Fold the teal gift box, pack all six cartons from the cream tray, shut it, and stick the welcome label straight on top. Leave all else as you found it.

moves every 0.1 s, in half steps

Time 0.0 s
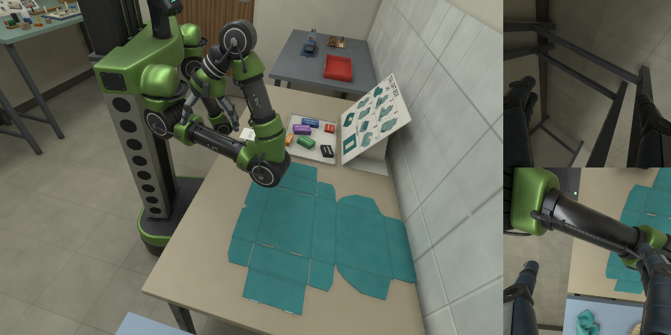C544 R479599395500600500600500499126t500425646i512574647m488574647e523624381 L565756580545588516411545505126t500575645i512426647m488426647e473704545

R498500500 L498498500
L486506495
L465518485500498502500
L436534471500498504500
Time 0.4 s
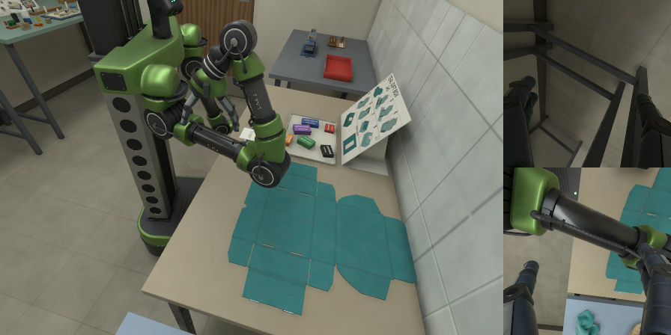C544 R479599395500600500600500499126t500425646i512574647m488574647e523624381 L563757579545588516411545505126t500575645i512426647m488426647e471705545

L409546461500496506500
L390556452499496508500
L382560449499494508500
L380560447499496510500
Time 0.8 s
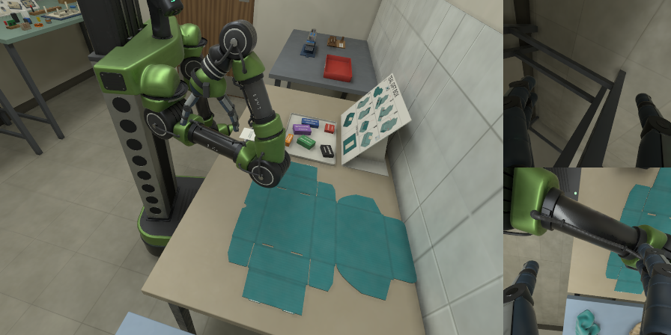C544 R479599395500600500600500499126t500425646i512574647m488574647e523624381 L546766572541590517409541502126t500575645i512426647m488426647e456709540

L380560447497496512500
L380558447497498512500
R498498502 L380558449495496512500
L378556449495498514500
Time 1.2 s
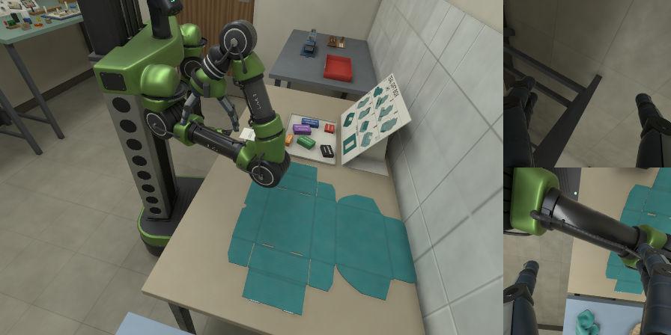C544 R479599395500600500600500499126t500425646i512574647m488574647e523624381 L525776563534593517406535500126t500575645i512426647m488426647e438710535

L378556449495498514500
L378556449495500514500
L378556449493500515500
L378556449491500515500
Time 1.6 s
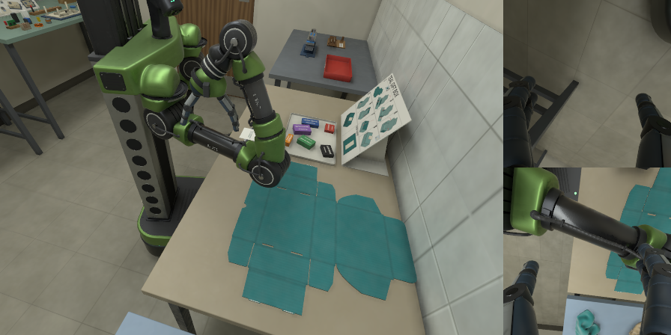C544 R479599395500600500600500499126t500425646i512574647m488574647e523624381 L501787553525596514403525498126t500575645i512426647m488426647e423708533

L378556449489500517500
L378556449489498515500
L378554449487498515500
L382550453487496515500
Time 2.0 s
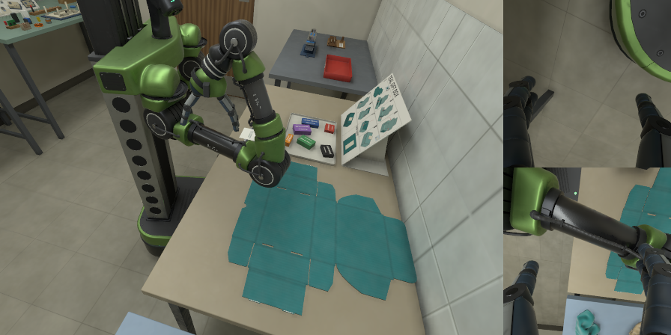C544 R479599395500600500600500499126t500425646i512574647m488574647e523624381 L480797544516598508401516496126t500575645i512426647m488426647e411705533

L403540461487496511500
L440526477
hold
L494502498498500502500
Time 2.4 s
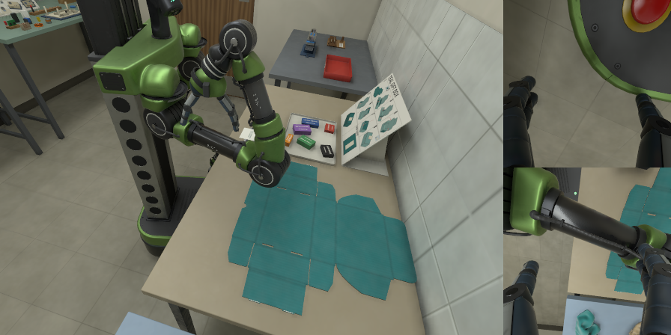C544 R479599395500600500600500499126t500425646i512574647m488574647e523624381 L469801540512599504401512494126t500575645i512426647m488426647e405703533

hold
hold
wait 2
R498494500 L498496500
R498488500e500490500 L498490500e500490502
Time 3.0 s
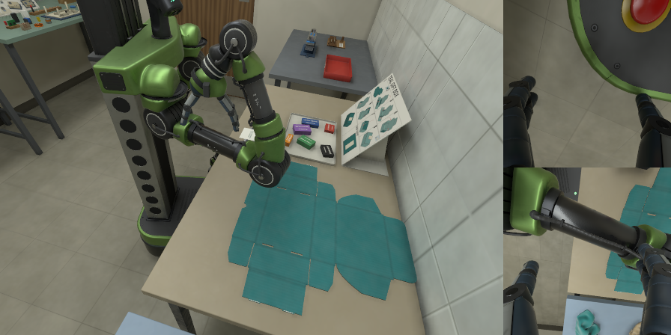C544 R479599395500600500600500499126t500425646i512574647m488574647e523624381 L469801540511599503401511494126t500575645i512426647m488426647e405703533

R498480500e500482500 L498482500e500480502
R496472502e500474500 L500474500e502472502
R496466502e500468500 L500466500e500464502
R498458502e500460500 L500458500e500458502
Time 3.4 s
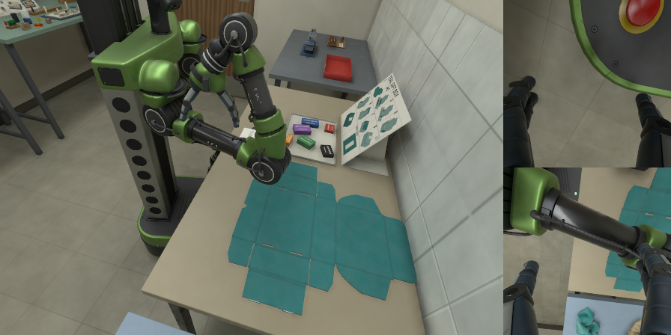C544 R479595395500600500600500499126t500425646i512574647m488574647e523620381 L469797540511599504401511494126t500575645i512426647m488426647e405699533

R498450502e500452500 L500450500e500452500
R498442502e500444500 L500444500e498448500
R498436502e502436500 L500436500e496446500
R498438502e500438500 L498438500e496446500
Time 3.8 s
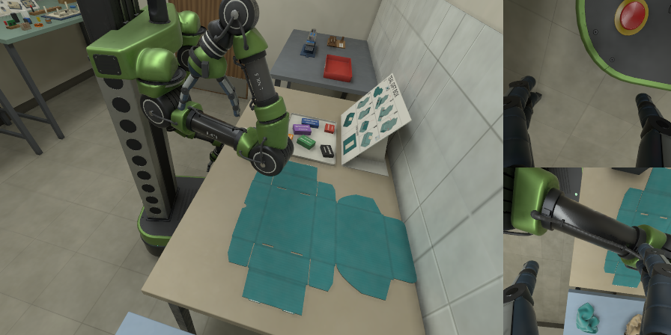C544 R479586395500600500600500499126t500425646i512574647m488574647e523610381 L469787540511599503401511494126t500575645i512426647m488426647e405690533

R498444500e500444500 L500444502e498446500
R498446500e500446500 L500446502e500446500
R498446500e500448500 L500448502e500446500
R496446502e500446500 L500446500e500446502
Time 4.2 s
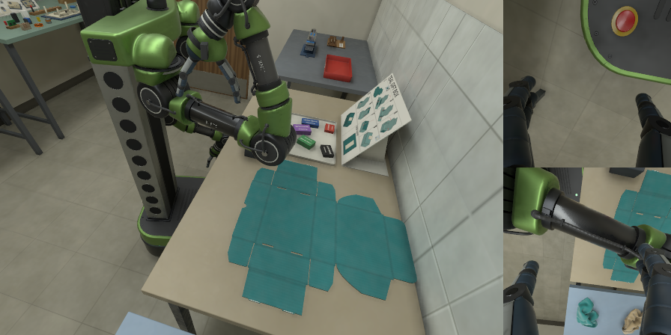C544 R479576395500600500600500499126t500425646i512574647m488574647e523600381 L469777540511599503401511494126t500575645i512426647m488426647e404681533

R496446502e500448500 L498448500e500446502
R496446502e500446500 L500446500e500446502
R498444502e500446500 L500444500e500446500
R498442502e500444502 L500444500e498446500
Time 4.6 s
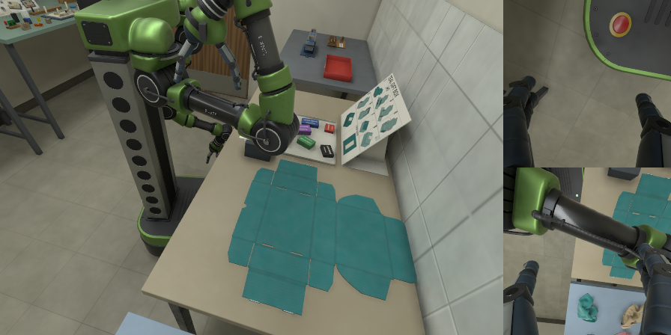C544 R479568395500600500600500499126t500425646i512574647m488574647e523591381 L469769540511599504401511494126t500575645i512426647m488426647e404672533

R498444502e500446502 L498446500e498446500
R498448502e500450500 L498448500e500448500
R498450502e500452500 L498450502e500448500
R498446500e500448500 L500448502e500448500
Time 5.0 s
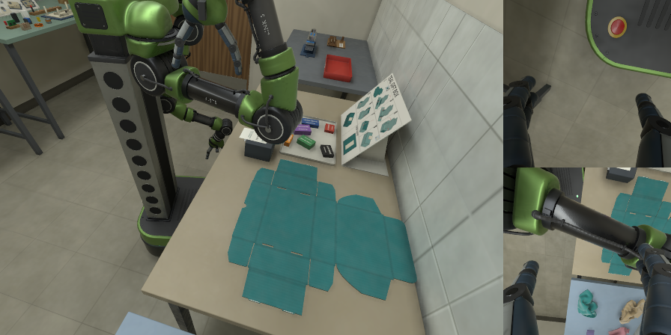C544 R479557395500600500600500499126t500425646i512574647m488574647e523582381 L469759540511599503401511494126t500575645i512426647m488426647e404662533

R498446500e500448500 L500448502e500448500
R496446502e500448500 L500448500e500448502
R496448502e500450500 L498448500e500448502
R496450502e500450500 L498450500e500448502
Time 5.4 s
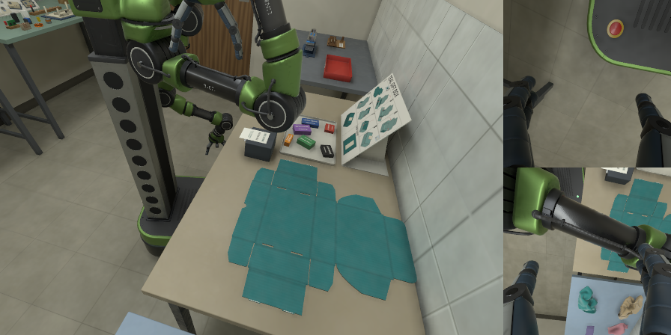C544 R479549395500600500600500499126t500425646i512574647m488574647e523573381 L469751540511599504401511494126t500575645i512426647m488426647e404653533

R498446502e500448500 L498446500e500448500
R498446502e500448500 L500448500e500448500
R498446502e500448500 L500448500e500448500
R498450502e500452500 L500450502e502448500
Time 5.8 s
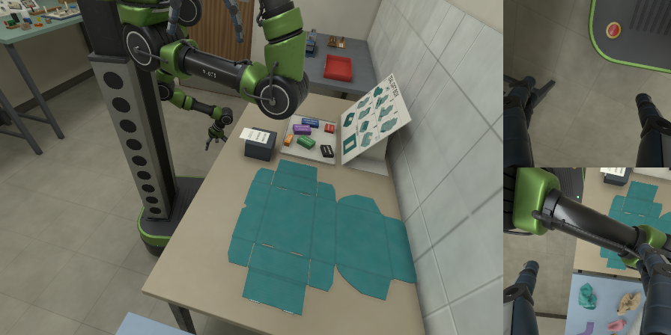C544 R479539395500600500600500499126t500425646i512574647m488574647e523564381 L469741540511599503401511494126t500575645i512426647m488426647e404644533

R496448502e500450500 L498448502e500448500
R496448502e500450500 L498448502e500448500
R496446500e500448500 L498448500e500448502
R498446500e500448500 L500446500e500448502
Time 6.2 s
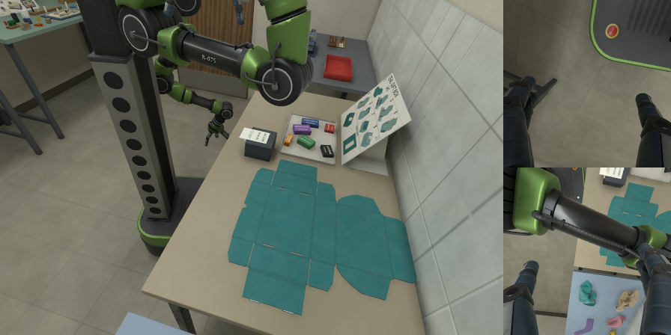C544 R479532395500600500600500499126t500425646i512574647m488574647e523555381 L469733540511599503401511494126t500575645i512426647m488426647e404635533

R498446502e500448500 L500446500e500448502
R498446502e500448502 L500448500e500448500
R496448502e500450502 L498450500e500448500
R496446502e500448500 L498448502e500448500
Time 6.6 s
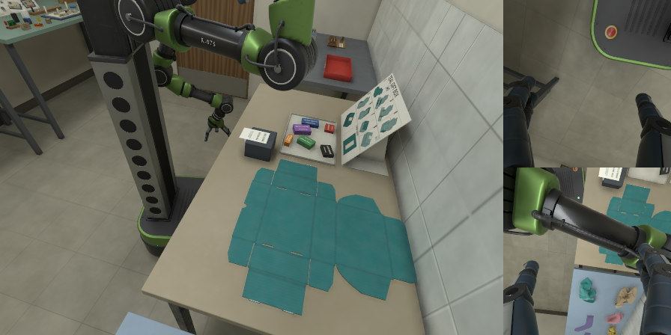C544 R479521395500600500600500499126t500425646i512574647m488574647e523546381 L469723540511599503401511494126t500575645i512426647m488426647e404626533

R496446502e500448500 L498446502e500448500
R498448502e500448500 L498448502e500448500
R498448502e500450500 L498448500e500448502
R498450502e500450500 L500450500e500448502
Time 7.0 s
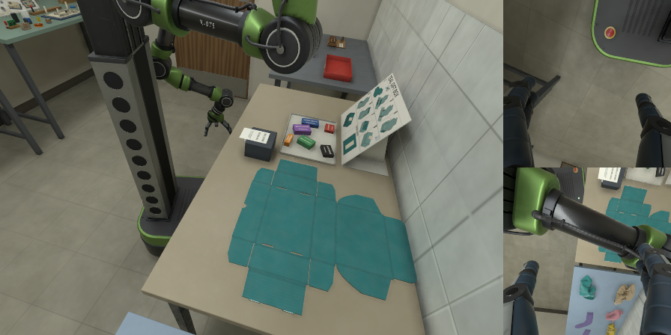C544 R479513395500600500600500499126t500425646i512574647m488574647e523537381 L469714540511599504401511494126t500575645i512426647m488426647e404618533

R498446502e500448500 L500448500e500448502
R496448502e500450500 L500450502e502448500
R496452502e500454500 L498454502e502448500
R496460502e500462500 L498462502e504450502
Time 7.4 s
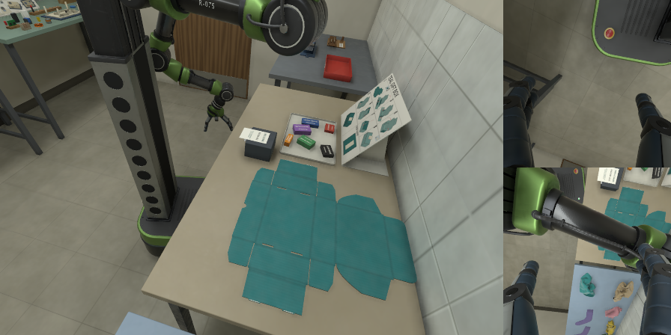C544 R479505395500600500600500499126t500425646i512574647m488574647e523528381 L470707540511599503401511494126t500575645i512426647m488426647e404609533

R498468502e500470500 L498468500e504462502
R498476500 L498476500e502474502
L498486500e500486502
R496492502
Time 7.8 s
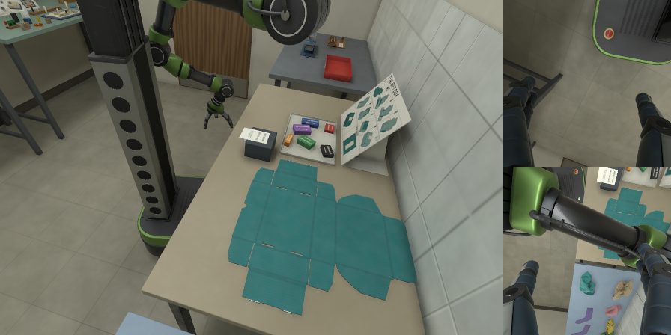C544 R479500395500600500600500499126t500425646i512574647m488574647e523524381 L469701540511599503401511494126t500575645i512426647m488426647e405603533

R496496502
hold
hold
B499498499
B498493497
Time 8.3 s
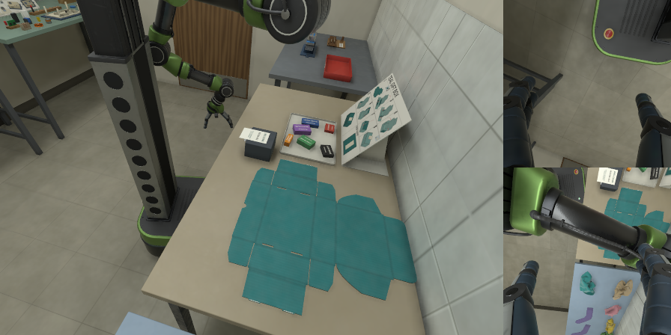C544 R479499395500600500600500499126t500425646i512574647m488574647e523524380 L469701540511599503401511494126t500575645i512426647m488426647e405603533

B495484493
B491474489
B488465486
B486457483
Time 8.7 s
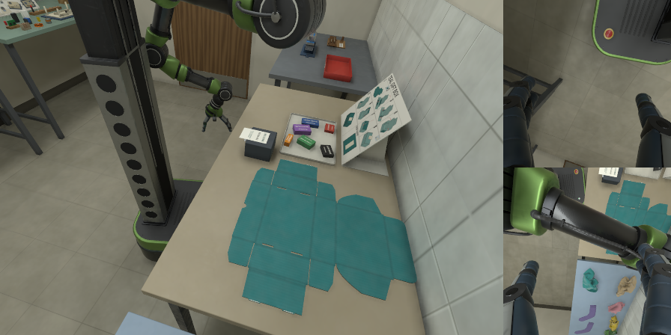C544 R475499387499600499600501497126t500425646i512574647m488574647e516524367 L468701532511599503401511496126t500575645i512426647m488426647e403603523

B483450480
B481445477
B479441475
B478438474
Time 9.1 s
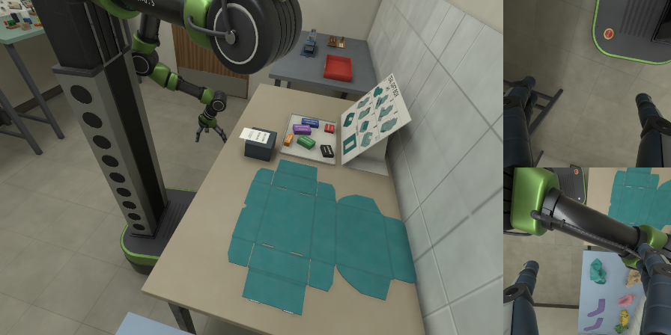C544 R458499358500600500599500490126t500425646i512574647m488574647e500524339 L462701503511599502401511503126t500575645i512426647m488426647e397603502

L498498500 B478437473
B478436473
B478437474
B479440475
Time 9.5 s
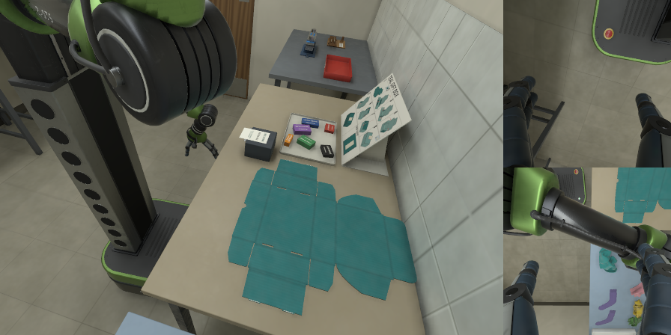C544 R440499331500600500598500483126t500425646i512574647m488574647e479524306 L455701476511599502401511510126t500575645i512426647m488426647e389603477

B480444476
B482449478
B485455482
B488463485
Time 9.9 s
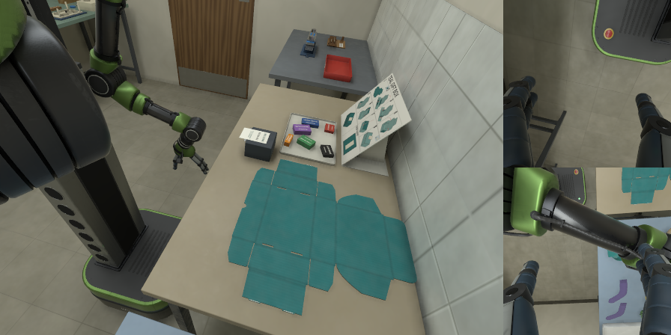C544 R419500305500600500597500475126t500425646i512574647m488574647e460524281 L445701448512599501402511518126t500575645i512426647m488426647e381603457

B490471488
B493480491
B496489495
hold
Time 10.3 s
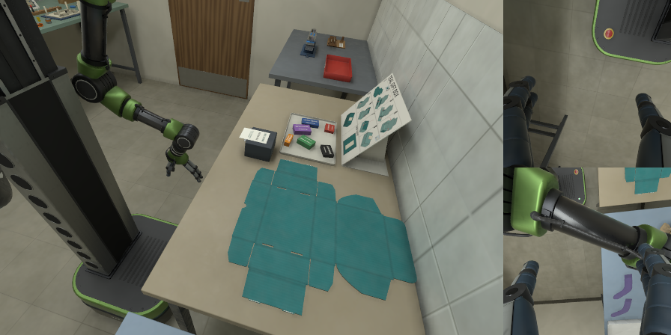C544 R412500296500600500596500473126t500425646i512574647m488574647e451524271 L441701439512599501403511520126t500575645i512426647m488426647e377603448

hold
hold
hold
hold
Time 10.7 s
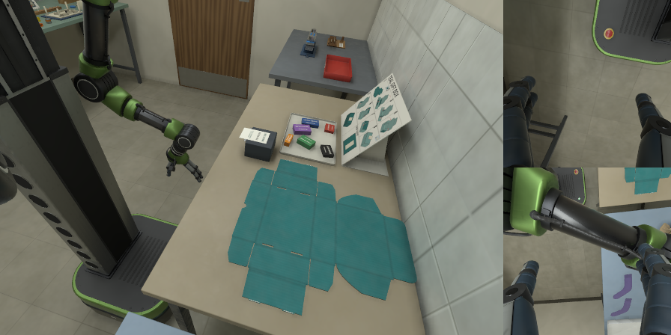C544 R412499297500600500596500473126t500425646i512574647m488574647e450524271 L441701439511599500403511520126t500575645i512426647m488426647e377603449

hold
hold
hold
hold
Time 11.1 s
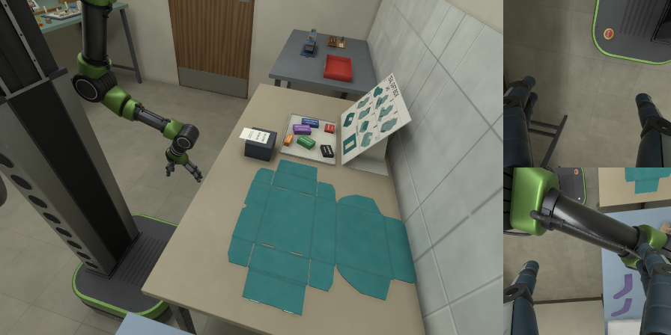C544 R411499296500600500596500473126t500425646i512574647m488574647e450524271 L441701439512599501403511520126t500575645i512426647m488426647e377603449

R510508503513498515500t500504500i500496500m500496500 L510476503504486494500t500496500i500504500m500504500
R524520500527496532500t500512500i500488500m500488500 L522448504509468485500t500488500i500512500m500512500
R546536498544492555500 L539412505514446475500t500488500i500512500m500512500
R562550499556490572500t500506502i500496501m500496501 L553386506516430469500t500493502i500504501m500504501
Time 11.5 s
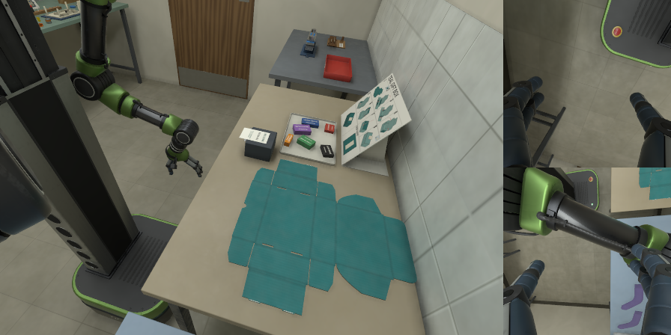C544 R414501296489599509596513475115t500433646i512565647m488565647e452535275 L443696439516599505402516510116t500567646i512434647m488434647e374602450

R572560500559490586500t500501499i500499499m500499499 L563372505513422465500t500499500i500501500m500501500
R572566502557488592500t500506501i500496501m500496501 L573368504509424463500t500494501i500505501m500505501
R573568506553488594500t500518501i500486501m500486501 L584376500503434466500t500483501i500515501m500515501
R571570509552486596500t500500499i500499500m500499500 L596386497499446466500t500501499i500500499m500500499
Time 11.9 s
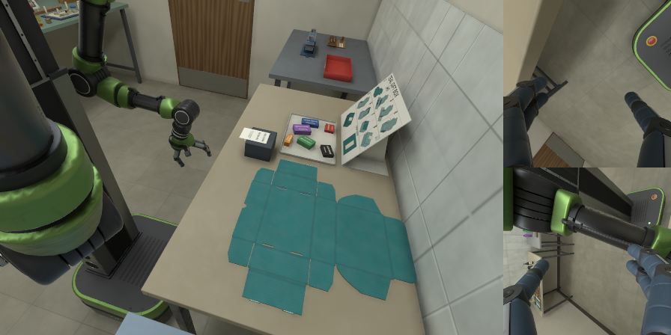C544 R427512296437566541572569498098t500443647i512558648m488558648e448567291 L457672440531592524414538466098t500557647i512443648m488443648e371600451

R571572509548486599500t500508500i500493500m500493500 L610400490496464470500t500496500i500503500m500503500
R571574509544484599500t500491498i500506498m500506498 L619414485496480472500t500508498i500493499m500493499
R573576508542482599500i500505499m500505499 L629426480494496474500i500496499m500496499
R575580508538482599500 L635438480494508476500
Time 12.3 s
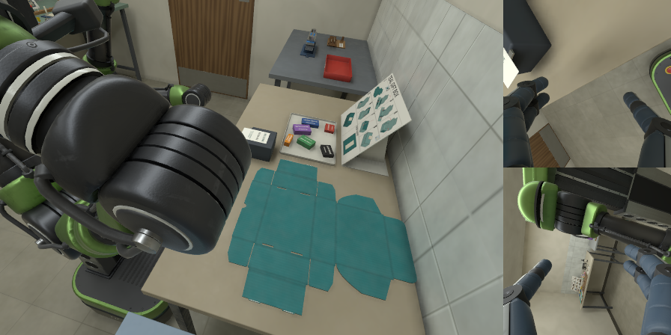C544 R437522297412515545527593523096t500443646i512557647m488557647e433591309 L474657438540587528427549452100t500558646i512442647m488442647e382605449

R577584510536480602500 L637448477496518478500
R579588512534480602500 L639458475498526478500
R583592512532478604500 L640466475500534480500t500501500
R585598511530478604500 L642472473503538482500
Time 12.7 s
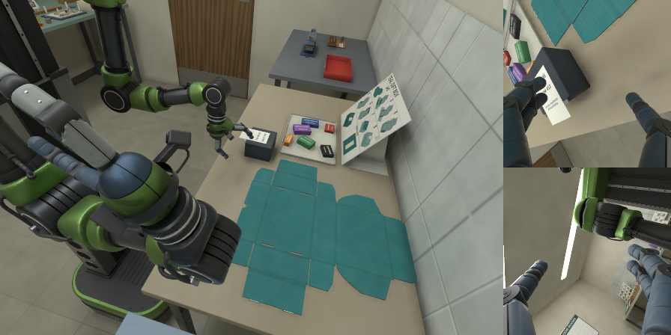C544 R451535298418452531467584544106t500438645i512561647m488561647e413604323 L498649433554582521429557458105t500561645i512439647m488439647e400609445

R591604513530478604500 L644478473505542486500
R595608513528478602500 L646482473505542488500
R601610512526478600500 L646488473505544490500
R603610512525478596500 L646492473503544490500
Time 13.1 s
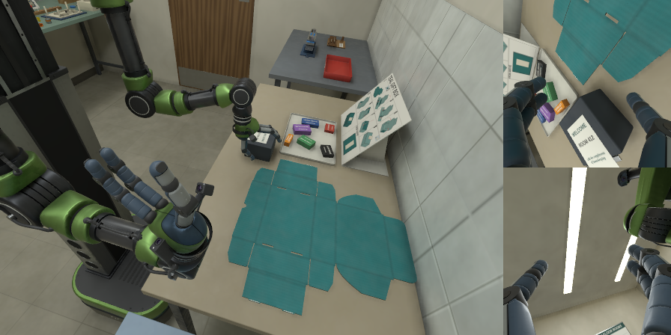C544 R469552300460409508421539548106t500438645i512561647m488561647e394610332 L524645428564577508426564478106t500562645i512439647m488439647e421610441

R603608512523478592500 L646496471503546492500
R603608512523480588500 L646498471503544492500
R603606512521480585500 L646500471503544492500
R605604512518482581500 L646504471501542492500
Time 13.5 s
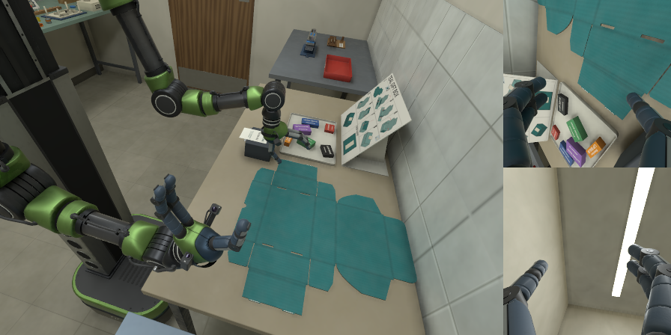C544 R491574301519402490409479537106t500438645i512561647m488561647e382610336 L553645421568573490427568502106t500562645i512439647m488439647e443605438

R605604510518484579500 L644510471499540488500
R605602508518484577500 L642514471499538486500
R605602510518486575500 L630518474501534482500
R605600510516486573500 L617518477500528478500
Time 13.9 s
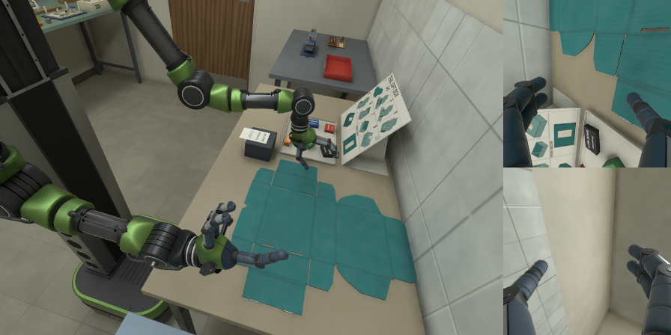C544 R510593302561423484426437524106t500438645i512561647m488561647e380610336 L578647415569568474434573518106t500562645i512439647m488439647e465594436

R607600510516486573500 L591516481500522480500
R607600510514486571500 L565512485501516482500
R605602508514488573500 L535506491
R605602510514490575500 L514502497502504494500
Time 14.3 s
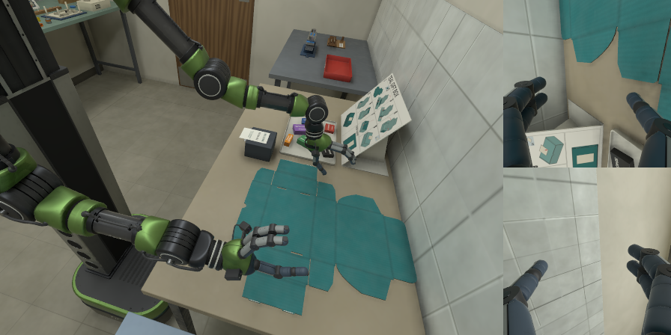C544 R527609304586451484453413513106t500438645i512561647m488561647e389610334 L591649412572561466444579525106t500562645i512439647m488439647e477585436

R605602510514490577500
R605604512514492581500
R605606512514492583500
R603606512513494585500
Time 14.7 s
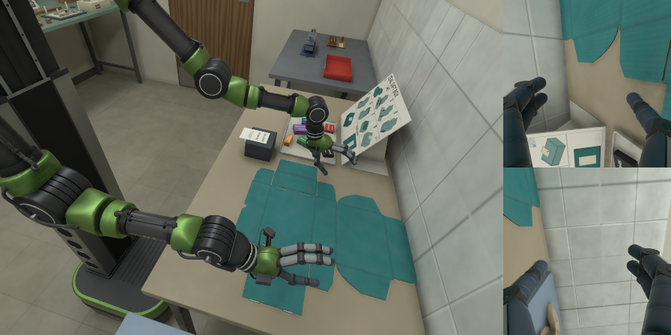C544 R549632306599501487501400502106t500438645i512561647m488561647e409606330 L592650412572560466446580526106t500562645i512439647m488439647e477585435

R591594509511494585500
R573578510510496583500
R547550510508498572500 L496498500
R525526510506498556500
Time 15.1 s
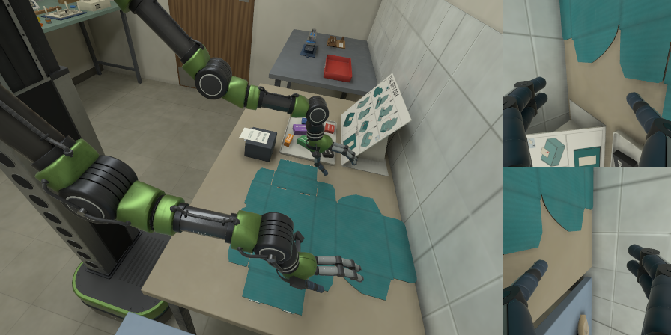C544 R562647307590543491543410497106t500438645i512561647m488561647e437592326 L593650412572560466445580526106t500562645i512439647m488439647e477585435

R506510506503500536500
hold
R496498500500500506500
hold
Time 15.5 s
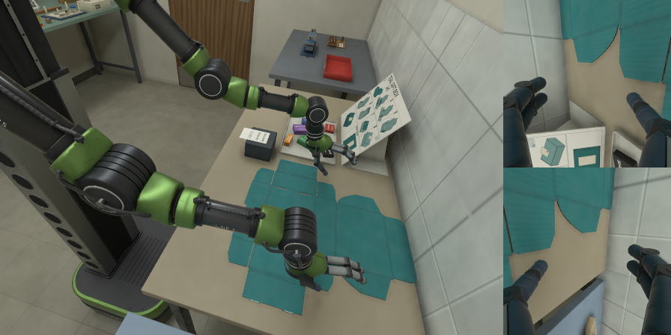C544 R564650308579560492560420495106t500438645i512561647m488561647e446585325 L592650412572560466446580526106t500562645i512439647m488439647e476585436

hold
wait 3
R496496498 L496496498
hold
L496496498
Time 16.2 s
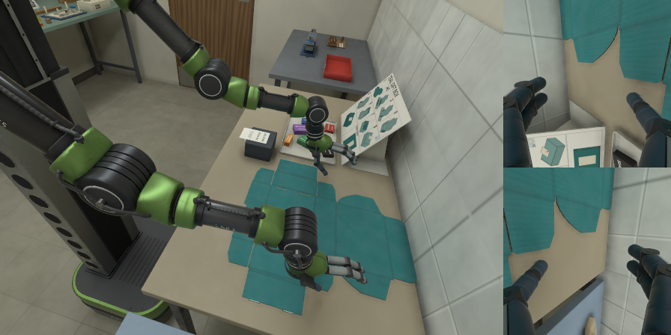C544 R564649308580560493560420495106t500438645i512561647m488561647e446585325 L592650412572560466445580526106t500562645i512439647m488439647e476585435

R496496500
hold
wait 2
R494518498 L496516498
R492536499 L494534498
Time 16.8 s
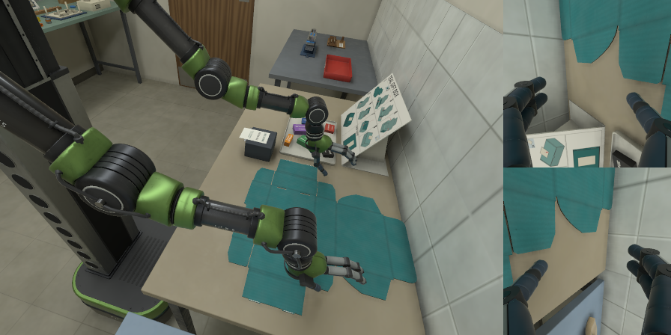C544 R564650308580560493560420495106t500438645i512561647m488561647e446585325 L592650412572560466446580526106t500562645i512439647m488439647e476585435

R490542499 L492542499
R490536501 L490536501
hold
R494510500 L492508501
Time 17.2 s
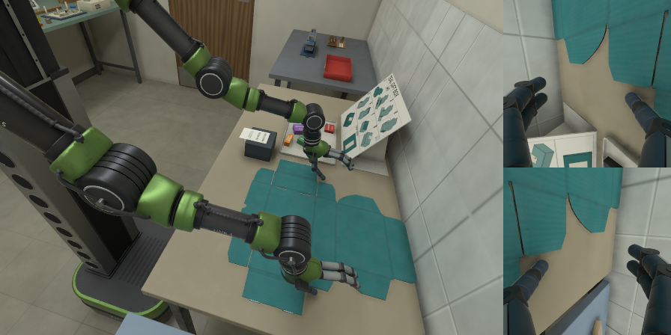C544 R563656308580560493560420495104t500439646i512561647m488561647e446585325 L591656412572560466446580526104t500560646i512439647m488439647e477584435

hold
Lt500504499
Rt500497500
Lt500505499
R494500502t500496500 L492502497t500506499
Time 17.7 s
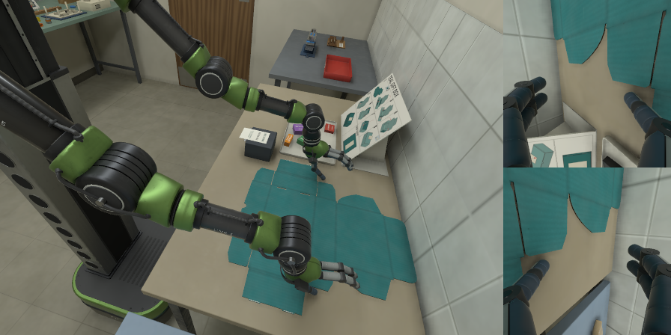C544 R563656308579560493560420495104t500440646i512561647m488561647e447584325 L591657412572560466446580526103t500559646i512439647m488439647e478584435

R487500509t500496499 L481500493t500507499
R481498514t500496499 L473500490
R477498516t500495499 L469500488t500507498
R479496508t500495499 L471500484t500507498
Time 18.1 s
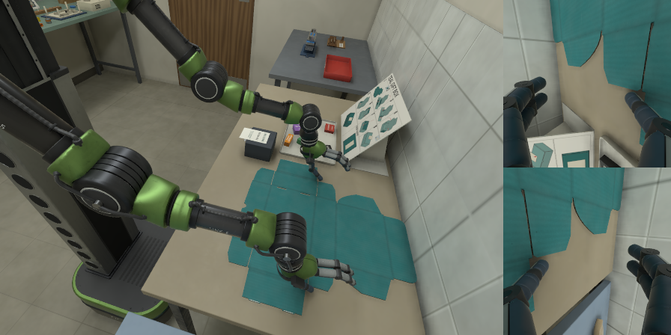C544 R561656310580560493560420495105t500439646i512561647m488561647e443587326 L588656411572560466446580526104t500560646i512439647m488439647e474588435

R479498492 L474500478t500508498
R480500477t500496499 L476502472
R479500467t500497499 L477502466
R475500462 L473502460
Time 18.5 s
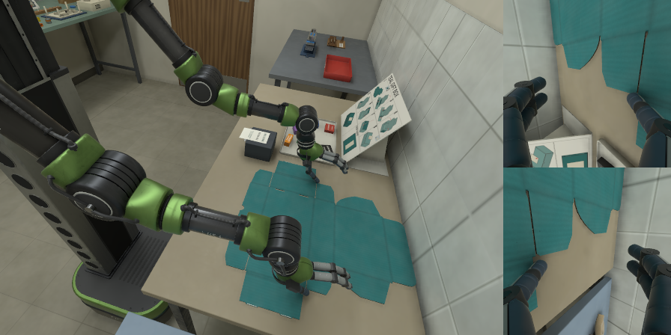C544 R557656307580560493560420495107t500437645i512561647m488561647e440590326 L584656406572560466446580526107t500563645i512439647m488439647e470590434

R469500456 L468502454
R460500455t500498499 L458502453
R450500456 L448504454
R439500463 L435504461t500504499
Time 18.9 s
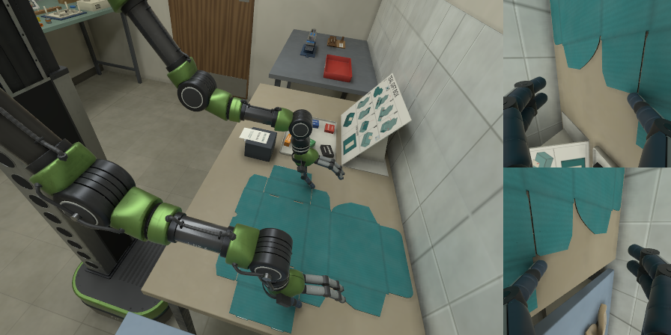C544 R550656299580560493560420495107t500437645i512561647m488561647e434594323 L578656399572560466446580526107t500563645i512439647m488439647e464594431

R425500470 L421504468
R414500479t500498500 L410504479
R407500485 L403502485t500504499
R403500493t500499500 L399502494
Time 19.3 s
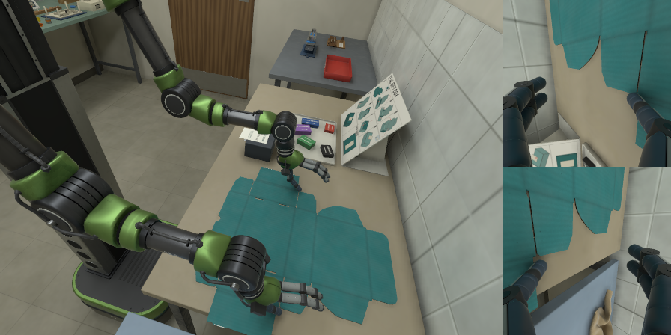C544 R536656296580560493560420495106t500437645i512561647m488561647e422601324 L563656395572560466446580526107t500563645i512439647m488439647e451602432

R400500500 L398502500
R398500506 L396502504
R398500510 L396502510
R399500514 L397502514
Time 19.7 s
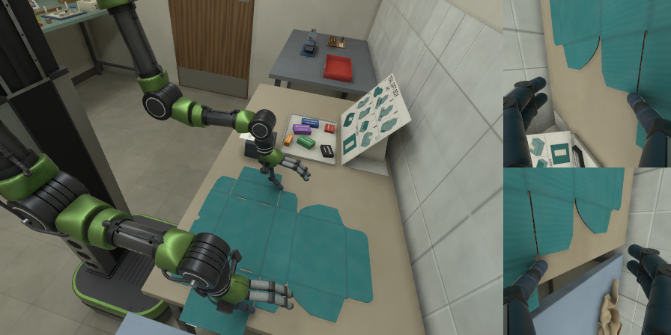C544 R519656297580560493560420495106t500438646i512561647m488561647e406607328 L546656396572560466446580526107t500563645i512439647m488439647e435607435

R399500518 L397502518t500503499
R399500522 L397502522
R402502524 L398504524
R402500526 L400502526
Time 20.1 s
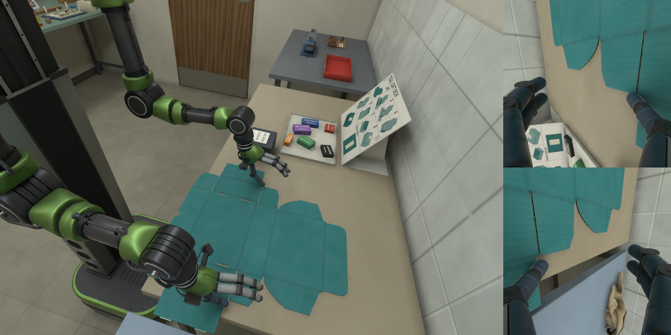C544 R503656300580560493560420495105t500439646i512561647m488561647e390610333 L530656400572560466446580526106t500562645i512439647m488439647e419610440

R402500526t500497499 L400502526
R406500525 L406502525
R415502523t500496499 L413502523
R437502517 L435502517
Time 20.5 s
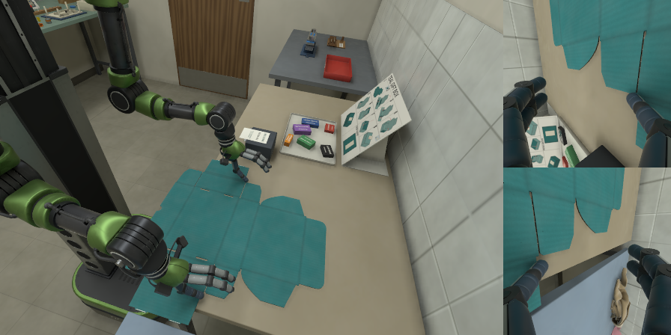C544 R489656304580560493560420495105t500439645i512561647m488561647e375610339 L516656404572560466446580526106t500562645i512439647m488439647e403610445

R463502511 L461502511
R486496505 L486496505t500504500
R502490500 L500490500
R508474497 L506474500t500503500
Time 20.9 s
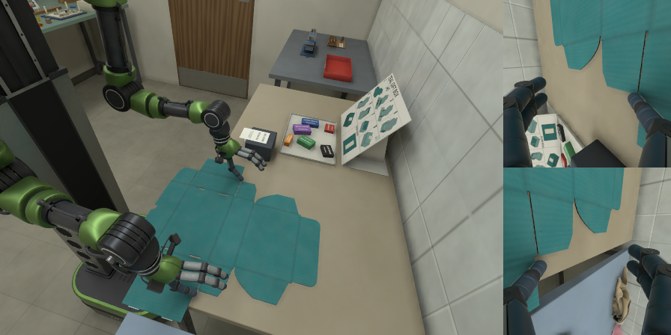C544 R485655305579560493560420495108t500436645i512561647m488561647e371609341 L512655405572560466445580526109t500565645i512439647m488439647e399609447

R508450497t500499500 L506452498
R504436500t500502501 L504438500t500498500
R500436500 L500436500t500497500
R498452502 L498450500
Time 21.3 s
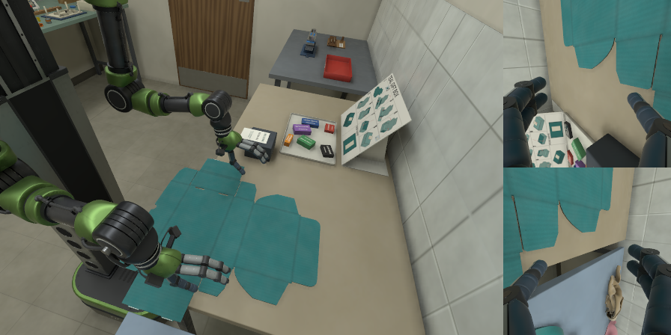C544 R486645305580560493560420495107t500437646i512561647m488561647e372610340 L512646405572560466445580526107t500563645i512439647m488439647e400609446

R500472500t500501500
L500488500
hold
hold
hold
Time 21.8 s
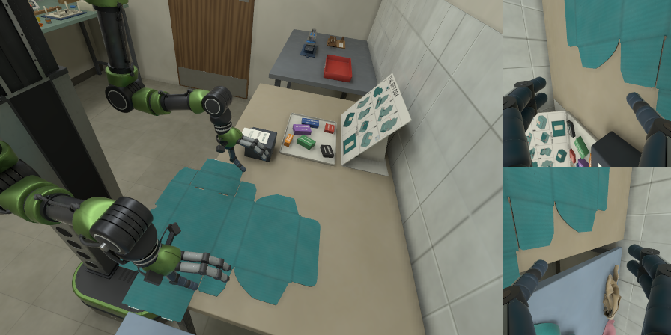C544 R486643305580560493560420495106t500438646i512561647m488561647e373610340 L513643405572560466445580526106t500562645i512439647m488439647e401610446

hold
hold
R498500502 L498500502
hold
R498500502
L498500500
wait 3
B496499500
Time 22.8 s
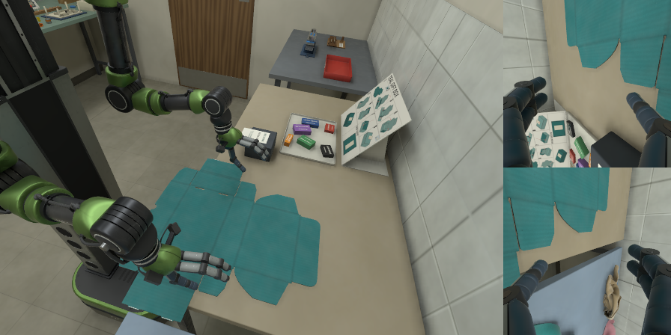C544 R486643305580560493560420495106t500438646i512561647m488561647e373610340 L513644405572560466445580526106t500562645i512439647m488439647e401610446

B485497501
B469493502
B456490503
B449488504
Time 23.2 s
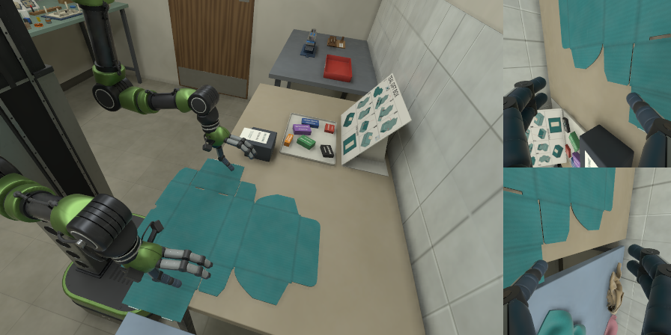C544 R472643307579560493560420495106t500438646i512561647m488561647e361610341 L499644407572560467445580525106t500562645i512439647m488439647e389609447

B448489504
B454490504
B467493503
B484496501
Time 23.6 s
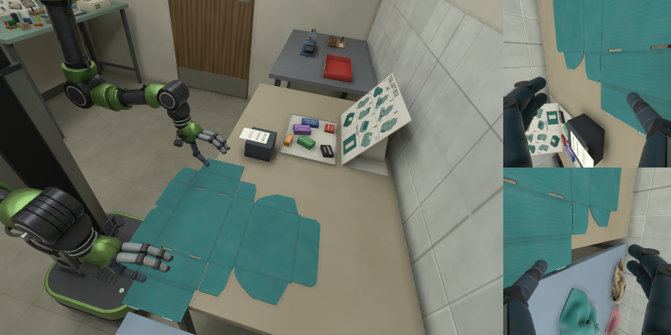C544 R454642309580559494559420496106t500438646i512561647m488561647e343610341 L479643409573560467446580525106t500562645i512439647m488439647e369610448

hold
hold
hold
hold
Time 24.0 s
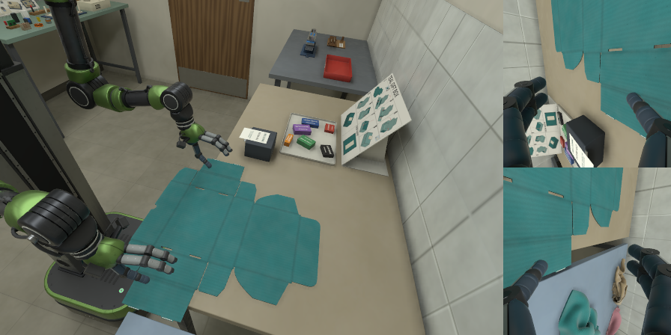C544 R456644308579560494560420496106t500438646i512561647m488561647e342610341 L482644408573561467445580525106t500562645i512439647m488439647e368610448

hold
hold
hold
hold
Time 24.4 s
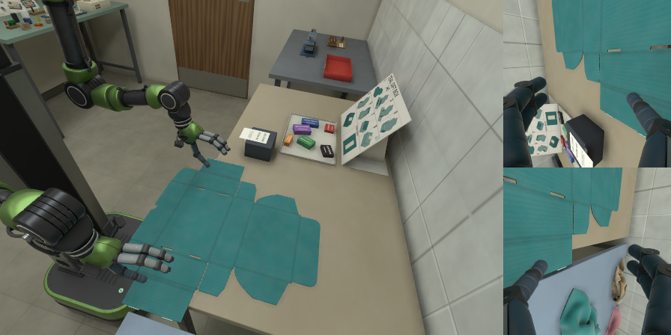C544 R455643308580560494560420496106t500438646i512561647m488561647e342610341 L480643409573560467445580525106t500562645i512439647m488439647e368610448

hold
hold
hold
hold
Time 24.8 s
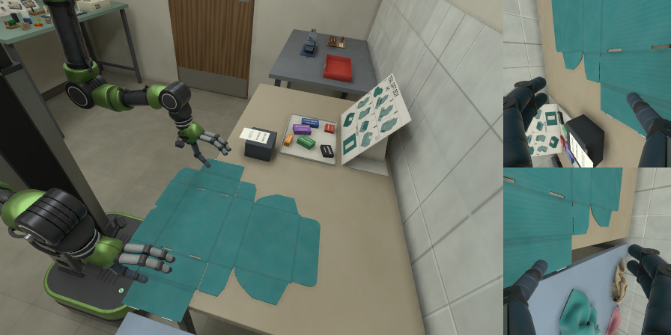C544 R455643308580560494560420496106t500438646i512561647m488561647e342610341 L480644409573560467445580525106t500562645i512439647m488439647e368610448

R522506520500490504500t500506500i500495500m500495500 L467506489504494496500t500494500i500506500m500506500
R550514544499476510500t500512500i500489500m500489500 L436512477505486492500t500488500i500512500m500512500
R584520574497462518500t500512500i500489500m500489500 L395522462507482485500t500488500i500512500m500512500
R603526592498454524500t500512500i500489500m500489500 L370526454505482482500t500488500i500512500m500512500
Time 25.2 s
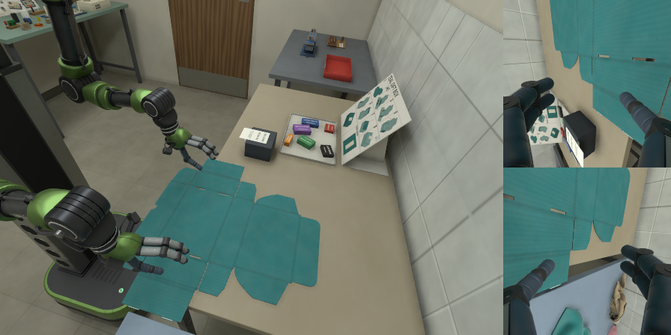C544 R462646315577564503564423503087t500448646i512552647m488552647e349610338 L472645405577558474447581524087t500552645i512449647m488449647e361608453

R616526605496452528500t500512500i500489500m500489500 L358528451498488480500t500499500i500501500m500501500
R621528611494452531500t500510500i500488500m500488500 L362528454492494481500t500491500i500507500m500507500
R621526615492454533500t500507500i500495500m500495500 L381526461489502483500t500496500i500504500m500504500
R619524613490458531500t500502500i500498500m500498500 L399526466487506485500t500495500i500505500m500505500
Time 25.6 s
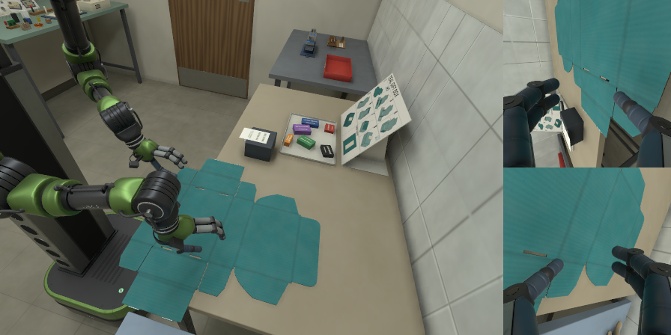C544 R486652336558578522573438527063t500460646i512540647m488540647e376607335 L447650397585547477456588519070t500544646i512456647m488457647e356602474

R604518602490464527500t500506499i500495499m500495499 L415524468485508487500t500496500i500504500m500504500
R585516586490472521500t500515497i500488498m500488498 L423526470485510489500t500485498i500511499m500511499
R555522558493482515500t500504500i500497500m500497500 L429528467485510489500t500495500i500504500m500504500
R531530536495490508500t500495501i500502501m500502501 L435532463487512485500t500503500i500499500m500499500
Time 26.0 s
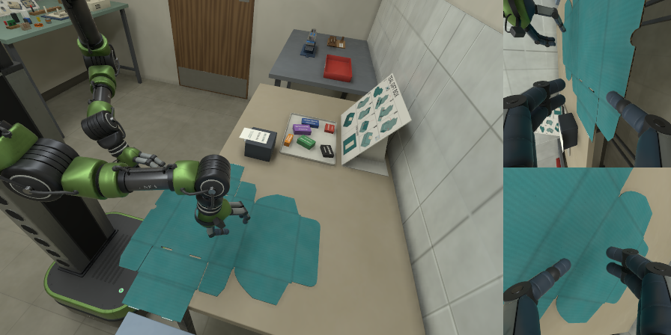C544 R500656350544586525575449542048t500468645i512534646m488534646e400597339 L434655391587539469464592513055t500535645i512463646m488463646e365599486

R513538515i500505501m500505501 L443538458488512479500
R504540506 L452544456490514475500
R500538500 L473544458492512477500
R498534498 L497538464494510480500
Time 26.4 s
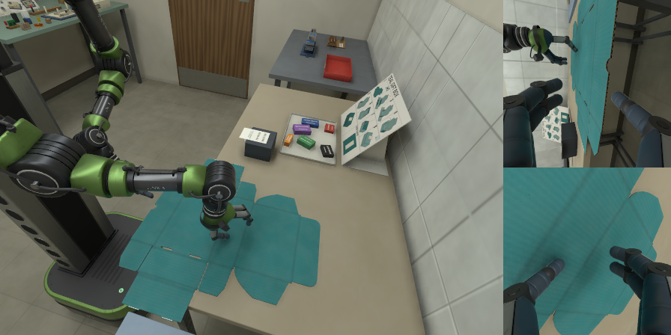C544 R501663351543587525575450544058t500462645i512538647m488538647e404594340 L427662384589524461478597509064t500541645i512460646m488460646e378601486

R496522498 L528530472
L552522478
Rt500495501 L565512481
L563496483
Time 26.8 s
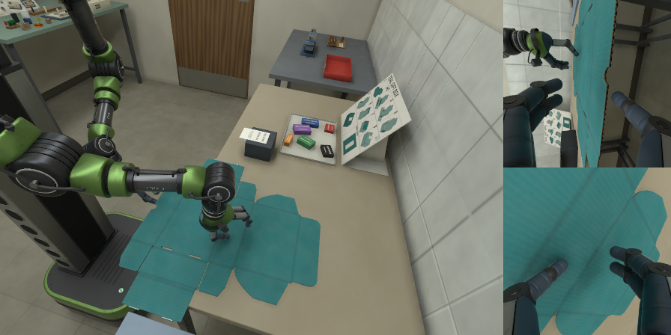C544 R501663350543587525575451544054t500466644i512538647m488538647e405593340 L435665380589521459481598509065t500541645i512460646m488460646e373603480

Rt500493502 L549472488502500504500
Rt500491502 L535446491503500508500
L525420492507500515500
Rt500490502 L525400492510500521500
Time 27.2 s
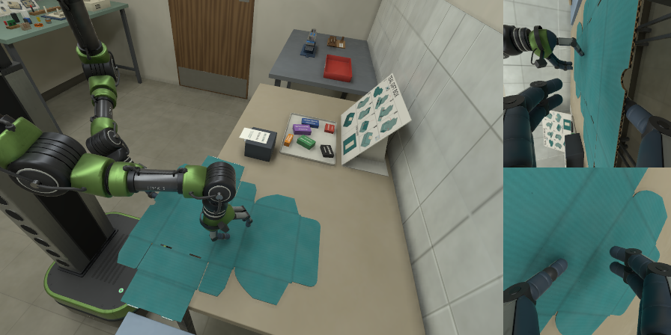C544 R501663350543587524575451544055t500465645i512538647m488538647e405593340 L442656379587527460476596512066t500543645i512460646m488460646e368604477

Rt500489502 L531390490510500525500t500499500
Rt500489502 L539390487510500525500
Rt500488501 L547394484510500523500t500497500
Rt500487501 L555398482510500519500
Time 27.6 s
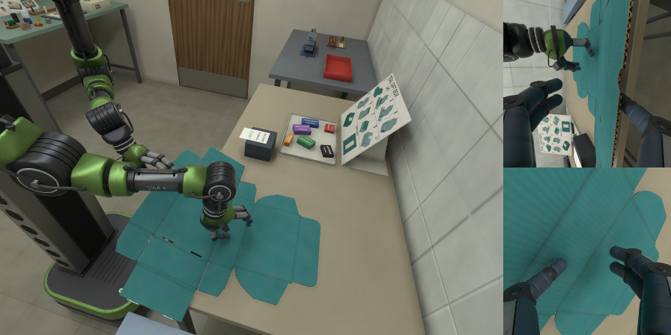C544 R501663351543587524575451544056t500465645i512538647m488538647e405593340 L447640377583540461463591517067t500543645i512460646m488460646e365605470

L561404481507500513500
R498516500t500486501 L563410483t500496500
L557426486
Rt500486501 L547444488
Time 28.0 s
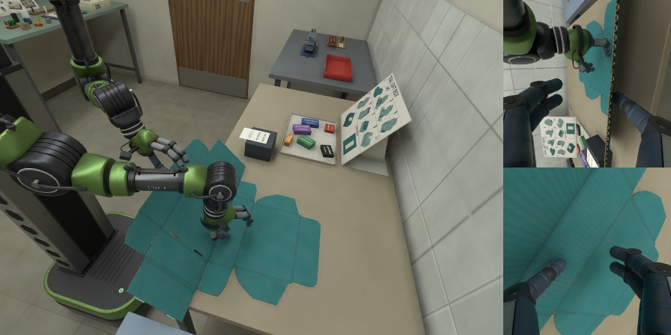C544 R501663351543587524575451544057t500464645i512538647m488538647e406593340 L457625374580546462458589520066t500543645i512460646m488460646e370609457

Rt500485501 L529468492t500496500
L512486497500498500500
Rt500484501 L490510503
L468534506
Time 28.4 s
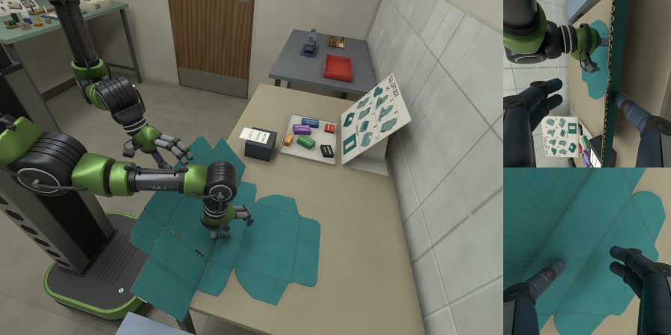C544 R501663351543587525575451544057t500463645i512538647m488538647e406593340 L460622373580547463458588519064t500541646i512460646m488460646e372610454

Rt500484501 L445568512500500496500
Rt500484501 L429596518497500492500
Rt500483501 L425618520493500485500
L429624520490500477500
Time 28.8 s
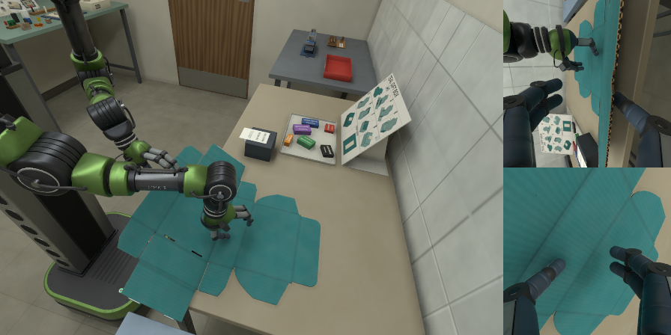C544 R501663351543587525575451544058t500462646i512538647m488538647e406593340 L448639376583541463463591517063t500539645i512460646m488460646e366607466

L433620519488502473500t500500501
Rt500483500 L435606519488502473500t500501500
L429580521488502477500t500502500
Rt500483500 L423554522490502481500
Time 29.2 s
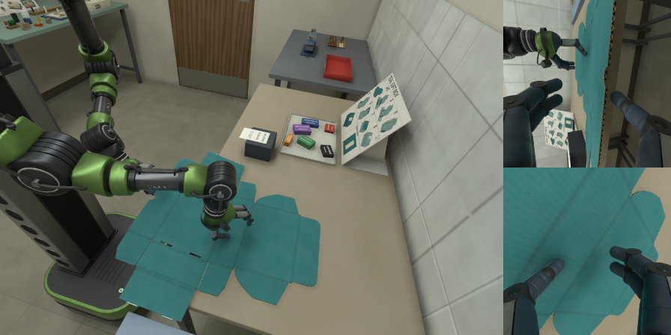C544 R501662351543587524575451544059t500462646i512538647m488538647e406593340 L437655380588525460478597510064t500540646i512460646m488460646e369603479

L422526526
L428508524
Rt500483500 L451500518
L477498508
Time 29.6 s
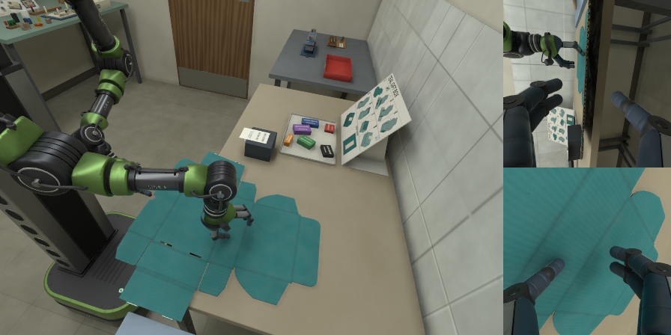C544 R501662351543587524575451544059t500461646i512538647m488538647e406593340 L426657384589521459481598509064t500541646i512460646m488460646e380600486

hold
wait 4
L500500496
hold
hold
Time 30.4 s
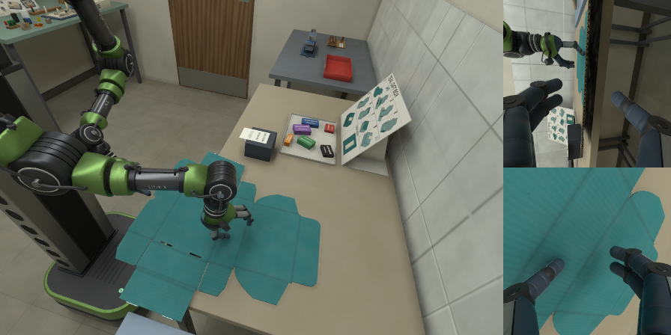C544 R501662351543587524575451544059t500461646i512538647m488538647e406593340 L426657384589521459481598509064t500541646i512460646m488460646e380600487

hold
R494504496 L502474500t500496500i500504500m500504500
R494488496 L504448504t500488500i500512500m500512500
R493466492 L513434507502502502500t500488500i500512500m500512500
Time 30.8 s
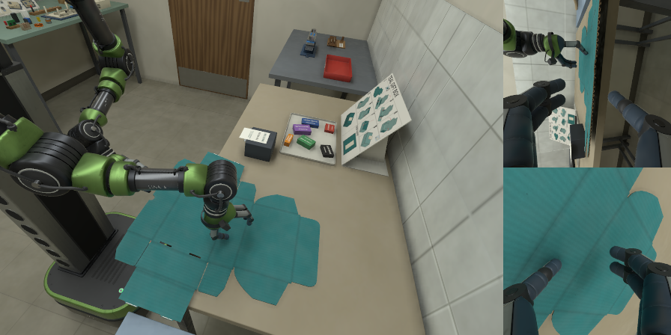C544 R501661351543587525575451544067t500453646i512538647m488538647e405593340 L426652384589521459481598509051t500534646i512466647m488466647e380600488

R495448488502498498500 L523444508504506506500t500488500i500512500m500512500
R498442472504496496500t500501500 L541462513507512512500t500488500i500512500m500512500
R499450456504494496500t500512500 L559478513509518517500t500496499i500502500m500502500
R501460436506490494500t500514500 L573488514512520521500t500498500i500501500m500501500
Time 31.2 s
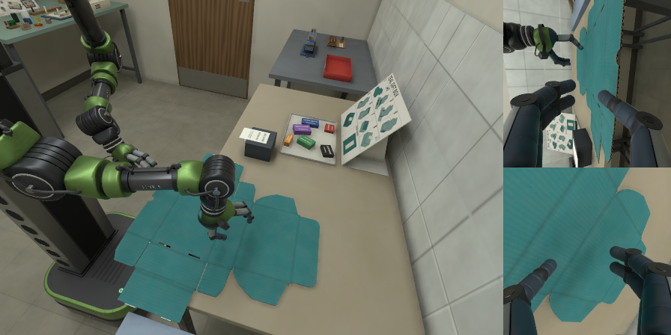C544 R501653346544586527573449545067t500453646i512538647m488538647e403595338 L434646386583531454474595515030t500523645i512476647m488476647e368597490

R505464413505484488500t500511500 L583496510512522521500t500497500i500502500m500502500
R508466393505480484500 L591502505512524521500t500499500i500501500m500501500
R514466373504470478500 L604514500514526519500t500496500i500505500m500505500
R521468356504458474500 L620528495515528519500t500494498i500504499m500504499
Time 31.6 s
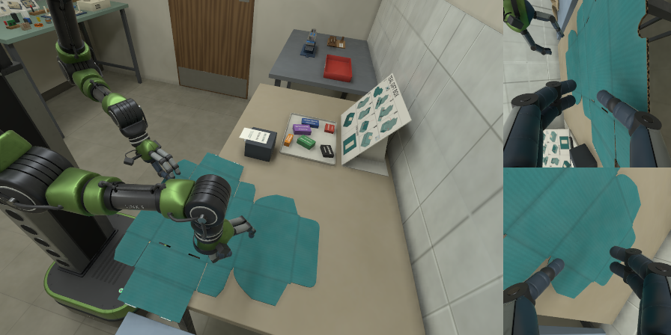C544 R503647331547581535563442551060t500461646i512538647m488538647e402595331 L448647387573542447466591525027t500522645i512478647m488478647e351601472

R529478355504448470500 L618536493515526517500t500484494i500512496m500512496
R534492367506444467500 L602538494513522515500t500500501i500501500m500501500
R544510390511450461500 L570542495509516511500t500496499i500504499m500504499
R552528414520460452500 L540550499t500508503i500497502m500497502
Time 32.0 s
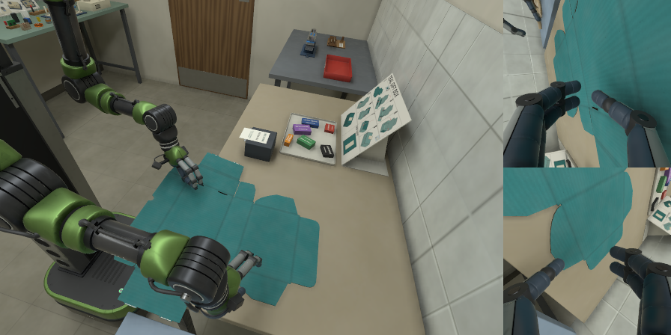C544 R510646306548568556528428563059t500461646i512538647m488538647e406590318 L467655385560553441462585537013t500514644i512484645m488484645e363608454

R553542436522474448500 L518552501
R551548456518490448500 L506548502
R540550477509506457500 L500542500
R530554502498514472500 L498536500
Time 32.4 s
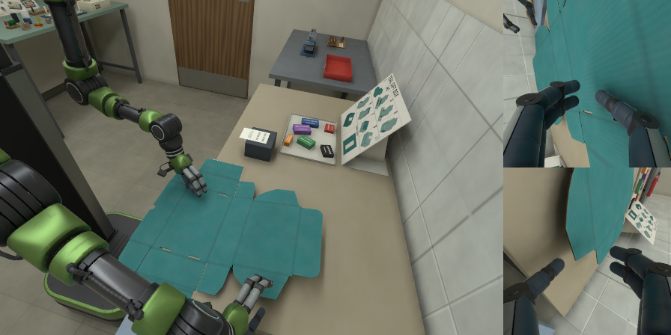C544 R519654298560547565502418557059t500461646i512538647m488538647e412581308 L468663385560554441462584538020t500519645i512482646m488482646e366609452

R520548527491516485500 L498528502
R518534547
R514516557496502496500
R514500557502492498500 L500510500500500500500t500507502
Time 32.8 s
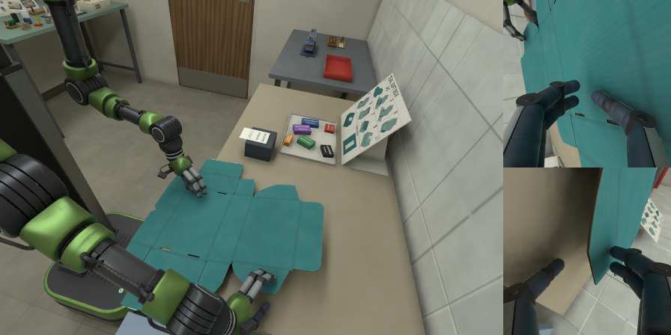C544 R522659305566546560501420560059t500461646i512538647m488538647e413582312 L468665385560555441461584538014t500514644i512482646m488482646e366609452

R506480548502478494500 Lt500508502
R497452534501462488500 Lt500510502
R479426520500444478500 Lt500511503
R461406509500428468500 Lt500512503
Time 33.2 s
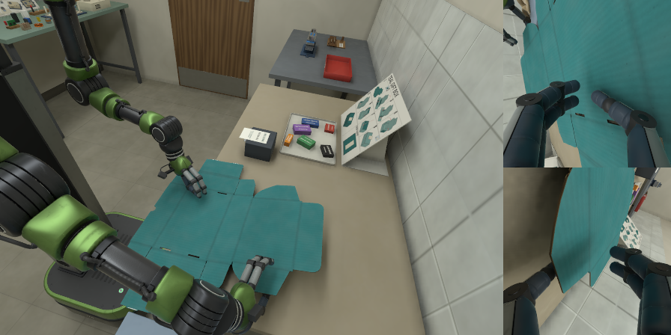C544 R520651311553541574480421558059t500461646i512538647m488538647e414582312 L468665385559555441461583539015t500514644i512482646m488482646e366609451

R442396504504424468500 Lt500513503
R430392503508430475500 Lt500514503
R420394508512444493500t500500499 Lt500515504
R415396513515462511500 Lt500516504
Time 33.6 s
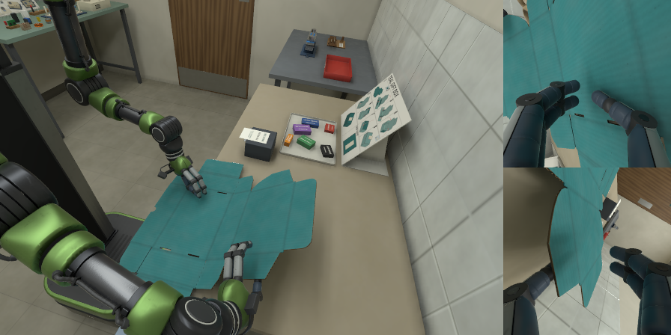C544 R508632312525533591452423541060t500460646i512538647m488538647e411583308 L468665385559555441461584539015t500514644i512482646m488482646e366609452

R407404519512478527500 Lt500517504
R402412524509492537500 Lt500518504
R394424530507498542500t500502500 Lt500519505
R390440533507498544500 Lt500520505
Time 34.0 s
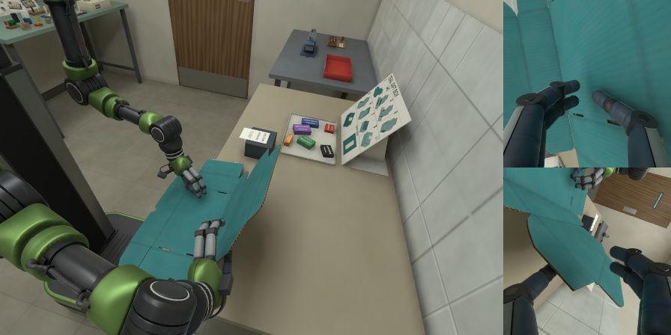C544 R494619316515532594463414535061t500459645i512538647m488538647e403590310 L468665385560554441462584539016t500515644i512482646m488482646e366609452

R394464534511494541500t500503500 Lt500521505
R408490533515490537500 Lt500522505
R424518534516486531500t500503500 Lt500522505
R439544539516484527500t500503500 Lt500523505
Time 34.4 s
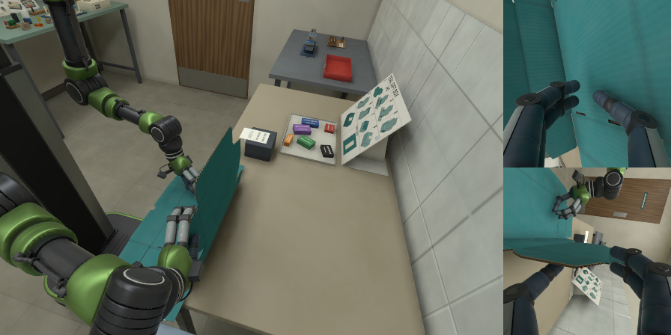C544 R476616322503526596483405526059t500461645i512538647m488538647e396595313 L468664385560554441462584538018t500517645i512482646m488482646e366609452

R456562548510484525500 Lt500523504
R476572556500484528500
R495572561486482527500t500500501 Lt500522503
R507570564474478522500
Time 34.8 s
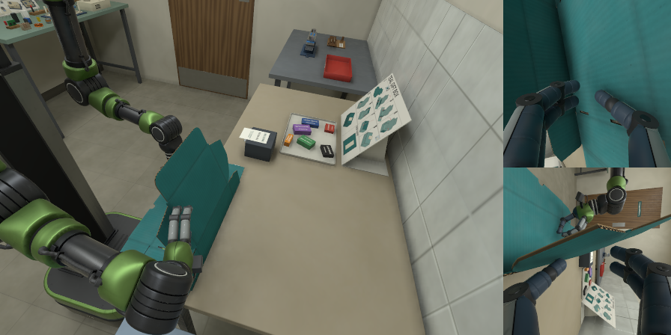C544 R471628331490526596496404526057t500464645i512538647m488538647e397596317 L468664385560555441461584539020t500519646i512482646m488482646e367609451

R515566561465474515500t500498501
R518566557463474509500 Lt500521503
R521564544466480507500t500497500
R523562532472492506500t500497500
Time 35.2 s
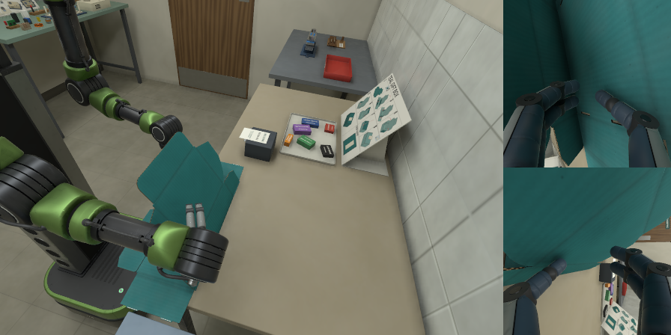C544 R474640340474543586497410544057t500463646i512538647m488538647e405592322 L468664385559555441461584539020t500520646i512482646m488482646e367609451

R524558520478502504500
R521554510484510501500t500496500
R509546507486512499500
R489536509488512497500
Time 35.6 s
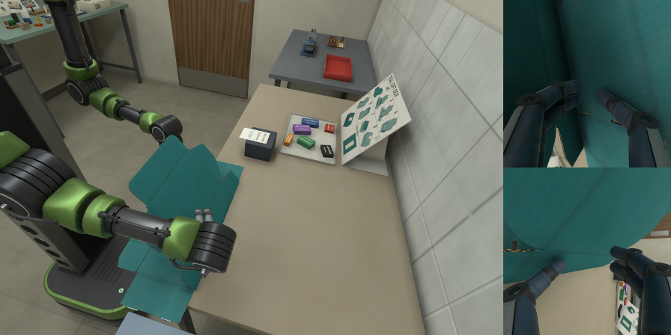C544 R477649341477552583500415553058t500463646i512538647m488538647e408590324 L468664385559555441461584539020t500520646i512482646m488482646e367609451

R475526512488510497500t500496500
R471520510t500495500
R477516508496504500500
R483514507
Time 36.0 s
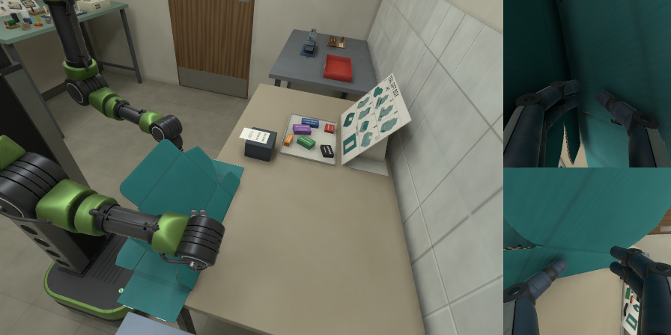C544 R474652342481556580500418557056t500465645i512538647m488538647e402595326 L468664385559555441461584539020t500520646i512482646m488483646e367609451

R494502506500502504500t500492501 Lm500499500
R504486504503506508500t500491501
R514460497505510514500t500490501 Lm500498500
R521434484509514517500t500492501
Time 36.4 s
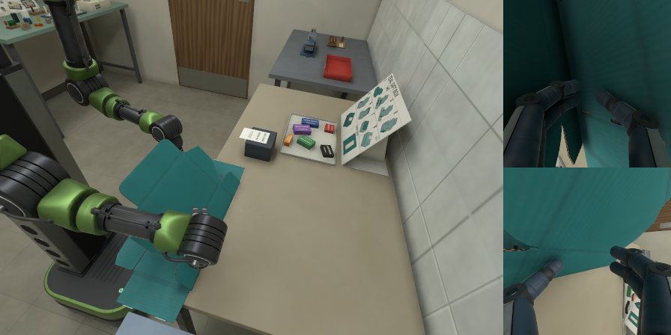C544 R475648342481555582506418557063t500458645i512538647m488538647e403594326 L468664385559555441461583539021t500520646i512482646m488481646e367609451

R524418468517518519500 Lm500499500
R524420450525524514500
R523434432533532509500t500501500 Lm500501500
R522446416539540505500t500502500
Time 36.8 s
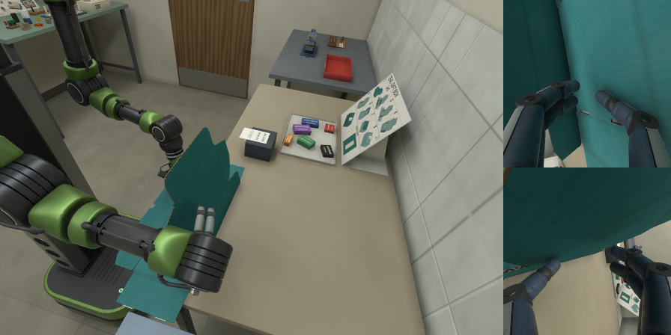C544 R480635333491541591520411542065t500456646i512538647m488538647e407590320 L468664385559555441461583539021t500520646i512482646m488481646e367609451

R519462404538542497500t500503500
R516474396531542486500t500504500
R506490393522538468500t500504500 Lt500520502
R492500392508532449500
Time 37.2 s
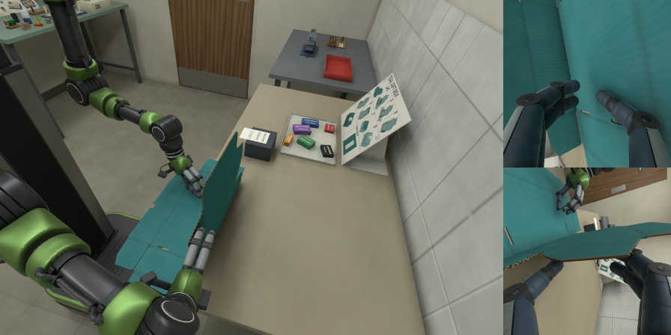C544 R483631318514525596520404522061t500459646i512538647m488538647e403589309 L468664385559555441461583539021t500520646i512482646m488482646e367609451

R478508401496524442500
R472510420484518445500
R474508446481512461500
R484504473486508477500 Lt500519503
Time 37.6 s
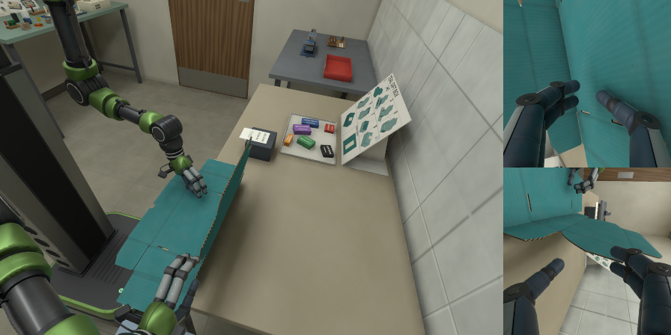C544 R479632303532523592492404527060t500461646i512538647m488538647e391597308 L468664385559555441461583539021t500520645i512482646m488482646e367609451

hold
R500502500
hold
hold
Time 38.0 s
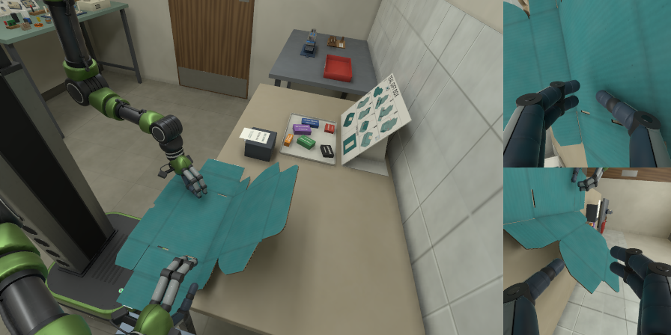C544 R478632301535524591489405530060t500461646i512538647m488538647e389598309 L468664385559555441461583539021t500520645i512482646m488482646e367609451

hold
Lt500518503
hold
R502500504
hold
Lt500518504
hold
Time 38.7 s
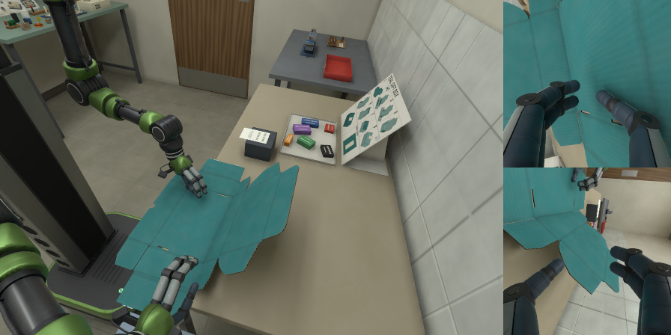C544 R478632301535524591489405529060t500461646i512538647m488538647e389598309 L468664385559555441461583539021t500520646i512482646m488482646e367609451

hold
Lt500518503
R500502506500500502500t500504500i500496500m500496500
R500512530497500512500t500512500i500488500m500488500 Lt500518503
R499526562492502523500t500512500i500488500m500488500
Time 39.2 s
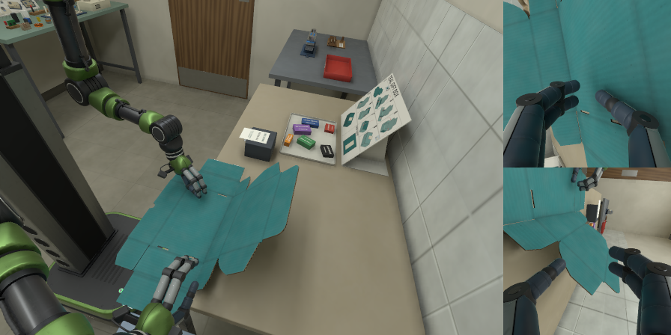C544 R478633303535525590491405530052t500465646i512534647m488534647e389598309 L468664385559555441461584539021t500520646i512482646m488482646e367609451

R496542603483506535500t500504499i500497500m500497500
R494552633475512542500t500513496i500490498m500490498
R493558649469516543500t500504499i500497499m500497499
R492560655465520539500t500511497i500491498m500491498
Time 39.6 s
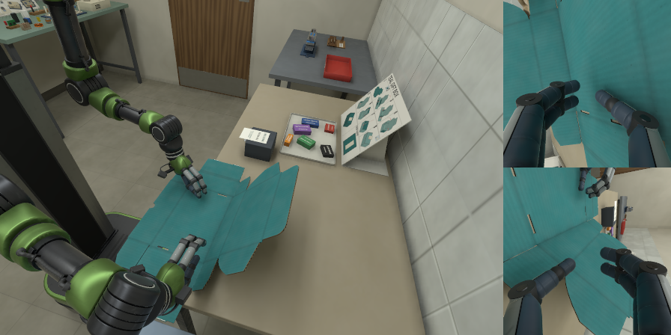C544 R478640319532540586511408539032t500476644i512525646m488525646e385602321 L468664385559555441461584539021t500520646i512482646m488482646e367609451

R490560653460522531500t500497502i500501501m500501501
R489558649458522523500
R490550629461520513500
R492544603468518506500 Lt500518502
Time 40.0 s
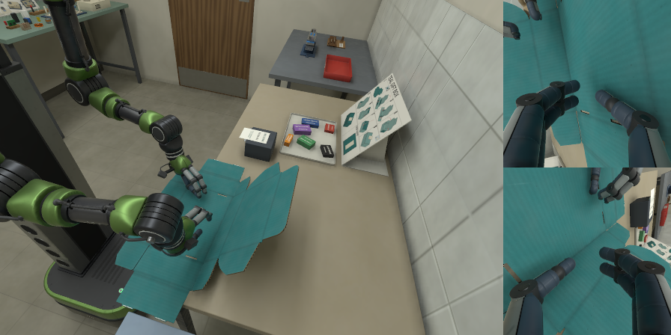C544 R477651345532564569533424556031t500476645i512524646m488524646e379606333 L468664385559555441461584539021t500520646i512482646m488482646e367609451

R493544567480512502500t500499500
R497548536488506501500
R499548514
R500542506
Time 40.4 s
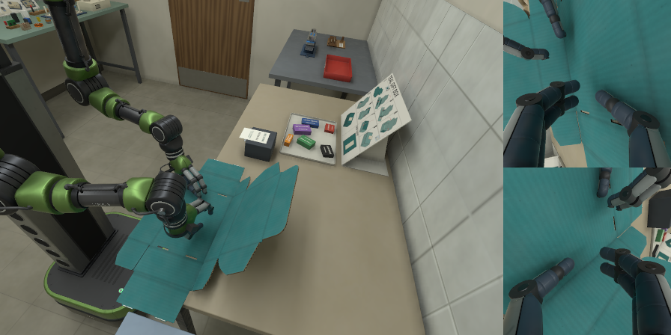C544 R476660356535573558538432563033t500474646i512525647m488524647e377607337 L468664385559555441461583539021t500520645i512482646m488482646e367609451

R500538502
R500534500 L498516502
R500524500 L496504502
Rt500495502 L494490502t500517503
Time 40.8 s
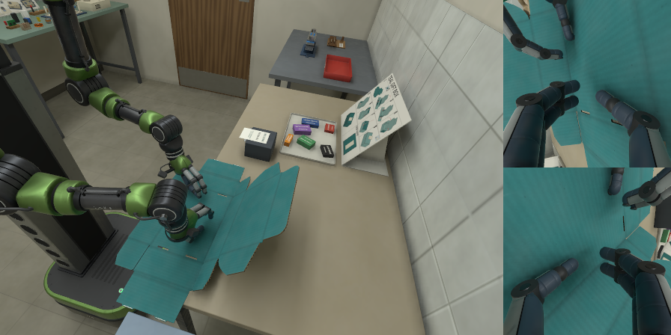C544 R476665356535573558538432563026t500481643i512525647m488524647e377607337 L468664385559555441461584539022t500521646i512482646m488482646e367609451

Rt500491503 L486474503
Rt500488503 L474464504500498500500t500513502
Rt500486504 L452468498500490500500t500507501
Rt500485504 L431478487500484500500t500494499
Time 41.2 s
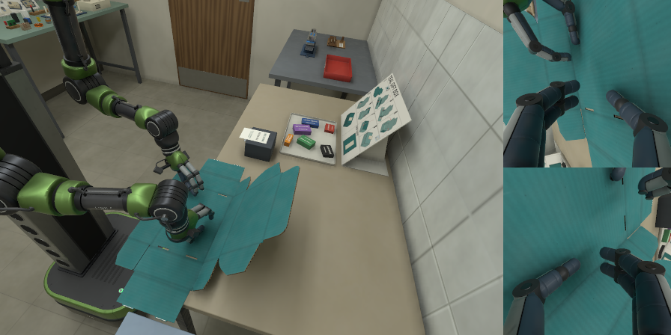C544 R476665356535574558538432563025t500482643i512525647m488524647e377607337 L466660385560555442461584539036t500535648i512482646m488482646e364608454

Rt500483504 L398492474500476500500t500487498
Rt500482505 L373498466498472500500t500486497
Rt500481505 L363504464494472500500t500491498
Rt500479505 L371506468490474503500
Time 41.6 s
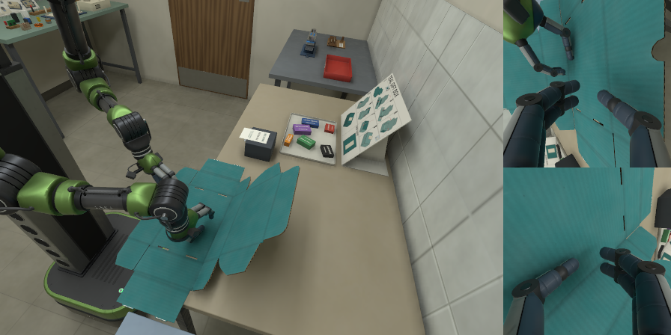C544 R476665356535573558538432563027t500480644i512525647m488524647e377607337 L445658380569555452455584531022t500521646i512482646m488482646e360605468

Rt500479504 L391510470486476505500
Rt500478504 L411516471486480505500
Rt500477503 L427524470488480501500
Rt500476503 L437534467492482497500
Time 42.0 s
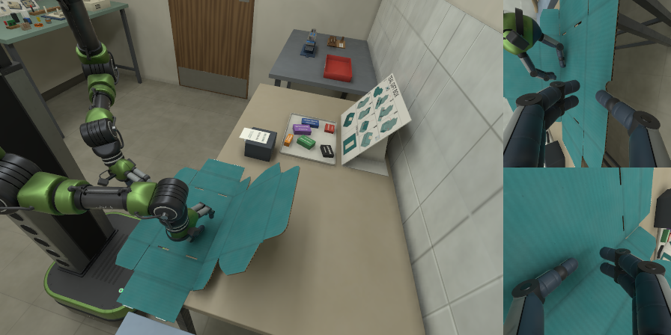C544 R476665356536573558538432563028t500479644i512525647m488524647e377607337 L430660376573553457451585520021t500520645i512482646m488482646e369604477

Rt500475503 L453542466493484488500
Rt500474503 L467544466495488482500
Rt500474503 L482532475497494484500
Rt500473503
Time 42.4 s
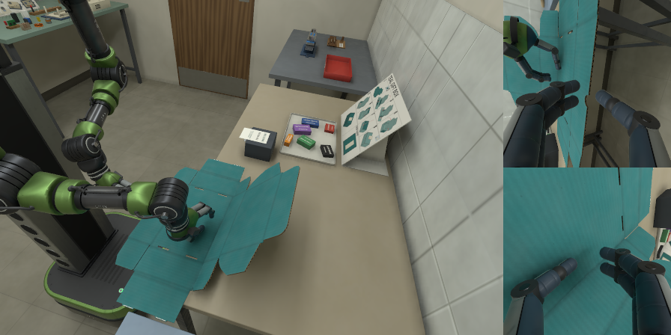C544 R476664357536573558538432563029t500478644i512525647m488524647e377607337 L421667371581544463457589512021t500520645i512482646m488482646e378606473

Rt500472503
L500502498
Rt500471503
Rt500470503
L516500497t500508500i500491500m500491500
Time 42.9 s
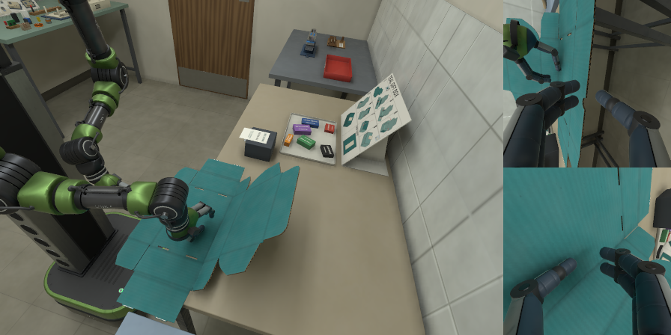C544 R476664357536573558538432563030t500477645i512525647m488524647e377607337 L421667370582543463458590512021t500520645i512482646m488482646e378606472

Rt500469503 L539502491t500517500i500482500m500483500
Rt500469502 L559500485t500517500i500482500m500482500
Rt500468502 L567496481t500512500
Rt500468502 L559480483
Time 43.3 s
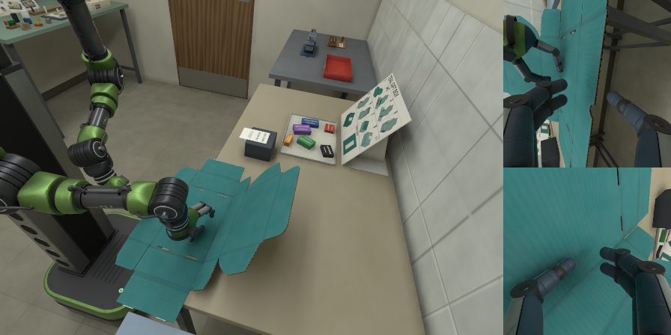C544 R476664357536573558538432563031t500477645i512525647m488524647e377607337 L429667368582544463458590512055t500537646i512465647m488465646e375607469

Rt500468502 L543462489t500502500
Rt500467502 L529440492498500496500
L523426492497500492500
L533420491491498489500
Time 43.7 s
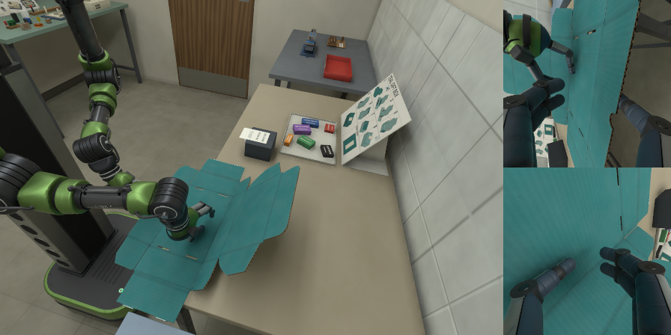C544 R476664357536573558538432563031t500476645i512525647m488524647e377607337 L434661367582543462458590511062t500542646i512463646m488463646e373607468

Rt500466502 L549424488483496487500t500495500
L569440487475492488500t500492499
Rt500466501 L585462485467488492500t500490499
L589486485464488497500t500490499
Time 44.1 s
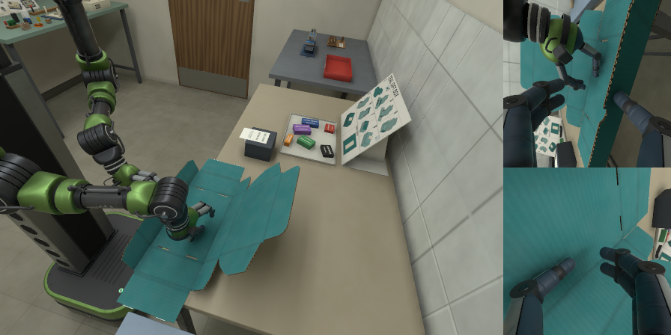C544 R477664357536573558537432563032t500476645i512525647m488524647e377607337 L444648365586533461463593499064t500544645i512463646m488463646e371607466

Rt500466501 L583506488464490499500t500490500
L567516489472492498500t500490500
L550524492482494497500t500493500
L534520493
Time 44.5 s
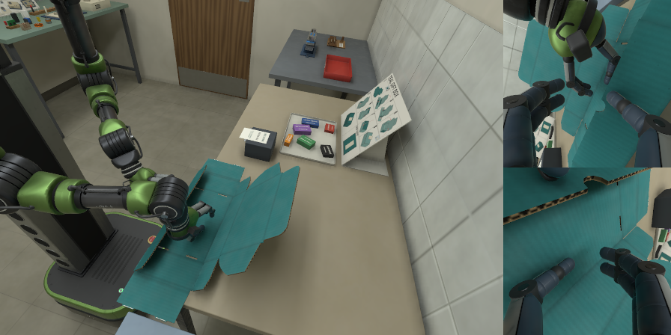C544 R477664357536573558537432563032t500475645i512525647m488524647e377607337 L455649363588527460463591482055t500535645i512463646m488463646e369608462

L518514497496498498500t500500501
L500502498502500500500t500502501
L480488502508502499500t500504501
L454480504520506498500t500506501
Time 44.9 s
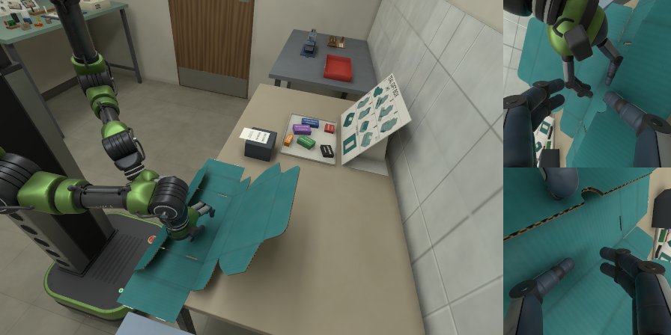C544 R477664357536573558537432563032t500475645i512525647m488524647e378607337 L456650363588526460464591480052t500532645i512463646m488463646e369608461

L428480508530508498500t500507501
L417494510538510499500t500507501
L421510510538510501500t500506500
L440518507530510502500t500504500
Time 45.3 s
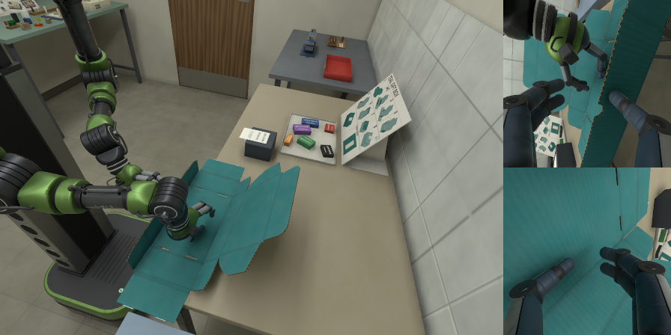C544 R477664357536573558537432563032t500475645i512525647m488524647e378607337 L443648365586533461464593500060t500539646i512463646m488463646e371607467

L466514503518506501500t500501500
Lt500499500
Lt500498500
hold
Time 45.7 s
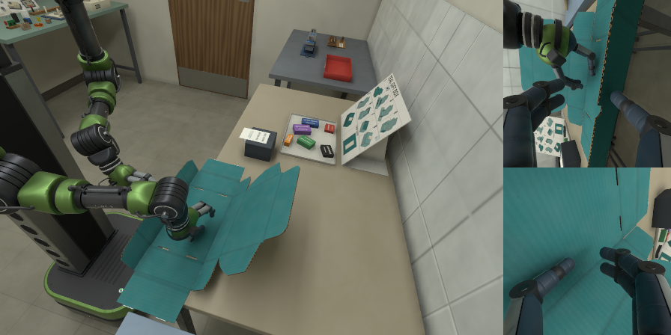C544 R477664357536573558537432563032t500475645i512525647m488524647e378607337 L439650365585536461464593508060t500540646i512463646m488463646e373607467

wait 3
L502502498
L504502498
hold
hold
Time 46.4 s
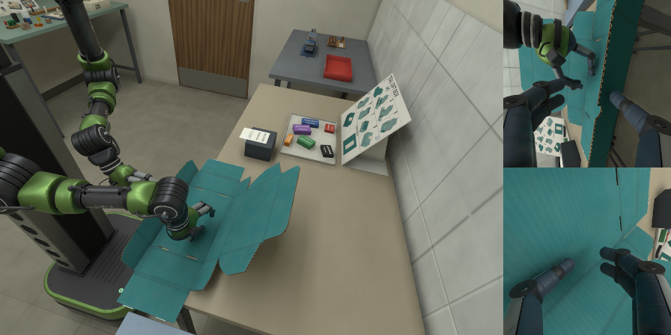C544 R477664357536573558537432563032t500475645i512525647m488524647e377607337 L439650365585536461464593508059t500539646i512463646m488463646e373607467

hold
L504504522511512513500
L506504546522524524500
L509504567529538534500
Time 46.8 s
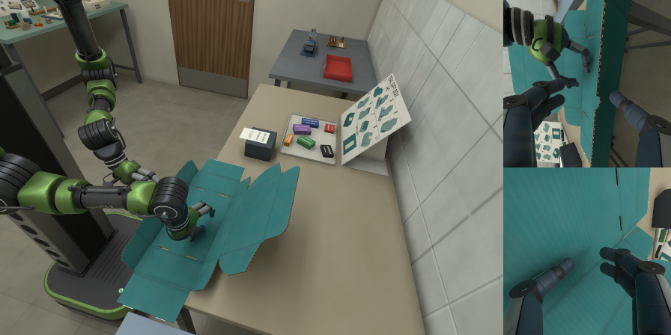C544 R477664357536573558537432563032t500475645i512525647m488524647e377607337 L440651370578546458458589519059t500539646i512463646m488463646e370607468

L514502577527546536500
L521500585519554537500
L525498588511560535500
L527496590500562530500
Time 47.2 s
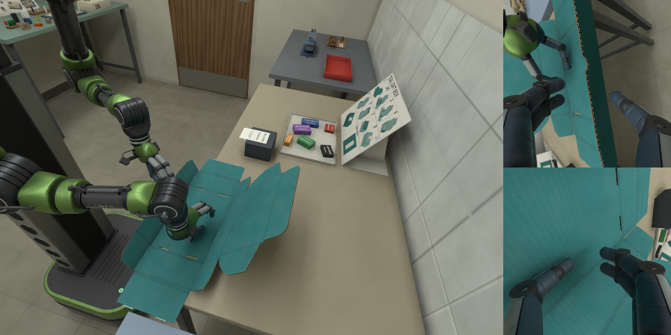C544 R477664357536573558537432563032t500475645i512525647m488524647e377607337 L443651385550565443451575543059t500539646i512463646m488463646e358606465

L529496592490562525500
L529498592479560520500
L529502594469558514500
L532510602456554507500
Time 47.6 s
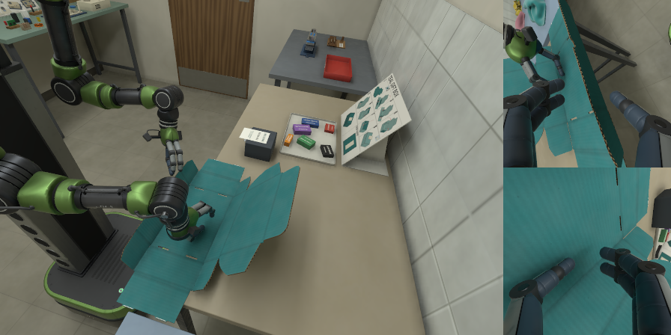C544 R477664357536573558537432563032t500475645i512525647m488524647e377607337 L446651398522562425457575550059t500539646i512463646m488463646e358608449

L535518610444548502500
L535530610440538497500
L530538602441526494500
L522540579453514494500
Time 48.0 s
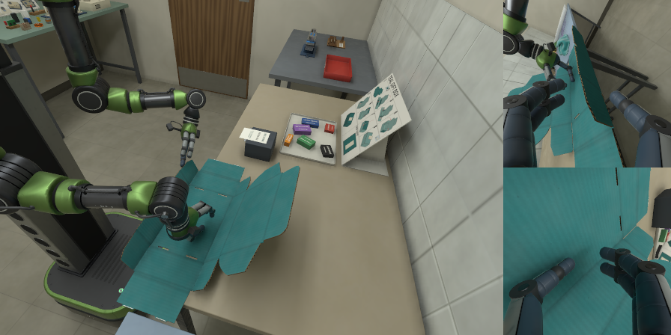C544 R477664357536573558538432563032t500475645i512525647m488524647e377607337 L452655418499528404468591527059t500539646i512463646m488463646e374610443

L516536547466508497500
L508526503480504498500
L506518467
L508510449
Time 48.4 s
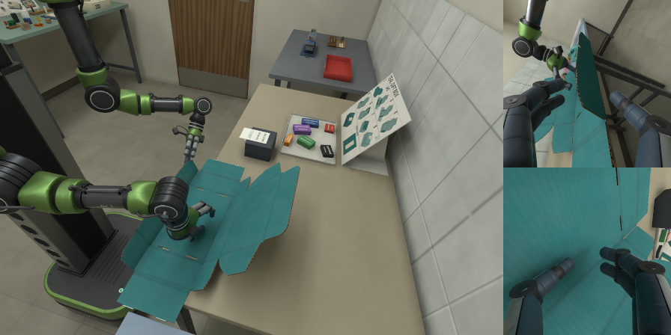C544 R477664357536573558538432563032t500475645i512525647m488524647e377607337 L453659419497516401470594516059t500539646i512463646m488463646e382610445

L516504449
L533496463506500500500
L552488478508502499500
L569480479510506499500
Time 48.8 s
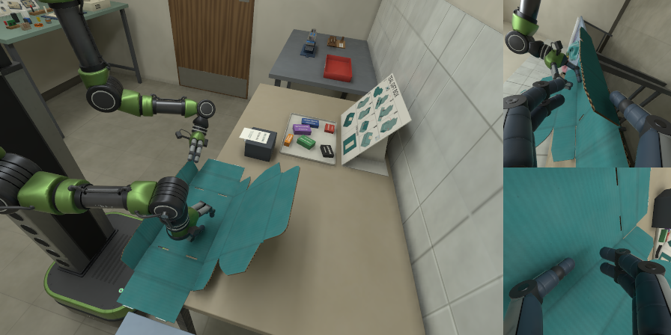C544 R477664357536573558538432563032t500475645i512525647m488524647e377607337 L459658413496519402470594519059t500539646i512463646m488463646e384610445

L576472466512512501500
L568470445512516501500
L555470428512518499500
L531476413510520499500
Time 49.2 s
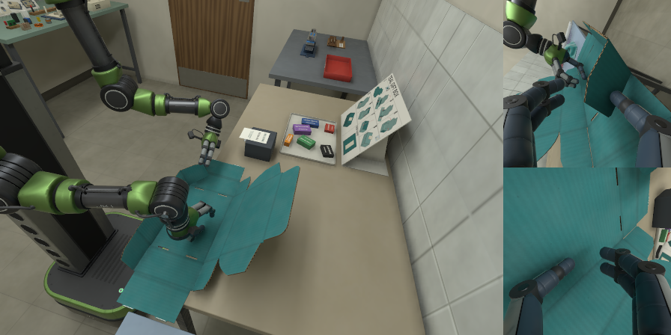C544 R477664357536573558538432563032t500475645i512525647m488524647e377607337 L469654406488524404472592527060t500540646i512463646m488463646e396609446

L511484405510520497500t500499499
L487496405510522499500
L465506410510522499500t500498499
L456512429508520499500
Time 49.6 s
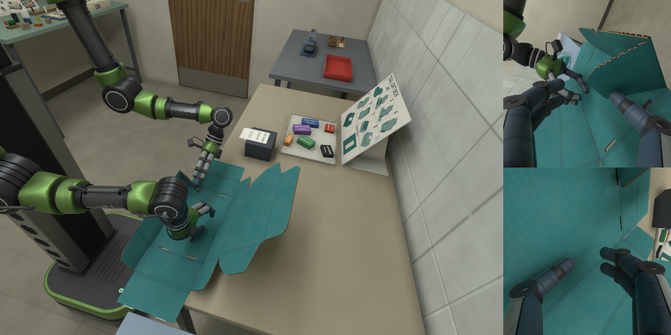C544 R477664357536573558538432563032t500475645i512525647m488524647e377607337 L468652390476530408477591536059t500539645i512463646m488463646e400608442

Rt500466501 L454514449506516500500t500499500
L468510472502510500500
Lt500500501
L506498506500498500500
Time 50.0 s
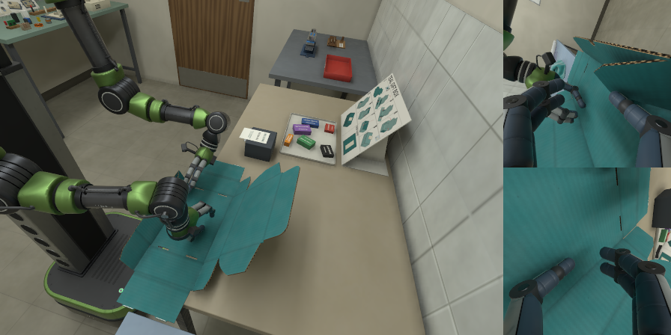C544 R477664357536573558538432563032t500475645i512525647m488524647e377607337 L461654384470533410480590539058t500538645i512463646m488463646e398609441

L527492518498492500500
L543488543494484500500t500501500
L549488564492478501500t500501500
L543490591490476501500
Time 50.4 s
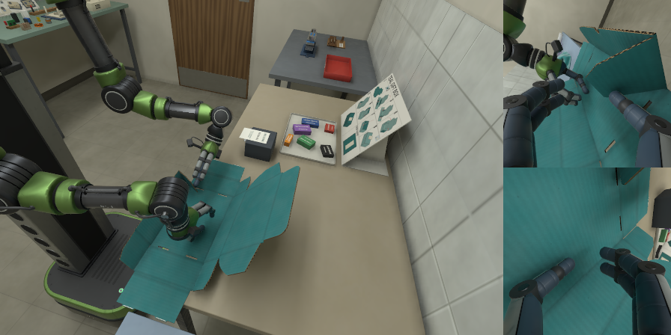C544 R477664357536573558538432563032t500475645i512525647m488524647e377607337 L467652390477530408477591535058t500538646i512463646m488463646e399608443

L530492608490478501500t500501500
L524488608492484501500
L522482599494488500500
L519482569
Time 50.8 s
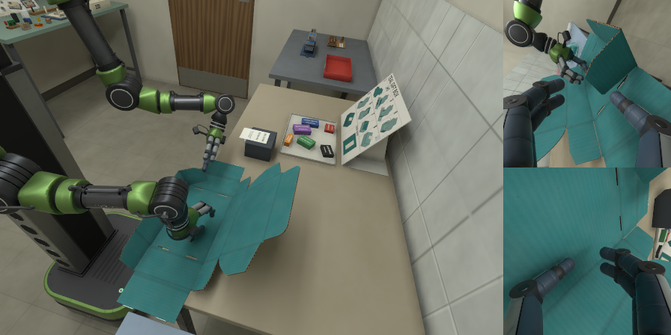C544 R477664357536573558538432563032t500475645i512525647m488524647e377607337 L473650408487525404473592528059t500539645i512463646m488463646e400608447

hold
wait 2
L500500498
hold
hold
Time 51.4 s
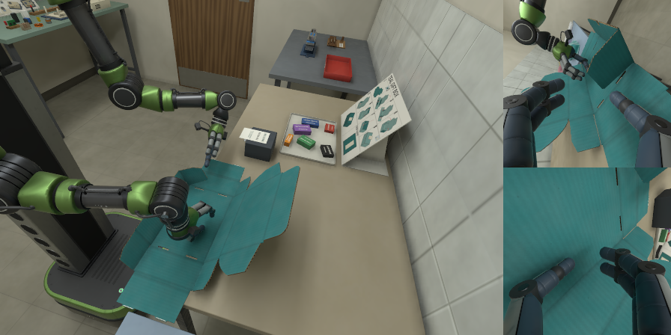C544 R477664357536573558538432563032t500475645i512525647m488524647e377607337 L474649413488525404473592527059t500539645i512463646m488463646e401608448

L514494505500506494500
L533486508497514484500
L562480499491530467500
L585478483488544449500
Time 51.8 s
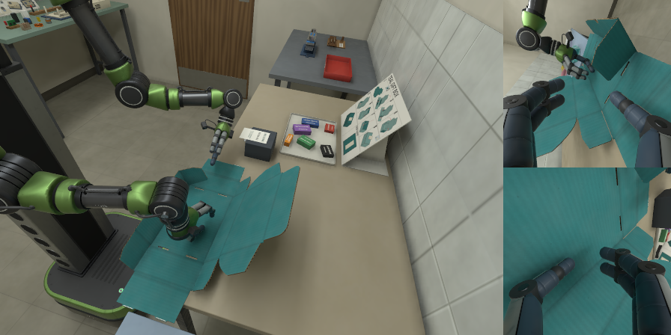C544 R477664357536573558538432563032t500475645i512525647m488524647e377607337 L479647414483524404483595526059t500539645i512463646m488463646e407606449

L606478470485558433500
L619478463486566423500
L625482458490568419500
L627488456494564422500
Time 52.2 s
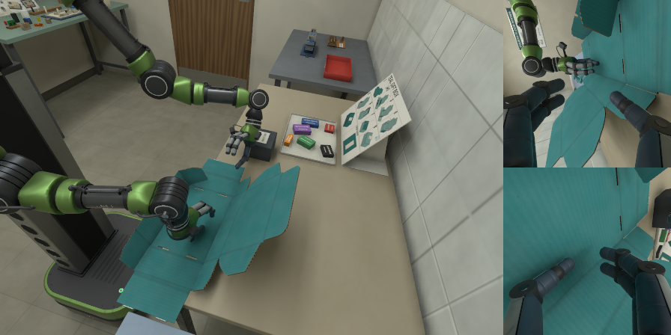C544 R477664357536573558538432563032t500475645i512525647m488524647e377607337 L497643408459527413531594514059t500539645i512463646m488463646e430595448

L617502455499552434500
L601514458506538445500
L568526469509522459500
L537534479510512471500
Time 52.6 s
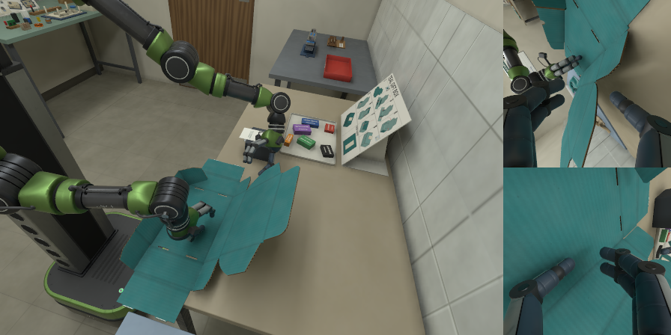C544 R477664357535573558538432563032t500475645i512525647m488524647e377607337 L515645402449543426563577501059t500539645i512463646m488463646e451578444

L495548486
L467560491502502498500
L447566488
L443560484498502506500
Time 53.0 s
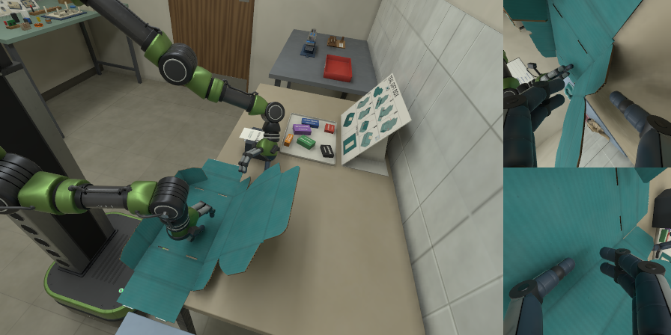C544 R477664357536573558538432563032t500475645i512525647m488524647e377607337 L512654400449547428567574501059t500539645i512463646m488463646e450579442

L441542494498500506500
L440522505498498506500
L437496511498492504500
L434476507496486502500
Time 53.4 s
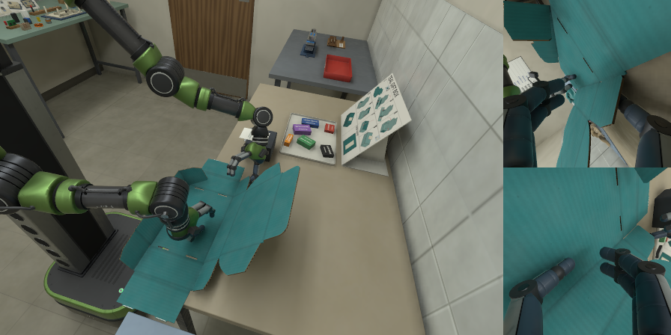C544 R477664357536573558538432563032t500475645i512525647m488524647e377607337 L500659400449545426565576501060t500539645i512463646m488463646e438590443

L429462491496480500500
L426456472496474500500t500499500
L428460445496474500500
L438470425498476498500
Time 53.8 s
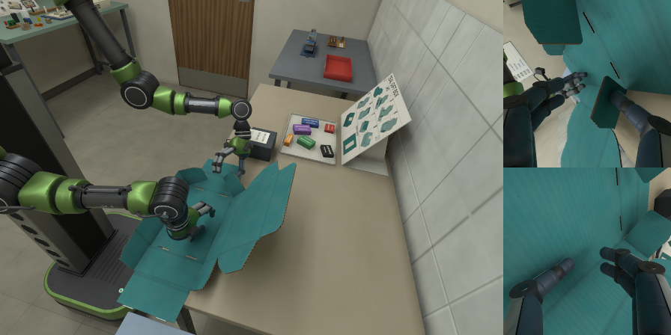C544 R477664357536573558538432563032t500475645i512525647m488524647e377607337 L488652395461544419565575510061t500540646i512463646m488463646e415603443

L457488409498478496500t500498500
L476506404498478494500
L493518412498478494500t500498500
L507522429500482494500t500498500
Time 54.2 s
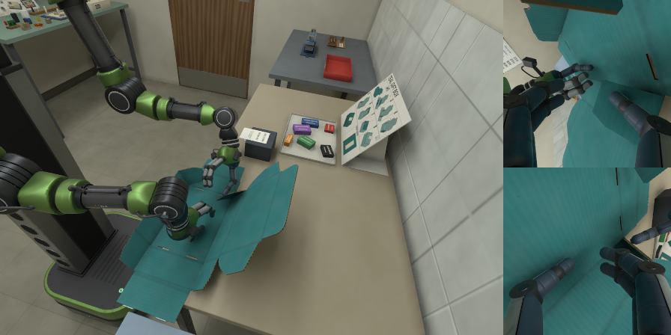C544 R477664357536573558538432563032t500475645i512525647m488524647e377607337 L484653380473545415566573518059t500538646i512463646m488463646e404607440

L510518453500488494500
hold
L500500502500500500500
L492488525498506504500t500501500
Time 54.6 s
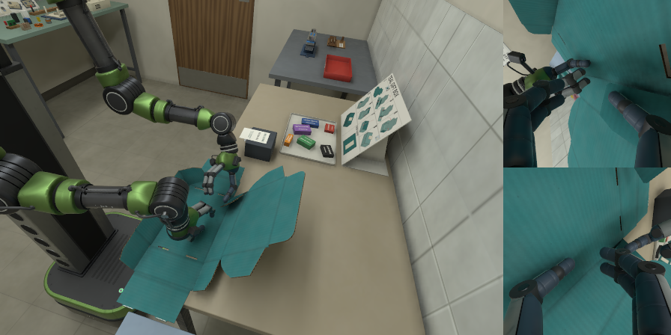C544 R477664357536573558538432563032t500475645i512525647m488524647e377607337 L485654377477545414566572520057t500537646i512463646m488463646e403607439

L492482549498512506500
L495478571500518506500
L509484588500522506500t500502500
L524492600501524508500
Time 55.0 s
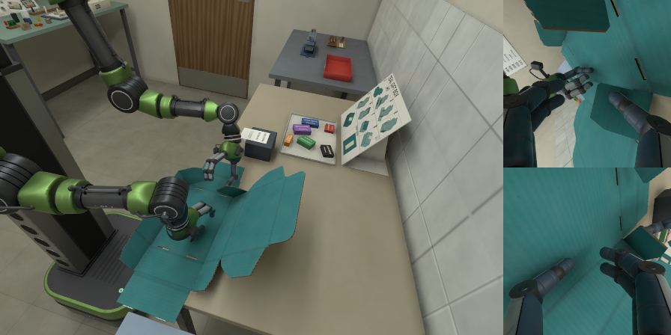C544 R477664357536573558538432563032t500475645i512525647m488524647e377607337 L485651389466544417565575513059t500538645i512463646m488463646e405607441

L533492596498520506500t500501500
L533488586498514506500
L523476570
L514466557
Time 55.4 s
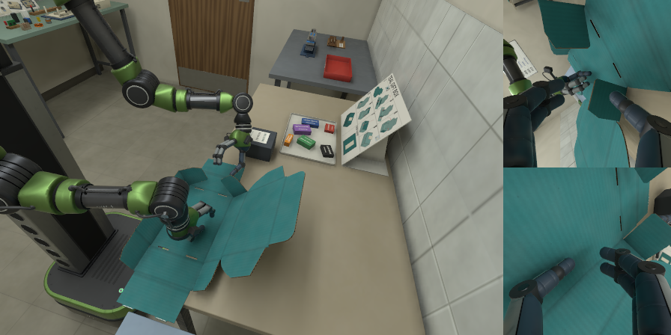C544 R477664357536573558538432563032t500475645i512525647m488524647e377607337 L490648404459542419564577507059t500539645i512463646m488463646e416603445

L507468540502502500500
hold
hold
hold
hold
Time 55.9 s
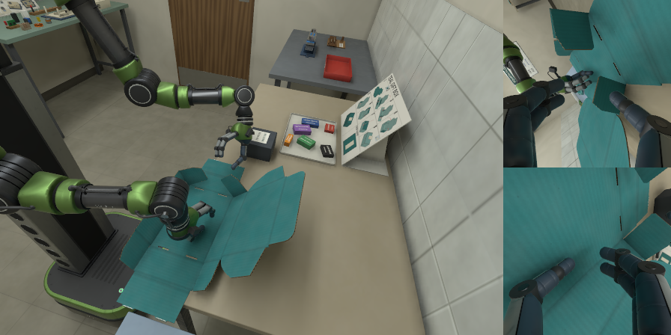C544 R477664357536573558538432563032t500475645i512525647m488524647e377607337 L491645408458542419564577507059t500539645i512463646m488463646e417603446

hold
hold
L500498496
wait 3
L475506512514476497500t500506500i500494500m500494500
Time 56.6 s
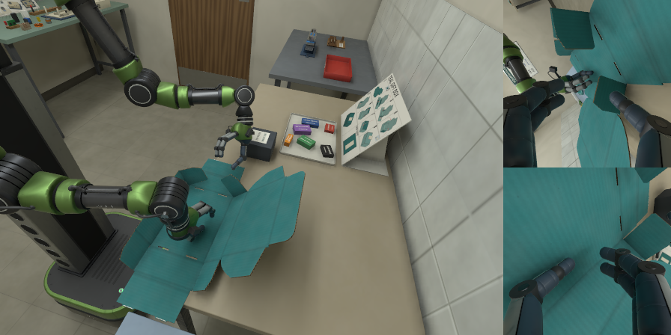C544 R477664357536573558538432563032t500475645i512525647m488524647e377607337 L490645408458542420564577507059t500539645i512463646m488463646e417603446

L450510526528452494500t500514500i500485500m500485500
L423516540539424491500t500521500i500478500m500478500
L409516547543410487500t500523500i500474500m500476500
L402520550541402485500t500520500i500483500m500483500
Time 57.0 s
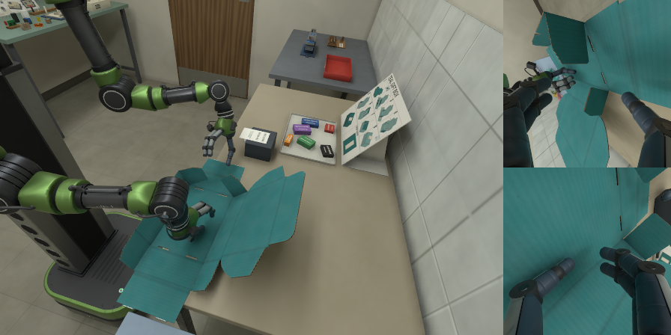C544 R477664357536573558538432563032t500475645i512525647m488524647e377607337 L481648414491560420558568545101t500559646i512441647m488442647e390610445

L398526552537398481500i500489499m500488499
L398540552524398478500m500494500
L400556550510398475500m500497500
L411578543486402475500
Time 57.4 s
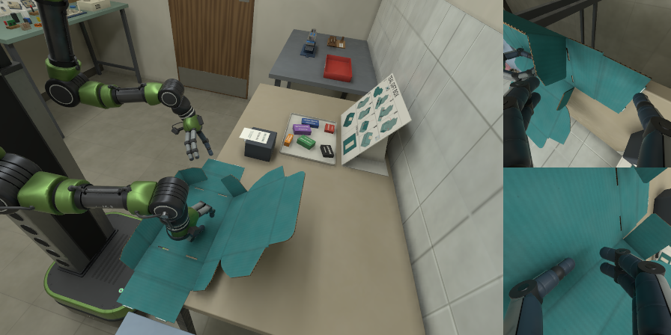C544 R477664357536573558537432563032t500475645i512525647m488524647e378607337 L465654424542570442525553581124t500572646i512431646m488430647e351606446

L425596536464404475500i500499500
L440612531444410478500
L454622526434414481500
L470624522429422485500
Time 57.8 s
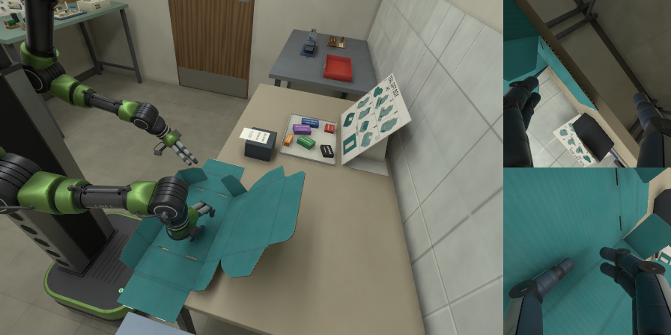C544 R477664357536573558537432563032t500475645i512525647m488524647e378607337 L455669429574551457494569572125t500572646i512430646m488430647e334598450

L484622521431430489500
L501600518445446492500
L517576511460462497500
L538546499476480500500
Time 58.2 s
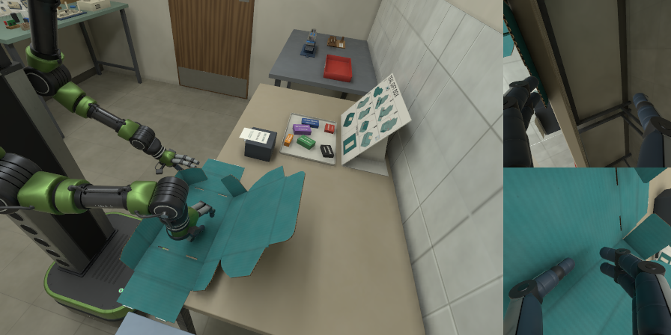C544 R477664357536573558537432563032t500475645i512525647m488524647e378607337 L453687433591532474478591535125t500572646i512430646m488430647e340601448

L552526492486492501500
L553504488
L543488489
L529468490500502502500
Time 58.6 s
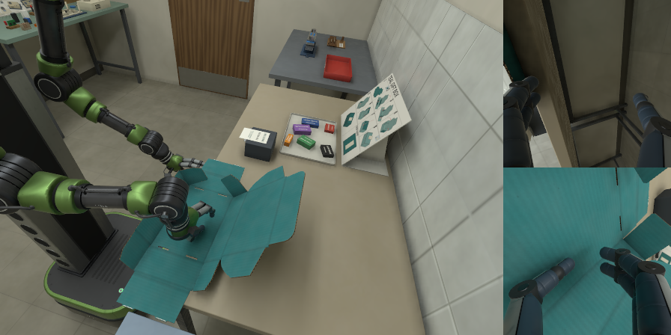C544 R477664357536573558537432563032t500475645i512525647m488524647e377607337 L461691433593530477476594526125t500572646i512430646m488430647e347604448

L517450491
L513436489
L509436489
L509454491
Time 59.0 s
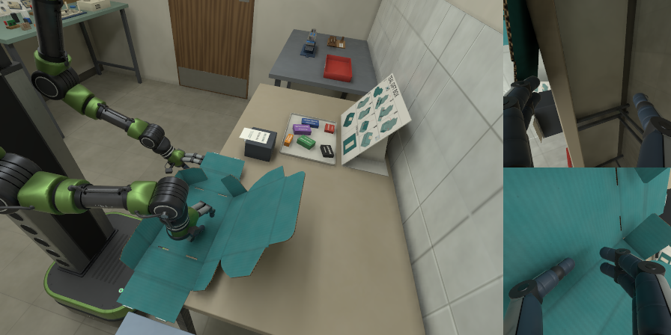C544 R477664357536573558537432563032t500475645i512525647m488524647e378607337 L464683431592531476475593526124t500572646i512431647m488430647e344603449

hold
hold
L504498498i500497500
hold
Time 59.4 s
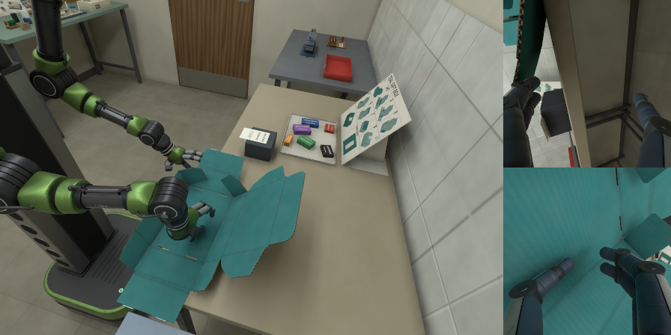C544 R477664357536573558537432563032t500475645i512525647m488524647e378607337 L464679430592530476476594526124t500572646i512431647m488430647e343603449

Li500497499
L502492496500498504500t500492500i500507499m500508500
L501478490499498508500t500489500i500510499m500511500
L501466486497498512500t500489499i500510499m500511499
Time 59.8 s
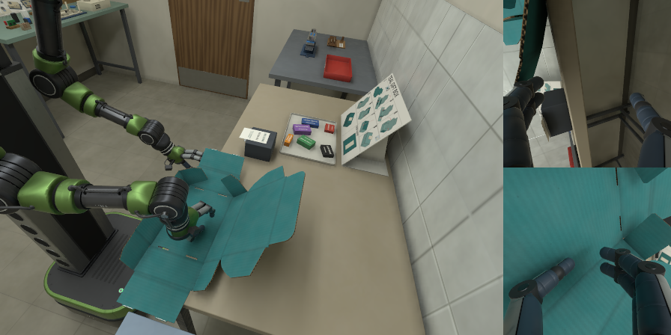C544 R477664357536573558537432563032t500475645i512525647m488524647e378607337 L464677430592532476474593526110t500565646i512438647m488437647e343603450

L501458484495496514500t500490499i500510499m500510499
L501456484495496516500t500489500i500510500m500511500
L501456484495496516500t500488500i500504500m500511500
L499456482493496519500i500505500m500507501
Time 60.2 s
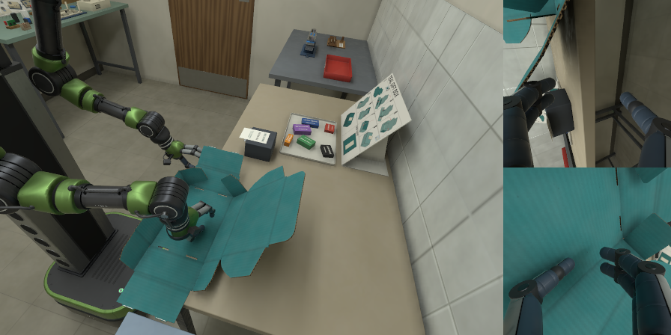C544 R477664357536573558537432563032t500475645i512525647m488524647e378607337 L464670428589539477465591522084t500551646i512452647m488450647e342602452

L496454476493496519500t500482499i500513499m500514500
L492446469492492523500t500472496i500523497m500522498
L484436455488486529500t500502500i500498500m500499500
L480430443489484535500i500488501m500492500
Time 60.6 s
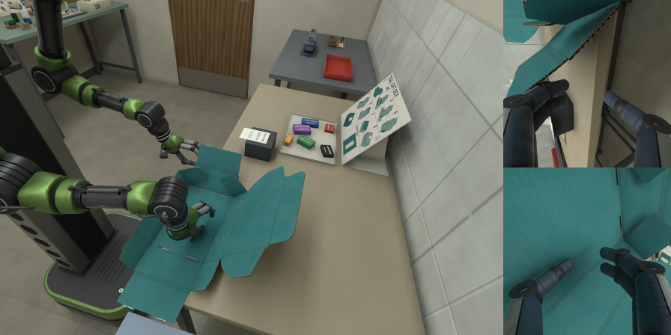C544 R477664357536573558537432563032t500475645i512525647m488524647e378607337 L463663424585548479455588517046t500530644i512469645m488466646e342602455

L475430434489484539500i500482501
L472438426495488539500i500487499
L470450420503496538500i500491499
L469466416511506533500
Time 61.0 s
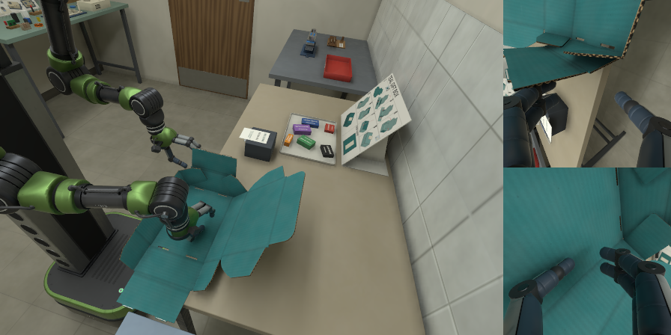C544 R477664357536573558537432563032t500475645i512525647m488524647e378607337 L457651413575564483436576508076t500546645i512452647m488455647e352605459

L471484416516518527500i500498500
L474500420520526521500
L478512427519528515500i500502500
L483520437517526509500i500505500
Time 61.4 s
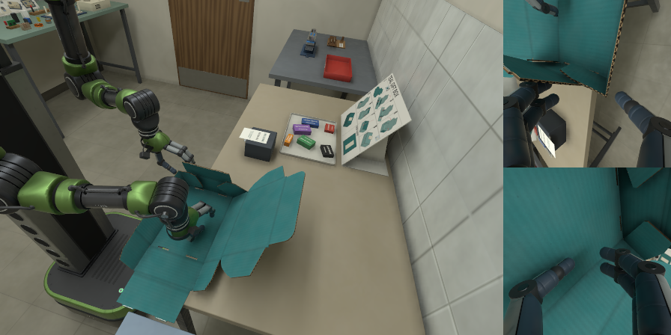C544 R477664357536573558538432563032t500475645i512525647m488524647e377607337 L451649399562577483427564524078t500546645i512447646m488455647e364608457

L486524447514520503500i500506500
L489522461510514499500i500508500
L494514476506508500500i500509500
L500502496500502502500i500510500
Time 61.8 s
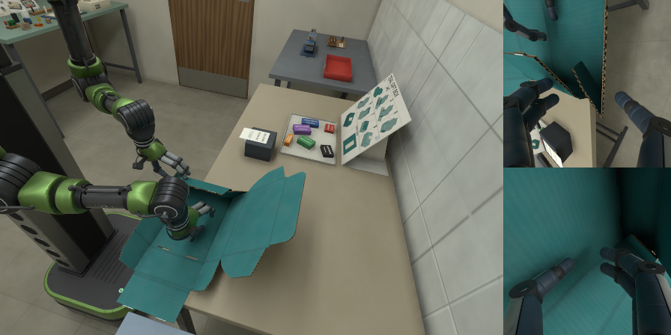C544 R477664357536573558538432563032t500475645i512525647m488524647e377607337 L449652392560578483429562534078t500546645i512448646m488455647e369609456

L507490517494496502500i500510501
L513482543488486501500i500511501
L521478569482472495500
L529484588479468488500i500507500
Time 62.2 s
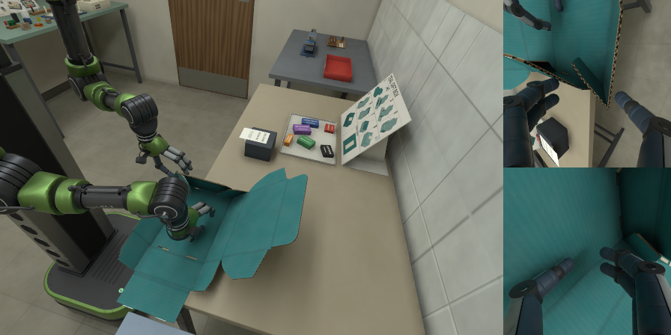C544 R477664357536573558537432563032t500475645i512525647m488524647e377607337 L450651396560578482427563529074t500546645i512455647m488455647e365608457

L532496598478470478500
L527506594484480473500i500502500
L516510581488488473500i500499500
L499502564494496478500i500496500
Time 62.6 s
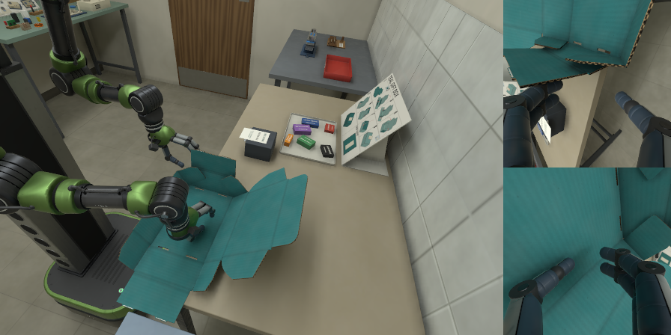C544 R477664357536573558537432563032t500475645i512525647m488524647e377607337 L456650413572567483433574508072t500546645i512460647m488455647e350604459

L478488550497498484500i500495500
L463474539i500495500
L454468532
L462472523
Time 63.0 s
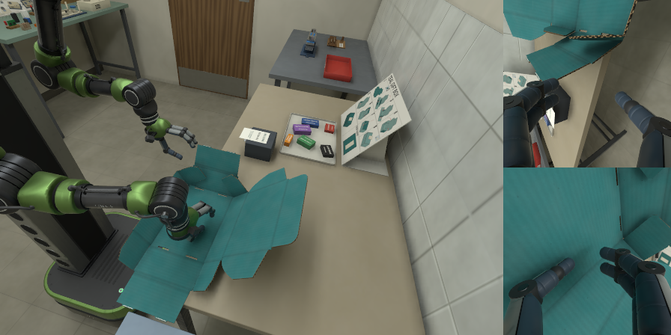C544 R477664357536573558537432563032t500475645i512525647m488524647e378607337 L451646421577561482439579506074t500546645i512455647m488455647e338599460

L477482514
hold
hold
hold
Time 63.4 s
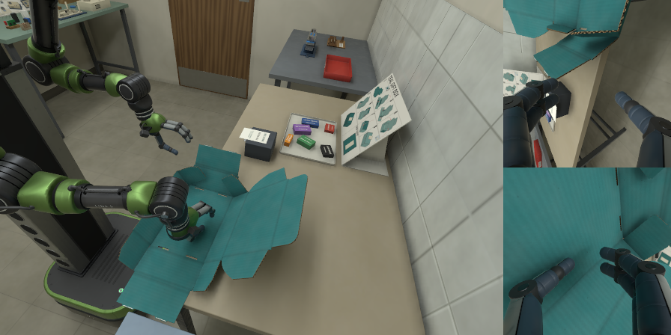C544 R477664357536573558537432563032t500475645i512525647m488524647e378607337 L448644423577561482439579506075t500546645i512455647m488455647e334597460

hold
hold
L504502498
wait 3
L504494468492506507500t500496500i500504500m500504500
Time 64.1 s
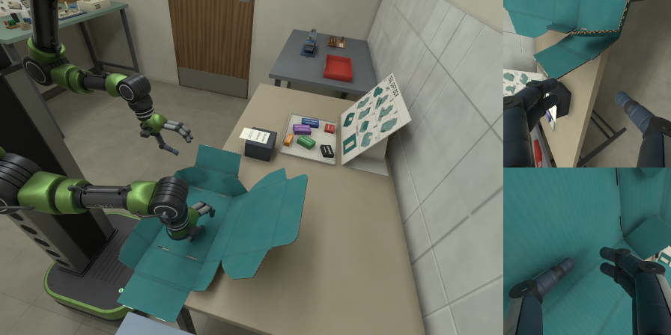C544 R477664357536573558537432563032t500475645i512525647m488524647e378607337 L448644423577561482439579506074t500546645i512455647m488455647e335597460

L507486431485512513500t500488500i500512500m500512500
L518482390478522524500t500488500i500512500m500512500
L530484369478528528500t500488500i500512500m500512500
L546496366488536527500t500488500i500512500m500512500
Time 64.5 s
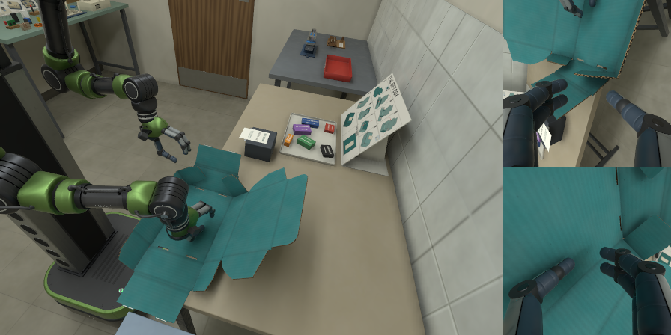C544 R477664357536573558537432563032t500475645i512525647m488524647e378607337 L450642405566567466430571506048t500533646i512468647m488468647e346603459

L559514377502542522500t500488500i500512500m500512500
L579538386517552517500t500496499i500503499m500503499
L594556394533562513500t500488496i500510497m500510497
L601566408543568511500t500498500i500501500m500501500
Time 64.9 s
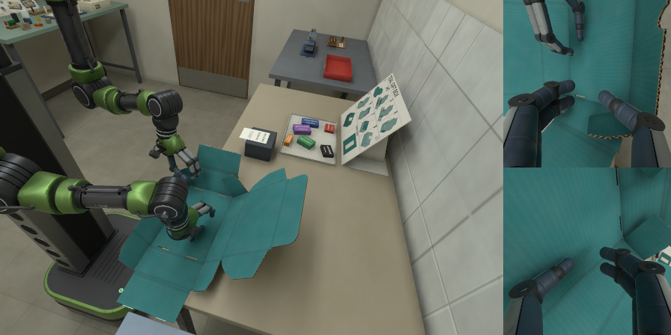C544 R477664357536573558538432563032t500475645i512525647m488524647e377607337 L463649386546578457430562536025t500521644i512478645m488479645e373610448

L593566427545568511500t500490497i500508498m500508498
L570562450537556507500t500502502i500500502m500500502
L544556471527538506500t500496500i500503500m500503500
L521552486514520503500t500490497i500509498m500508498
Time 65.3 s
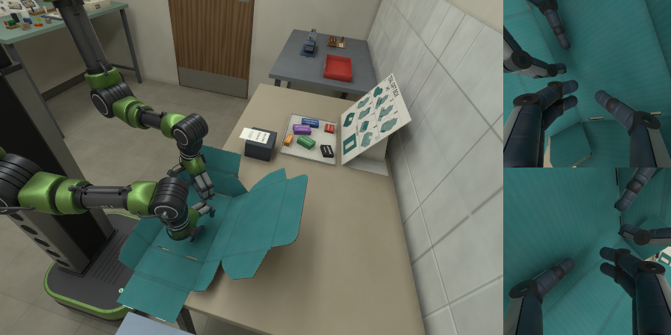C544 R477664357536573558538432563032t500475645i512525647m488524647e377607337 L474659377531587462443549566021t500519644i512480646m488480646e395609434

L510546495t500503501i500499500m500499500
L502542498i500497501m500496501
R494522496 L502536500
R494512496 L500524500t500504501
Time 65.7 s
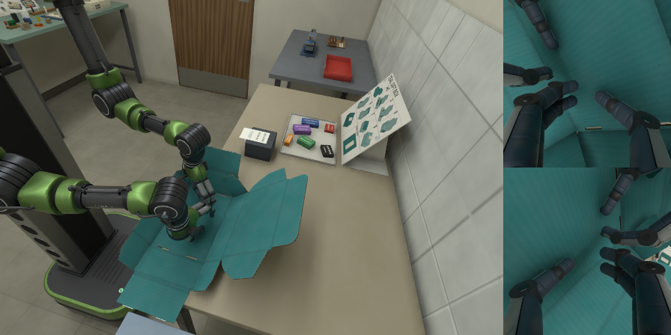C544 R477664357536573558537432563032t500475645i512525647m488524647e377607337 L475666377529588463445547569021t500517644i512480646m488480646e397608433

R494500496
R494486496 L502514498t500507502
R494478496 Lt500509503
R494484496t500476499 Lt500510504
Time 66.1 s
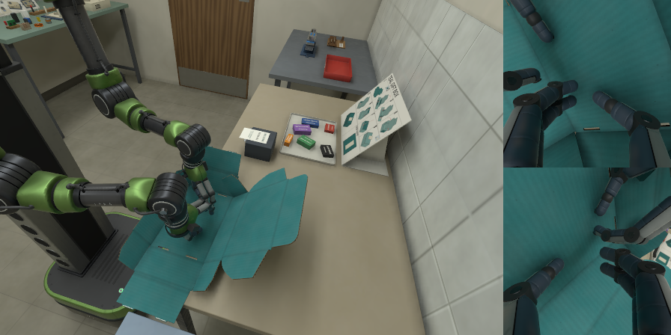C544 R476660357536573558538432563050t500457647i512525647m488524647e377607337 L474666377529588463445547569019t500516642i512480646m488479646e397608433

Rt500485499 Lt500512505
Rt500494500 Lt500513505
Rt500500501 Lt500513505
Rt500504500 Lt500514505
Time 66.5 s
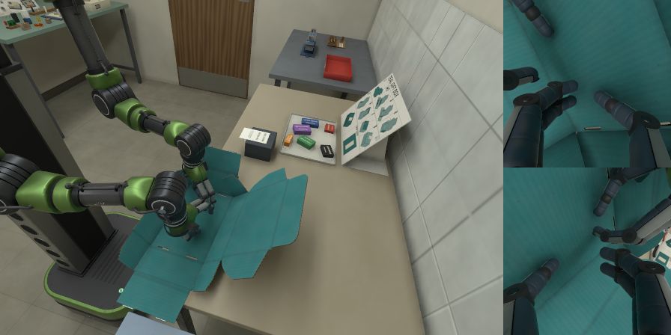C544 R476659357536573558538432563054t500453647i512525647m488524647e377607337 L475666377529588463445547569021t500517643i512480646m488479646e397608433

Rt500508500 Lt500515505
R500502500t500511499 Lt500516505
Rt500514499 Lt500516505
Rt500513498 Lt500517505
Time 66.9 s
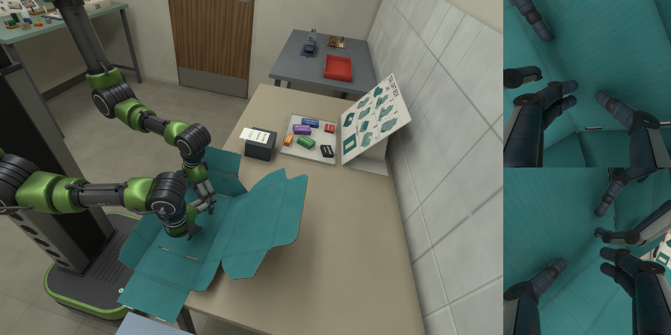C544 R476660356535573558538432563043t500465647i512525647m488524647e377607337 L475665377529588463445547569022t500518644i512480646m488479646e397608433

Lt500517505
R497496492500502496500t500496499i500509500m500510500 Lt500518504
R488488475495500488500t500489500i500513500m500513500 Lt500519504
R474482454490500481500
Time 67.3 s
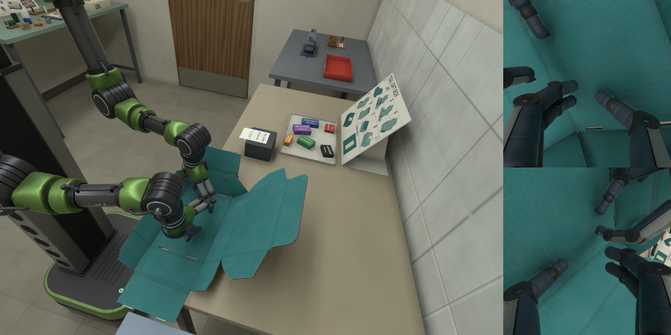C544 R475659355537573558537431563047t500467646i512531647m488531647e375607337 L475665377529588463445547569023t500519645i512480646m488479646e397608433

R463476435488502475500 Lt500520504
R456472421486506473500m500503500
R445470408486512471500 Lt500520504
R430470399490522475500 Lt500521504
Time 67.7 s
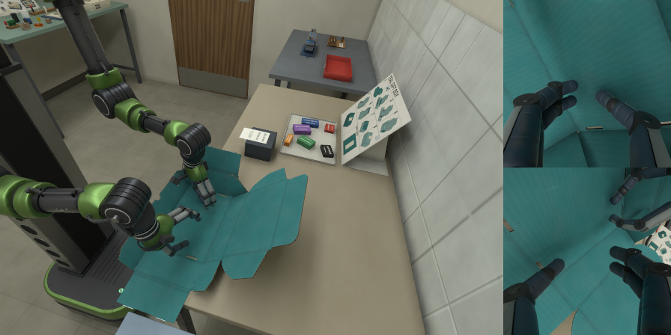C544 R467653340552570549527432568059t500461646i512537647m488537647e360610336 L475665377529588463445547569023t500520645i512480646m488479646e397608433

R415476392499532484500
R404484395510540495500 Lt500522504
R396496406519540509500
R390510420529528518500 Lt500522504
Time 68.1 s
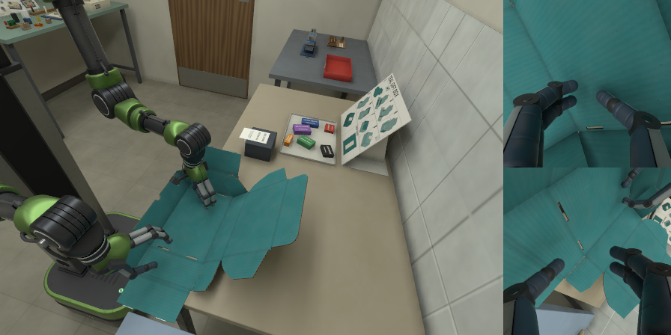C544 R450651322563566540540428556059t500461646i512537647m488538647e343610340 L475665377529588463445547569024t500520645i512480646m488479646e397608433

R385524441542508527500 Lt500522504
R387532463558486526500 Lt500523504
R395538488575472514500
R410534505584468500500
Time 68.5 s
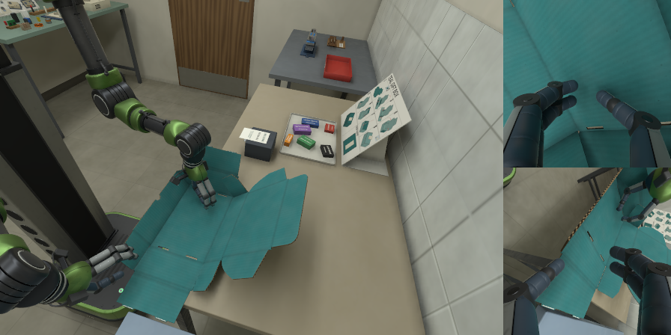C544 R430656317552554566546417532059t500461646i512537647m488538647e344610343 L475665376529588463445547569024t500521645i512480646m488479646e397608433

R435526519581476488500 Lt500523504
R464516531565484485500 Lt500524504
R496512546543492489500
R520508555524496494500
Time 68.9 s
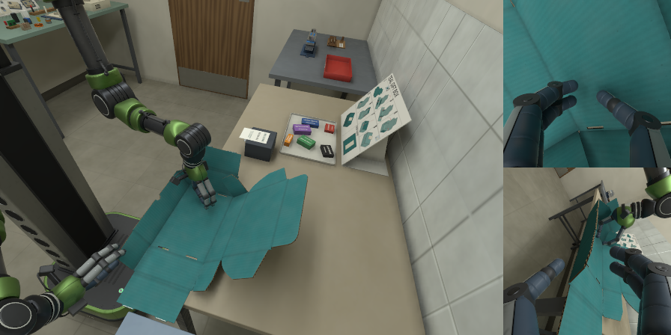C544 R425658323548521585536407503059t500461646i512537647m488538647e349610340 L475665376529588463445547569025t500521645i512480646m488479646e397608433

R534506550
R540502529
R546496502500498500500 Lt500524503
R555488486496496500500
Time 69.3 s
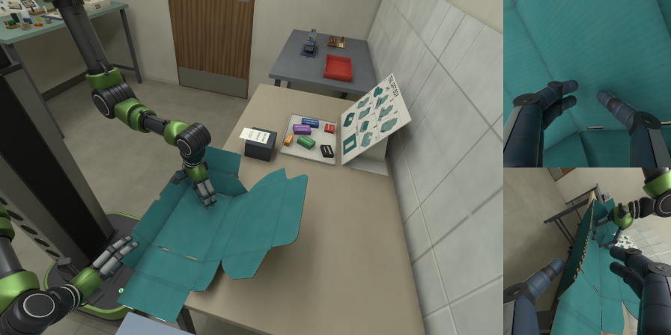C544 R432658327548519586536407501059t500461646i512537647m488538647e351610338 L475665376529588463445547569025t500521645i512480646m488479646e397608433

R567474485494490502500
R576464500492486505500 Lt500525503
R580458522490484505500
R576464546490484505500
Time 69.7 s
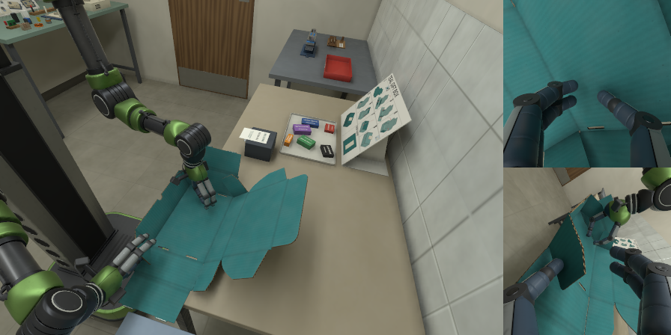C544 R444653328540524588538408508061t500459646i512537647m488538647e359610331 L475665376529588463445547569026t500522645i512480646m488479646e397608433

R563472567490482503500t500502500
R547486583490482503500
R527500592490480505500t500503500 Lt500524504
R509510592490480507500
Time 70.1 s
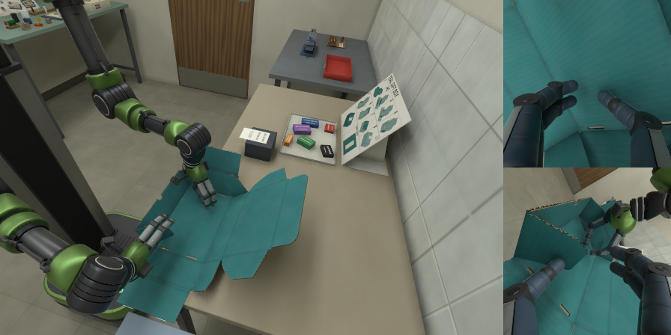C544 R451650339531530590538409517060t500461646i512537647m488538647e365609331 L475665376529588463445547569026t500522645i512480646m488479646e397608433

R494516577492482505500t500502499
R488518555494488502500
R488512531
R497502508
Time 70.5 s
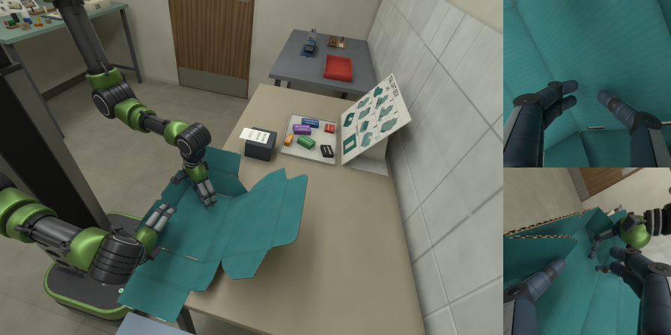C544 R450653350522534591539411524057t500463645i512537647m488538647e364609333 L475665376529588463445547569026t500522646i512480646m488479646e397608433

R509492481502504500500t500499500
R513486455506510498500t500499501
R511482429508518495500t500498501
R497484408510522495500
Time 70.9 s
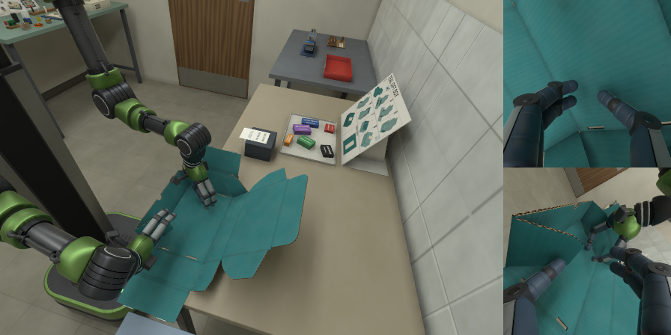C544 R451651344527531591539410519058t500462645i512537647m488538647e365609332 L475665376529588463445547569026t500522646i512480646m488479646e397608433

R478490395510522495500
R469498404510518495500
R475500438
hold
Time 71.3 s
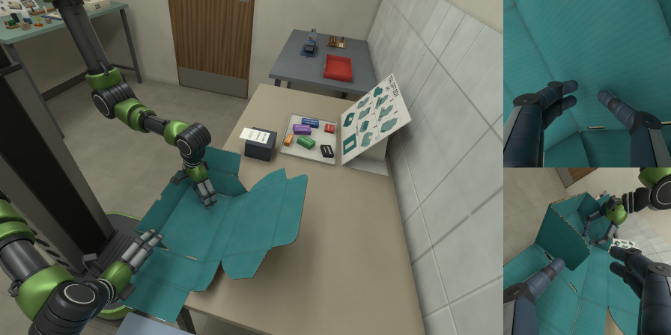C544 R447650327538525589538408510059t500461646i512537647m488538647e363609329 L475665376529588463445547569026t500522646i512480646m488479646e397608433

R498500494500502500500
hold
hold
R494490470502502500500
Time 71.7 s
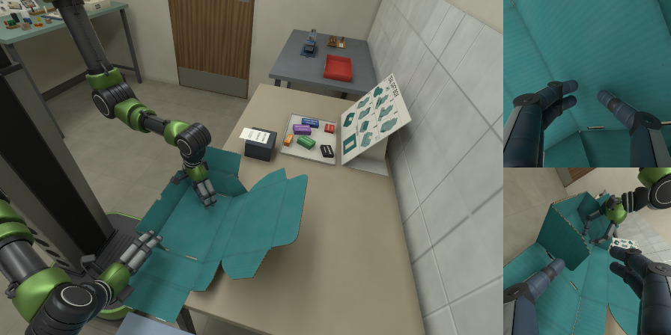C544 R447650327539525589538408510059t500461646i512537647m488538647e363609329 L475665376529588463445547569026t500522646i512480646m488479646e397608433

R488482443502502498500
R495480432500498494500
R509486441497488484500 Lt500523503
R540500451489470467500
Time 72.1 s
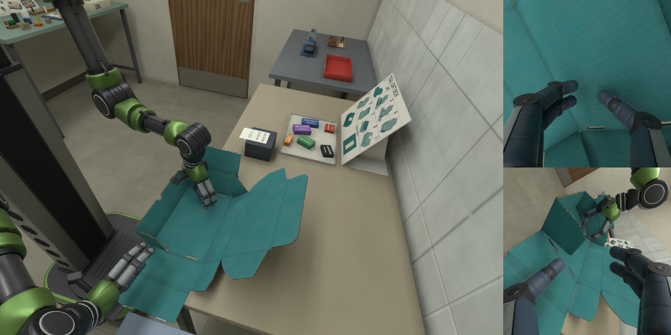C544 R446647317539524589534407510059t500461646i512537647m488538647e366608325 L475665376529588463445547569026t500522646i512480646m488479646e397608433

R567512453482452449500
R588522451475438436500
R598526450468430428500
R601530454464430427500
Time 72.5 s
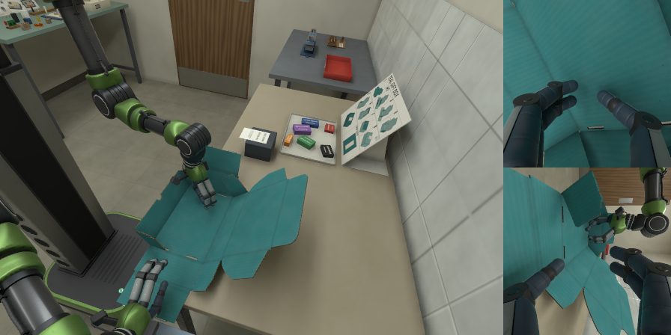C544 R460651307512527595488405528059t500461646i512537647m488538647e382602313 L475665376529588463445547569026t500522645i512480646m488479646e397608433

R599536462463434431500
R587538477467446442500
R572538498475462456500
R556532528484478471500
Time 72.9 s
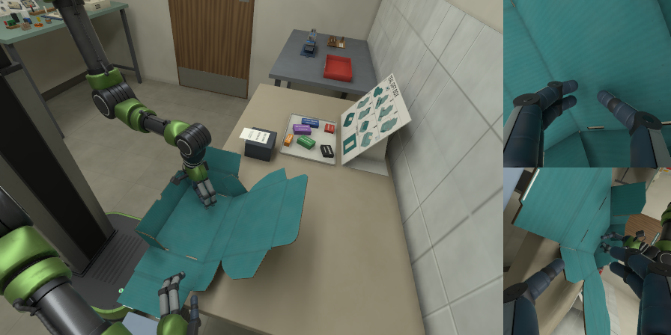C544 R474657303494542591449421534059t500461646i512538647m488538647e400589304 L475665376529588463445547569026t500522645i512480646m488479646e397608433

R544522553
R533514566
R521508563
R497504542500502502500
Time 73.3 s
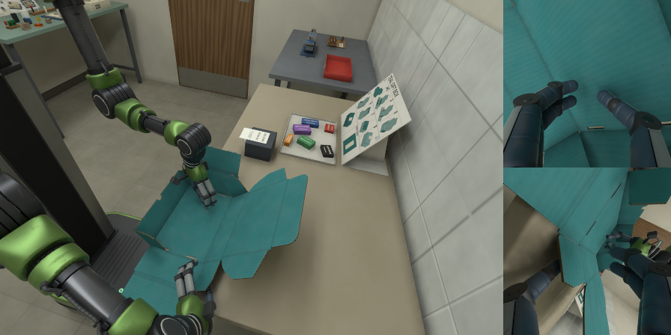C544 R480660313494545589445424534059t500461646i512538647m488538647e404589308 L475665376529588463445547569025t500522645i512480646m488479646e397608433

R471496520502506502500
R453482514502512500500
R446466522502518498500
R450454548502524498500
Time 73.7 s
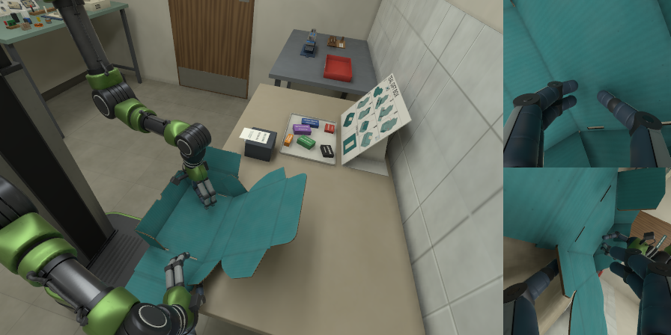C544 R474658316499544590447424537060t500460646i512538647m488538647e392598314 L475665376529588463445547569025t500522645i512480646m488479646e397608433

R459450569504526498500
R477458588502526498500
R495472597500524496500t500502499
R518492597500522494500t500503499 Lt500524503
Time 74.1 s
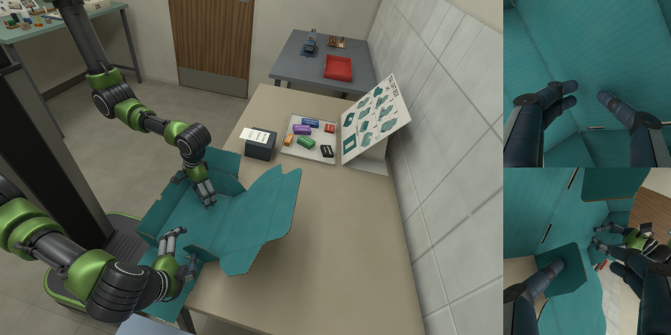C544 R470650331516545588452425546060t500460645i512538647m488538647e376606325 L475665376529588463445547569025t500522645i512480646m488479646e397608433

R531510592500522494500
R538522573500520494500t500502500
R536526553498516494500
R526518528498510496500
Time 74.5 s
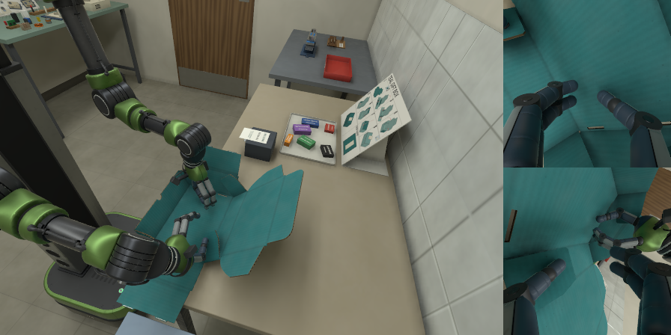C544 R476653342527545585455427552057t500463645i512538647m488538647e372608331 L475665376529588463445547569026t500522645i512480646m488479646e397608433

R511510511 Lt500524504
R493496492500498500500t500499501
R478484480502492502500
R467476458504486504500t500498501
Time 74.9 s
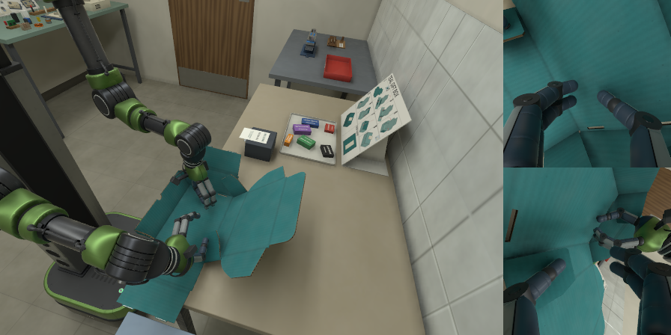C544 R475653342526545585455427552058t500462646i512538647m488538647e372608331 L475665376529588463445547569026t500522645i512480646m488479646e397608433

R461476439504482506500
R465482416504478506500
R472490402502478506500
R478494397502482506500t500500499
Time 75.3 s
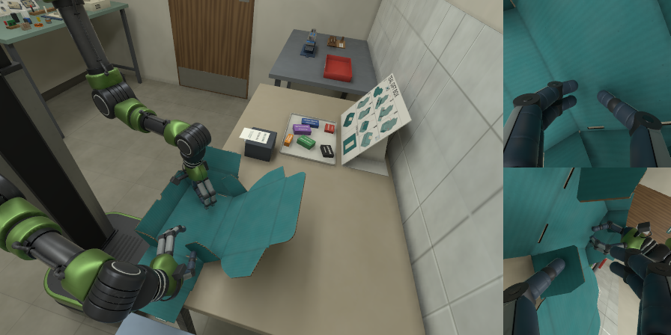C544 R468649327513543589451425544059t500461646i512538647m488538647e375607326 L475665376529588463445547569026t500522646i512480646m488479646e397608433

R480492403502486504500
R480484419502492504500
R479478435
R483482461
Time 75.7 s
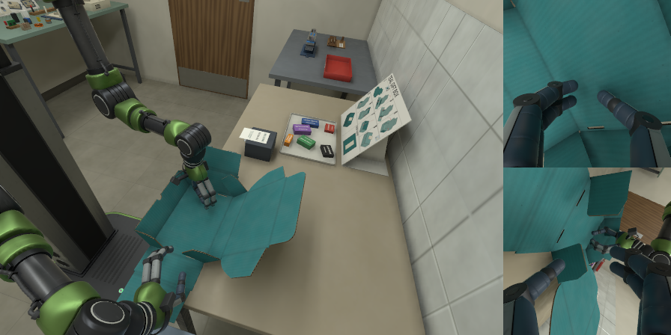C544 R464647313509542590451423541059t500461645i512538647m488538647e380604319 L475665376529588463445547569026t500522646i512480646m488479646e397608433

hold
hold
hold
R500496506515528517500t500496500i500504500m500504500
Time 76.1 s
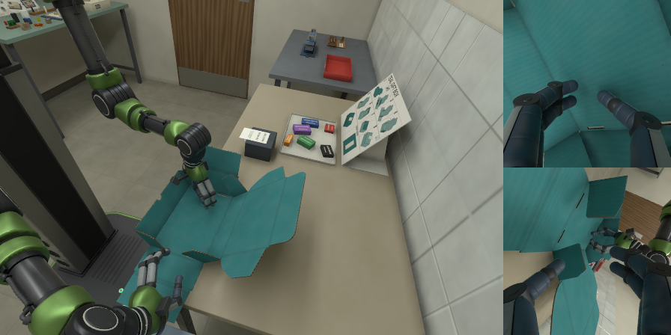C544 R464646312509542590451423541059t500461645i512538647m488538647e380604318 L475665376529588463445547569026t500522646i512480646m488479646e397608433

R497494510531560536500t500487500i500513500m500513500
R495492512548586552500t500480500i500520500m500520500
R493490515555596560500t500478501i500523500m500525500
R495488516561598565500t500478501i500525500m500525500
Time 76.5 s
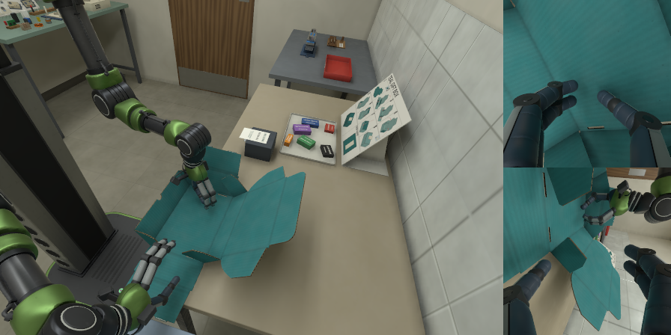C544 R463644313544525587496405529104t500439646i512560647m488561647e372607322 L475665376529588463445547569026t500522646i512480646m488479646e397608433

R498488520563598567500
R500488520568596569500t500490499m500508499
R502488522570592571500t500495499
R506488522572588573500
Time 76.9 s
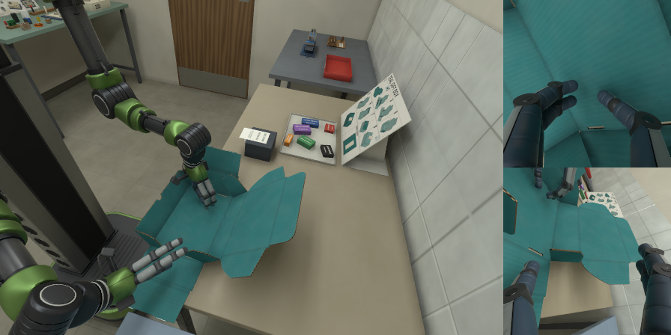C544 R464642316578520560538410480126t500426646i512574647m488574647e360610331 L475665376529588463445547569026t500522646i512480646m488479646e397608433

R510488521574584573500
R512488523578582574500
R514488523580578574500
R518488523582576578500
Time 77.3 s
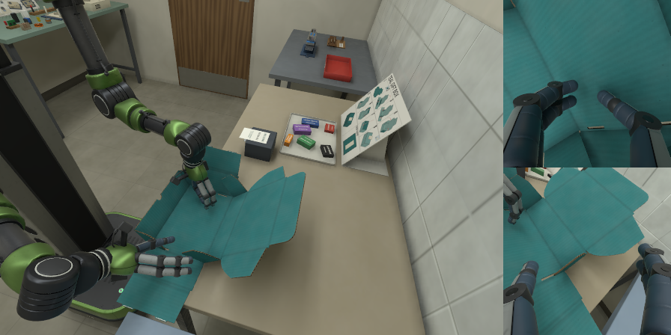C544 R467640319588536531545453424126t500425646i512574647m488574647e354610336 L475665376529588463445547569026t500522646i512480646m488479646e397608433

R520490523584572580500
R522490522589570581500
R522490520589566583500
R519490519591562587500
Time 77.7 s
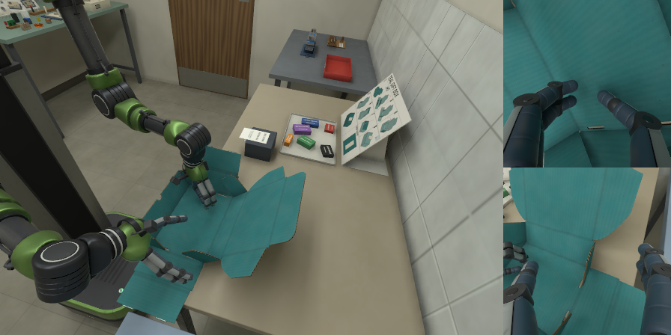C544 R470638322574563522515517403126t500425646i512574647m488574647e356610335 L475665376529588463445547569026t500522646i512480646m488479646e397608433

R519492519591556589500
R517492519591554589500
R517494517589552591500
R515496515589548593500
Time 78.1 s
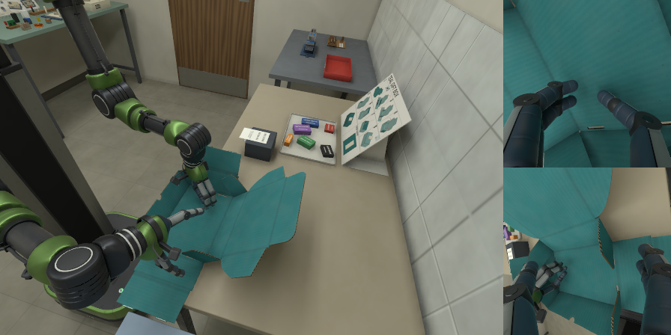C544 R472638325549578539471557423126t500425646i512574647m488574647e364609331 L475665376529588463445547569026t500522646i512480646m488479646e397608433

R513498515592546595500
R511500513592544595500
R507504513590542597500
R501508514590538597500
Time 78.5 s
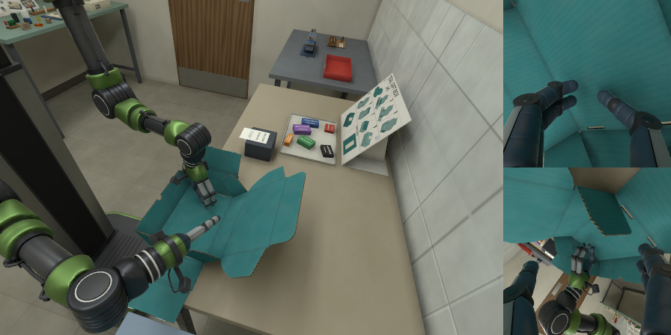C544 R474637328522566572422556471126t500425646i512574647m488574647e373607325 L475665376529588463445547569026t500522646i512480646m488479646e397608433

R495514516588534598500
R489522517584530596500
R483530517575524588500 Lt500523503
R485540513556518570500
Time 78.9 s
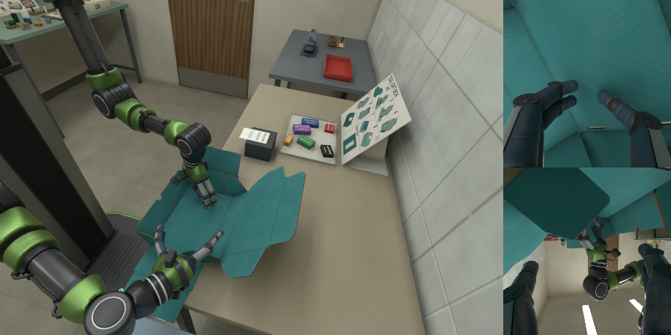C544 R471641331508526596400503508126t500425646i512574647m488574647e377605322 L475665376529588463445547569026t500522646i512480646m488479646e397608433

R487544511532512550500
R485536509514506527500
R477524512
R469514514
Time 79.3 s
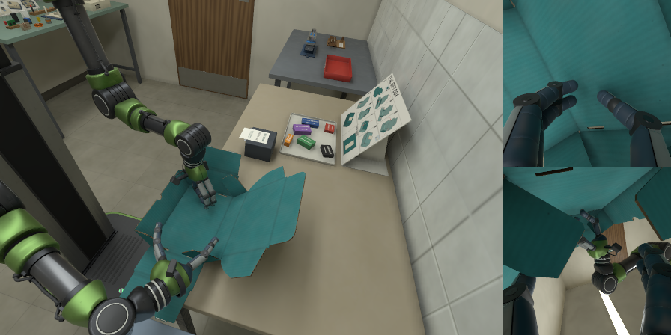C544 R469646333509517598402486511126t500425646i512574647m488574647e377605322 L475665376529588463445547569026t500522645i512480646m488479646e397608433

R465510517
R465508517498500498500
R465508517
R467508517
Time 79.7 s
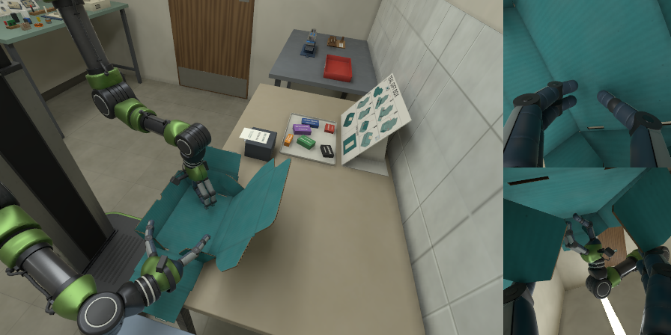C544 R462647336509518598401487512126t500425645i512574647m488574647e371607325 L475665376529588463445547569026t500522645i512480646m488479646e397608433

R467510515498502500500
R469512512
R469512512498502502500
R479510510 Lt500524503
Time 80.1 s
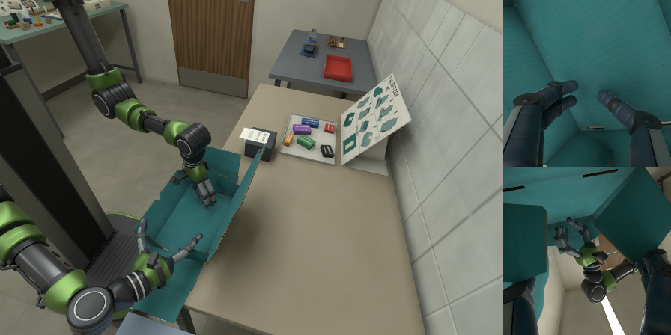C544 R458648337510519598402487513126t500425645i512575647m488574647e366609329 L475665376529588463445547569026t500522645i512480646m488479646e397608433

Ri500499500
hold
Ri500497501
hold
Ri500496501
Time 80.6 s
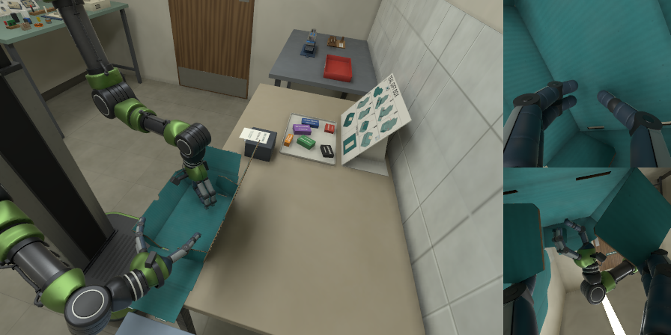C544 R456649338510519598402485513126t500425645i512576646m488574647e364609329 L475665376529588463445547569026t500522645i512480646m488479646e397608433

R500506504t500509500i500489501m500491500
R503508508t500512500i500486501m500488500
R505508510500498498500t500511500i500486501m500489500
R507510510t500511500i500486501m500489500
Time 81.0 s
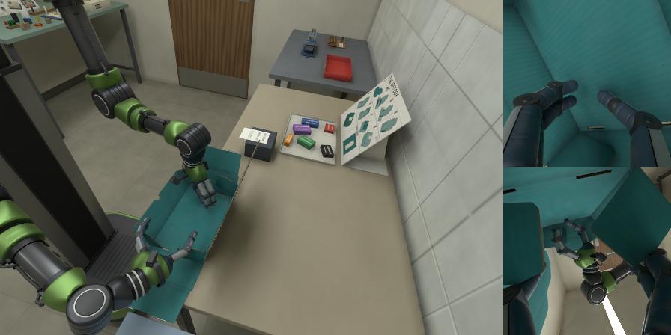C544 R457649338509519598402485512109t500437646i512566645m488561647e365609329 L475665376529588463445547569026t500522645i512480646m488479646e397608433

R507510508500498498500t500511500i500485501m500489500
R509512507500498498500t500511500i500485501m500489500
R509514507500498498500t500511499i500485501m500489499
R509514507500498498500t500511500i500497501m500489500
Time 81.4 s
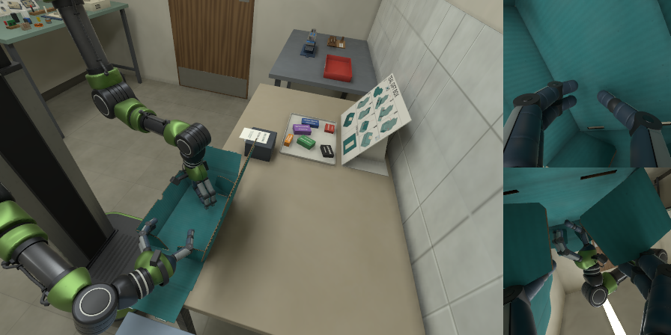C544 R458649339508520598402484511084t500450646i512553646m488549647e366609329 L475665376529588463445547569026t500522645i512480646m488479646e397608433

R508512505t500505500i500494501m500496500
R504512504500500500500t500517499i500482500m500487500
Rt500527495i500471498m500479498 L496520504
Rt500528493i500472496m500476496 L496512504
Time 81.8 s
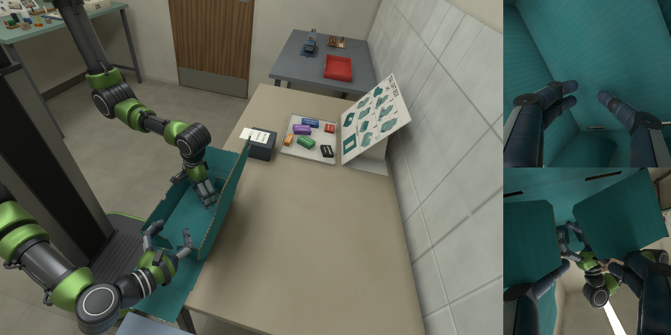C544 R459650339508520598402484511050t500469645i512537646m488535646e367609328 L475665376529588463445547569026t500522645i512480646m488479646e397608433

Rt500513496i500486498m500488498 L496502504
Rt500495501i500501500m500502500 L496490504
Rt500486504i500509502m500510502 L494476506t500521503
Rt500485504i500511502m500511502 L492464507
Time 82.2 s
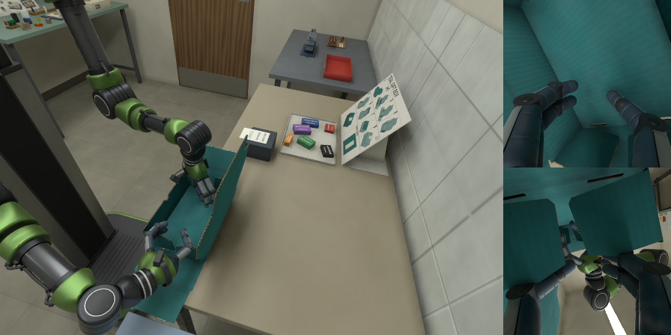C544 R459651339508520598402484511033t500476643i512527645m488527645e367609328 L475662376529588463445547569038t500535648i512480646m488479646e397608433

Rt500488503i500510502m500509502 L494462504t500508501
Rt500491501i500508501m500507501 Lt500490499
Rt500493500m500505500 Lt500481497
Rt500494500i500505500m500504500 Lt500482497
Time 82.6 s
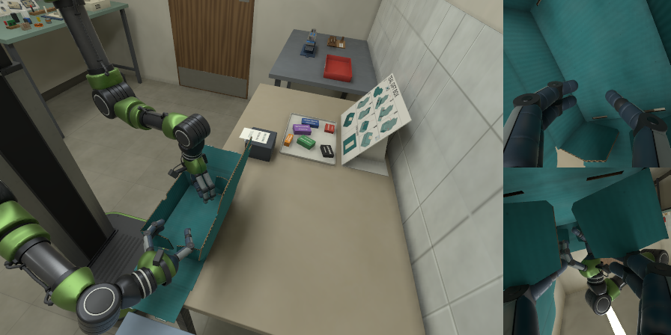C544 R459650339508520598402484511054t500465645i512536646m488537647e367609329 L475658377529588463445547569037t500534648i512480646m488479646e397608433

Rt500495500 Lt500489497
Rm500502500
Rt500497500m500502500
Rt500497500i500502500 Lt500499500
L498498502
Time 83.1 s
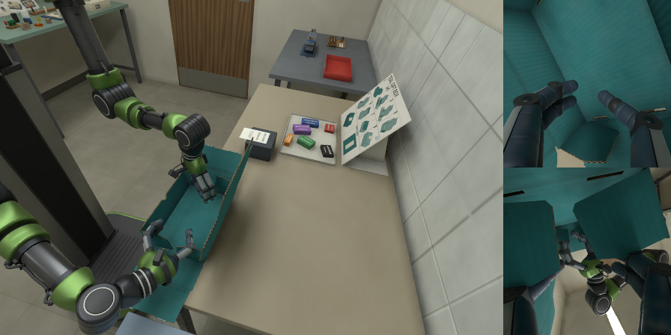C544 R459650339508520598402484511061t500461645i512539646m488540647e367609328 L475658377529588463445547569026t500523645i512480646m488479646e397608433

L496498502
hold
L498500502
hold
Ri500502500
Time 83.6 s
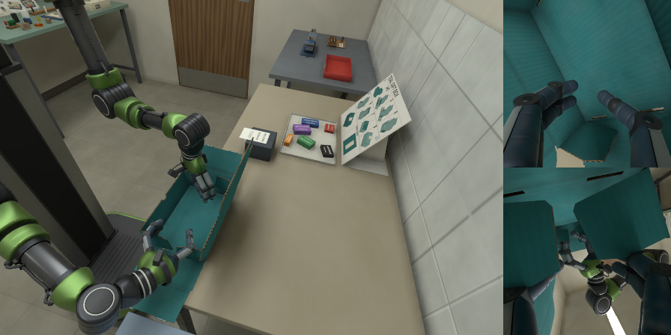C544 R459650339508520598402484511062t500460645i512539646m488540647e367609328 L474658377529588463445547569026t500522645i512480646m488479646e396608433

hold
L496496502500498498500t500504500i500495500m500495500
L487474509495488492500t500513500i500486500m500487500
L473448520489476485500t500521500i500479500m500479500
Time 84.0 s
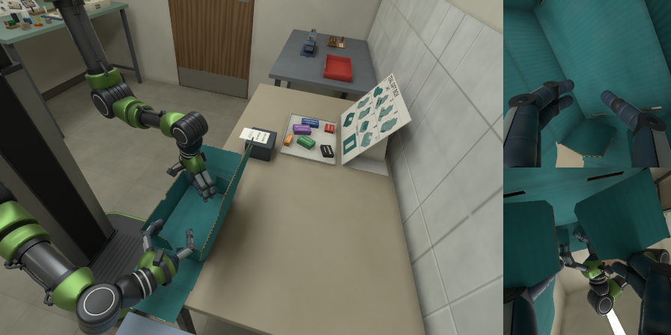C544 R459650339508520598402484511063t500460645i512540646m488540647e367609328 L474655378533587463444549566042t500530646i512472646m488471646e395608434

Rm500501500 L457422537482470477500t500520500i500480500m500480500
L446408556480468475500i500486500
L441414573480474477500
L440430583483478481500
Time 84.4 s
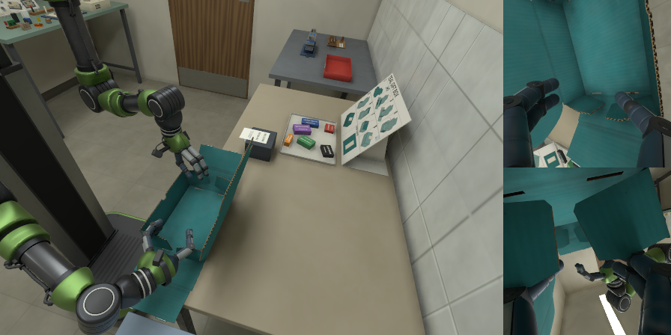C544 R459650339508520598402485511063t500460645i512540646m488541647e367609328 L465641387550577461441564550074t500546646i512455647m488455646e380610444

L443460589483482483500
R498506502 L441486595485480485500
L440520605483474485500
L436544611481466483500
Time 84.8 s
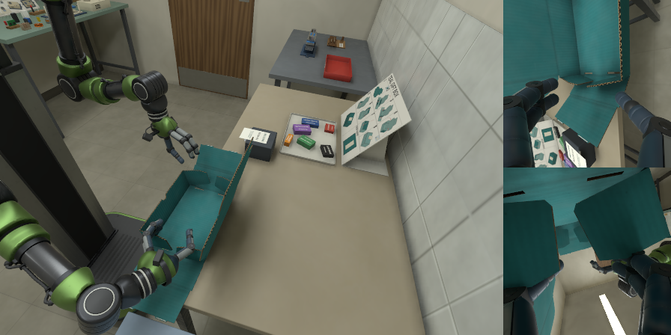C544 R459650339508520598402484511064t500460645i512541646m488541647e367609328 L457638402560569461442572538075t500547646i512454647m488455646e359607455

L441566615481460481500
L450578610482456479500
L469582597488458479500
L492578579496464478500
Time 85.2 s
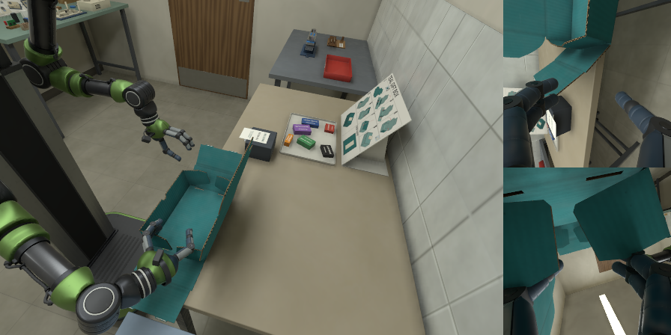C544 R459650339508520598402484511064t500460645i512541646m488541647e367609328 L449652423577557472445582513075t500547646i512454647m488455646e334598456

L514566555503476482500
L531552534507484485500
L547536508
L555522488504496496500
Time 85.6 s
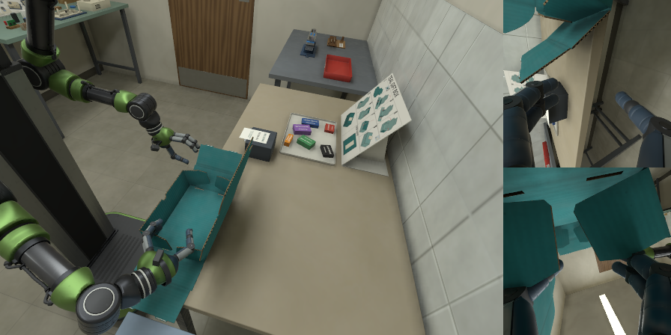C544 R459650339508520598402484511064t500460645i512541646m488541647e367609328 L454660428584551480450586510075t500547646i512454647m488455646e333597453

L552506472
L540496467500498504500
L519480462499496510500
L501466460497496516500
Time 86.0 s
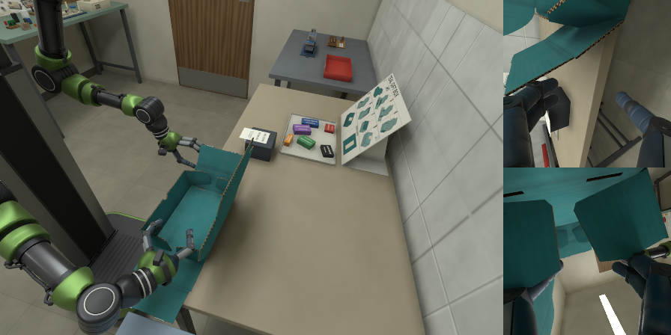C544 R459650339508520598402484511064t500459645i512541646m488541647e367609328 L461660423583552482449585510075t500547646i512454647m488455646e342602455

L488456455498496520500
L480456453498496524500
L480460451500496526500
L478464450502498526500
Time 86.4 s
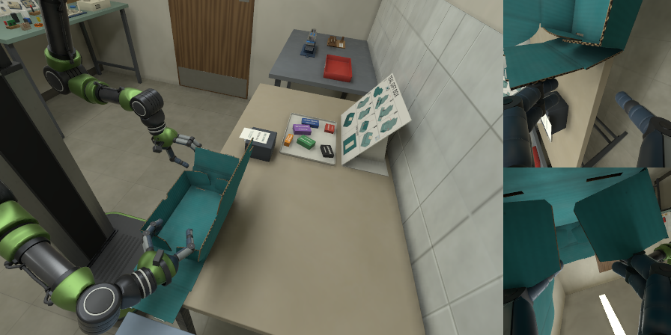C544 R459650339508520598402484511064t500459645i512541646m488541647e367609328 L458653415576562483438578508075t500547646i512454647m488455646e348604459

L478470446502498522500
L480476445501498518500
L484486447497498510500
L488494453496496504500
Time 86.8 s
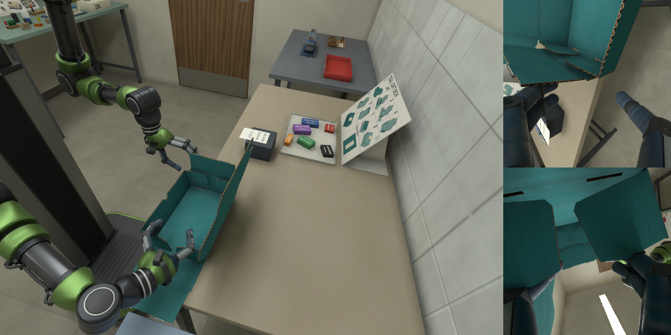C544 R459650339508520598402484511064t500459645i512541646m488541647e367609328 L454648405569571485429570507075t500547646i512454647m488455646e356606459

L492500469496498500500
hold
hold
hold
hold
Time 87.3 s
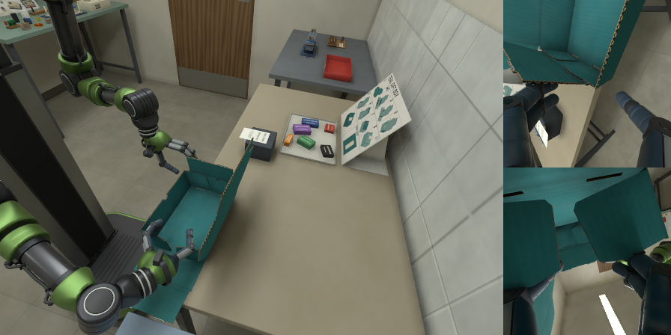C544 R459650339508520598402484511064t500459645i512541646m488541647e367609328 L454648402569570485429571505075t500547646i512454647m488455646e358606460

R504514504498502502500t500519499i500481500m500480499
R510520503496504502500t500529495i500473497m500472496
R512526505494504500500t500535490i500468494m500468493
R508526505t500525490i500477493m500477493
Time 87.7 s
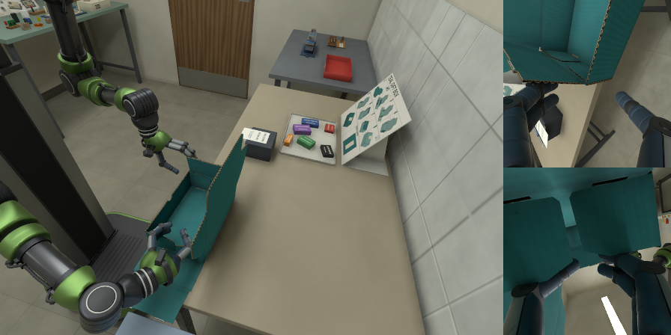C544 R460652340509523597402484513013t500487640i512518644m488516643e367609328 L453648402569570485429571505075t500547646i512454647m488455646e358606460

R506520504498500500500t500510496i500488496m500490497
R502518502498500500500t500495504i500497500m500503502
Rt500487507i500502502m500509504
Rt500486506i500504502m500510504
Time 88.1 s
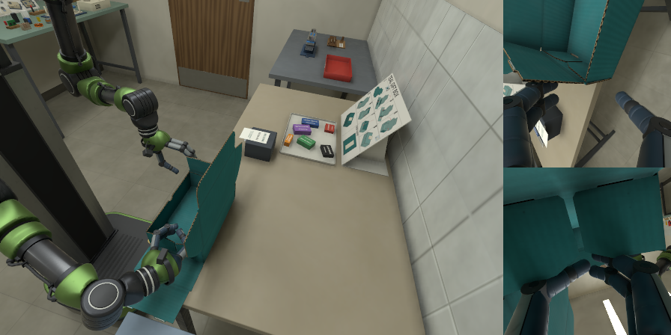C544 R461653340510525596402484515002t500493639i512515644m488511643e367608329 L453648402569570484429571505075t500547646i512454647m488455646e358606460

Rt500487505i500504502m500509503
Rt500490503i500504502m500507502
Rt500492502i500504501
Rt500493502m500503501
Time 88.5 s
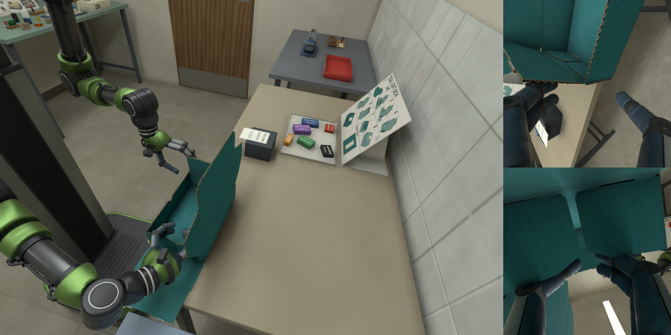C544 R462653340510526596402485515019t500483644i512519645m488520646e367609329 L453648402569570484429571505075t500547646i512454647m488455646e358606460

Ri500503501m500503501 Li500501500
Rt500495501i500503501
Rt500495501m500502500 L511500491498498500500
Ri500503501 L529502482496496502500
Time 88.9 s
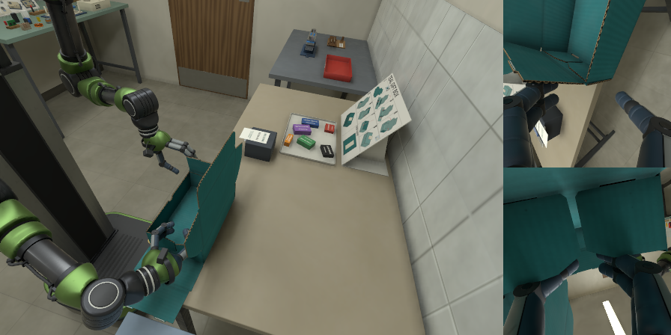C544 R462652340511526596402485515024t500480645i512520646m488523646e367609329 L454648402569570484429571504075t500547646i512455647m488455646e358606460

L542502471496500502500
L546504466500508502500
Rt500496500 L536508467512524505500
L522512468525542508500
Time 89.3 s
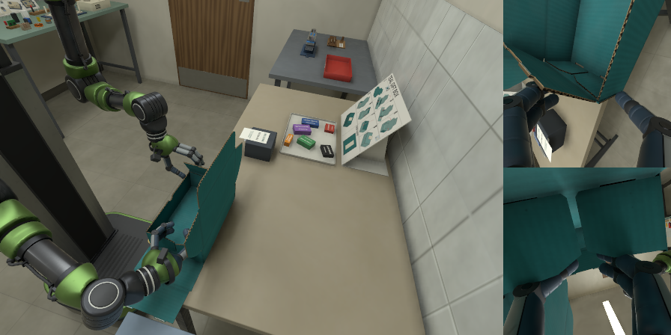C544 R462652340510526596402485515025t500480645i512521646m488523646e367609329 L461649397567572481429569511075t500547646i512455646m488455646e365609455

Rm500501500 L508520471537554509500
L502532474541558509500
Rt500496501 L503536482545556507500
L504534494544556505500
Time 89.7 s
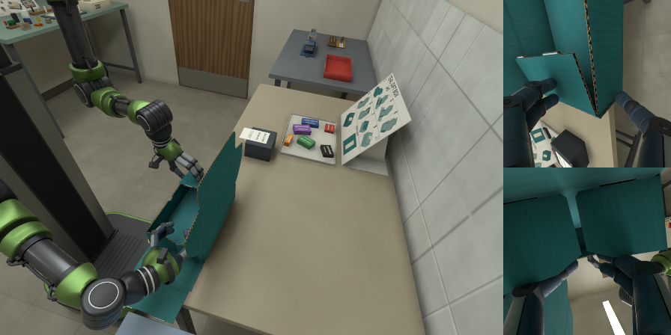C544 R462652340511526596402486515026t500479645i512521646m488524646e367609329 L461654393558579479436560549076t500547646i512453646m488455646e373610450

L508524505544556501500
L509514513542556501500i500503501
Ri500503500 L511506513542556503500i500504501
L513502513540558505500i500506501
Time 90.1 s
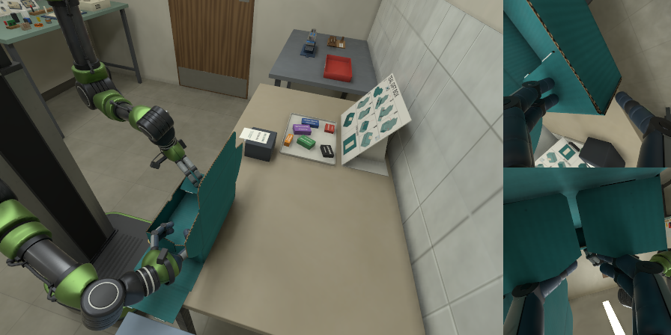C544 R462653340510526596402485515027t500478645i512521646m488524646e367609329 L463656395551584480458544579078t500547645i512450647m488455646e376610447

L515502511540558505500
L517500509539560505500i500508500
L517500509539558507500i500509500
L517500507537558509500i500509500
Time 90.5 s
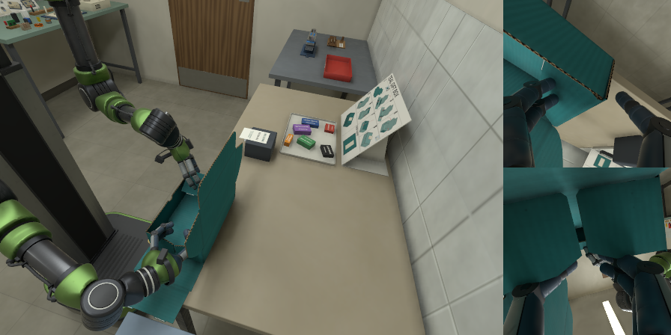C544 R462653340510526596402486515027t500478645i512522646m488524646e367609329 L465656396541589483488524596077t500547645i512452647m488455646e379610445

L515500507531546508500i500509500
L508502505518528505500i500509500
L502502504510512501500i500509500
hold
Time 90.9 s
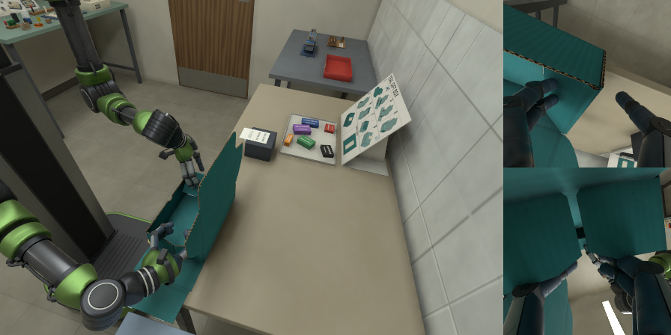C544 R462653340510526596402486515027t500478645i512522646m488524646e367609329 L467655396537592486503514599076t500547645i512454647m488455646e381610443

L500502502
hold
L502504502t500496500i500504500m500505500
L506508498504506502500t500495500i500501500
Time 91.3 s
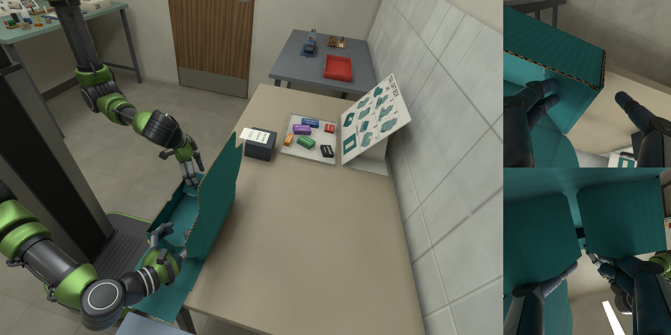C544 R462653340511526596402486515027t500478645i512522646m488524646e367609329 L467655396537592486504513599073t500545646i512454647m488457646e381610443

L510514493508512503500t500495500i500499500m500505500
L509516489510514503500t500495500m500505500
L509518489510514503500t500495500m500500501
L507516491510512503500t500495500
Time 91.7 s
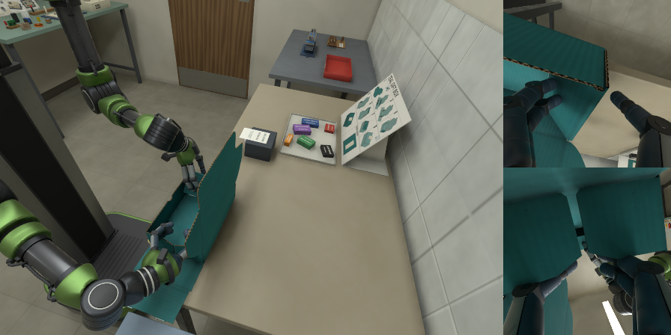C544 R462653340510526596402486515027t500478645i512522646m488524646e367609329 L468658395534593488511509599066t500539646i512453647m488459647e383610441

L510518493508512501500t500495500m500499500
L512516493506512500500t500495500
L512518493506512500500t500495500
L512518493506512500500t500495500
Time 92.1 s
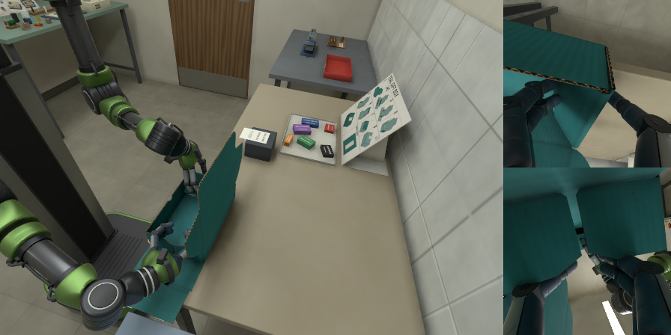C544 R461653340510526596402486515027t500478645i512522646m488524646e367609329 L470660394533594489518505598061t500533646i512453647m488458646e384610440

L512518495506512500500t500495500
L512516497504512500500t500495500
L514514497504512498500t500495500
L514512499502510498500t500495500
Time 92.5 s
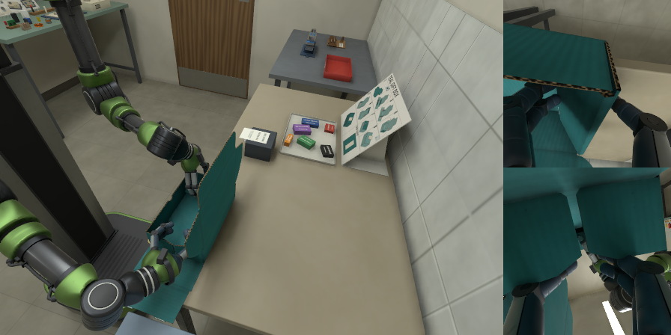C544 R461653340510526596402486515027t500478645i512523646m488524646e367609329 L472663393533594489525502597055t500527646i512453647m488458646e385610439

L512510501502510500500t500495500
L512506503498508500500t500495500
L510504505492506503500t500495500
L508502505488504503500t500495500
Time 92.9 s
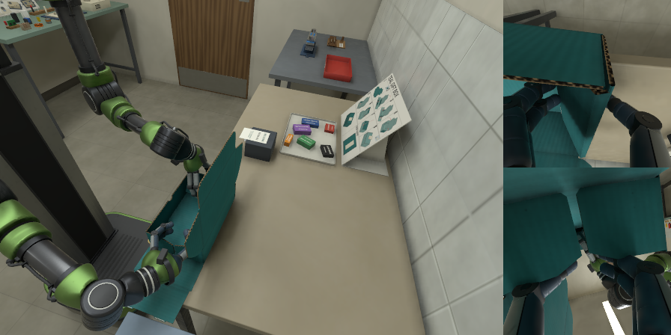C544 R461653340510526596402486515027t500478645i512523646m488524646e367609329 L474664393531594485530505595050t500521646i512452647m488458646e385610440

L509500507484502505500t500495500i500501500
L507500508486500503500t500495500i500500499m500501500
L504500506488500503500t500495500i500500499
L502500504t500495500i500501500m500501500
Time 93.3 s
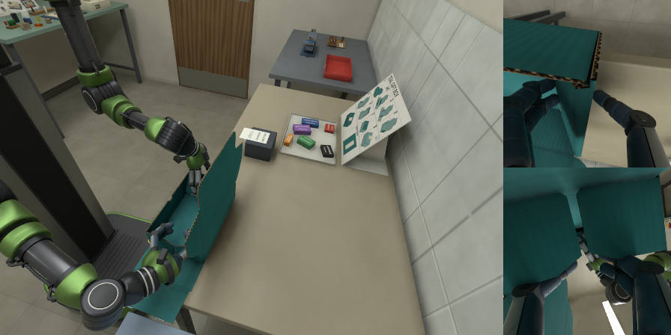C544 R462653340511526596402486515028t500478645i512523646m488524646e367609329 L474663394529593478530513594045t500515646i512451646m488456646e384610441

Lt500495500m500501500
L502500502t500495500i500501501
Lt500495498i500505500m500505500
Lt500486493i500515500m500514499
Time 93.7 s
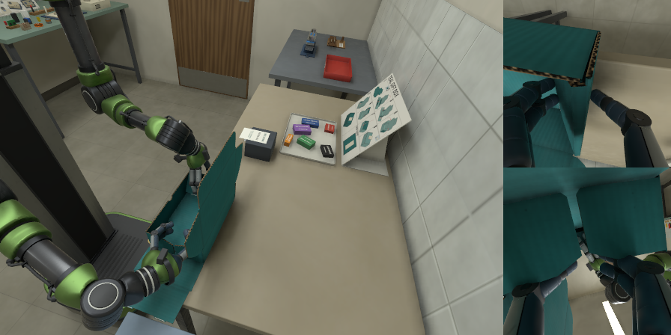C544 R462653340510526596402486515028t500478645i512523646m488524646e367609329 L474663394529593477530514594041t500512646i512452646m488456646e384610441

Lt500477486i500524498m500523497
Lt500476485i500523497m500523496
Lt500475486i500518497m500520496
Lt500481492i500511498m500516497
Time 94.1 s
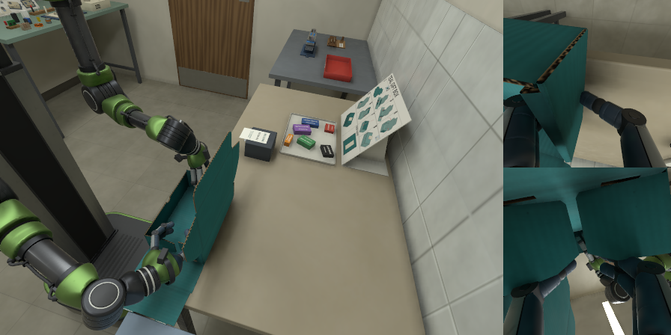C544 R462653340511526596402486515030t500477645i512524646m488524646e367609329 L475664395529593477530514594005t500497638i512475644m488475644e384610442

Lt500484494i500510498
Lt500484494i500510498m500513497
Lt500483492i500512497m500515496
hold
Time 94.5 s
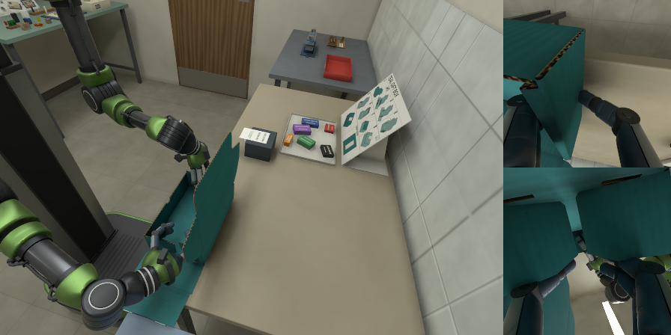C544 R462653340511526596402486515030t500476645i512524646m488524646e367609329 L475664395529593477530513594003t500496641i512476645m488475645e384610442

Lt500483490i500512496m500516495
hold
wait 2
R494500502501498492500t500504499i500496500m500495500
R494482502498498478500t500510498i500491499m500491499
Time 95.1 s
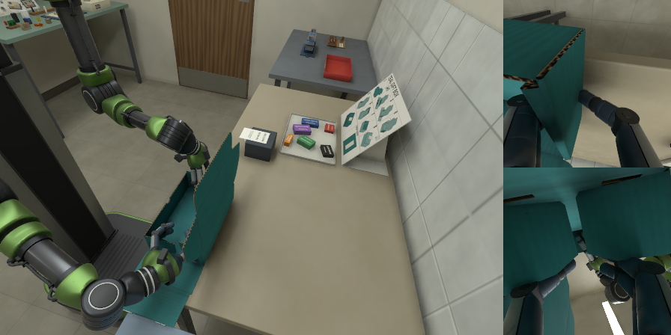C544 R462653340511526596402486515030t500476645i512524646m488524646e367609329 L475664395529593478530513594003t500496642i512476645m488475645e384610442

R490462505491498459500t500516495i500487497m500487497 Lt500484491i500513495
R489446509483496441500t500515494i500487496m500488496
R491448517469488430500t500493502i500504501m500505501 Lt500486492i500515494m500518494
R495462518465486439500 L496498502t500492496i500511496m500514496
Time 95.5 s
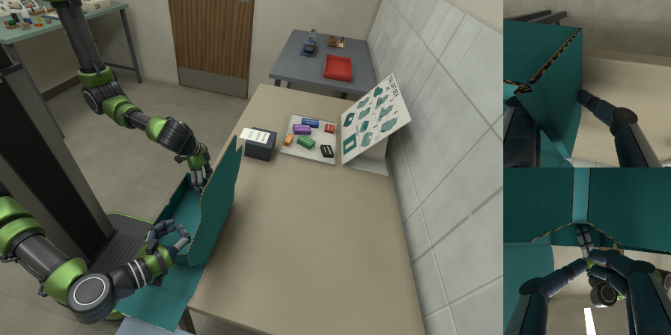C544 R460646341517533593402518511004t500490641i512512643m488512644e361610332 L475664394529593477531514594003t500494642i512474645m488474646e384610441

R501480514475488462500i500509503 Lt500494497i500509496m500512496
R500494506489494483500 Lt500494497
Li500510497
Lt500494497i500513496m500515495
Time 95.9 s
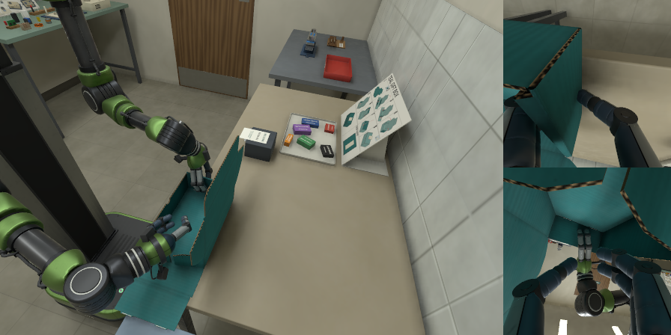C544 R461644342518540590406535503025t500479645i512521646m488521646e360610333 L475664394529593477530514594004t500495642i512474645m488474646e384610441

hold
R496498502498500498500
R496496502496498494500
R499494508487494483500
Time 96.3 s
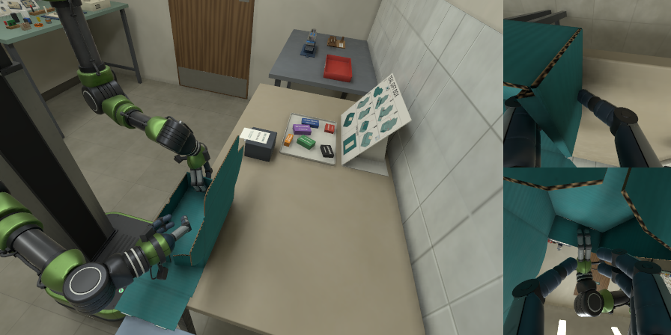C544 R461644342518541589406535503025t500478645i512521646m488521646e359610333 L475663394529593477530514594004t500495642i512474645m488474646e384610441

R505494518465484463500
R510494529443474442500
R513494537432468429500
R513494539430464425500
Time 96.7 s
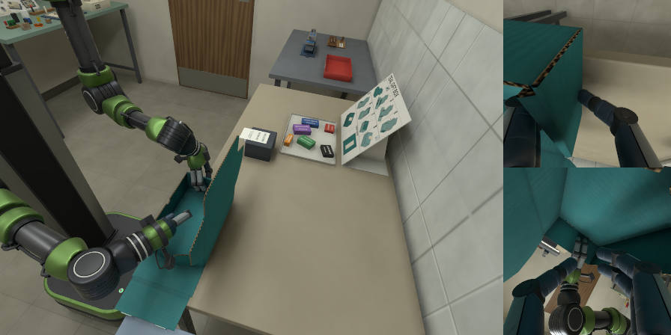C544 R462643345521556580418554484025t500478645i512521646m488521646e358610335 L475664394529593477530513594004t500495642i512474645m488474646e384610441

R513494539432462423500
R513494539432460423500
R515496539434456423500
R517496541434454421500
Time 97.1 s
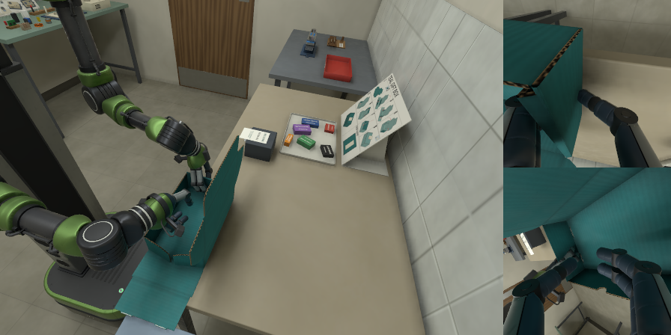C544 R465643352537574556461567437025t500478645i512521646m488521646e356610336 L475664394529593477530513594004t500495642i512474645m488474646e384610441

R519496543431448415500
R520496547427442409500
R520494549424436406500
R522496550426432405500
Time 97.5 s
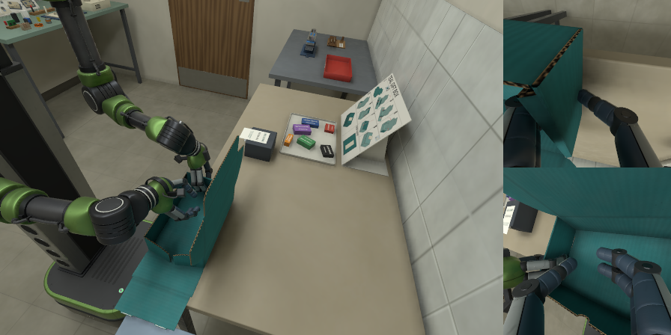C544 R470643359560570539516538409025t500478645i512521646m488521646e354610337 L475664394529593477530514594004t500495642i512474645m488474646e384610441

R524494548426428405500
R526494548429426407500
R526494546431424413500
R525496544436424419500
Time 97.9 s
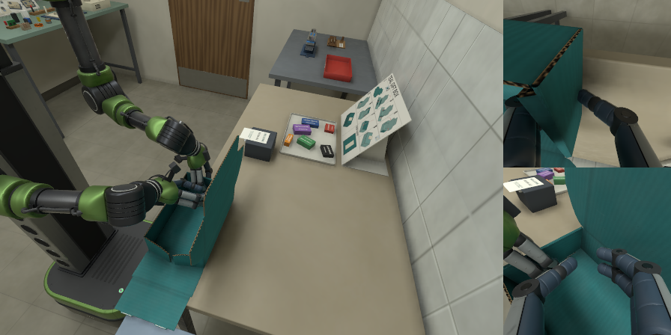C544 R475642367576550542558477422025t500478645i512521646m488521646e356610337 L475664394529593477530514594004t500495642i512475645m488474646e384610441

R525494542438424425500
R525494540440424428500 Lt500494497i500513495
R527492538443422432500
R529492536443422436500
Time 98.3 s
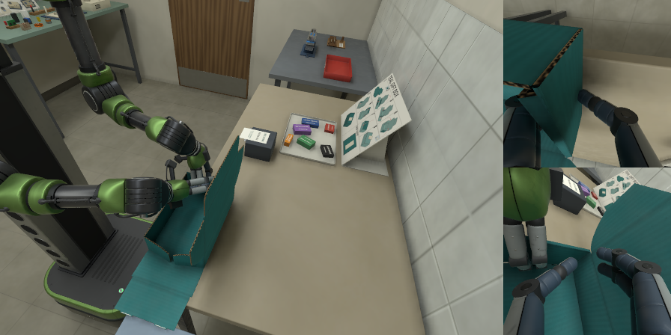C544 R480640375571536561562428469025t500478645i512521646m488521646e364609337 L475664394529593477530514594004t500495642i512475645m488474646e384610441

R533490536441418438500
R537490537441418442500
R539492539444422452500
R535496543453434462500
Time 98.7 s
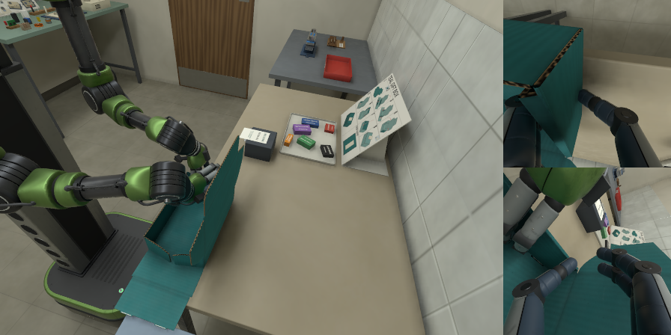C544 R486639381549539578535409523025t500478645i512521646m488521646e378607339 L475664394529593477530513594004t500496642i512475645m488475646e384610441

R530504550470458476500
R520510549485480489500
R511508533494494496500
R503502516
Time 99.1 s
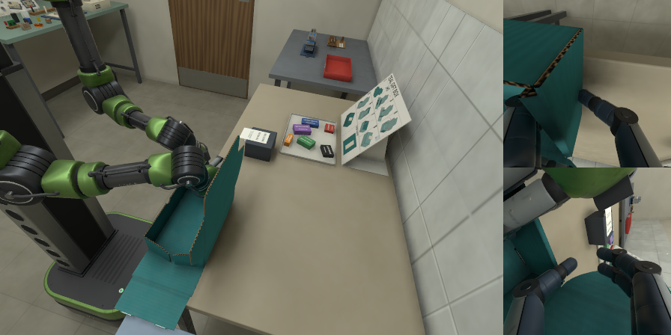C544 R490641388539545581520411540025t500478645i512521646m488521646e386604342 L475664394529593477530514594004t500496642i512475645m488475646e384610441

hold
hold
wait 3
R496498498
hold
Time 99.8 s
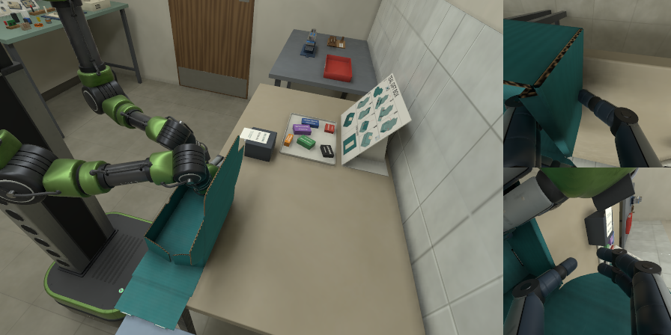C544 R490641390539546580520411541025t500478645i512521646m488521646e386604342 L475664394529593477530514594004t500496643i512475644m488475646e384610441

R496498498
hold
hold
R495506492 Lt500495498i500511496
R493516485 Lt500496499i500508498m500511497
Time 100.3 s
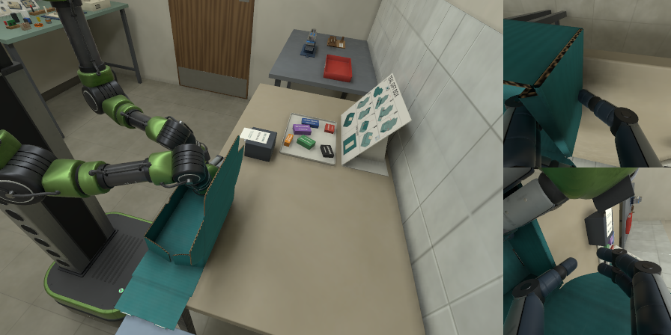C544 R490641389539546580520411541025t500478645i512521646m488521646e386604342 L475664394529593477530514594004t500496643i512475644m488475646e384610441

R493522485 Lt500498499i500505498m500509497
R495522490 Lt500498499i500504499m500507497
R496520496 Lt500498499i500502499m500506498
R496522496 Li500501500m500505499
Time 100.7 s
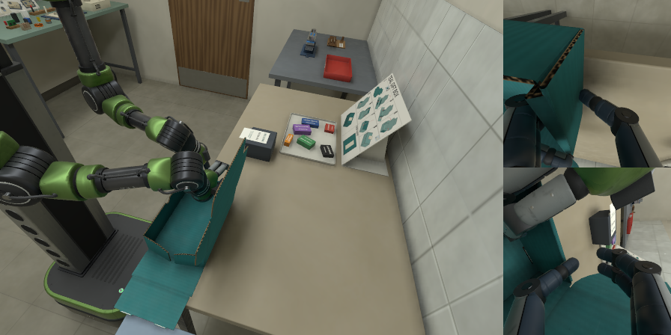C544 R489644387539545580520411541022t500482644i512521646m488521646e385604341 L475664394529593477530514594006t500497644i512475645m488475645e384610441

R498520496t500495501 Lt500498499m500504499
R498520494t500492502 Li500501500
R498518494t500488504 Lt500498499i500501500m500504499
R498520494t500485505 Lm500503499
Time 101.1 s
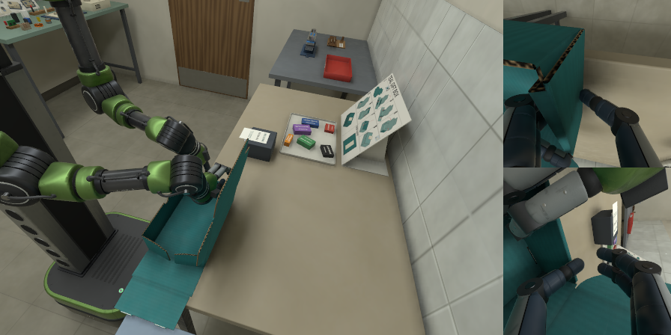C544 R489646386539545580519411541015t500488642i512521646m488521646e385604341 L475664394529593477530514594007t500498644i512474645m488475646e384610441

Rt500482505
Rt500479506 Li500501500
Rt500477506 Lt500498499
Rt500475506
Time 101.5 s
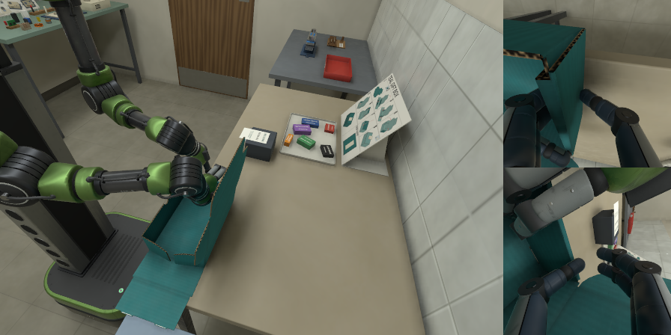C544 R489647386539545580519411541015t500489642i512521646m488521646e385604341 L475664394529593477530514594007t500498644i512474645m488474646e384610441

Rt500473506
Rt500471506
Rt500469506
Rt500468505
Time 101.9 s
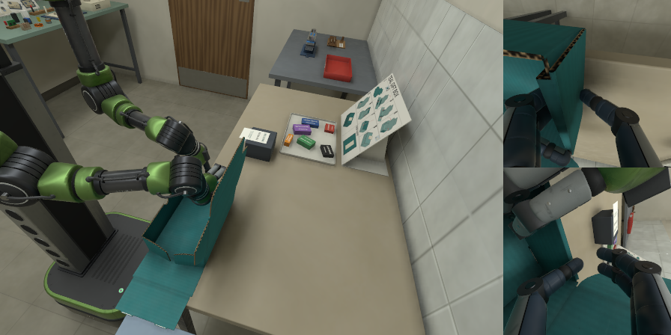C544 R489646386539545580519411541017t500486643i512521646m488521646e385604341 L475664394529593477530514594007t500498644i512474645m488474646e384610441

Rt500466505 L500496500
Rt500465505
Rt500465504
R498520498t500464504 L502498500
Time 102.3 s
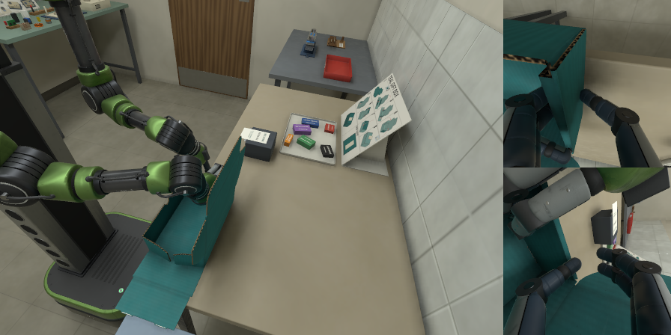C544 R489646386539545580519411541020t500484644i512521646m488521646e385604341 L474663394529593477530514594007t500498644i512474645m488474646e384610441

Rt500463504
hold
Rt500463503
hold
R498520498 L502500498t500499500i500500499m500501500
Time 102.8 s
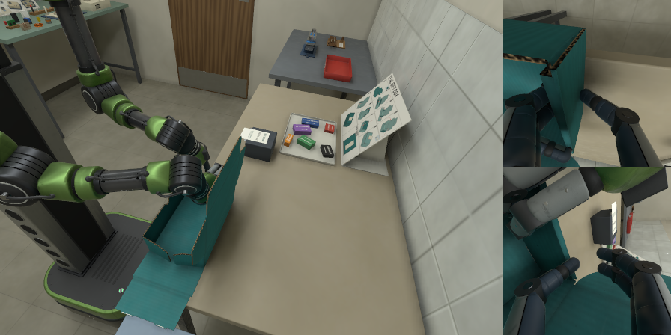C544 R489646386539545581519411540022t500482645i512521646m488521646e385604341 L475663394529593477530514594007t500498644i512474645m488474646e384610441

R498514498 L500498494t500501500i500501500m500501500
R498510498 L499498490t500502500i500498500m500498500
R498506498 L497498488t500503500i500497501m500497500
R498504496 L497500488t500503499i500495500m500495500
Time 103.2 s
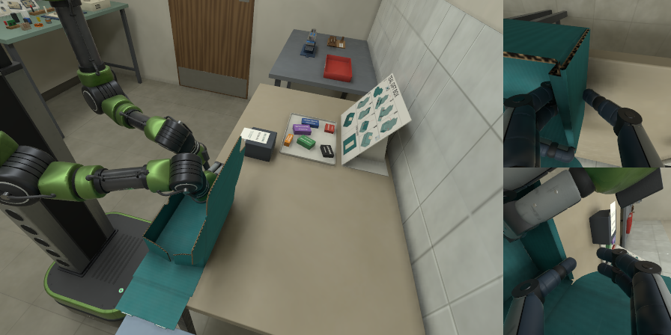C544 R489644386539545580519411540026t500477646i512521646m488521646e385604341 L474663393529593477530514594012t500502645i512473645m488473646e384610441

R496500494 L497498488t500511499i500491500m500492500
R493490488 L497498486t500524499i500492501m500493500
R490476481t500474501 L497496486t500525499i500496501m500497500
R485468467t500479500 L495484490504500500500t500514501i500501501m500501501
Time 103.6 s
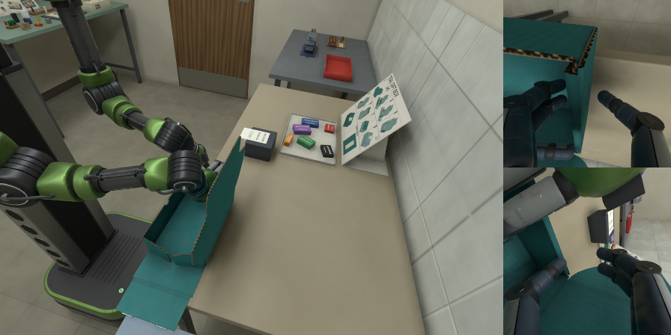C544 R488641384539546580520411541048t500456648i512521646m488521646e384604340 L474663391529593477530514594043t500526644i512465646m488466646e385610440

R482464455t500490500 L492464495508498497500t500503501i500504501m500504501
R477462436t500520499 L490442499512498495500i500506500m500506500
R467470408t500526498 L486428499513496493500i500506500m500507500
R461476387t500522497 L488424501513496493500i500507500m500506500
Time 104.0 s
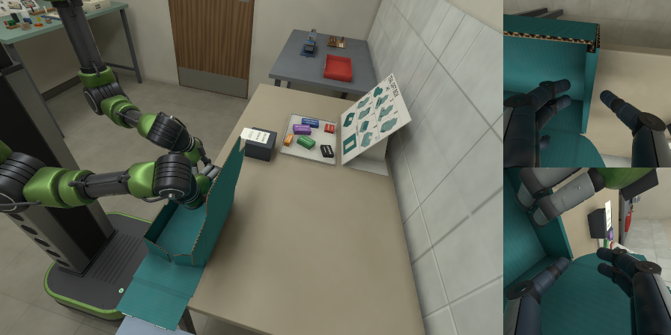C544 R484635372539546580520411541033t500471647i512521646m488521646e381606337 L473653390532593484529506595037t500526645i512471646m488473647e385610440

R456480373t500511498 L490430499514496495500
R461482383 L492446499512496497500
R467486404
R477490436
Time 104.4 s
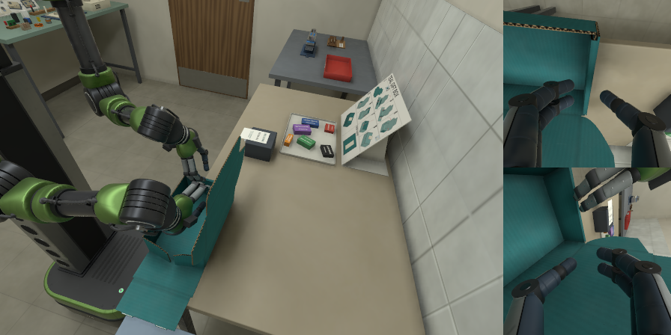C544 R478633353539545580520411541026t500478645i512521646m488521646e376607333 L472644390534593490527500596034t500526645i512475647m488475647e387610438

R487494467
hold
hold
hold
hold
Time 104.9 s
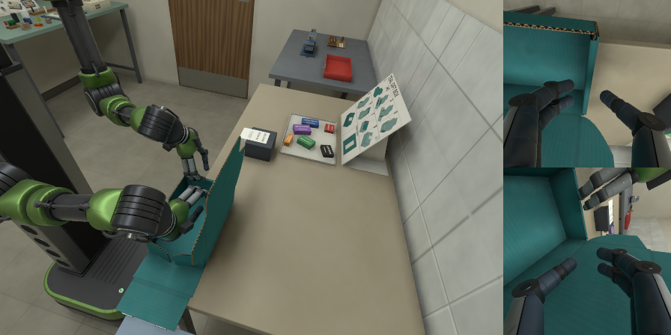C544 R477632350539545580520411541026t500478645i512521646m488521646e376607332 L472645390534593490527500596034t500526645i512475647m488475647e387610438

hold
hold
L498500502
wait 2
R475498484487514485500t500491500i500509500m500509500 L502488478484504499500
R449498466474528470500t500483500i500517500m500517500 L508482453466506503500
R411502443458546455500t500476500i500524500m500524500 L513486431448506508500
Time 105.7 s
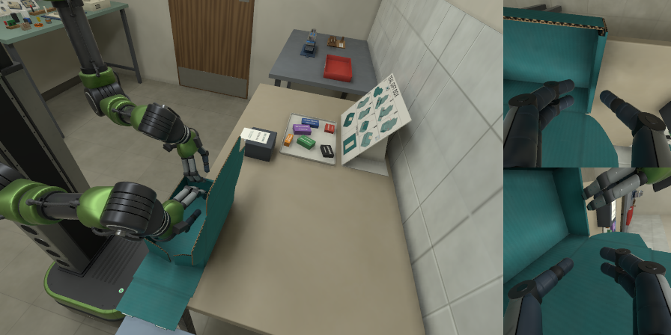C544 R475632349544547577518412544034t500473646i512525647m488525646e368609334 L472644388534593486528504596034t500526645i512475647m488475647e387610438

R388502428450554450500t500474500i500527500m500527500 L514502417437504519500
R374512424452558454500t500473500i500528500m500528500 L519526402433496535500
R372526428463558463500t500478500i500522500m500522500 L526546396436492549500
R375550433482560473500t500483499i500517499m500517499 L531560409444490556500
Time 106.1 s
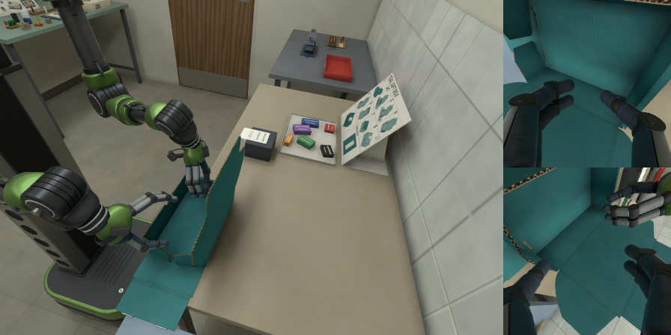C544 R455635335578547540513424564105t500438646i512560647m488561647e330608342 L475647370518584450523546586034t500526645i512475647m488475647e393609434

R377570439498562480500 L531564433454490554500
R381588445511560485500 L523564462469490541500
R390600450519558488500i500502500m500502500 L513564485480494526500
R402610453523556490500 L504554496491496513500
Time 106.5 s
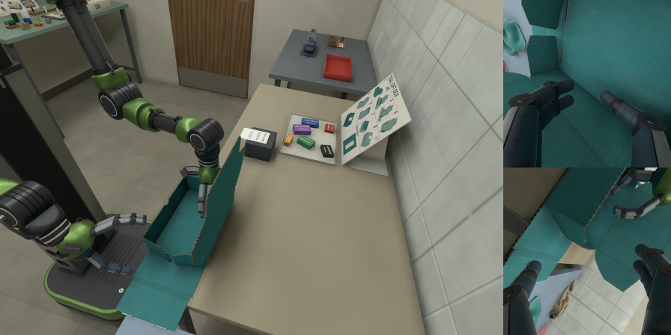C544 R438646325591539514525422557123t500429645i512569646m488569646e306598350 L479656361501575434505566575034t500526645i512475647m488475647e404606430

R416620454525554488500 L500544502
R428632451525554488500 L498536500
R438640451527554488500 L498534502500500500500
R450638452525550490500 L498522500
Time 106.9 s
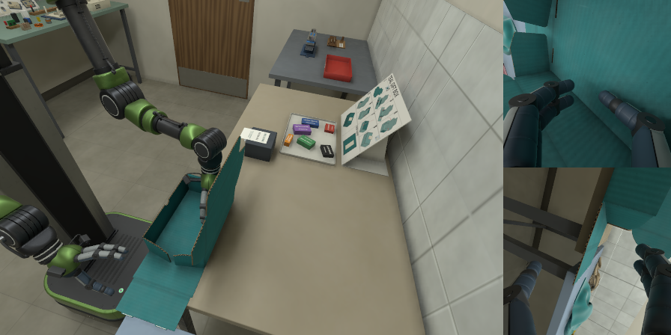C544 R423667316594532489534412534124t500429645i512570647m488570647e305596355 L479664361499573432501568573032t500524645i512475647m488475647e405606429

R464628455523544492500 L498516500t500504501
R485602459520534494500 Lt500507502
R503574466516522499500 Lt500509503
R526544472510512499500 Lt500511504
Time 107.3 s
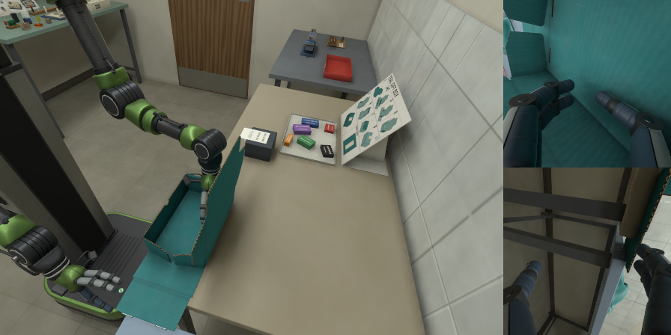C544 R418688309591530471535407514124t500429645i512570647m488570647e314601356 L479665361499573432501568573027t500519643i512475647m488475647e405606429

R542524477506502500500 Lt500513504
R547504480504498500500 Lt500514504
R541486485 Lt500515504
R527466492 Lt500516504
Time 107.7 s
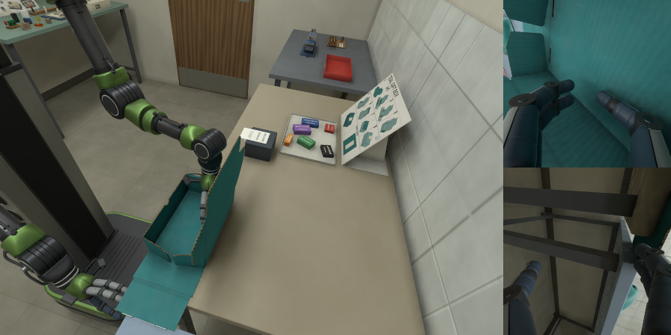C544 R425691304590530470534406509124t500429645i512570647m488570647e321604353 L479665361499573432501568573028t500520644i512475647m488475647e405606429

R518448499 Lt500517504
R512438501 Lt500519504
R514436503 Lt500520504
R512452503 Lt500520504
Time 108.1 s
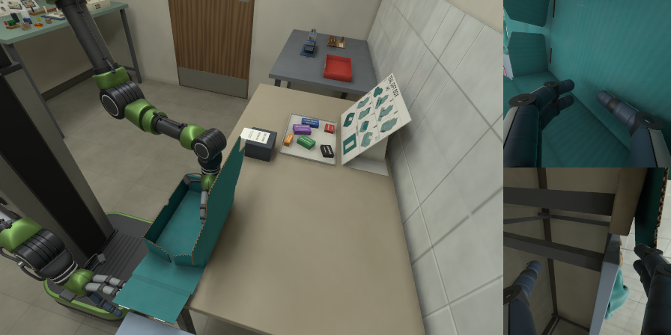C544 R428682304590531470535407509123t500429645i512568647m488570647e317602354 L479664361499573432502568573029t500521645i512475647m488475647e405606429

Lt500521503
Ri500503499 Lt500522503
Lt500522503
Ri500504499 Lt500523503
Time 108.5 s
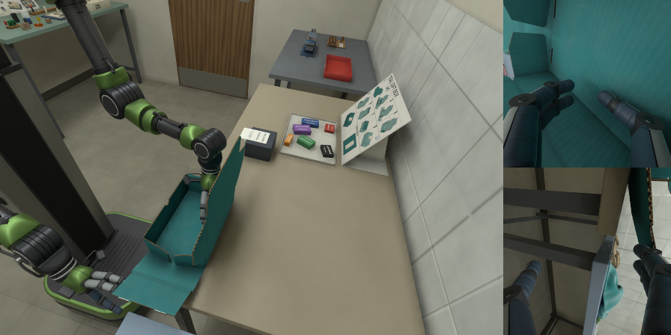C544 R428678304590530470534407509123t500429645i512568647m488570647e316602354 L479664361499573432502568573030t500522645i512475647m488475647e405606429

Ri500504498 Lt500523503
R504492502504500502500t500509500i500494499m500492500 Lt500524503
R506478506506500506500t500513500i500490499m500488500 Lt500525503
R509466509511502509500t500512500i500489500m500489500
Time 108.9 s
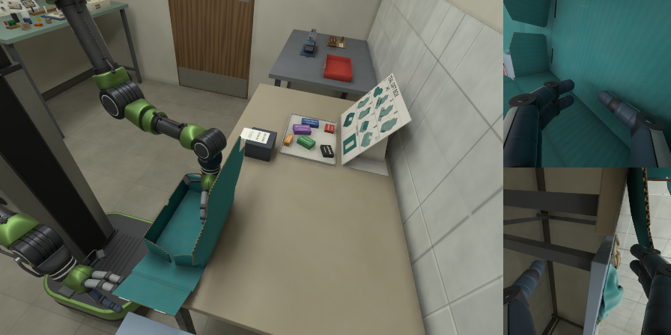C544 R428678304590531470535407508113t500434646i512564647m488565647e316602354 L479664361499573432502568573031t500523645i512475647m488475647e405606429

R509460511511502511500t500512500i500489500m500489500 Lt500526503
R511456511511502511500t500512500i500489500m500489500
R511456511511502511500t500506500i500497499m500489500 Lt500526503
R511456513513504511500t500505500i500498499m500496500 Lt500527502
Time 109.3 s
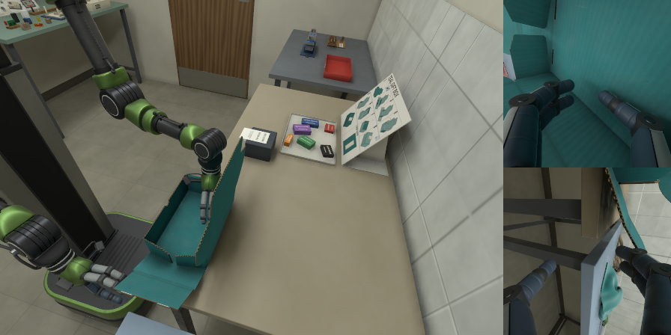C544 R430671306588539472541409501079t500450645i512544647m488549647e314601353 L479664360500573432502568573031t500524645i512475647m488475647e406605429

R511456515513504511500t500501500m500501500
R514452523517508513500t500505500i500499500m500498500 Lt500528502
R519442535521512516500t500509500i500497500m500494500
R522432548526516520500t500512500i500496500m500491500
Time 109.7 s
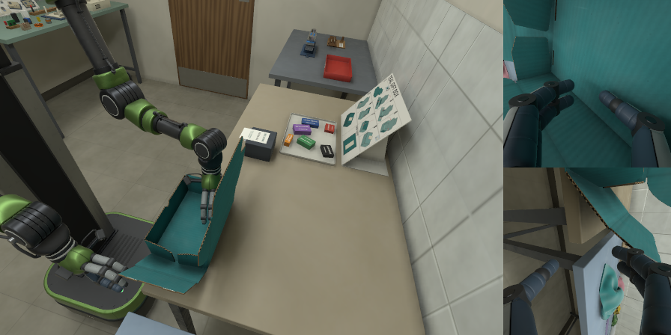C544 R431663310583548473547412490071t500455645i512539647m488547647e314601350 L480664360500573431502569573032t500525645i512475647m488475647e406605429

R522430556528518524500t500499500i500508500m500499500 Lt500528502
R519434563526518524500i500512500
R519442567524516526500i500515500
R520454571520512525500t500497500i500513500 Lt500528502
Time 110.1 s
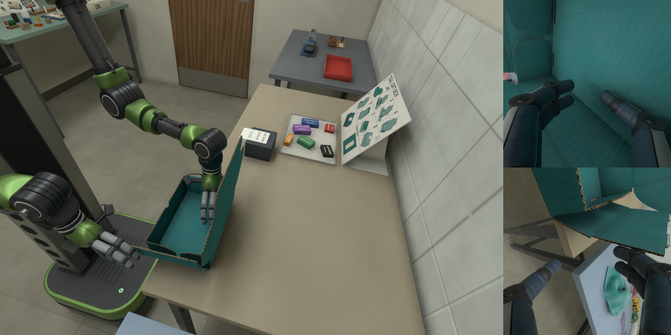C544 R434652320573563473556422472072t500455646i512544647m488545647e318604342 L480664360500573431502569573033t500525645i512475647m488475647e406605429

R520466573517510519500 Lt500529502
R523480566515508511500
R528492556512506503500
R535502543506498502500i500499500
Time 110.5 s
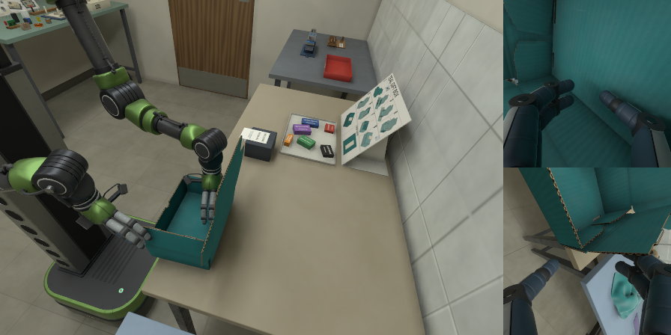C544 R438648331566570475560430462077t500454646i512552647m488545647e326607337 L480664360500573431502569573033t500525645i512475647m488475647e406605429

R539506531496484504500i500498500 Lt500530502
R536510525487468513500i500496500
R528514524480454522500i500496500
R520522523474446528500i500495500
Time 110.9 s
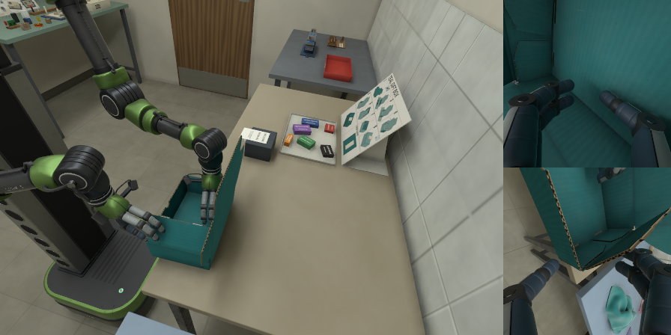C544 R443649335566572480567431471077t500454646i512550646m488545647e334609336 L480664360500573431502569573033t500525645i512475647m488475647e406605429

R516532521468442529500 Lt500530502
R509536511466444529500i500496500
R504532500464444525500i500495500
R501522490464446523500 Lt500531502
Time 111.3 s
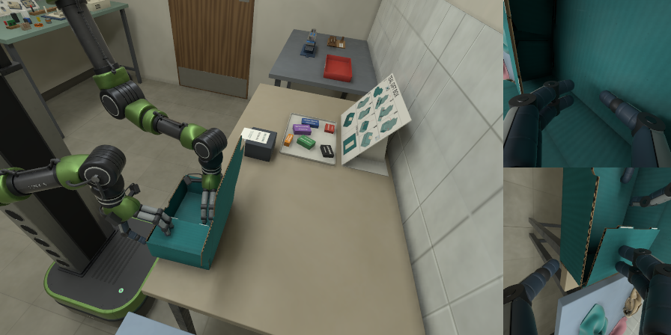C544 R446655338558580487581443512076t500454646i512548646m488545647e343610336 L480664360500573431502569573033t500525645i512475647m488475647e406605429

R501512484464444523500i500494500
R503504484466444523500
R505500484468444523500i500494500 Lt500531501
R509498483472444522500
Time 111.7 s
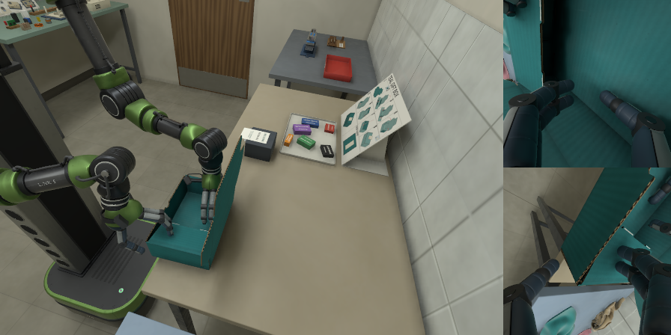C544 R446656336553584489578457545075t500454646i512547646m488545647e346610337 L480663360500573431502569573033t500525646i512475647m488475647e406605429

R509498483472444524500i500495501
R511496485474444524500
R513496487474444524500
R509498489479454520500i500495500 Lt500531501
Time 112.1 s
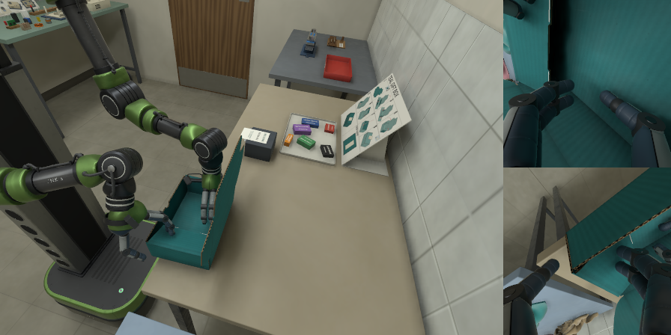C544 R448655333542590492560479577075t500454646i512546647m488545647e350610337 L480663360500573431502569573033t500525645i512475647m488475647e406605429

R506500494487472513500
hold
Ri500494500
Lt500532501
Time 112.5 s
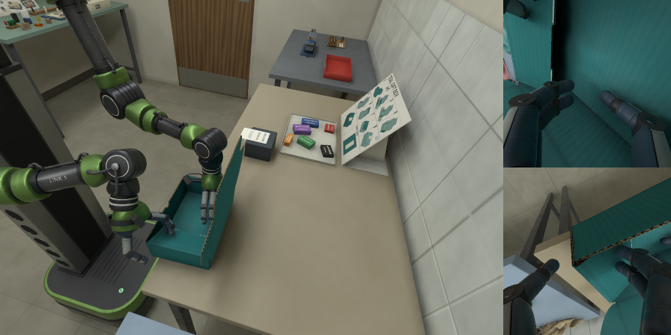C544 R448655332538592492551486585075t500454646i512546647m488545647e351610338 L480663360500573431502569573033t500525645i512475647m488475647e406605429

hold
R502502500498500500500t500504500i500498500m500496500
R512506497496492504500t500505500i500499500m500495500
R522512496492482507500i500500499
R526516494493480509500t500505500i500501500m500495500
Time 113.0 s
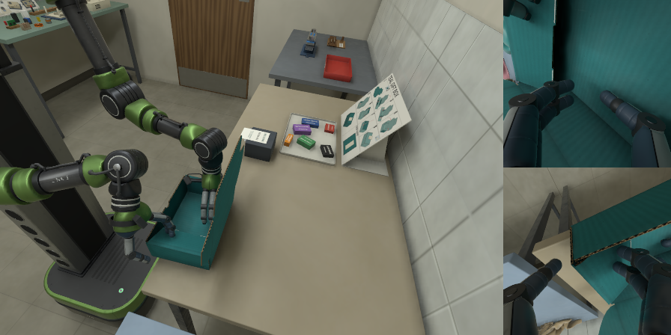C544 R450656331537593492548488587069t500458646i512547646m488541647e353610338 L480663360500573431502569573034t500526646i512475647m488475647e406605429

R526516496492480507500t500505500m500500499
R522514496494484506500t500505500
R520514496494484504500t500505500i500499500
R518516499494486504500t500505500i500499500m500500501
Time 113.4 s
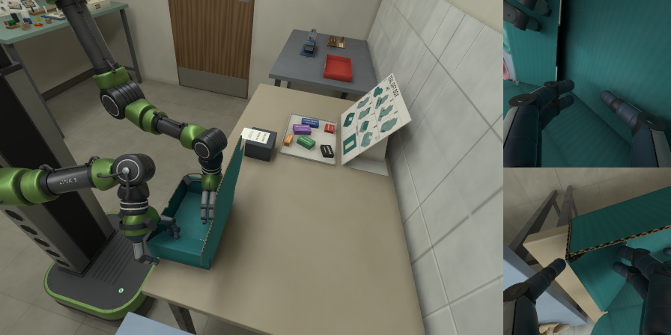C544 R453659331534594493538493592064t500463646i512547646m488542646e356610338 L480663360500573431502569573034t500526646i512475647m488475647e406605429

R516516499494486502500t500505500
R516516501494488500500t500505500
R514516499494488500500t500505500
R514516499496488500500t500505500m500499500
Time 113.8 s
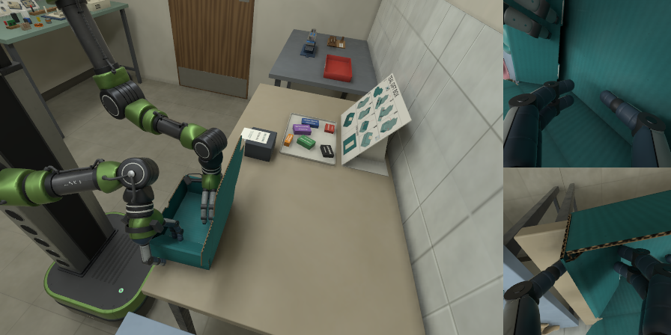C544 R456661330533594493532496595059t500469646i512547646m488543647e357610338 L480663360500573431502569573034t500526646i512475647m488475647e406605429

R512514497496490500500t500505500m500499500
R512510495498490500500t500506500m500500499 Lt500532501
R510508495498490500500t500505500m500500499
R510506493502490500500t500505500m500499500
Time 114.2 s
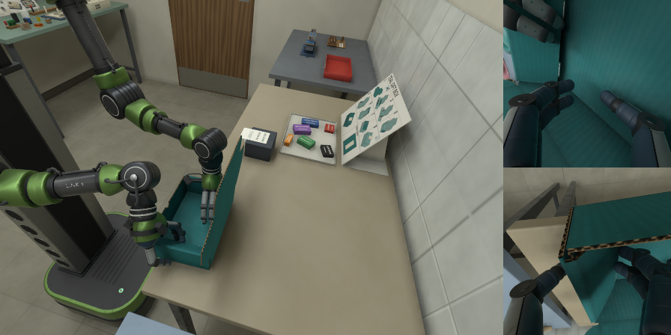C544 R458663330534594494525497597053t500475646i512547646m488543646e358610338 L480663360500573431502569573034t500526646i512475647m488475647e406605429

R508506493506494498500t500506500m500500501
R505502490512496497500t500505500
R501500490516498497500t500506500i500499500
R501498492516500497500t500506500i500499500m500499500
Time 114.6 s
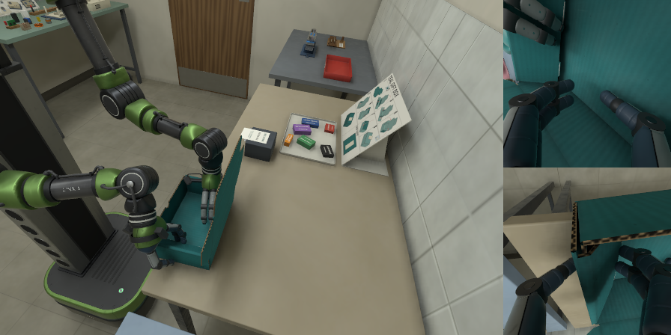C544 R459663328535594501521491597047t500482646i512549646m488545647e357610338 L480663360500573431502569573033t500526646i512475647m488475647e406605429

R500498494512500497500t500506500m500500499
Rt500506500
Rt500506500
Rt500506500i500499501
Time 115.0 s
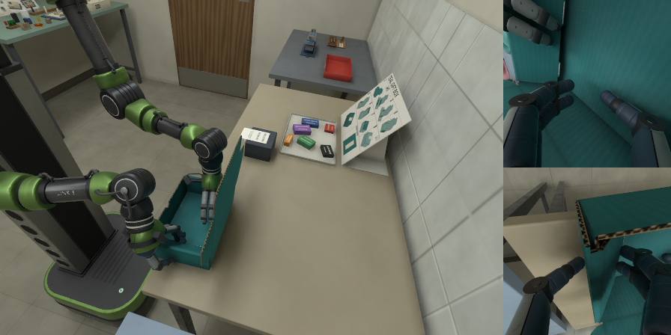C544 R459663328536593506521486597042t500488646i512550646m488546646e356610338 L480663360500573431502569573034t500526646i512475647m488475647e406605429

Rt500501499i500498500
Rt500510494i500488500m500489500
Rt500520488i500479499m500480499
Rt500526484i500473498m500475497
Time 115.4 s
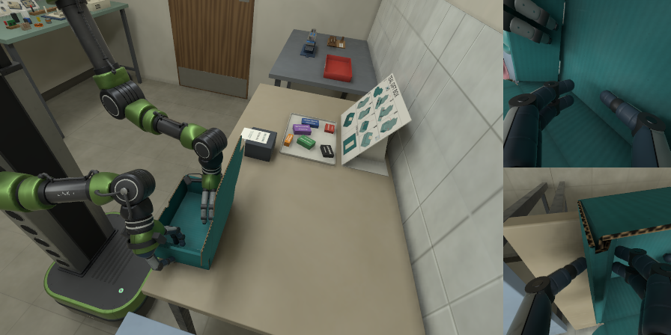C544 R459664327536593506521486597031t500493644i512543646m488540646e356610338 L480663360500573431502569573034t500526646i512475647m488475647e406605429

Ri500481498m500481497
Rt500526486i500486497m500483496
R504494506
Ri500486497m500483496
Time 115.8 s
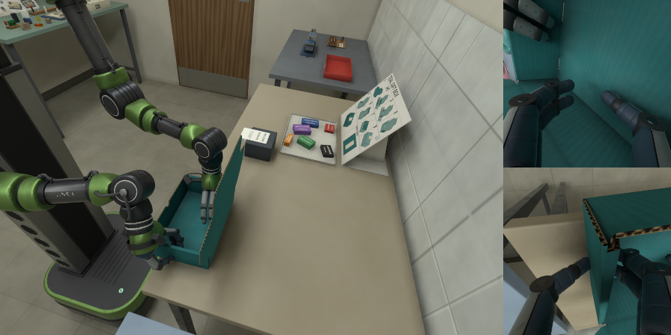C544 R458664327536593505521486597018t500498643i512534646m488532646e356610338 L480663360500573432502568573035t500527646i512475647m488475647e406605429

hold
hold
hold
Lt500530501
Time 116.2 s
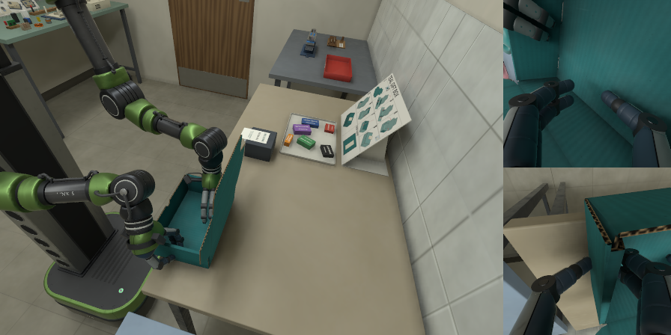C544 R458664327536593505521486597016t500500643i512534646m488532646e356610338 L480663360500573432502568573035t500528646i512475647m488475647e406605429

Lt500529501
Rt500522486m500483496
hold
Lt500528501
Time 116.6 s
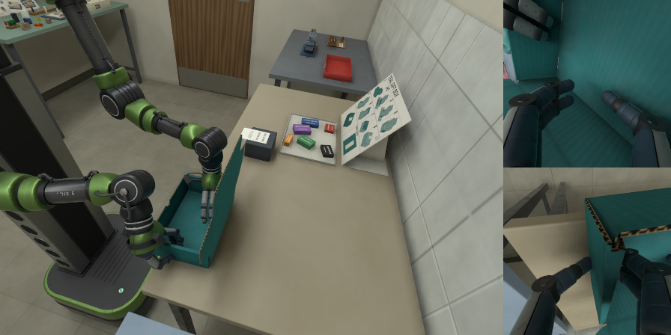C544 R458664327536593505521486597015t500500643i512533646m488531646e356610338 L480663361500573432502568573035t500527646i512475647m488475647e406605429

hold
hold
hold
Rt500521487 Lt500527502
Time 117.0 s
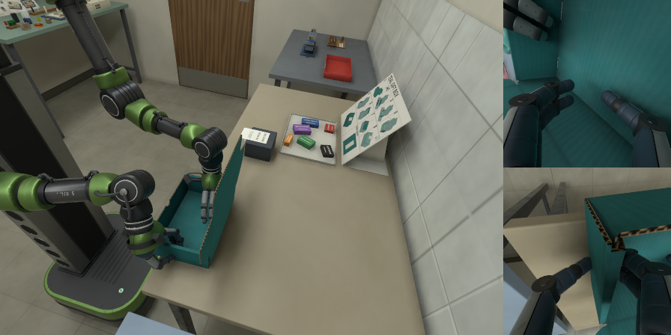C544 R458664327536593505521486597015t500500643i512532646m488531646e356610338 L480663361500573432502568573035t500527645i512475647m488475647e406605429

hold
hold
hold
R504494502512500497500 Lt500526502
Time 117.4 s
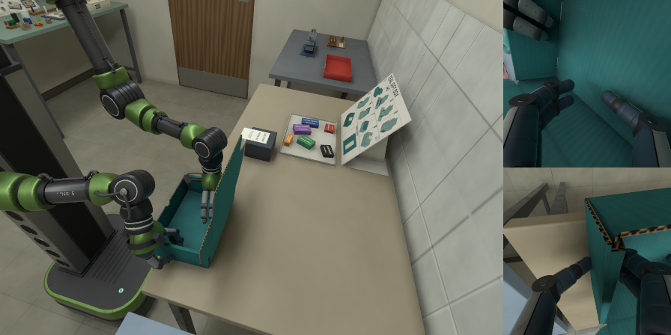C544 R458664327536593505521486597014t500500643i512532646m488530646e356610338 L480663361500573432502568573035t500527645i512475647m488475647e406605429

R504492498522500494500
R504492496522500494500
R504490500t500522487i500486496m500481494
Rt500520488i500486496m500481494 Lt500526502
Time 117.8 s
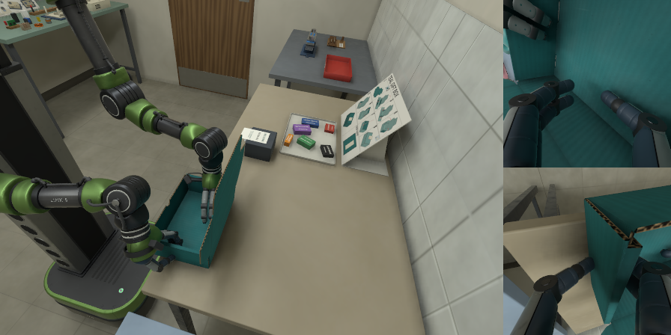C544 R458664326537592515521476595007t500503643i512527645m488527645e355610337 L480663361500573432502568573035t500527645i512475647m488475647e406605429

R504488504m500481494
Rt500519488i500492498m500484496 Lt500525502
hold
Lt500525503
Rt500520487i500492498m500484495 Lt500524503
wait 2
L490508501t500509503i500504500m500504500
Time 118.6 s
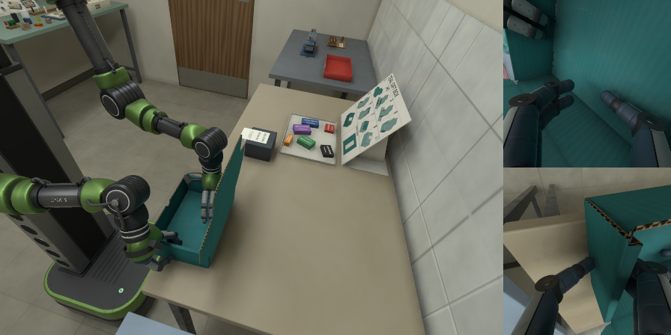C544 R458664326537592515521476595004t500503643i512523644m488524645e355610337 L480663361500573432502568573034t500526646i512475647m488475647e406605429

L490492501t500497499i500504499m500504499
L490470499t500486495i500511497m500511497
L491450493496502500500t500478491i500515495m500515495
Rt500517489i500489497m500481493 L494442476490502501500t500483494i500511497m500511497
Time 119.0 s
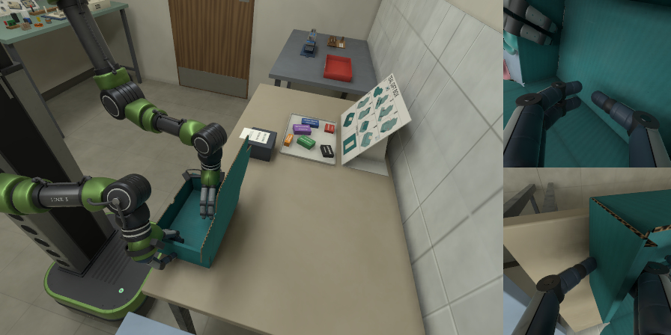C544 R459663327538591515520476595003t500505642i512526645m488526646e355610337 L479660360499573432501568573012t500514642i512485644m488485644e405606430

Rt500511493i500492498m500486495 L492446454482504499500t500508504i500494503m500494503
Rt500509496i500495499m500488496 L492444422472506500500
L492438398466508501500t500513505i500491503
Rt500509495 L491434386462506501500
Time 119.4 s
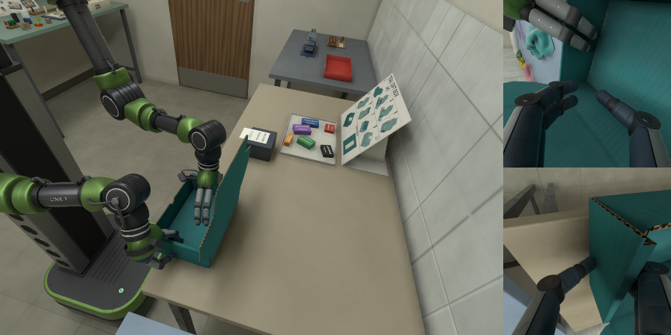C544 R459663327538591515521476595004t500504643i512526645m488526645e355610337 L478650349496563423503577563023t500520645i512481647m488481647e406605427

L489436388462506501500m500498500
L489450407468504502500
L490466425478502502500
L489488439
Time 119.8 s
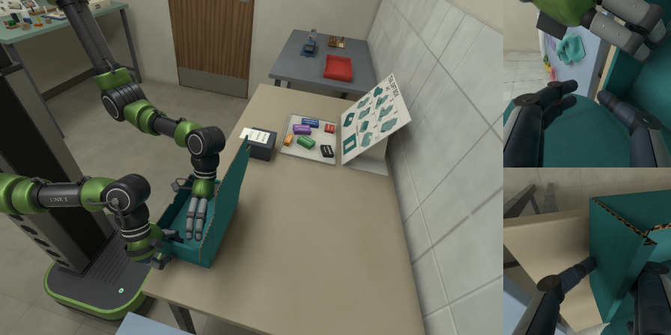C544 R459663327538591515521476595004t500505643i512526645m488526645e355610337 L476640330493547412504588547026t500522646i512479647m488479647e409603423

L488502447494500500500
L491508465
L495506482
hold
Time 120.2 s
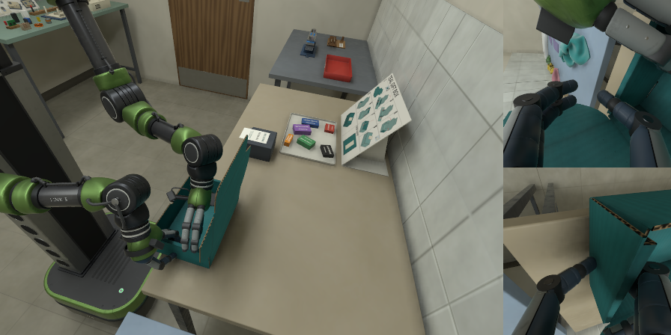C544 R459663327538591515521476595004t500505643i512526645m488526645e355610337 L475641324493545411503589545026t500522646i512479647m488479647e410602420

hold
Rt500508496i500494498m500487496 L498498502
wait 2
Rt500506497i500495499m500488496 L500508506
Rt500504498i500498499m500491497 L501518512
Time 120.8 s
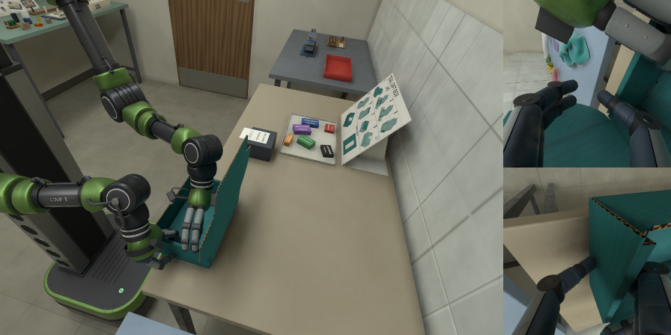C544 R459663327538591515521476595005t500504643i512526645m488526645e355610337 L475641324493545411503589545026t500522646i512479647m488479647e410602420

Rt500503499i500499500m500492498 L501524512
Rt500502499i500501500m500494498 L499524508
Rm500495498 L498522506
Rt500502499i500501500m500496499 L498520504
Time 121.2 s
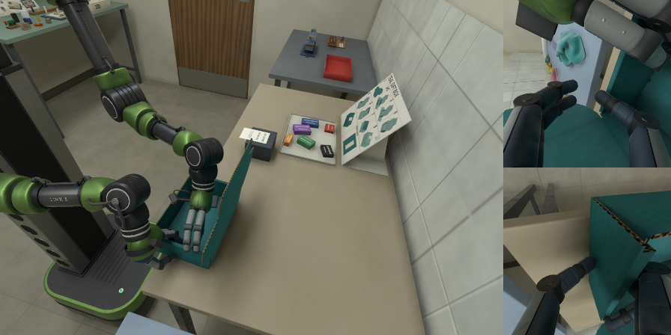C544 R459663327538591515521476595007t500503644i512528645m488526645e355610337 L475645326493545411504589545021t500518644i512479647m488479647e410602420

Rt500502499 L498520504t500504501
Rt500501500i500502501m500499500 L498518506t500507502
Rt500501499i500501501 L500518506t500510503
Rt500502498i500499500m500498499 L500518506t500513504
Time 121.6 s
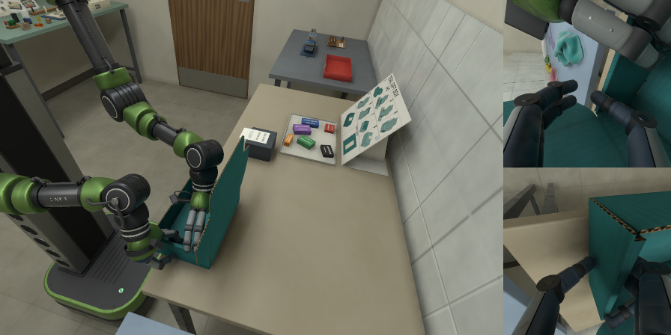C544 R459663327538591515521476595008t500502644i512529646m488527646e355610337 L475647326493545411503589545017t500513643i512479647m488479647e410602421

Ri500499500m500498499 L500516506t500516504
Rt500500499i500502500m500501500 L498514504t500518505
Rt500499500 Lt500521505
Lt500523505
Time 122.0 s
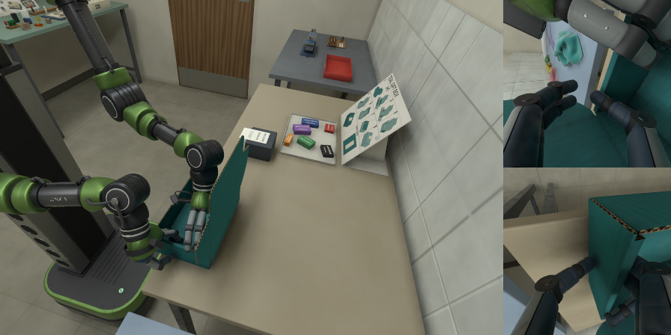C544 R459663327538591515521476595010t500502644i512530646m488528646e355610337 L475647326493545411504589545016t500512642i512479647m488479647e410602421

Rt500501500m500499500 Lt500525505
Lt500526505
Rt500497500 Lt500527505
Rt500504498i500498500m500496500 L498508504t500529505
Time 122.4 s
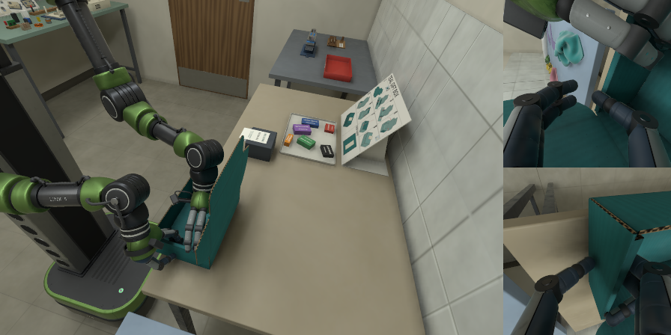C544 R459663327538591515521476595011t500501644i512531646m488528646e355610337 L475647326493545411504589545019t500515643i512479647m488479647e410602421

Rt500508496i500494499m500493499 L498498504t500530505
Rt500512494i500491499m500490498 L499484508t500530505
Rt500507496i500495499m500492498 L501470514t500529504
Rt500508495i500494499m500489497 L502462528
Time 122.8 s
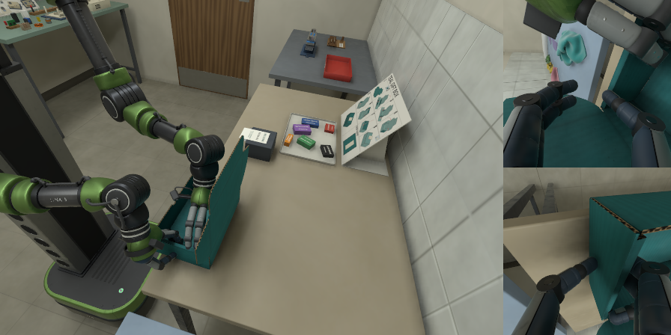C544 R459663327538591515520476595005t500505642i512528646m488527646e355610337 L476643327494545411503589545037t500533648i512479647m488479647e410602421

Rt500510494i500492498m500487497 L505456540
Rt500512492i500490497m500486496 L509452564t500495500
Ri500491498 L513456591t500481498
Rt500511493 L517466619t500479497
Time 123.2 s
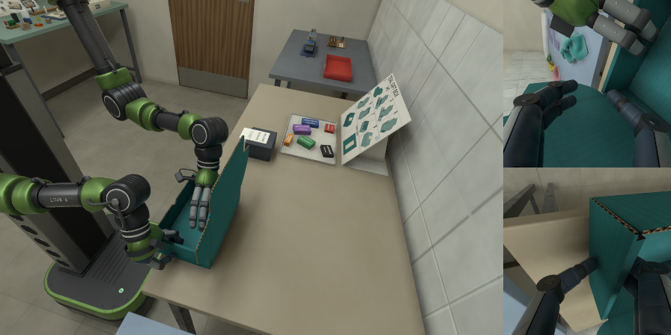C544 R459663327538591515520476595004t500506642i512527645m488527646e355610337 L478636339494546411503589546036t500532648i512479647m488479647e409604425

L521472637
R509498511 L519478647
R529498532 L516484651t500497500
R548498552500498500500 L510492652
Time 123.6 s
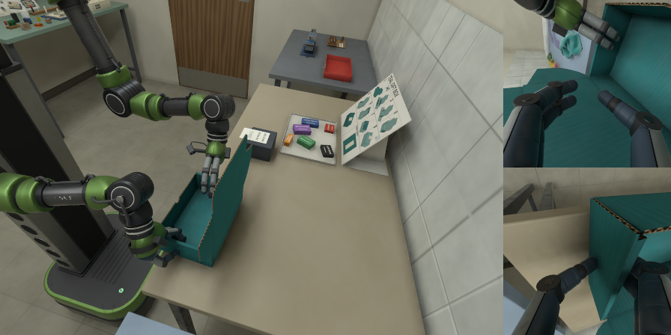C544 R460663328538591515521476595004t500506642i512527645m488527646e356610338 L482632361494545411503589545027t500523645i512479647m488479647e405606434

R561498567 L510494650
R566498573500496500500 L506496636
R568498577t500512492i500490497m500486496 L505496612
R564498573500496500500 L502498576
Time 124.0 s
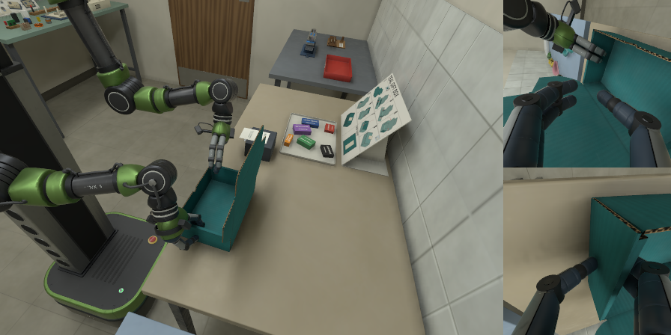C544 R473663342538591516519476595004t500506642i512527645m488526646e368609339 L484631386494545411503589545026t500522646i512479647m488479647e403607440

R557498564 L501498540
R540498547
R522498526t500511494
R507498510i500491498m500487497
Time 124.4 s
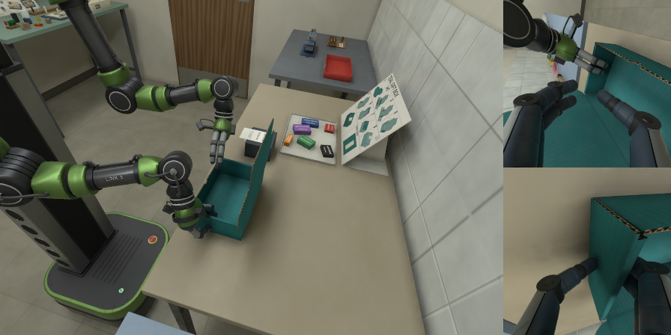C544 R480663349537591516518476595004t500506642i512527645m488526646e377607342 L484631390493545411503589545026t500522646i512479647m488479647e403607441

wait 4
R498498498
hold
hold
R498500502t500505497i500495499m500493498 L498496520499474508500
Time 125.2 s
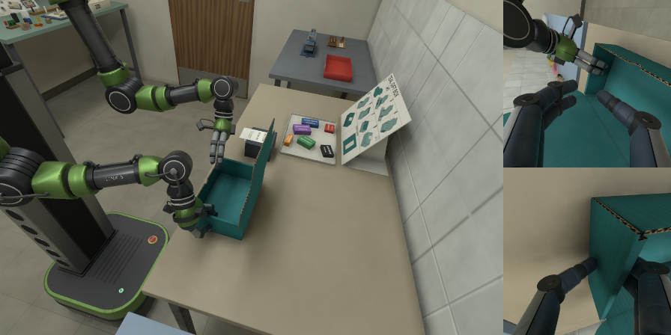C544 R480663349537591516518476595004t500506642i512527645m488527646e377607342 L484631390493545411503589545026t500522646i512479647m488479647e403607441

R498498506t500499500i500499500m500499500 L497496540497444518500
R501498510t500498500i500502500m500501500 L495494563498418528500
R501496512t500498500i500503500m500503500 L493492571496406532500
R501498512t500497500i500504500m500504500 L494490575494400533500
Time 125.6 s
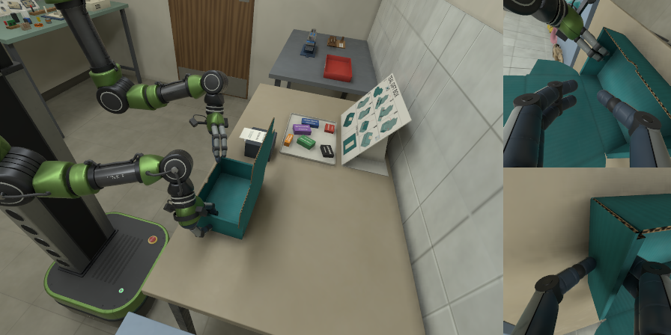C544 R481663351538591516518476595009t500503643i512529646m488528646e378606343 L484630398523546414474588540026t500522646i512479647m488479647e392610444

R501496512t500489501i500505500m500506500 L496492575492398533500
R501496510t500478501m500503500 L496490575491398533500
R501490510498500500500t500478502i500500501m500500501 L496490575489398533500
R499470510490504501500t500486502i500497501m500496501 L496488577485398533500
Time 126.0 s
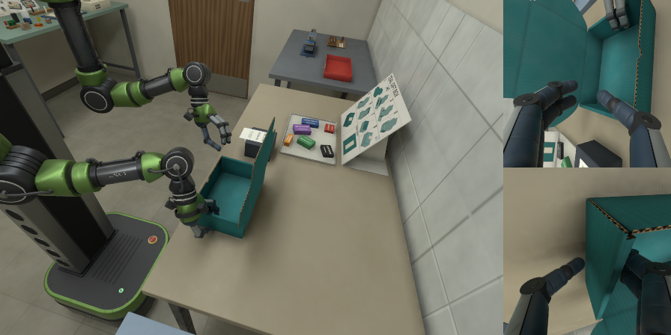C544 R481662352537591516518476595027t500488644i512533646m488533646e379606343 L485629410556550434444582514026t500522646i512479647m488479647e379610444

R495446508480508502500t500494501i500495500m500494500 L496488577482398531500
R493426509472512502500i500494500m500493500 L496488579480398530500
R490418507468514504500i500493500m500493500 L496488577478398528500
R486424499477510508500i500493500m500494500 L498486576476396526500
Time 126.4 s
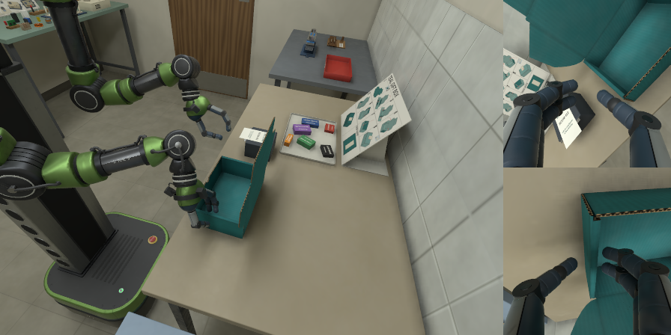C544 R480652354537593501524490597030t500479645i512527646m488525647e381605346 L486627426577559474436567462026t500522646i512479647m488479647e372610444

R479434488487504511500i500494500 L498486576474396524500
R461442459505490516500 L498486574470398522500
R443446434517480519500 L496486575467398521500
R419450408523472518500m500499500 L496484573465398517500
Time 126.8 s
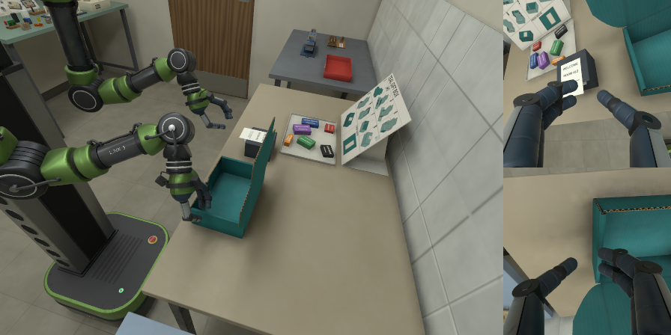C544 R475641349529596501521493597026t500478645i512521646m488522647e380605345 L486625441572569510465549420026t500522646i512479647m488479647e371610444

R402454395523472516500 L496484573463400515500
R391458388517474515500 L496486573461400511500
R387462388509478513500 L498486572461400509500
R383466391503480514500 L498486572458400507500
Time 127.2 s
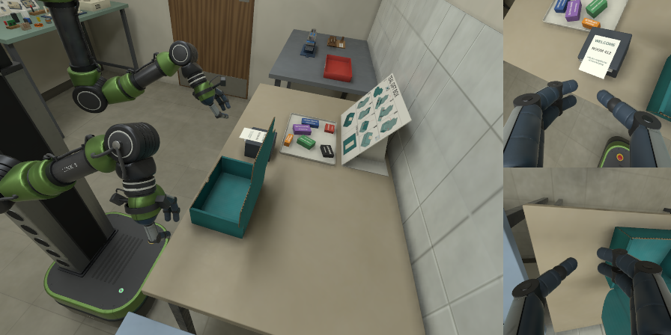C544 R457633331519597516507483598025t500478645i512521646m488521647e368609338 L485623454553579532516527405026t500522646i512479647m488479647e375610444

R383470393501482514500 L497486570456400503500
R381472393499484514500 L497486570454402502500
R381472393499486514500 L497486570454402498500
R384472395497488516500 L497486570454402496500
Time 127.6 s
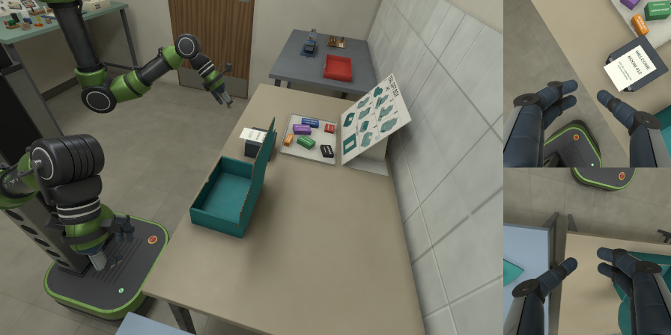C544 R439629315511598518499482598025t500478645i512521646m488521647e356610337 L485622465533588534561507421026t500522646i512479647m488479647e381610445

R390472402497490516500 L495486571451404492500
R407478419497492514500 L497486570451404488500
R429482439497494512500 L495486571451406486500
R457490463 L497488564455416485500
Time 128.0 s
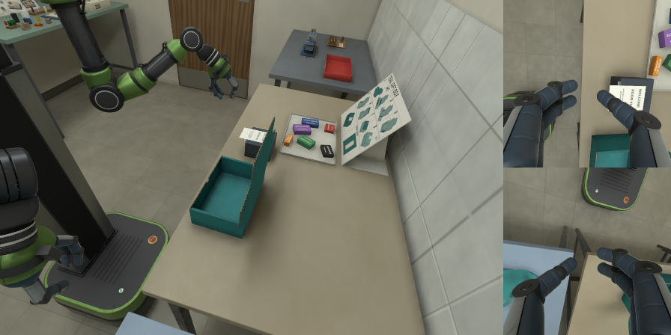C544 R419624298501598518494482598025t500478645i512521646m488521647e351610338 L484619478520596519596485476026t500522646i512479647m488479647e385610446

L496490554463430487500
L497494534477454492500
hold
hold
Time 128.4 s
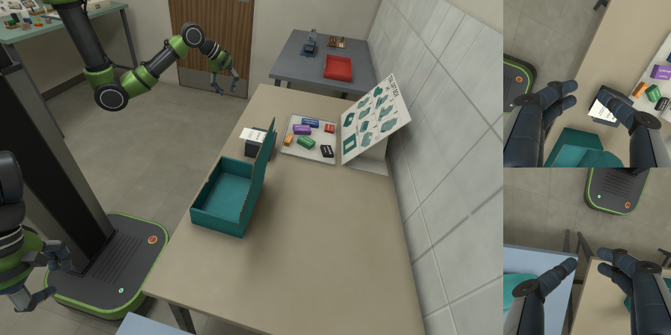C544 R417623296499599517494483598025t500478645i512521646m488521647e351610338 L484618485521597509597478511026t500522646i512479647m488479647e387610447

L498498500500498500500
hold
hold
B502502498
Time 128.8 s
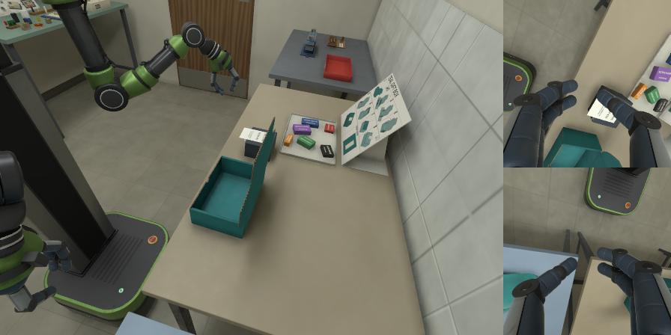C544 R417624296499599517494483598025t500478645i512521646m488521647e351610338 L484618485521597509597478512026t500522646i512479647m488479647e387610447

B508509491
B516519481
B525528471
B532536463
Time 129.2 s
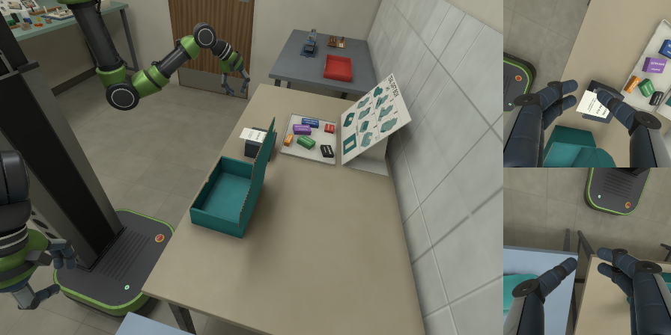C544 R418624297500598517499483598025t500478645i512521646m488521647e356610343 L495617482522597508597478507026t500522646i512479647m488479647e397610450

R506500506 B538542457
B542546453
B544548450
B544548450
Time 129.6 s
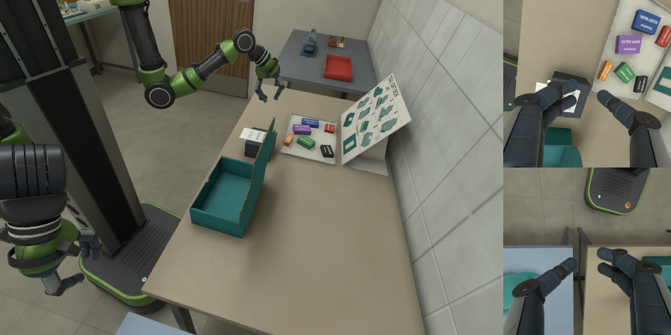C544 R428624302502599517512483598025t500478645i512521646m488521647e370610355 L529618475522597505597478494026t500522646i512479647m488479647e426610456

B541545453
B537540458
B531534464
B524527472
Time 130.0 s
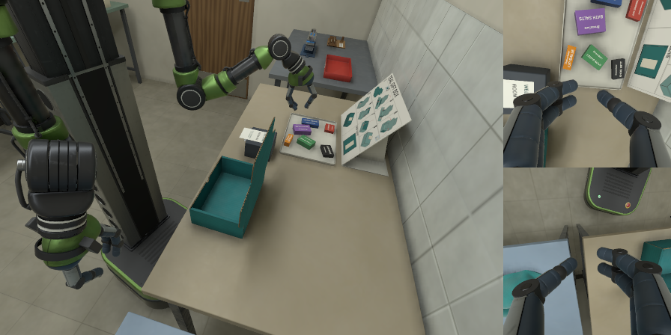C544 R436624305504599516526483595025t500478645i512521646m488521647e385610365 L561619463522598502596479480026t500522646i512479647m488479647e453610458

B516518481
hold
hold
hold
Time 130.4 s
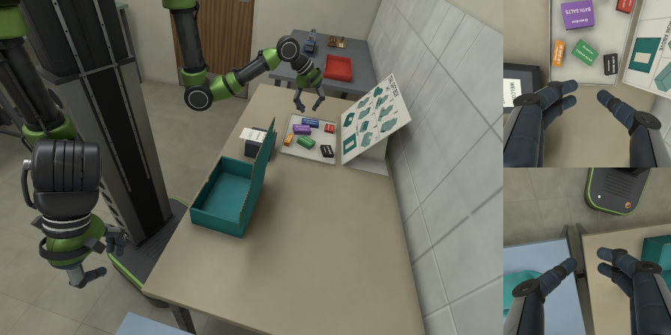C544 R437624305505599516528483595025t500478645i512521646m488521647e389610367 L565618460522597502595479478026t500522646i512479647m488479647e460610458

hold
hold
hold
hold
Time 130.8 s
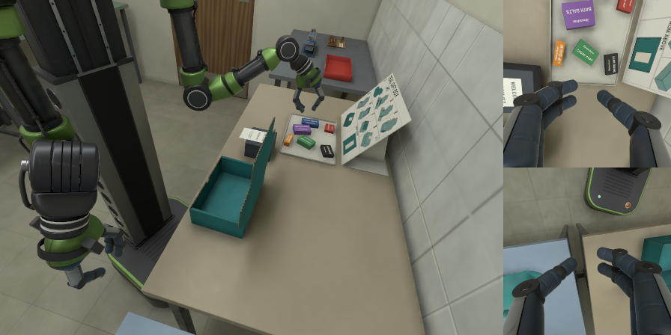C544 R437624305505599516528483595025t500478645i512521646m488521647e389610367 L565618460522597502595479478026t500522646i512479647m488479647e460610458

hold
hold
hold
hold
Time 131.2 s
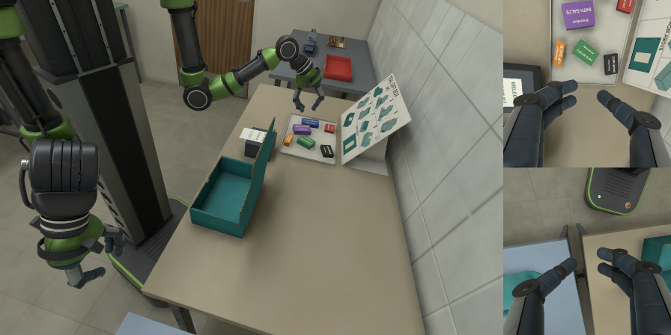C544 R437624305505599516528483595025t500478645i512521646m488521647e389610367 L564618460522597502595478478026t500522646i512479647m488479647e460610458

hold
hold
R498502500 L498502500
R498514500e500516500 L498514500e500516500
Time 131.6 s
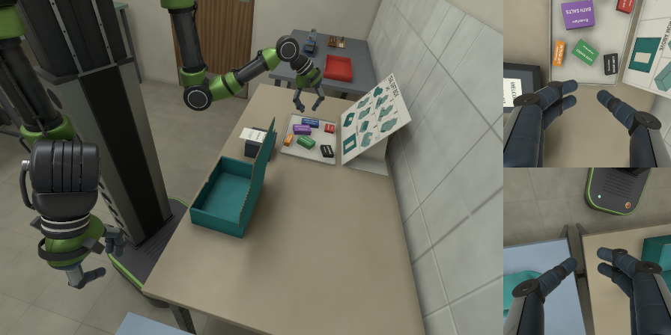C544 R437624305505599516528483595025t500478645i512521646m488521647e389610367 L565618460522597502595479478026t500522646i512479647m488479647e460610458

R496534500e500534500 L496532500e500534500
R498552502e498550502 L498550500e498550500
R498560502e496554504 L498560502e496554500
R500560500e498552502 L498560502e496554500
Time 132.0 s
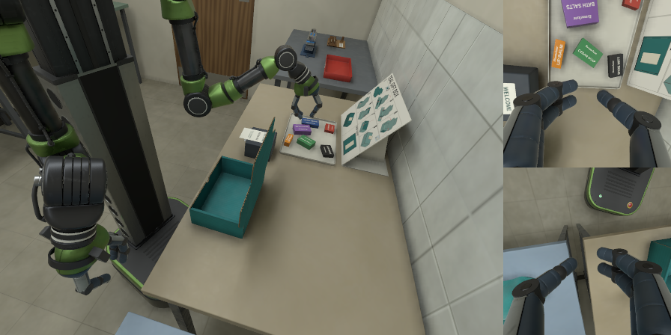C544 R437633305505599516528483595025t500478645i512521646m488521647e389617367 L565627460522597502595479478026t500522646i512479647m488479647e460617458

R498554500e500552500 L498554502e498552500
R498540500e506552496 L498540500e506552500
Re506536494
hold
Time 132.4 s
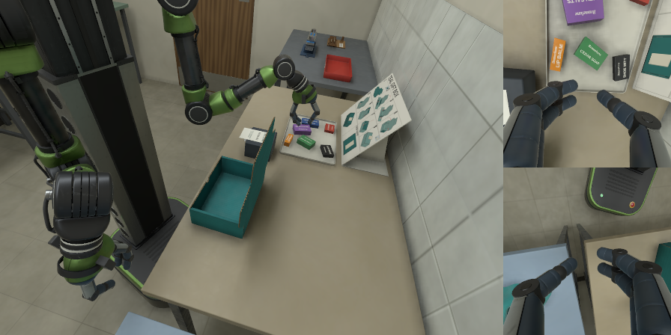C544 R437639305505599516528483595025t500478645i512521646m488521647e389626367 L565634460522597502595479478026t500522646i512479647m488479647e460625458

R498500500
hold
hold
hold
L500502506
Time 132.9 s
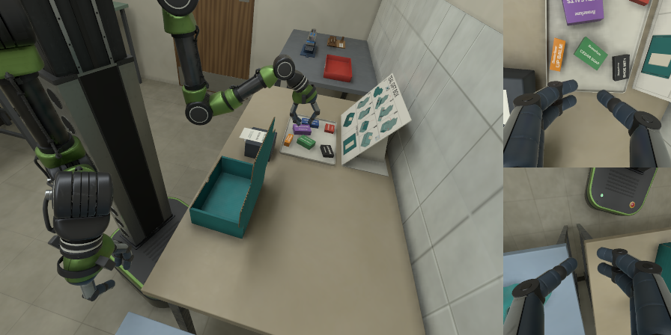C544 R437639305505599516528483595025t500478645i512521646m488521647e389626367 L565634460522597502595478478026t500522646i512479647m488479647e460626458

L506514526500494504500
L516530553499488510500
L527550588497480518500
L535564614496474522500
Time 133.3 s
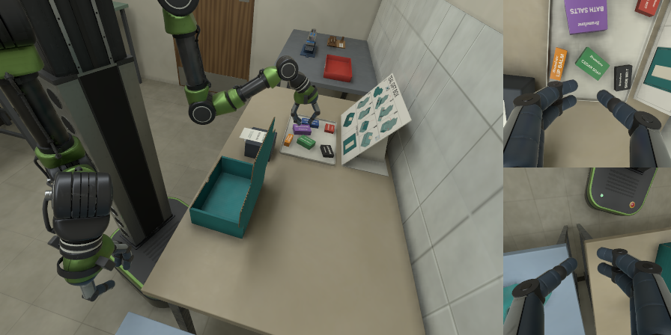C544 R437639305505599516528483595025t500478645i512521646m488521647e389626367 L567638467517598502597483484026t500522646i512479647m488479647e464625459

L538570625496472522500
L536568624496472522500
L528556604495478518500
L520542579497484512500
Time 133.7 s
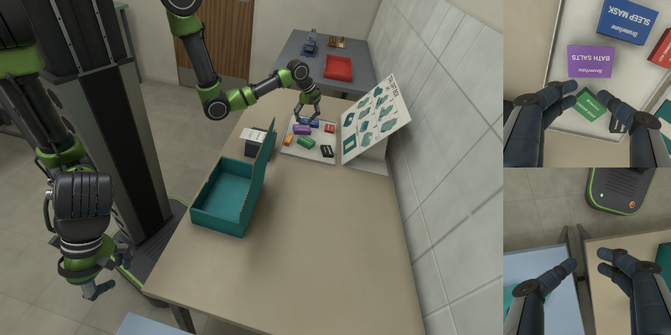C544 R437639305505599516528483595025t500478645i512521646m488521647e389626367 L573650488503600500600497500026t500522646i512479647m488479647e476623464

L510524547498490506500
hold
hold
hold
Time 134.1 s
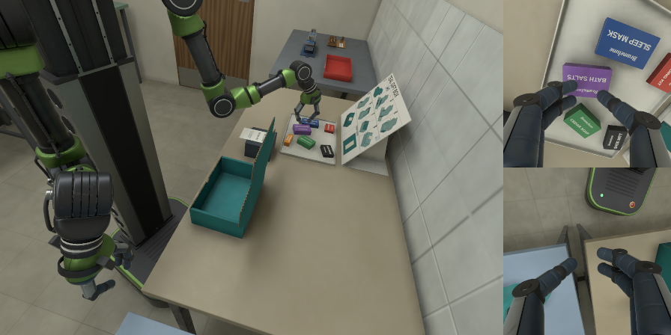C544 R437639305505599516528483595025t500478645i512521646m488521647e389626367 L575654494500600500600500504026t500522646i512479647m488479647e479622466

R498500500
hold
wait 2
L498496498
hold
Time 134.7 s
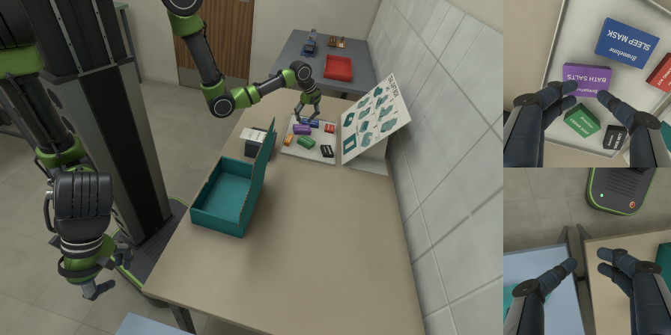C544 R437639305505599516528483595025t500478645i512521646m488521647e389626367 L575653494500600500600500504026t500522646i512479647m488479647e479622466

hold
hold
L498508500t500504500i500496500m500497500
L498518498t500512500i500488500m500488500
L496526496t500520500i500480500m500480500
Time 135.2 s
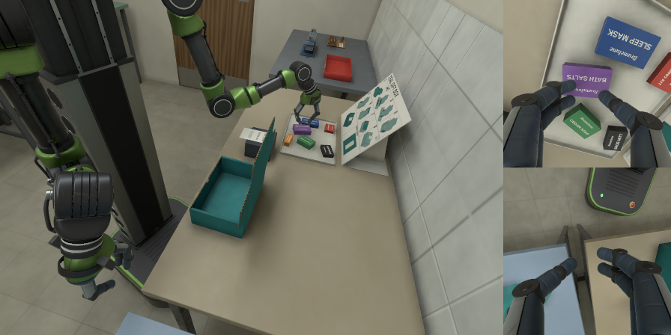C544 R437639305505599516528483595025t500478645i512521646m488521647e389626367 L575655494500600500600500504034t500526646i512475647m488475647e479622466

L496528496t500525500i500475500m500475500
L496534496t500526500i500474500m500474500
L498538498t500518499
L498542500m500490499
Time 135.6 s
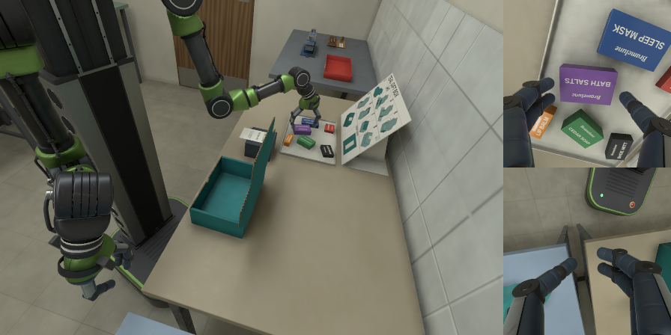C544 R437639305505599516528483595025t500478645i512521646m488521647e389626367 L575659493500600500600500504086t500553646i512449647m488449647e477622465

L498542500
L498530500
hold
hold
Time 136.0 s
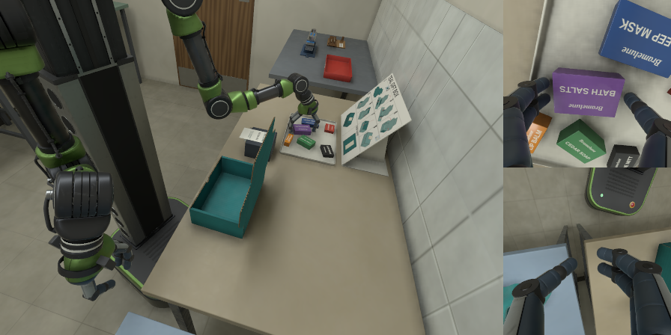C544 R437639305505599516528483595025t500478645i512521646m488521647e389626367 L575666493500600500600500504098t500558645i512444647m488443647e476623465

hold
hold
Lt500491500i500507500m500509500
Lt500487500i500511500m500512500
Lt500488500i500511500m500512500
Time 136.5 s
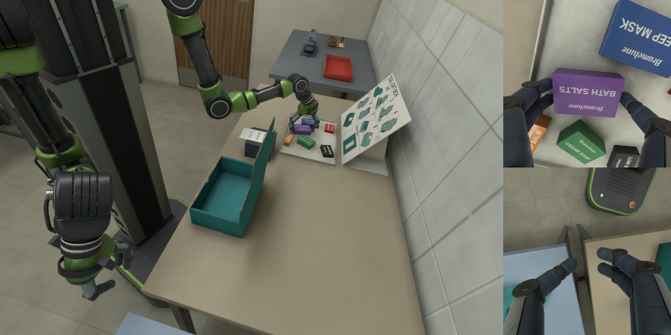C544 R437639305505599516528483595025t500478645i512521646m488521647e389626367 L575666493500600500600500504081t500549645i512451647m488452646e476623465

Lt500498500i500501500m500502500
Lt500494500i500504500m500505500
Lt500487500i500508500m500510500
Lt500483499i500512500m500513500
hold
Lt500483498i500513499m500515499
hold
Lt500484498
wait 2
L498474500
L496450500500502500500
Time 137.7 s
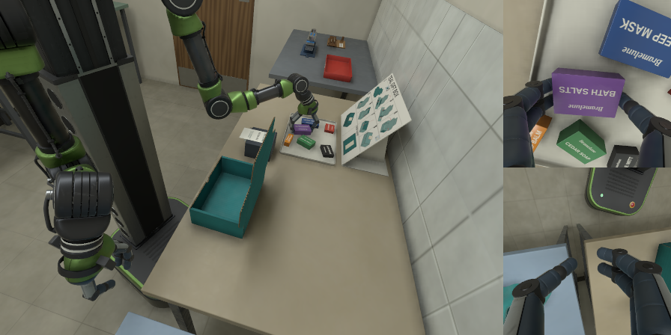C544 R437639305505599516528483595025t500478645i512521646m488521647e389626367 L575666493500600500600500504075t500545645i512454647m488454647e476623465

L492434495
L481436487498504502500
L459444469496506504500
L434450449493510509500
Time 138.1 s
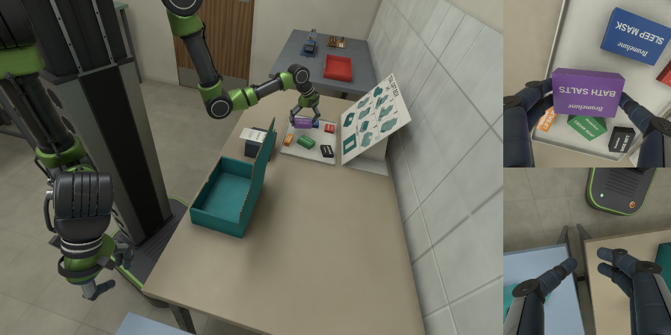C544 R437639305505599516528483595025t500478645i512521646m488521647e389626367 L572655491499600499600501502075t500545645i512454647m488454647e476623465

L406452429491514511500
L389450414491520513500
L382452407495524514500
L382456407499526516500
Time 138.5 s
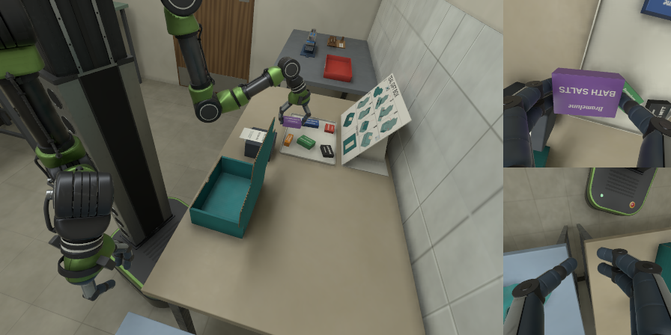C544 R437639305505599516528483595025t500478645i512521646m488521647e389626367 L555647478493600495599507492075t500545645i512454647m488454647e465625461

L384462407501528518500
L386468404503530518500
L386476402505536518500
L386482398507540517500
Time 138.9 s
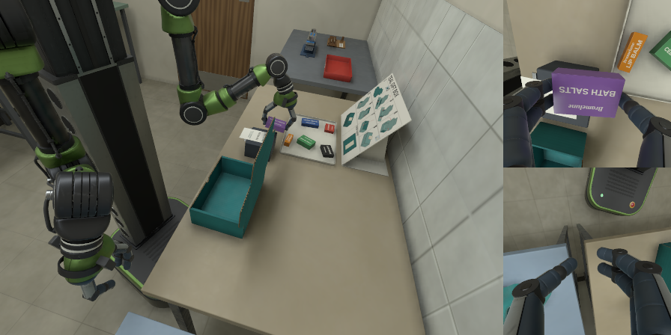C544 R437639305505599516528483595025t500478645i512521646m488521647e389626367 L535641462483599500595516475075t500545645i512454647m488454647e453626457

L388488396507548517500
L391490392507554515500
L399494389505562514500
L405496385503570510500
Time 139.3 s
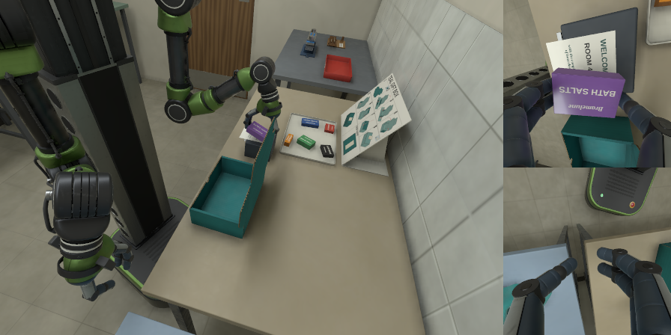C544 R437639305505599516528483595025t500478645i512521646m488521647e389626367 L516640444477596512582526449075t500545645i512454647m488454647e442625459

L414500378498578504500
L420502374494584500500
L428504369488588497500
L433504365483590493500
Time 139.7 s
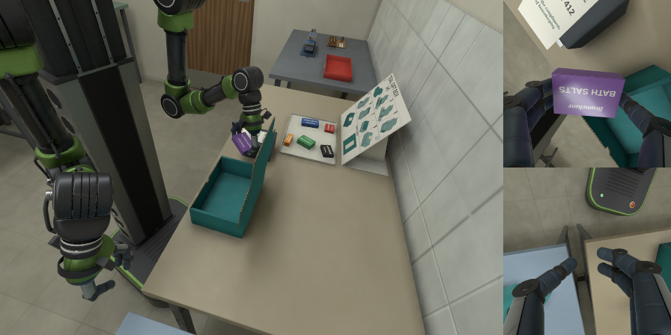C544 R437639305505599516528483595025t500478645i512521646m488521647e389626367 L502640423484596521548526417075t500545645i512454647m488454647e440625465

L441506360477590492500
L447506356475586492500
L453508359473578494500
L457510365474568498500
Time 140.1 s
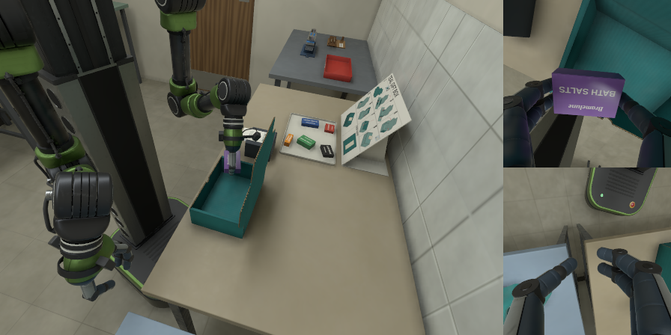C544 R437639305505599516528483595025t500478645i512521646m488521647e389626367 L493641399499599514502514401075t500545645i512454647m488454647e445625466

L467510382476556500500
L474512402478544502500
L483524431484530501500
L489540457490518503500
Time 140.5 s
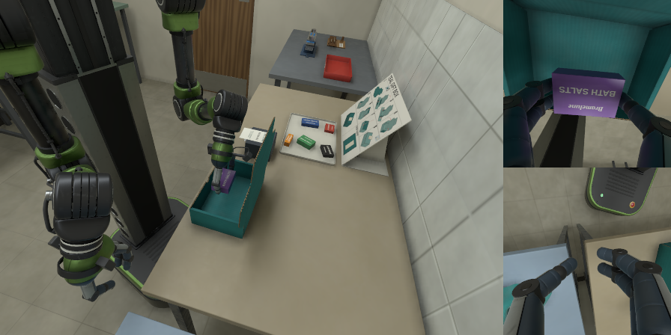C544 R437639305505599516528483595025t500478645i512521646m488521647e389626367 L488643381501600503473503404075t500545645i512454647m488454647e450626461

L494564480
L497580492
L498586500
L498580500
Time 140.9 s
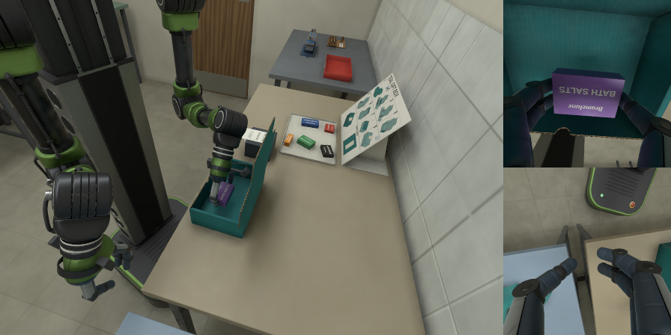C544 R437639305505599516528483595025t500478645i512521646m488521647e389626367 L488656378500600501470501405075t500545645i512454647m488454647e448626464

L498566502498500498500
L498552502
L500530502
hold
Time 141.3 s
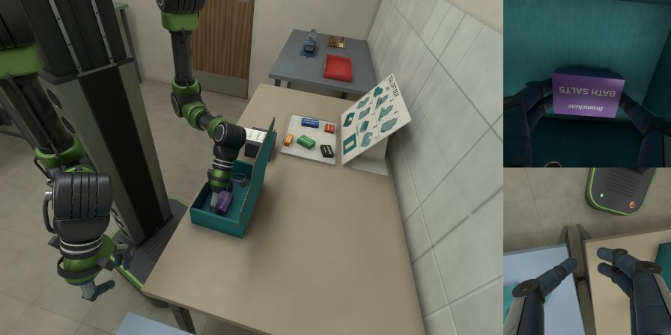C544 R437639305505599516528483595025t500478645i512521646m488521647e389626367 L488665378500600500470500405075t500545645i512454647m488454647e447625466

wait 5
L498500502
hold
hold
L498496502t500492500i500507500m500508500
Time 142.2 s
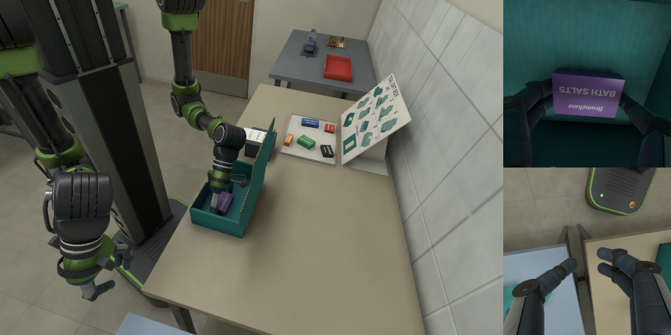C544 R437639305505599516528483595025t500478645i512521646m488521647e389626367 L488667378500600500470500405075t500545645i512454647m488454647e447625466

L498490502t500499500i500500501m500500501
L498466502t500501500i500498500m500498500
L500436502t500503500i500497500m500497500
L500410500t500504500i500497500m500497500
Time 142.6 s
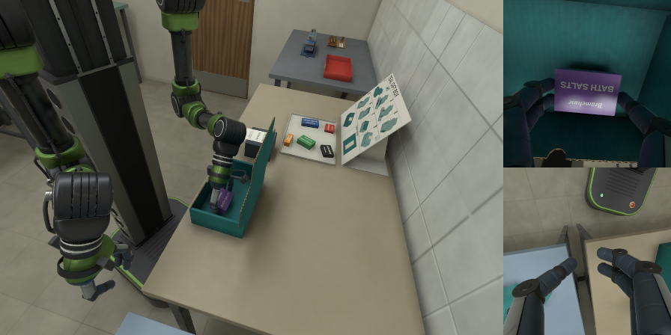C544 R437639305505599516528483595025t500478645i512521646m488521647e389626367 L488660378500600500470500405080t500548645i512451647m488451647e447626466

L500400502t500508500i500495500m500495500
L505412510502500494500t500506500i500497500m500497500
L514432525505500486500i500498499
L530452548512502469500t500501500
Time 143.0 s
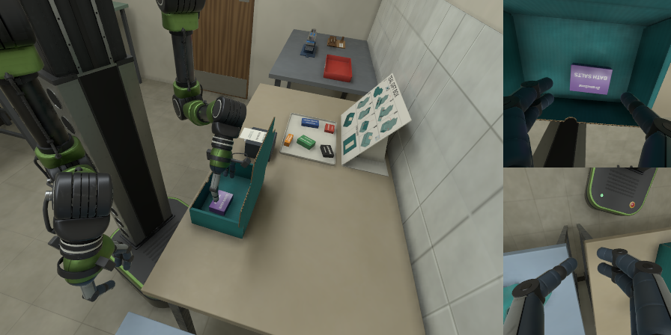C544 R437639305505599516528483595025t500478645i512521646m488521647e389626367 L489646381506600501470503405090t500554645i512448647m488448647e449626462

L546464573518504452500
L560470598525508440500
L571470615535512431500
L578468622545518430500
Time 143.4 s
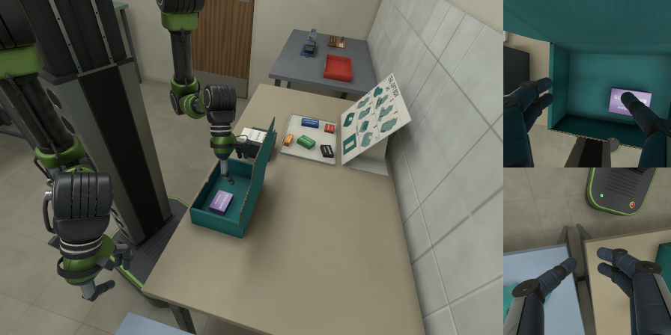C544 R437639305505599516528483595025t500478645i512521646m488521647e389626367 L499641394535593512470523407090t500554645i512447646m488448647e445625469

L580468624553524432500
L580472622563534439500
L578476622574540446500
L575482619585548459500
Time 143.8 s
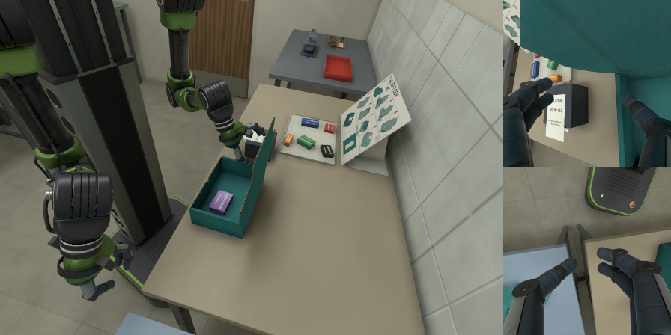C544 R437639305505599516528483595025t500478645i512521646m488521647e389626367 L516635418572562531471568432090t500554645i512447646m488448647e439623479

L575486615592552471500
L573490609595554485500
L572496607598554496500
L572502607599550510500
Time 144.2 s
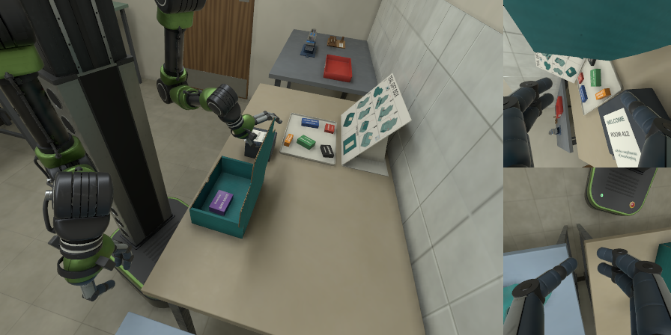C544 R437639305505599516528483595025t500478645i512521646m488521647e389626367 L530632437588536532466593489090t500554645i512447646m488448647e431620482

L577508610598548523500
L581514612595542537500
L587520616588540547500
L591528615579536560500
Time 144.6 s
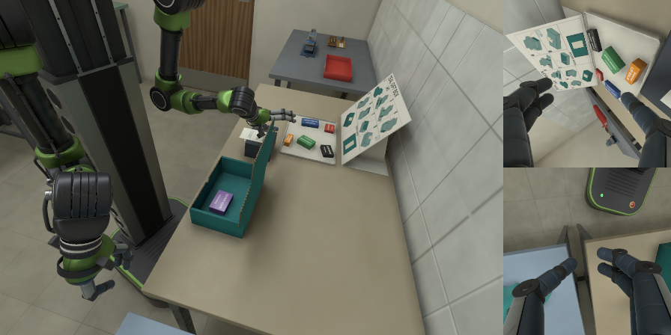C544 R437639305505599516528483595025t500478645i512521646m488521647e389626367 L544635455589537528454574548090t500554645i512447646m488448647e428622471

L593532617568536569500
L595536619556538578500
L598538623545544583500
L600538625535550588500
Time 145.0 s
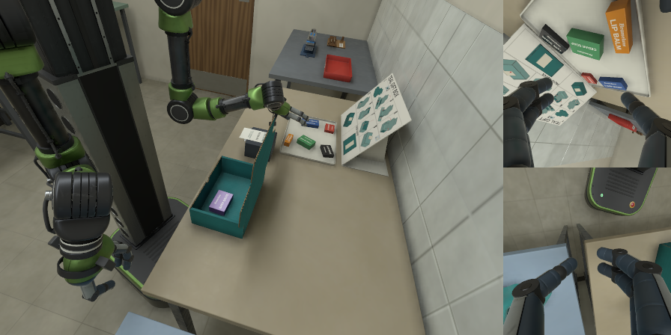C544 R437639305505599516528483595025t500478645i512521646m488521647e389626367 L559641472575561525445535576090t500554645i512447646m488448647e445626458

L598538623525556590500
L593536619515564589500
L589534615509570588500
L583530612502574582500
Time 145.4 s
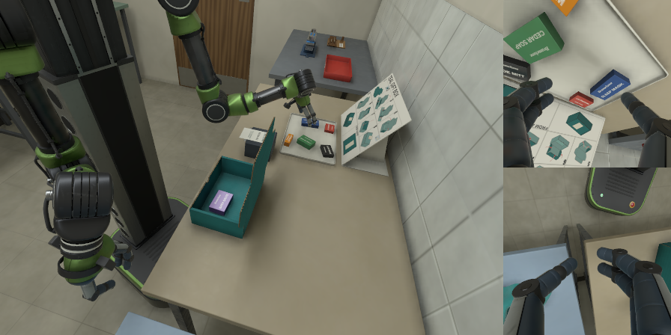C544 R437639305505599516528483595025t500478645i512521646m488521647e389626367 L575648492541590513468501595090t500554645i512447646m488448647e475623460

L578528604496576575500
L565522587493566561500
L549516568494554547500
L527508540496534528500
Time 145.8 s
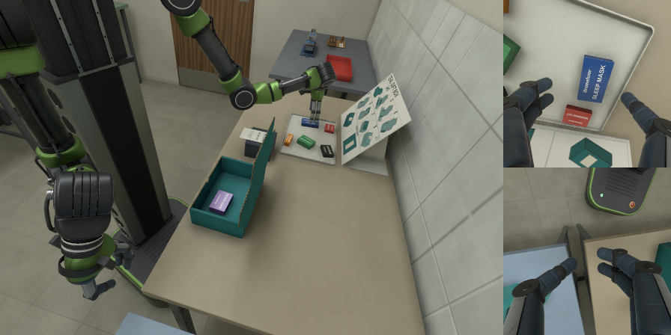C544 R437639305505599516528483595025t500478645i512521646m488521647e389626367 L587653508503600500511499599090t500554645i512447646m488448647e499613469

L512502519
hold
hold
hold
hold
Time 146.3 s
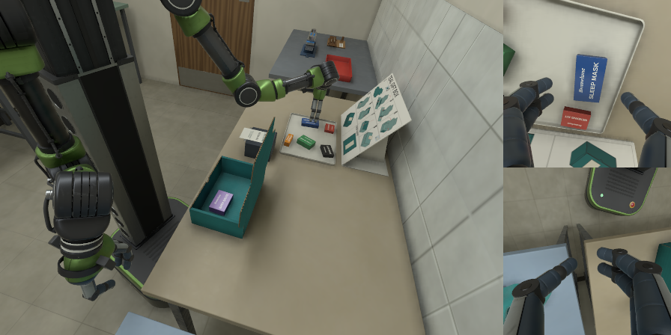C544 R437639305505599516528483595025t500478645i512521646m488521647e389626367 L588653510500600500516500599090t500554645i512447646m488448647e503611470

hold
hold
L498498498
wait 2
L496516500500502500500t500491500i500509500m500507499
L496532502t500497500i500502500m500500499
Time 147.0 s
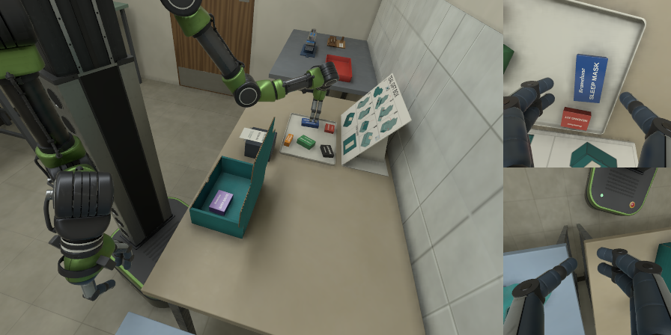C544 R437639305505599516528483595025t500478645i512521646m488521647e389626367 L588655509500600500516500599083t500550645i512451646m488451647e503611470

L496546504500504500500t500492500i500506500m500505500
L498548504t500495500i500505500m500506500
L498548502t500495500m500506500
L498544500t500497500i500504500m500505500
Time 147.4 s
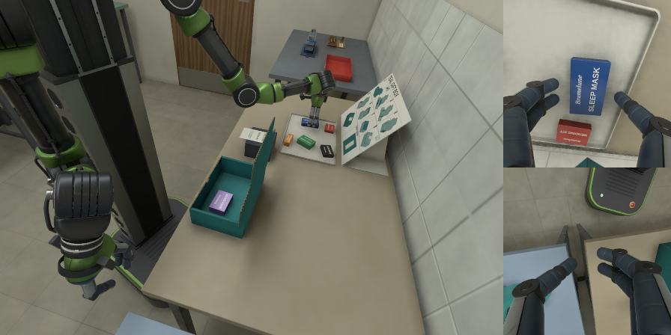C544 R437639305505599516528483595025t500478645i512521646m488521647e389626367 L588664510500600500518500598072t500545645i512456646m488456646e502611470

L496530500t500493500i500505500m500504500
Lt500499500i500501500m500501500
Lm500501500
Li500499500
hold
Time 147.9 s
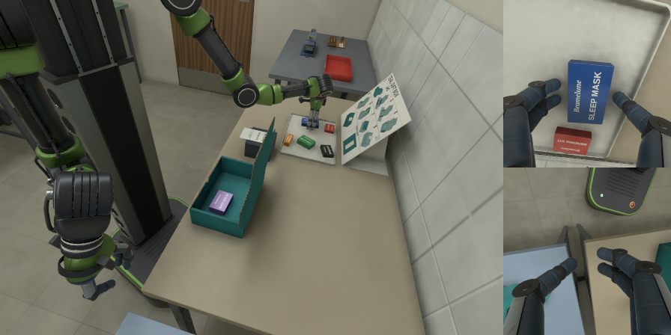C544 R437639305505599516528483595025t500478645i512521646m488521647e389626367 L588667510500600500518500598068t500543645i512458646m488458646e501611470

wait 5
Lt500492500i500509500m500509500
Lt500488500i500512500m500512500
Lt500488500i500512500m500512500
Lt500498500i500502500m500502500
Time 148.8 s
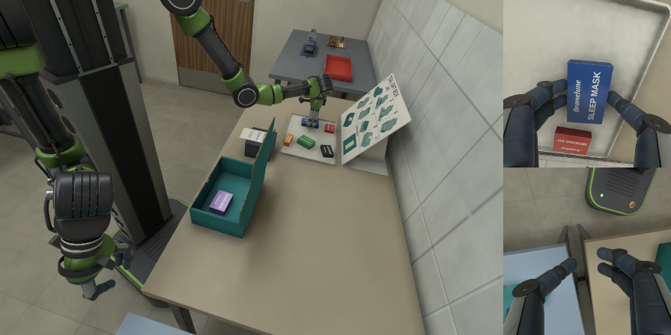C544 R437639305505599516528483595025t500478645i512521646m488521647e389626367 L588667510500600500518500598048t500533646i512468647m488468647e501611470

Lt500494498i500505499m500505499
Lt500488497i500509498m500509498
Lt500484496i500512497m500512497
Lt500486497i500511498
Lt500486497i500512498m500513498
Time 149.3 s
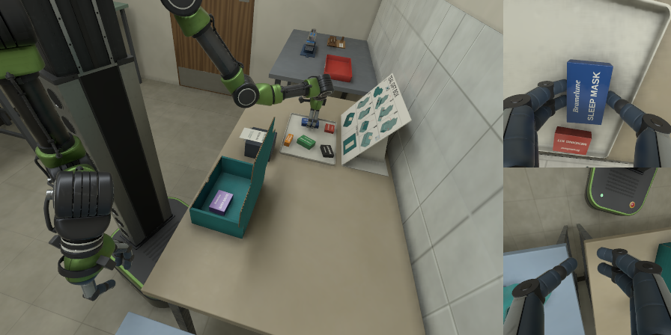C544 R437639305505599516528483595025t500478645i512521646m488521647e389626367 L588667510500600500518500598045t500531645i512469646m488469646e501611470

hold
hold
L498472500
L498448498
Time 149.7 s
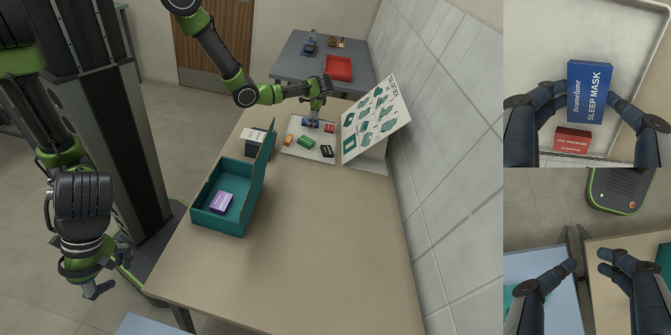C544 R437639305505599516528483595025t500478645i512521646m488521647e389626367 L588667510500600500518500598044t500531645i512469646m488469646e501611470

L491436493
L483440483502502502500
L461452461504506504500
L441458436506510506500
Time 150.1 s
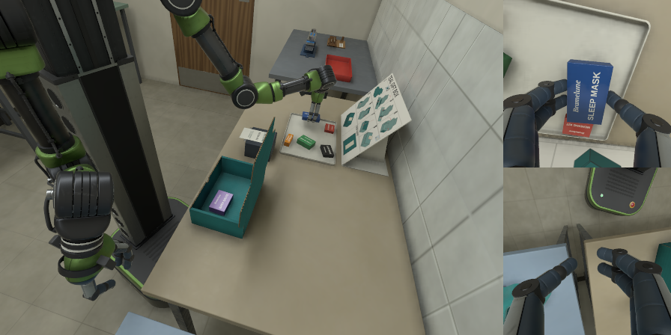C544 R437639305505599516528483595025t500478645i512521646m488521647e389626367 L586656508499600501519499598044t500531645i512469646m488470647e500613469

L417464410509514507500
L399462393509518507500
L389462384509520507500
L385462383506522506500
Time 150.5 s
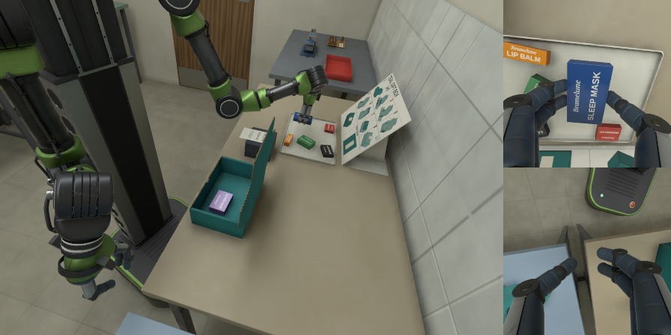C544 R437639305505599516528483595025t500478645i512521646m488521647e389626367 L570650491496600507528494596044t500531645i512469646m488470647e485620461

L387464384506524504500
L389468388502526502500
L391474390502530500500
L393478392500532500500
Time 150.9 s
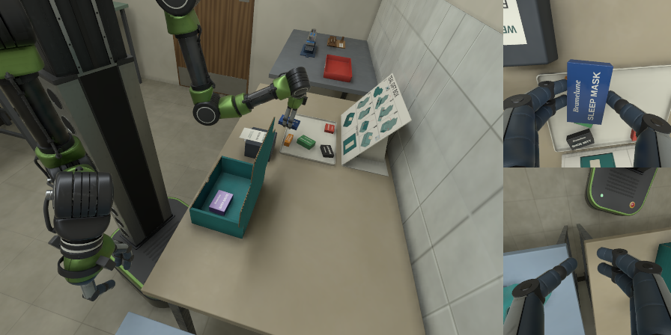C544 R437639305505599516528483595025t500478645i512521646m488521647e389626367 L553645474497599510540492591044t500531645i512469646m488470647e466625456

L391482390498538500500
L391484388496544500500
L389488382494554502500
L388490378492562503500
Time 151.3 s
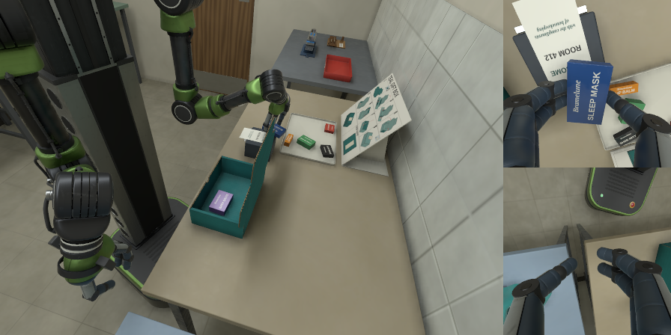C544 R437639305505599516528483595025t500478645i512521646m488521647e389626367 L532641453501599510564492577044t500531645i512469646m488470647e448626459

L394494378490568505500
L400498377490574505500
L410500375490580505500
L420504372490586507500
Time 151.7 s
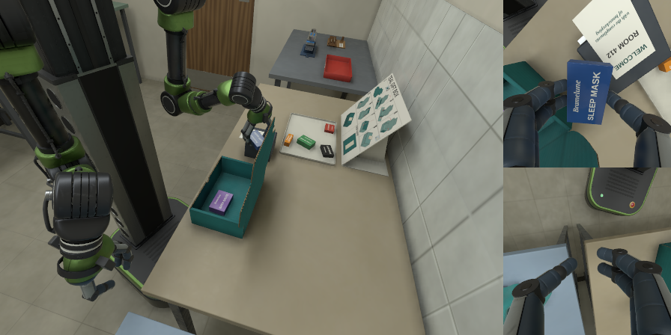C544 R437639305505599516528483595025t500478645i512521646m488521647e389626367 L517640434502600507587495549044t500531645i512469646m488470647e438624469

L430506369490590507500
L440510372492590507500
L453512383492582505500
L464516400494570502500
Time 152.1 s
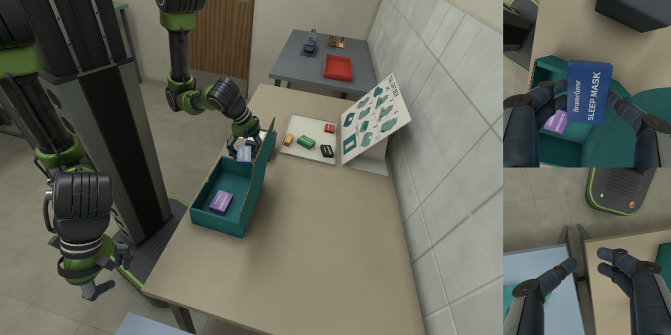C544 R437639305505599516528483595025t500478645i512521646m488521647e389626367 L505641413501600503600499499044t500531645i512469646m488470647e441624473

L474526428494550502500
L484542455496532502500
L492564477
L497582492498506500500
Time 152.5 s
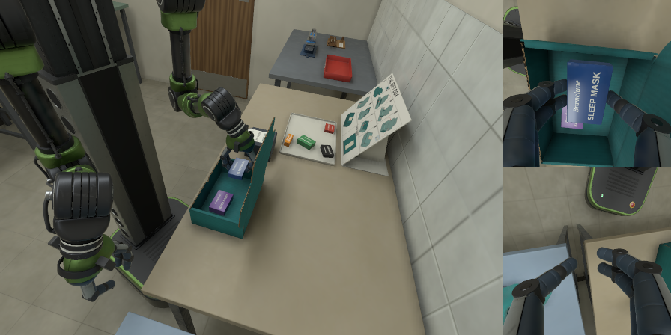C544 R437639305505599516528483595025t500478645i512521646m488521647e389626367 L501648400500600501596500471044t500531645i512469646m488470647e443624474

L498588498
L498584500
L498568500
L498552502
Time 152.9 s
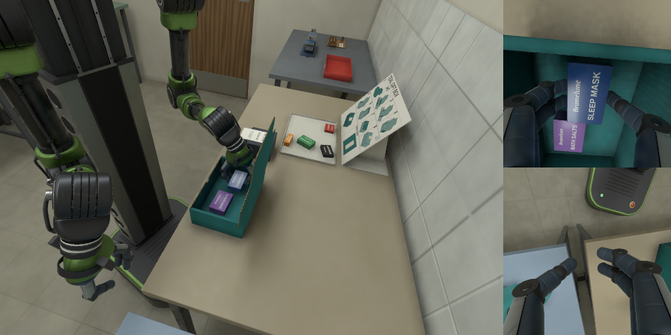C544 R437639305505599516528483595025t500478645i512521646m488521647e389626367 L501663400500600500595500470044t500531645i512469646m488470647e440623478

L498530502
hold
hold
hold
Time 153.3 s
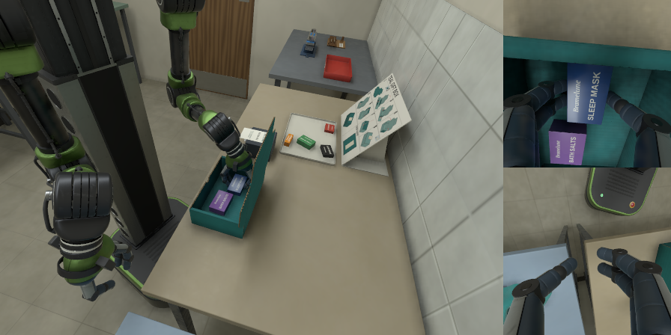C544 R437639305505599516528483595025t500478645i512521646m488521647e389626367 L501667400500600500595500470044t500531645i512469646m488470647e440623479

hold
hold
hold
L500500502
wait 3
Lt500490498i500509498m500510498
L498492502t500497499i500503499m500503499
L498468502t500501500i500499500m500499500
L498438502t500502500i500498500m500498500
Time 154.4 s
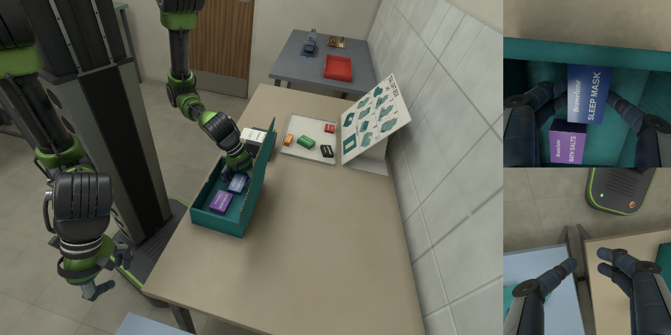C544 R437639305505599516528483595025t500478645i512521646m488521647e389626367 L501666400500600500595500470046t500532645i512469646m488469646e440623478

L500410500t500503500i500497500m500497500
L500398502500498500500t500504500i500496500m500496500
L503410510498490500500t500505500i500495500m500494500
L506432522496476498500
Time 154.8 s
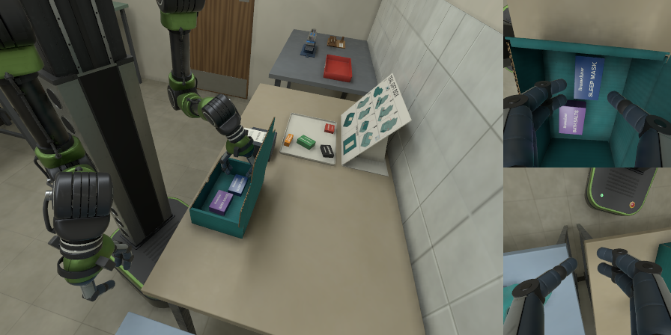C544 R437639305505599516528483595025t500478645i512521646m488521647e389626367 L501652400500600500596500470053t500536645i512465646m488465647e442624475

L515456543490450497500t500503501m500497500
L523470564486426495500
L530480580481406493500
L537484587479398490500
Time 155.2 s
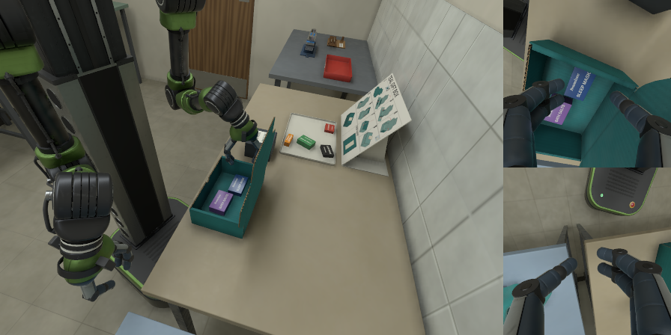C544 R437639305505599516528483595025t500478645i512521646m488521647e389626367 L505643409504600492600497509060t500539646i512463646m488462647e439623476

L543488591477394486500
L549490592477392484500
L555494592477394482500
L559494590474394478500
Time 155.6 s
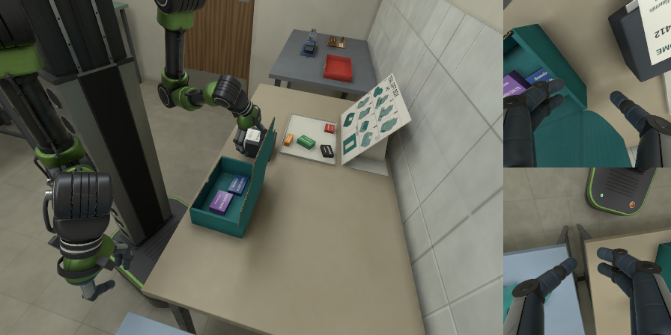C544 R437639305505599516528483595025t500478645i512521646m488521647e389626367 L514641424520597484574496567060t500540646i512462646m488462647e433622477

L563496585470396474500
L566496581468398470500
L570498575465400467500
L575500566463402465500
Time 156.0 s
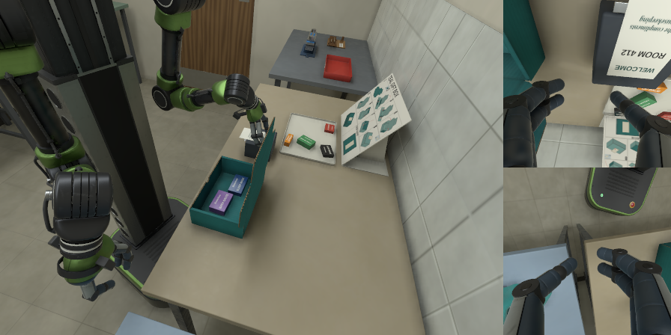C544 R437639305505599516528483595025t500478645i512521646m488521647e389626367 L524641437541590485530503595060t500540646i512462646m488462647e429622472

L581502558459404463500
L584504550457406461500
L583506542453408462500
L585508534449410464500
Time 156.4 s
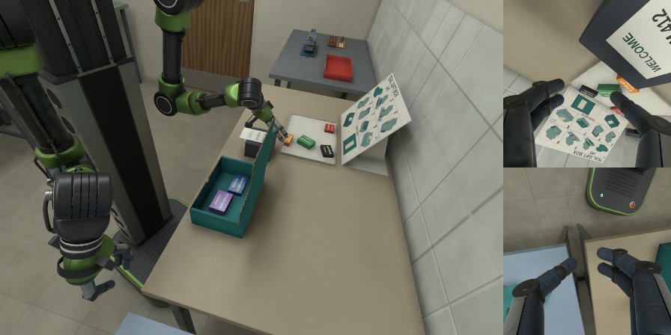C544 R437639305505599516528483595025t500478645i512521646m488521647e389626367 L541641447568574496471531591060t500540646i512462646m488462647e434624465

L584510528447410466500
L584512522444410470500
L584514518442408474500
L581516516440408479500
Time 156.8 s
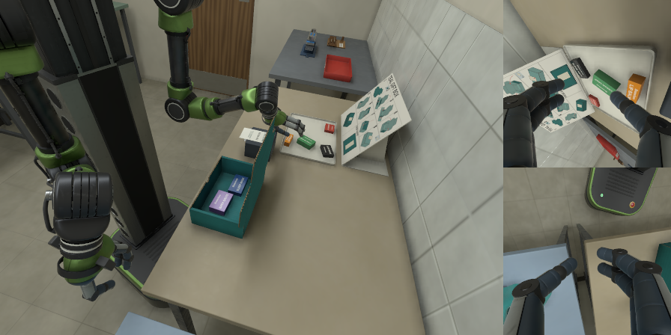C544 R437639305505599516528483595025t500478645i512521646m488521647e389626367 L554643451577562511443560557060t500540646i512462646m488462647e445626459

L579516514440410483500
L577518514439410487500
L577516512437410493500
L577516512438410499500
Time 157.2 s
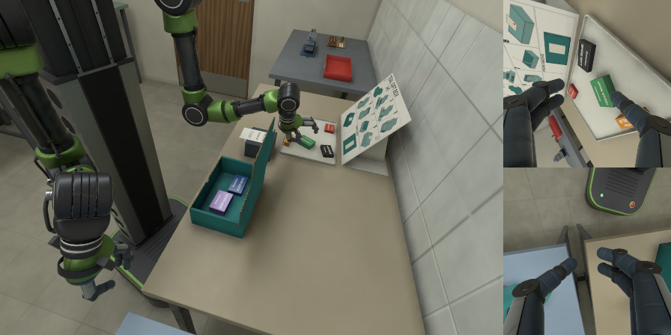C544 R437639305505599516528483595025t500478645i512521646m488521647e389626367 L568646453572563530435576497060t500540646i512462646m488462647e462626455

L577516510436410509500
L575516510437412515500
L573514512436414523500
L571514513434416529500
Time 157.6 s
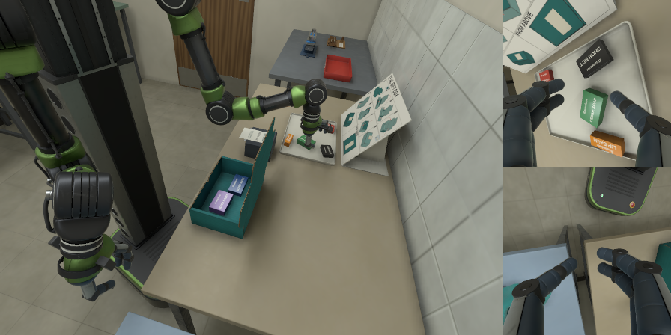C544 R437639305505599516528483595025t500478645i512521646m488521647e389626367 L583650455545581536453556432060t500539646i512462646m488462647e484621454

L569512513433418535500
L565510513433422539500
L557506514439432539500
L547504512446442534500
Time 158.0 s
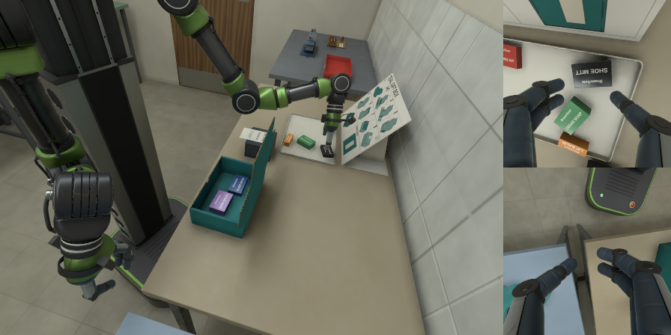C544 R437639305505599516528483595025t500478645i512521646m488521647e389626367 L593653456515597518480521404060t500539646i512462646m488462647e505610460

L529502508463462521500
hold
hold
hold
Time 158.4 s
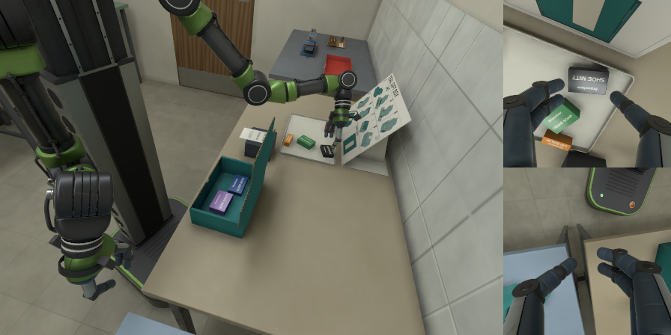C544 R437639305505599516528483595025t500478645i512521646m488521647e389626367 L598654457500600500500500400060t500539646i512462646m488462647e512605465

L496498498500500500500
hold
hold
L498518500t500508500i500491500m500492500
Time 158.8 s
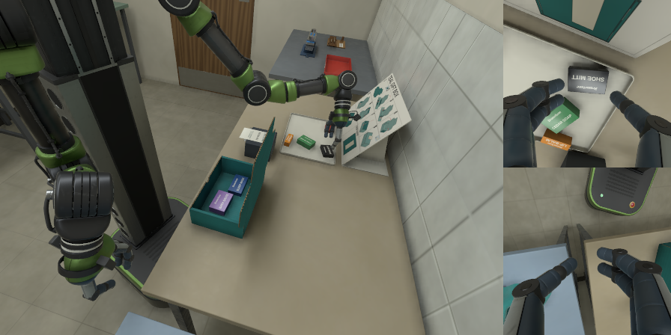C544 R437639305505599516528483595025t500478645i512521646m488521647e389626367 L598654457500600500500500400061t500540646i512462646m488462647e512605465

L498538500t500514500i500485500m500486500
L498550498
L498550498
L498546498
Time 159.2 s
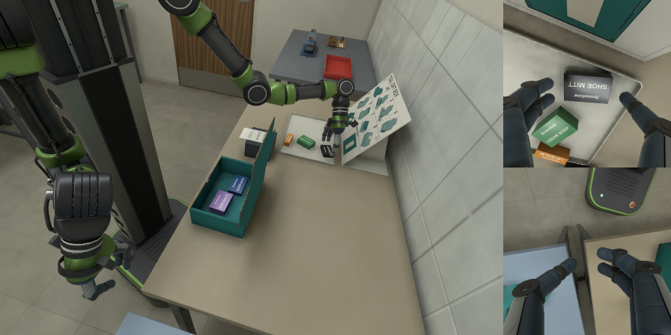C544 R437639305505599516528483595025t500478645i512521646m488521647e389626367 L598662457499600500500500400087t500553646i512448646m488449647e512605464

L498540500
L498526500
hold
hold
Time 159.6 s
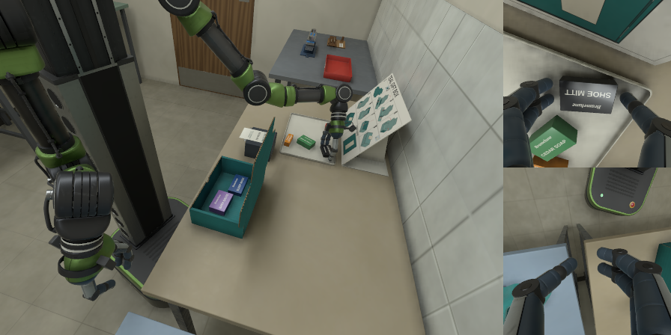C544 R437639305505599516528483595025t500478645i512521646m488521647e389626367 L598667457500600500500500400088t500553646i512448646m488448647e512605465

hold
hold
hold
L496496498
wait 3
Lt500496500i500505500m500504500
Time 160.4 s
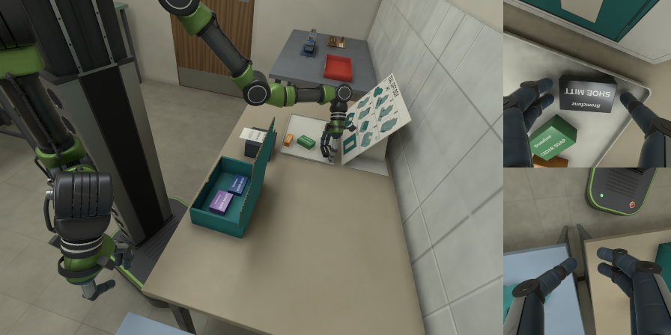C544 R437639305505599516528483595025t500478645i512521646m488521647e389626367 L597667457500600500500500400088t500553646i512448646m488448647e512605464

Lt500489500i500513500m500512500
Lt500489500i500513500m500512500
Lt500499500i500501500m500501500
Lt500495499i500504500m500504500
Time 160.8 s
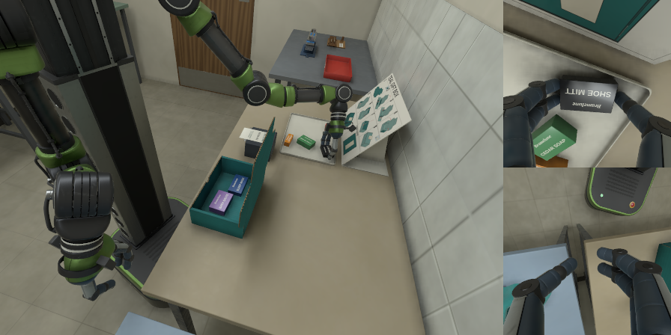C544 R437639305505599516528483595025t500478645i512521646m488521647e389626367 L597667457500600500500500400071t500545646i512457646m488457647e512605464

Lt500489499i500508500m500508500
Lt500482498i500514499m500514499
hold
Lt500483497i500514498m500514498
hold
Li500515498
Lt500485498i500514498
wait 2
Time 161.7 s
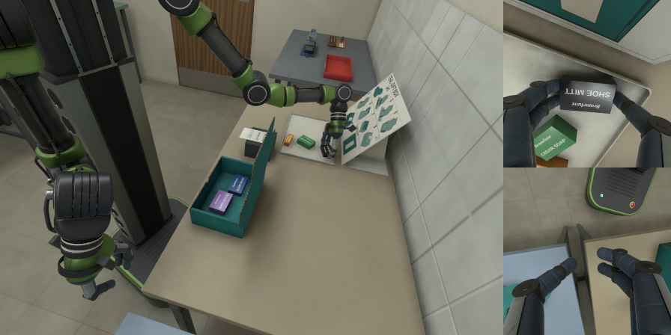C544 R437639305505599516528483595025t500478645i512521646m488521647e389626367 L597667457500600500500500400064t500540645i512460646m488460647e512605464

L498474500t500486498m500512498
L496452500i500513499
L490436499502498500500m500512499
L478440498502494504500
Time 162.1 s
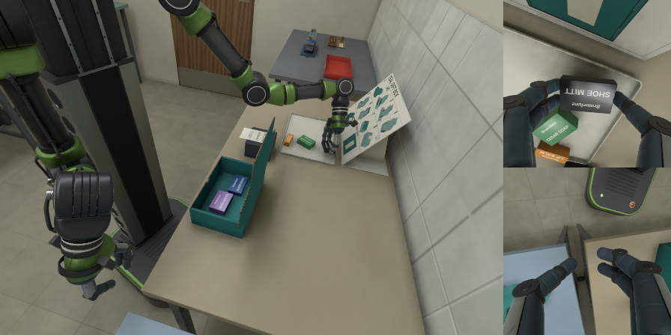C544 R437639305505599516528483595025t500478645i512521646m488521647e389626367 L597661457500600500501500400064t500541645i512460647m488460646e511605464

L454452496505482510500
L425462494505470516500
L391466492508458521500
L365464488510446525500
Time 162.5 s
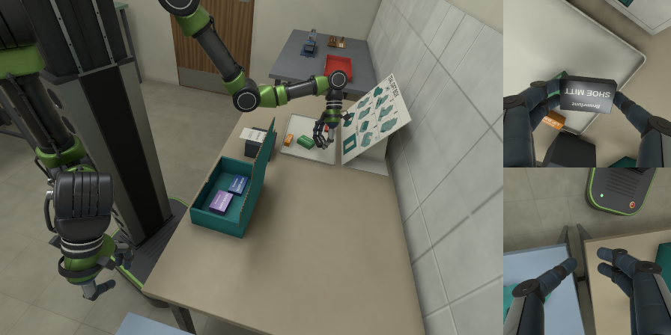C544 R437639305505599516528483595025t500478645i512521646m488521647e389626367 L583653456490600503519505402064t500541645i512460647m488460647e503611463

L349462488510438525500
L342460486512434521500
L342460482510434519500
L342462480509434517500
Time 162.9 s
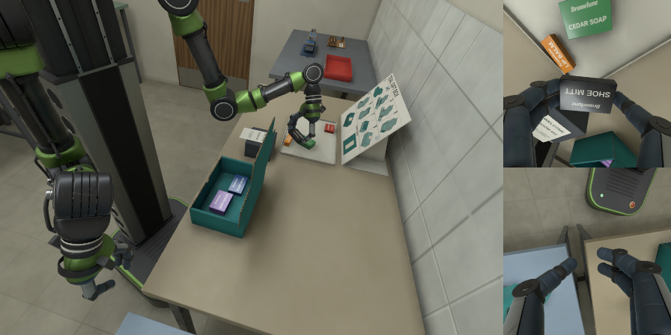C544 R437639305505599516528483595025t500478645i512521646m488521647e389626367 L557646454478597503553515417064t500541645i512460647m488460647e483621460

L346466476507438515500
L349470472507444513500
L353474463507452513500
L358480453507464513500
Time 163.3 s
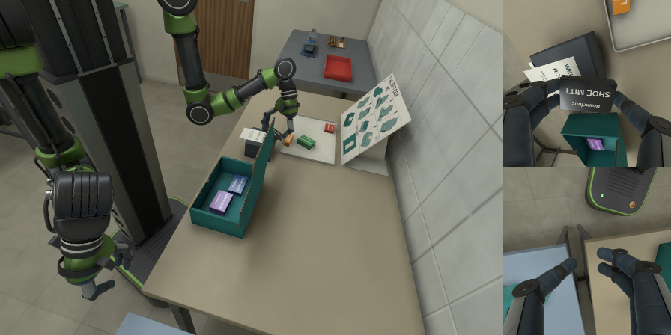C544 R437639305505599516528483595025t500478645i512521646m488521647e389626367 L534641450471596499574522436064t500541645i512460647m488460647e461626458

L365486438507484512500
L376490423507504510500
L389494408502530504500
L400498395500552498500
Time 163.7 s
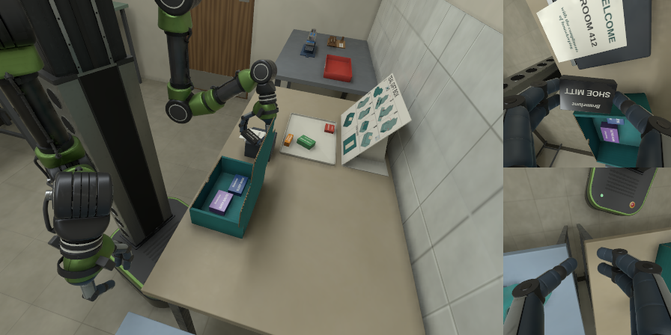C544 R437639305505599516528483595025t500478645i512521646m488521647e389626367 L512639437467594502574528439064t500541645i512460647m488460647e444626459

L413504382493572490500
L424506371489584485500
L435508365485590481500
L443508362481590481500
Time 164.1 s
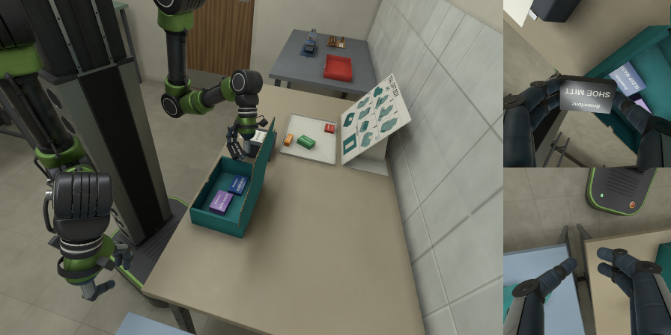C544 R437639305505599516528483595025t500478645i512521646m488521647e389626367 L498640417477597512542521411064t500541645i512460647m488460647e439625465

L451508363479584482500
L457508365479578482500
L464510370479572484500
L469510378479564486500
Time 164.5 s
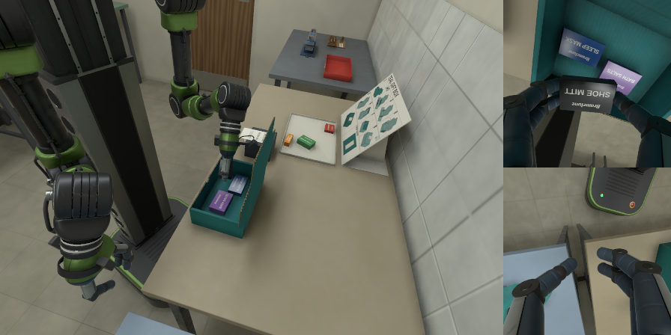C544 R437639305505599516528483595025t500478645i512521646m488521647e389626367 L490642391495600508492507401064t500541645i512460647m488460647e446626465

L474514398483552489500
L482518421485538493500
L488536451490524495500
L494554474494514498500
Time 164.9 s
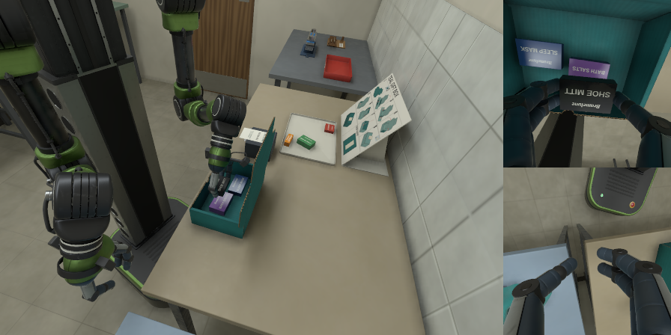C544 R437639305505599516528483595025t500478645i512521646m488521647e389626367 L487646378500600501471501404064t500541645i512460647m488460647e450626461

L497568490
L500572496
L500564500
L500552500
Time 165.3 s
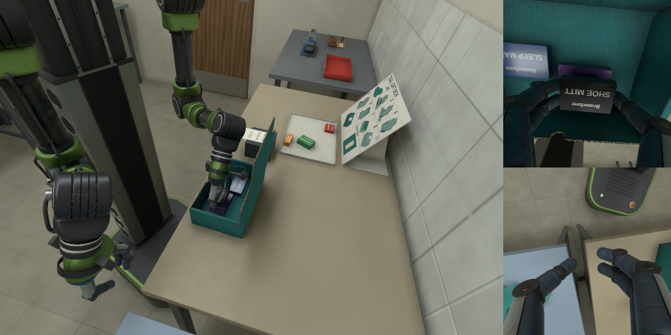C544 R437639305505599516528483595025t500478645i512521646m488521647e389626367 L487657377500600501470500405064t500541645i512460647m488460647e448626464

L498530502
L498514502
hold
hold
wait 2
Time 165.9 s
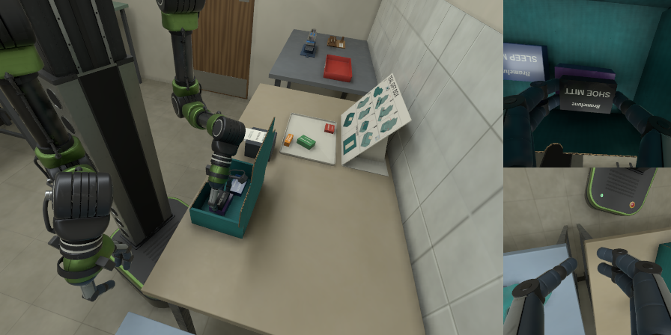C544 R437639305505599516528483595025t500478645i512521646m488521647e389626367 L487661378500600500470500405064t500541645i512460647m488460647e448626465

hold
hold
L500500502
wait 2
L500498502t500493499i500507499m500506499
L500490502t500499500i500500501m500500501
L500466502t500501500i500498500m500498500
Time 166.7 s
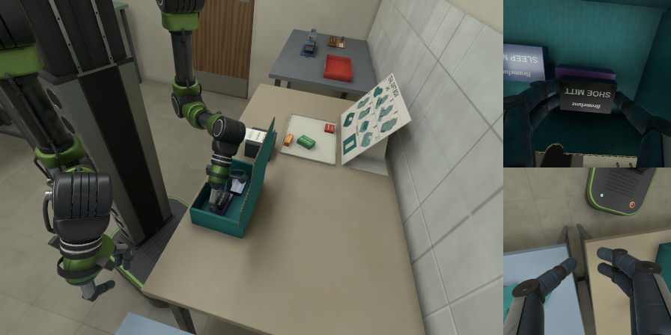C544 R437639305505599516528483595025t500478645i512521646m488521647e389626367 L487661378500600500470500405065t500541645i512460647m488459647e448626465

L500438502t500502500i500497500m500497500
L500422504500500496500t500504500i500497500m500497500
L505422510501500492500t500507500i500494500m500494500
L514440527502500478500i500495500m500496500
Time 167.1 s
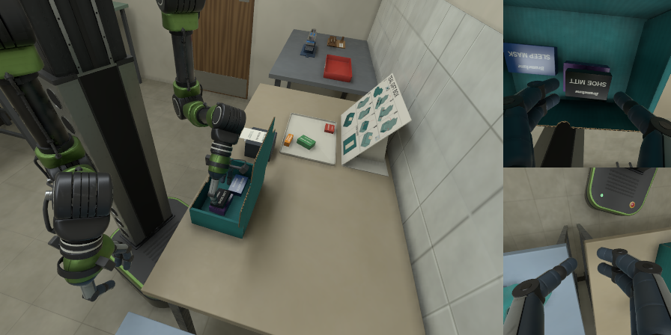C544 R437639305505599516528483595025t500478645i512521646m488521647e389626367 L487649378502600500470501405074t500546645i512455647m488455647e449626463

L526456546505500461500
L544470577511502439500
L560472602520506418500
L574472621531514407500
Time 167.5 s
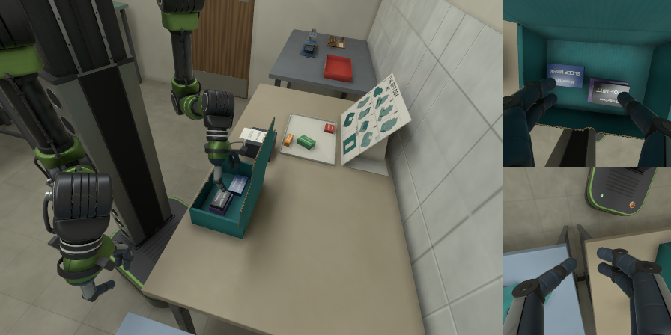C544 R437639305505599516528483595025t500478645i512521646m488521647e389626367 L495643389532595505471515405080t500549645i512452647m488452647e445625471

L580470628543522404500
L582470628557532413500
L580472624568540423500
L575476615579546438500
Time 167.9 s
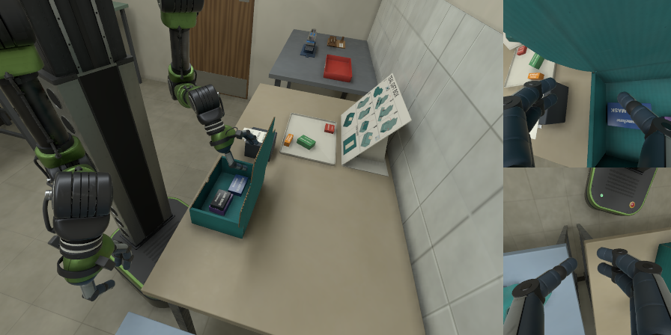C544 R437639305505599516528483595025t500478645i512521646m488521647e389626367 L508638408573567517474549417080t500550645i512452647m488452647e438619489

L570482607588548451500
L567488593596548467500
L565494583601546478500
L564498573602546490500
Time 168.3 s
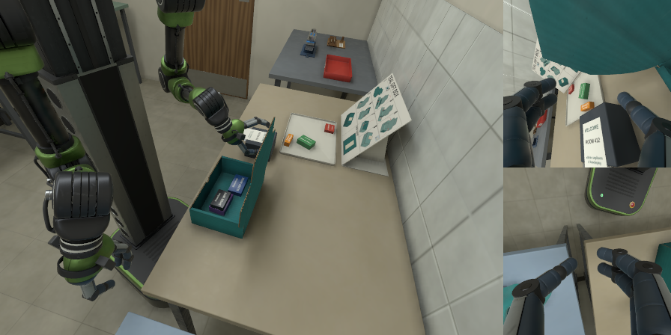C544 R437639305505599516528483595025t500478645i512521646m488521647e389626367 L523634427594531517476592469080t500550645i512452647m488452647e428615494

L563504567602544498500
L563508563603544510500
L563512559602544518500
L567516557600544528500
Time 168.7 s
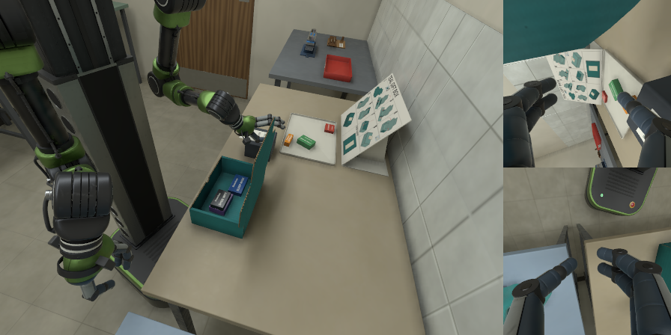C544 R437639305505599516528483595025t500478645i512521646m488521647e389626367 L534634438597524507475591533080t500550645i512452647m488452647e422616485

L569520557595544539500
L573524559590546547500
L575526558583548556500
L577530558575552562500
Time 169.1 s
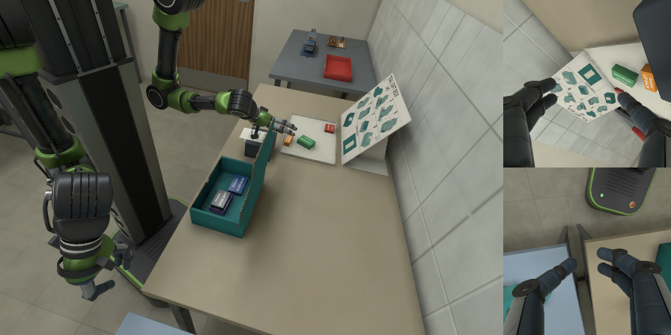C544 R437639305505599516528483595025t500478645i512521646m488521647e389626367 L547638447589546499474552581080t500550645i512452647m488452647e426621470

L577532558567556567500
L575532558560562570500
L573530557554568572500
L570530555546574571500
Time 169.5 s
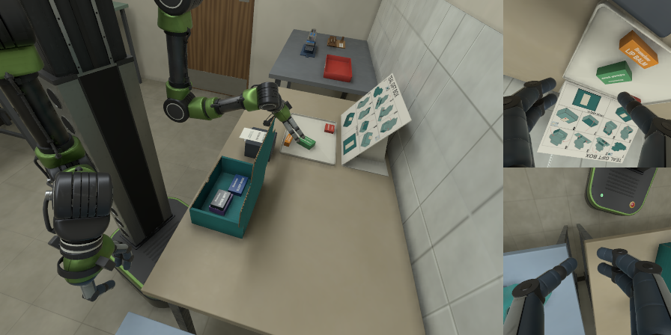C544 R437639305505599516528483595025t500478645i512521646m488521647e389626367 L558644455567574495491515598080t500550645i512452647m488452647e445626459

L568528553539578569500
L564528551535582567500
L560526548531584564500
L551524542526578556500
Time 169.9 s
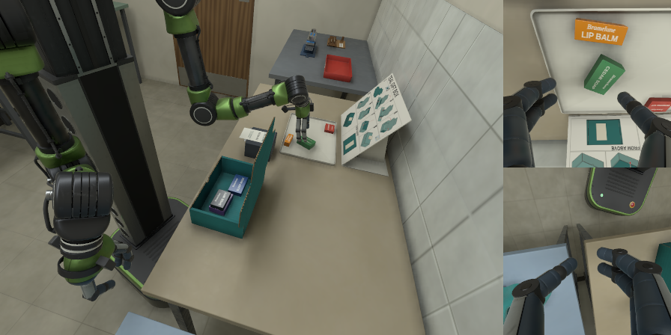C544 R437639305505599516528483595025t500478645i512521646m488521647e389626367 L569650463528596493536496593080t500550645i512452647m488452647e469625456

L543518535520566547500
L526510522512544529500
hold
hold
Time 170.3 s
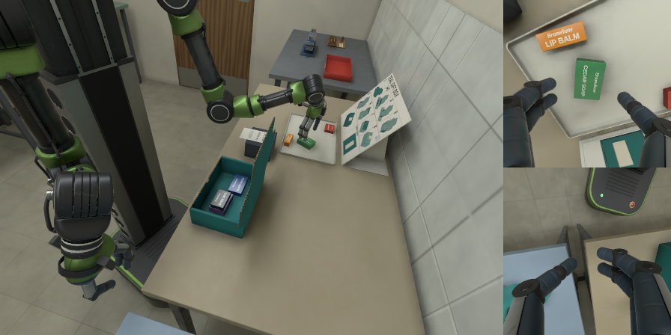C544 R437639305505599516528483595025t500478645i512521646m488521647e389626367 L576653469500600499568500574080t500550645i512452647m488452647e481622457

L498498500
hold
hold
hold
hold
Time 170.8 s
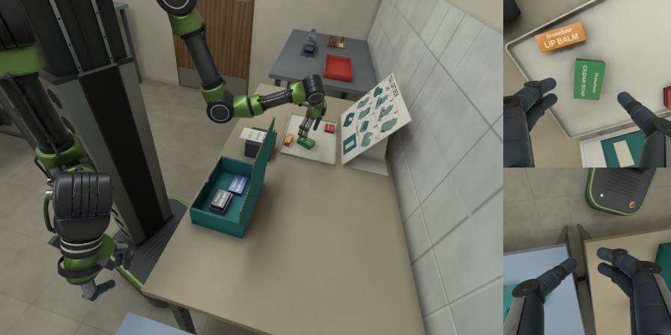C544 R437639305505599516528483595025t500478645i512521646m488521647e389626367 L576653469500600500568500573080t500550645i512452647m488452647e481622457

hold
L496498498
hold
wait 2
L498518502t500495501i500504500m500503500
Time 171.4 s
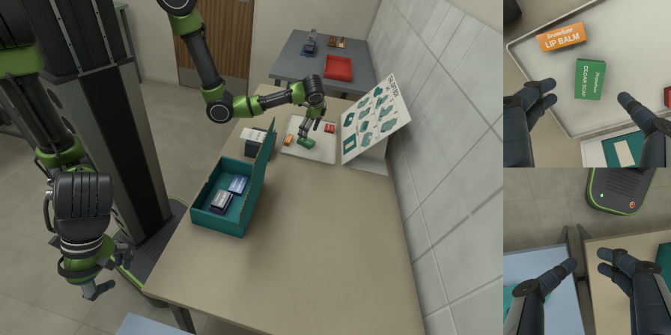C544 R437639305505599516528483595025t500478645i512521646m488521647e389626367 L576653468500600500568500573080t500550645i512452647m488452647e481622457

L498538504t500494501m500504500
L498550504i500504500m500504500
L498550502t500496500i500504500m500504500
L498546500i500502500m500502500
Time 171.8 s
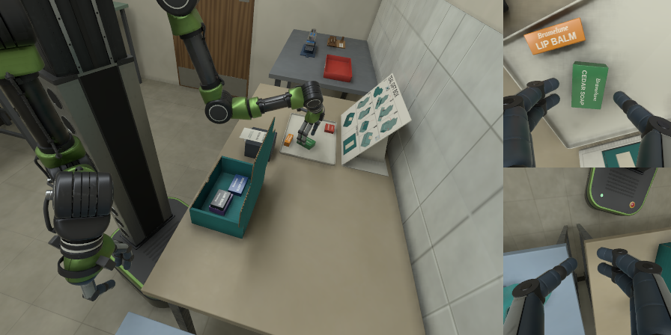C544 R437639305505599516528483595025t500478645i512521646m488521647e389626367 L576661469500600500568500573071t500544646i512456647m488456647e479622457

L498542500t500492499i500506499m500506499
L500528500t500498500i500502500m500502500
Lt500501500
L498502500
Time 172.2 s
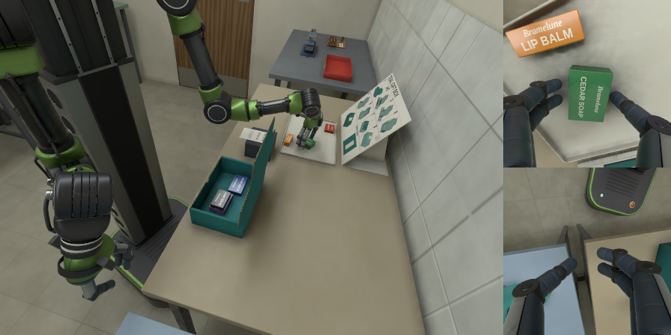C544 R437639305505599516528483595025t500478645i512521646m488521647e389626367 L576666469500600500568500573064t500540646i512459647m488459647e478623457

hold
hold
hold
Lt500492500i500508500m500508500
Lt500488500i500512500m500512500
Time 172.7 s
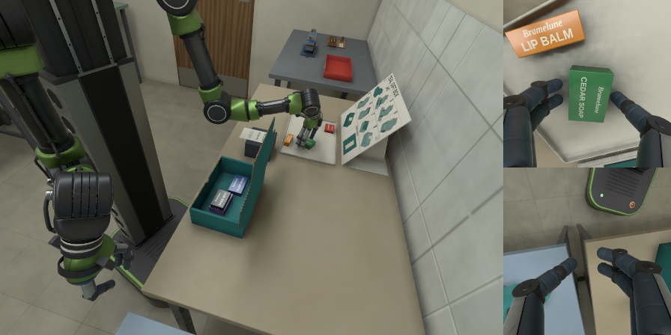C544 R437639305505599516528483595025t500478645i512521646m488521647e389626367 L576666469500600500568500573059t500538646i512462647m488463647e478623457

Lt500488500i500512500m500512500
Lt500497499i500502499m500502499
Lt500493499i500505499m500506499
Lt500487497i500509498m500510498
Lt500485496i500512498m500512498
Lm500512497
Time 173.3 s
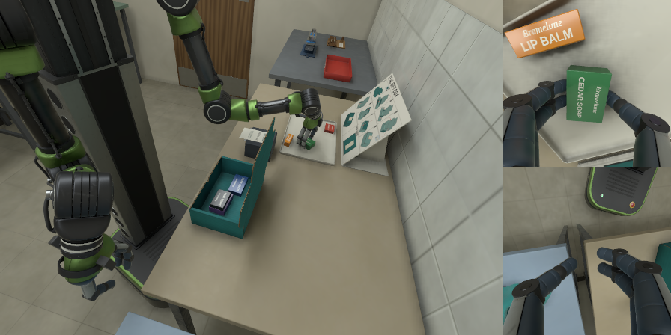C544 R437639305505599516528483595025t500478645i512521646m488521647e389626367 L576666469500600500568500573043t500530645i512469646m488470647e478623457

Lt500485496i500513497m500513497
hold
hold
L498474500
L498450500
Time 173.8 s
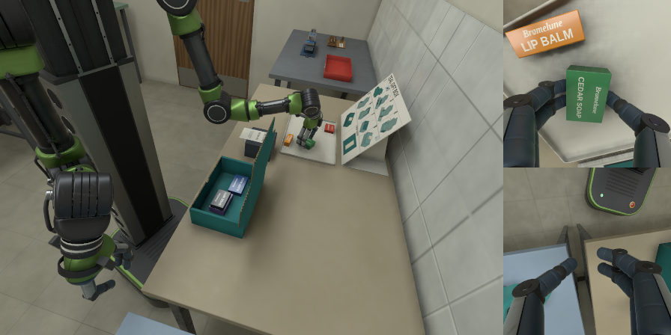C544 R437639305505599516528483595025t500478645i512521646m488521647e389626367 L576666469500600500568500573043t500529645i512469646m488469647e478623457

L492434495502502500500
L479434488506506502500
L454440471512512501500
L426444454518518503500
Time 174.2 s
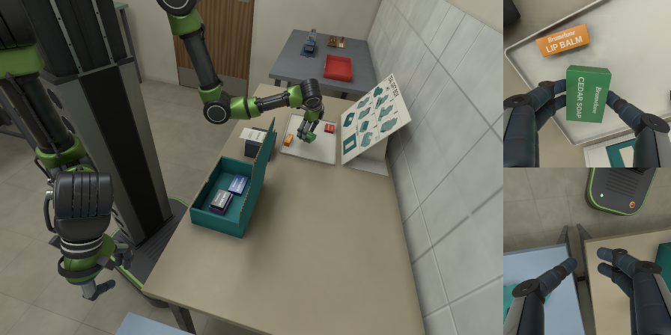C544 R437639305505599516528483595025t500478645i512521646m488521647e389626367 L574656468500600502569499572043t500529645i512469646m488470647e477623456

L399446436522524502500
L382446427522528500500
L374450424516526499500
L372458424510524499500
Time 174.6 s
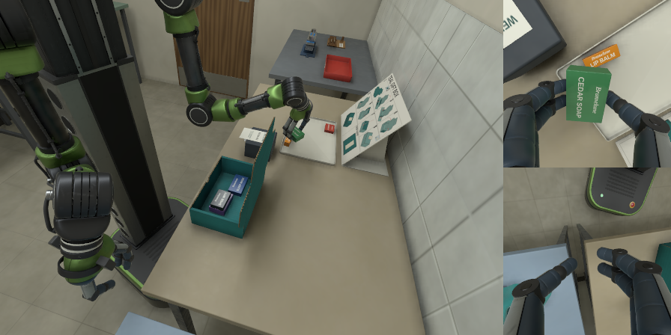C544 R437639305505599516528483595025t500478645i512521646m488521647e389626367 L557647457502599514579490561043t500529645i512469646m488470647e461626455

L372470424502520500500
L372480422494518500500
L371488418488520501500
L373492414482522501500
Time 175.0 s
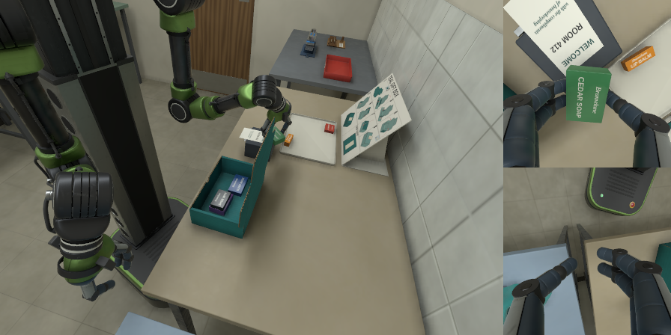C544 R437639305505599516528483595025t500478645i512521646m488521647e389626367 L533642442505599514586489549043t500529645i512469646m488470647e445626461

L378496407480530506500
L388500400481540508500
L403502389485556511500
L419504380489572511500
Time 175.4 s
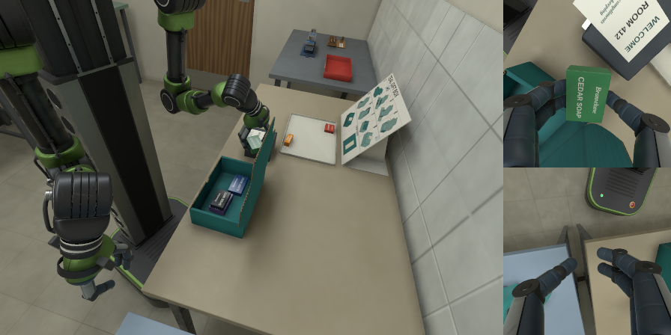C544 R437639305505599516528483595025t500478645i512521646m488521647e389626367 L515641428505600504594494534043t500529645i512469646m488470647e437624472

L432504375493582509500
L445508380496582506500
L460512401496570504500
L472522428498552502500
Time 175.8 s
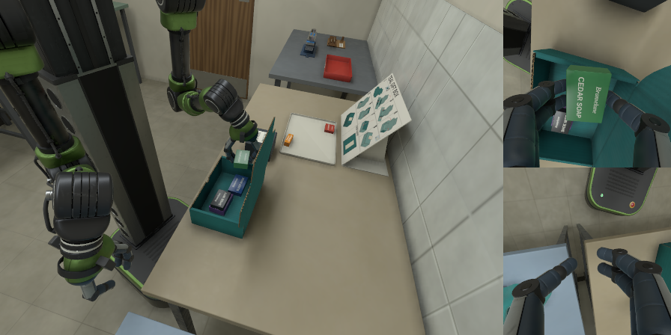C544 R437639305505599516528483595025t500478645i512521646m488521647e389626367 L503642405501600501599499484043t500529645i512469646m488470647e442624473

L485542457498532502500
L492560477
L495574492498506502500
L496576498498502500500
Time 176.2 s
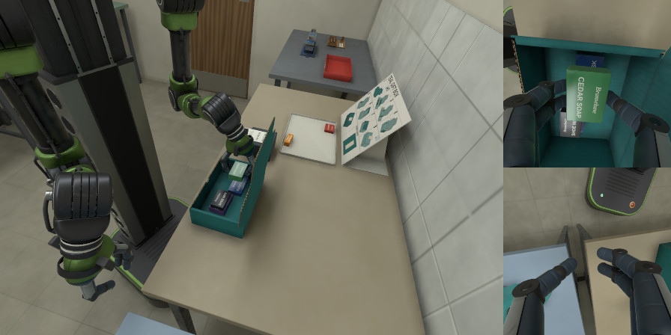C544 R437639305505599516528483595025t500478645i512521646m488521647e389626367 L501651400500600501595500470043t500529645i512469646m488470647e442624474

L498568502
L498552502
L498532502
hold
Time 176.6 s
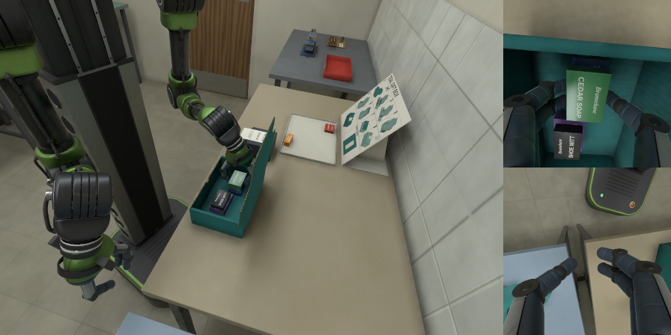C544 R437639305505599516528483595025t500478645i512521646m488521647e389626367 L501662400500600500595500470043t500529645i512469646m488470647e441623477

hold
hold
L500496500t500489498i500510498m500510498
L500490500t500496499i500503499m500504499
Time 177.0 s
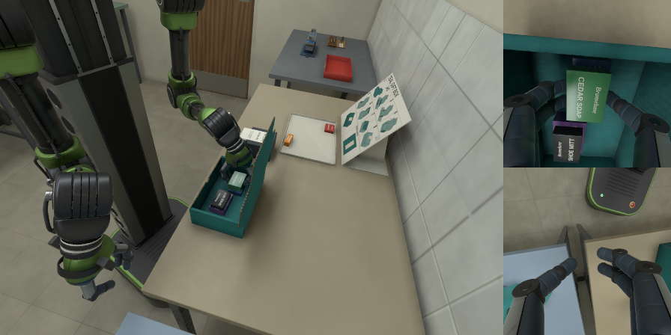C544 R437639305505599516528483595025t500478645i512521646m488521647e389626367 L501662400500600500595500470043t500530645i512469646m488469647e440623478

L498464500t500501500i500499500m500499500
L498438502t500502500i500498500m500498500
L500418504498496500500t500503500i500497500m500497500
L503416508494486498500t500504500i500496500m500496500
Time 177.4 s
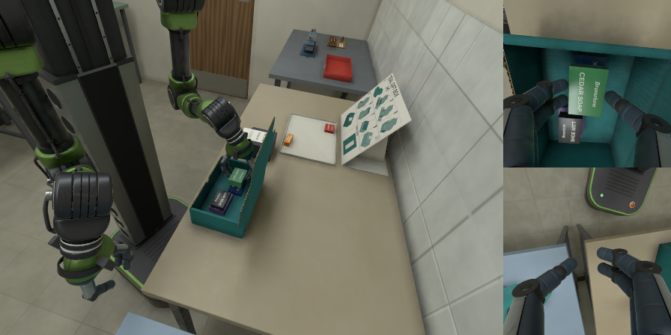C544 R437639305505599516528483595025t500478645i512521646m488521647e389626367 L501654400500600500596500470048t500532645i512467646m488467647e441624476

L509434517484464495500t500506500i500495500m500495500
L516458527473442492500i500497500
L521478538461422489500i500498500m500498500
L523488544455410485500
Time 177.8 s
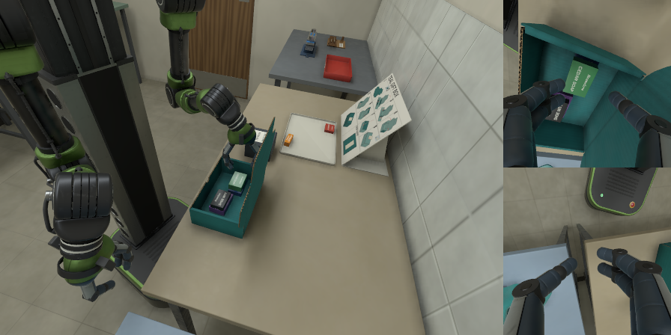C544 R437639305505599516528483595025t500478645i512521646m488521647e389626367 L504644404508598483600493507058t500538645i512463646m488463647e439623478

L526492548449404484500
L526494548444404482500
L526494550440406483500
L524494550438408483500
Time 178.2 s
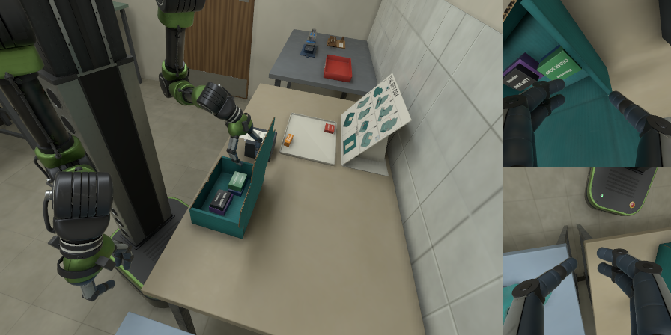C544 R437639305505599516528483595025t500478645i512521646m488521647e389626367 L509643412532587463579497561058t500538645i512463646m488463647e431618489

L524492552434410483500
L522492552431412483500
L520490555429414485500
L518490555425416488500
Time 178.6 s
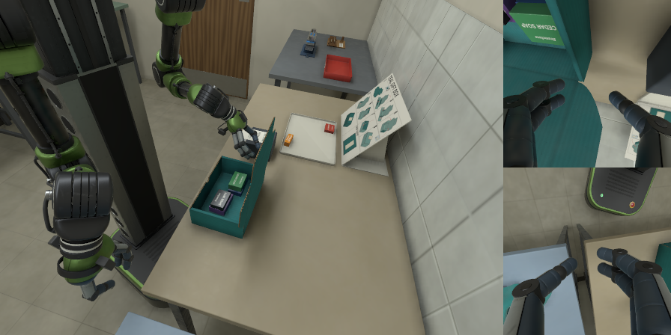C544 R437639305505599516528483595025t500478645i512521646m488521647e389626367 L514641420561566455539524589058t500538645i512463646m488463647e423612498

L518488553423418488500
L518488553423418490500
L518486551423418492500
L518486549421418492500
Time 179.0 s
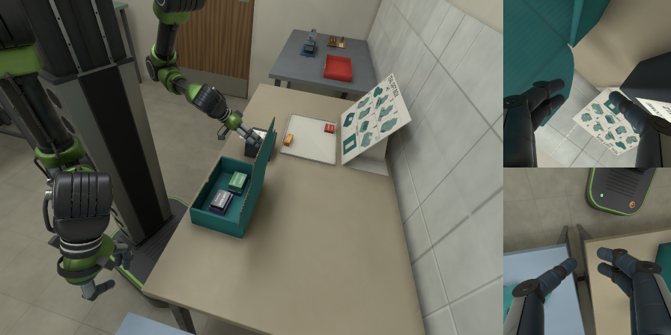C544 R437639305505599516528483595025t500478645i512521646m488521647e389626367 L517639428581545463504558581058t500538645i512463646m488463647e417607501

L518486549421418492500
L520488547423418494500
L520490547423418494500
L523490544423418494500
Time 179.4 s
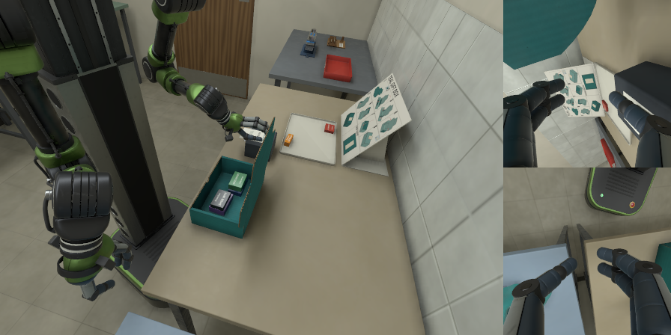C544 R437639305505599516528483595025t500478645i512521646m488521647e389626367 L522637438595530494474590534058t500538645i512463646m488463647e415607499

L523492544425416492500
L527494544427416492500
L529498544429414491500
L531498542429412491500
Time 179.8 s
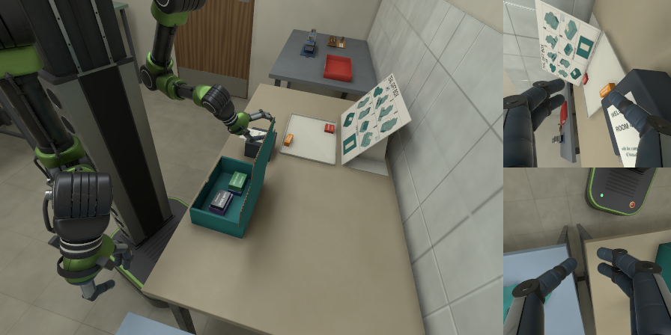C544 R437639305505599516528483595025t500478645i512521646m488521647e389626367 L527636446591531529475594478058t500538645i512463646m488463647e415612490

L535500539431410491500
L537504539435410491500
L541508541437408493500
L545510541437408493500
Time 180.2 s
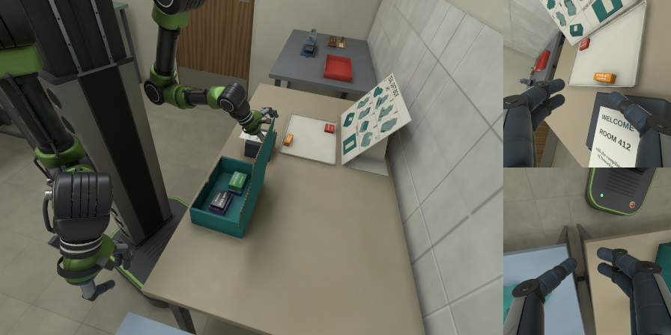C544 R437639305505599516528483595025t500478645i512521646m488521647e389626367 L533637454568545558503577437058t500538645i512463646m488463647e421619477

L549512540435408495500
L551516542434410497500
L556520544432412501500
L556524546430414501500
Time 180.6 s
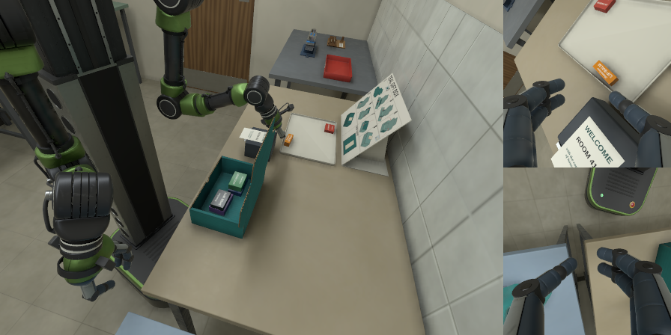C544 R437639305505599516528483595025t500478645i512521646m488521647e389626367 L541641461533570563542549424058t500538645i512463646m488463647e436624463

L558528546426416502500
L556530544424418502500
L551532542422422502500
L547532540420426500500
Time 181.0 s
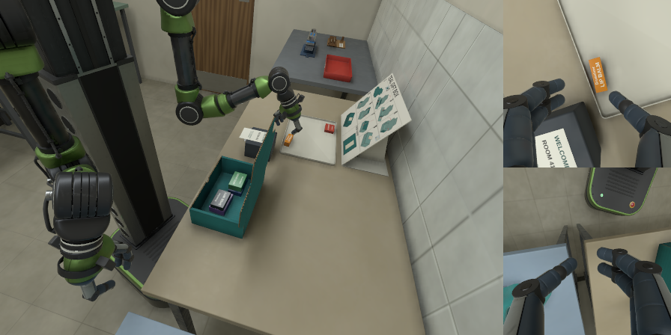C544 R437639305505599516528483595025t500478645i512521646m488521647e389626367 L551647467506594534577517438058t500538645i512463646m488463647e453626457

L541530535426432500500
L534526529436442499500
L521516518458462501500
hold
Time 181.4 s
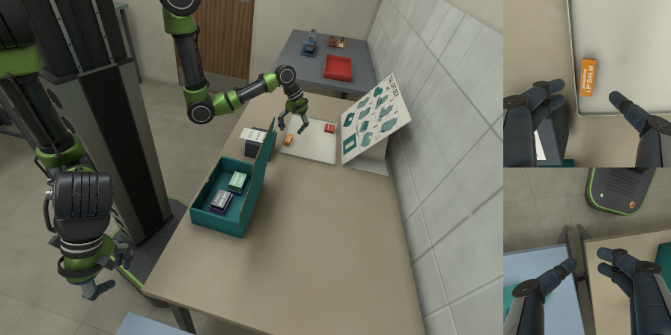C544 R437639305505599516528483595025t500478645i512521646m488521647e389626367 L556652471500600502592501461058t500538645i512463646m488463647e461626459

hold
hold
hold
L496520500t500495500i500505500m500505500
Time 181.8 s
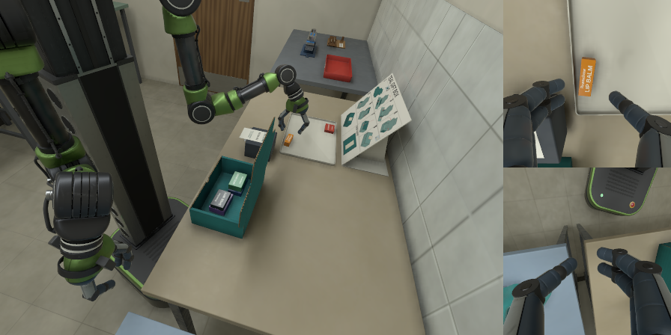C544 R437639305505599516528483595025t500478645i512521646m488521647e389626367 L556652471500600500593500463058t500538645i512463646m488463647e461626459

L498538502500502498500
L496552502500504500500t500495500i500505500m500505500
L498552502t500496500i500505500m500505500
L496548502t500496500i500503500
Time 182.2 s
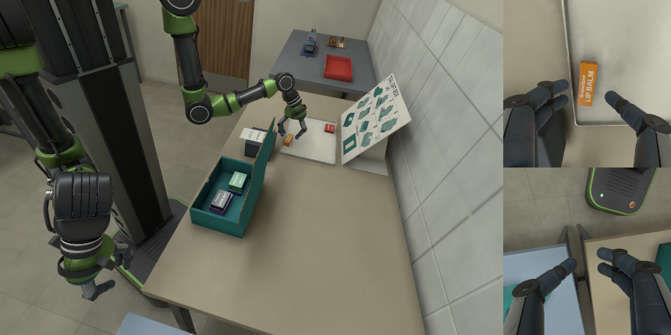C544 R437639305505599516528483595025t500478645i512521646m488521647e389626367 L556660471499600500592500462046t500532645i512469647m488469647e459626459

L498540502t500498500
L498526502t500495499i500504499m500504499
L498512500t500500501i500501500m500501500
Lt500501500
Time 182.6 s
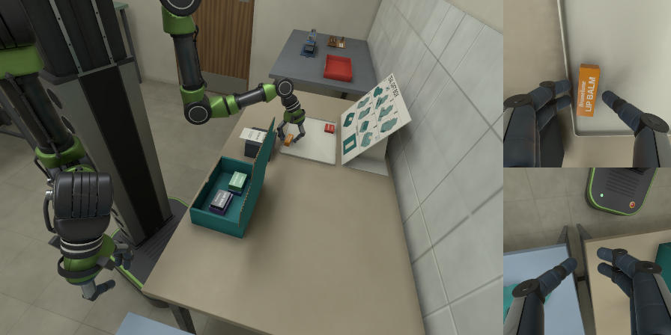C544 R437639305505599516528483595025t500478645i512521646m488521647e389626367 L556665471499600500592500462041t500530645i512471646m488472646e458626459

hold
Lt500501500m500499500
hold
Lt500492500i500508500m500508500
Lt500488500i500511500m500512500
Lt500488500i500504500m500512500
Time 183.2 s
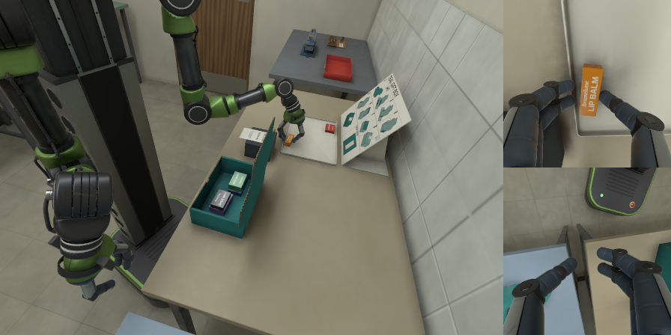C544 R437639305505599516528483595025t500478645i512521646m488521647e389626367 L556665471499600500592500462031t500524645i512475647m488477647e458626458

Lt500501500m500499500
Lt500500499i500501499m500499499
Lt500491496i500510497m500507497
Lt500483494i500515496m500514496
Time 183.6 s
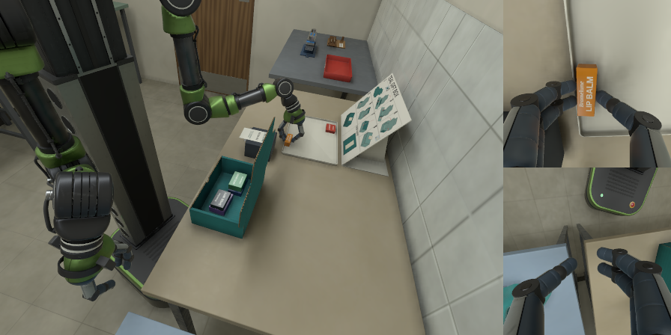C544 R437639305505599516528483595025t500478645i512521646m488521647e389626367 L556665471499600500592500462021t500518644i512479646m488482645e458626458

Lt500486495i500513497m500512497
hold
Lt500489496
hold
hold
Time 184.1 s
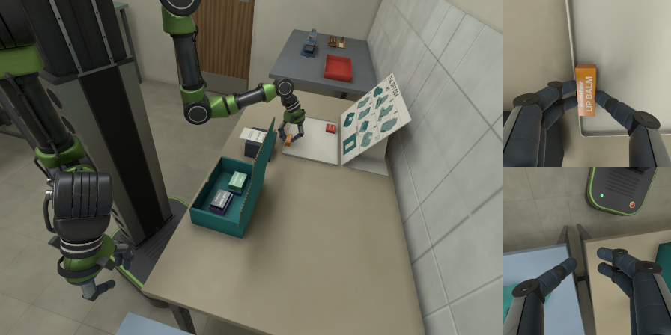C544 R437639305505599516528483595025t500478645i512521646m488521647e389626367 L556665471500600500592500462019t500517644i512480646m488482646e458626458

L498476500
L498452500
L496432494498500500500
L487426485494500500500
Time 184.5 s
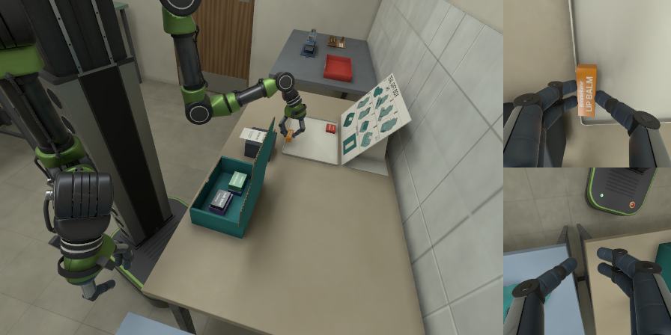C544 R437639305505599516528483595025t500478645i512521646m488521647e389626367 L556657471500600499592500462019t500517644i512480646m488482646e459626459

L471424462488500503500
L455424439485500507500
L434430423485504513500
L415438414489510517500
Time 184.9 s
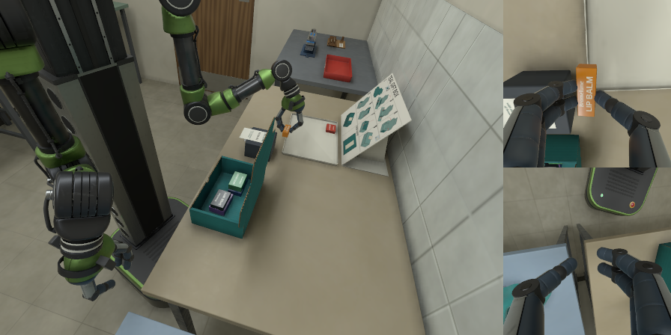C544 R437639305505599516528483595025t500478645i512521646m488521647e389626367 L549646462497600493592500461019t500517644i512480646m488482646e458626458

L399452414494520521500
L387464412500528522500
L381478413504536522500
L377486411506540520500
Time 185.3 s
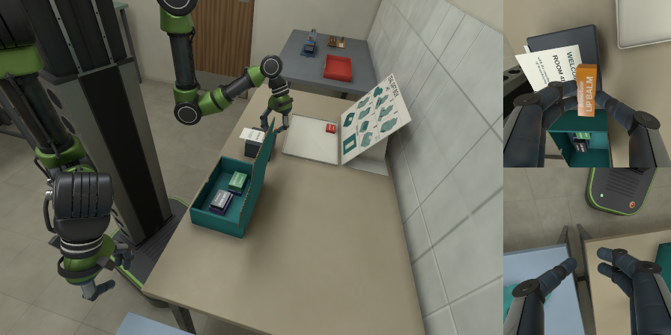C544 R437639305505599516528483595025t500478645i512521646m488521647e389626367 L531639447484599493585510449019t500517644i512480646m488482646e451626457

L381492409505546516500
L386498406503550512500
L396502400501554508500
L405506393496558502500
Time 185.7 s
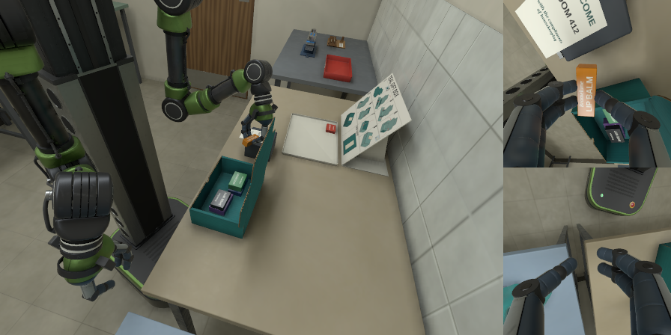C544 R437639305505599516528483595025t500478645i512521646m488521647e389626367 L509638429476597504563518425019t500517644i512480646m488482646e441625460

L415506384494566494500
L422508376489574489500
L432508369487580485500
L439508364487584483500
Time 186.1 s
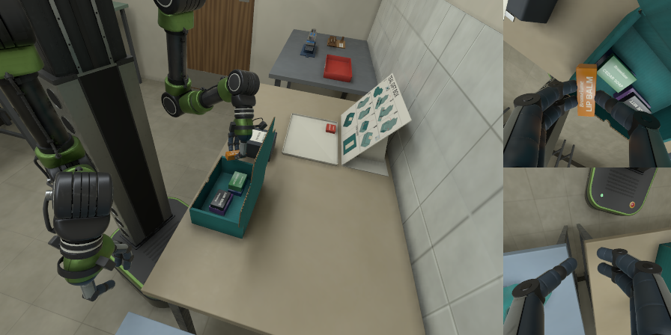C544 R437639305505599516528483595025t500478645i512521646m488521647e389626367 L496639408486599508526511404019t500517644i512480646m488482646e439625466

L449508362485584481500
L457508363483580483500
L466508376485566487500
L474508396487552491500
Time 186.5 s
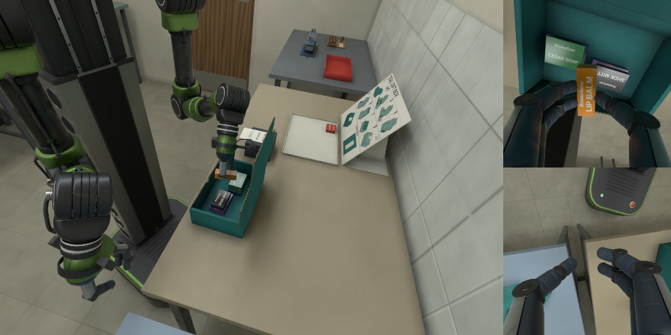C544 R437639305505599516528483595025t500478645i512521646m488521647e389626367 L490641388497600505487504401019t500517644i512480646m488482646e448626463

L482518425490536495500
L488532451492524499500
L494550474
L497562490
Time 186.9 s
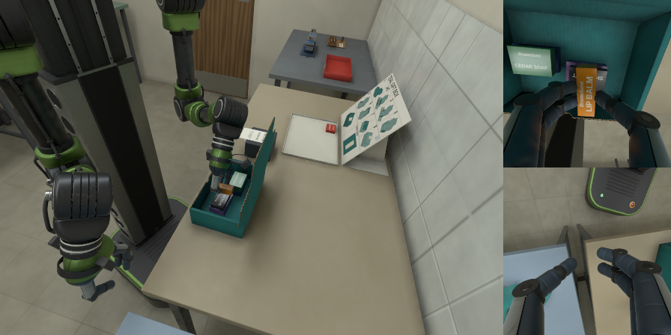C544 R437639305505599516528483595025t500478645i512521646m488521647e389626367 L488647377500600501470500405019t500517644i512480646m488482646e451626460

L500560498
L500550502
L500530502
hold
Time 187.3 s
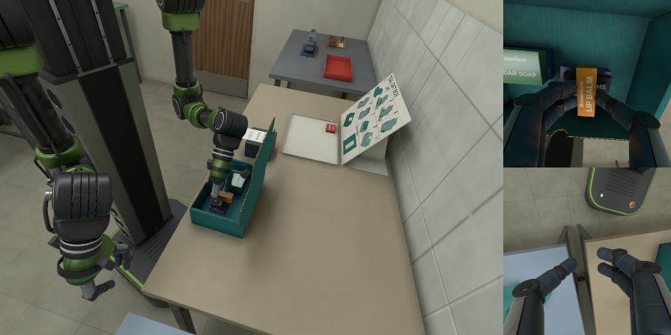C544 R437639305505599516528483595025t500478645i512521646m488521647e389626367 L488655377499600500470500405019t500517644i512480646m488482646e449626463

hold
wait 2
Lt500490497i500511496m500511496
hold
hold
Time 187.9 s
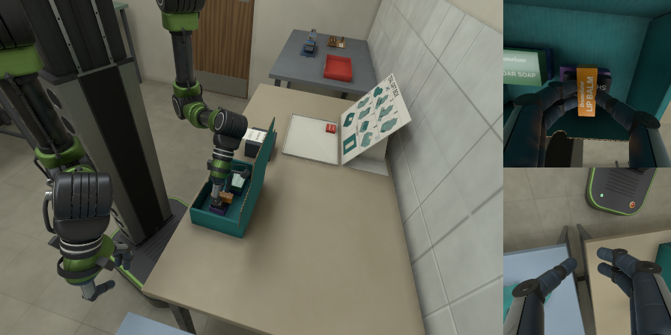C544 R437639305505599516528483595025t500478645i512521646m488521647e389626367 L488655377500600500470500405019t500518644i512481646m488483646e449626463

hold
L500498502t500494498i500505498m500505498
L500492504t500499500i500500501m500500501
L500472504500500498500t500501500i500498500m500498500
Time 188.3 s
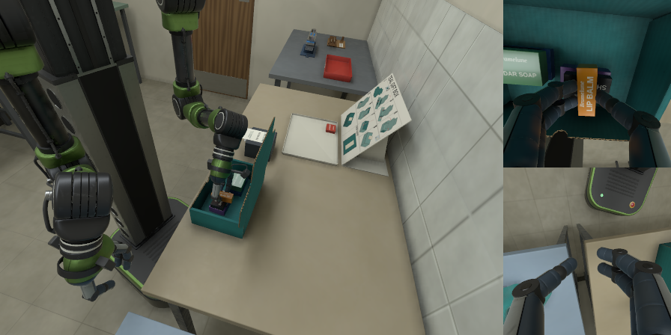C544 R437639305505599516528483595025t500478645i512521646m488521647e389626367 L488654377500600500470500405021t500519645i512480646m488482646e449626463

L500450504t500503500i500497500m500497500
L505444514502504494500t500504499i500497499m500497499
L512450527505506488500t500503500i500497500m500497500
L524464554512514473500t500503500m500496500
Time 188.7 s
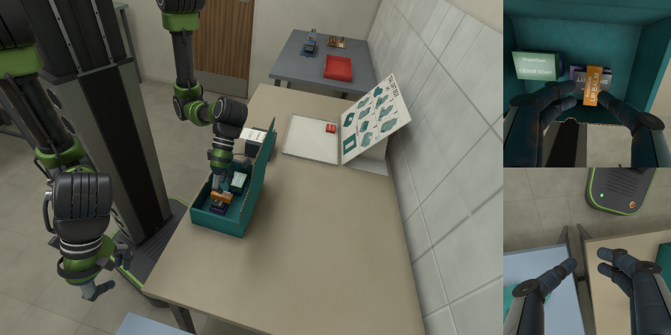C544 R437639305505599516528483595025t500478645i512521646m488521647e389626367 L489647379503600501468502405027t500522644i512477646m488479646e450626461

L538474581517520461500t500503501
L552480606524528450500t500503501i500499501m500497501
L562482622532534445500
L568482629540538445500i500499500
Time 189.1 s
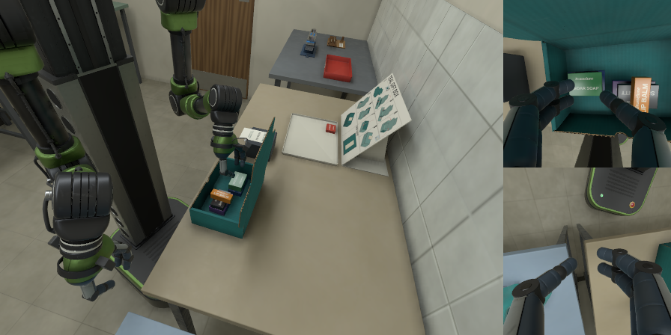C544 R437639305505599516528483595025t500478645i512521646m488521647e389626367 L500642398534593511457526414033t500526645i512475647m488475647e445625468

L572484633548542448500t500501500
L576488629555546454500
L578492626561550459500
L581494620566554467500
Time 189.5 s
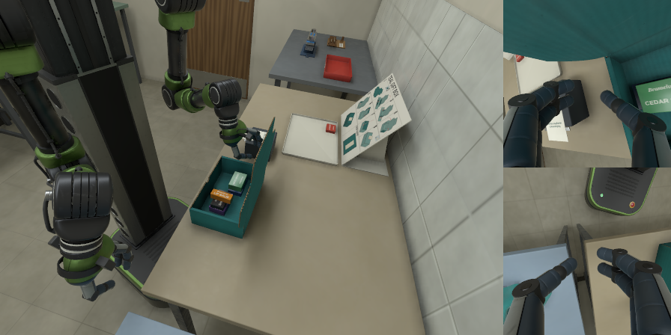C544 R437639305505599516528483595025t500478645i512521646m488521647e389626367 L512640417560577523449558437034t500526645i512475646m488475647e437623475

L583496618570560473500
L589500613575564482500
L595502611577566490500
L601504607578566502500
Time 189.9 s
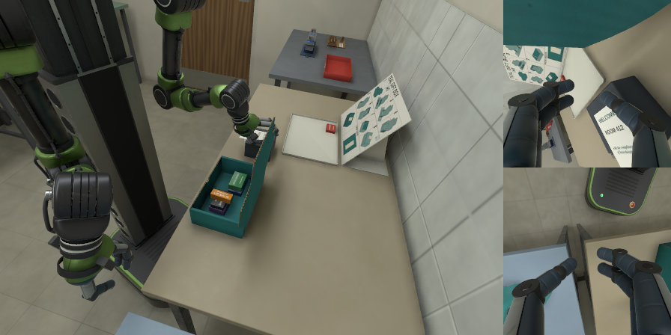C544 R437639305505599516528483595025t500478645i512521646m488521647e389626367 L531639439579556524444583494034t500526645i512475646m488475647e430622474

L604506604579564512500
L610510600574560522500
L614516598569556531500
L618520599561556541500
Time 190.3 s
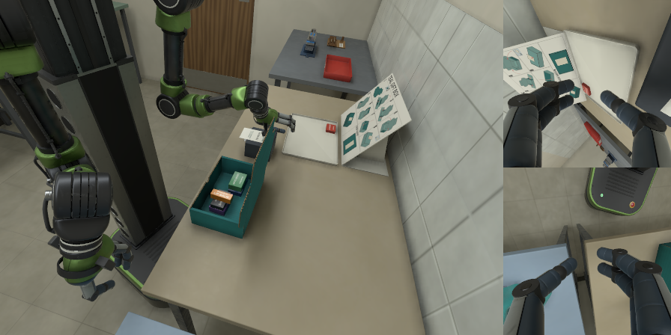C544 R437639305505599516528483595025t500478645i512521646m488521647e389626367 L550641455580557518442566548034t500526645i512475646m488475647e435624463

L624522601558556550500
L630522602551558558500
L634524602545562565500
L634524602537568569500
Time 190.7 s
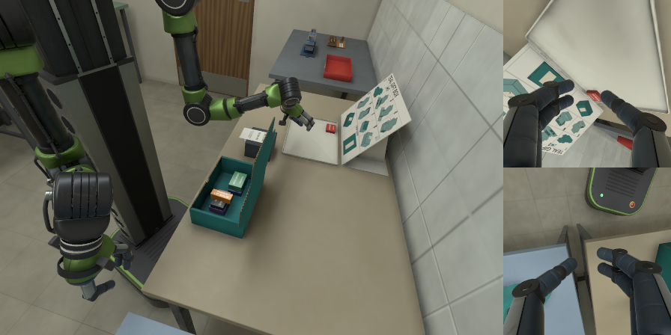C544 R437639305505599516528483595025t500478645i512521646m488521647e389626367 L572646472562577512450527582034t500526645i512475646m488475647e460626457

L634524602532572572500
L632522602526576572500
L630520600520580571500
L624518597513582565500
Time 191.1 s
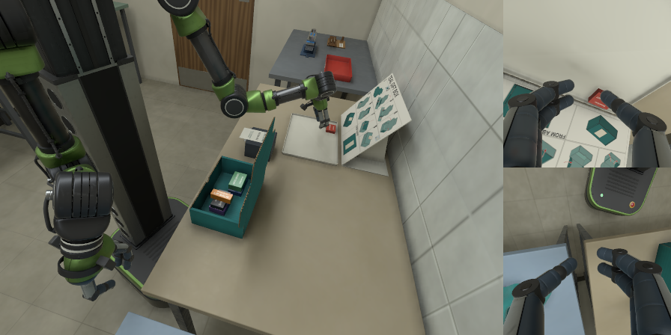C544 R437639305505599516528483595025t500478645i512521646m488521647e389626367 L592651486533594505482502598034t500526645i512475646m488475647e493617460

L615516591506582558500
L594510577504570546500
L571506557500554532500
L541502531501534518500
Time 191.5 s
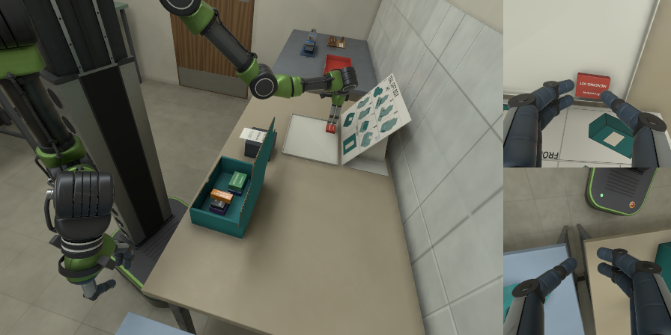C544 R437639305505599516528483595025t500478645i512521646m488521647e389626367 L609654501501600500527500596034t500526645i512475646m488475647e517600468

L517498515500516506500
hold
hold
hold
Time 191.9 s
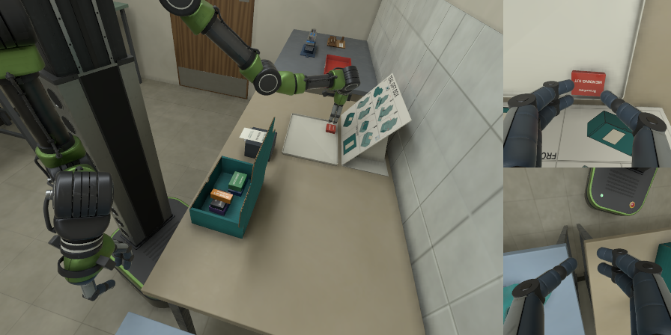C544 R437639305505599516528483595025t500478645i512521646m488521647e389626367 L611654502500600500531500595034t500526645i512475646m488475647e520596470

hold
hold
L498498498
L498496496
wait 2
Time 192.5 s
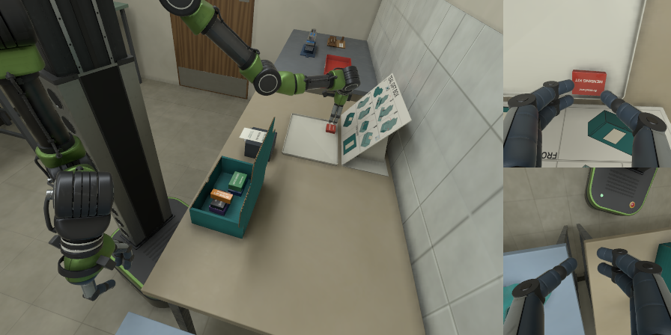C544 R437639305505599516528483595025t500478645i512521646m488521647e389626367 L611654501500600500531500595034t500526645i512475646m488475647e520596469

hold
L502516498t500504500i500495500m500495499
L506534498500498500500t500513500i500487500m500487499
L508548497t500521500i500479500m500479500
L506550500500498500500
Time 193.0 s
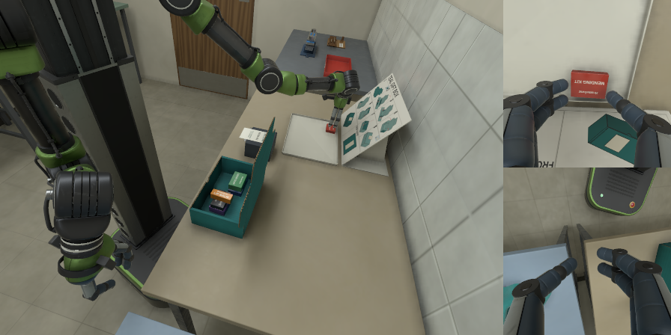C544 R437639305505599516528483595025t500478645i512521646m488521647e389626367 L612659501500600500530500595057t500538645i512464647m488464646e522594469

L504546500m500489500
L500540500
L498526500
hold
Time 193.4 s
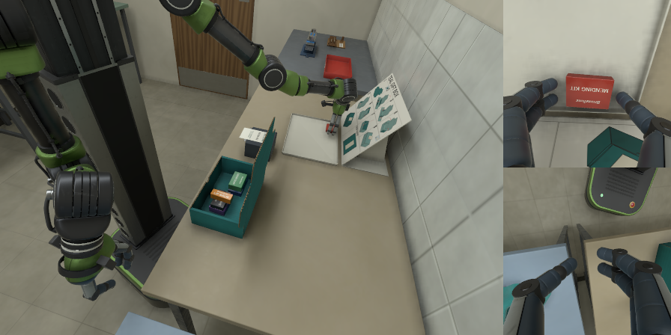C544 R437639305505599516528483595025t500478645i512521646m488521647e389626367 L613666501500600500529500596077t500548645i512454646m488453647e525591470

hold
hold
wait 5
Lt500491500i500509500m500509500
Lt500487500i500513500m500512500
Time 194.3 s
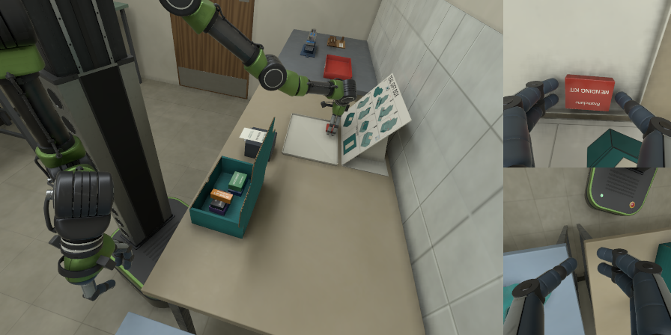C544 R437639305505599516528483595025t500478645i512521646m488521647e389626367 L613667501500600500529500596075t500546645i512455646m488454646e524591470

Lt500488500i500512500m500512500
Lt500497500i500502500m500502500
Lt500494499i500505500m500504500
Lt500488498i500509499m500508499
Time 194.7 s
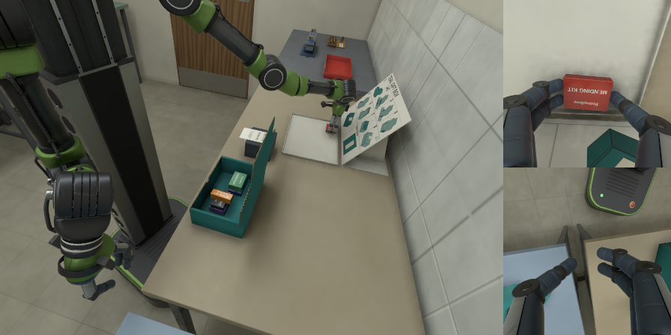C544 R437639305505599516528483595025t500478645i512521646m488521647e389626367 L613667501500600500530500596057t500537645i512463647m488463646e525591470

Lt500485497i500512498m500511498
Li500512498
Lt500485497i500515498m500513498
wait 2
L496474500
L496450498
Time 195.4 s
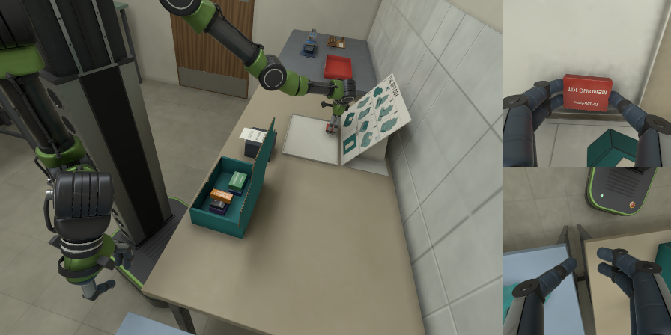C544 R437639305505599516528483595025t500478645i512521646m488521647e389626367 L613666501500600500529500596054t500535645i512464647m488464646e524592470

L490438495
L481440487502500502500
L460454471506502506500
L440464450509504509500
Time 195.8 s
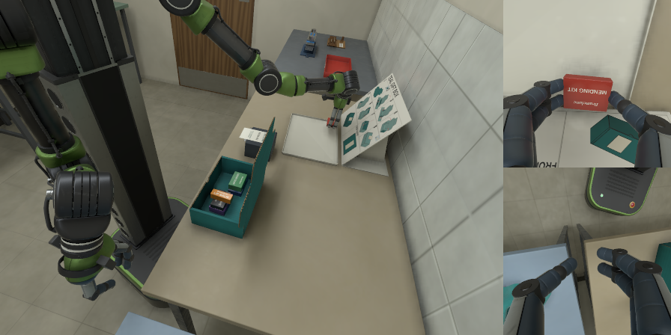C544 R437639305505599516528483595025t500478645i512521646m488521647e389626367 L610656499499600501530499595054t500535645i512464647m488464646e520597468

L410472427511506511500
L389472410513508509500
L374472403510508505500
L368470400508508501500
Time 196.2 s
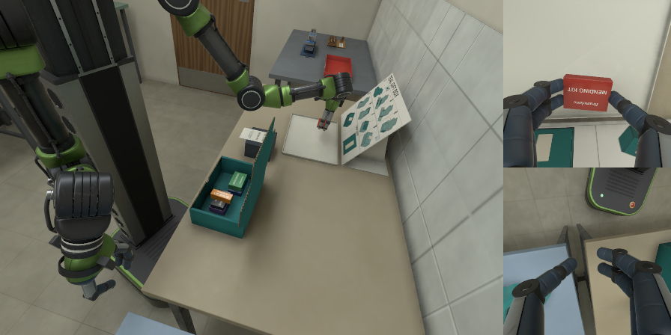C544 R437639305505599516528483595025t500478645i512521646m488521647e389626367 L593652486495600508534494594054t500535645i512464647m488464646e505610460

L366470402506508498500
L366470402504510494500
L366472402499514492500
L366472402497516490500
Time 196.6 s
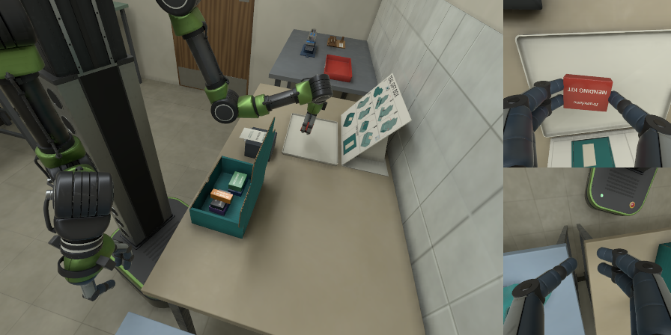C544 R437639305505599516528483595025t500478645i512521646m488521647e389626367 L571647470500599511539490592054t500535645i512464647m488464646e483621455

L366474402495518488500
L368478404493522488500
L372482406493526490500
L379484409491530493500
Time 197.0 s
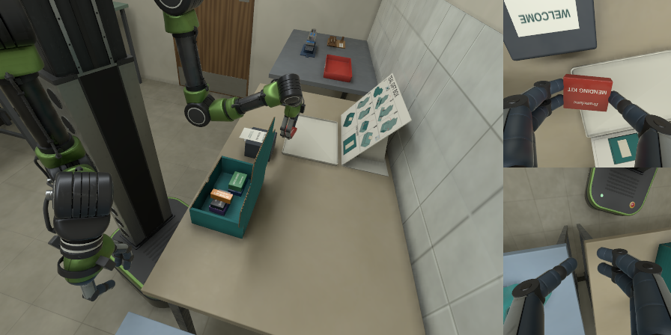C544 R437639305505599516528483595025t500478645i512521646m488521647e389626367 L548643453508599508549489586054t500535645i512464647m488464646e460626455

L381488409492536495500
L383492409490542497500
L384494405490550499500
L388496402490558501500
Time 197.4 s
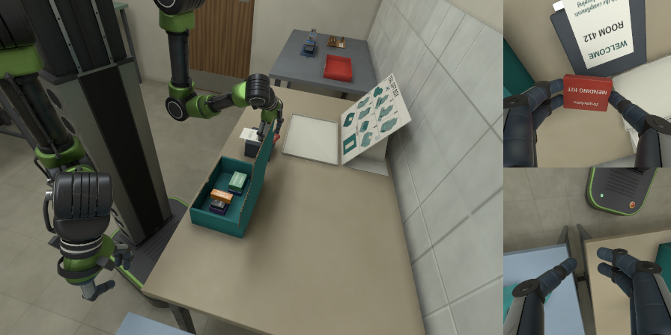C544 R437639305505599516528483595025t500478645i512521646m488521647e389626367 L528641437513599501568491573054t500535645i512464647m488464646e443625463

L394500396492570505500
L399504391495582508500
L411506387501594512500
L425508387505602512500
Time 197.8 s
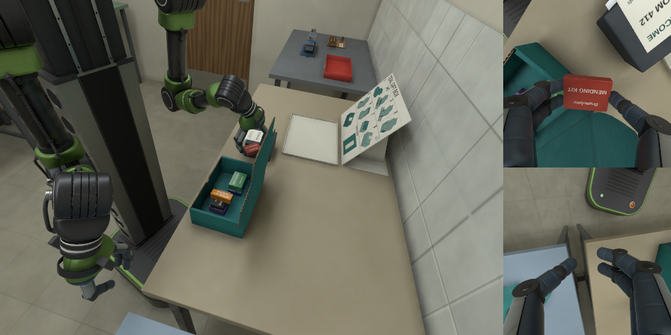C544 R437639305505599516528483595025t500478645i512521646m488521647e389626367 L510641419508600495593495536054t500535645i512464647m488464646e438623474

L442510394509602509500
L457514405509594507500
L470522426508572505500
L480532449506550504500
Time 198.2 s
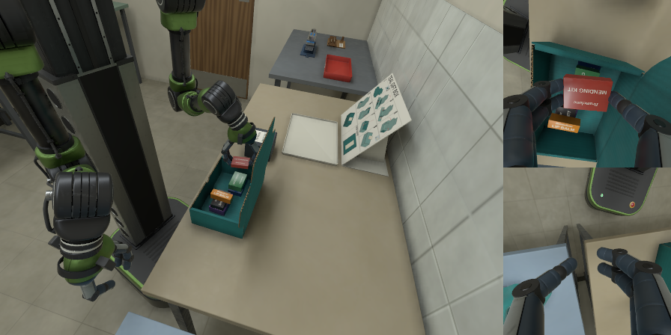C544 R437639305505599516528483595025t500478645i512521646m488521647e389626367 L502643403501600499598499482054t500535645i512464647m488464646e443624473

L490550473502528502500
L495560488
L498560496
L498550500
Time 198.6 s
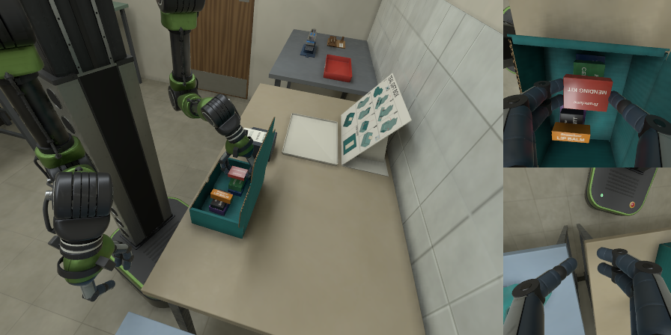C544 R437639305505599516528483595025t500478645i512521646m488521647e389626367 L500652399500600501595500470054t500535645i512464647m488464646e442624475

L498530500
L498514502
hold
hold
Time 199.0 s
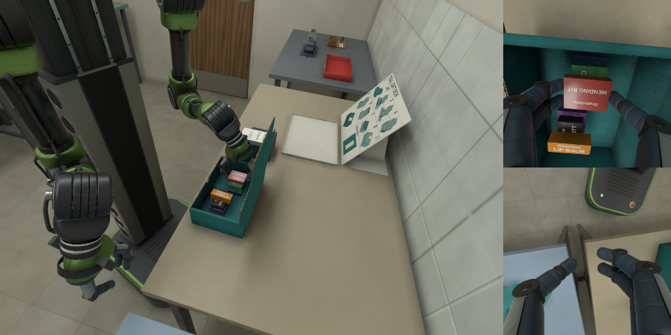C544 R437639305505599516528483595025t500478645i512521646m488521647e389626367 L500656399500600500595500470054t500535645i512464647m488464646e441623476

hold
hold
hold
L500500502
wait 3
R506500506497528484500 L500498502t500493499i500507499m500506499
R513502509495556466500 L500490502t500501500i500501500m500501500
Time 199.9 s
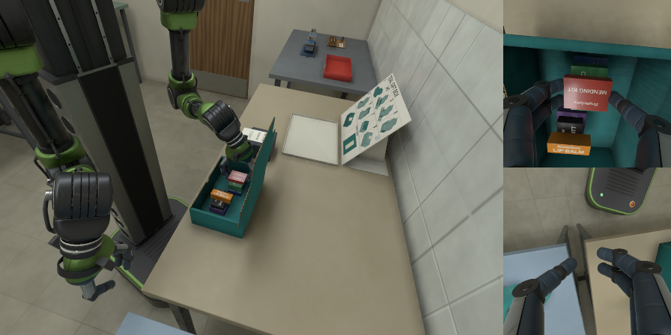C544 R437639305507598516530483594025t500478645i512521646m488521647e389626367 L501656400500600500595500470054t500535645i512464647m488464646e441623476

R519502513494582452500 L498466502t500501500i500498500m500498500
R521502514496590448500 L496440500498498500500t500502500i500497500m500497500
R523502514500594446500 L494434498490486503500t500503500i500496500m500496500
R525502514504594444500 L492446495480468506500t500507500i500494500m500494500
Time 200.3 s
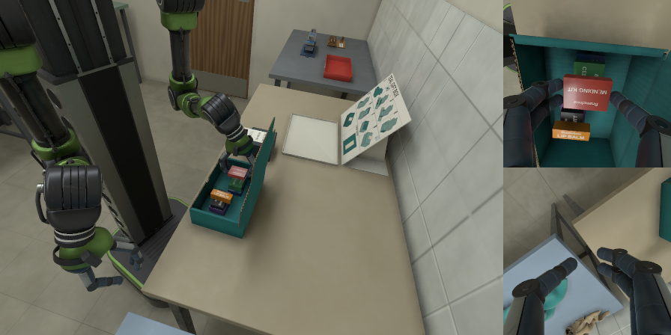C544 R442640307540592501566471569025t500478645i512521646m488521647e382625376 L500649399500600498596500472060t500538645i512461647m488461646e442624475

R525504514508594443500 L487468491467442511500i500496500m500496500
R525502514512594443500 L485482485455422516500
R525502516518592444500 L486490481449408520500i500499500
R525502516524592442500 L490492477448404524500
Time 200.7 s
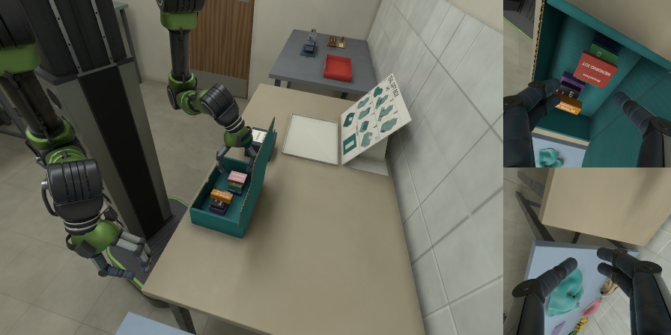C544 R447640308560577479579447531025t500478645i512521646m488521647e373623385 L498645397497598478600504505070t500544645i512457647m488457646e441623476

R525502514530590444500 L496494474448402526500
R525502512536588443500 L500494470448404528500
R523502512542586445500 L502494468448404530500
R523500512546584444500 L501496466450402530500
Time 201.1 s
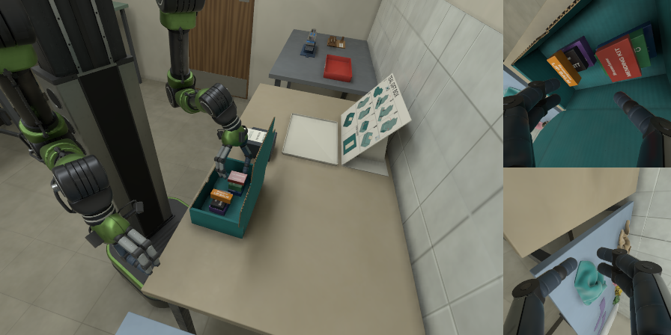C544 R452640310566559454554420475025t500478645i512521646m488521647e367621389 L498643391505584446575532558070t500544645i512457647m488457646e439623479

R521500512550582446500 L503496466452402532500
R521498512554580450500 L503494466454402534500
R521500512558578451500 L503494466456410533500
R521500510563578453500 L504494470464420529500
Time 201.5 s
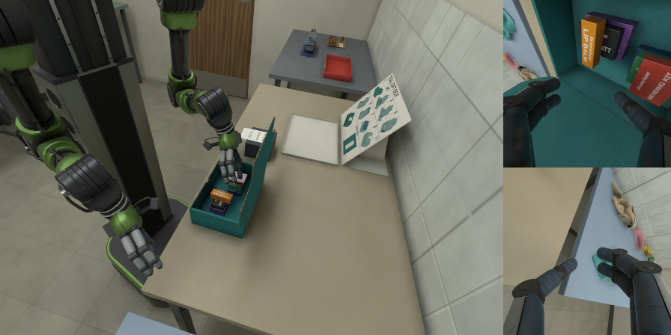C544 R456640312558556441506425435025t500478645i512521646m488521647e364620390 L498642384526570433525562575070t500544645i512457647m488457646e441623479

R521498510567576457500 L502496480477446520500
R519496511569576459500 L501496490489472511500
R519496511571574460500
R519496509573572462500
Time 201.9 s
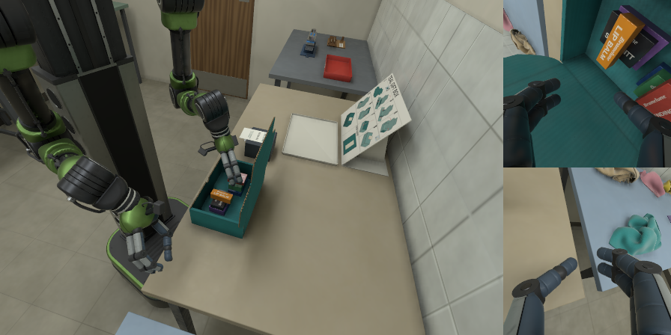C544 R459640313547565440462454420025t500478645i512521646m488521647e366620389 L499641382536566434502570571070t500544645i512457647m488457646e442623477

R519496509570566467500
R515496507564558471500
R511498507543538481500
R504500504523520490500
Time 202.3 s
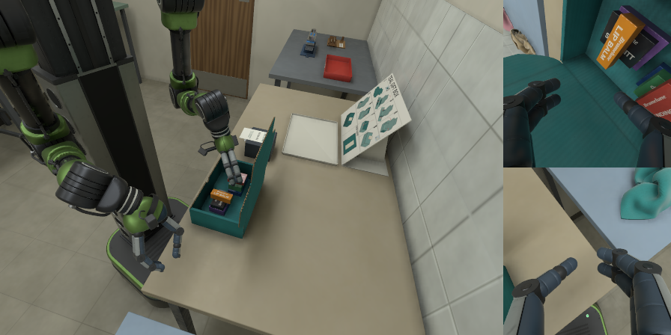C544 R462640315540579454425499433025t500478645i512521646m488521647e369621388 L499641382536566434502570571070t500544645i512457647m488457646e442623477

R500500502
hold
hold
hold
R500490502e498490500 L500492502e498490502
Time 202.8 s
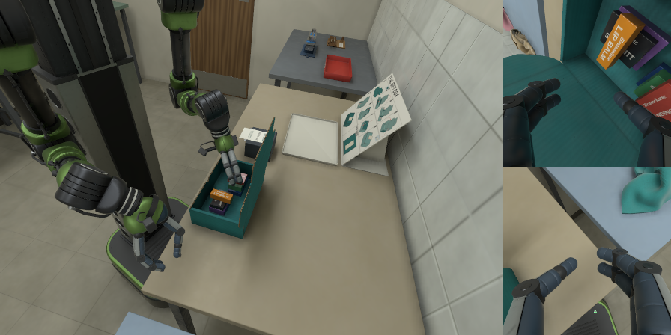C544 R462640315540580456424502436025t500478645i512521646m488521647e369621387 L499641382536566434502570571070t500544645i512457647m488457646e442623477

R500476502e498476500 L500476502e498476502
R498458500e500460500 L498458500e500460500
R498442500e502452500 L498442500e502452498
R498436500e502448498 L498436500e502448496
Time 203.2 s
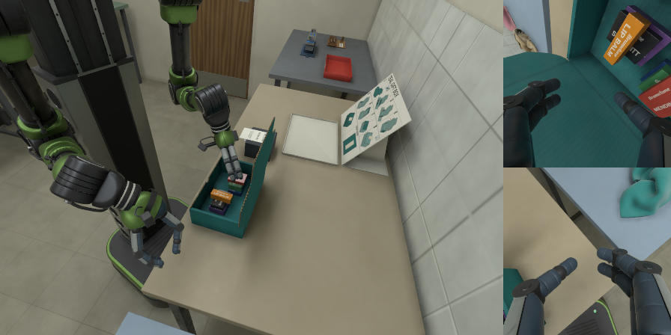C544 R462635315540580456424502435025t500478645i512521646m488521647e369616387 L499637382536566434502570571070t500544645i512457647m488457646e442618477

R500438502e502448498 L500438500e502448498
R500442502e500448500 L500442500e500448500
R500446502e500448500 L500446500e500448500
R498448500e498448502 L498448502e498446502
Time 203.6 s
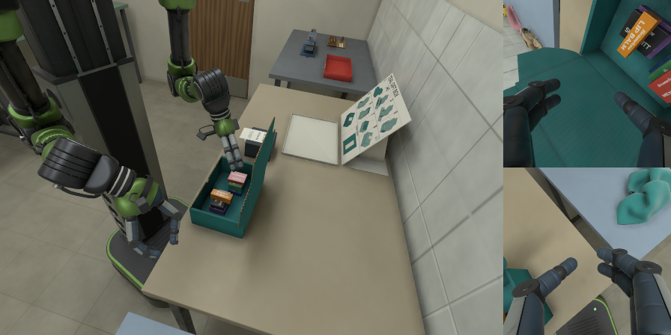C544 R462625315540580456424502435025t500478645i512521646m488521647e370607387 L499626382536566434502570571070t500544645i512457647m488457646e443609477

R498448500e498446502 L498448502e498446502
R498454500e498444502 L498454502e498444504
R498466502e496452504 L500466500e496452506
hold
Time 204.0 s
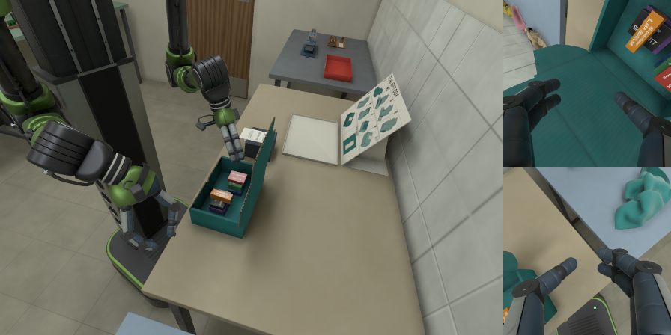C544 R462615315540580456424502435025t500478645i512521646m488521647e369598387 L499617382536566434502570571070t500544645i512457647m488457646e442600477

hold
R500498500
hold
hold
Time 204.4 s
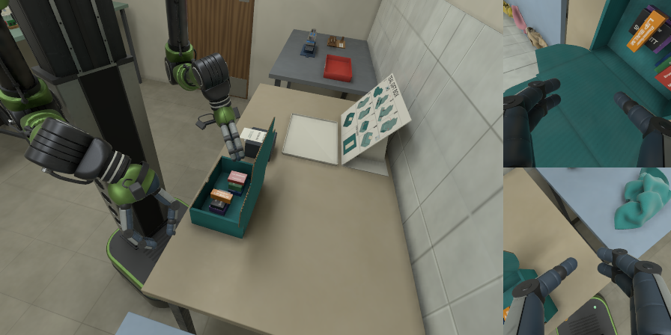C544 R462615315540580456424502435025t500478645i512521646m488521647e369596388 L499617382536566434502570571070t500544645i512457647m488457646e442598478

hold
hold
B496498507
B487493523
B477486541
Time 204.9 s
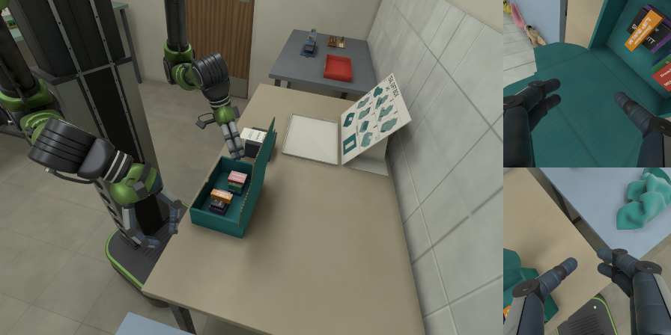C544 R464615317541580457426502433025t500478645i512521646m488521647e368596387 L499617384537566435500570571070t500544645i512457647m488457646e438598479

B470481554
B465478562
B464478564
B467480560
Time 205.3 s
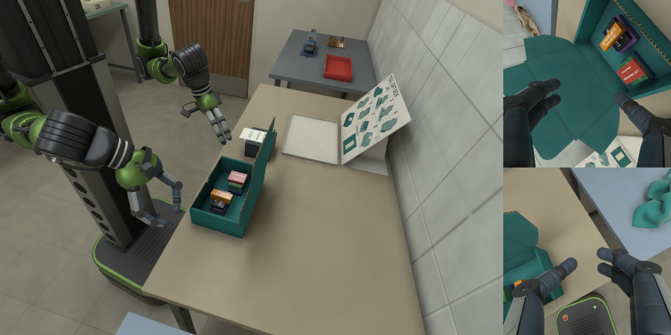C544 R463614329548580464438502421025t500478645i512521646m488521647e358596382 L486616402548566442488570570070t500544645i512457647m488457646e411598484

B474484549
B482489533
B492495515
hold
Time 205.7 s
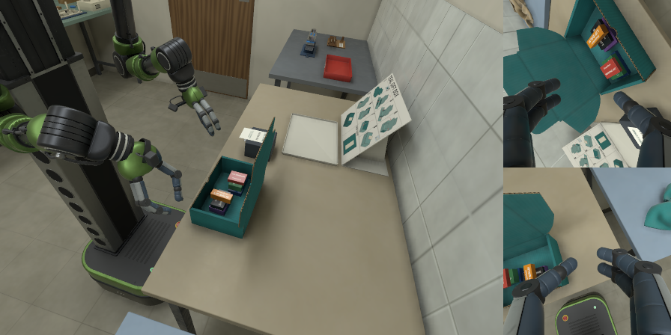C544 R463615336552580470447502415025t500478645i512521646m488521647e353596377 L478616411554566448481570568070t500544645i512457647m488457646e396598485

hold
hold
hold
hold
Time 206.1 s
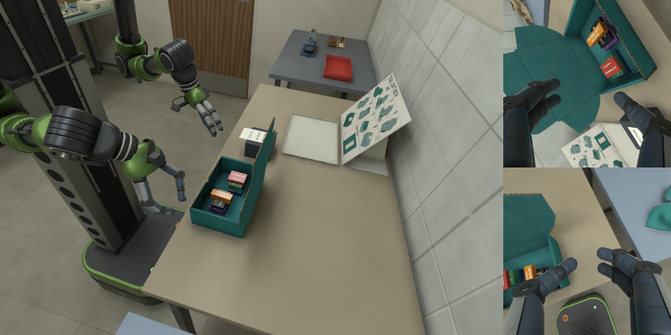C544 R464615336551580470447502415025t500478645i512521646m488521647e353596377 L480617411554566448480570568070t500544645i512457647m488457646e396598485

hold
hold
hold
hold
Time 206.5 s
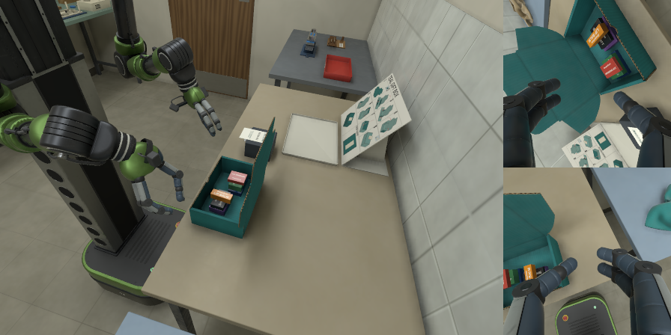C544 R464615336551580470447502415025t500478645i512521646m488521647e353596377 L479616411554566448480570568070t500544645i512457647m488457646e396598485

R513524517502494504500 L519484488492492501500t500491500i500508500m500509500
R527550534505486510500 L540466475482482501500t500487500i500512500m500512500
R544582555507478515500 L569446457472468502500t500488500i500512500m500512500
R555602568508472521500 L588432445466462503500i500507500m500506500
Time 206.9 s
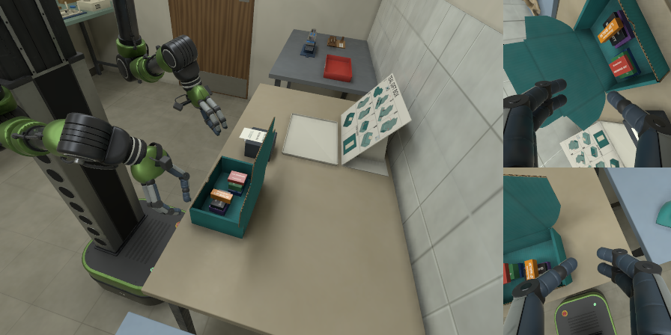C544 R468622341549583474452502412025t500478645i512521646m488521647e356597374 L485612407558562447474575560050t500534645i512467647m488467646e400600480

R560612576508470523500 L601422436462458505500t500496500m500503500
R558608574508472523500 L605418434460458505500i500503500m500503500
R545592561505478518500 L603420434464456505500t500497500
R529576544503484512500 L595424436472456504500t500492498i500508498m500507499
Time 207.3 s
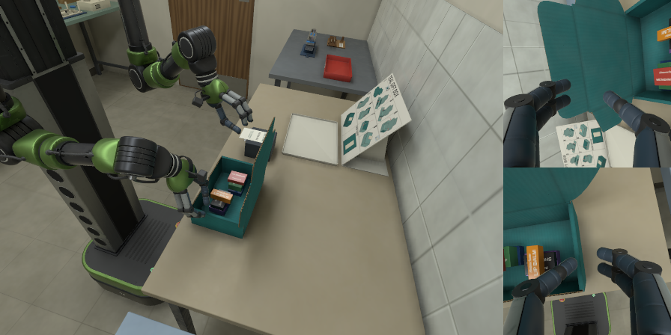C544 R478641353541590485467500406025t500478645i512521646m488521647e366600367 L503599395569553451459585534042t500530645i512471647m488471646e417601465

R514566525 L580436444482456499500t500499500i500502500m500501500
R503560510502496504500 L562450451492456495500t500494499i500506499m500505499
R498558502 L543476463499464492500t500502501i500499500m500499500
R498554500 L526498476504472496500i500499500
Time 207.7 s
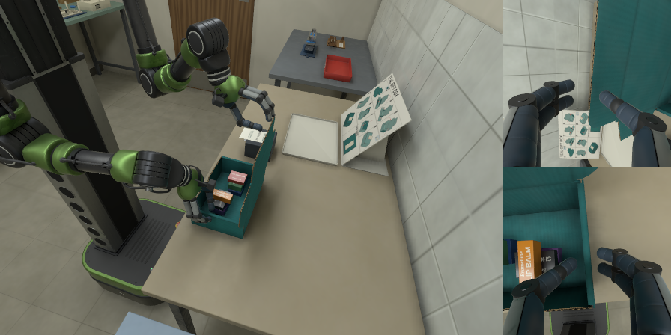C544 R480652356538592488470500405025t500478645i512521646m488521647e369600366 L516590387581549467454587516032t500525644i512476646m488475646e429598452

R498536500 L513524489504484502500i500498501m500499501
R498518502 L506540496505492508500
L502548502505496510500
L500546502505500512500
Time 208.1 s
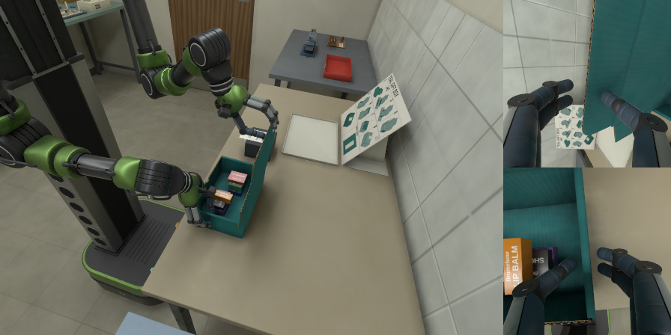C544 R480657356538592488470500405025t500478645i512521646m488521647e369600366 L518594385582551474451586515037t500527645i512474647m488474647e430597449

L498532502
hold
L498504500500500502500
hold
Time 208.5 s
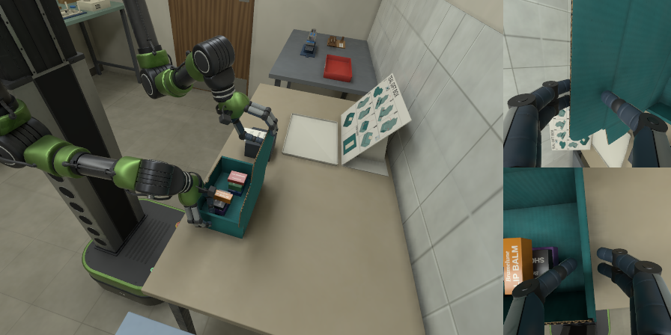C544 R480657356538592488470500405025t500478645i512521646m488521647e369600366 L518600385580555475447583516036t500527645i512474647m488474647e430597450

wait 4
R500498502
hold
hold
hold
Rt500504500i500496500m500495500 L494504502486508481500t500496501i500506500m500505500
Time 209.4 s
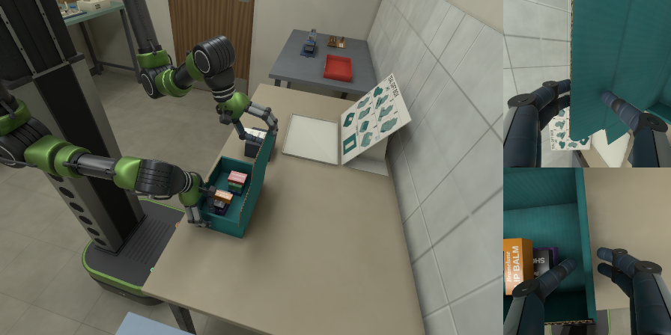C544 R480657356538592488470500405025t500478645i512521646m488521647e369600366 L518600385580555475447583516036t500527645i512474647m488474647e431597450

L490506505475514462500
Rt500504500i500496500m500495500 L481508508481506455500t500495500i500506500m500505500
Rt500504500i500495500m500495500 L475504510493494458500t500494500i500502500m500505500
Rt500504500m500495500 L469508508497488462500i500501500m500501500
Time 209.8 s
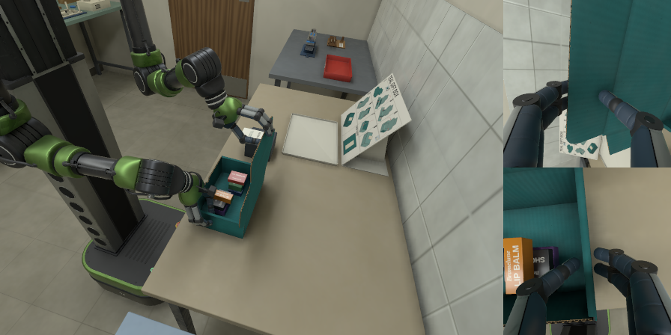C544 R480657356538592488470500405016t500483645i512517646m488515647e369600366 L516600386588535468466594509029t500524646i512478647m488478647e420600460

Rt500504500i500495500m500495500 L467516509493492460500t500493499i500501499
Rt500504500i500495500m500494500 L467524511491498459500t500493499
Rt500504500i500495500m500500499 L467530511489500463500t500493499
R498502502t500499500i500495500 L473526510492502473500i500503499m500503499
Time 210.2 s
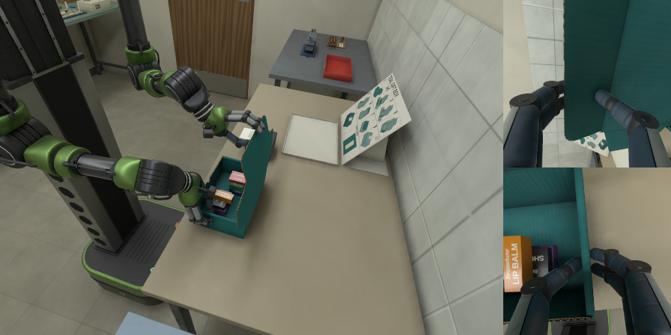C544 R480657356538592488470500405007t500487646i512512647m488512647e369600366 L511603387595512470488599504028t500519646i512473648m488474648e411601470

Rt500505498i500496498m500494498 L483524507494500480500t500494500i500503499m500504499
Rt500515493i500488495m500485495 L487536507494500476500t500495500i500503499m500504499
R500502500t500524487i500481490m500479491 L487554507492498469500t500495500i500503499m500504499
Rt500525485i500479489m500478489 L490572505489500459500t500495500i500503499m500504499
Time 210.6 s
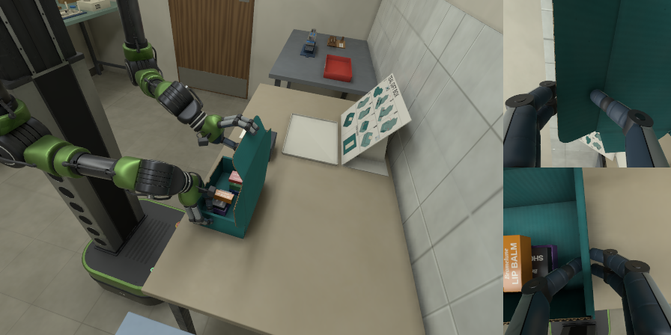C544 R480657356539591488470500405004t500489644i512510646m488510646e369600366 L508607388596497471503600499026t500512645i512469647m488469648e407601476

L498578504486500453500t500500499
Ri500480490 L512578499486502451500t500491495i500514497m500515496
Rt500524486 L520568494486502453500t500482490i500522495m500523494
L515548493492502469500t500477486i500527492m500528491
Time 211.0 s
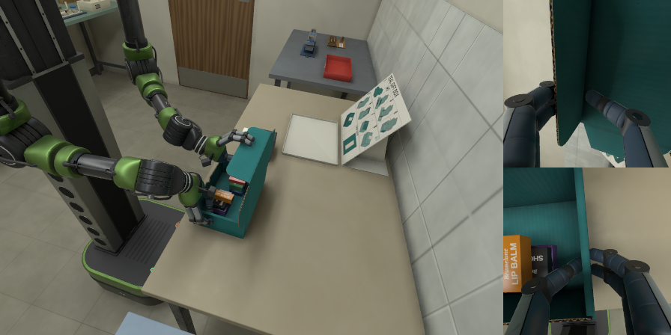C544 R480657356538592488470500405003t500489644i512510646m488510646e369600366 L509617388590468472531595491012t500503641i512474646m488474646e407601476

L508528495495502484500t500484490m500523493
Lt500490495i500517494m500518494
hold
hold
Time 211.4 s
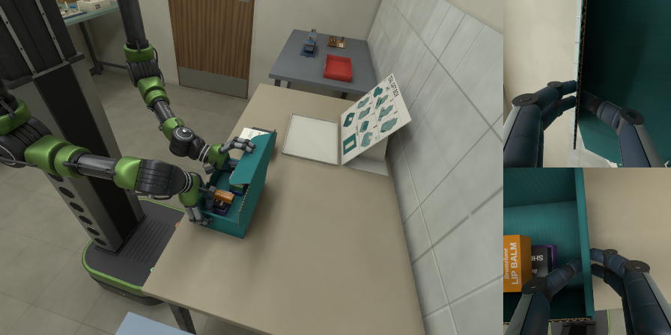C544 R480657356538592488470500405003t500489644i512510646m488510646e369600366 L510620387587460472538592488000t500496638i512480645m488480645e409601474

Lt500489493i500518494m500519493
Rt500513494i500489495m500489495 Lt500494497i500509497m500510497
Rt500499500i500499500m500499500 L498502502t500501500i500500499m500501500
Rt500499500i500501500m500501500 L490498503t500502500i500499500m500499500
R500498500t500498500i500502500m500502500 L480494506t500503500i500498500m500498500
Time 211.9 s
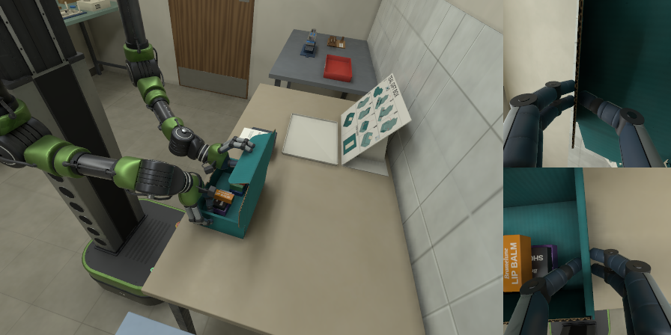C544 R480657356538592488470500405007t500487644i512512646m488511647e369600366 L509620388588461472537592488003t500497638i512477646m488477646e408601474

R500484500t500497500i500504500m500503500 L465488513502500506500t500504500i500498499m500498499
R500458500t500492500i500509500m500510500 L446480524505500514500t500515503i500493500m500493500
R500436498500500498500t500486501i500514500m500514500 L435474541508498529500t500523505i500490500m500491500
R502426496500498498500t500489501i500511500 L430472556514496551500t500522505i500490500m500491500
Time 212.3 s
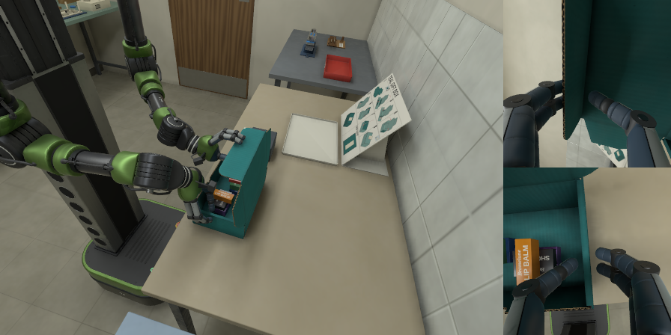C544 R480650356539591488470500404028t500477645i512522646m488522647e369600366 L501617392591471471527596491029t500515642i512468646m488469646e404600482

R510426479500490494500 L443476563507496568500t500515504i500492501m500493500
R527428454501478486500 L465482563492492573500t500508502i500498500m500495500
R542424425502466478500 L493486567470482575500t500504502i500503501m500501501
R555416403504454468500 L514488573454470576500t500503501i500506501m500506501
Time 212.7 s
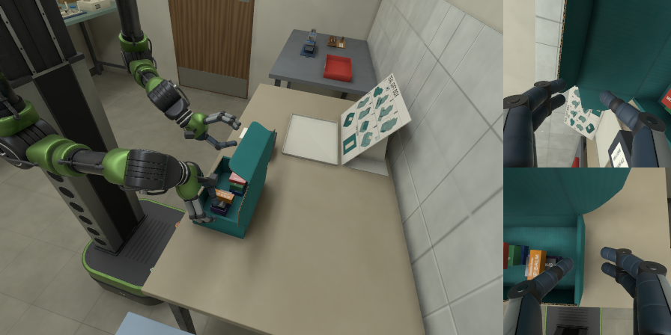C544 R484639350546588493481502402035t500473645i512526646m488526647e374601365 L495615402597506476491599488044t500525645i512465646m488464646e398597491

R564410397505446460500 L532488580444462579500i500508500m500508500
R569408404502440454500 L546486581438460579500i500507500m500508500
R564416425503444456500 L564486573438466577500
R554432452501452462500 L583490564438478575500
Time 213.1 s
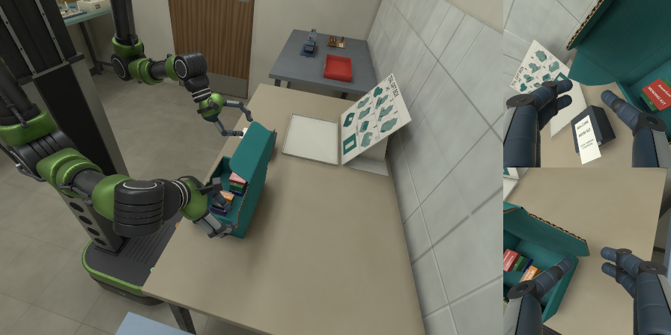C544 R496623334566574513515505401036t500473645i512526646m488526647e391600356 L503614416588546488455575451038t500527646i512473647m488472647e395599482

R542452473500464470500 L602494554437494569500
R525472488499478482500 L618502547431514566500
L622508543428528560500
L607512534431534547500
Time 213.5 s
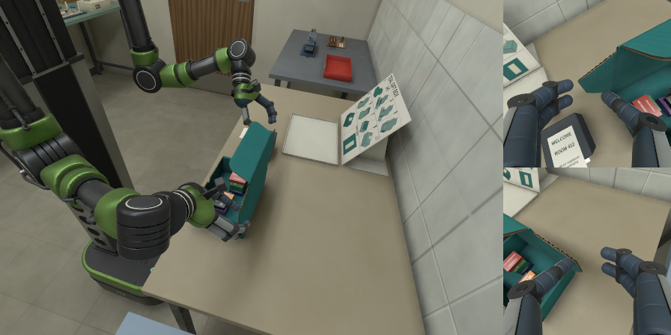C544 R501617330572565525532501405036t500473645i512526646m488526647e398598349 L524616424559569458428521434037t500527646i512474647m488474647e418601468

L580512524442530535500
L543508511463518521500
L516502503483508509500
hold
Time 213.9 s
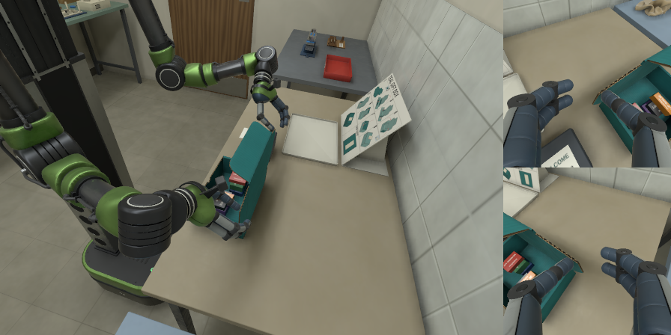C544 R502617330572565525532501405036t500473645i512526646m488526647e398598350 L532617426545564438420498441037t500527646i512474647m488474647e436598469

L496498498
hold
hold
hold
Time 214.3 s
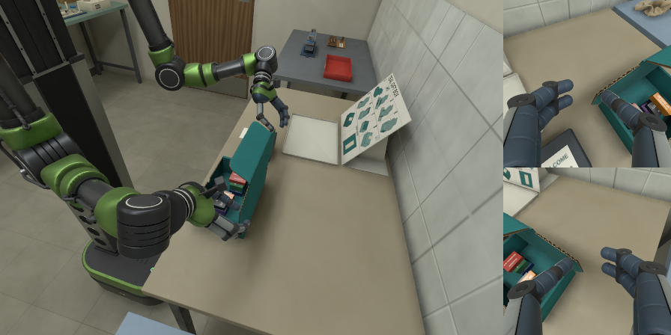C544 R501617330572565525532501405036t500473645i512526646m488526647e398598350 L531617425545564438420498441037t500527646i512474647m488474647e436598469

R503506518500490498500 L493506483500510498500
R509514535500482496500 L487512465500518496500
R512518549500476494500 L484518453498524494500
R514518549500476494500 L484518453498524494500
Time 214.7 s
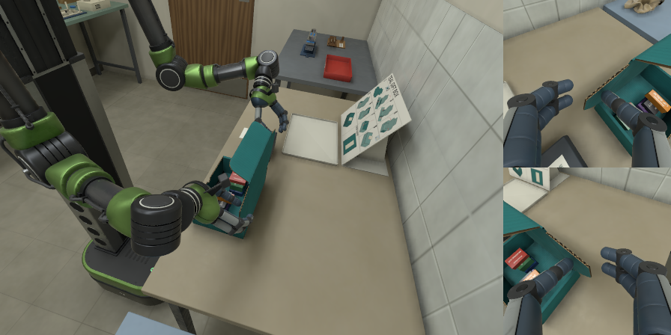C544 R503619336571563532541500409036t500473645i512526646m488526647e399598350 L530620419540563433414500449037t500527646i512474647m488474647e437598468

R509512533 L490512469498518496500
L493504485
hold
hold
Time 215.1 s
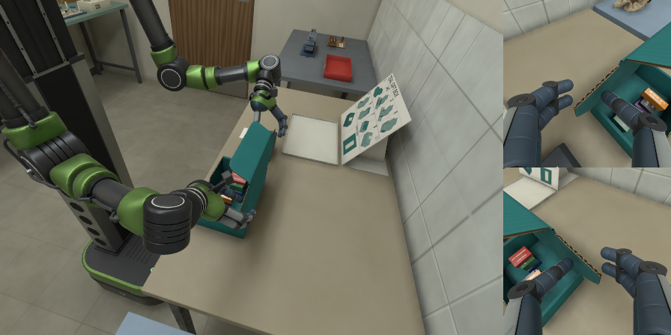C544 R504621339570562535545499411036t500473645i512526646m488526647e401597350 L529621416536562430411501454037t500527646i512474647m488474647e438597468

hold
hold
R496498502500514500500t500505500i500495500m500492500 L496500500500484500500t500495500i500505500m500505500
R492498507500530498500m500490500 L492500501500468500500
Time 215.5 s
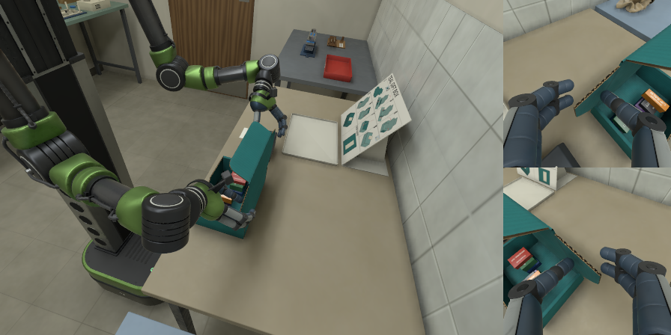C544 R504621339571563532542499409031t500475645i512524646m488523647e400598350 L529621416539562432413501450032t500525646i512476647m488476647e437597468

R487498509500544498500t500505500m500495500 L484498501500454500500t500495500i500505500m500505500
R483498511500550498500t500505500i500495500m500495500 L480496502500448500500t500495500i500505500m500505500
R481498514500554498500t500505500i500495500 L478496500498448498500t500495500i500505500m500505500
R481498514500554500500t500501500i500501500m500499500 L478498498498448498500t500495498i500504498m500504498
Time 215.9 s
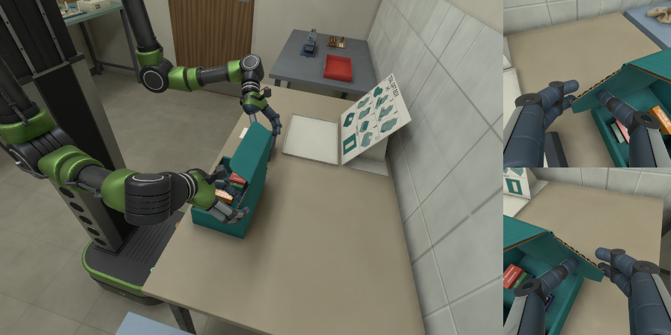C544 R502621341578562510514499401022t500480646i512518646m488520647e388600358 L526621417557562447432501427023t500520646i512482647m488479648e423600468

R483498515502552500500t500509497i500495498m500491497 L478500498498448498500t500486494i500509496m500512495
R483498513502548498500t500517493i500489496m500484494 L478500498498450500500t500480491i500513495m500518493
R487498509500534498500t500518492i500487495m500482493 L484498499498464500500t500483493i500510496m500517494
R490498505500518498500t500513495i500491497m500484494 Li500508498m500516494
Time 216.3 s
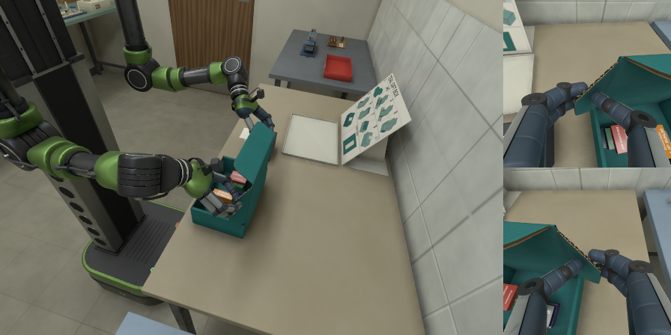C544 R500621342578562491489500401007t500487643i512508642m488515646e377601364 L523621416569562462452500412006t500512642i512493642m488484645e410601469

Rt500508498i500497500m500489497 Li500503500m500513496
Rt500505499i500502502m500492497 Lt500492498i500500501m500510497
R500500498t500502500i500504502m500494498 Lt500494499i500498501m500507498
R498500498500502500500t500500501i500505502m500496498 Lt500497499i500497501m500505498
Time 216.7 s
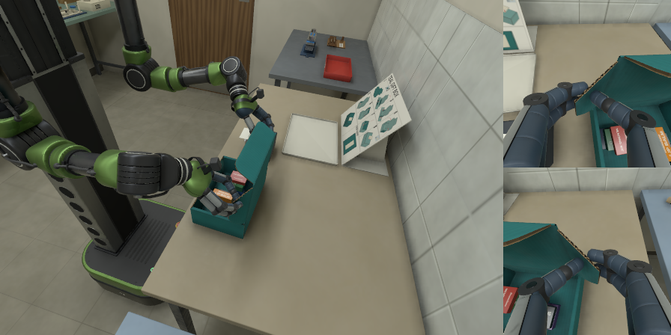C544 R500620342578562490487500401007t500487643i512509644m488514646e376601365 L523621416569562463453500412006t500512643i512493643m488484646e409601469

Rt500498501i500506502m500497499 Lt500499500i500496502m500504499
Rt500497501m500498499 Lt500501501i500494502m500503499
R498500502500502500500t500504499i500499500m500493497 L496500500500498500500t500495498i500500499m500507497
R496500506500506500500t500514494i500490496m500485494 L494500498500494500500t500486494i500509496m500515494
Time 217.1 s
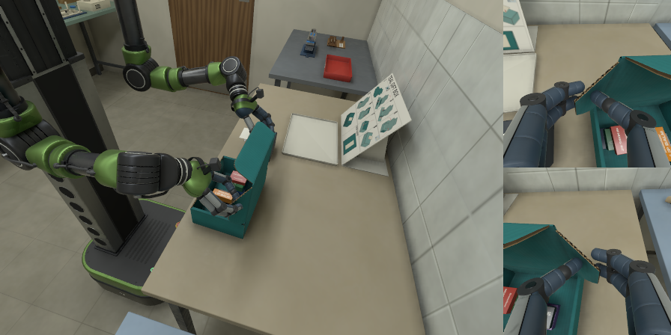C544 R499621342578562489487500401011t500486644i512513645m488514646e376601365 L523621416570562463454500411009t500512643i512489644m488484646e409601469

R495500508500508500500t500523488i500483492m500479489 L492500497500492500500t500479488i500515493m500521490
Rm500478489
R491500511500510500500t500521489i500490496m500477489 L486500495500488500500t500479489i500510496m500521491
R484500527500522500500 L473502486502478500500t500480490m500519492
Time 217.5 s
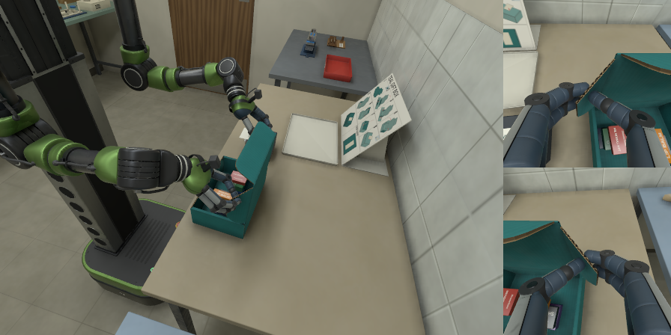C544 R499621344578562487483500401002t500489643i512504642m488511645e374601365 L522621416571562466457500410002t500510642i512495642m488487645e407601470

R481500546500532500500m500480491 L460502473502468500500
R487500559500534500500t500520490 L455502459500466500500i500510496
R489502559500528494500t500518491i500490495m500480491 L457504457496472494500i500512495m500519492
R486506549497520484500i500488494 L461508465493482487500t500484492i500514494
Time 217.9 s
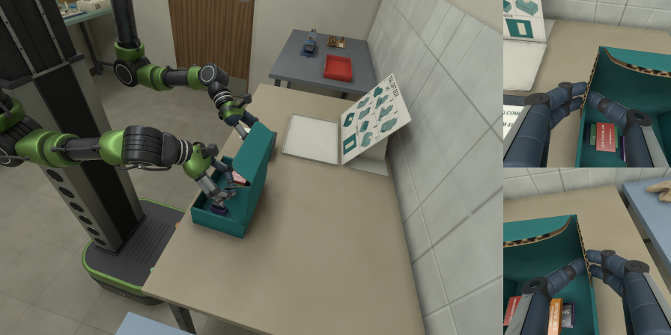C544 R497621353574561472464500407000t500492642i512506643m488507644e366600366 L515621410577561480475500403000t500506641i512493643m488491644e400600474

R475516538494510472500 L458516481490490475500
R460526531491502461500t500518491i500486493m500485493 L452526496487496461500t500483491i500515493m500514494
R450534526486498453500 L444534506484500453500
R449536518486498453500i500485493m500487494 L449536512484502453500
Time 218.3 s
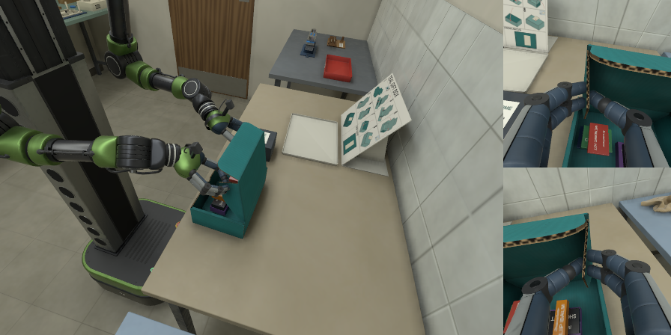C544 R491624358585541467463503407000t500491643i512507643m488505643e353597365 L507624409589540478477497403000t500507642i512492644m488493644e390597482

R457536511487500459500 L459536513487500461500t500482490i500517492m500511495
R469534508489502467500t500519490i500484492m500488494 L471534512491500467500
R472534506490500471500 L475534510492500471500
R476534506490500473500 L476534506492500471500
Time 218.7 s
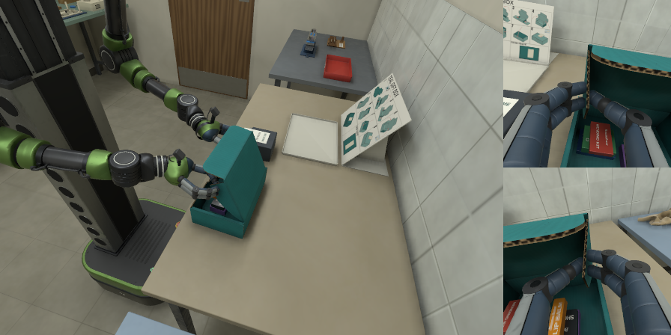C544 R485629359591520465463504407000t500492643i512507643m488505644e345595364 L501629411595520476476495403000t500507642i512492644m488493644e384595487

R476536506490500471500 L478536506492500471500
R479540508489500467500 L478540506491500467500
R478546506489500461500 L478546506489500463500
R478548504489502459500i500483492m500488495 L479548508489498459500i500518491
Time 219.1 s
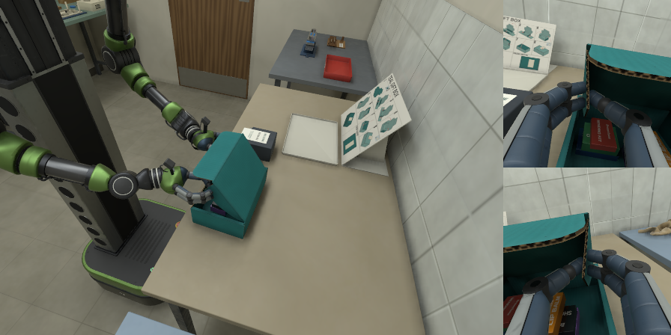C544 R481635361594500465465506407000t500492643i512507642m488505644e346595363 L497636412597500475475494403000t500507642i512492644m488493644e386595488

R480552502486502455500 L481550508486498455500
R480556502484502453500 L481556508486498453500
R484548501487502459500 L485548507489498459500
R490530499
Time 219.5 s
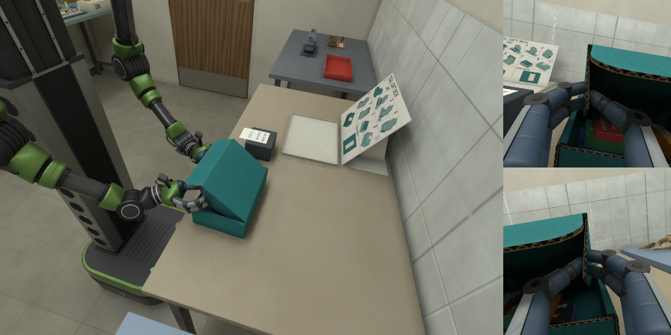C544 R477643362590474465466507406000t500492643i512506643m488506644e358599363 L494644414594474477475493404000t500507642i512492643m488493644e396599481

Rt500518490i500482491 L496510502497500488500t500482489m500510496
hold
L498498500500500498500
hold
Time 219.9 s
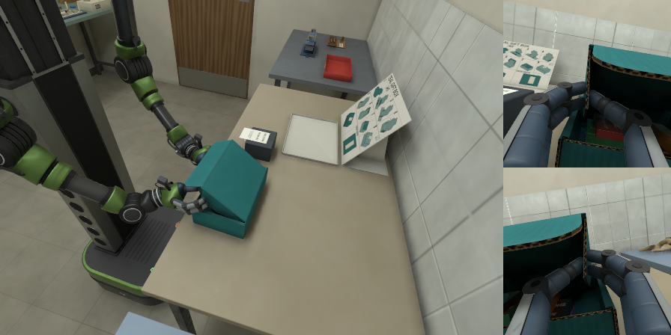C544 R477644361589472465466507406000t500492643i512506643m488506644e361599363 L494645414593471478474492404000t500507642i512493643m488492644e398600479

hold
Rt500514493i500486493m500491496
Rt500505498i500495498m500497499
Rt500499500i500501500m500501500
Rt500498500i500502500m500502500
Rt500497500i500503500m500503500
Rt500496500i500503500m500504500
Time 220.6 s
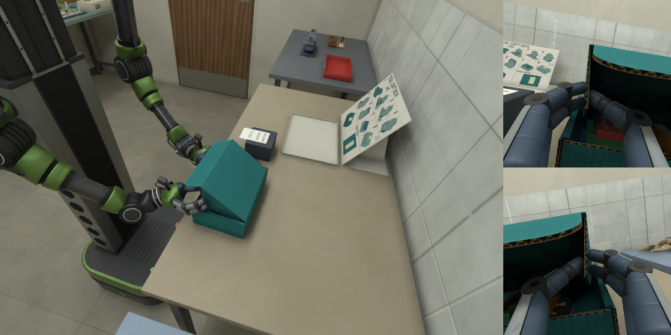C544 R477644362589472465465507406002t500489644i512509643m488508645e361599363 L494644414593471478475492404000t500507642i512493643m488492644e398600479

Rt500487501i500515502m500516501 Li500519490
Rt500483502i500523503m500523501
Rt500486501i500525502m500523500 L498500498
Rt500492501i500512501m500517499
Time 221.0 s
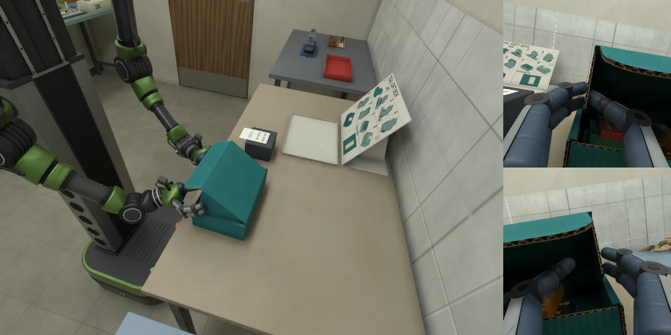C544 R477644361589471465465507406039t500474645i512530646m488530646e361599363 L494644414593471478474493404000t500507642i512493643m488492645e398600479

Rt500496500i500500501m500503500
Rm500496501
Ri500496500m500493501
hold
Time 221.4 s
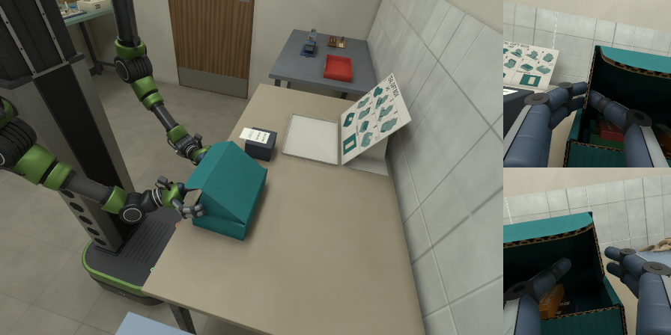C544 R477644361589471465465507406045t500470645i512531647m488533646e361599363 L494644414593471478474493404000t500507642i512493643m488492645e398600479

hold
hold
R498500500
R494500500500498500500
R488500501498496502500
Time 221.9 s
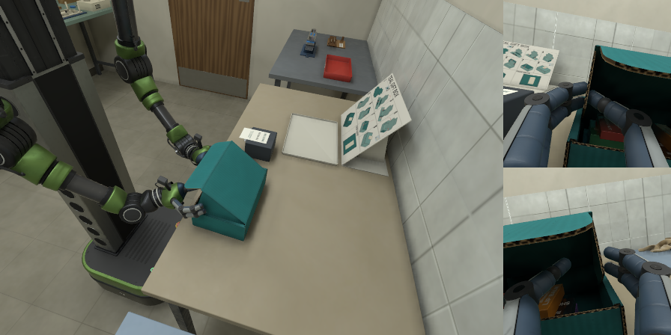C544 R477644361589471465466507406043t500470645i512530646m488530647e361599363 L494644414593471478474493404000t500507642i512493643m488492645e398600479

R470498502498486506500
R452496506497478512500
R437496511497474518500
R427494520496474522500
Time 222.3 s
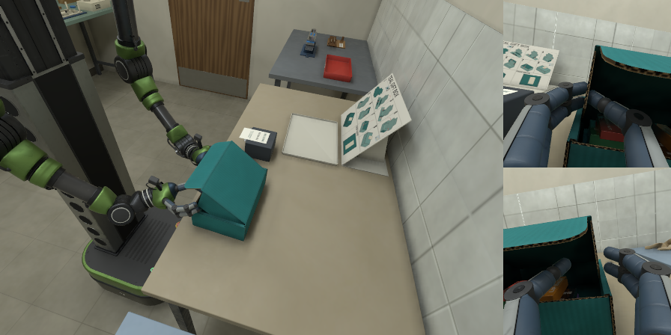C544 R472644362593475473473505404043t500470645i512530646m488530647e353597366 L494644414593471478474493404000t500507642i512493643m488492645e398600479

R416490533496478526500
R411484545494482531500
R414478549491484533500
R425468544483482533500
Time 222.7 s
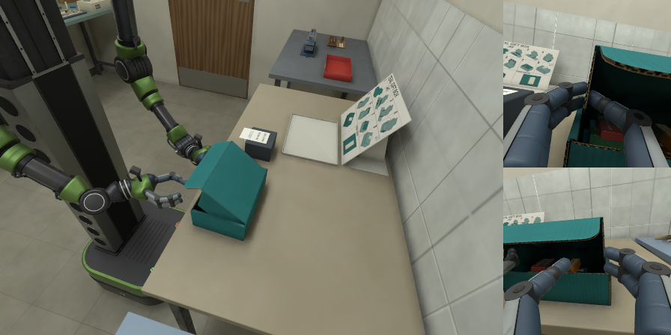C544 R456642370599493487487498401043t500470645i512530646m488530647e334589372 L494644414593471478474493404000t500507642i512493643m488492645e399600479

R447454536469480535500
R466438531457476537500
R480428528445474540500
R486422525437472543500
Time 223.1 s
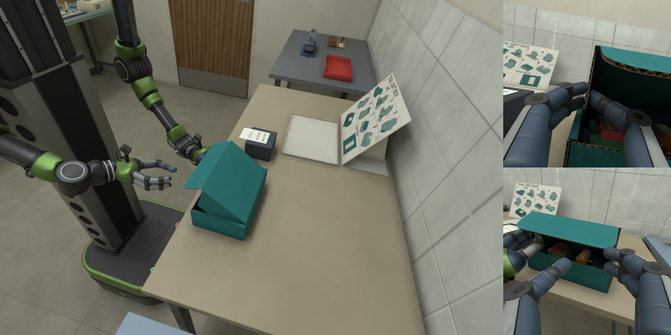C544 R449635376599511498500479402043t500470645i512530646m488530647e321579378 L494644414593471478474493404000t500507642i512493643m488492645e399600479

R502426526433472541500
R524430526431474535500
R547434533424474530500
R565432539416472529500
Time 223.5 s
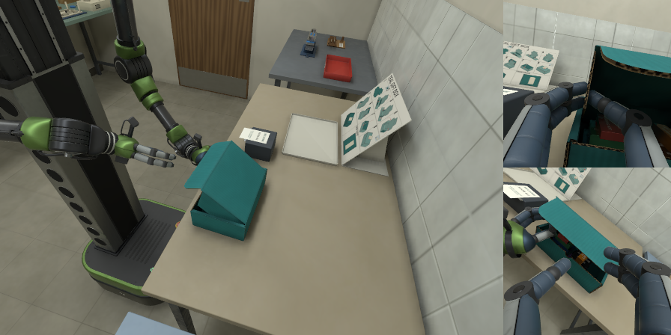C544 R451622382592538507529443423043t500470645i512530646m488530647e320580359 L494644414593471478474493404000t500507642i512493643m488492645e399600479

R575434536416476527500
R578446526428484524500
R579464516443490520500
R587484507459494517500
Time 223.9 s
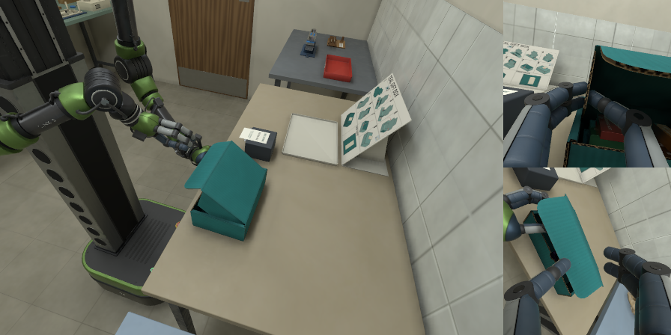C544 R462613387586551500545423455043t500470645i512530646m488530647e348595351 L494644414593471478474493404000t500507642i512494643m488492645e398599479

R594498499471496514500 Lt500482490i500519489m500510496
R602504494477500514500
R598508492479500512500
R590508495481500512500
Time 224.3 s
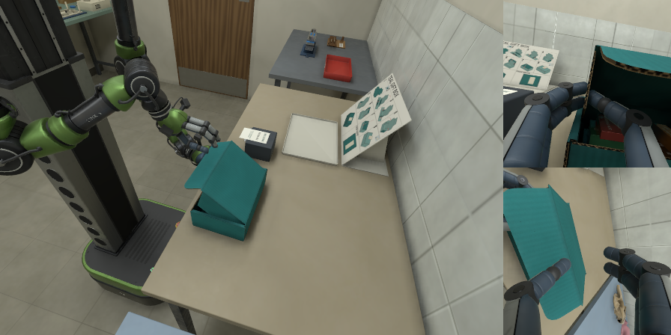C544 R481613386581558491553420472043t500470645i512530646m488530647e370601360 L494644414593471478474493404000t500507642i512494643m488492645e398599479

R570514497485500507500
R544522497490500505500
R520532498494500502500
R506536500
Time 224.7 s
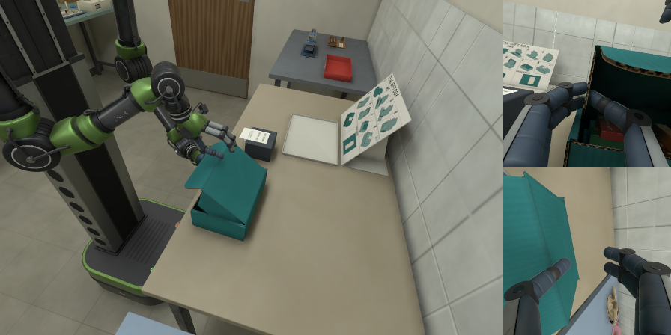C544 R490616386579560487557421477043t500470645i512530646m488530647e380601364 L494644414593471478474493404000t500507642i512494643m488492645e398599479

R500532500
R498520500
hold
Rt500498501
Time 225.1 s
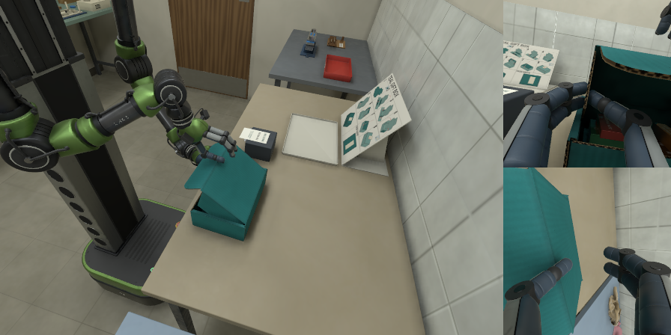C544 R491620386579560486557421478040t500472645i512530646m488530647e379601364 L494645414593471478474493404000t500507642i512494643m488492645e399600479

Rt500497501
Rt500496501
Rt500495501 Lt500486492i500515491m500508497
Lt500494497i500506497m500503499
Rt500494501 Lt500501500i500499500m500499500
L498498500t500502500i500498500m500498500
Rt500493501 Lt500503500i500497500m500497500
Lt500504500i500496500m500496500
Rt500495501 Lt500509502i500492502m500492501
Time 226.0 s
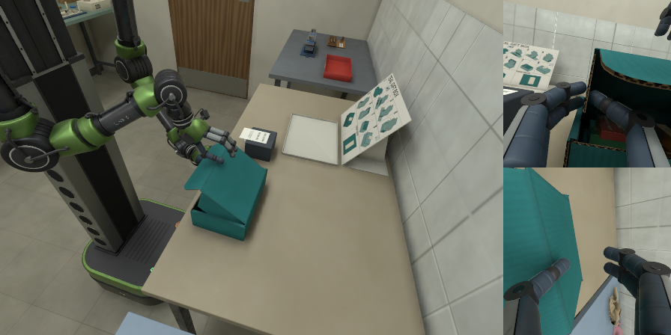C544 R491620386579560486557421478044t500468646i512530646m488530647e380601364 L494644414593471478474493404005t500511642i512490643m488488645e399600479

Lt500509502i500491502m500492501
Lt500508502i500492502
Rt500498500 Lt500505502i500495502m500496501
Rt500499500
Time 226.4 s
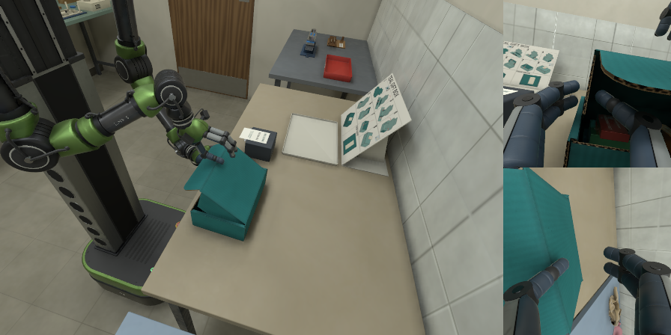C544 R491621386579560486557421478045t500467646i512530646m488530647e379601364 L494644414593471478474493404021t500520644i512482645m488481646e398599479

Li500498501
Rt500500501
L494498502500502500500
Rt500501500 L488498507502506502500
L473496514504514506500
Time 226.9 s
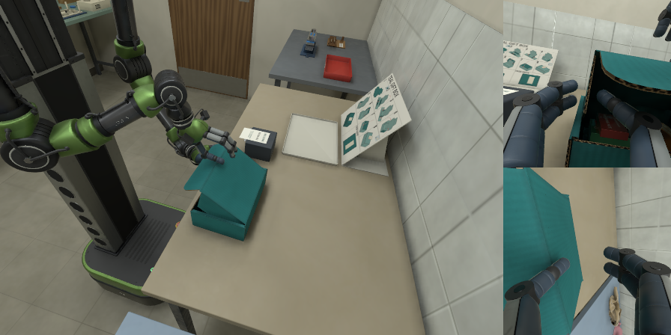C544 R491621386579560486557421478044t500468646i512530646m488530647e379601363 L493644414593472475472493404025t500522645i512479647m488480647e398599479

R498500500 L460496523507524510500
L456496531501530508500
L467498537490532507500
L491496541473540508500
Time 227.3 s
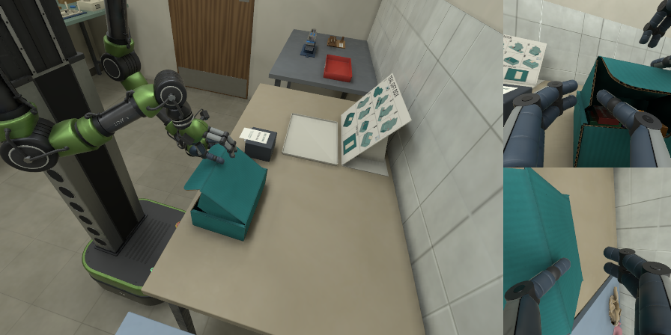C544 R490621386579560486557421478043t500469646i512530646m488530647e379601363 L486644420588476460457490410025t500522645i512479647m488480647e388597478

Rt500500499 L514496545461548513500
L541492543473560520500
L563488535500570530500
L572488521537572533500
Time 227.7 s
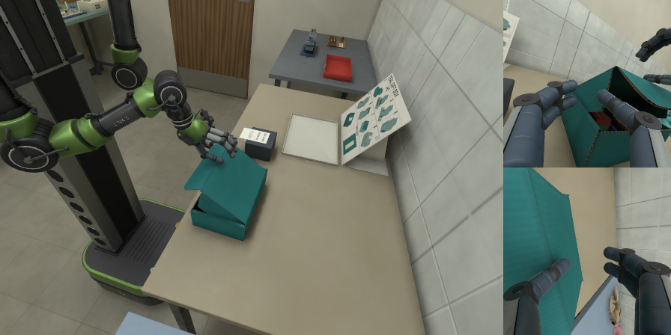C544 R491621385579560486557421478043t500470645i512530646m488530647e379601363 L493643425572482433431473433025t500522645i512479647m488479647e399600468

L571492507567568533500
L562494491584558528500
Rt500500501 L553494480592548523500
L542496471590534517500
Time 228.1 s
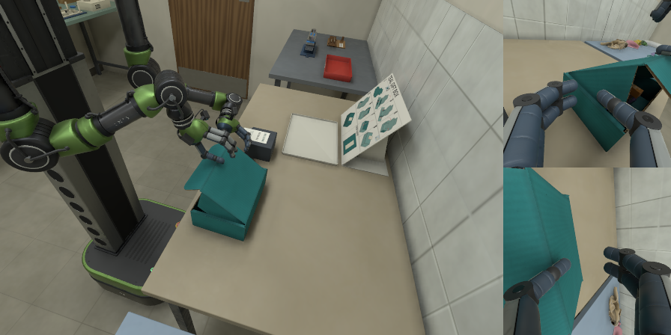C544 R491621386579560486557421478043t500470645i512530646m488530647e379601363 L503643423545529415414489451025t500522645i512479647m488479647e411601469

L533498465581524512500
L522512472559514506500
Rt500499500 L513526483532508504500
R494504498 L504538494
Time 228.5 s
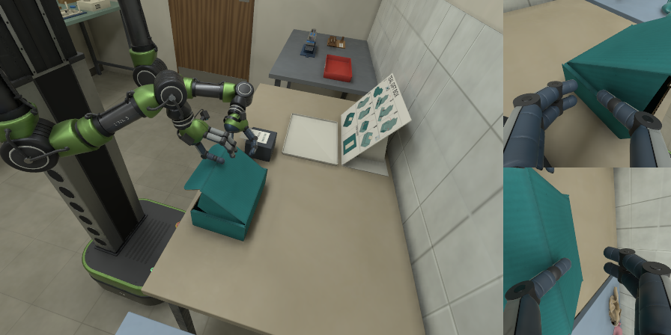C544 R491621386579560486557421478042t500470646i512530646m488530647e379601363 L507646419537556426410501456025t500522645i512479647m488479647e417601469

R490512497 L498538498
R482524497 L496528498
R478536498 Lt500501500
R476544500 L496512498502500500500
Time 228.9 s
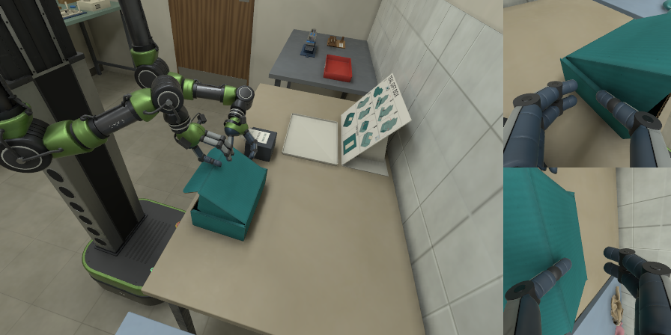C544 R488625385579560486557421478042t500471645i512530646m488530647e376601362 L507649419536556425410501457024t500520645i512479647m488479647e418601469

R478548504t500498500 L498512500t500502501
R486536503t500497500
Lt500503502
R502496500t500497501
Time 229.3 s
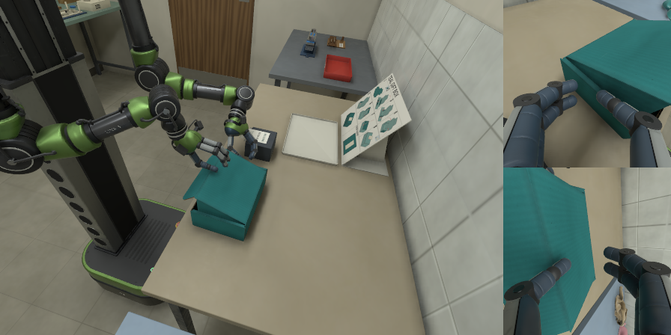C544 R485631386579560486557421478042t500470645i512530646m488530647e372601361 L507649419536556425410501457025t500521645i512479647m488479647e419601469

R508476497 Lt500503502
R512460497
R510452497
R494454502500502498500
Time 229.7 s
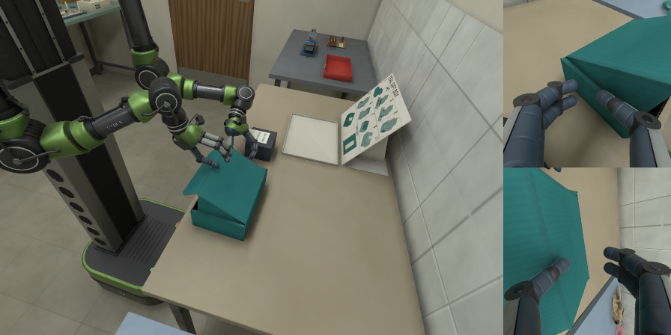C544 R487624385579560486557421478044t500468646i512530646m488530647e375601362 L507649419536556425410501457025t500521646i512479647m488479647e419601469

R475460510500502496500 Lt500504501
R459468515500500494500t500501499
R449474518
R459484513500500496500
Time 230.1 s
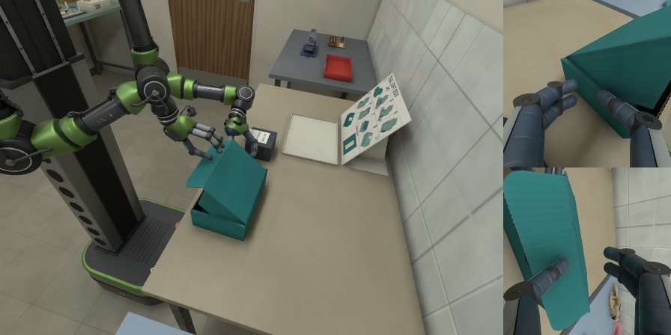C544 R481619388580558486555419478044t500469645i512530646m488530647e371601360 L507649419536556425410501457025t500522645i512479647m488479647e419601469

R477490508
hold
hold
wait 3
R500502500
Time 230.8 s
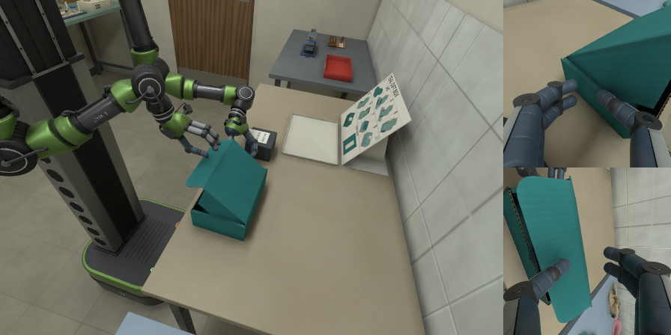C544 R478618389581557486554419478043t500469645i512530646m488530647e369600359 L507649419536556425410501457025t500522645i512479647m488479647e419601469

hold
Lt500504502
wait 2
R513520493500500504500
R525538488500498506500
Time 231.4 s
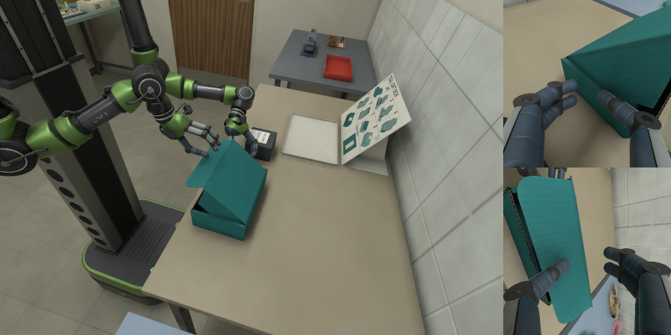C544 R479619389580558486554419478043t500469645i512530646m488530647e369600359 L507649419536556425410501457025t500522646i512479647m488479647e419601469

R533552485501498508500
R531552488501498510500 Lt500505501
R527552490501500510500t500500501
R519552492501500510500
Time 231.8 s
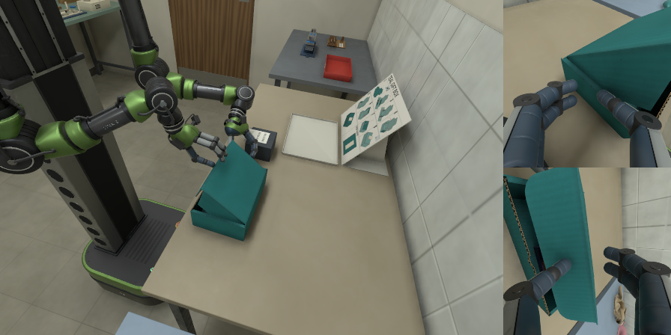C544 R484628387577562487559422478042t500470645i512530646m488530647e373601361 L507649419536556425410501457025t500522646i512479647m488479647e419601469

R506550496501500508500t500499501
R492548499
R484546501500500502500
R482546503500500502500
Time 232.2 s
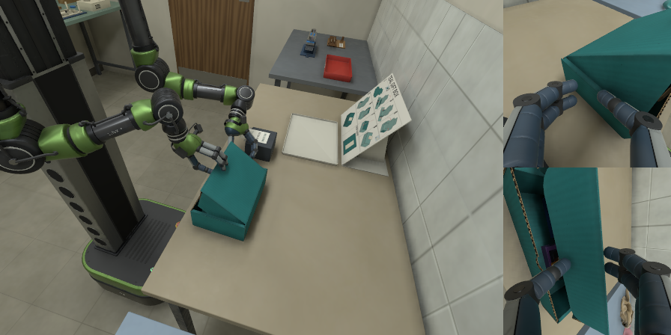C544 R483636386575565487562425478043t500469646i512530646m488530647e373601361 L507649419536556425410501457026t500522645i512479647m488479647e419601469

R484544503496504500500
R486540505492506503500
R487532507491508515500
R487522507492508531500m500498500
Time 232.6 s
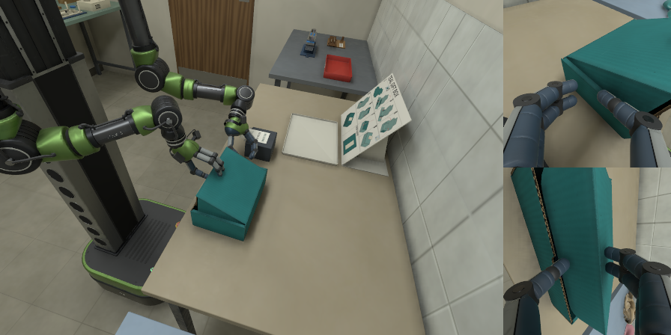C544 R480643387573567483563426478046t500468646i512531646m488531647e372601360 L507649419536556425410501457026t500522645i512479647m488479647e419601469

R488520507499506544500m500498500
R488524505508504550500t500505499i500497500m500496499
R488530503511502543500t500501500i500498501m500498500
R490534503510500531500i500498500m500498500
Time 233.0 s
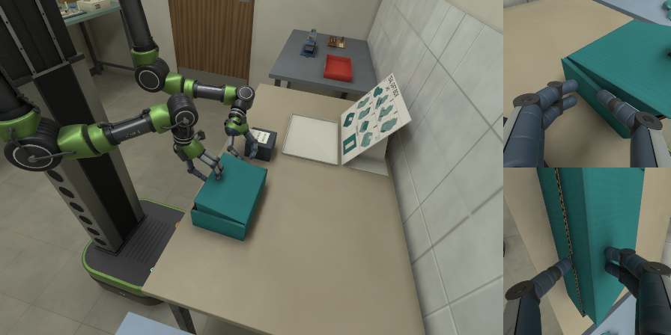C544 R478647388553583483579444475042t500471645i512530647m488530647e382601364 L507649419536556425410501457026t500522645i512479647m488479647e419601469

R492536503506500520500m500498500
R494534500503500512500t500499500
R496522500 Lt500504502
Ri500498500
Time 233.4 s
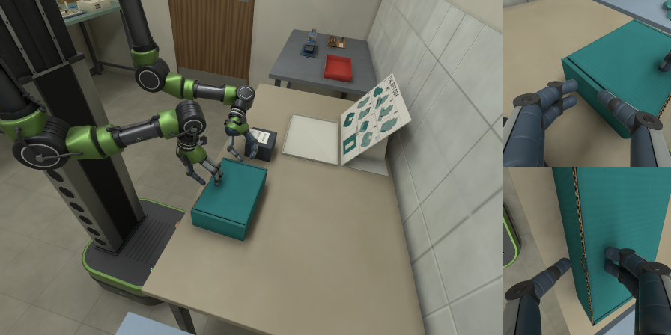C544 R477652389545588485584452473043t500470646i512530647m488530647e385601365 L507649419536556425410501457026t500522645i512479647m488479647e419601469

Rm500498500
hold
hold
hold
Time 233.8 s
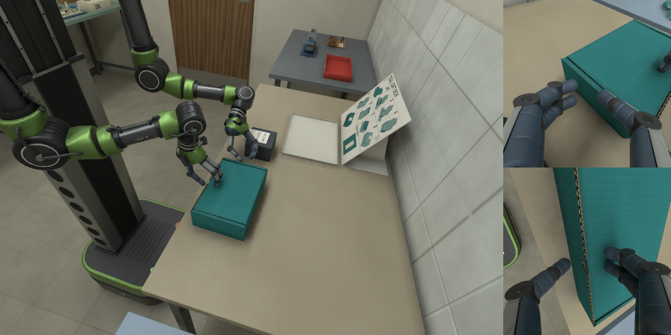C544 R477653389545588485584453473044t500469646i512530647m488530647e385601365 L507649419536556425410501457026t500522646i512479647m488479647e419601469

R500484500t500504500i500495500m500495500 L496494496t500506501i500498500m500498500
R500464500t500505500i500494500m500494500 L496474498
R500442498502498494500t500505500i500494500m500494500 L494452498506498498500t500506501i500499500
R497434490505492488500t500506500i500494500m500494500 L490442503508498493500t500502500
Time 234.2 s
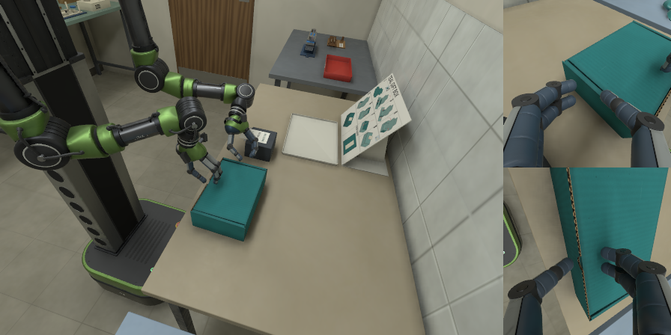C544 R477648389545588486584452473034t500474646i512525647m488525647e385601365 L507646419536558426410501457032t500527647i512478647m488478647e417601469

R494444468509476483500t500504499i500497499m500497499 L475460514521492480500t500497499
R496460444513456483500t500511497i500492498m500491498 L460486525536486467500t500496499
R499474414513432483500t500504499i500497499m500497499 L443510543554480452500
R502480394511414481500t500499501i500500501m500500501 L430522556567480439500
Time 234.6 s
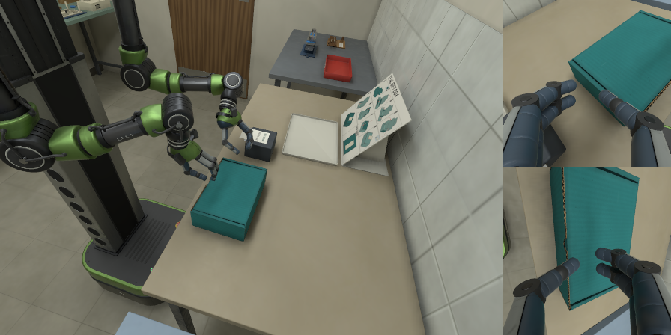C544 R477640381555583503583446489019t500482644i512519646m488518646e377601363 L502643423550563441415524453030t500524646i512478647m488478647e403601469

R503482383506404479500m500503501 L417526571575488430500
R503484381504398478500 L408524583576496424500
R503486381500396478500i500501500 L403522594576508424500
R503488385496396478500 L401522596577518426500
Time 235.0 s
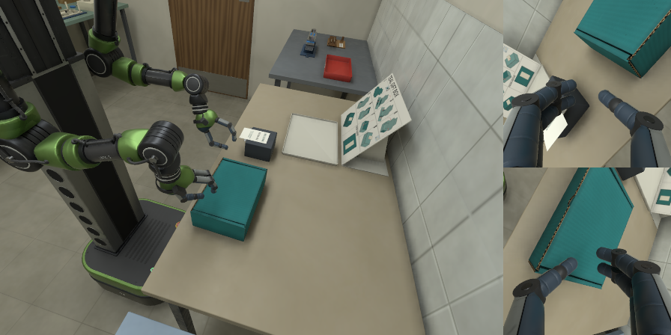C544 R478637364554576535572436527025t500479646i512521647m488521647e378601364 L490647435576556467435568467029t500524646i512478647m488478647e372592478

R502488400494406480500 L412518585567522437500
R502490418493422485500 L429514568554522450500
R502494446495448488500 L453510542534514469500
L476506522517506485500
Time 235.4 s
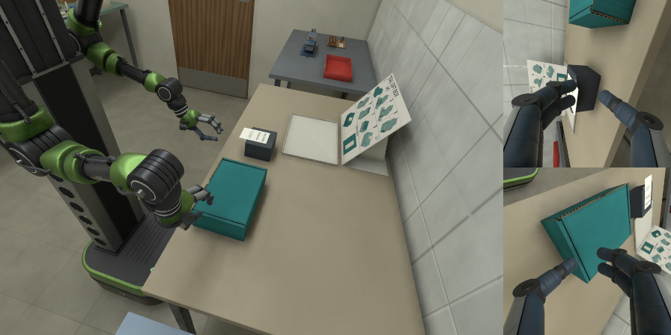C544 R477635347536572560538430561025t500478646i512521647m488521647e388601360 L476649450590536474465593507029t500524646i512478647m488478647e355580485

hold
hold
R500498500498500500500
L498502502500500500500
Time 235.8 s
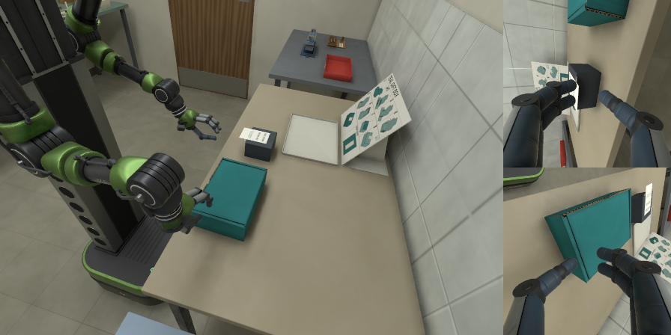C544 R477635346534572561535430563025t500478646i512521647m488521647e388600359 L475649451590534474467594509029t500524646i512478647m488478647e354579486

hold
hold
L500500500
hold
R498500502
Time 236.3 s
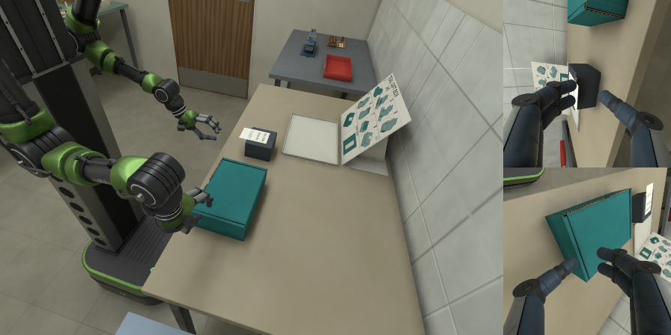C544 R477635346534572560535431563025t500478646i512521647m488521647e388600359 L475649451590534474467594509029t500524646i512478647m488478647e354579486

L500500500
R498500504
hold
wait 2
R500498500
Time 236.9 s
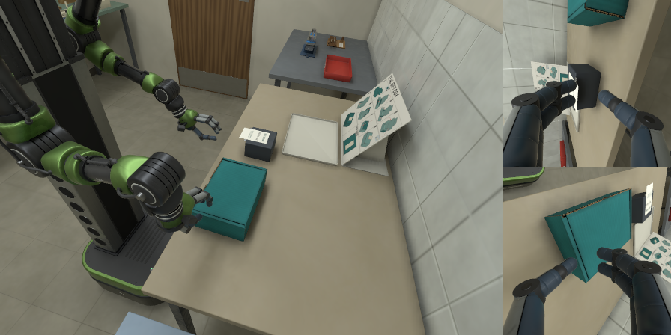C544 R477635346534572560535431563025t500478646i512521647m488521647e388600359 L475649451590534474467594509029t500524646i512478647m488478647e355580486

B504507500
B510519499
R502500504 B517532498
B521538498
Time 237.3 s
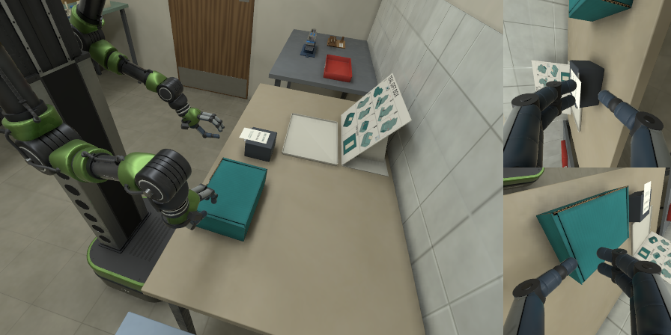C544 R480635349535572561535430562025t500478646i512521647m488521647e394600365 L478649453591534474468594510029t500524646i512478647m488478647e360580491

B520536498
B514525498
hold
hold
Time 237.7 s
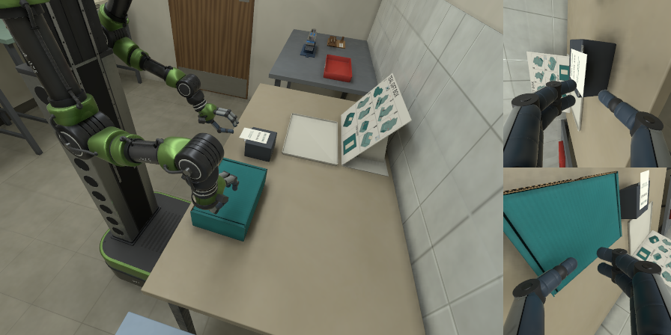C544 R494635362534573560536432563025t500478646i512521647m488521647e403600373 L492650466590535473466594509029t500524646i512478647m488478647e370580500

hold
hold
hold
hold
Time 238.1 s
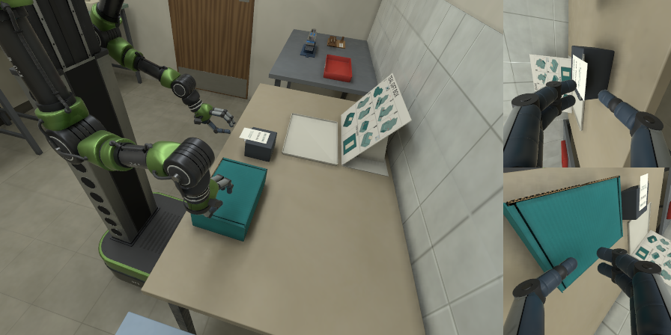C544 R490635358535572560536430562025t500478646i512521647m488521647e402600373 L489649463590534474467594510029t500524646i512478647m488478647e369580500

hold
hold
hold
hold
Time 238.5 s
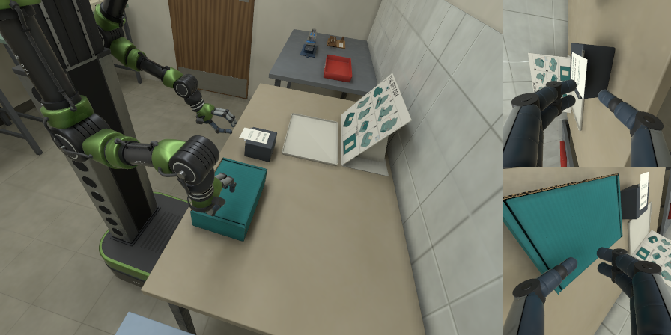C544 R492635360534572560536431563025t500478646i512521647m488521647e402600373 L490649464590534474467594509029t500524646i512478647m488478647e370580500

hold
hold
R500500500 L500500504
R498500496 L502500506
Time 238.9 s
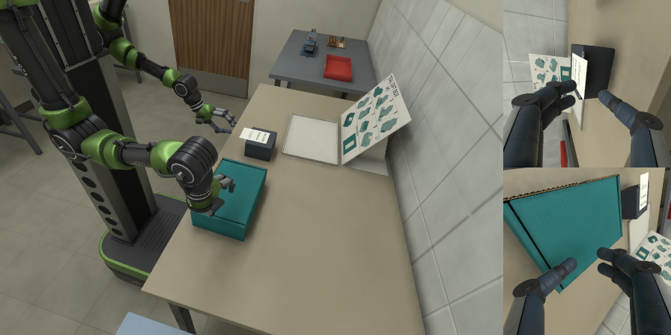C544 R491635359534572560536431563025t500478646i512521647m488521647e402600373 L490649464590534474467594509029t500524646i512478647m488478647e369580500

hold
R496498496
hold
hold
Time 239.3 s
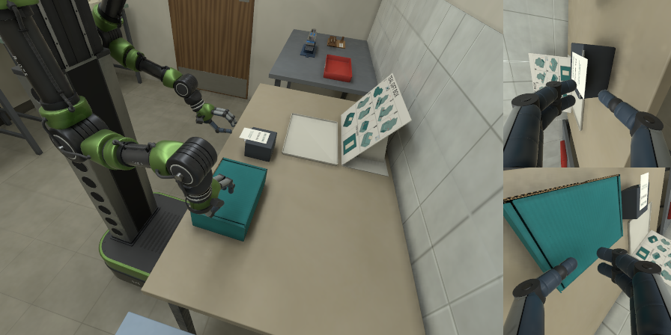C544 R491635359534572560536431563025t500478646i512521647m488521647e402600373 L490649464590534474467594509029t500524646i512478647m488478647e369580498

L498500502
hold
hold
L514506495
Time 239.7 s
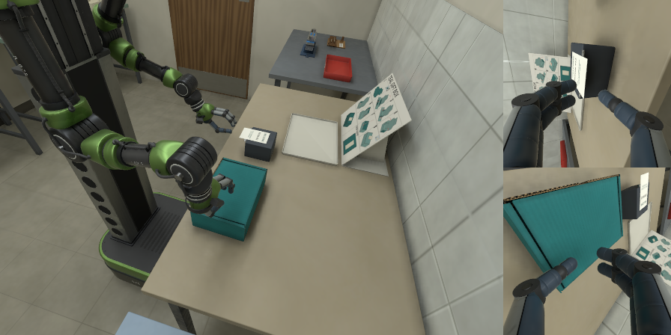C544 R491635359534572560536431563025t500478646i512521647m488521647e402600373 L490649464590534474467594509029t500524646i512478647m488478647e369580498

L527512490
L539514487500498500500
L541512489
L539508489
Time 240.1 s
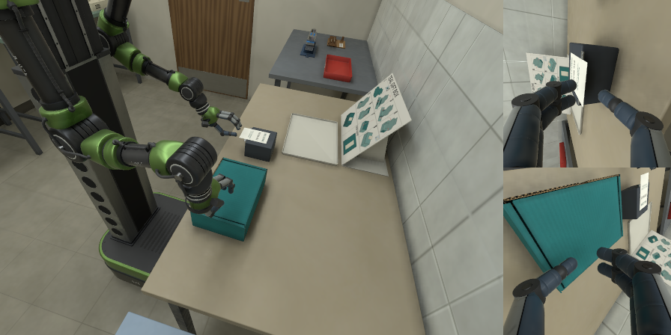C544 R491635359534572560536431563025t500478646i512521647m488521647e402600373 L497652462590534474467594509029t500524646i512478647m488478647e374583498

L537504491
L535502489
L531500492
L524500494
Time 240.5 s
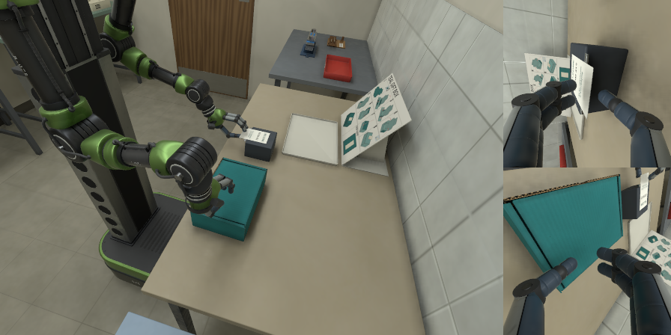C544 R491635359534572560536431563025t500478646i512521647m488521647e402600373 L503652460590534474467594509029t500524646i512478647m488478647e380587496

hold
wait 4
L498498500
L496498500
hold
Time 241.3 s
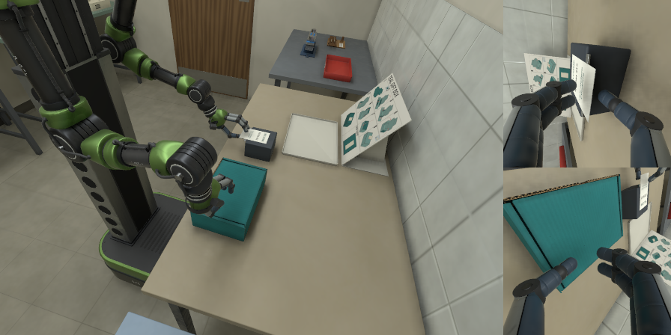C544 R491635359534572560536431563025t500478646i512521647m488521647e402600373 L504652460590534474467594509029t500524646i512478647m488478647e381588496

hold
hold
Lt500495500i500504500m500504500
Li500505500m500505500
Lt500495500i500505500m500505500
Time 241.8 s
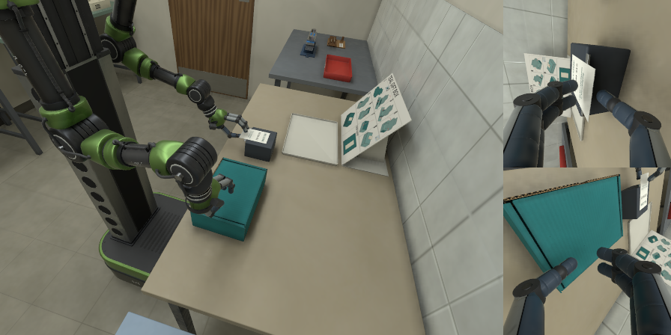C544 R491635359534572560536431563025t500478646i512521647m488521647e402600373 L503652460590534474467594509023t500520646i512480647m488480647e381588496

Lt500495500i500505500m500505500
Lt500495500i500505500m500505500
Lt500495500i500505500m500505500
Lt500495500i500505500m500505500
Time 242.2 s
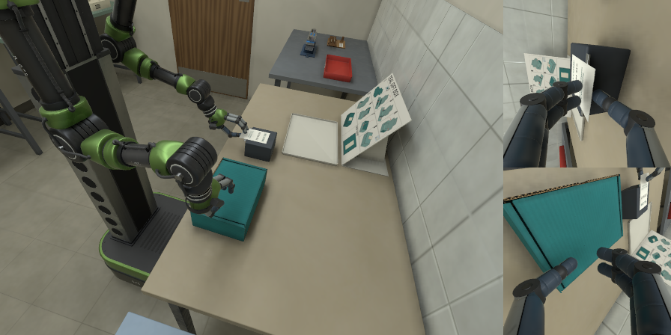C544 R491635359534572560536431563025t500478646i512521647m488521647e402600373 L503652460590534474467594509012t500515646i512486647m488486647e381588496

Lt500495500i500505500m500505500
Lt500495500i500505500m500505500
Lt500494500i500505500m500506500
Lt500495500i500505500m500506500
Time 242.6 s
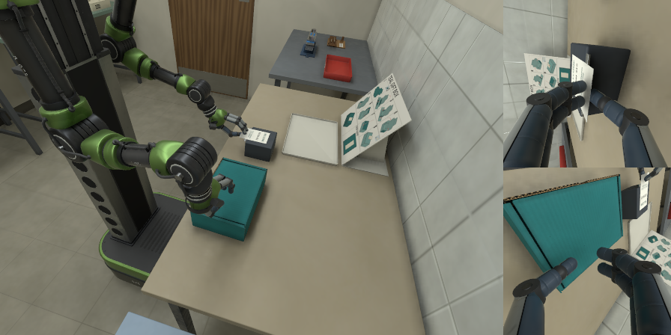C544 R491635359534572560536431563025t500478646i512521647m488521647e402600373 L503652460590534474467594509000t500509646i512491647m488491647e381588496

Lt500498499i500502499m500502499
Lt500495497i500504498m500504498
Lt500491495i500506496m500506496
hold
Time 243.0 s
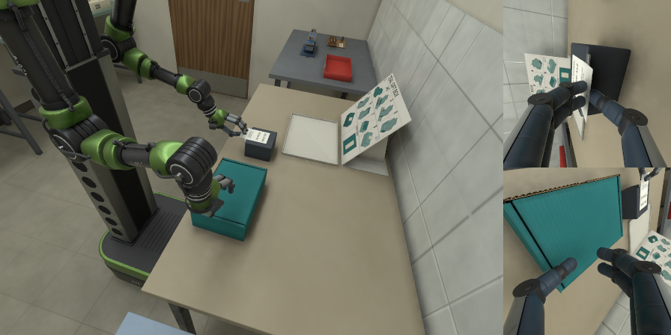C544 R491635359534572560536431563025t500478646i512521647m488521647e402600373 L503652460590534474467594509000t500508645i512492647m488492647e381588496

Li500506497
Lt500493497
L492496503
L482492505
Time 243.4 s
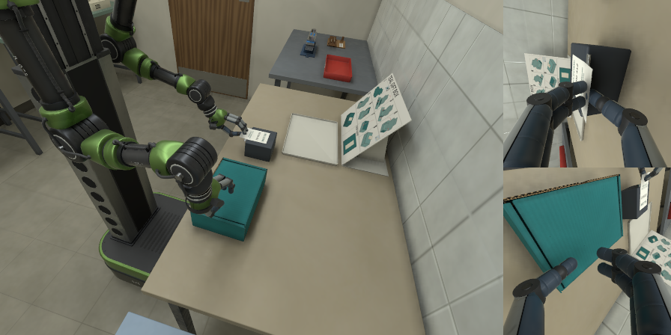C544 R491635359534572560536431563025t500478646i512521647m488521647e402600373 L503652460590534474467594509000t500507645i512492646m488492646e381588496

L469486508
L453480514i500507498m500507498
L445474514
L443472516
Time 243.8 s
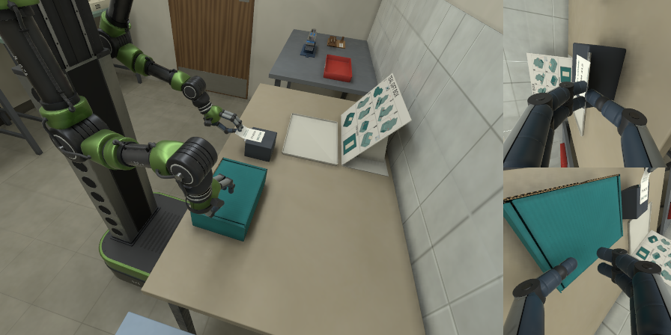C544 R491635359534572560536431563025t500478646i512521647m488521647e402600373 L497649462590534474467594509000t500506645i512493646m488493646e375584498

L437468517
L429464520
L423456520
L429446520
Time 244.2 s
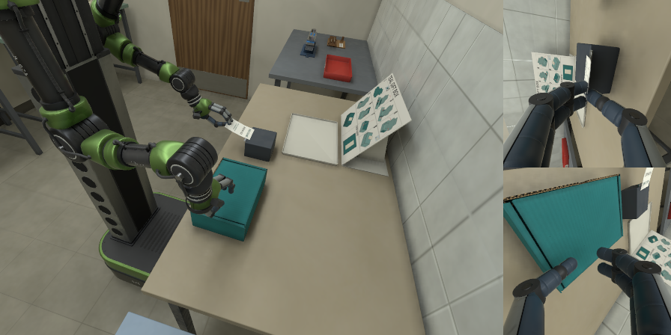C544 R491635359534572560536431563025t500478646i512521647m488521647e402600373 L486643465590535475466594509000t500507645i512494646m488493646e365575502

L441436515
L459428509
L474436498e513460613
L487454487e568480659
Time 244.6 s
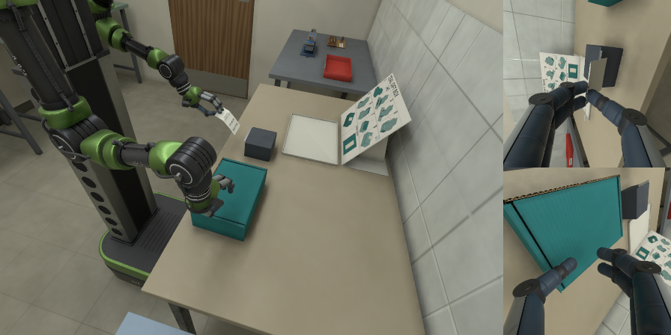C544 R491635359535572560536431563025t500478646i512521647m488521647e402600373 L478633467590535474467594509000t500507645i512494646m488493646e359565512

L496470480
L502478476500500498500
L507484463
L510490445
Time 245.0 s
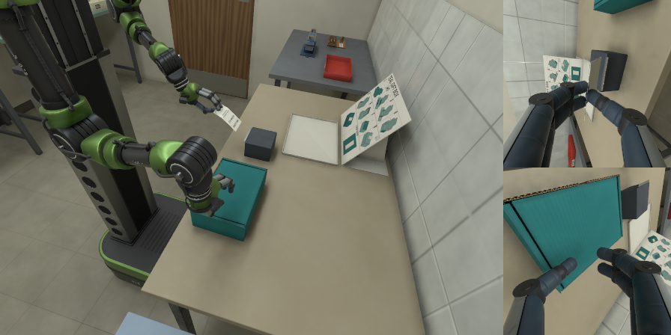C544 R491635359534572560536431563025t500478646i512521647m488521647e402600373 L477628463590534474467594509000t500507645i512494646m488493646e381566540

L511494429
L513496413
L516496396500500500500
L519496384500502500500
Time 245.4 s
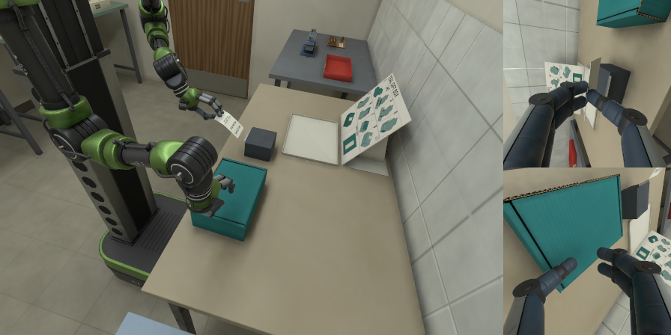C544 R491635359534572560536431563025t500478646i512521647m488521647e402600373 L479627451590534474467594509000t500507645i512494646m488493646e405577541

L519496378
L519496376
L519496378
L519496378500502500500
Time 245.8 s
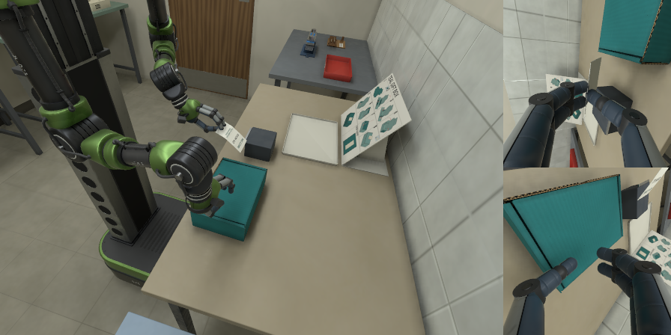C544 R491635359534572560536431563025t500478646i512521647m488521647e402600373 L483627428590534473468594509000t500507645i512494646m488493646e416590524

L519496378
L519496378
L519496380500502500500
L519496380
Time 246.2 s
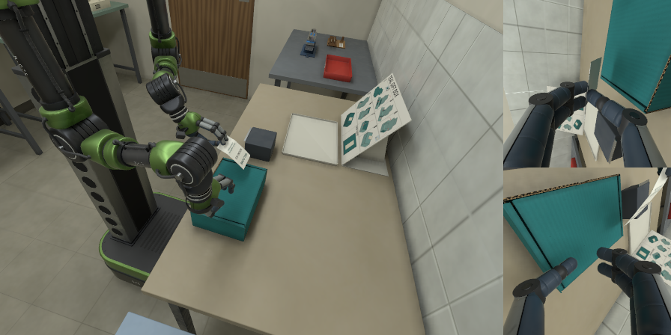C544 R491635359534572560536431563025t500478646i512521647m488521647e402600373 L486626406590534473468594510000t500507645i512494646m488493646e422598504

L519494380
L518494392500502502500
L513496411
L508498443
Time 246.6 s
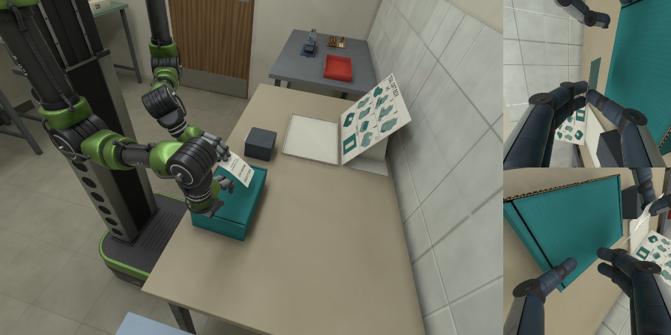C544 R491635359534572560536431563025t500478646i512521647m488521647e402600373 L489626387590534472468594510000t500507645i512494646m488493646e426601485

hold
hold
hold
L500498502
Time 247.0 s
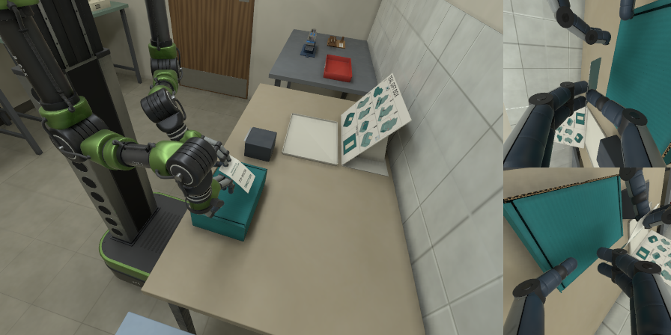C544 R491635359534572560536431563025t500478646i512521647m488521647e402600373 L490626384590534472467594510000t500507645i512494646m488493646e427601481

hold
L498506502
L492528507
L489544511
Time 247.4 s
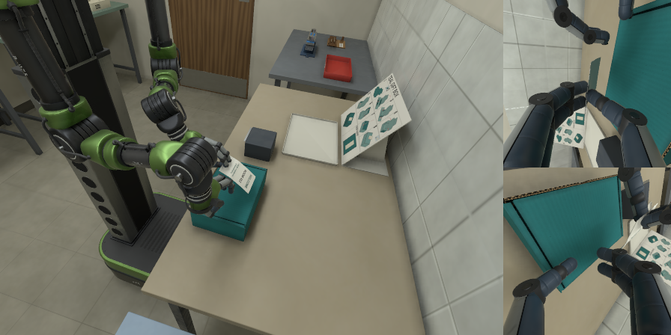C544 R491635359534572560536431563025t500478646i512521647m488521647e402600373 L490627384590534472467594510000t500507645i512494646m488493646e427601482

L491550509
L492544507
L492538505500502504500
L490534505503502510500
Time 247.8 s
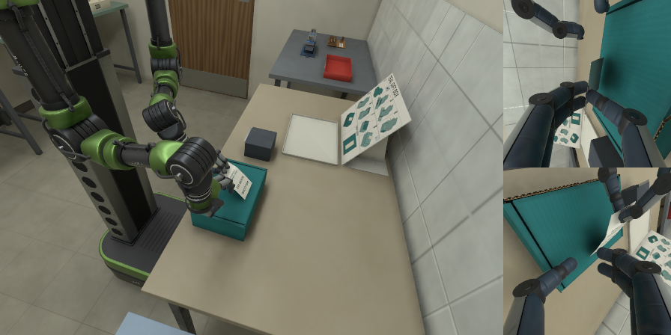C544 R491635359534572560536431563025t500478646i512521647m488521647e402600373 L488635385589535472467594510000t500507645i512494646m488493646e427601483

L488530503505500518500
L488528503508500525500
L488526503508500529500
R503500510500496500500 L490528505508500531500
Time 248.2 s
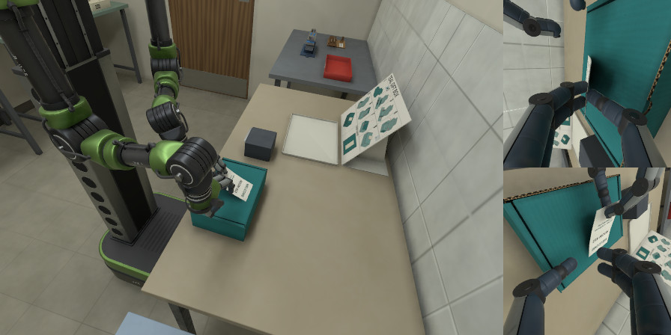C544 R491635359534572560536431563025t500478646i512521647m488521647e402600373 L486641385584547473455588514000t500507645i512494646m488493646e427601482

R510502531500486504500 L490528505508500529500
R518504555498478506500 L492524505508500525500
R525504570497472508500 L494516502505500518500
R526508574499472508500
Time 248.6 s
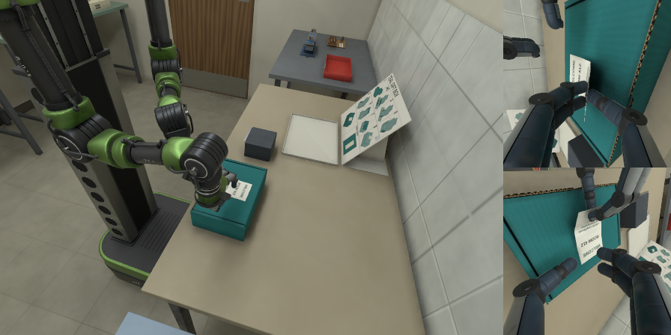C544 R494636366526573563531432567025t500478646i512521647m488521647e406600372 L485645386576560476443580518000t500507645i512494646m488493646e428601479

R524512572499476508500
R520518571500480506500
R517520569500484506500
R515524561500488504500
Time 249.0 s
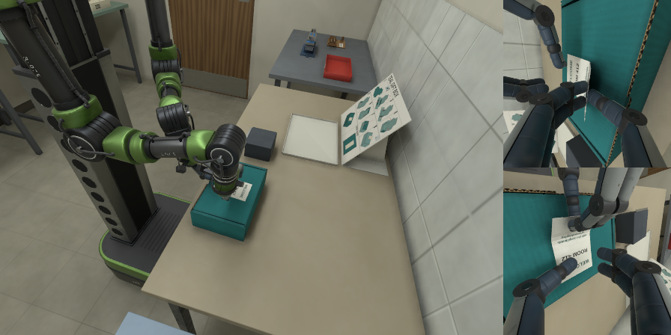C544 R498639378514574565525434570025t500478646i512521647m488521647e411599373 L485646386575562476441579519000t500507645i512494646m488493646e428601478

R510530545500492504500
R506534530
R503534516
R498532506
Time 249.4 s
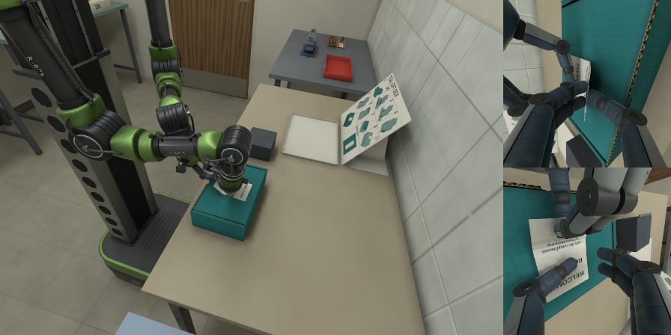C544 R499644384510575566524434571025t500478646i512521647m488521647e413599374 L485646386575562476441579519000t500507645i512494646m488493646e428601478

R498530502
R496532502
R498532502t500494502
R496532504t500490503
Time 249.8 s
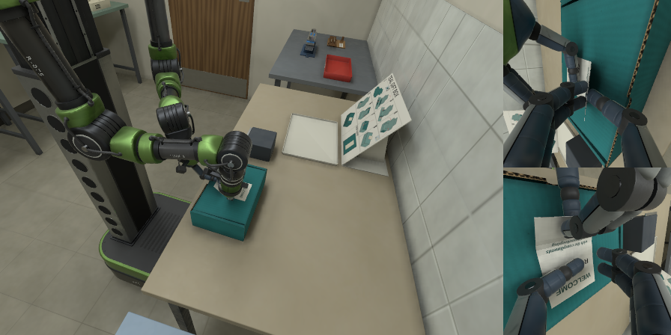C544 R499648384510575566523434571016t500487642i512521647m488521647e413599374 L485646386575562476441579519000t500507645i512494646m488493647e428601478

Rt500485505
R499522508t500480507 Li500507497m500507497
Rt500475508
Rt500472509
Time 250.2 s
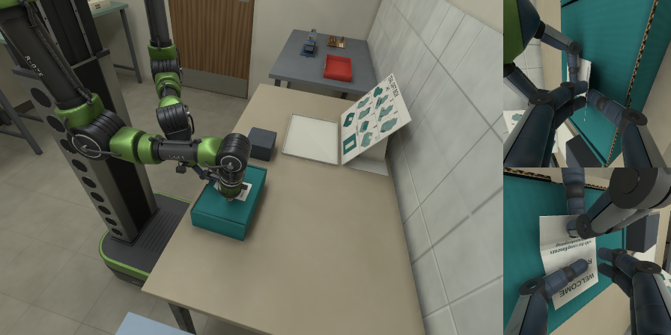C544 R499649383511575565523434572011t500492639i512521647m488521647e413599374 L485646386575561476441579519000t500507645i512494646m488494647e428601478

Rt500469509
Rt500465510 Lt500494497i500506497m500506497
Rt500462509 L498494500t500497499i500502499m500502499
Rt500460509 L498492500t500501500i500499500m500499500
Rt500459508 L494492502t500502500i500498500m500498500
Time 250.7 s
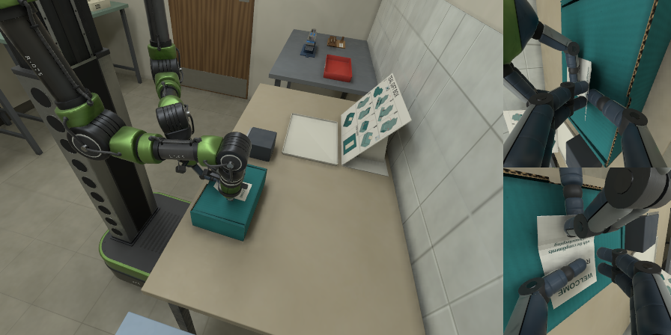C544 R499648383511575565523434572013t500490641i512521647m488521647e413599374 L485646386575561476441579519000t500508646i512494646m488494646e428601478

Rt500458507 L488492505t500502499i500496500m500496500
Rt500457506 L481494508t500502499i500495500m500495500
Rt500456506 L473494510t500505498i500492500m500492500
L463494511t500504497m500493500
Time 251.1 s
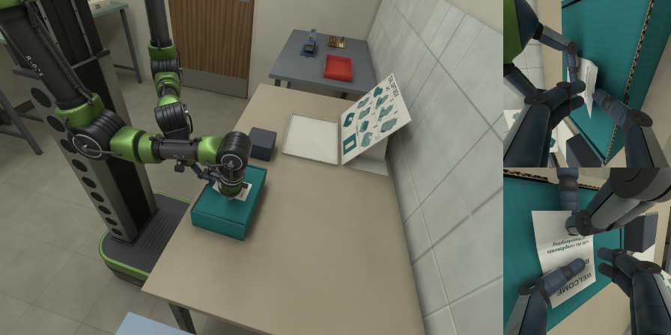C544 R499648384510575565523434572015t500489642i512521647m488521647e413599374 L484646386576561476442579518011t500517647i512489646m488488646e428601479

L455494514t500503497i500495500
L447494516
L441494517t500501498
L455496514t500500499
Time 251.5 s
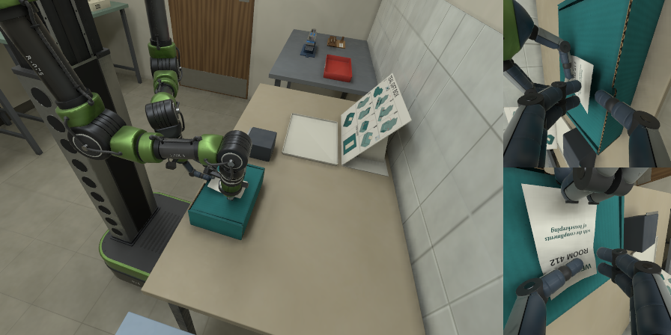C544 R500648384511575565523434572017t500486642i512521647m488521647e413599374 L477645388575561476442579518018t500519645i512484646m488484646e427601483

L480498506t500499500
Lt500499501
Lt500499501
hold
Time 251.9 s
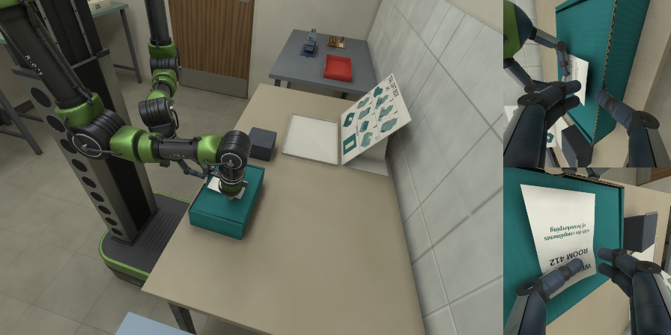C544 R500648384511575565523434572017t500486642i512521647m488521647e413599374 L473645390575561476442579518018t500518645i512484646m488484646e426601484

hold
hold
hold
L506502498
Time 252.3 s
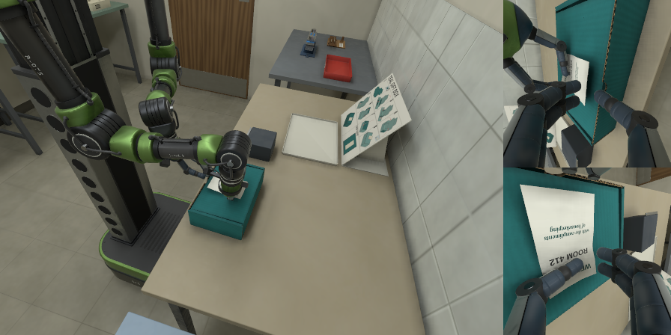C544 R500648384511575565523434572017t500486642i512521647m488521647e413599374 L473645390575561476442579518017t500518645i512484646m488484646e426601484

L508502497
L508502497
hold
hold
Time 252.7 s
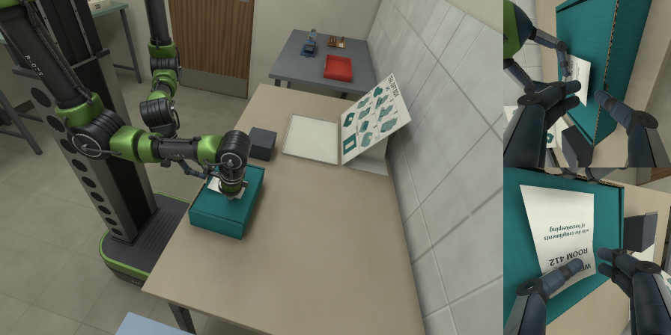C544 R500648384511575565523434572017t500486642i512521647m488521647e413599374 L474645390575561476442579518017t500518645i512484646m488484646e426601484

hold
L506490524t500504500i500495500m500496500
L510480547
L513474563498502502500m500496500
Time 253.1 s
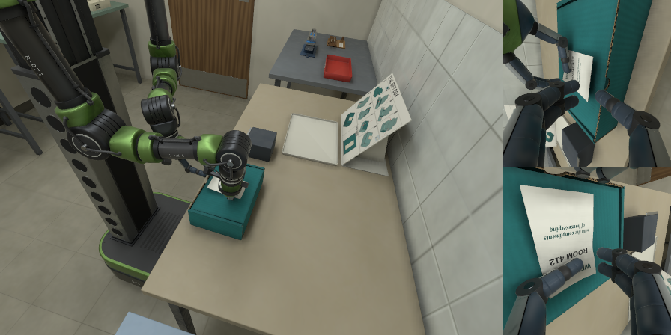C544 R500648384511575565523434572017t500486642i512521647m488521647e413599374 L474643393575561476441579518023t500520645i512481646m488481646e426601487

L521474561495502508500
L542482551482506525500
L567492539469510543500
L589498529458514553500
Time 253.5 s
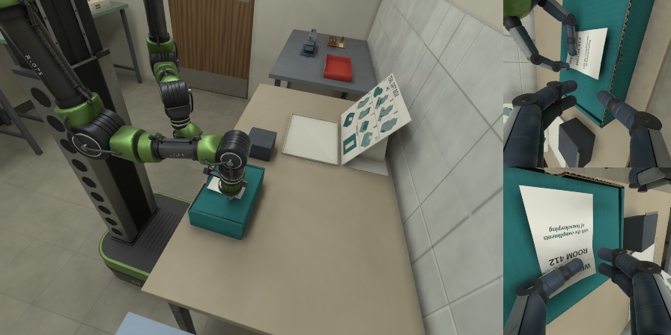C544 R500648384511575565523434572018t500486642i512521647m488521647e413599374 L480640402566568468432572514026t500522645i512479646m488479646e421600495

L600502524452514556500
L604504522450514552500
L600504520445514546500
L588506519447512538500
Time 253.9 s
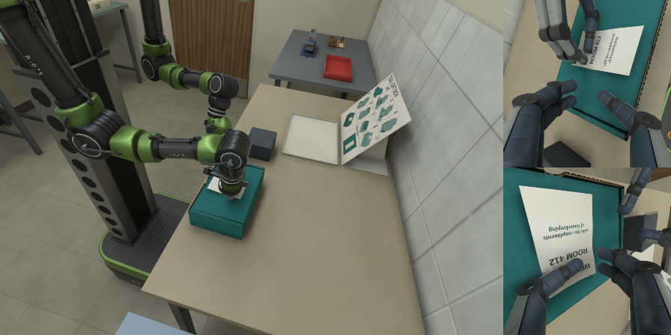C544 R500648384511575565523434572017t500486642i512521647m488521647e413599374 L495641406538572443413549504026t500522645i512479646m488479646e421601487

L561516515460508525500
L537530509477504514500
L516538503490502505500
L506540500
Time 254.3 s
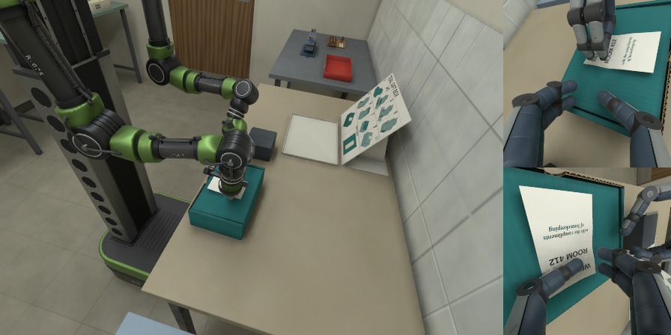C544 R500648384511575565523434572017t500486642i512521647m488521647e413599374 L503644407527564428408538499026t500522645i512479646m488479646e426601483

L502538498
L502534498
L502526500
Lt500503501
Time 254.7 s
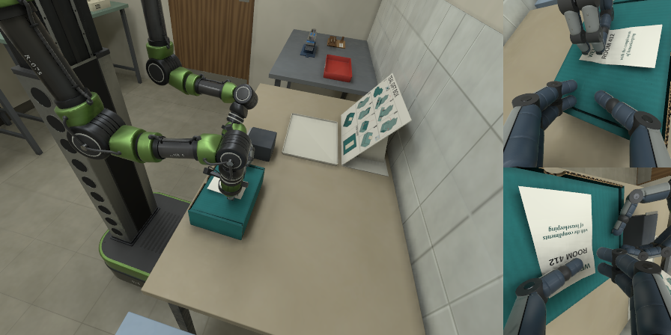C544 R500648384512575565522434572018t500486642i512521647m488521647e413599374 L503648407527563427408539499023t500518644i512479646m488479646e426601483

Lt500505502
Lt500507503
Lt500508503
Lt500509504
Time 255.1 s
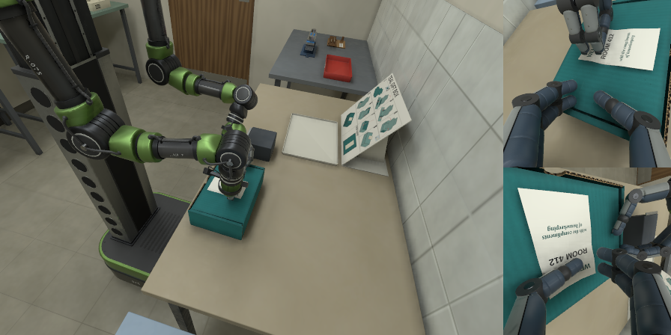C544 R500648384512575565522434572018t500486642i512521647m488521647e413599374 L502648407527563427408538499021t500517643i512479646m488479646e426601483

R494516504502498506500 Lt500510504
R494494506 Lt500511504
R496476506 Lt500512504
R494468502502498504500 Lt500512504
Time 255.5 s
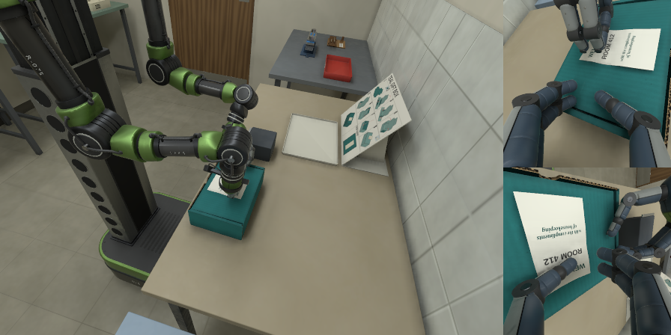C544 R500646385511575565522434572026t500478645i512521647m488521647e414599374 L503648407527563427408538499023t500518644i512479646m488479646e426601483

R480474506 Lt500512504
R455488512t500481500 Lt500513504
R449516514t500492500
R463546509t500501500 Lt500514504
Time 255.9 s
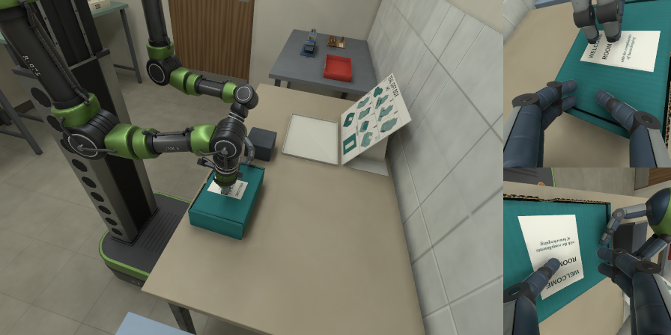C544 R495641386510575566522434572050t500454648i512521647m488521647e409600375 L503648407526563427407538499023t500519644i512479646m488479646e426601483

R482556505t500505500
Rt500504500 Lt500515504
R497518508t500498501
R501482508t500493502 Lt500516504
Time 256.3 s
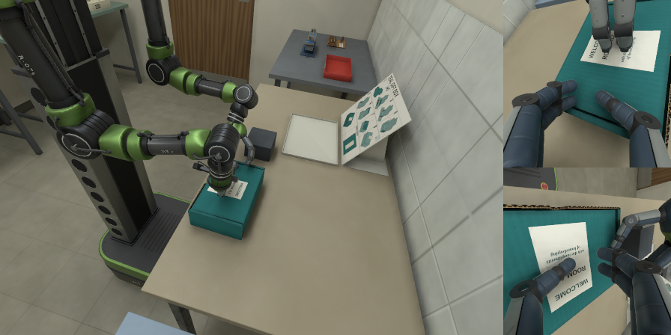C544 R492646386510575565522435573027t500476645i512521647m488521647e406600375 L503648407527563427408538499023t500519645i512479646m488479646e426601482

R489468509t500492503 Lt500517505
R471474510t500496502 L504524500
R465504509t500506499 Lt500517504
R474540506t500509498 Lt500517504
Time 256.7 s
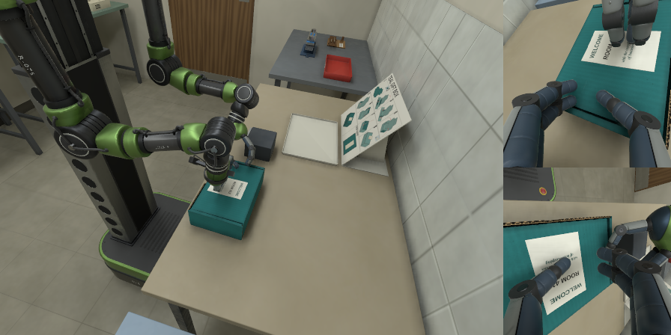C544 R489642388509575566522434572035t500469648i512521647m488521647e403600376 L503647407526563427407538499025t500521646i512479646m488479646e426601483

R492550503
R500536500
R504500500t500499500 Lt500518504
R502468500
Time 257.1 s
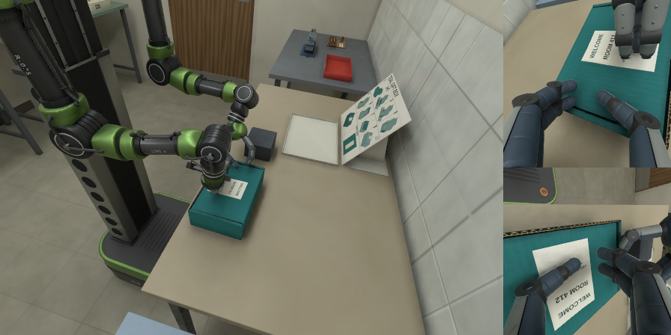C544 R487647389509575566522434572021t500482644i512521647m488521647e401601376 L503647407527563427408538499025t500521646i512479646m488479646e426601482

R492458505t500494502
R475468508t500498501
R469504508 Lt500518503
R476540506
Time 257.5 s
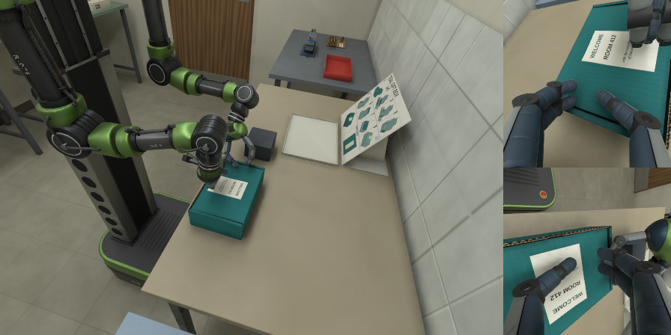C544 R483642390509575566522434572026t500477646i512521647m488521647e398601377 L503647407526563427407538499025t500521646i512479646m488479646e426601482

R492550501 Lt500519503
R500536500
R502500500t500499500
R502468500t500495501
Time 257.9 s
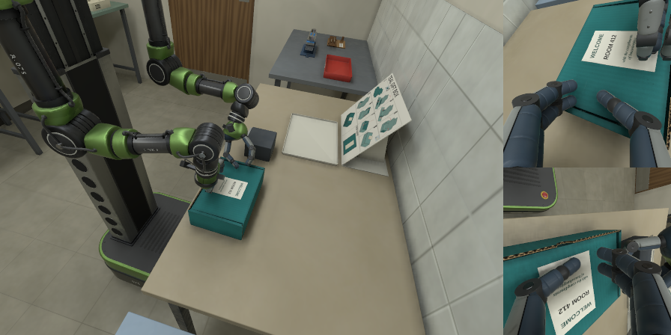C544 R482647390509575566522434572021t500482644i512521647m488521647e396601377 L503647407527563427408538499025t500521645i512479646m488479646e427601482

R526456494t500494501
R561464483t500498501
R592484473 Lt500519503
R606498468t500501500
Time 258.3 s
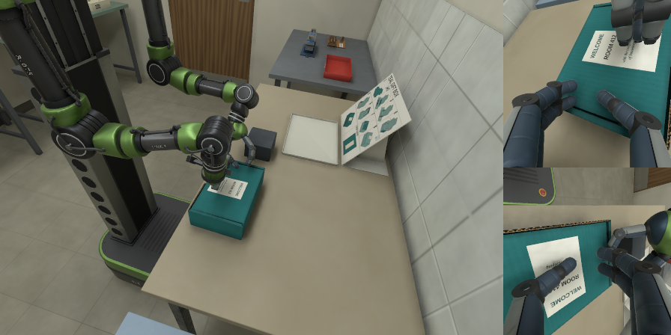C544 R490641388509575566522434572027t500477646i512521647m488521647e405600376 L503647407527563427408538499026t500522645i512479646m488479646e427601482

R586520473
R553546484 Lt500519504
R520550494 Lt500519504
R504534498
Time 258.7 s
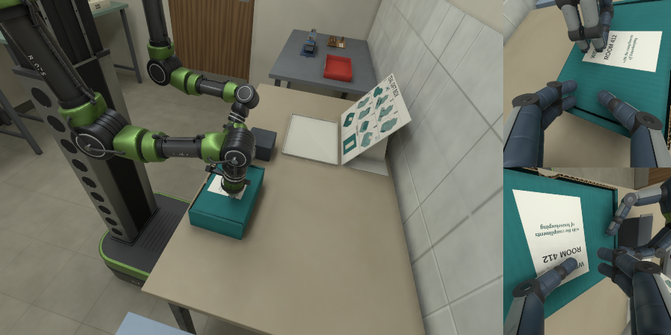C544 R501646385509574566522434571023t500481644i512521647m488521647e415598374 L504647407526563427407538499026t500522645i512479646m488479646e427601482

R500500500
R500470502t500493502
R512458499t500492503
R531466492t500496501
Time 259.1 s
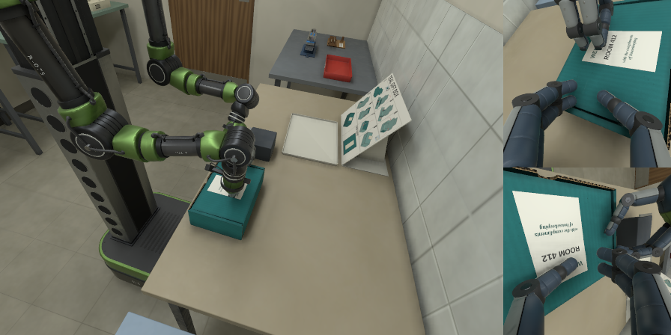C544 R501643385509575566522434572026t500478646i512521647m488521647e415598374 L504647407527563427407538499026t500522645i512479646m488479646e427601482

R535502489t500500501
R523540492t500501499
R510550497
R502536498 Lt500520504
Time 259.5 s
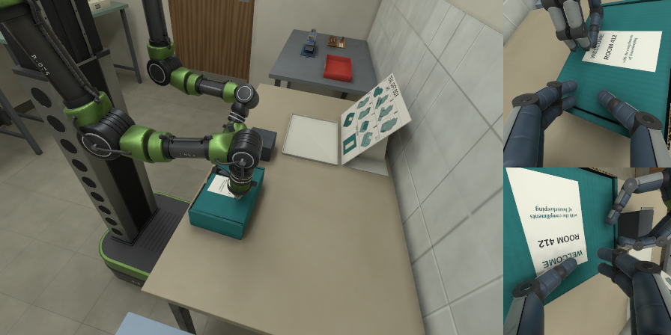C544 R505645383509574566522434572026t500478646i512521647m488521647e420597373 L504647407527563427407538499026t500522645i512479646m488479646e427601482

R500514500t500497501
R500502500t500494503
R494498504t500492504
R483498507t500491503
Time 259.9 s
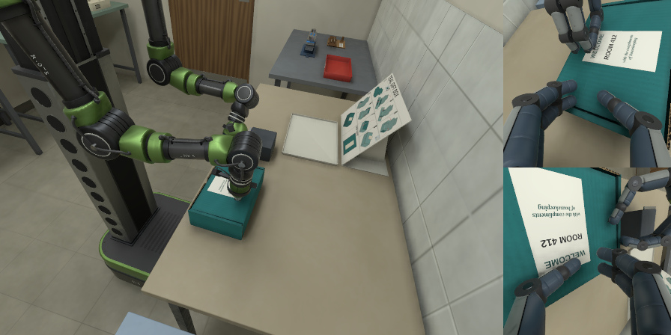C544 R505646383510575566522434572021t500482644i512521647m488521647e419597373 L504647407527563427408538499026t500522645i512479646m488479646e427601482

R467502511t500491503
R453504514t500491502
R443504516t500491502
R439506517t500491502
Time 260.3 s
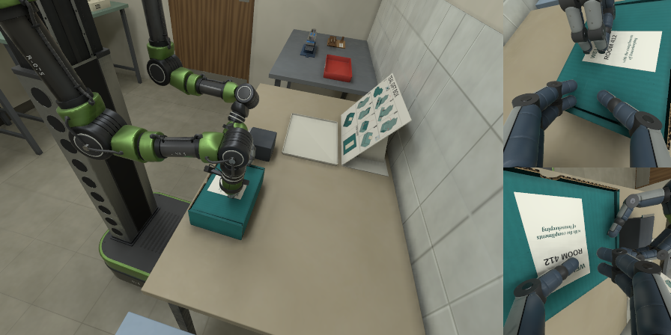C544 R499646385510575566522434572024t500480645i512521647m488521647e413599374 L504647407527563427407538499026t500522645i512479646m488479646e427601482

R437506519t500491502
R437506519
R439506519t500491502
R445506516
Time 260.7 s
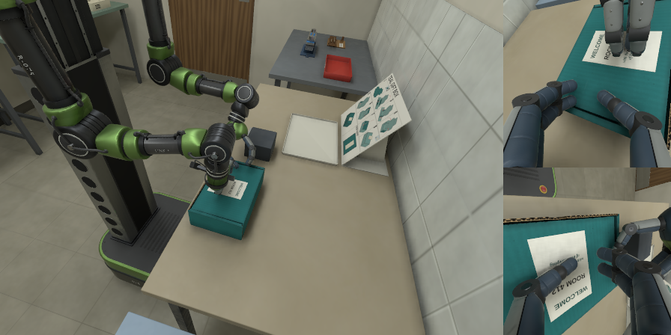C544 R490646388510575566522434572025t500479645i512521647m488521647e402600376 L504647407527563427408538499026t500522645i512479646m488479646e427601482

R455506512
R467506509
R480506506
hold
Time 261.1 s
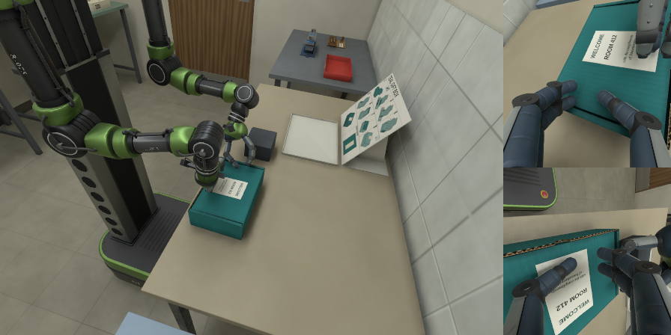C544 R483646390510575566522434572026t500478646i512521647m488521647e396601377 L504647407527563427408538499026t500522645i512479646m488479646e427601482

hold
hold
R506490502
R520478500
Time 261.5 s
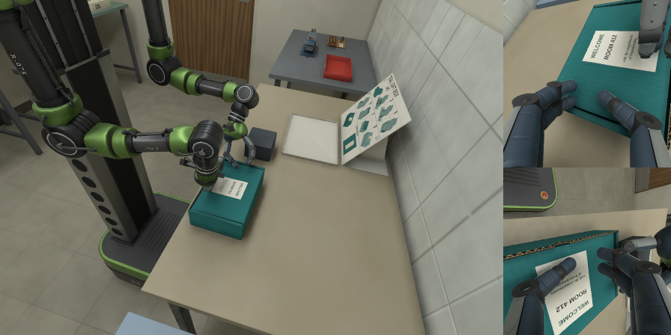C544 R482645390509575566522434572029t500475646i512521647m488521647e396601377 L504647407527563427408538499026t500522645i512479646m488479646e427601482

R552474500
R580480500t500501500
R602490502t500506499
R608498502t500507498
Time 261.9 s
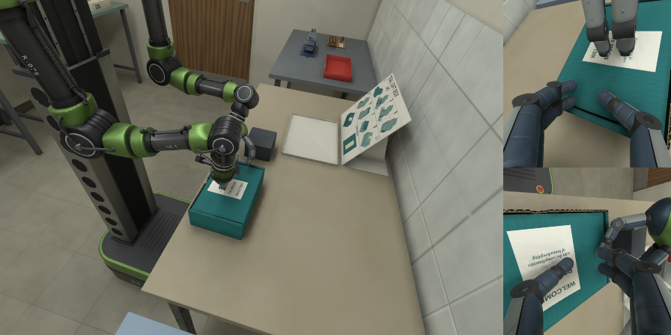C544 R493642391509575566522434572030t500473647i512521647m488521647e407600376 L504647407527563427408538499026t500522645i512479646m488479646e427601482

R594508501
R570516501
R540528499
R520534498
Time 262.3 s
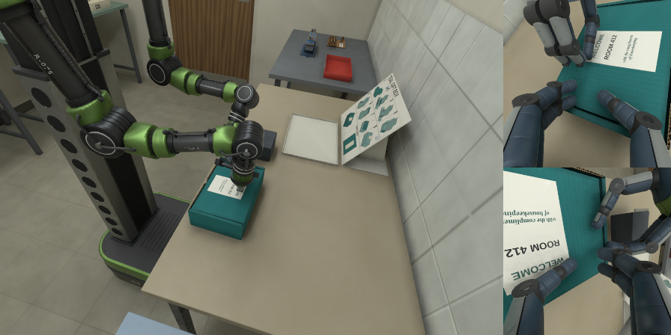C544 R507645391509574566522434572026t500478645i512521647m488521647e420597375 L504647407527563427407538499026t500522645i512479646m488479646e427601482

R506528500
R502512500
R502494500t500495502
R500480498t500494503
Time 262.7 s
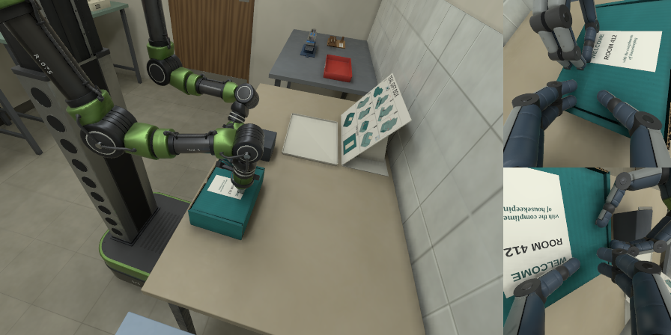C544 R507646390509575566522434572022t500482644i512521647m488521647e421597375 L504647407527563427408538499026t500522645i512479646m488479646e427601482

R497476484t500494502
R491480467
R486488443t500500499
R480496429
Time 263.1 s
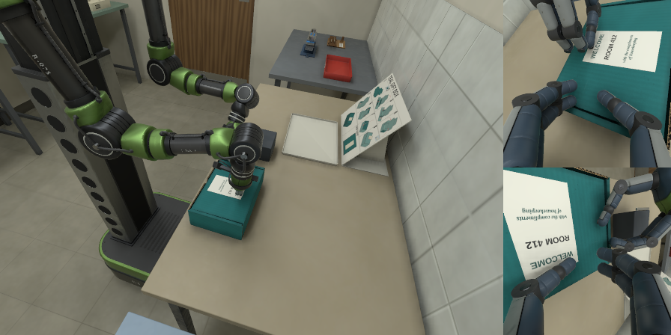C544 R505643384509575566522434572027t500477646i512521647m488521647e420597373 L504647407527563427407538499026t500522646i512479646m488479646e427601482

R481506433
R486516451t500501500
R494526472
R499530488
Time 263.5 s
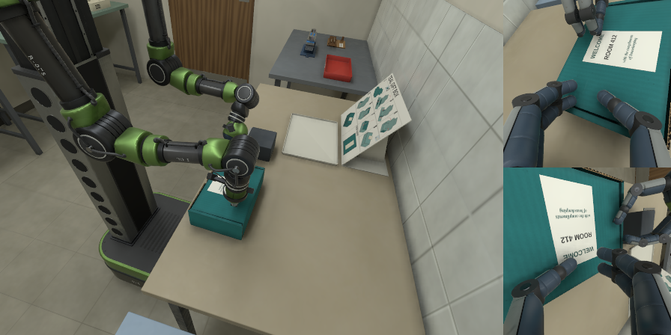C544 R503645376509574566522434571026t500478645i512521647m488521647e418597371 L504647407527563427407538499026t500522646i512479646m488479646e427601482

R502524496
hold
Rt500495502
R502508502
Rt500492503
Rt500491503
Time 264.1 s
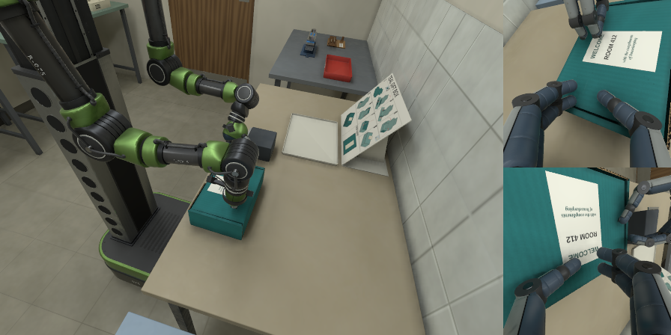C544 R503647376509575566522434572020t500483644i512521647m488521647e418597371 L504647407527563427408538499026t500522646i512479646m488479646e427601482

R502496502t500490503 L500518498
R500474502t500489504 L500500498
R494456494t500488503 L498482500
R481444485 L492468507
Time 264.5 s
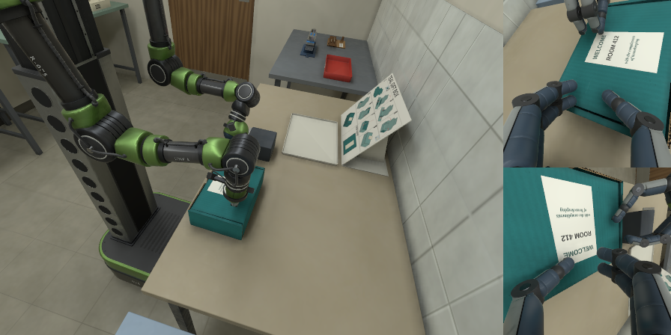C544 R503642375509575566522434572031t500473647i512521647m488521647e418598371 L504646407527564428407538499037t500533649i512479646m488479646e426601482

R475450482t500502499 L485460515
Rt500505499 L480456526t500497499
Rt500506499 L482466525t500485497
L489482517t500483497
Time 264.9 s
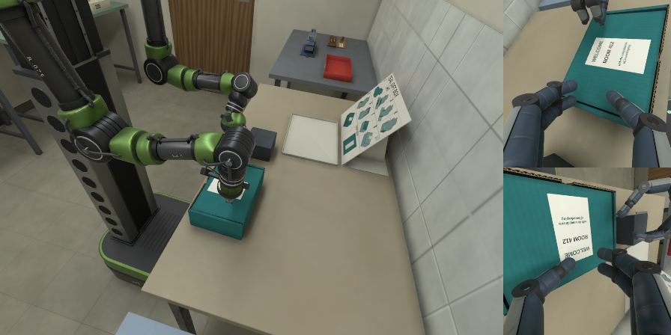C544 R500637373509575566522434572028t500476646i512521647m488521647e416598371 L502640411527564428408539499038t500534648i512479646m488479646e423601484

L496494506
hold
R498500500 Lt500497499
hold
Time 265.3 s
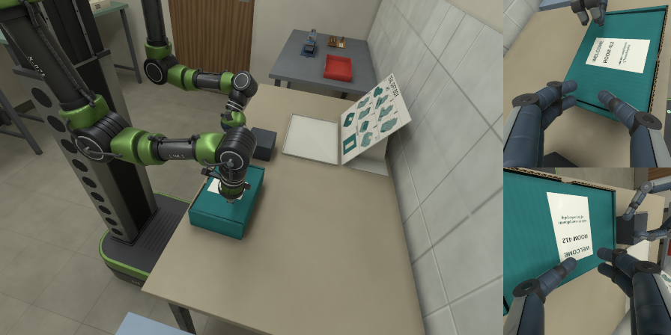C544 R500637373509575566522434572026t500478646i512521647m488521647e416598371 L502639411527564428408538499027t500523646i512479646m488479646e422601484

hold
hold
L496500502
R498500500 L494500502
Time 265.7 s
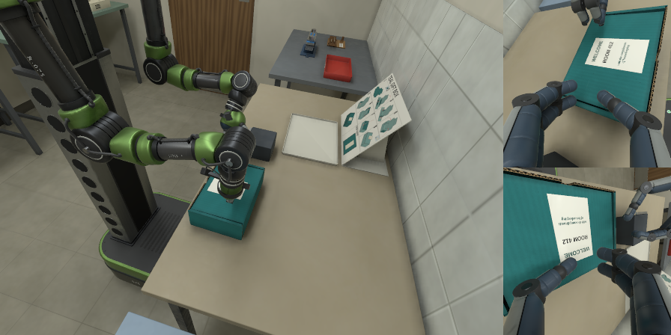C544 R500637374509575566522434572026t500478646i512521647m488521647e416598371 L501639411527564428408539499026t500522645i512479646m488479646e422601484

L494498502
hold
hold
R498500500
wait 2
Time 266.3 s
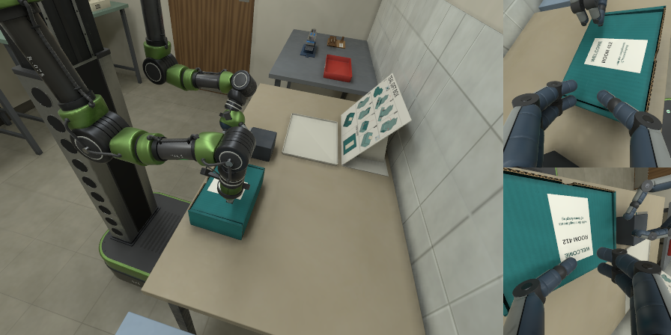C544 R500637373509575566522434572026t500478646i512521647m488521647e416598371 L501639412527564428408539499026t500522645i512479646m488479646e422601484

R479486488500500494500t500493500i500507500m500507500 L487490517500498498500t500508500i500492500m500492500
R460472473499500488500t500485500i500515500m500515500 L479480536502496496500t500516500i500484500m500484500
R441460462499500484500t500478500i500522500m500523500 L468472551502494494500t500523500i500477500m500477500
R435454461499500482500t500477500i500524500m500524500 L464468557501492492500t500523500i500477500m500477500
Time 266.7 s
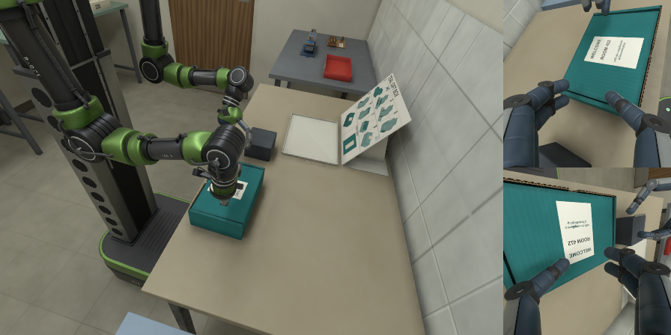C544 R496635371512574566520433572045t500468646i512530647m488530647e410599372 L499637415529564429408540498047t500532646i512469647m488469647e417600486

R435454459497500482500 L464468559501492492500
R437456459497500482500t500491499 L466468559503492492500
R441458460497500484500t500497499 L468468557503492492500
R447464464499500486500 L468470557501492492500
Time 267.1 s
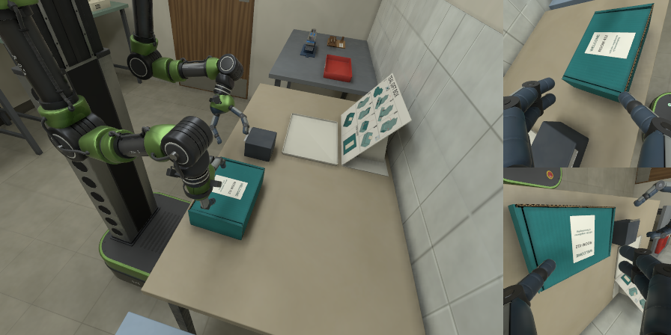C544 R484626363521574564512433573084t500448646i512550647m488550647e400601374 L493630427536563432411545494085t500551646i512450647m488450647e406598488

R464474477 L468472553501494492500
L469474546501494492500
L480482532
hold
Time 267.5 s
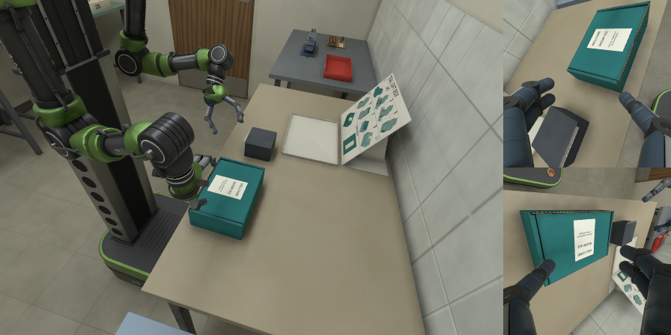C544 R479623360524573564509433573085t500448645i512551647m488550647e397601375 L488626435542562433413549491085t500552646i512450647m488450647e396596487

hold
hold
hold
hold
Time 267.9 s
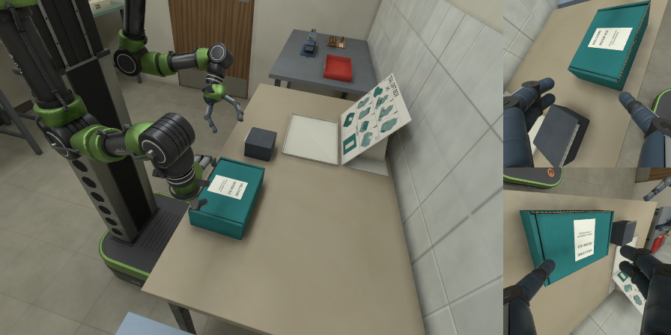C544 R480623360524573564509433573085t500448645i512551647m488550647e397601375 L488626435542562434413549491085t500552646i512450647m488450647e396596487

hold
hold
hold
hold
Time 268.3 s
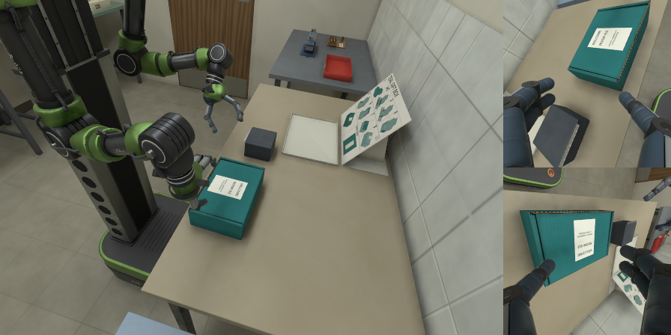C544 R480623360524573564509433573085t500448645i512551647m488550647e397601375 L488626435542562434413549491085t500552646i512450647m488450647e396596487

hold
hold
hold
hold
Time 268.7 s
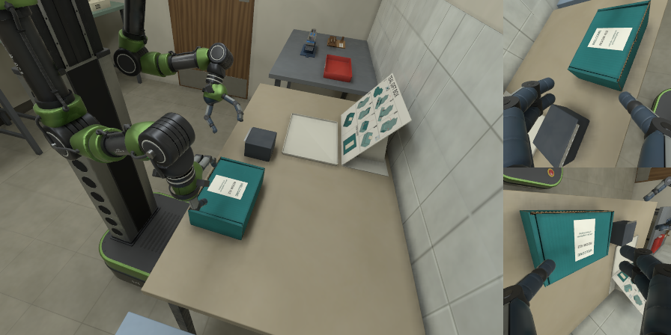C544 R480623360524573564509433573085t500448645i512551647m488550647e397601375 L488626435542562434413549491085t500552646i512450647m488450647e396596487

done
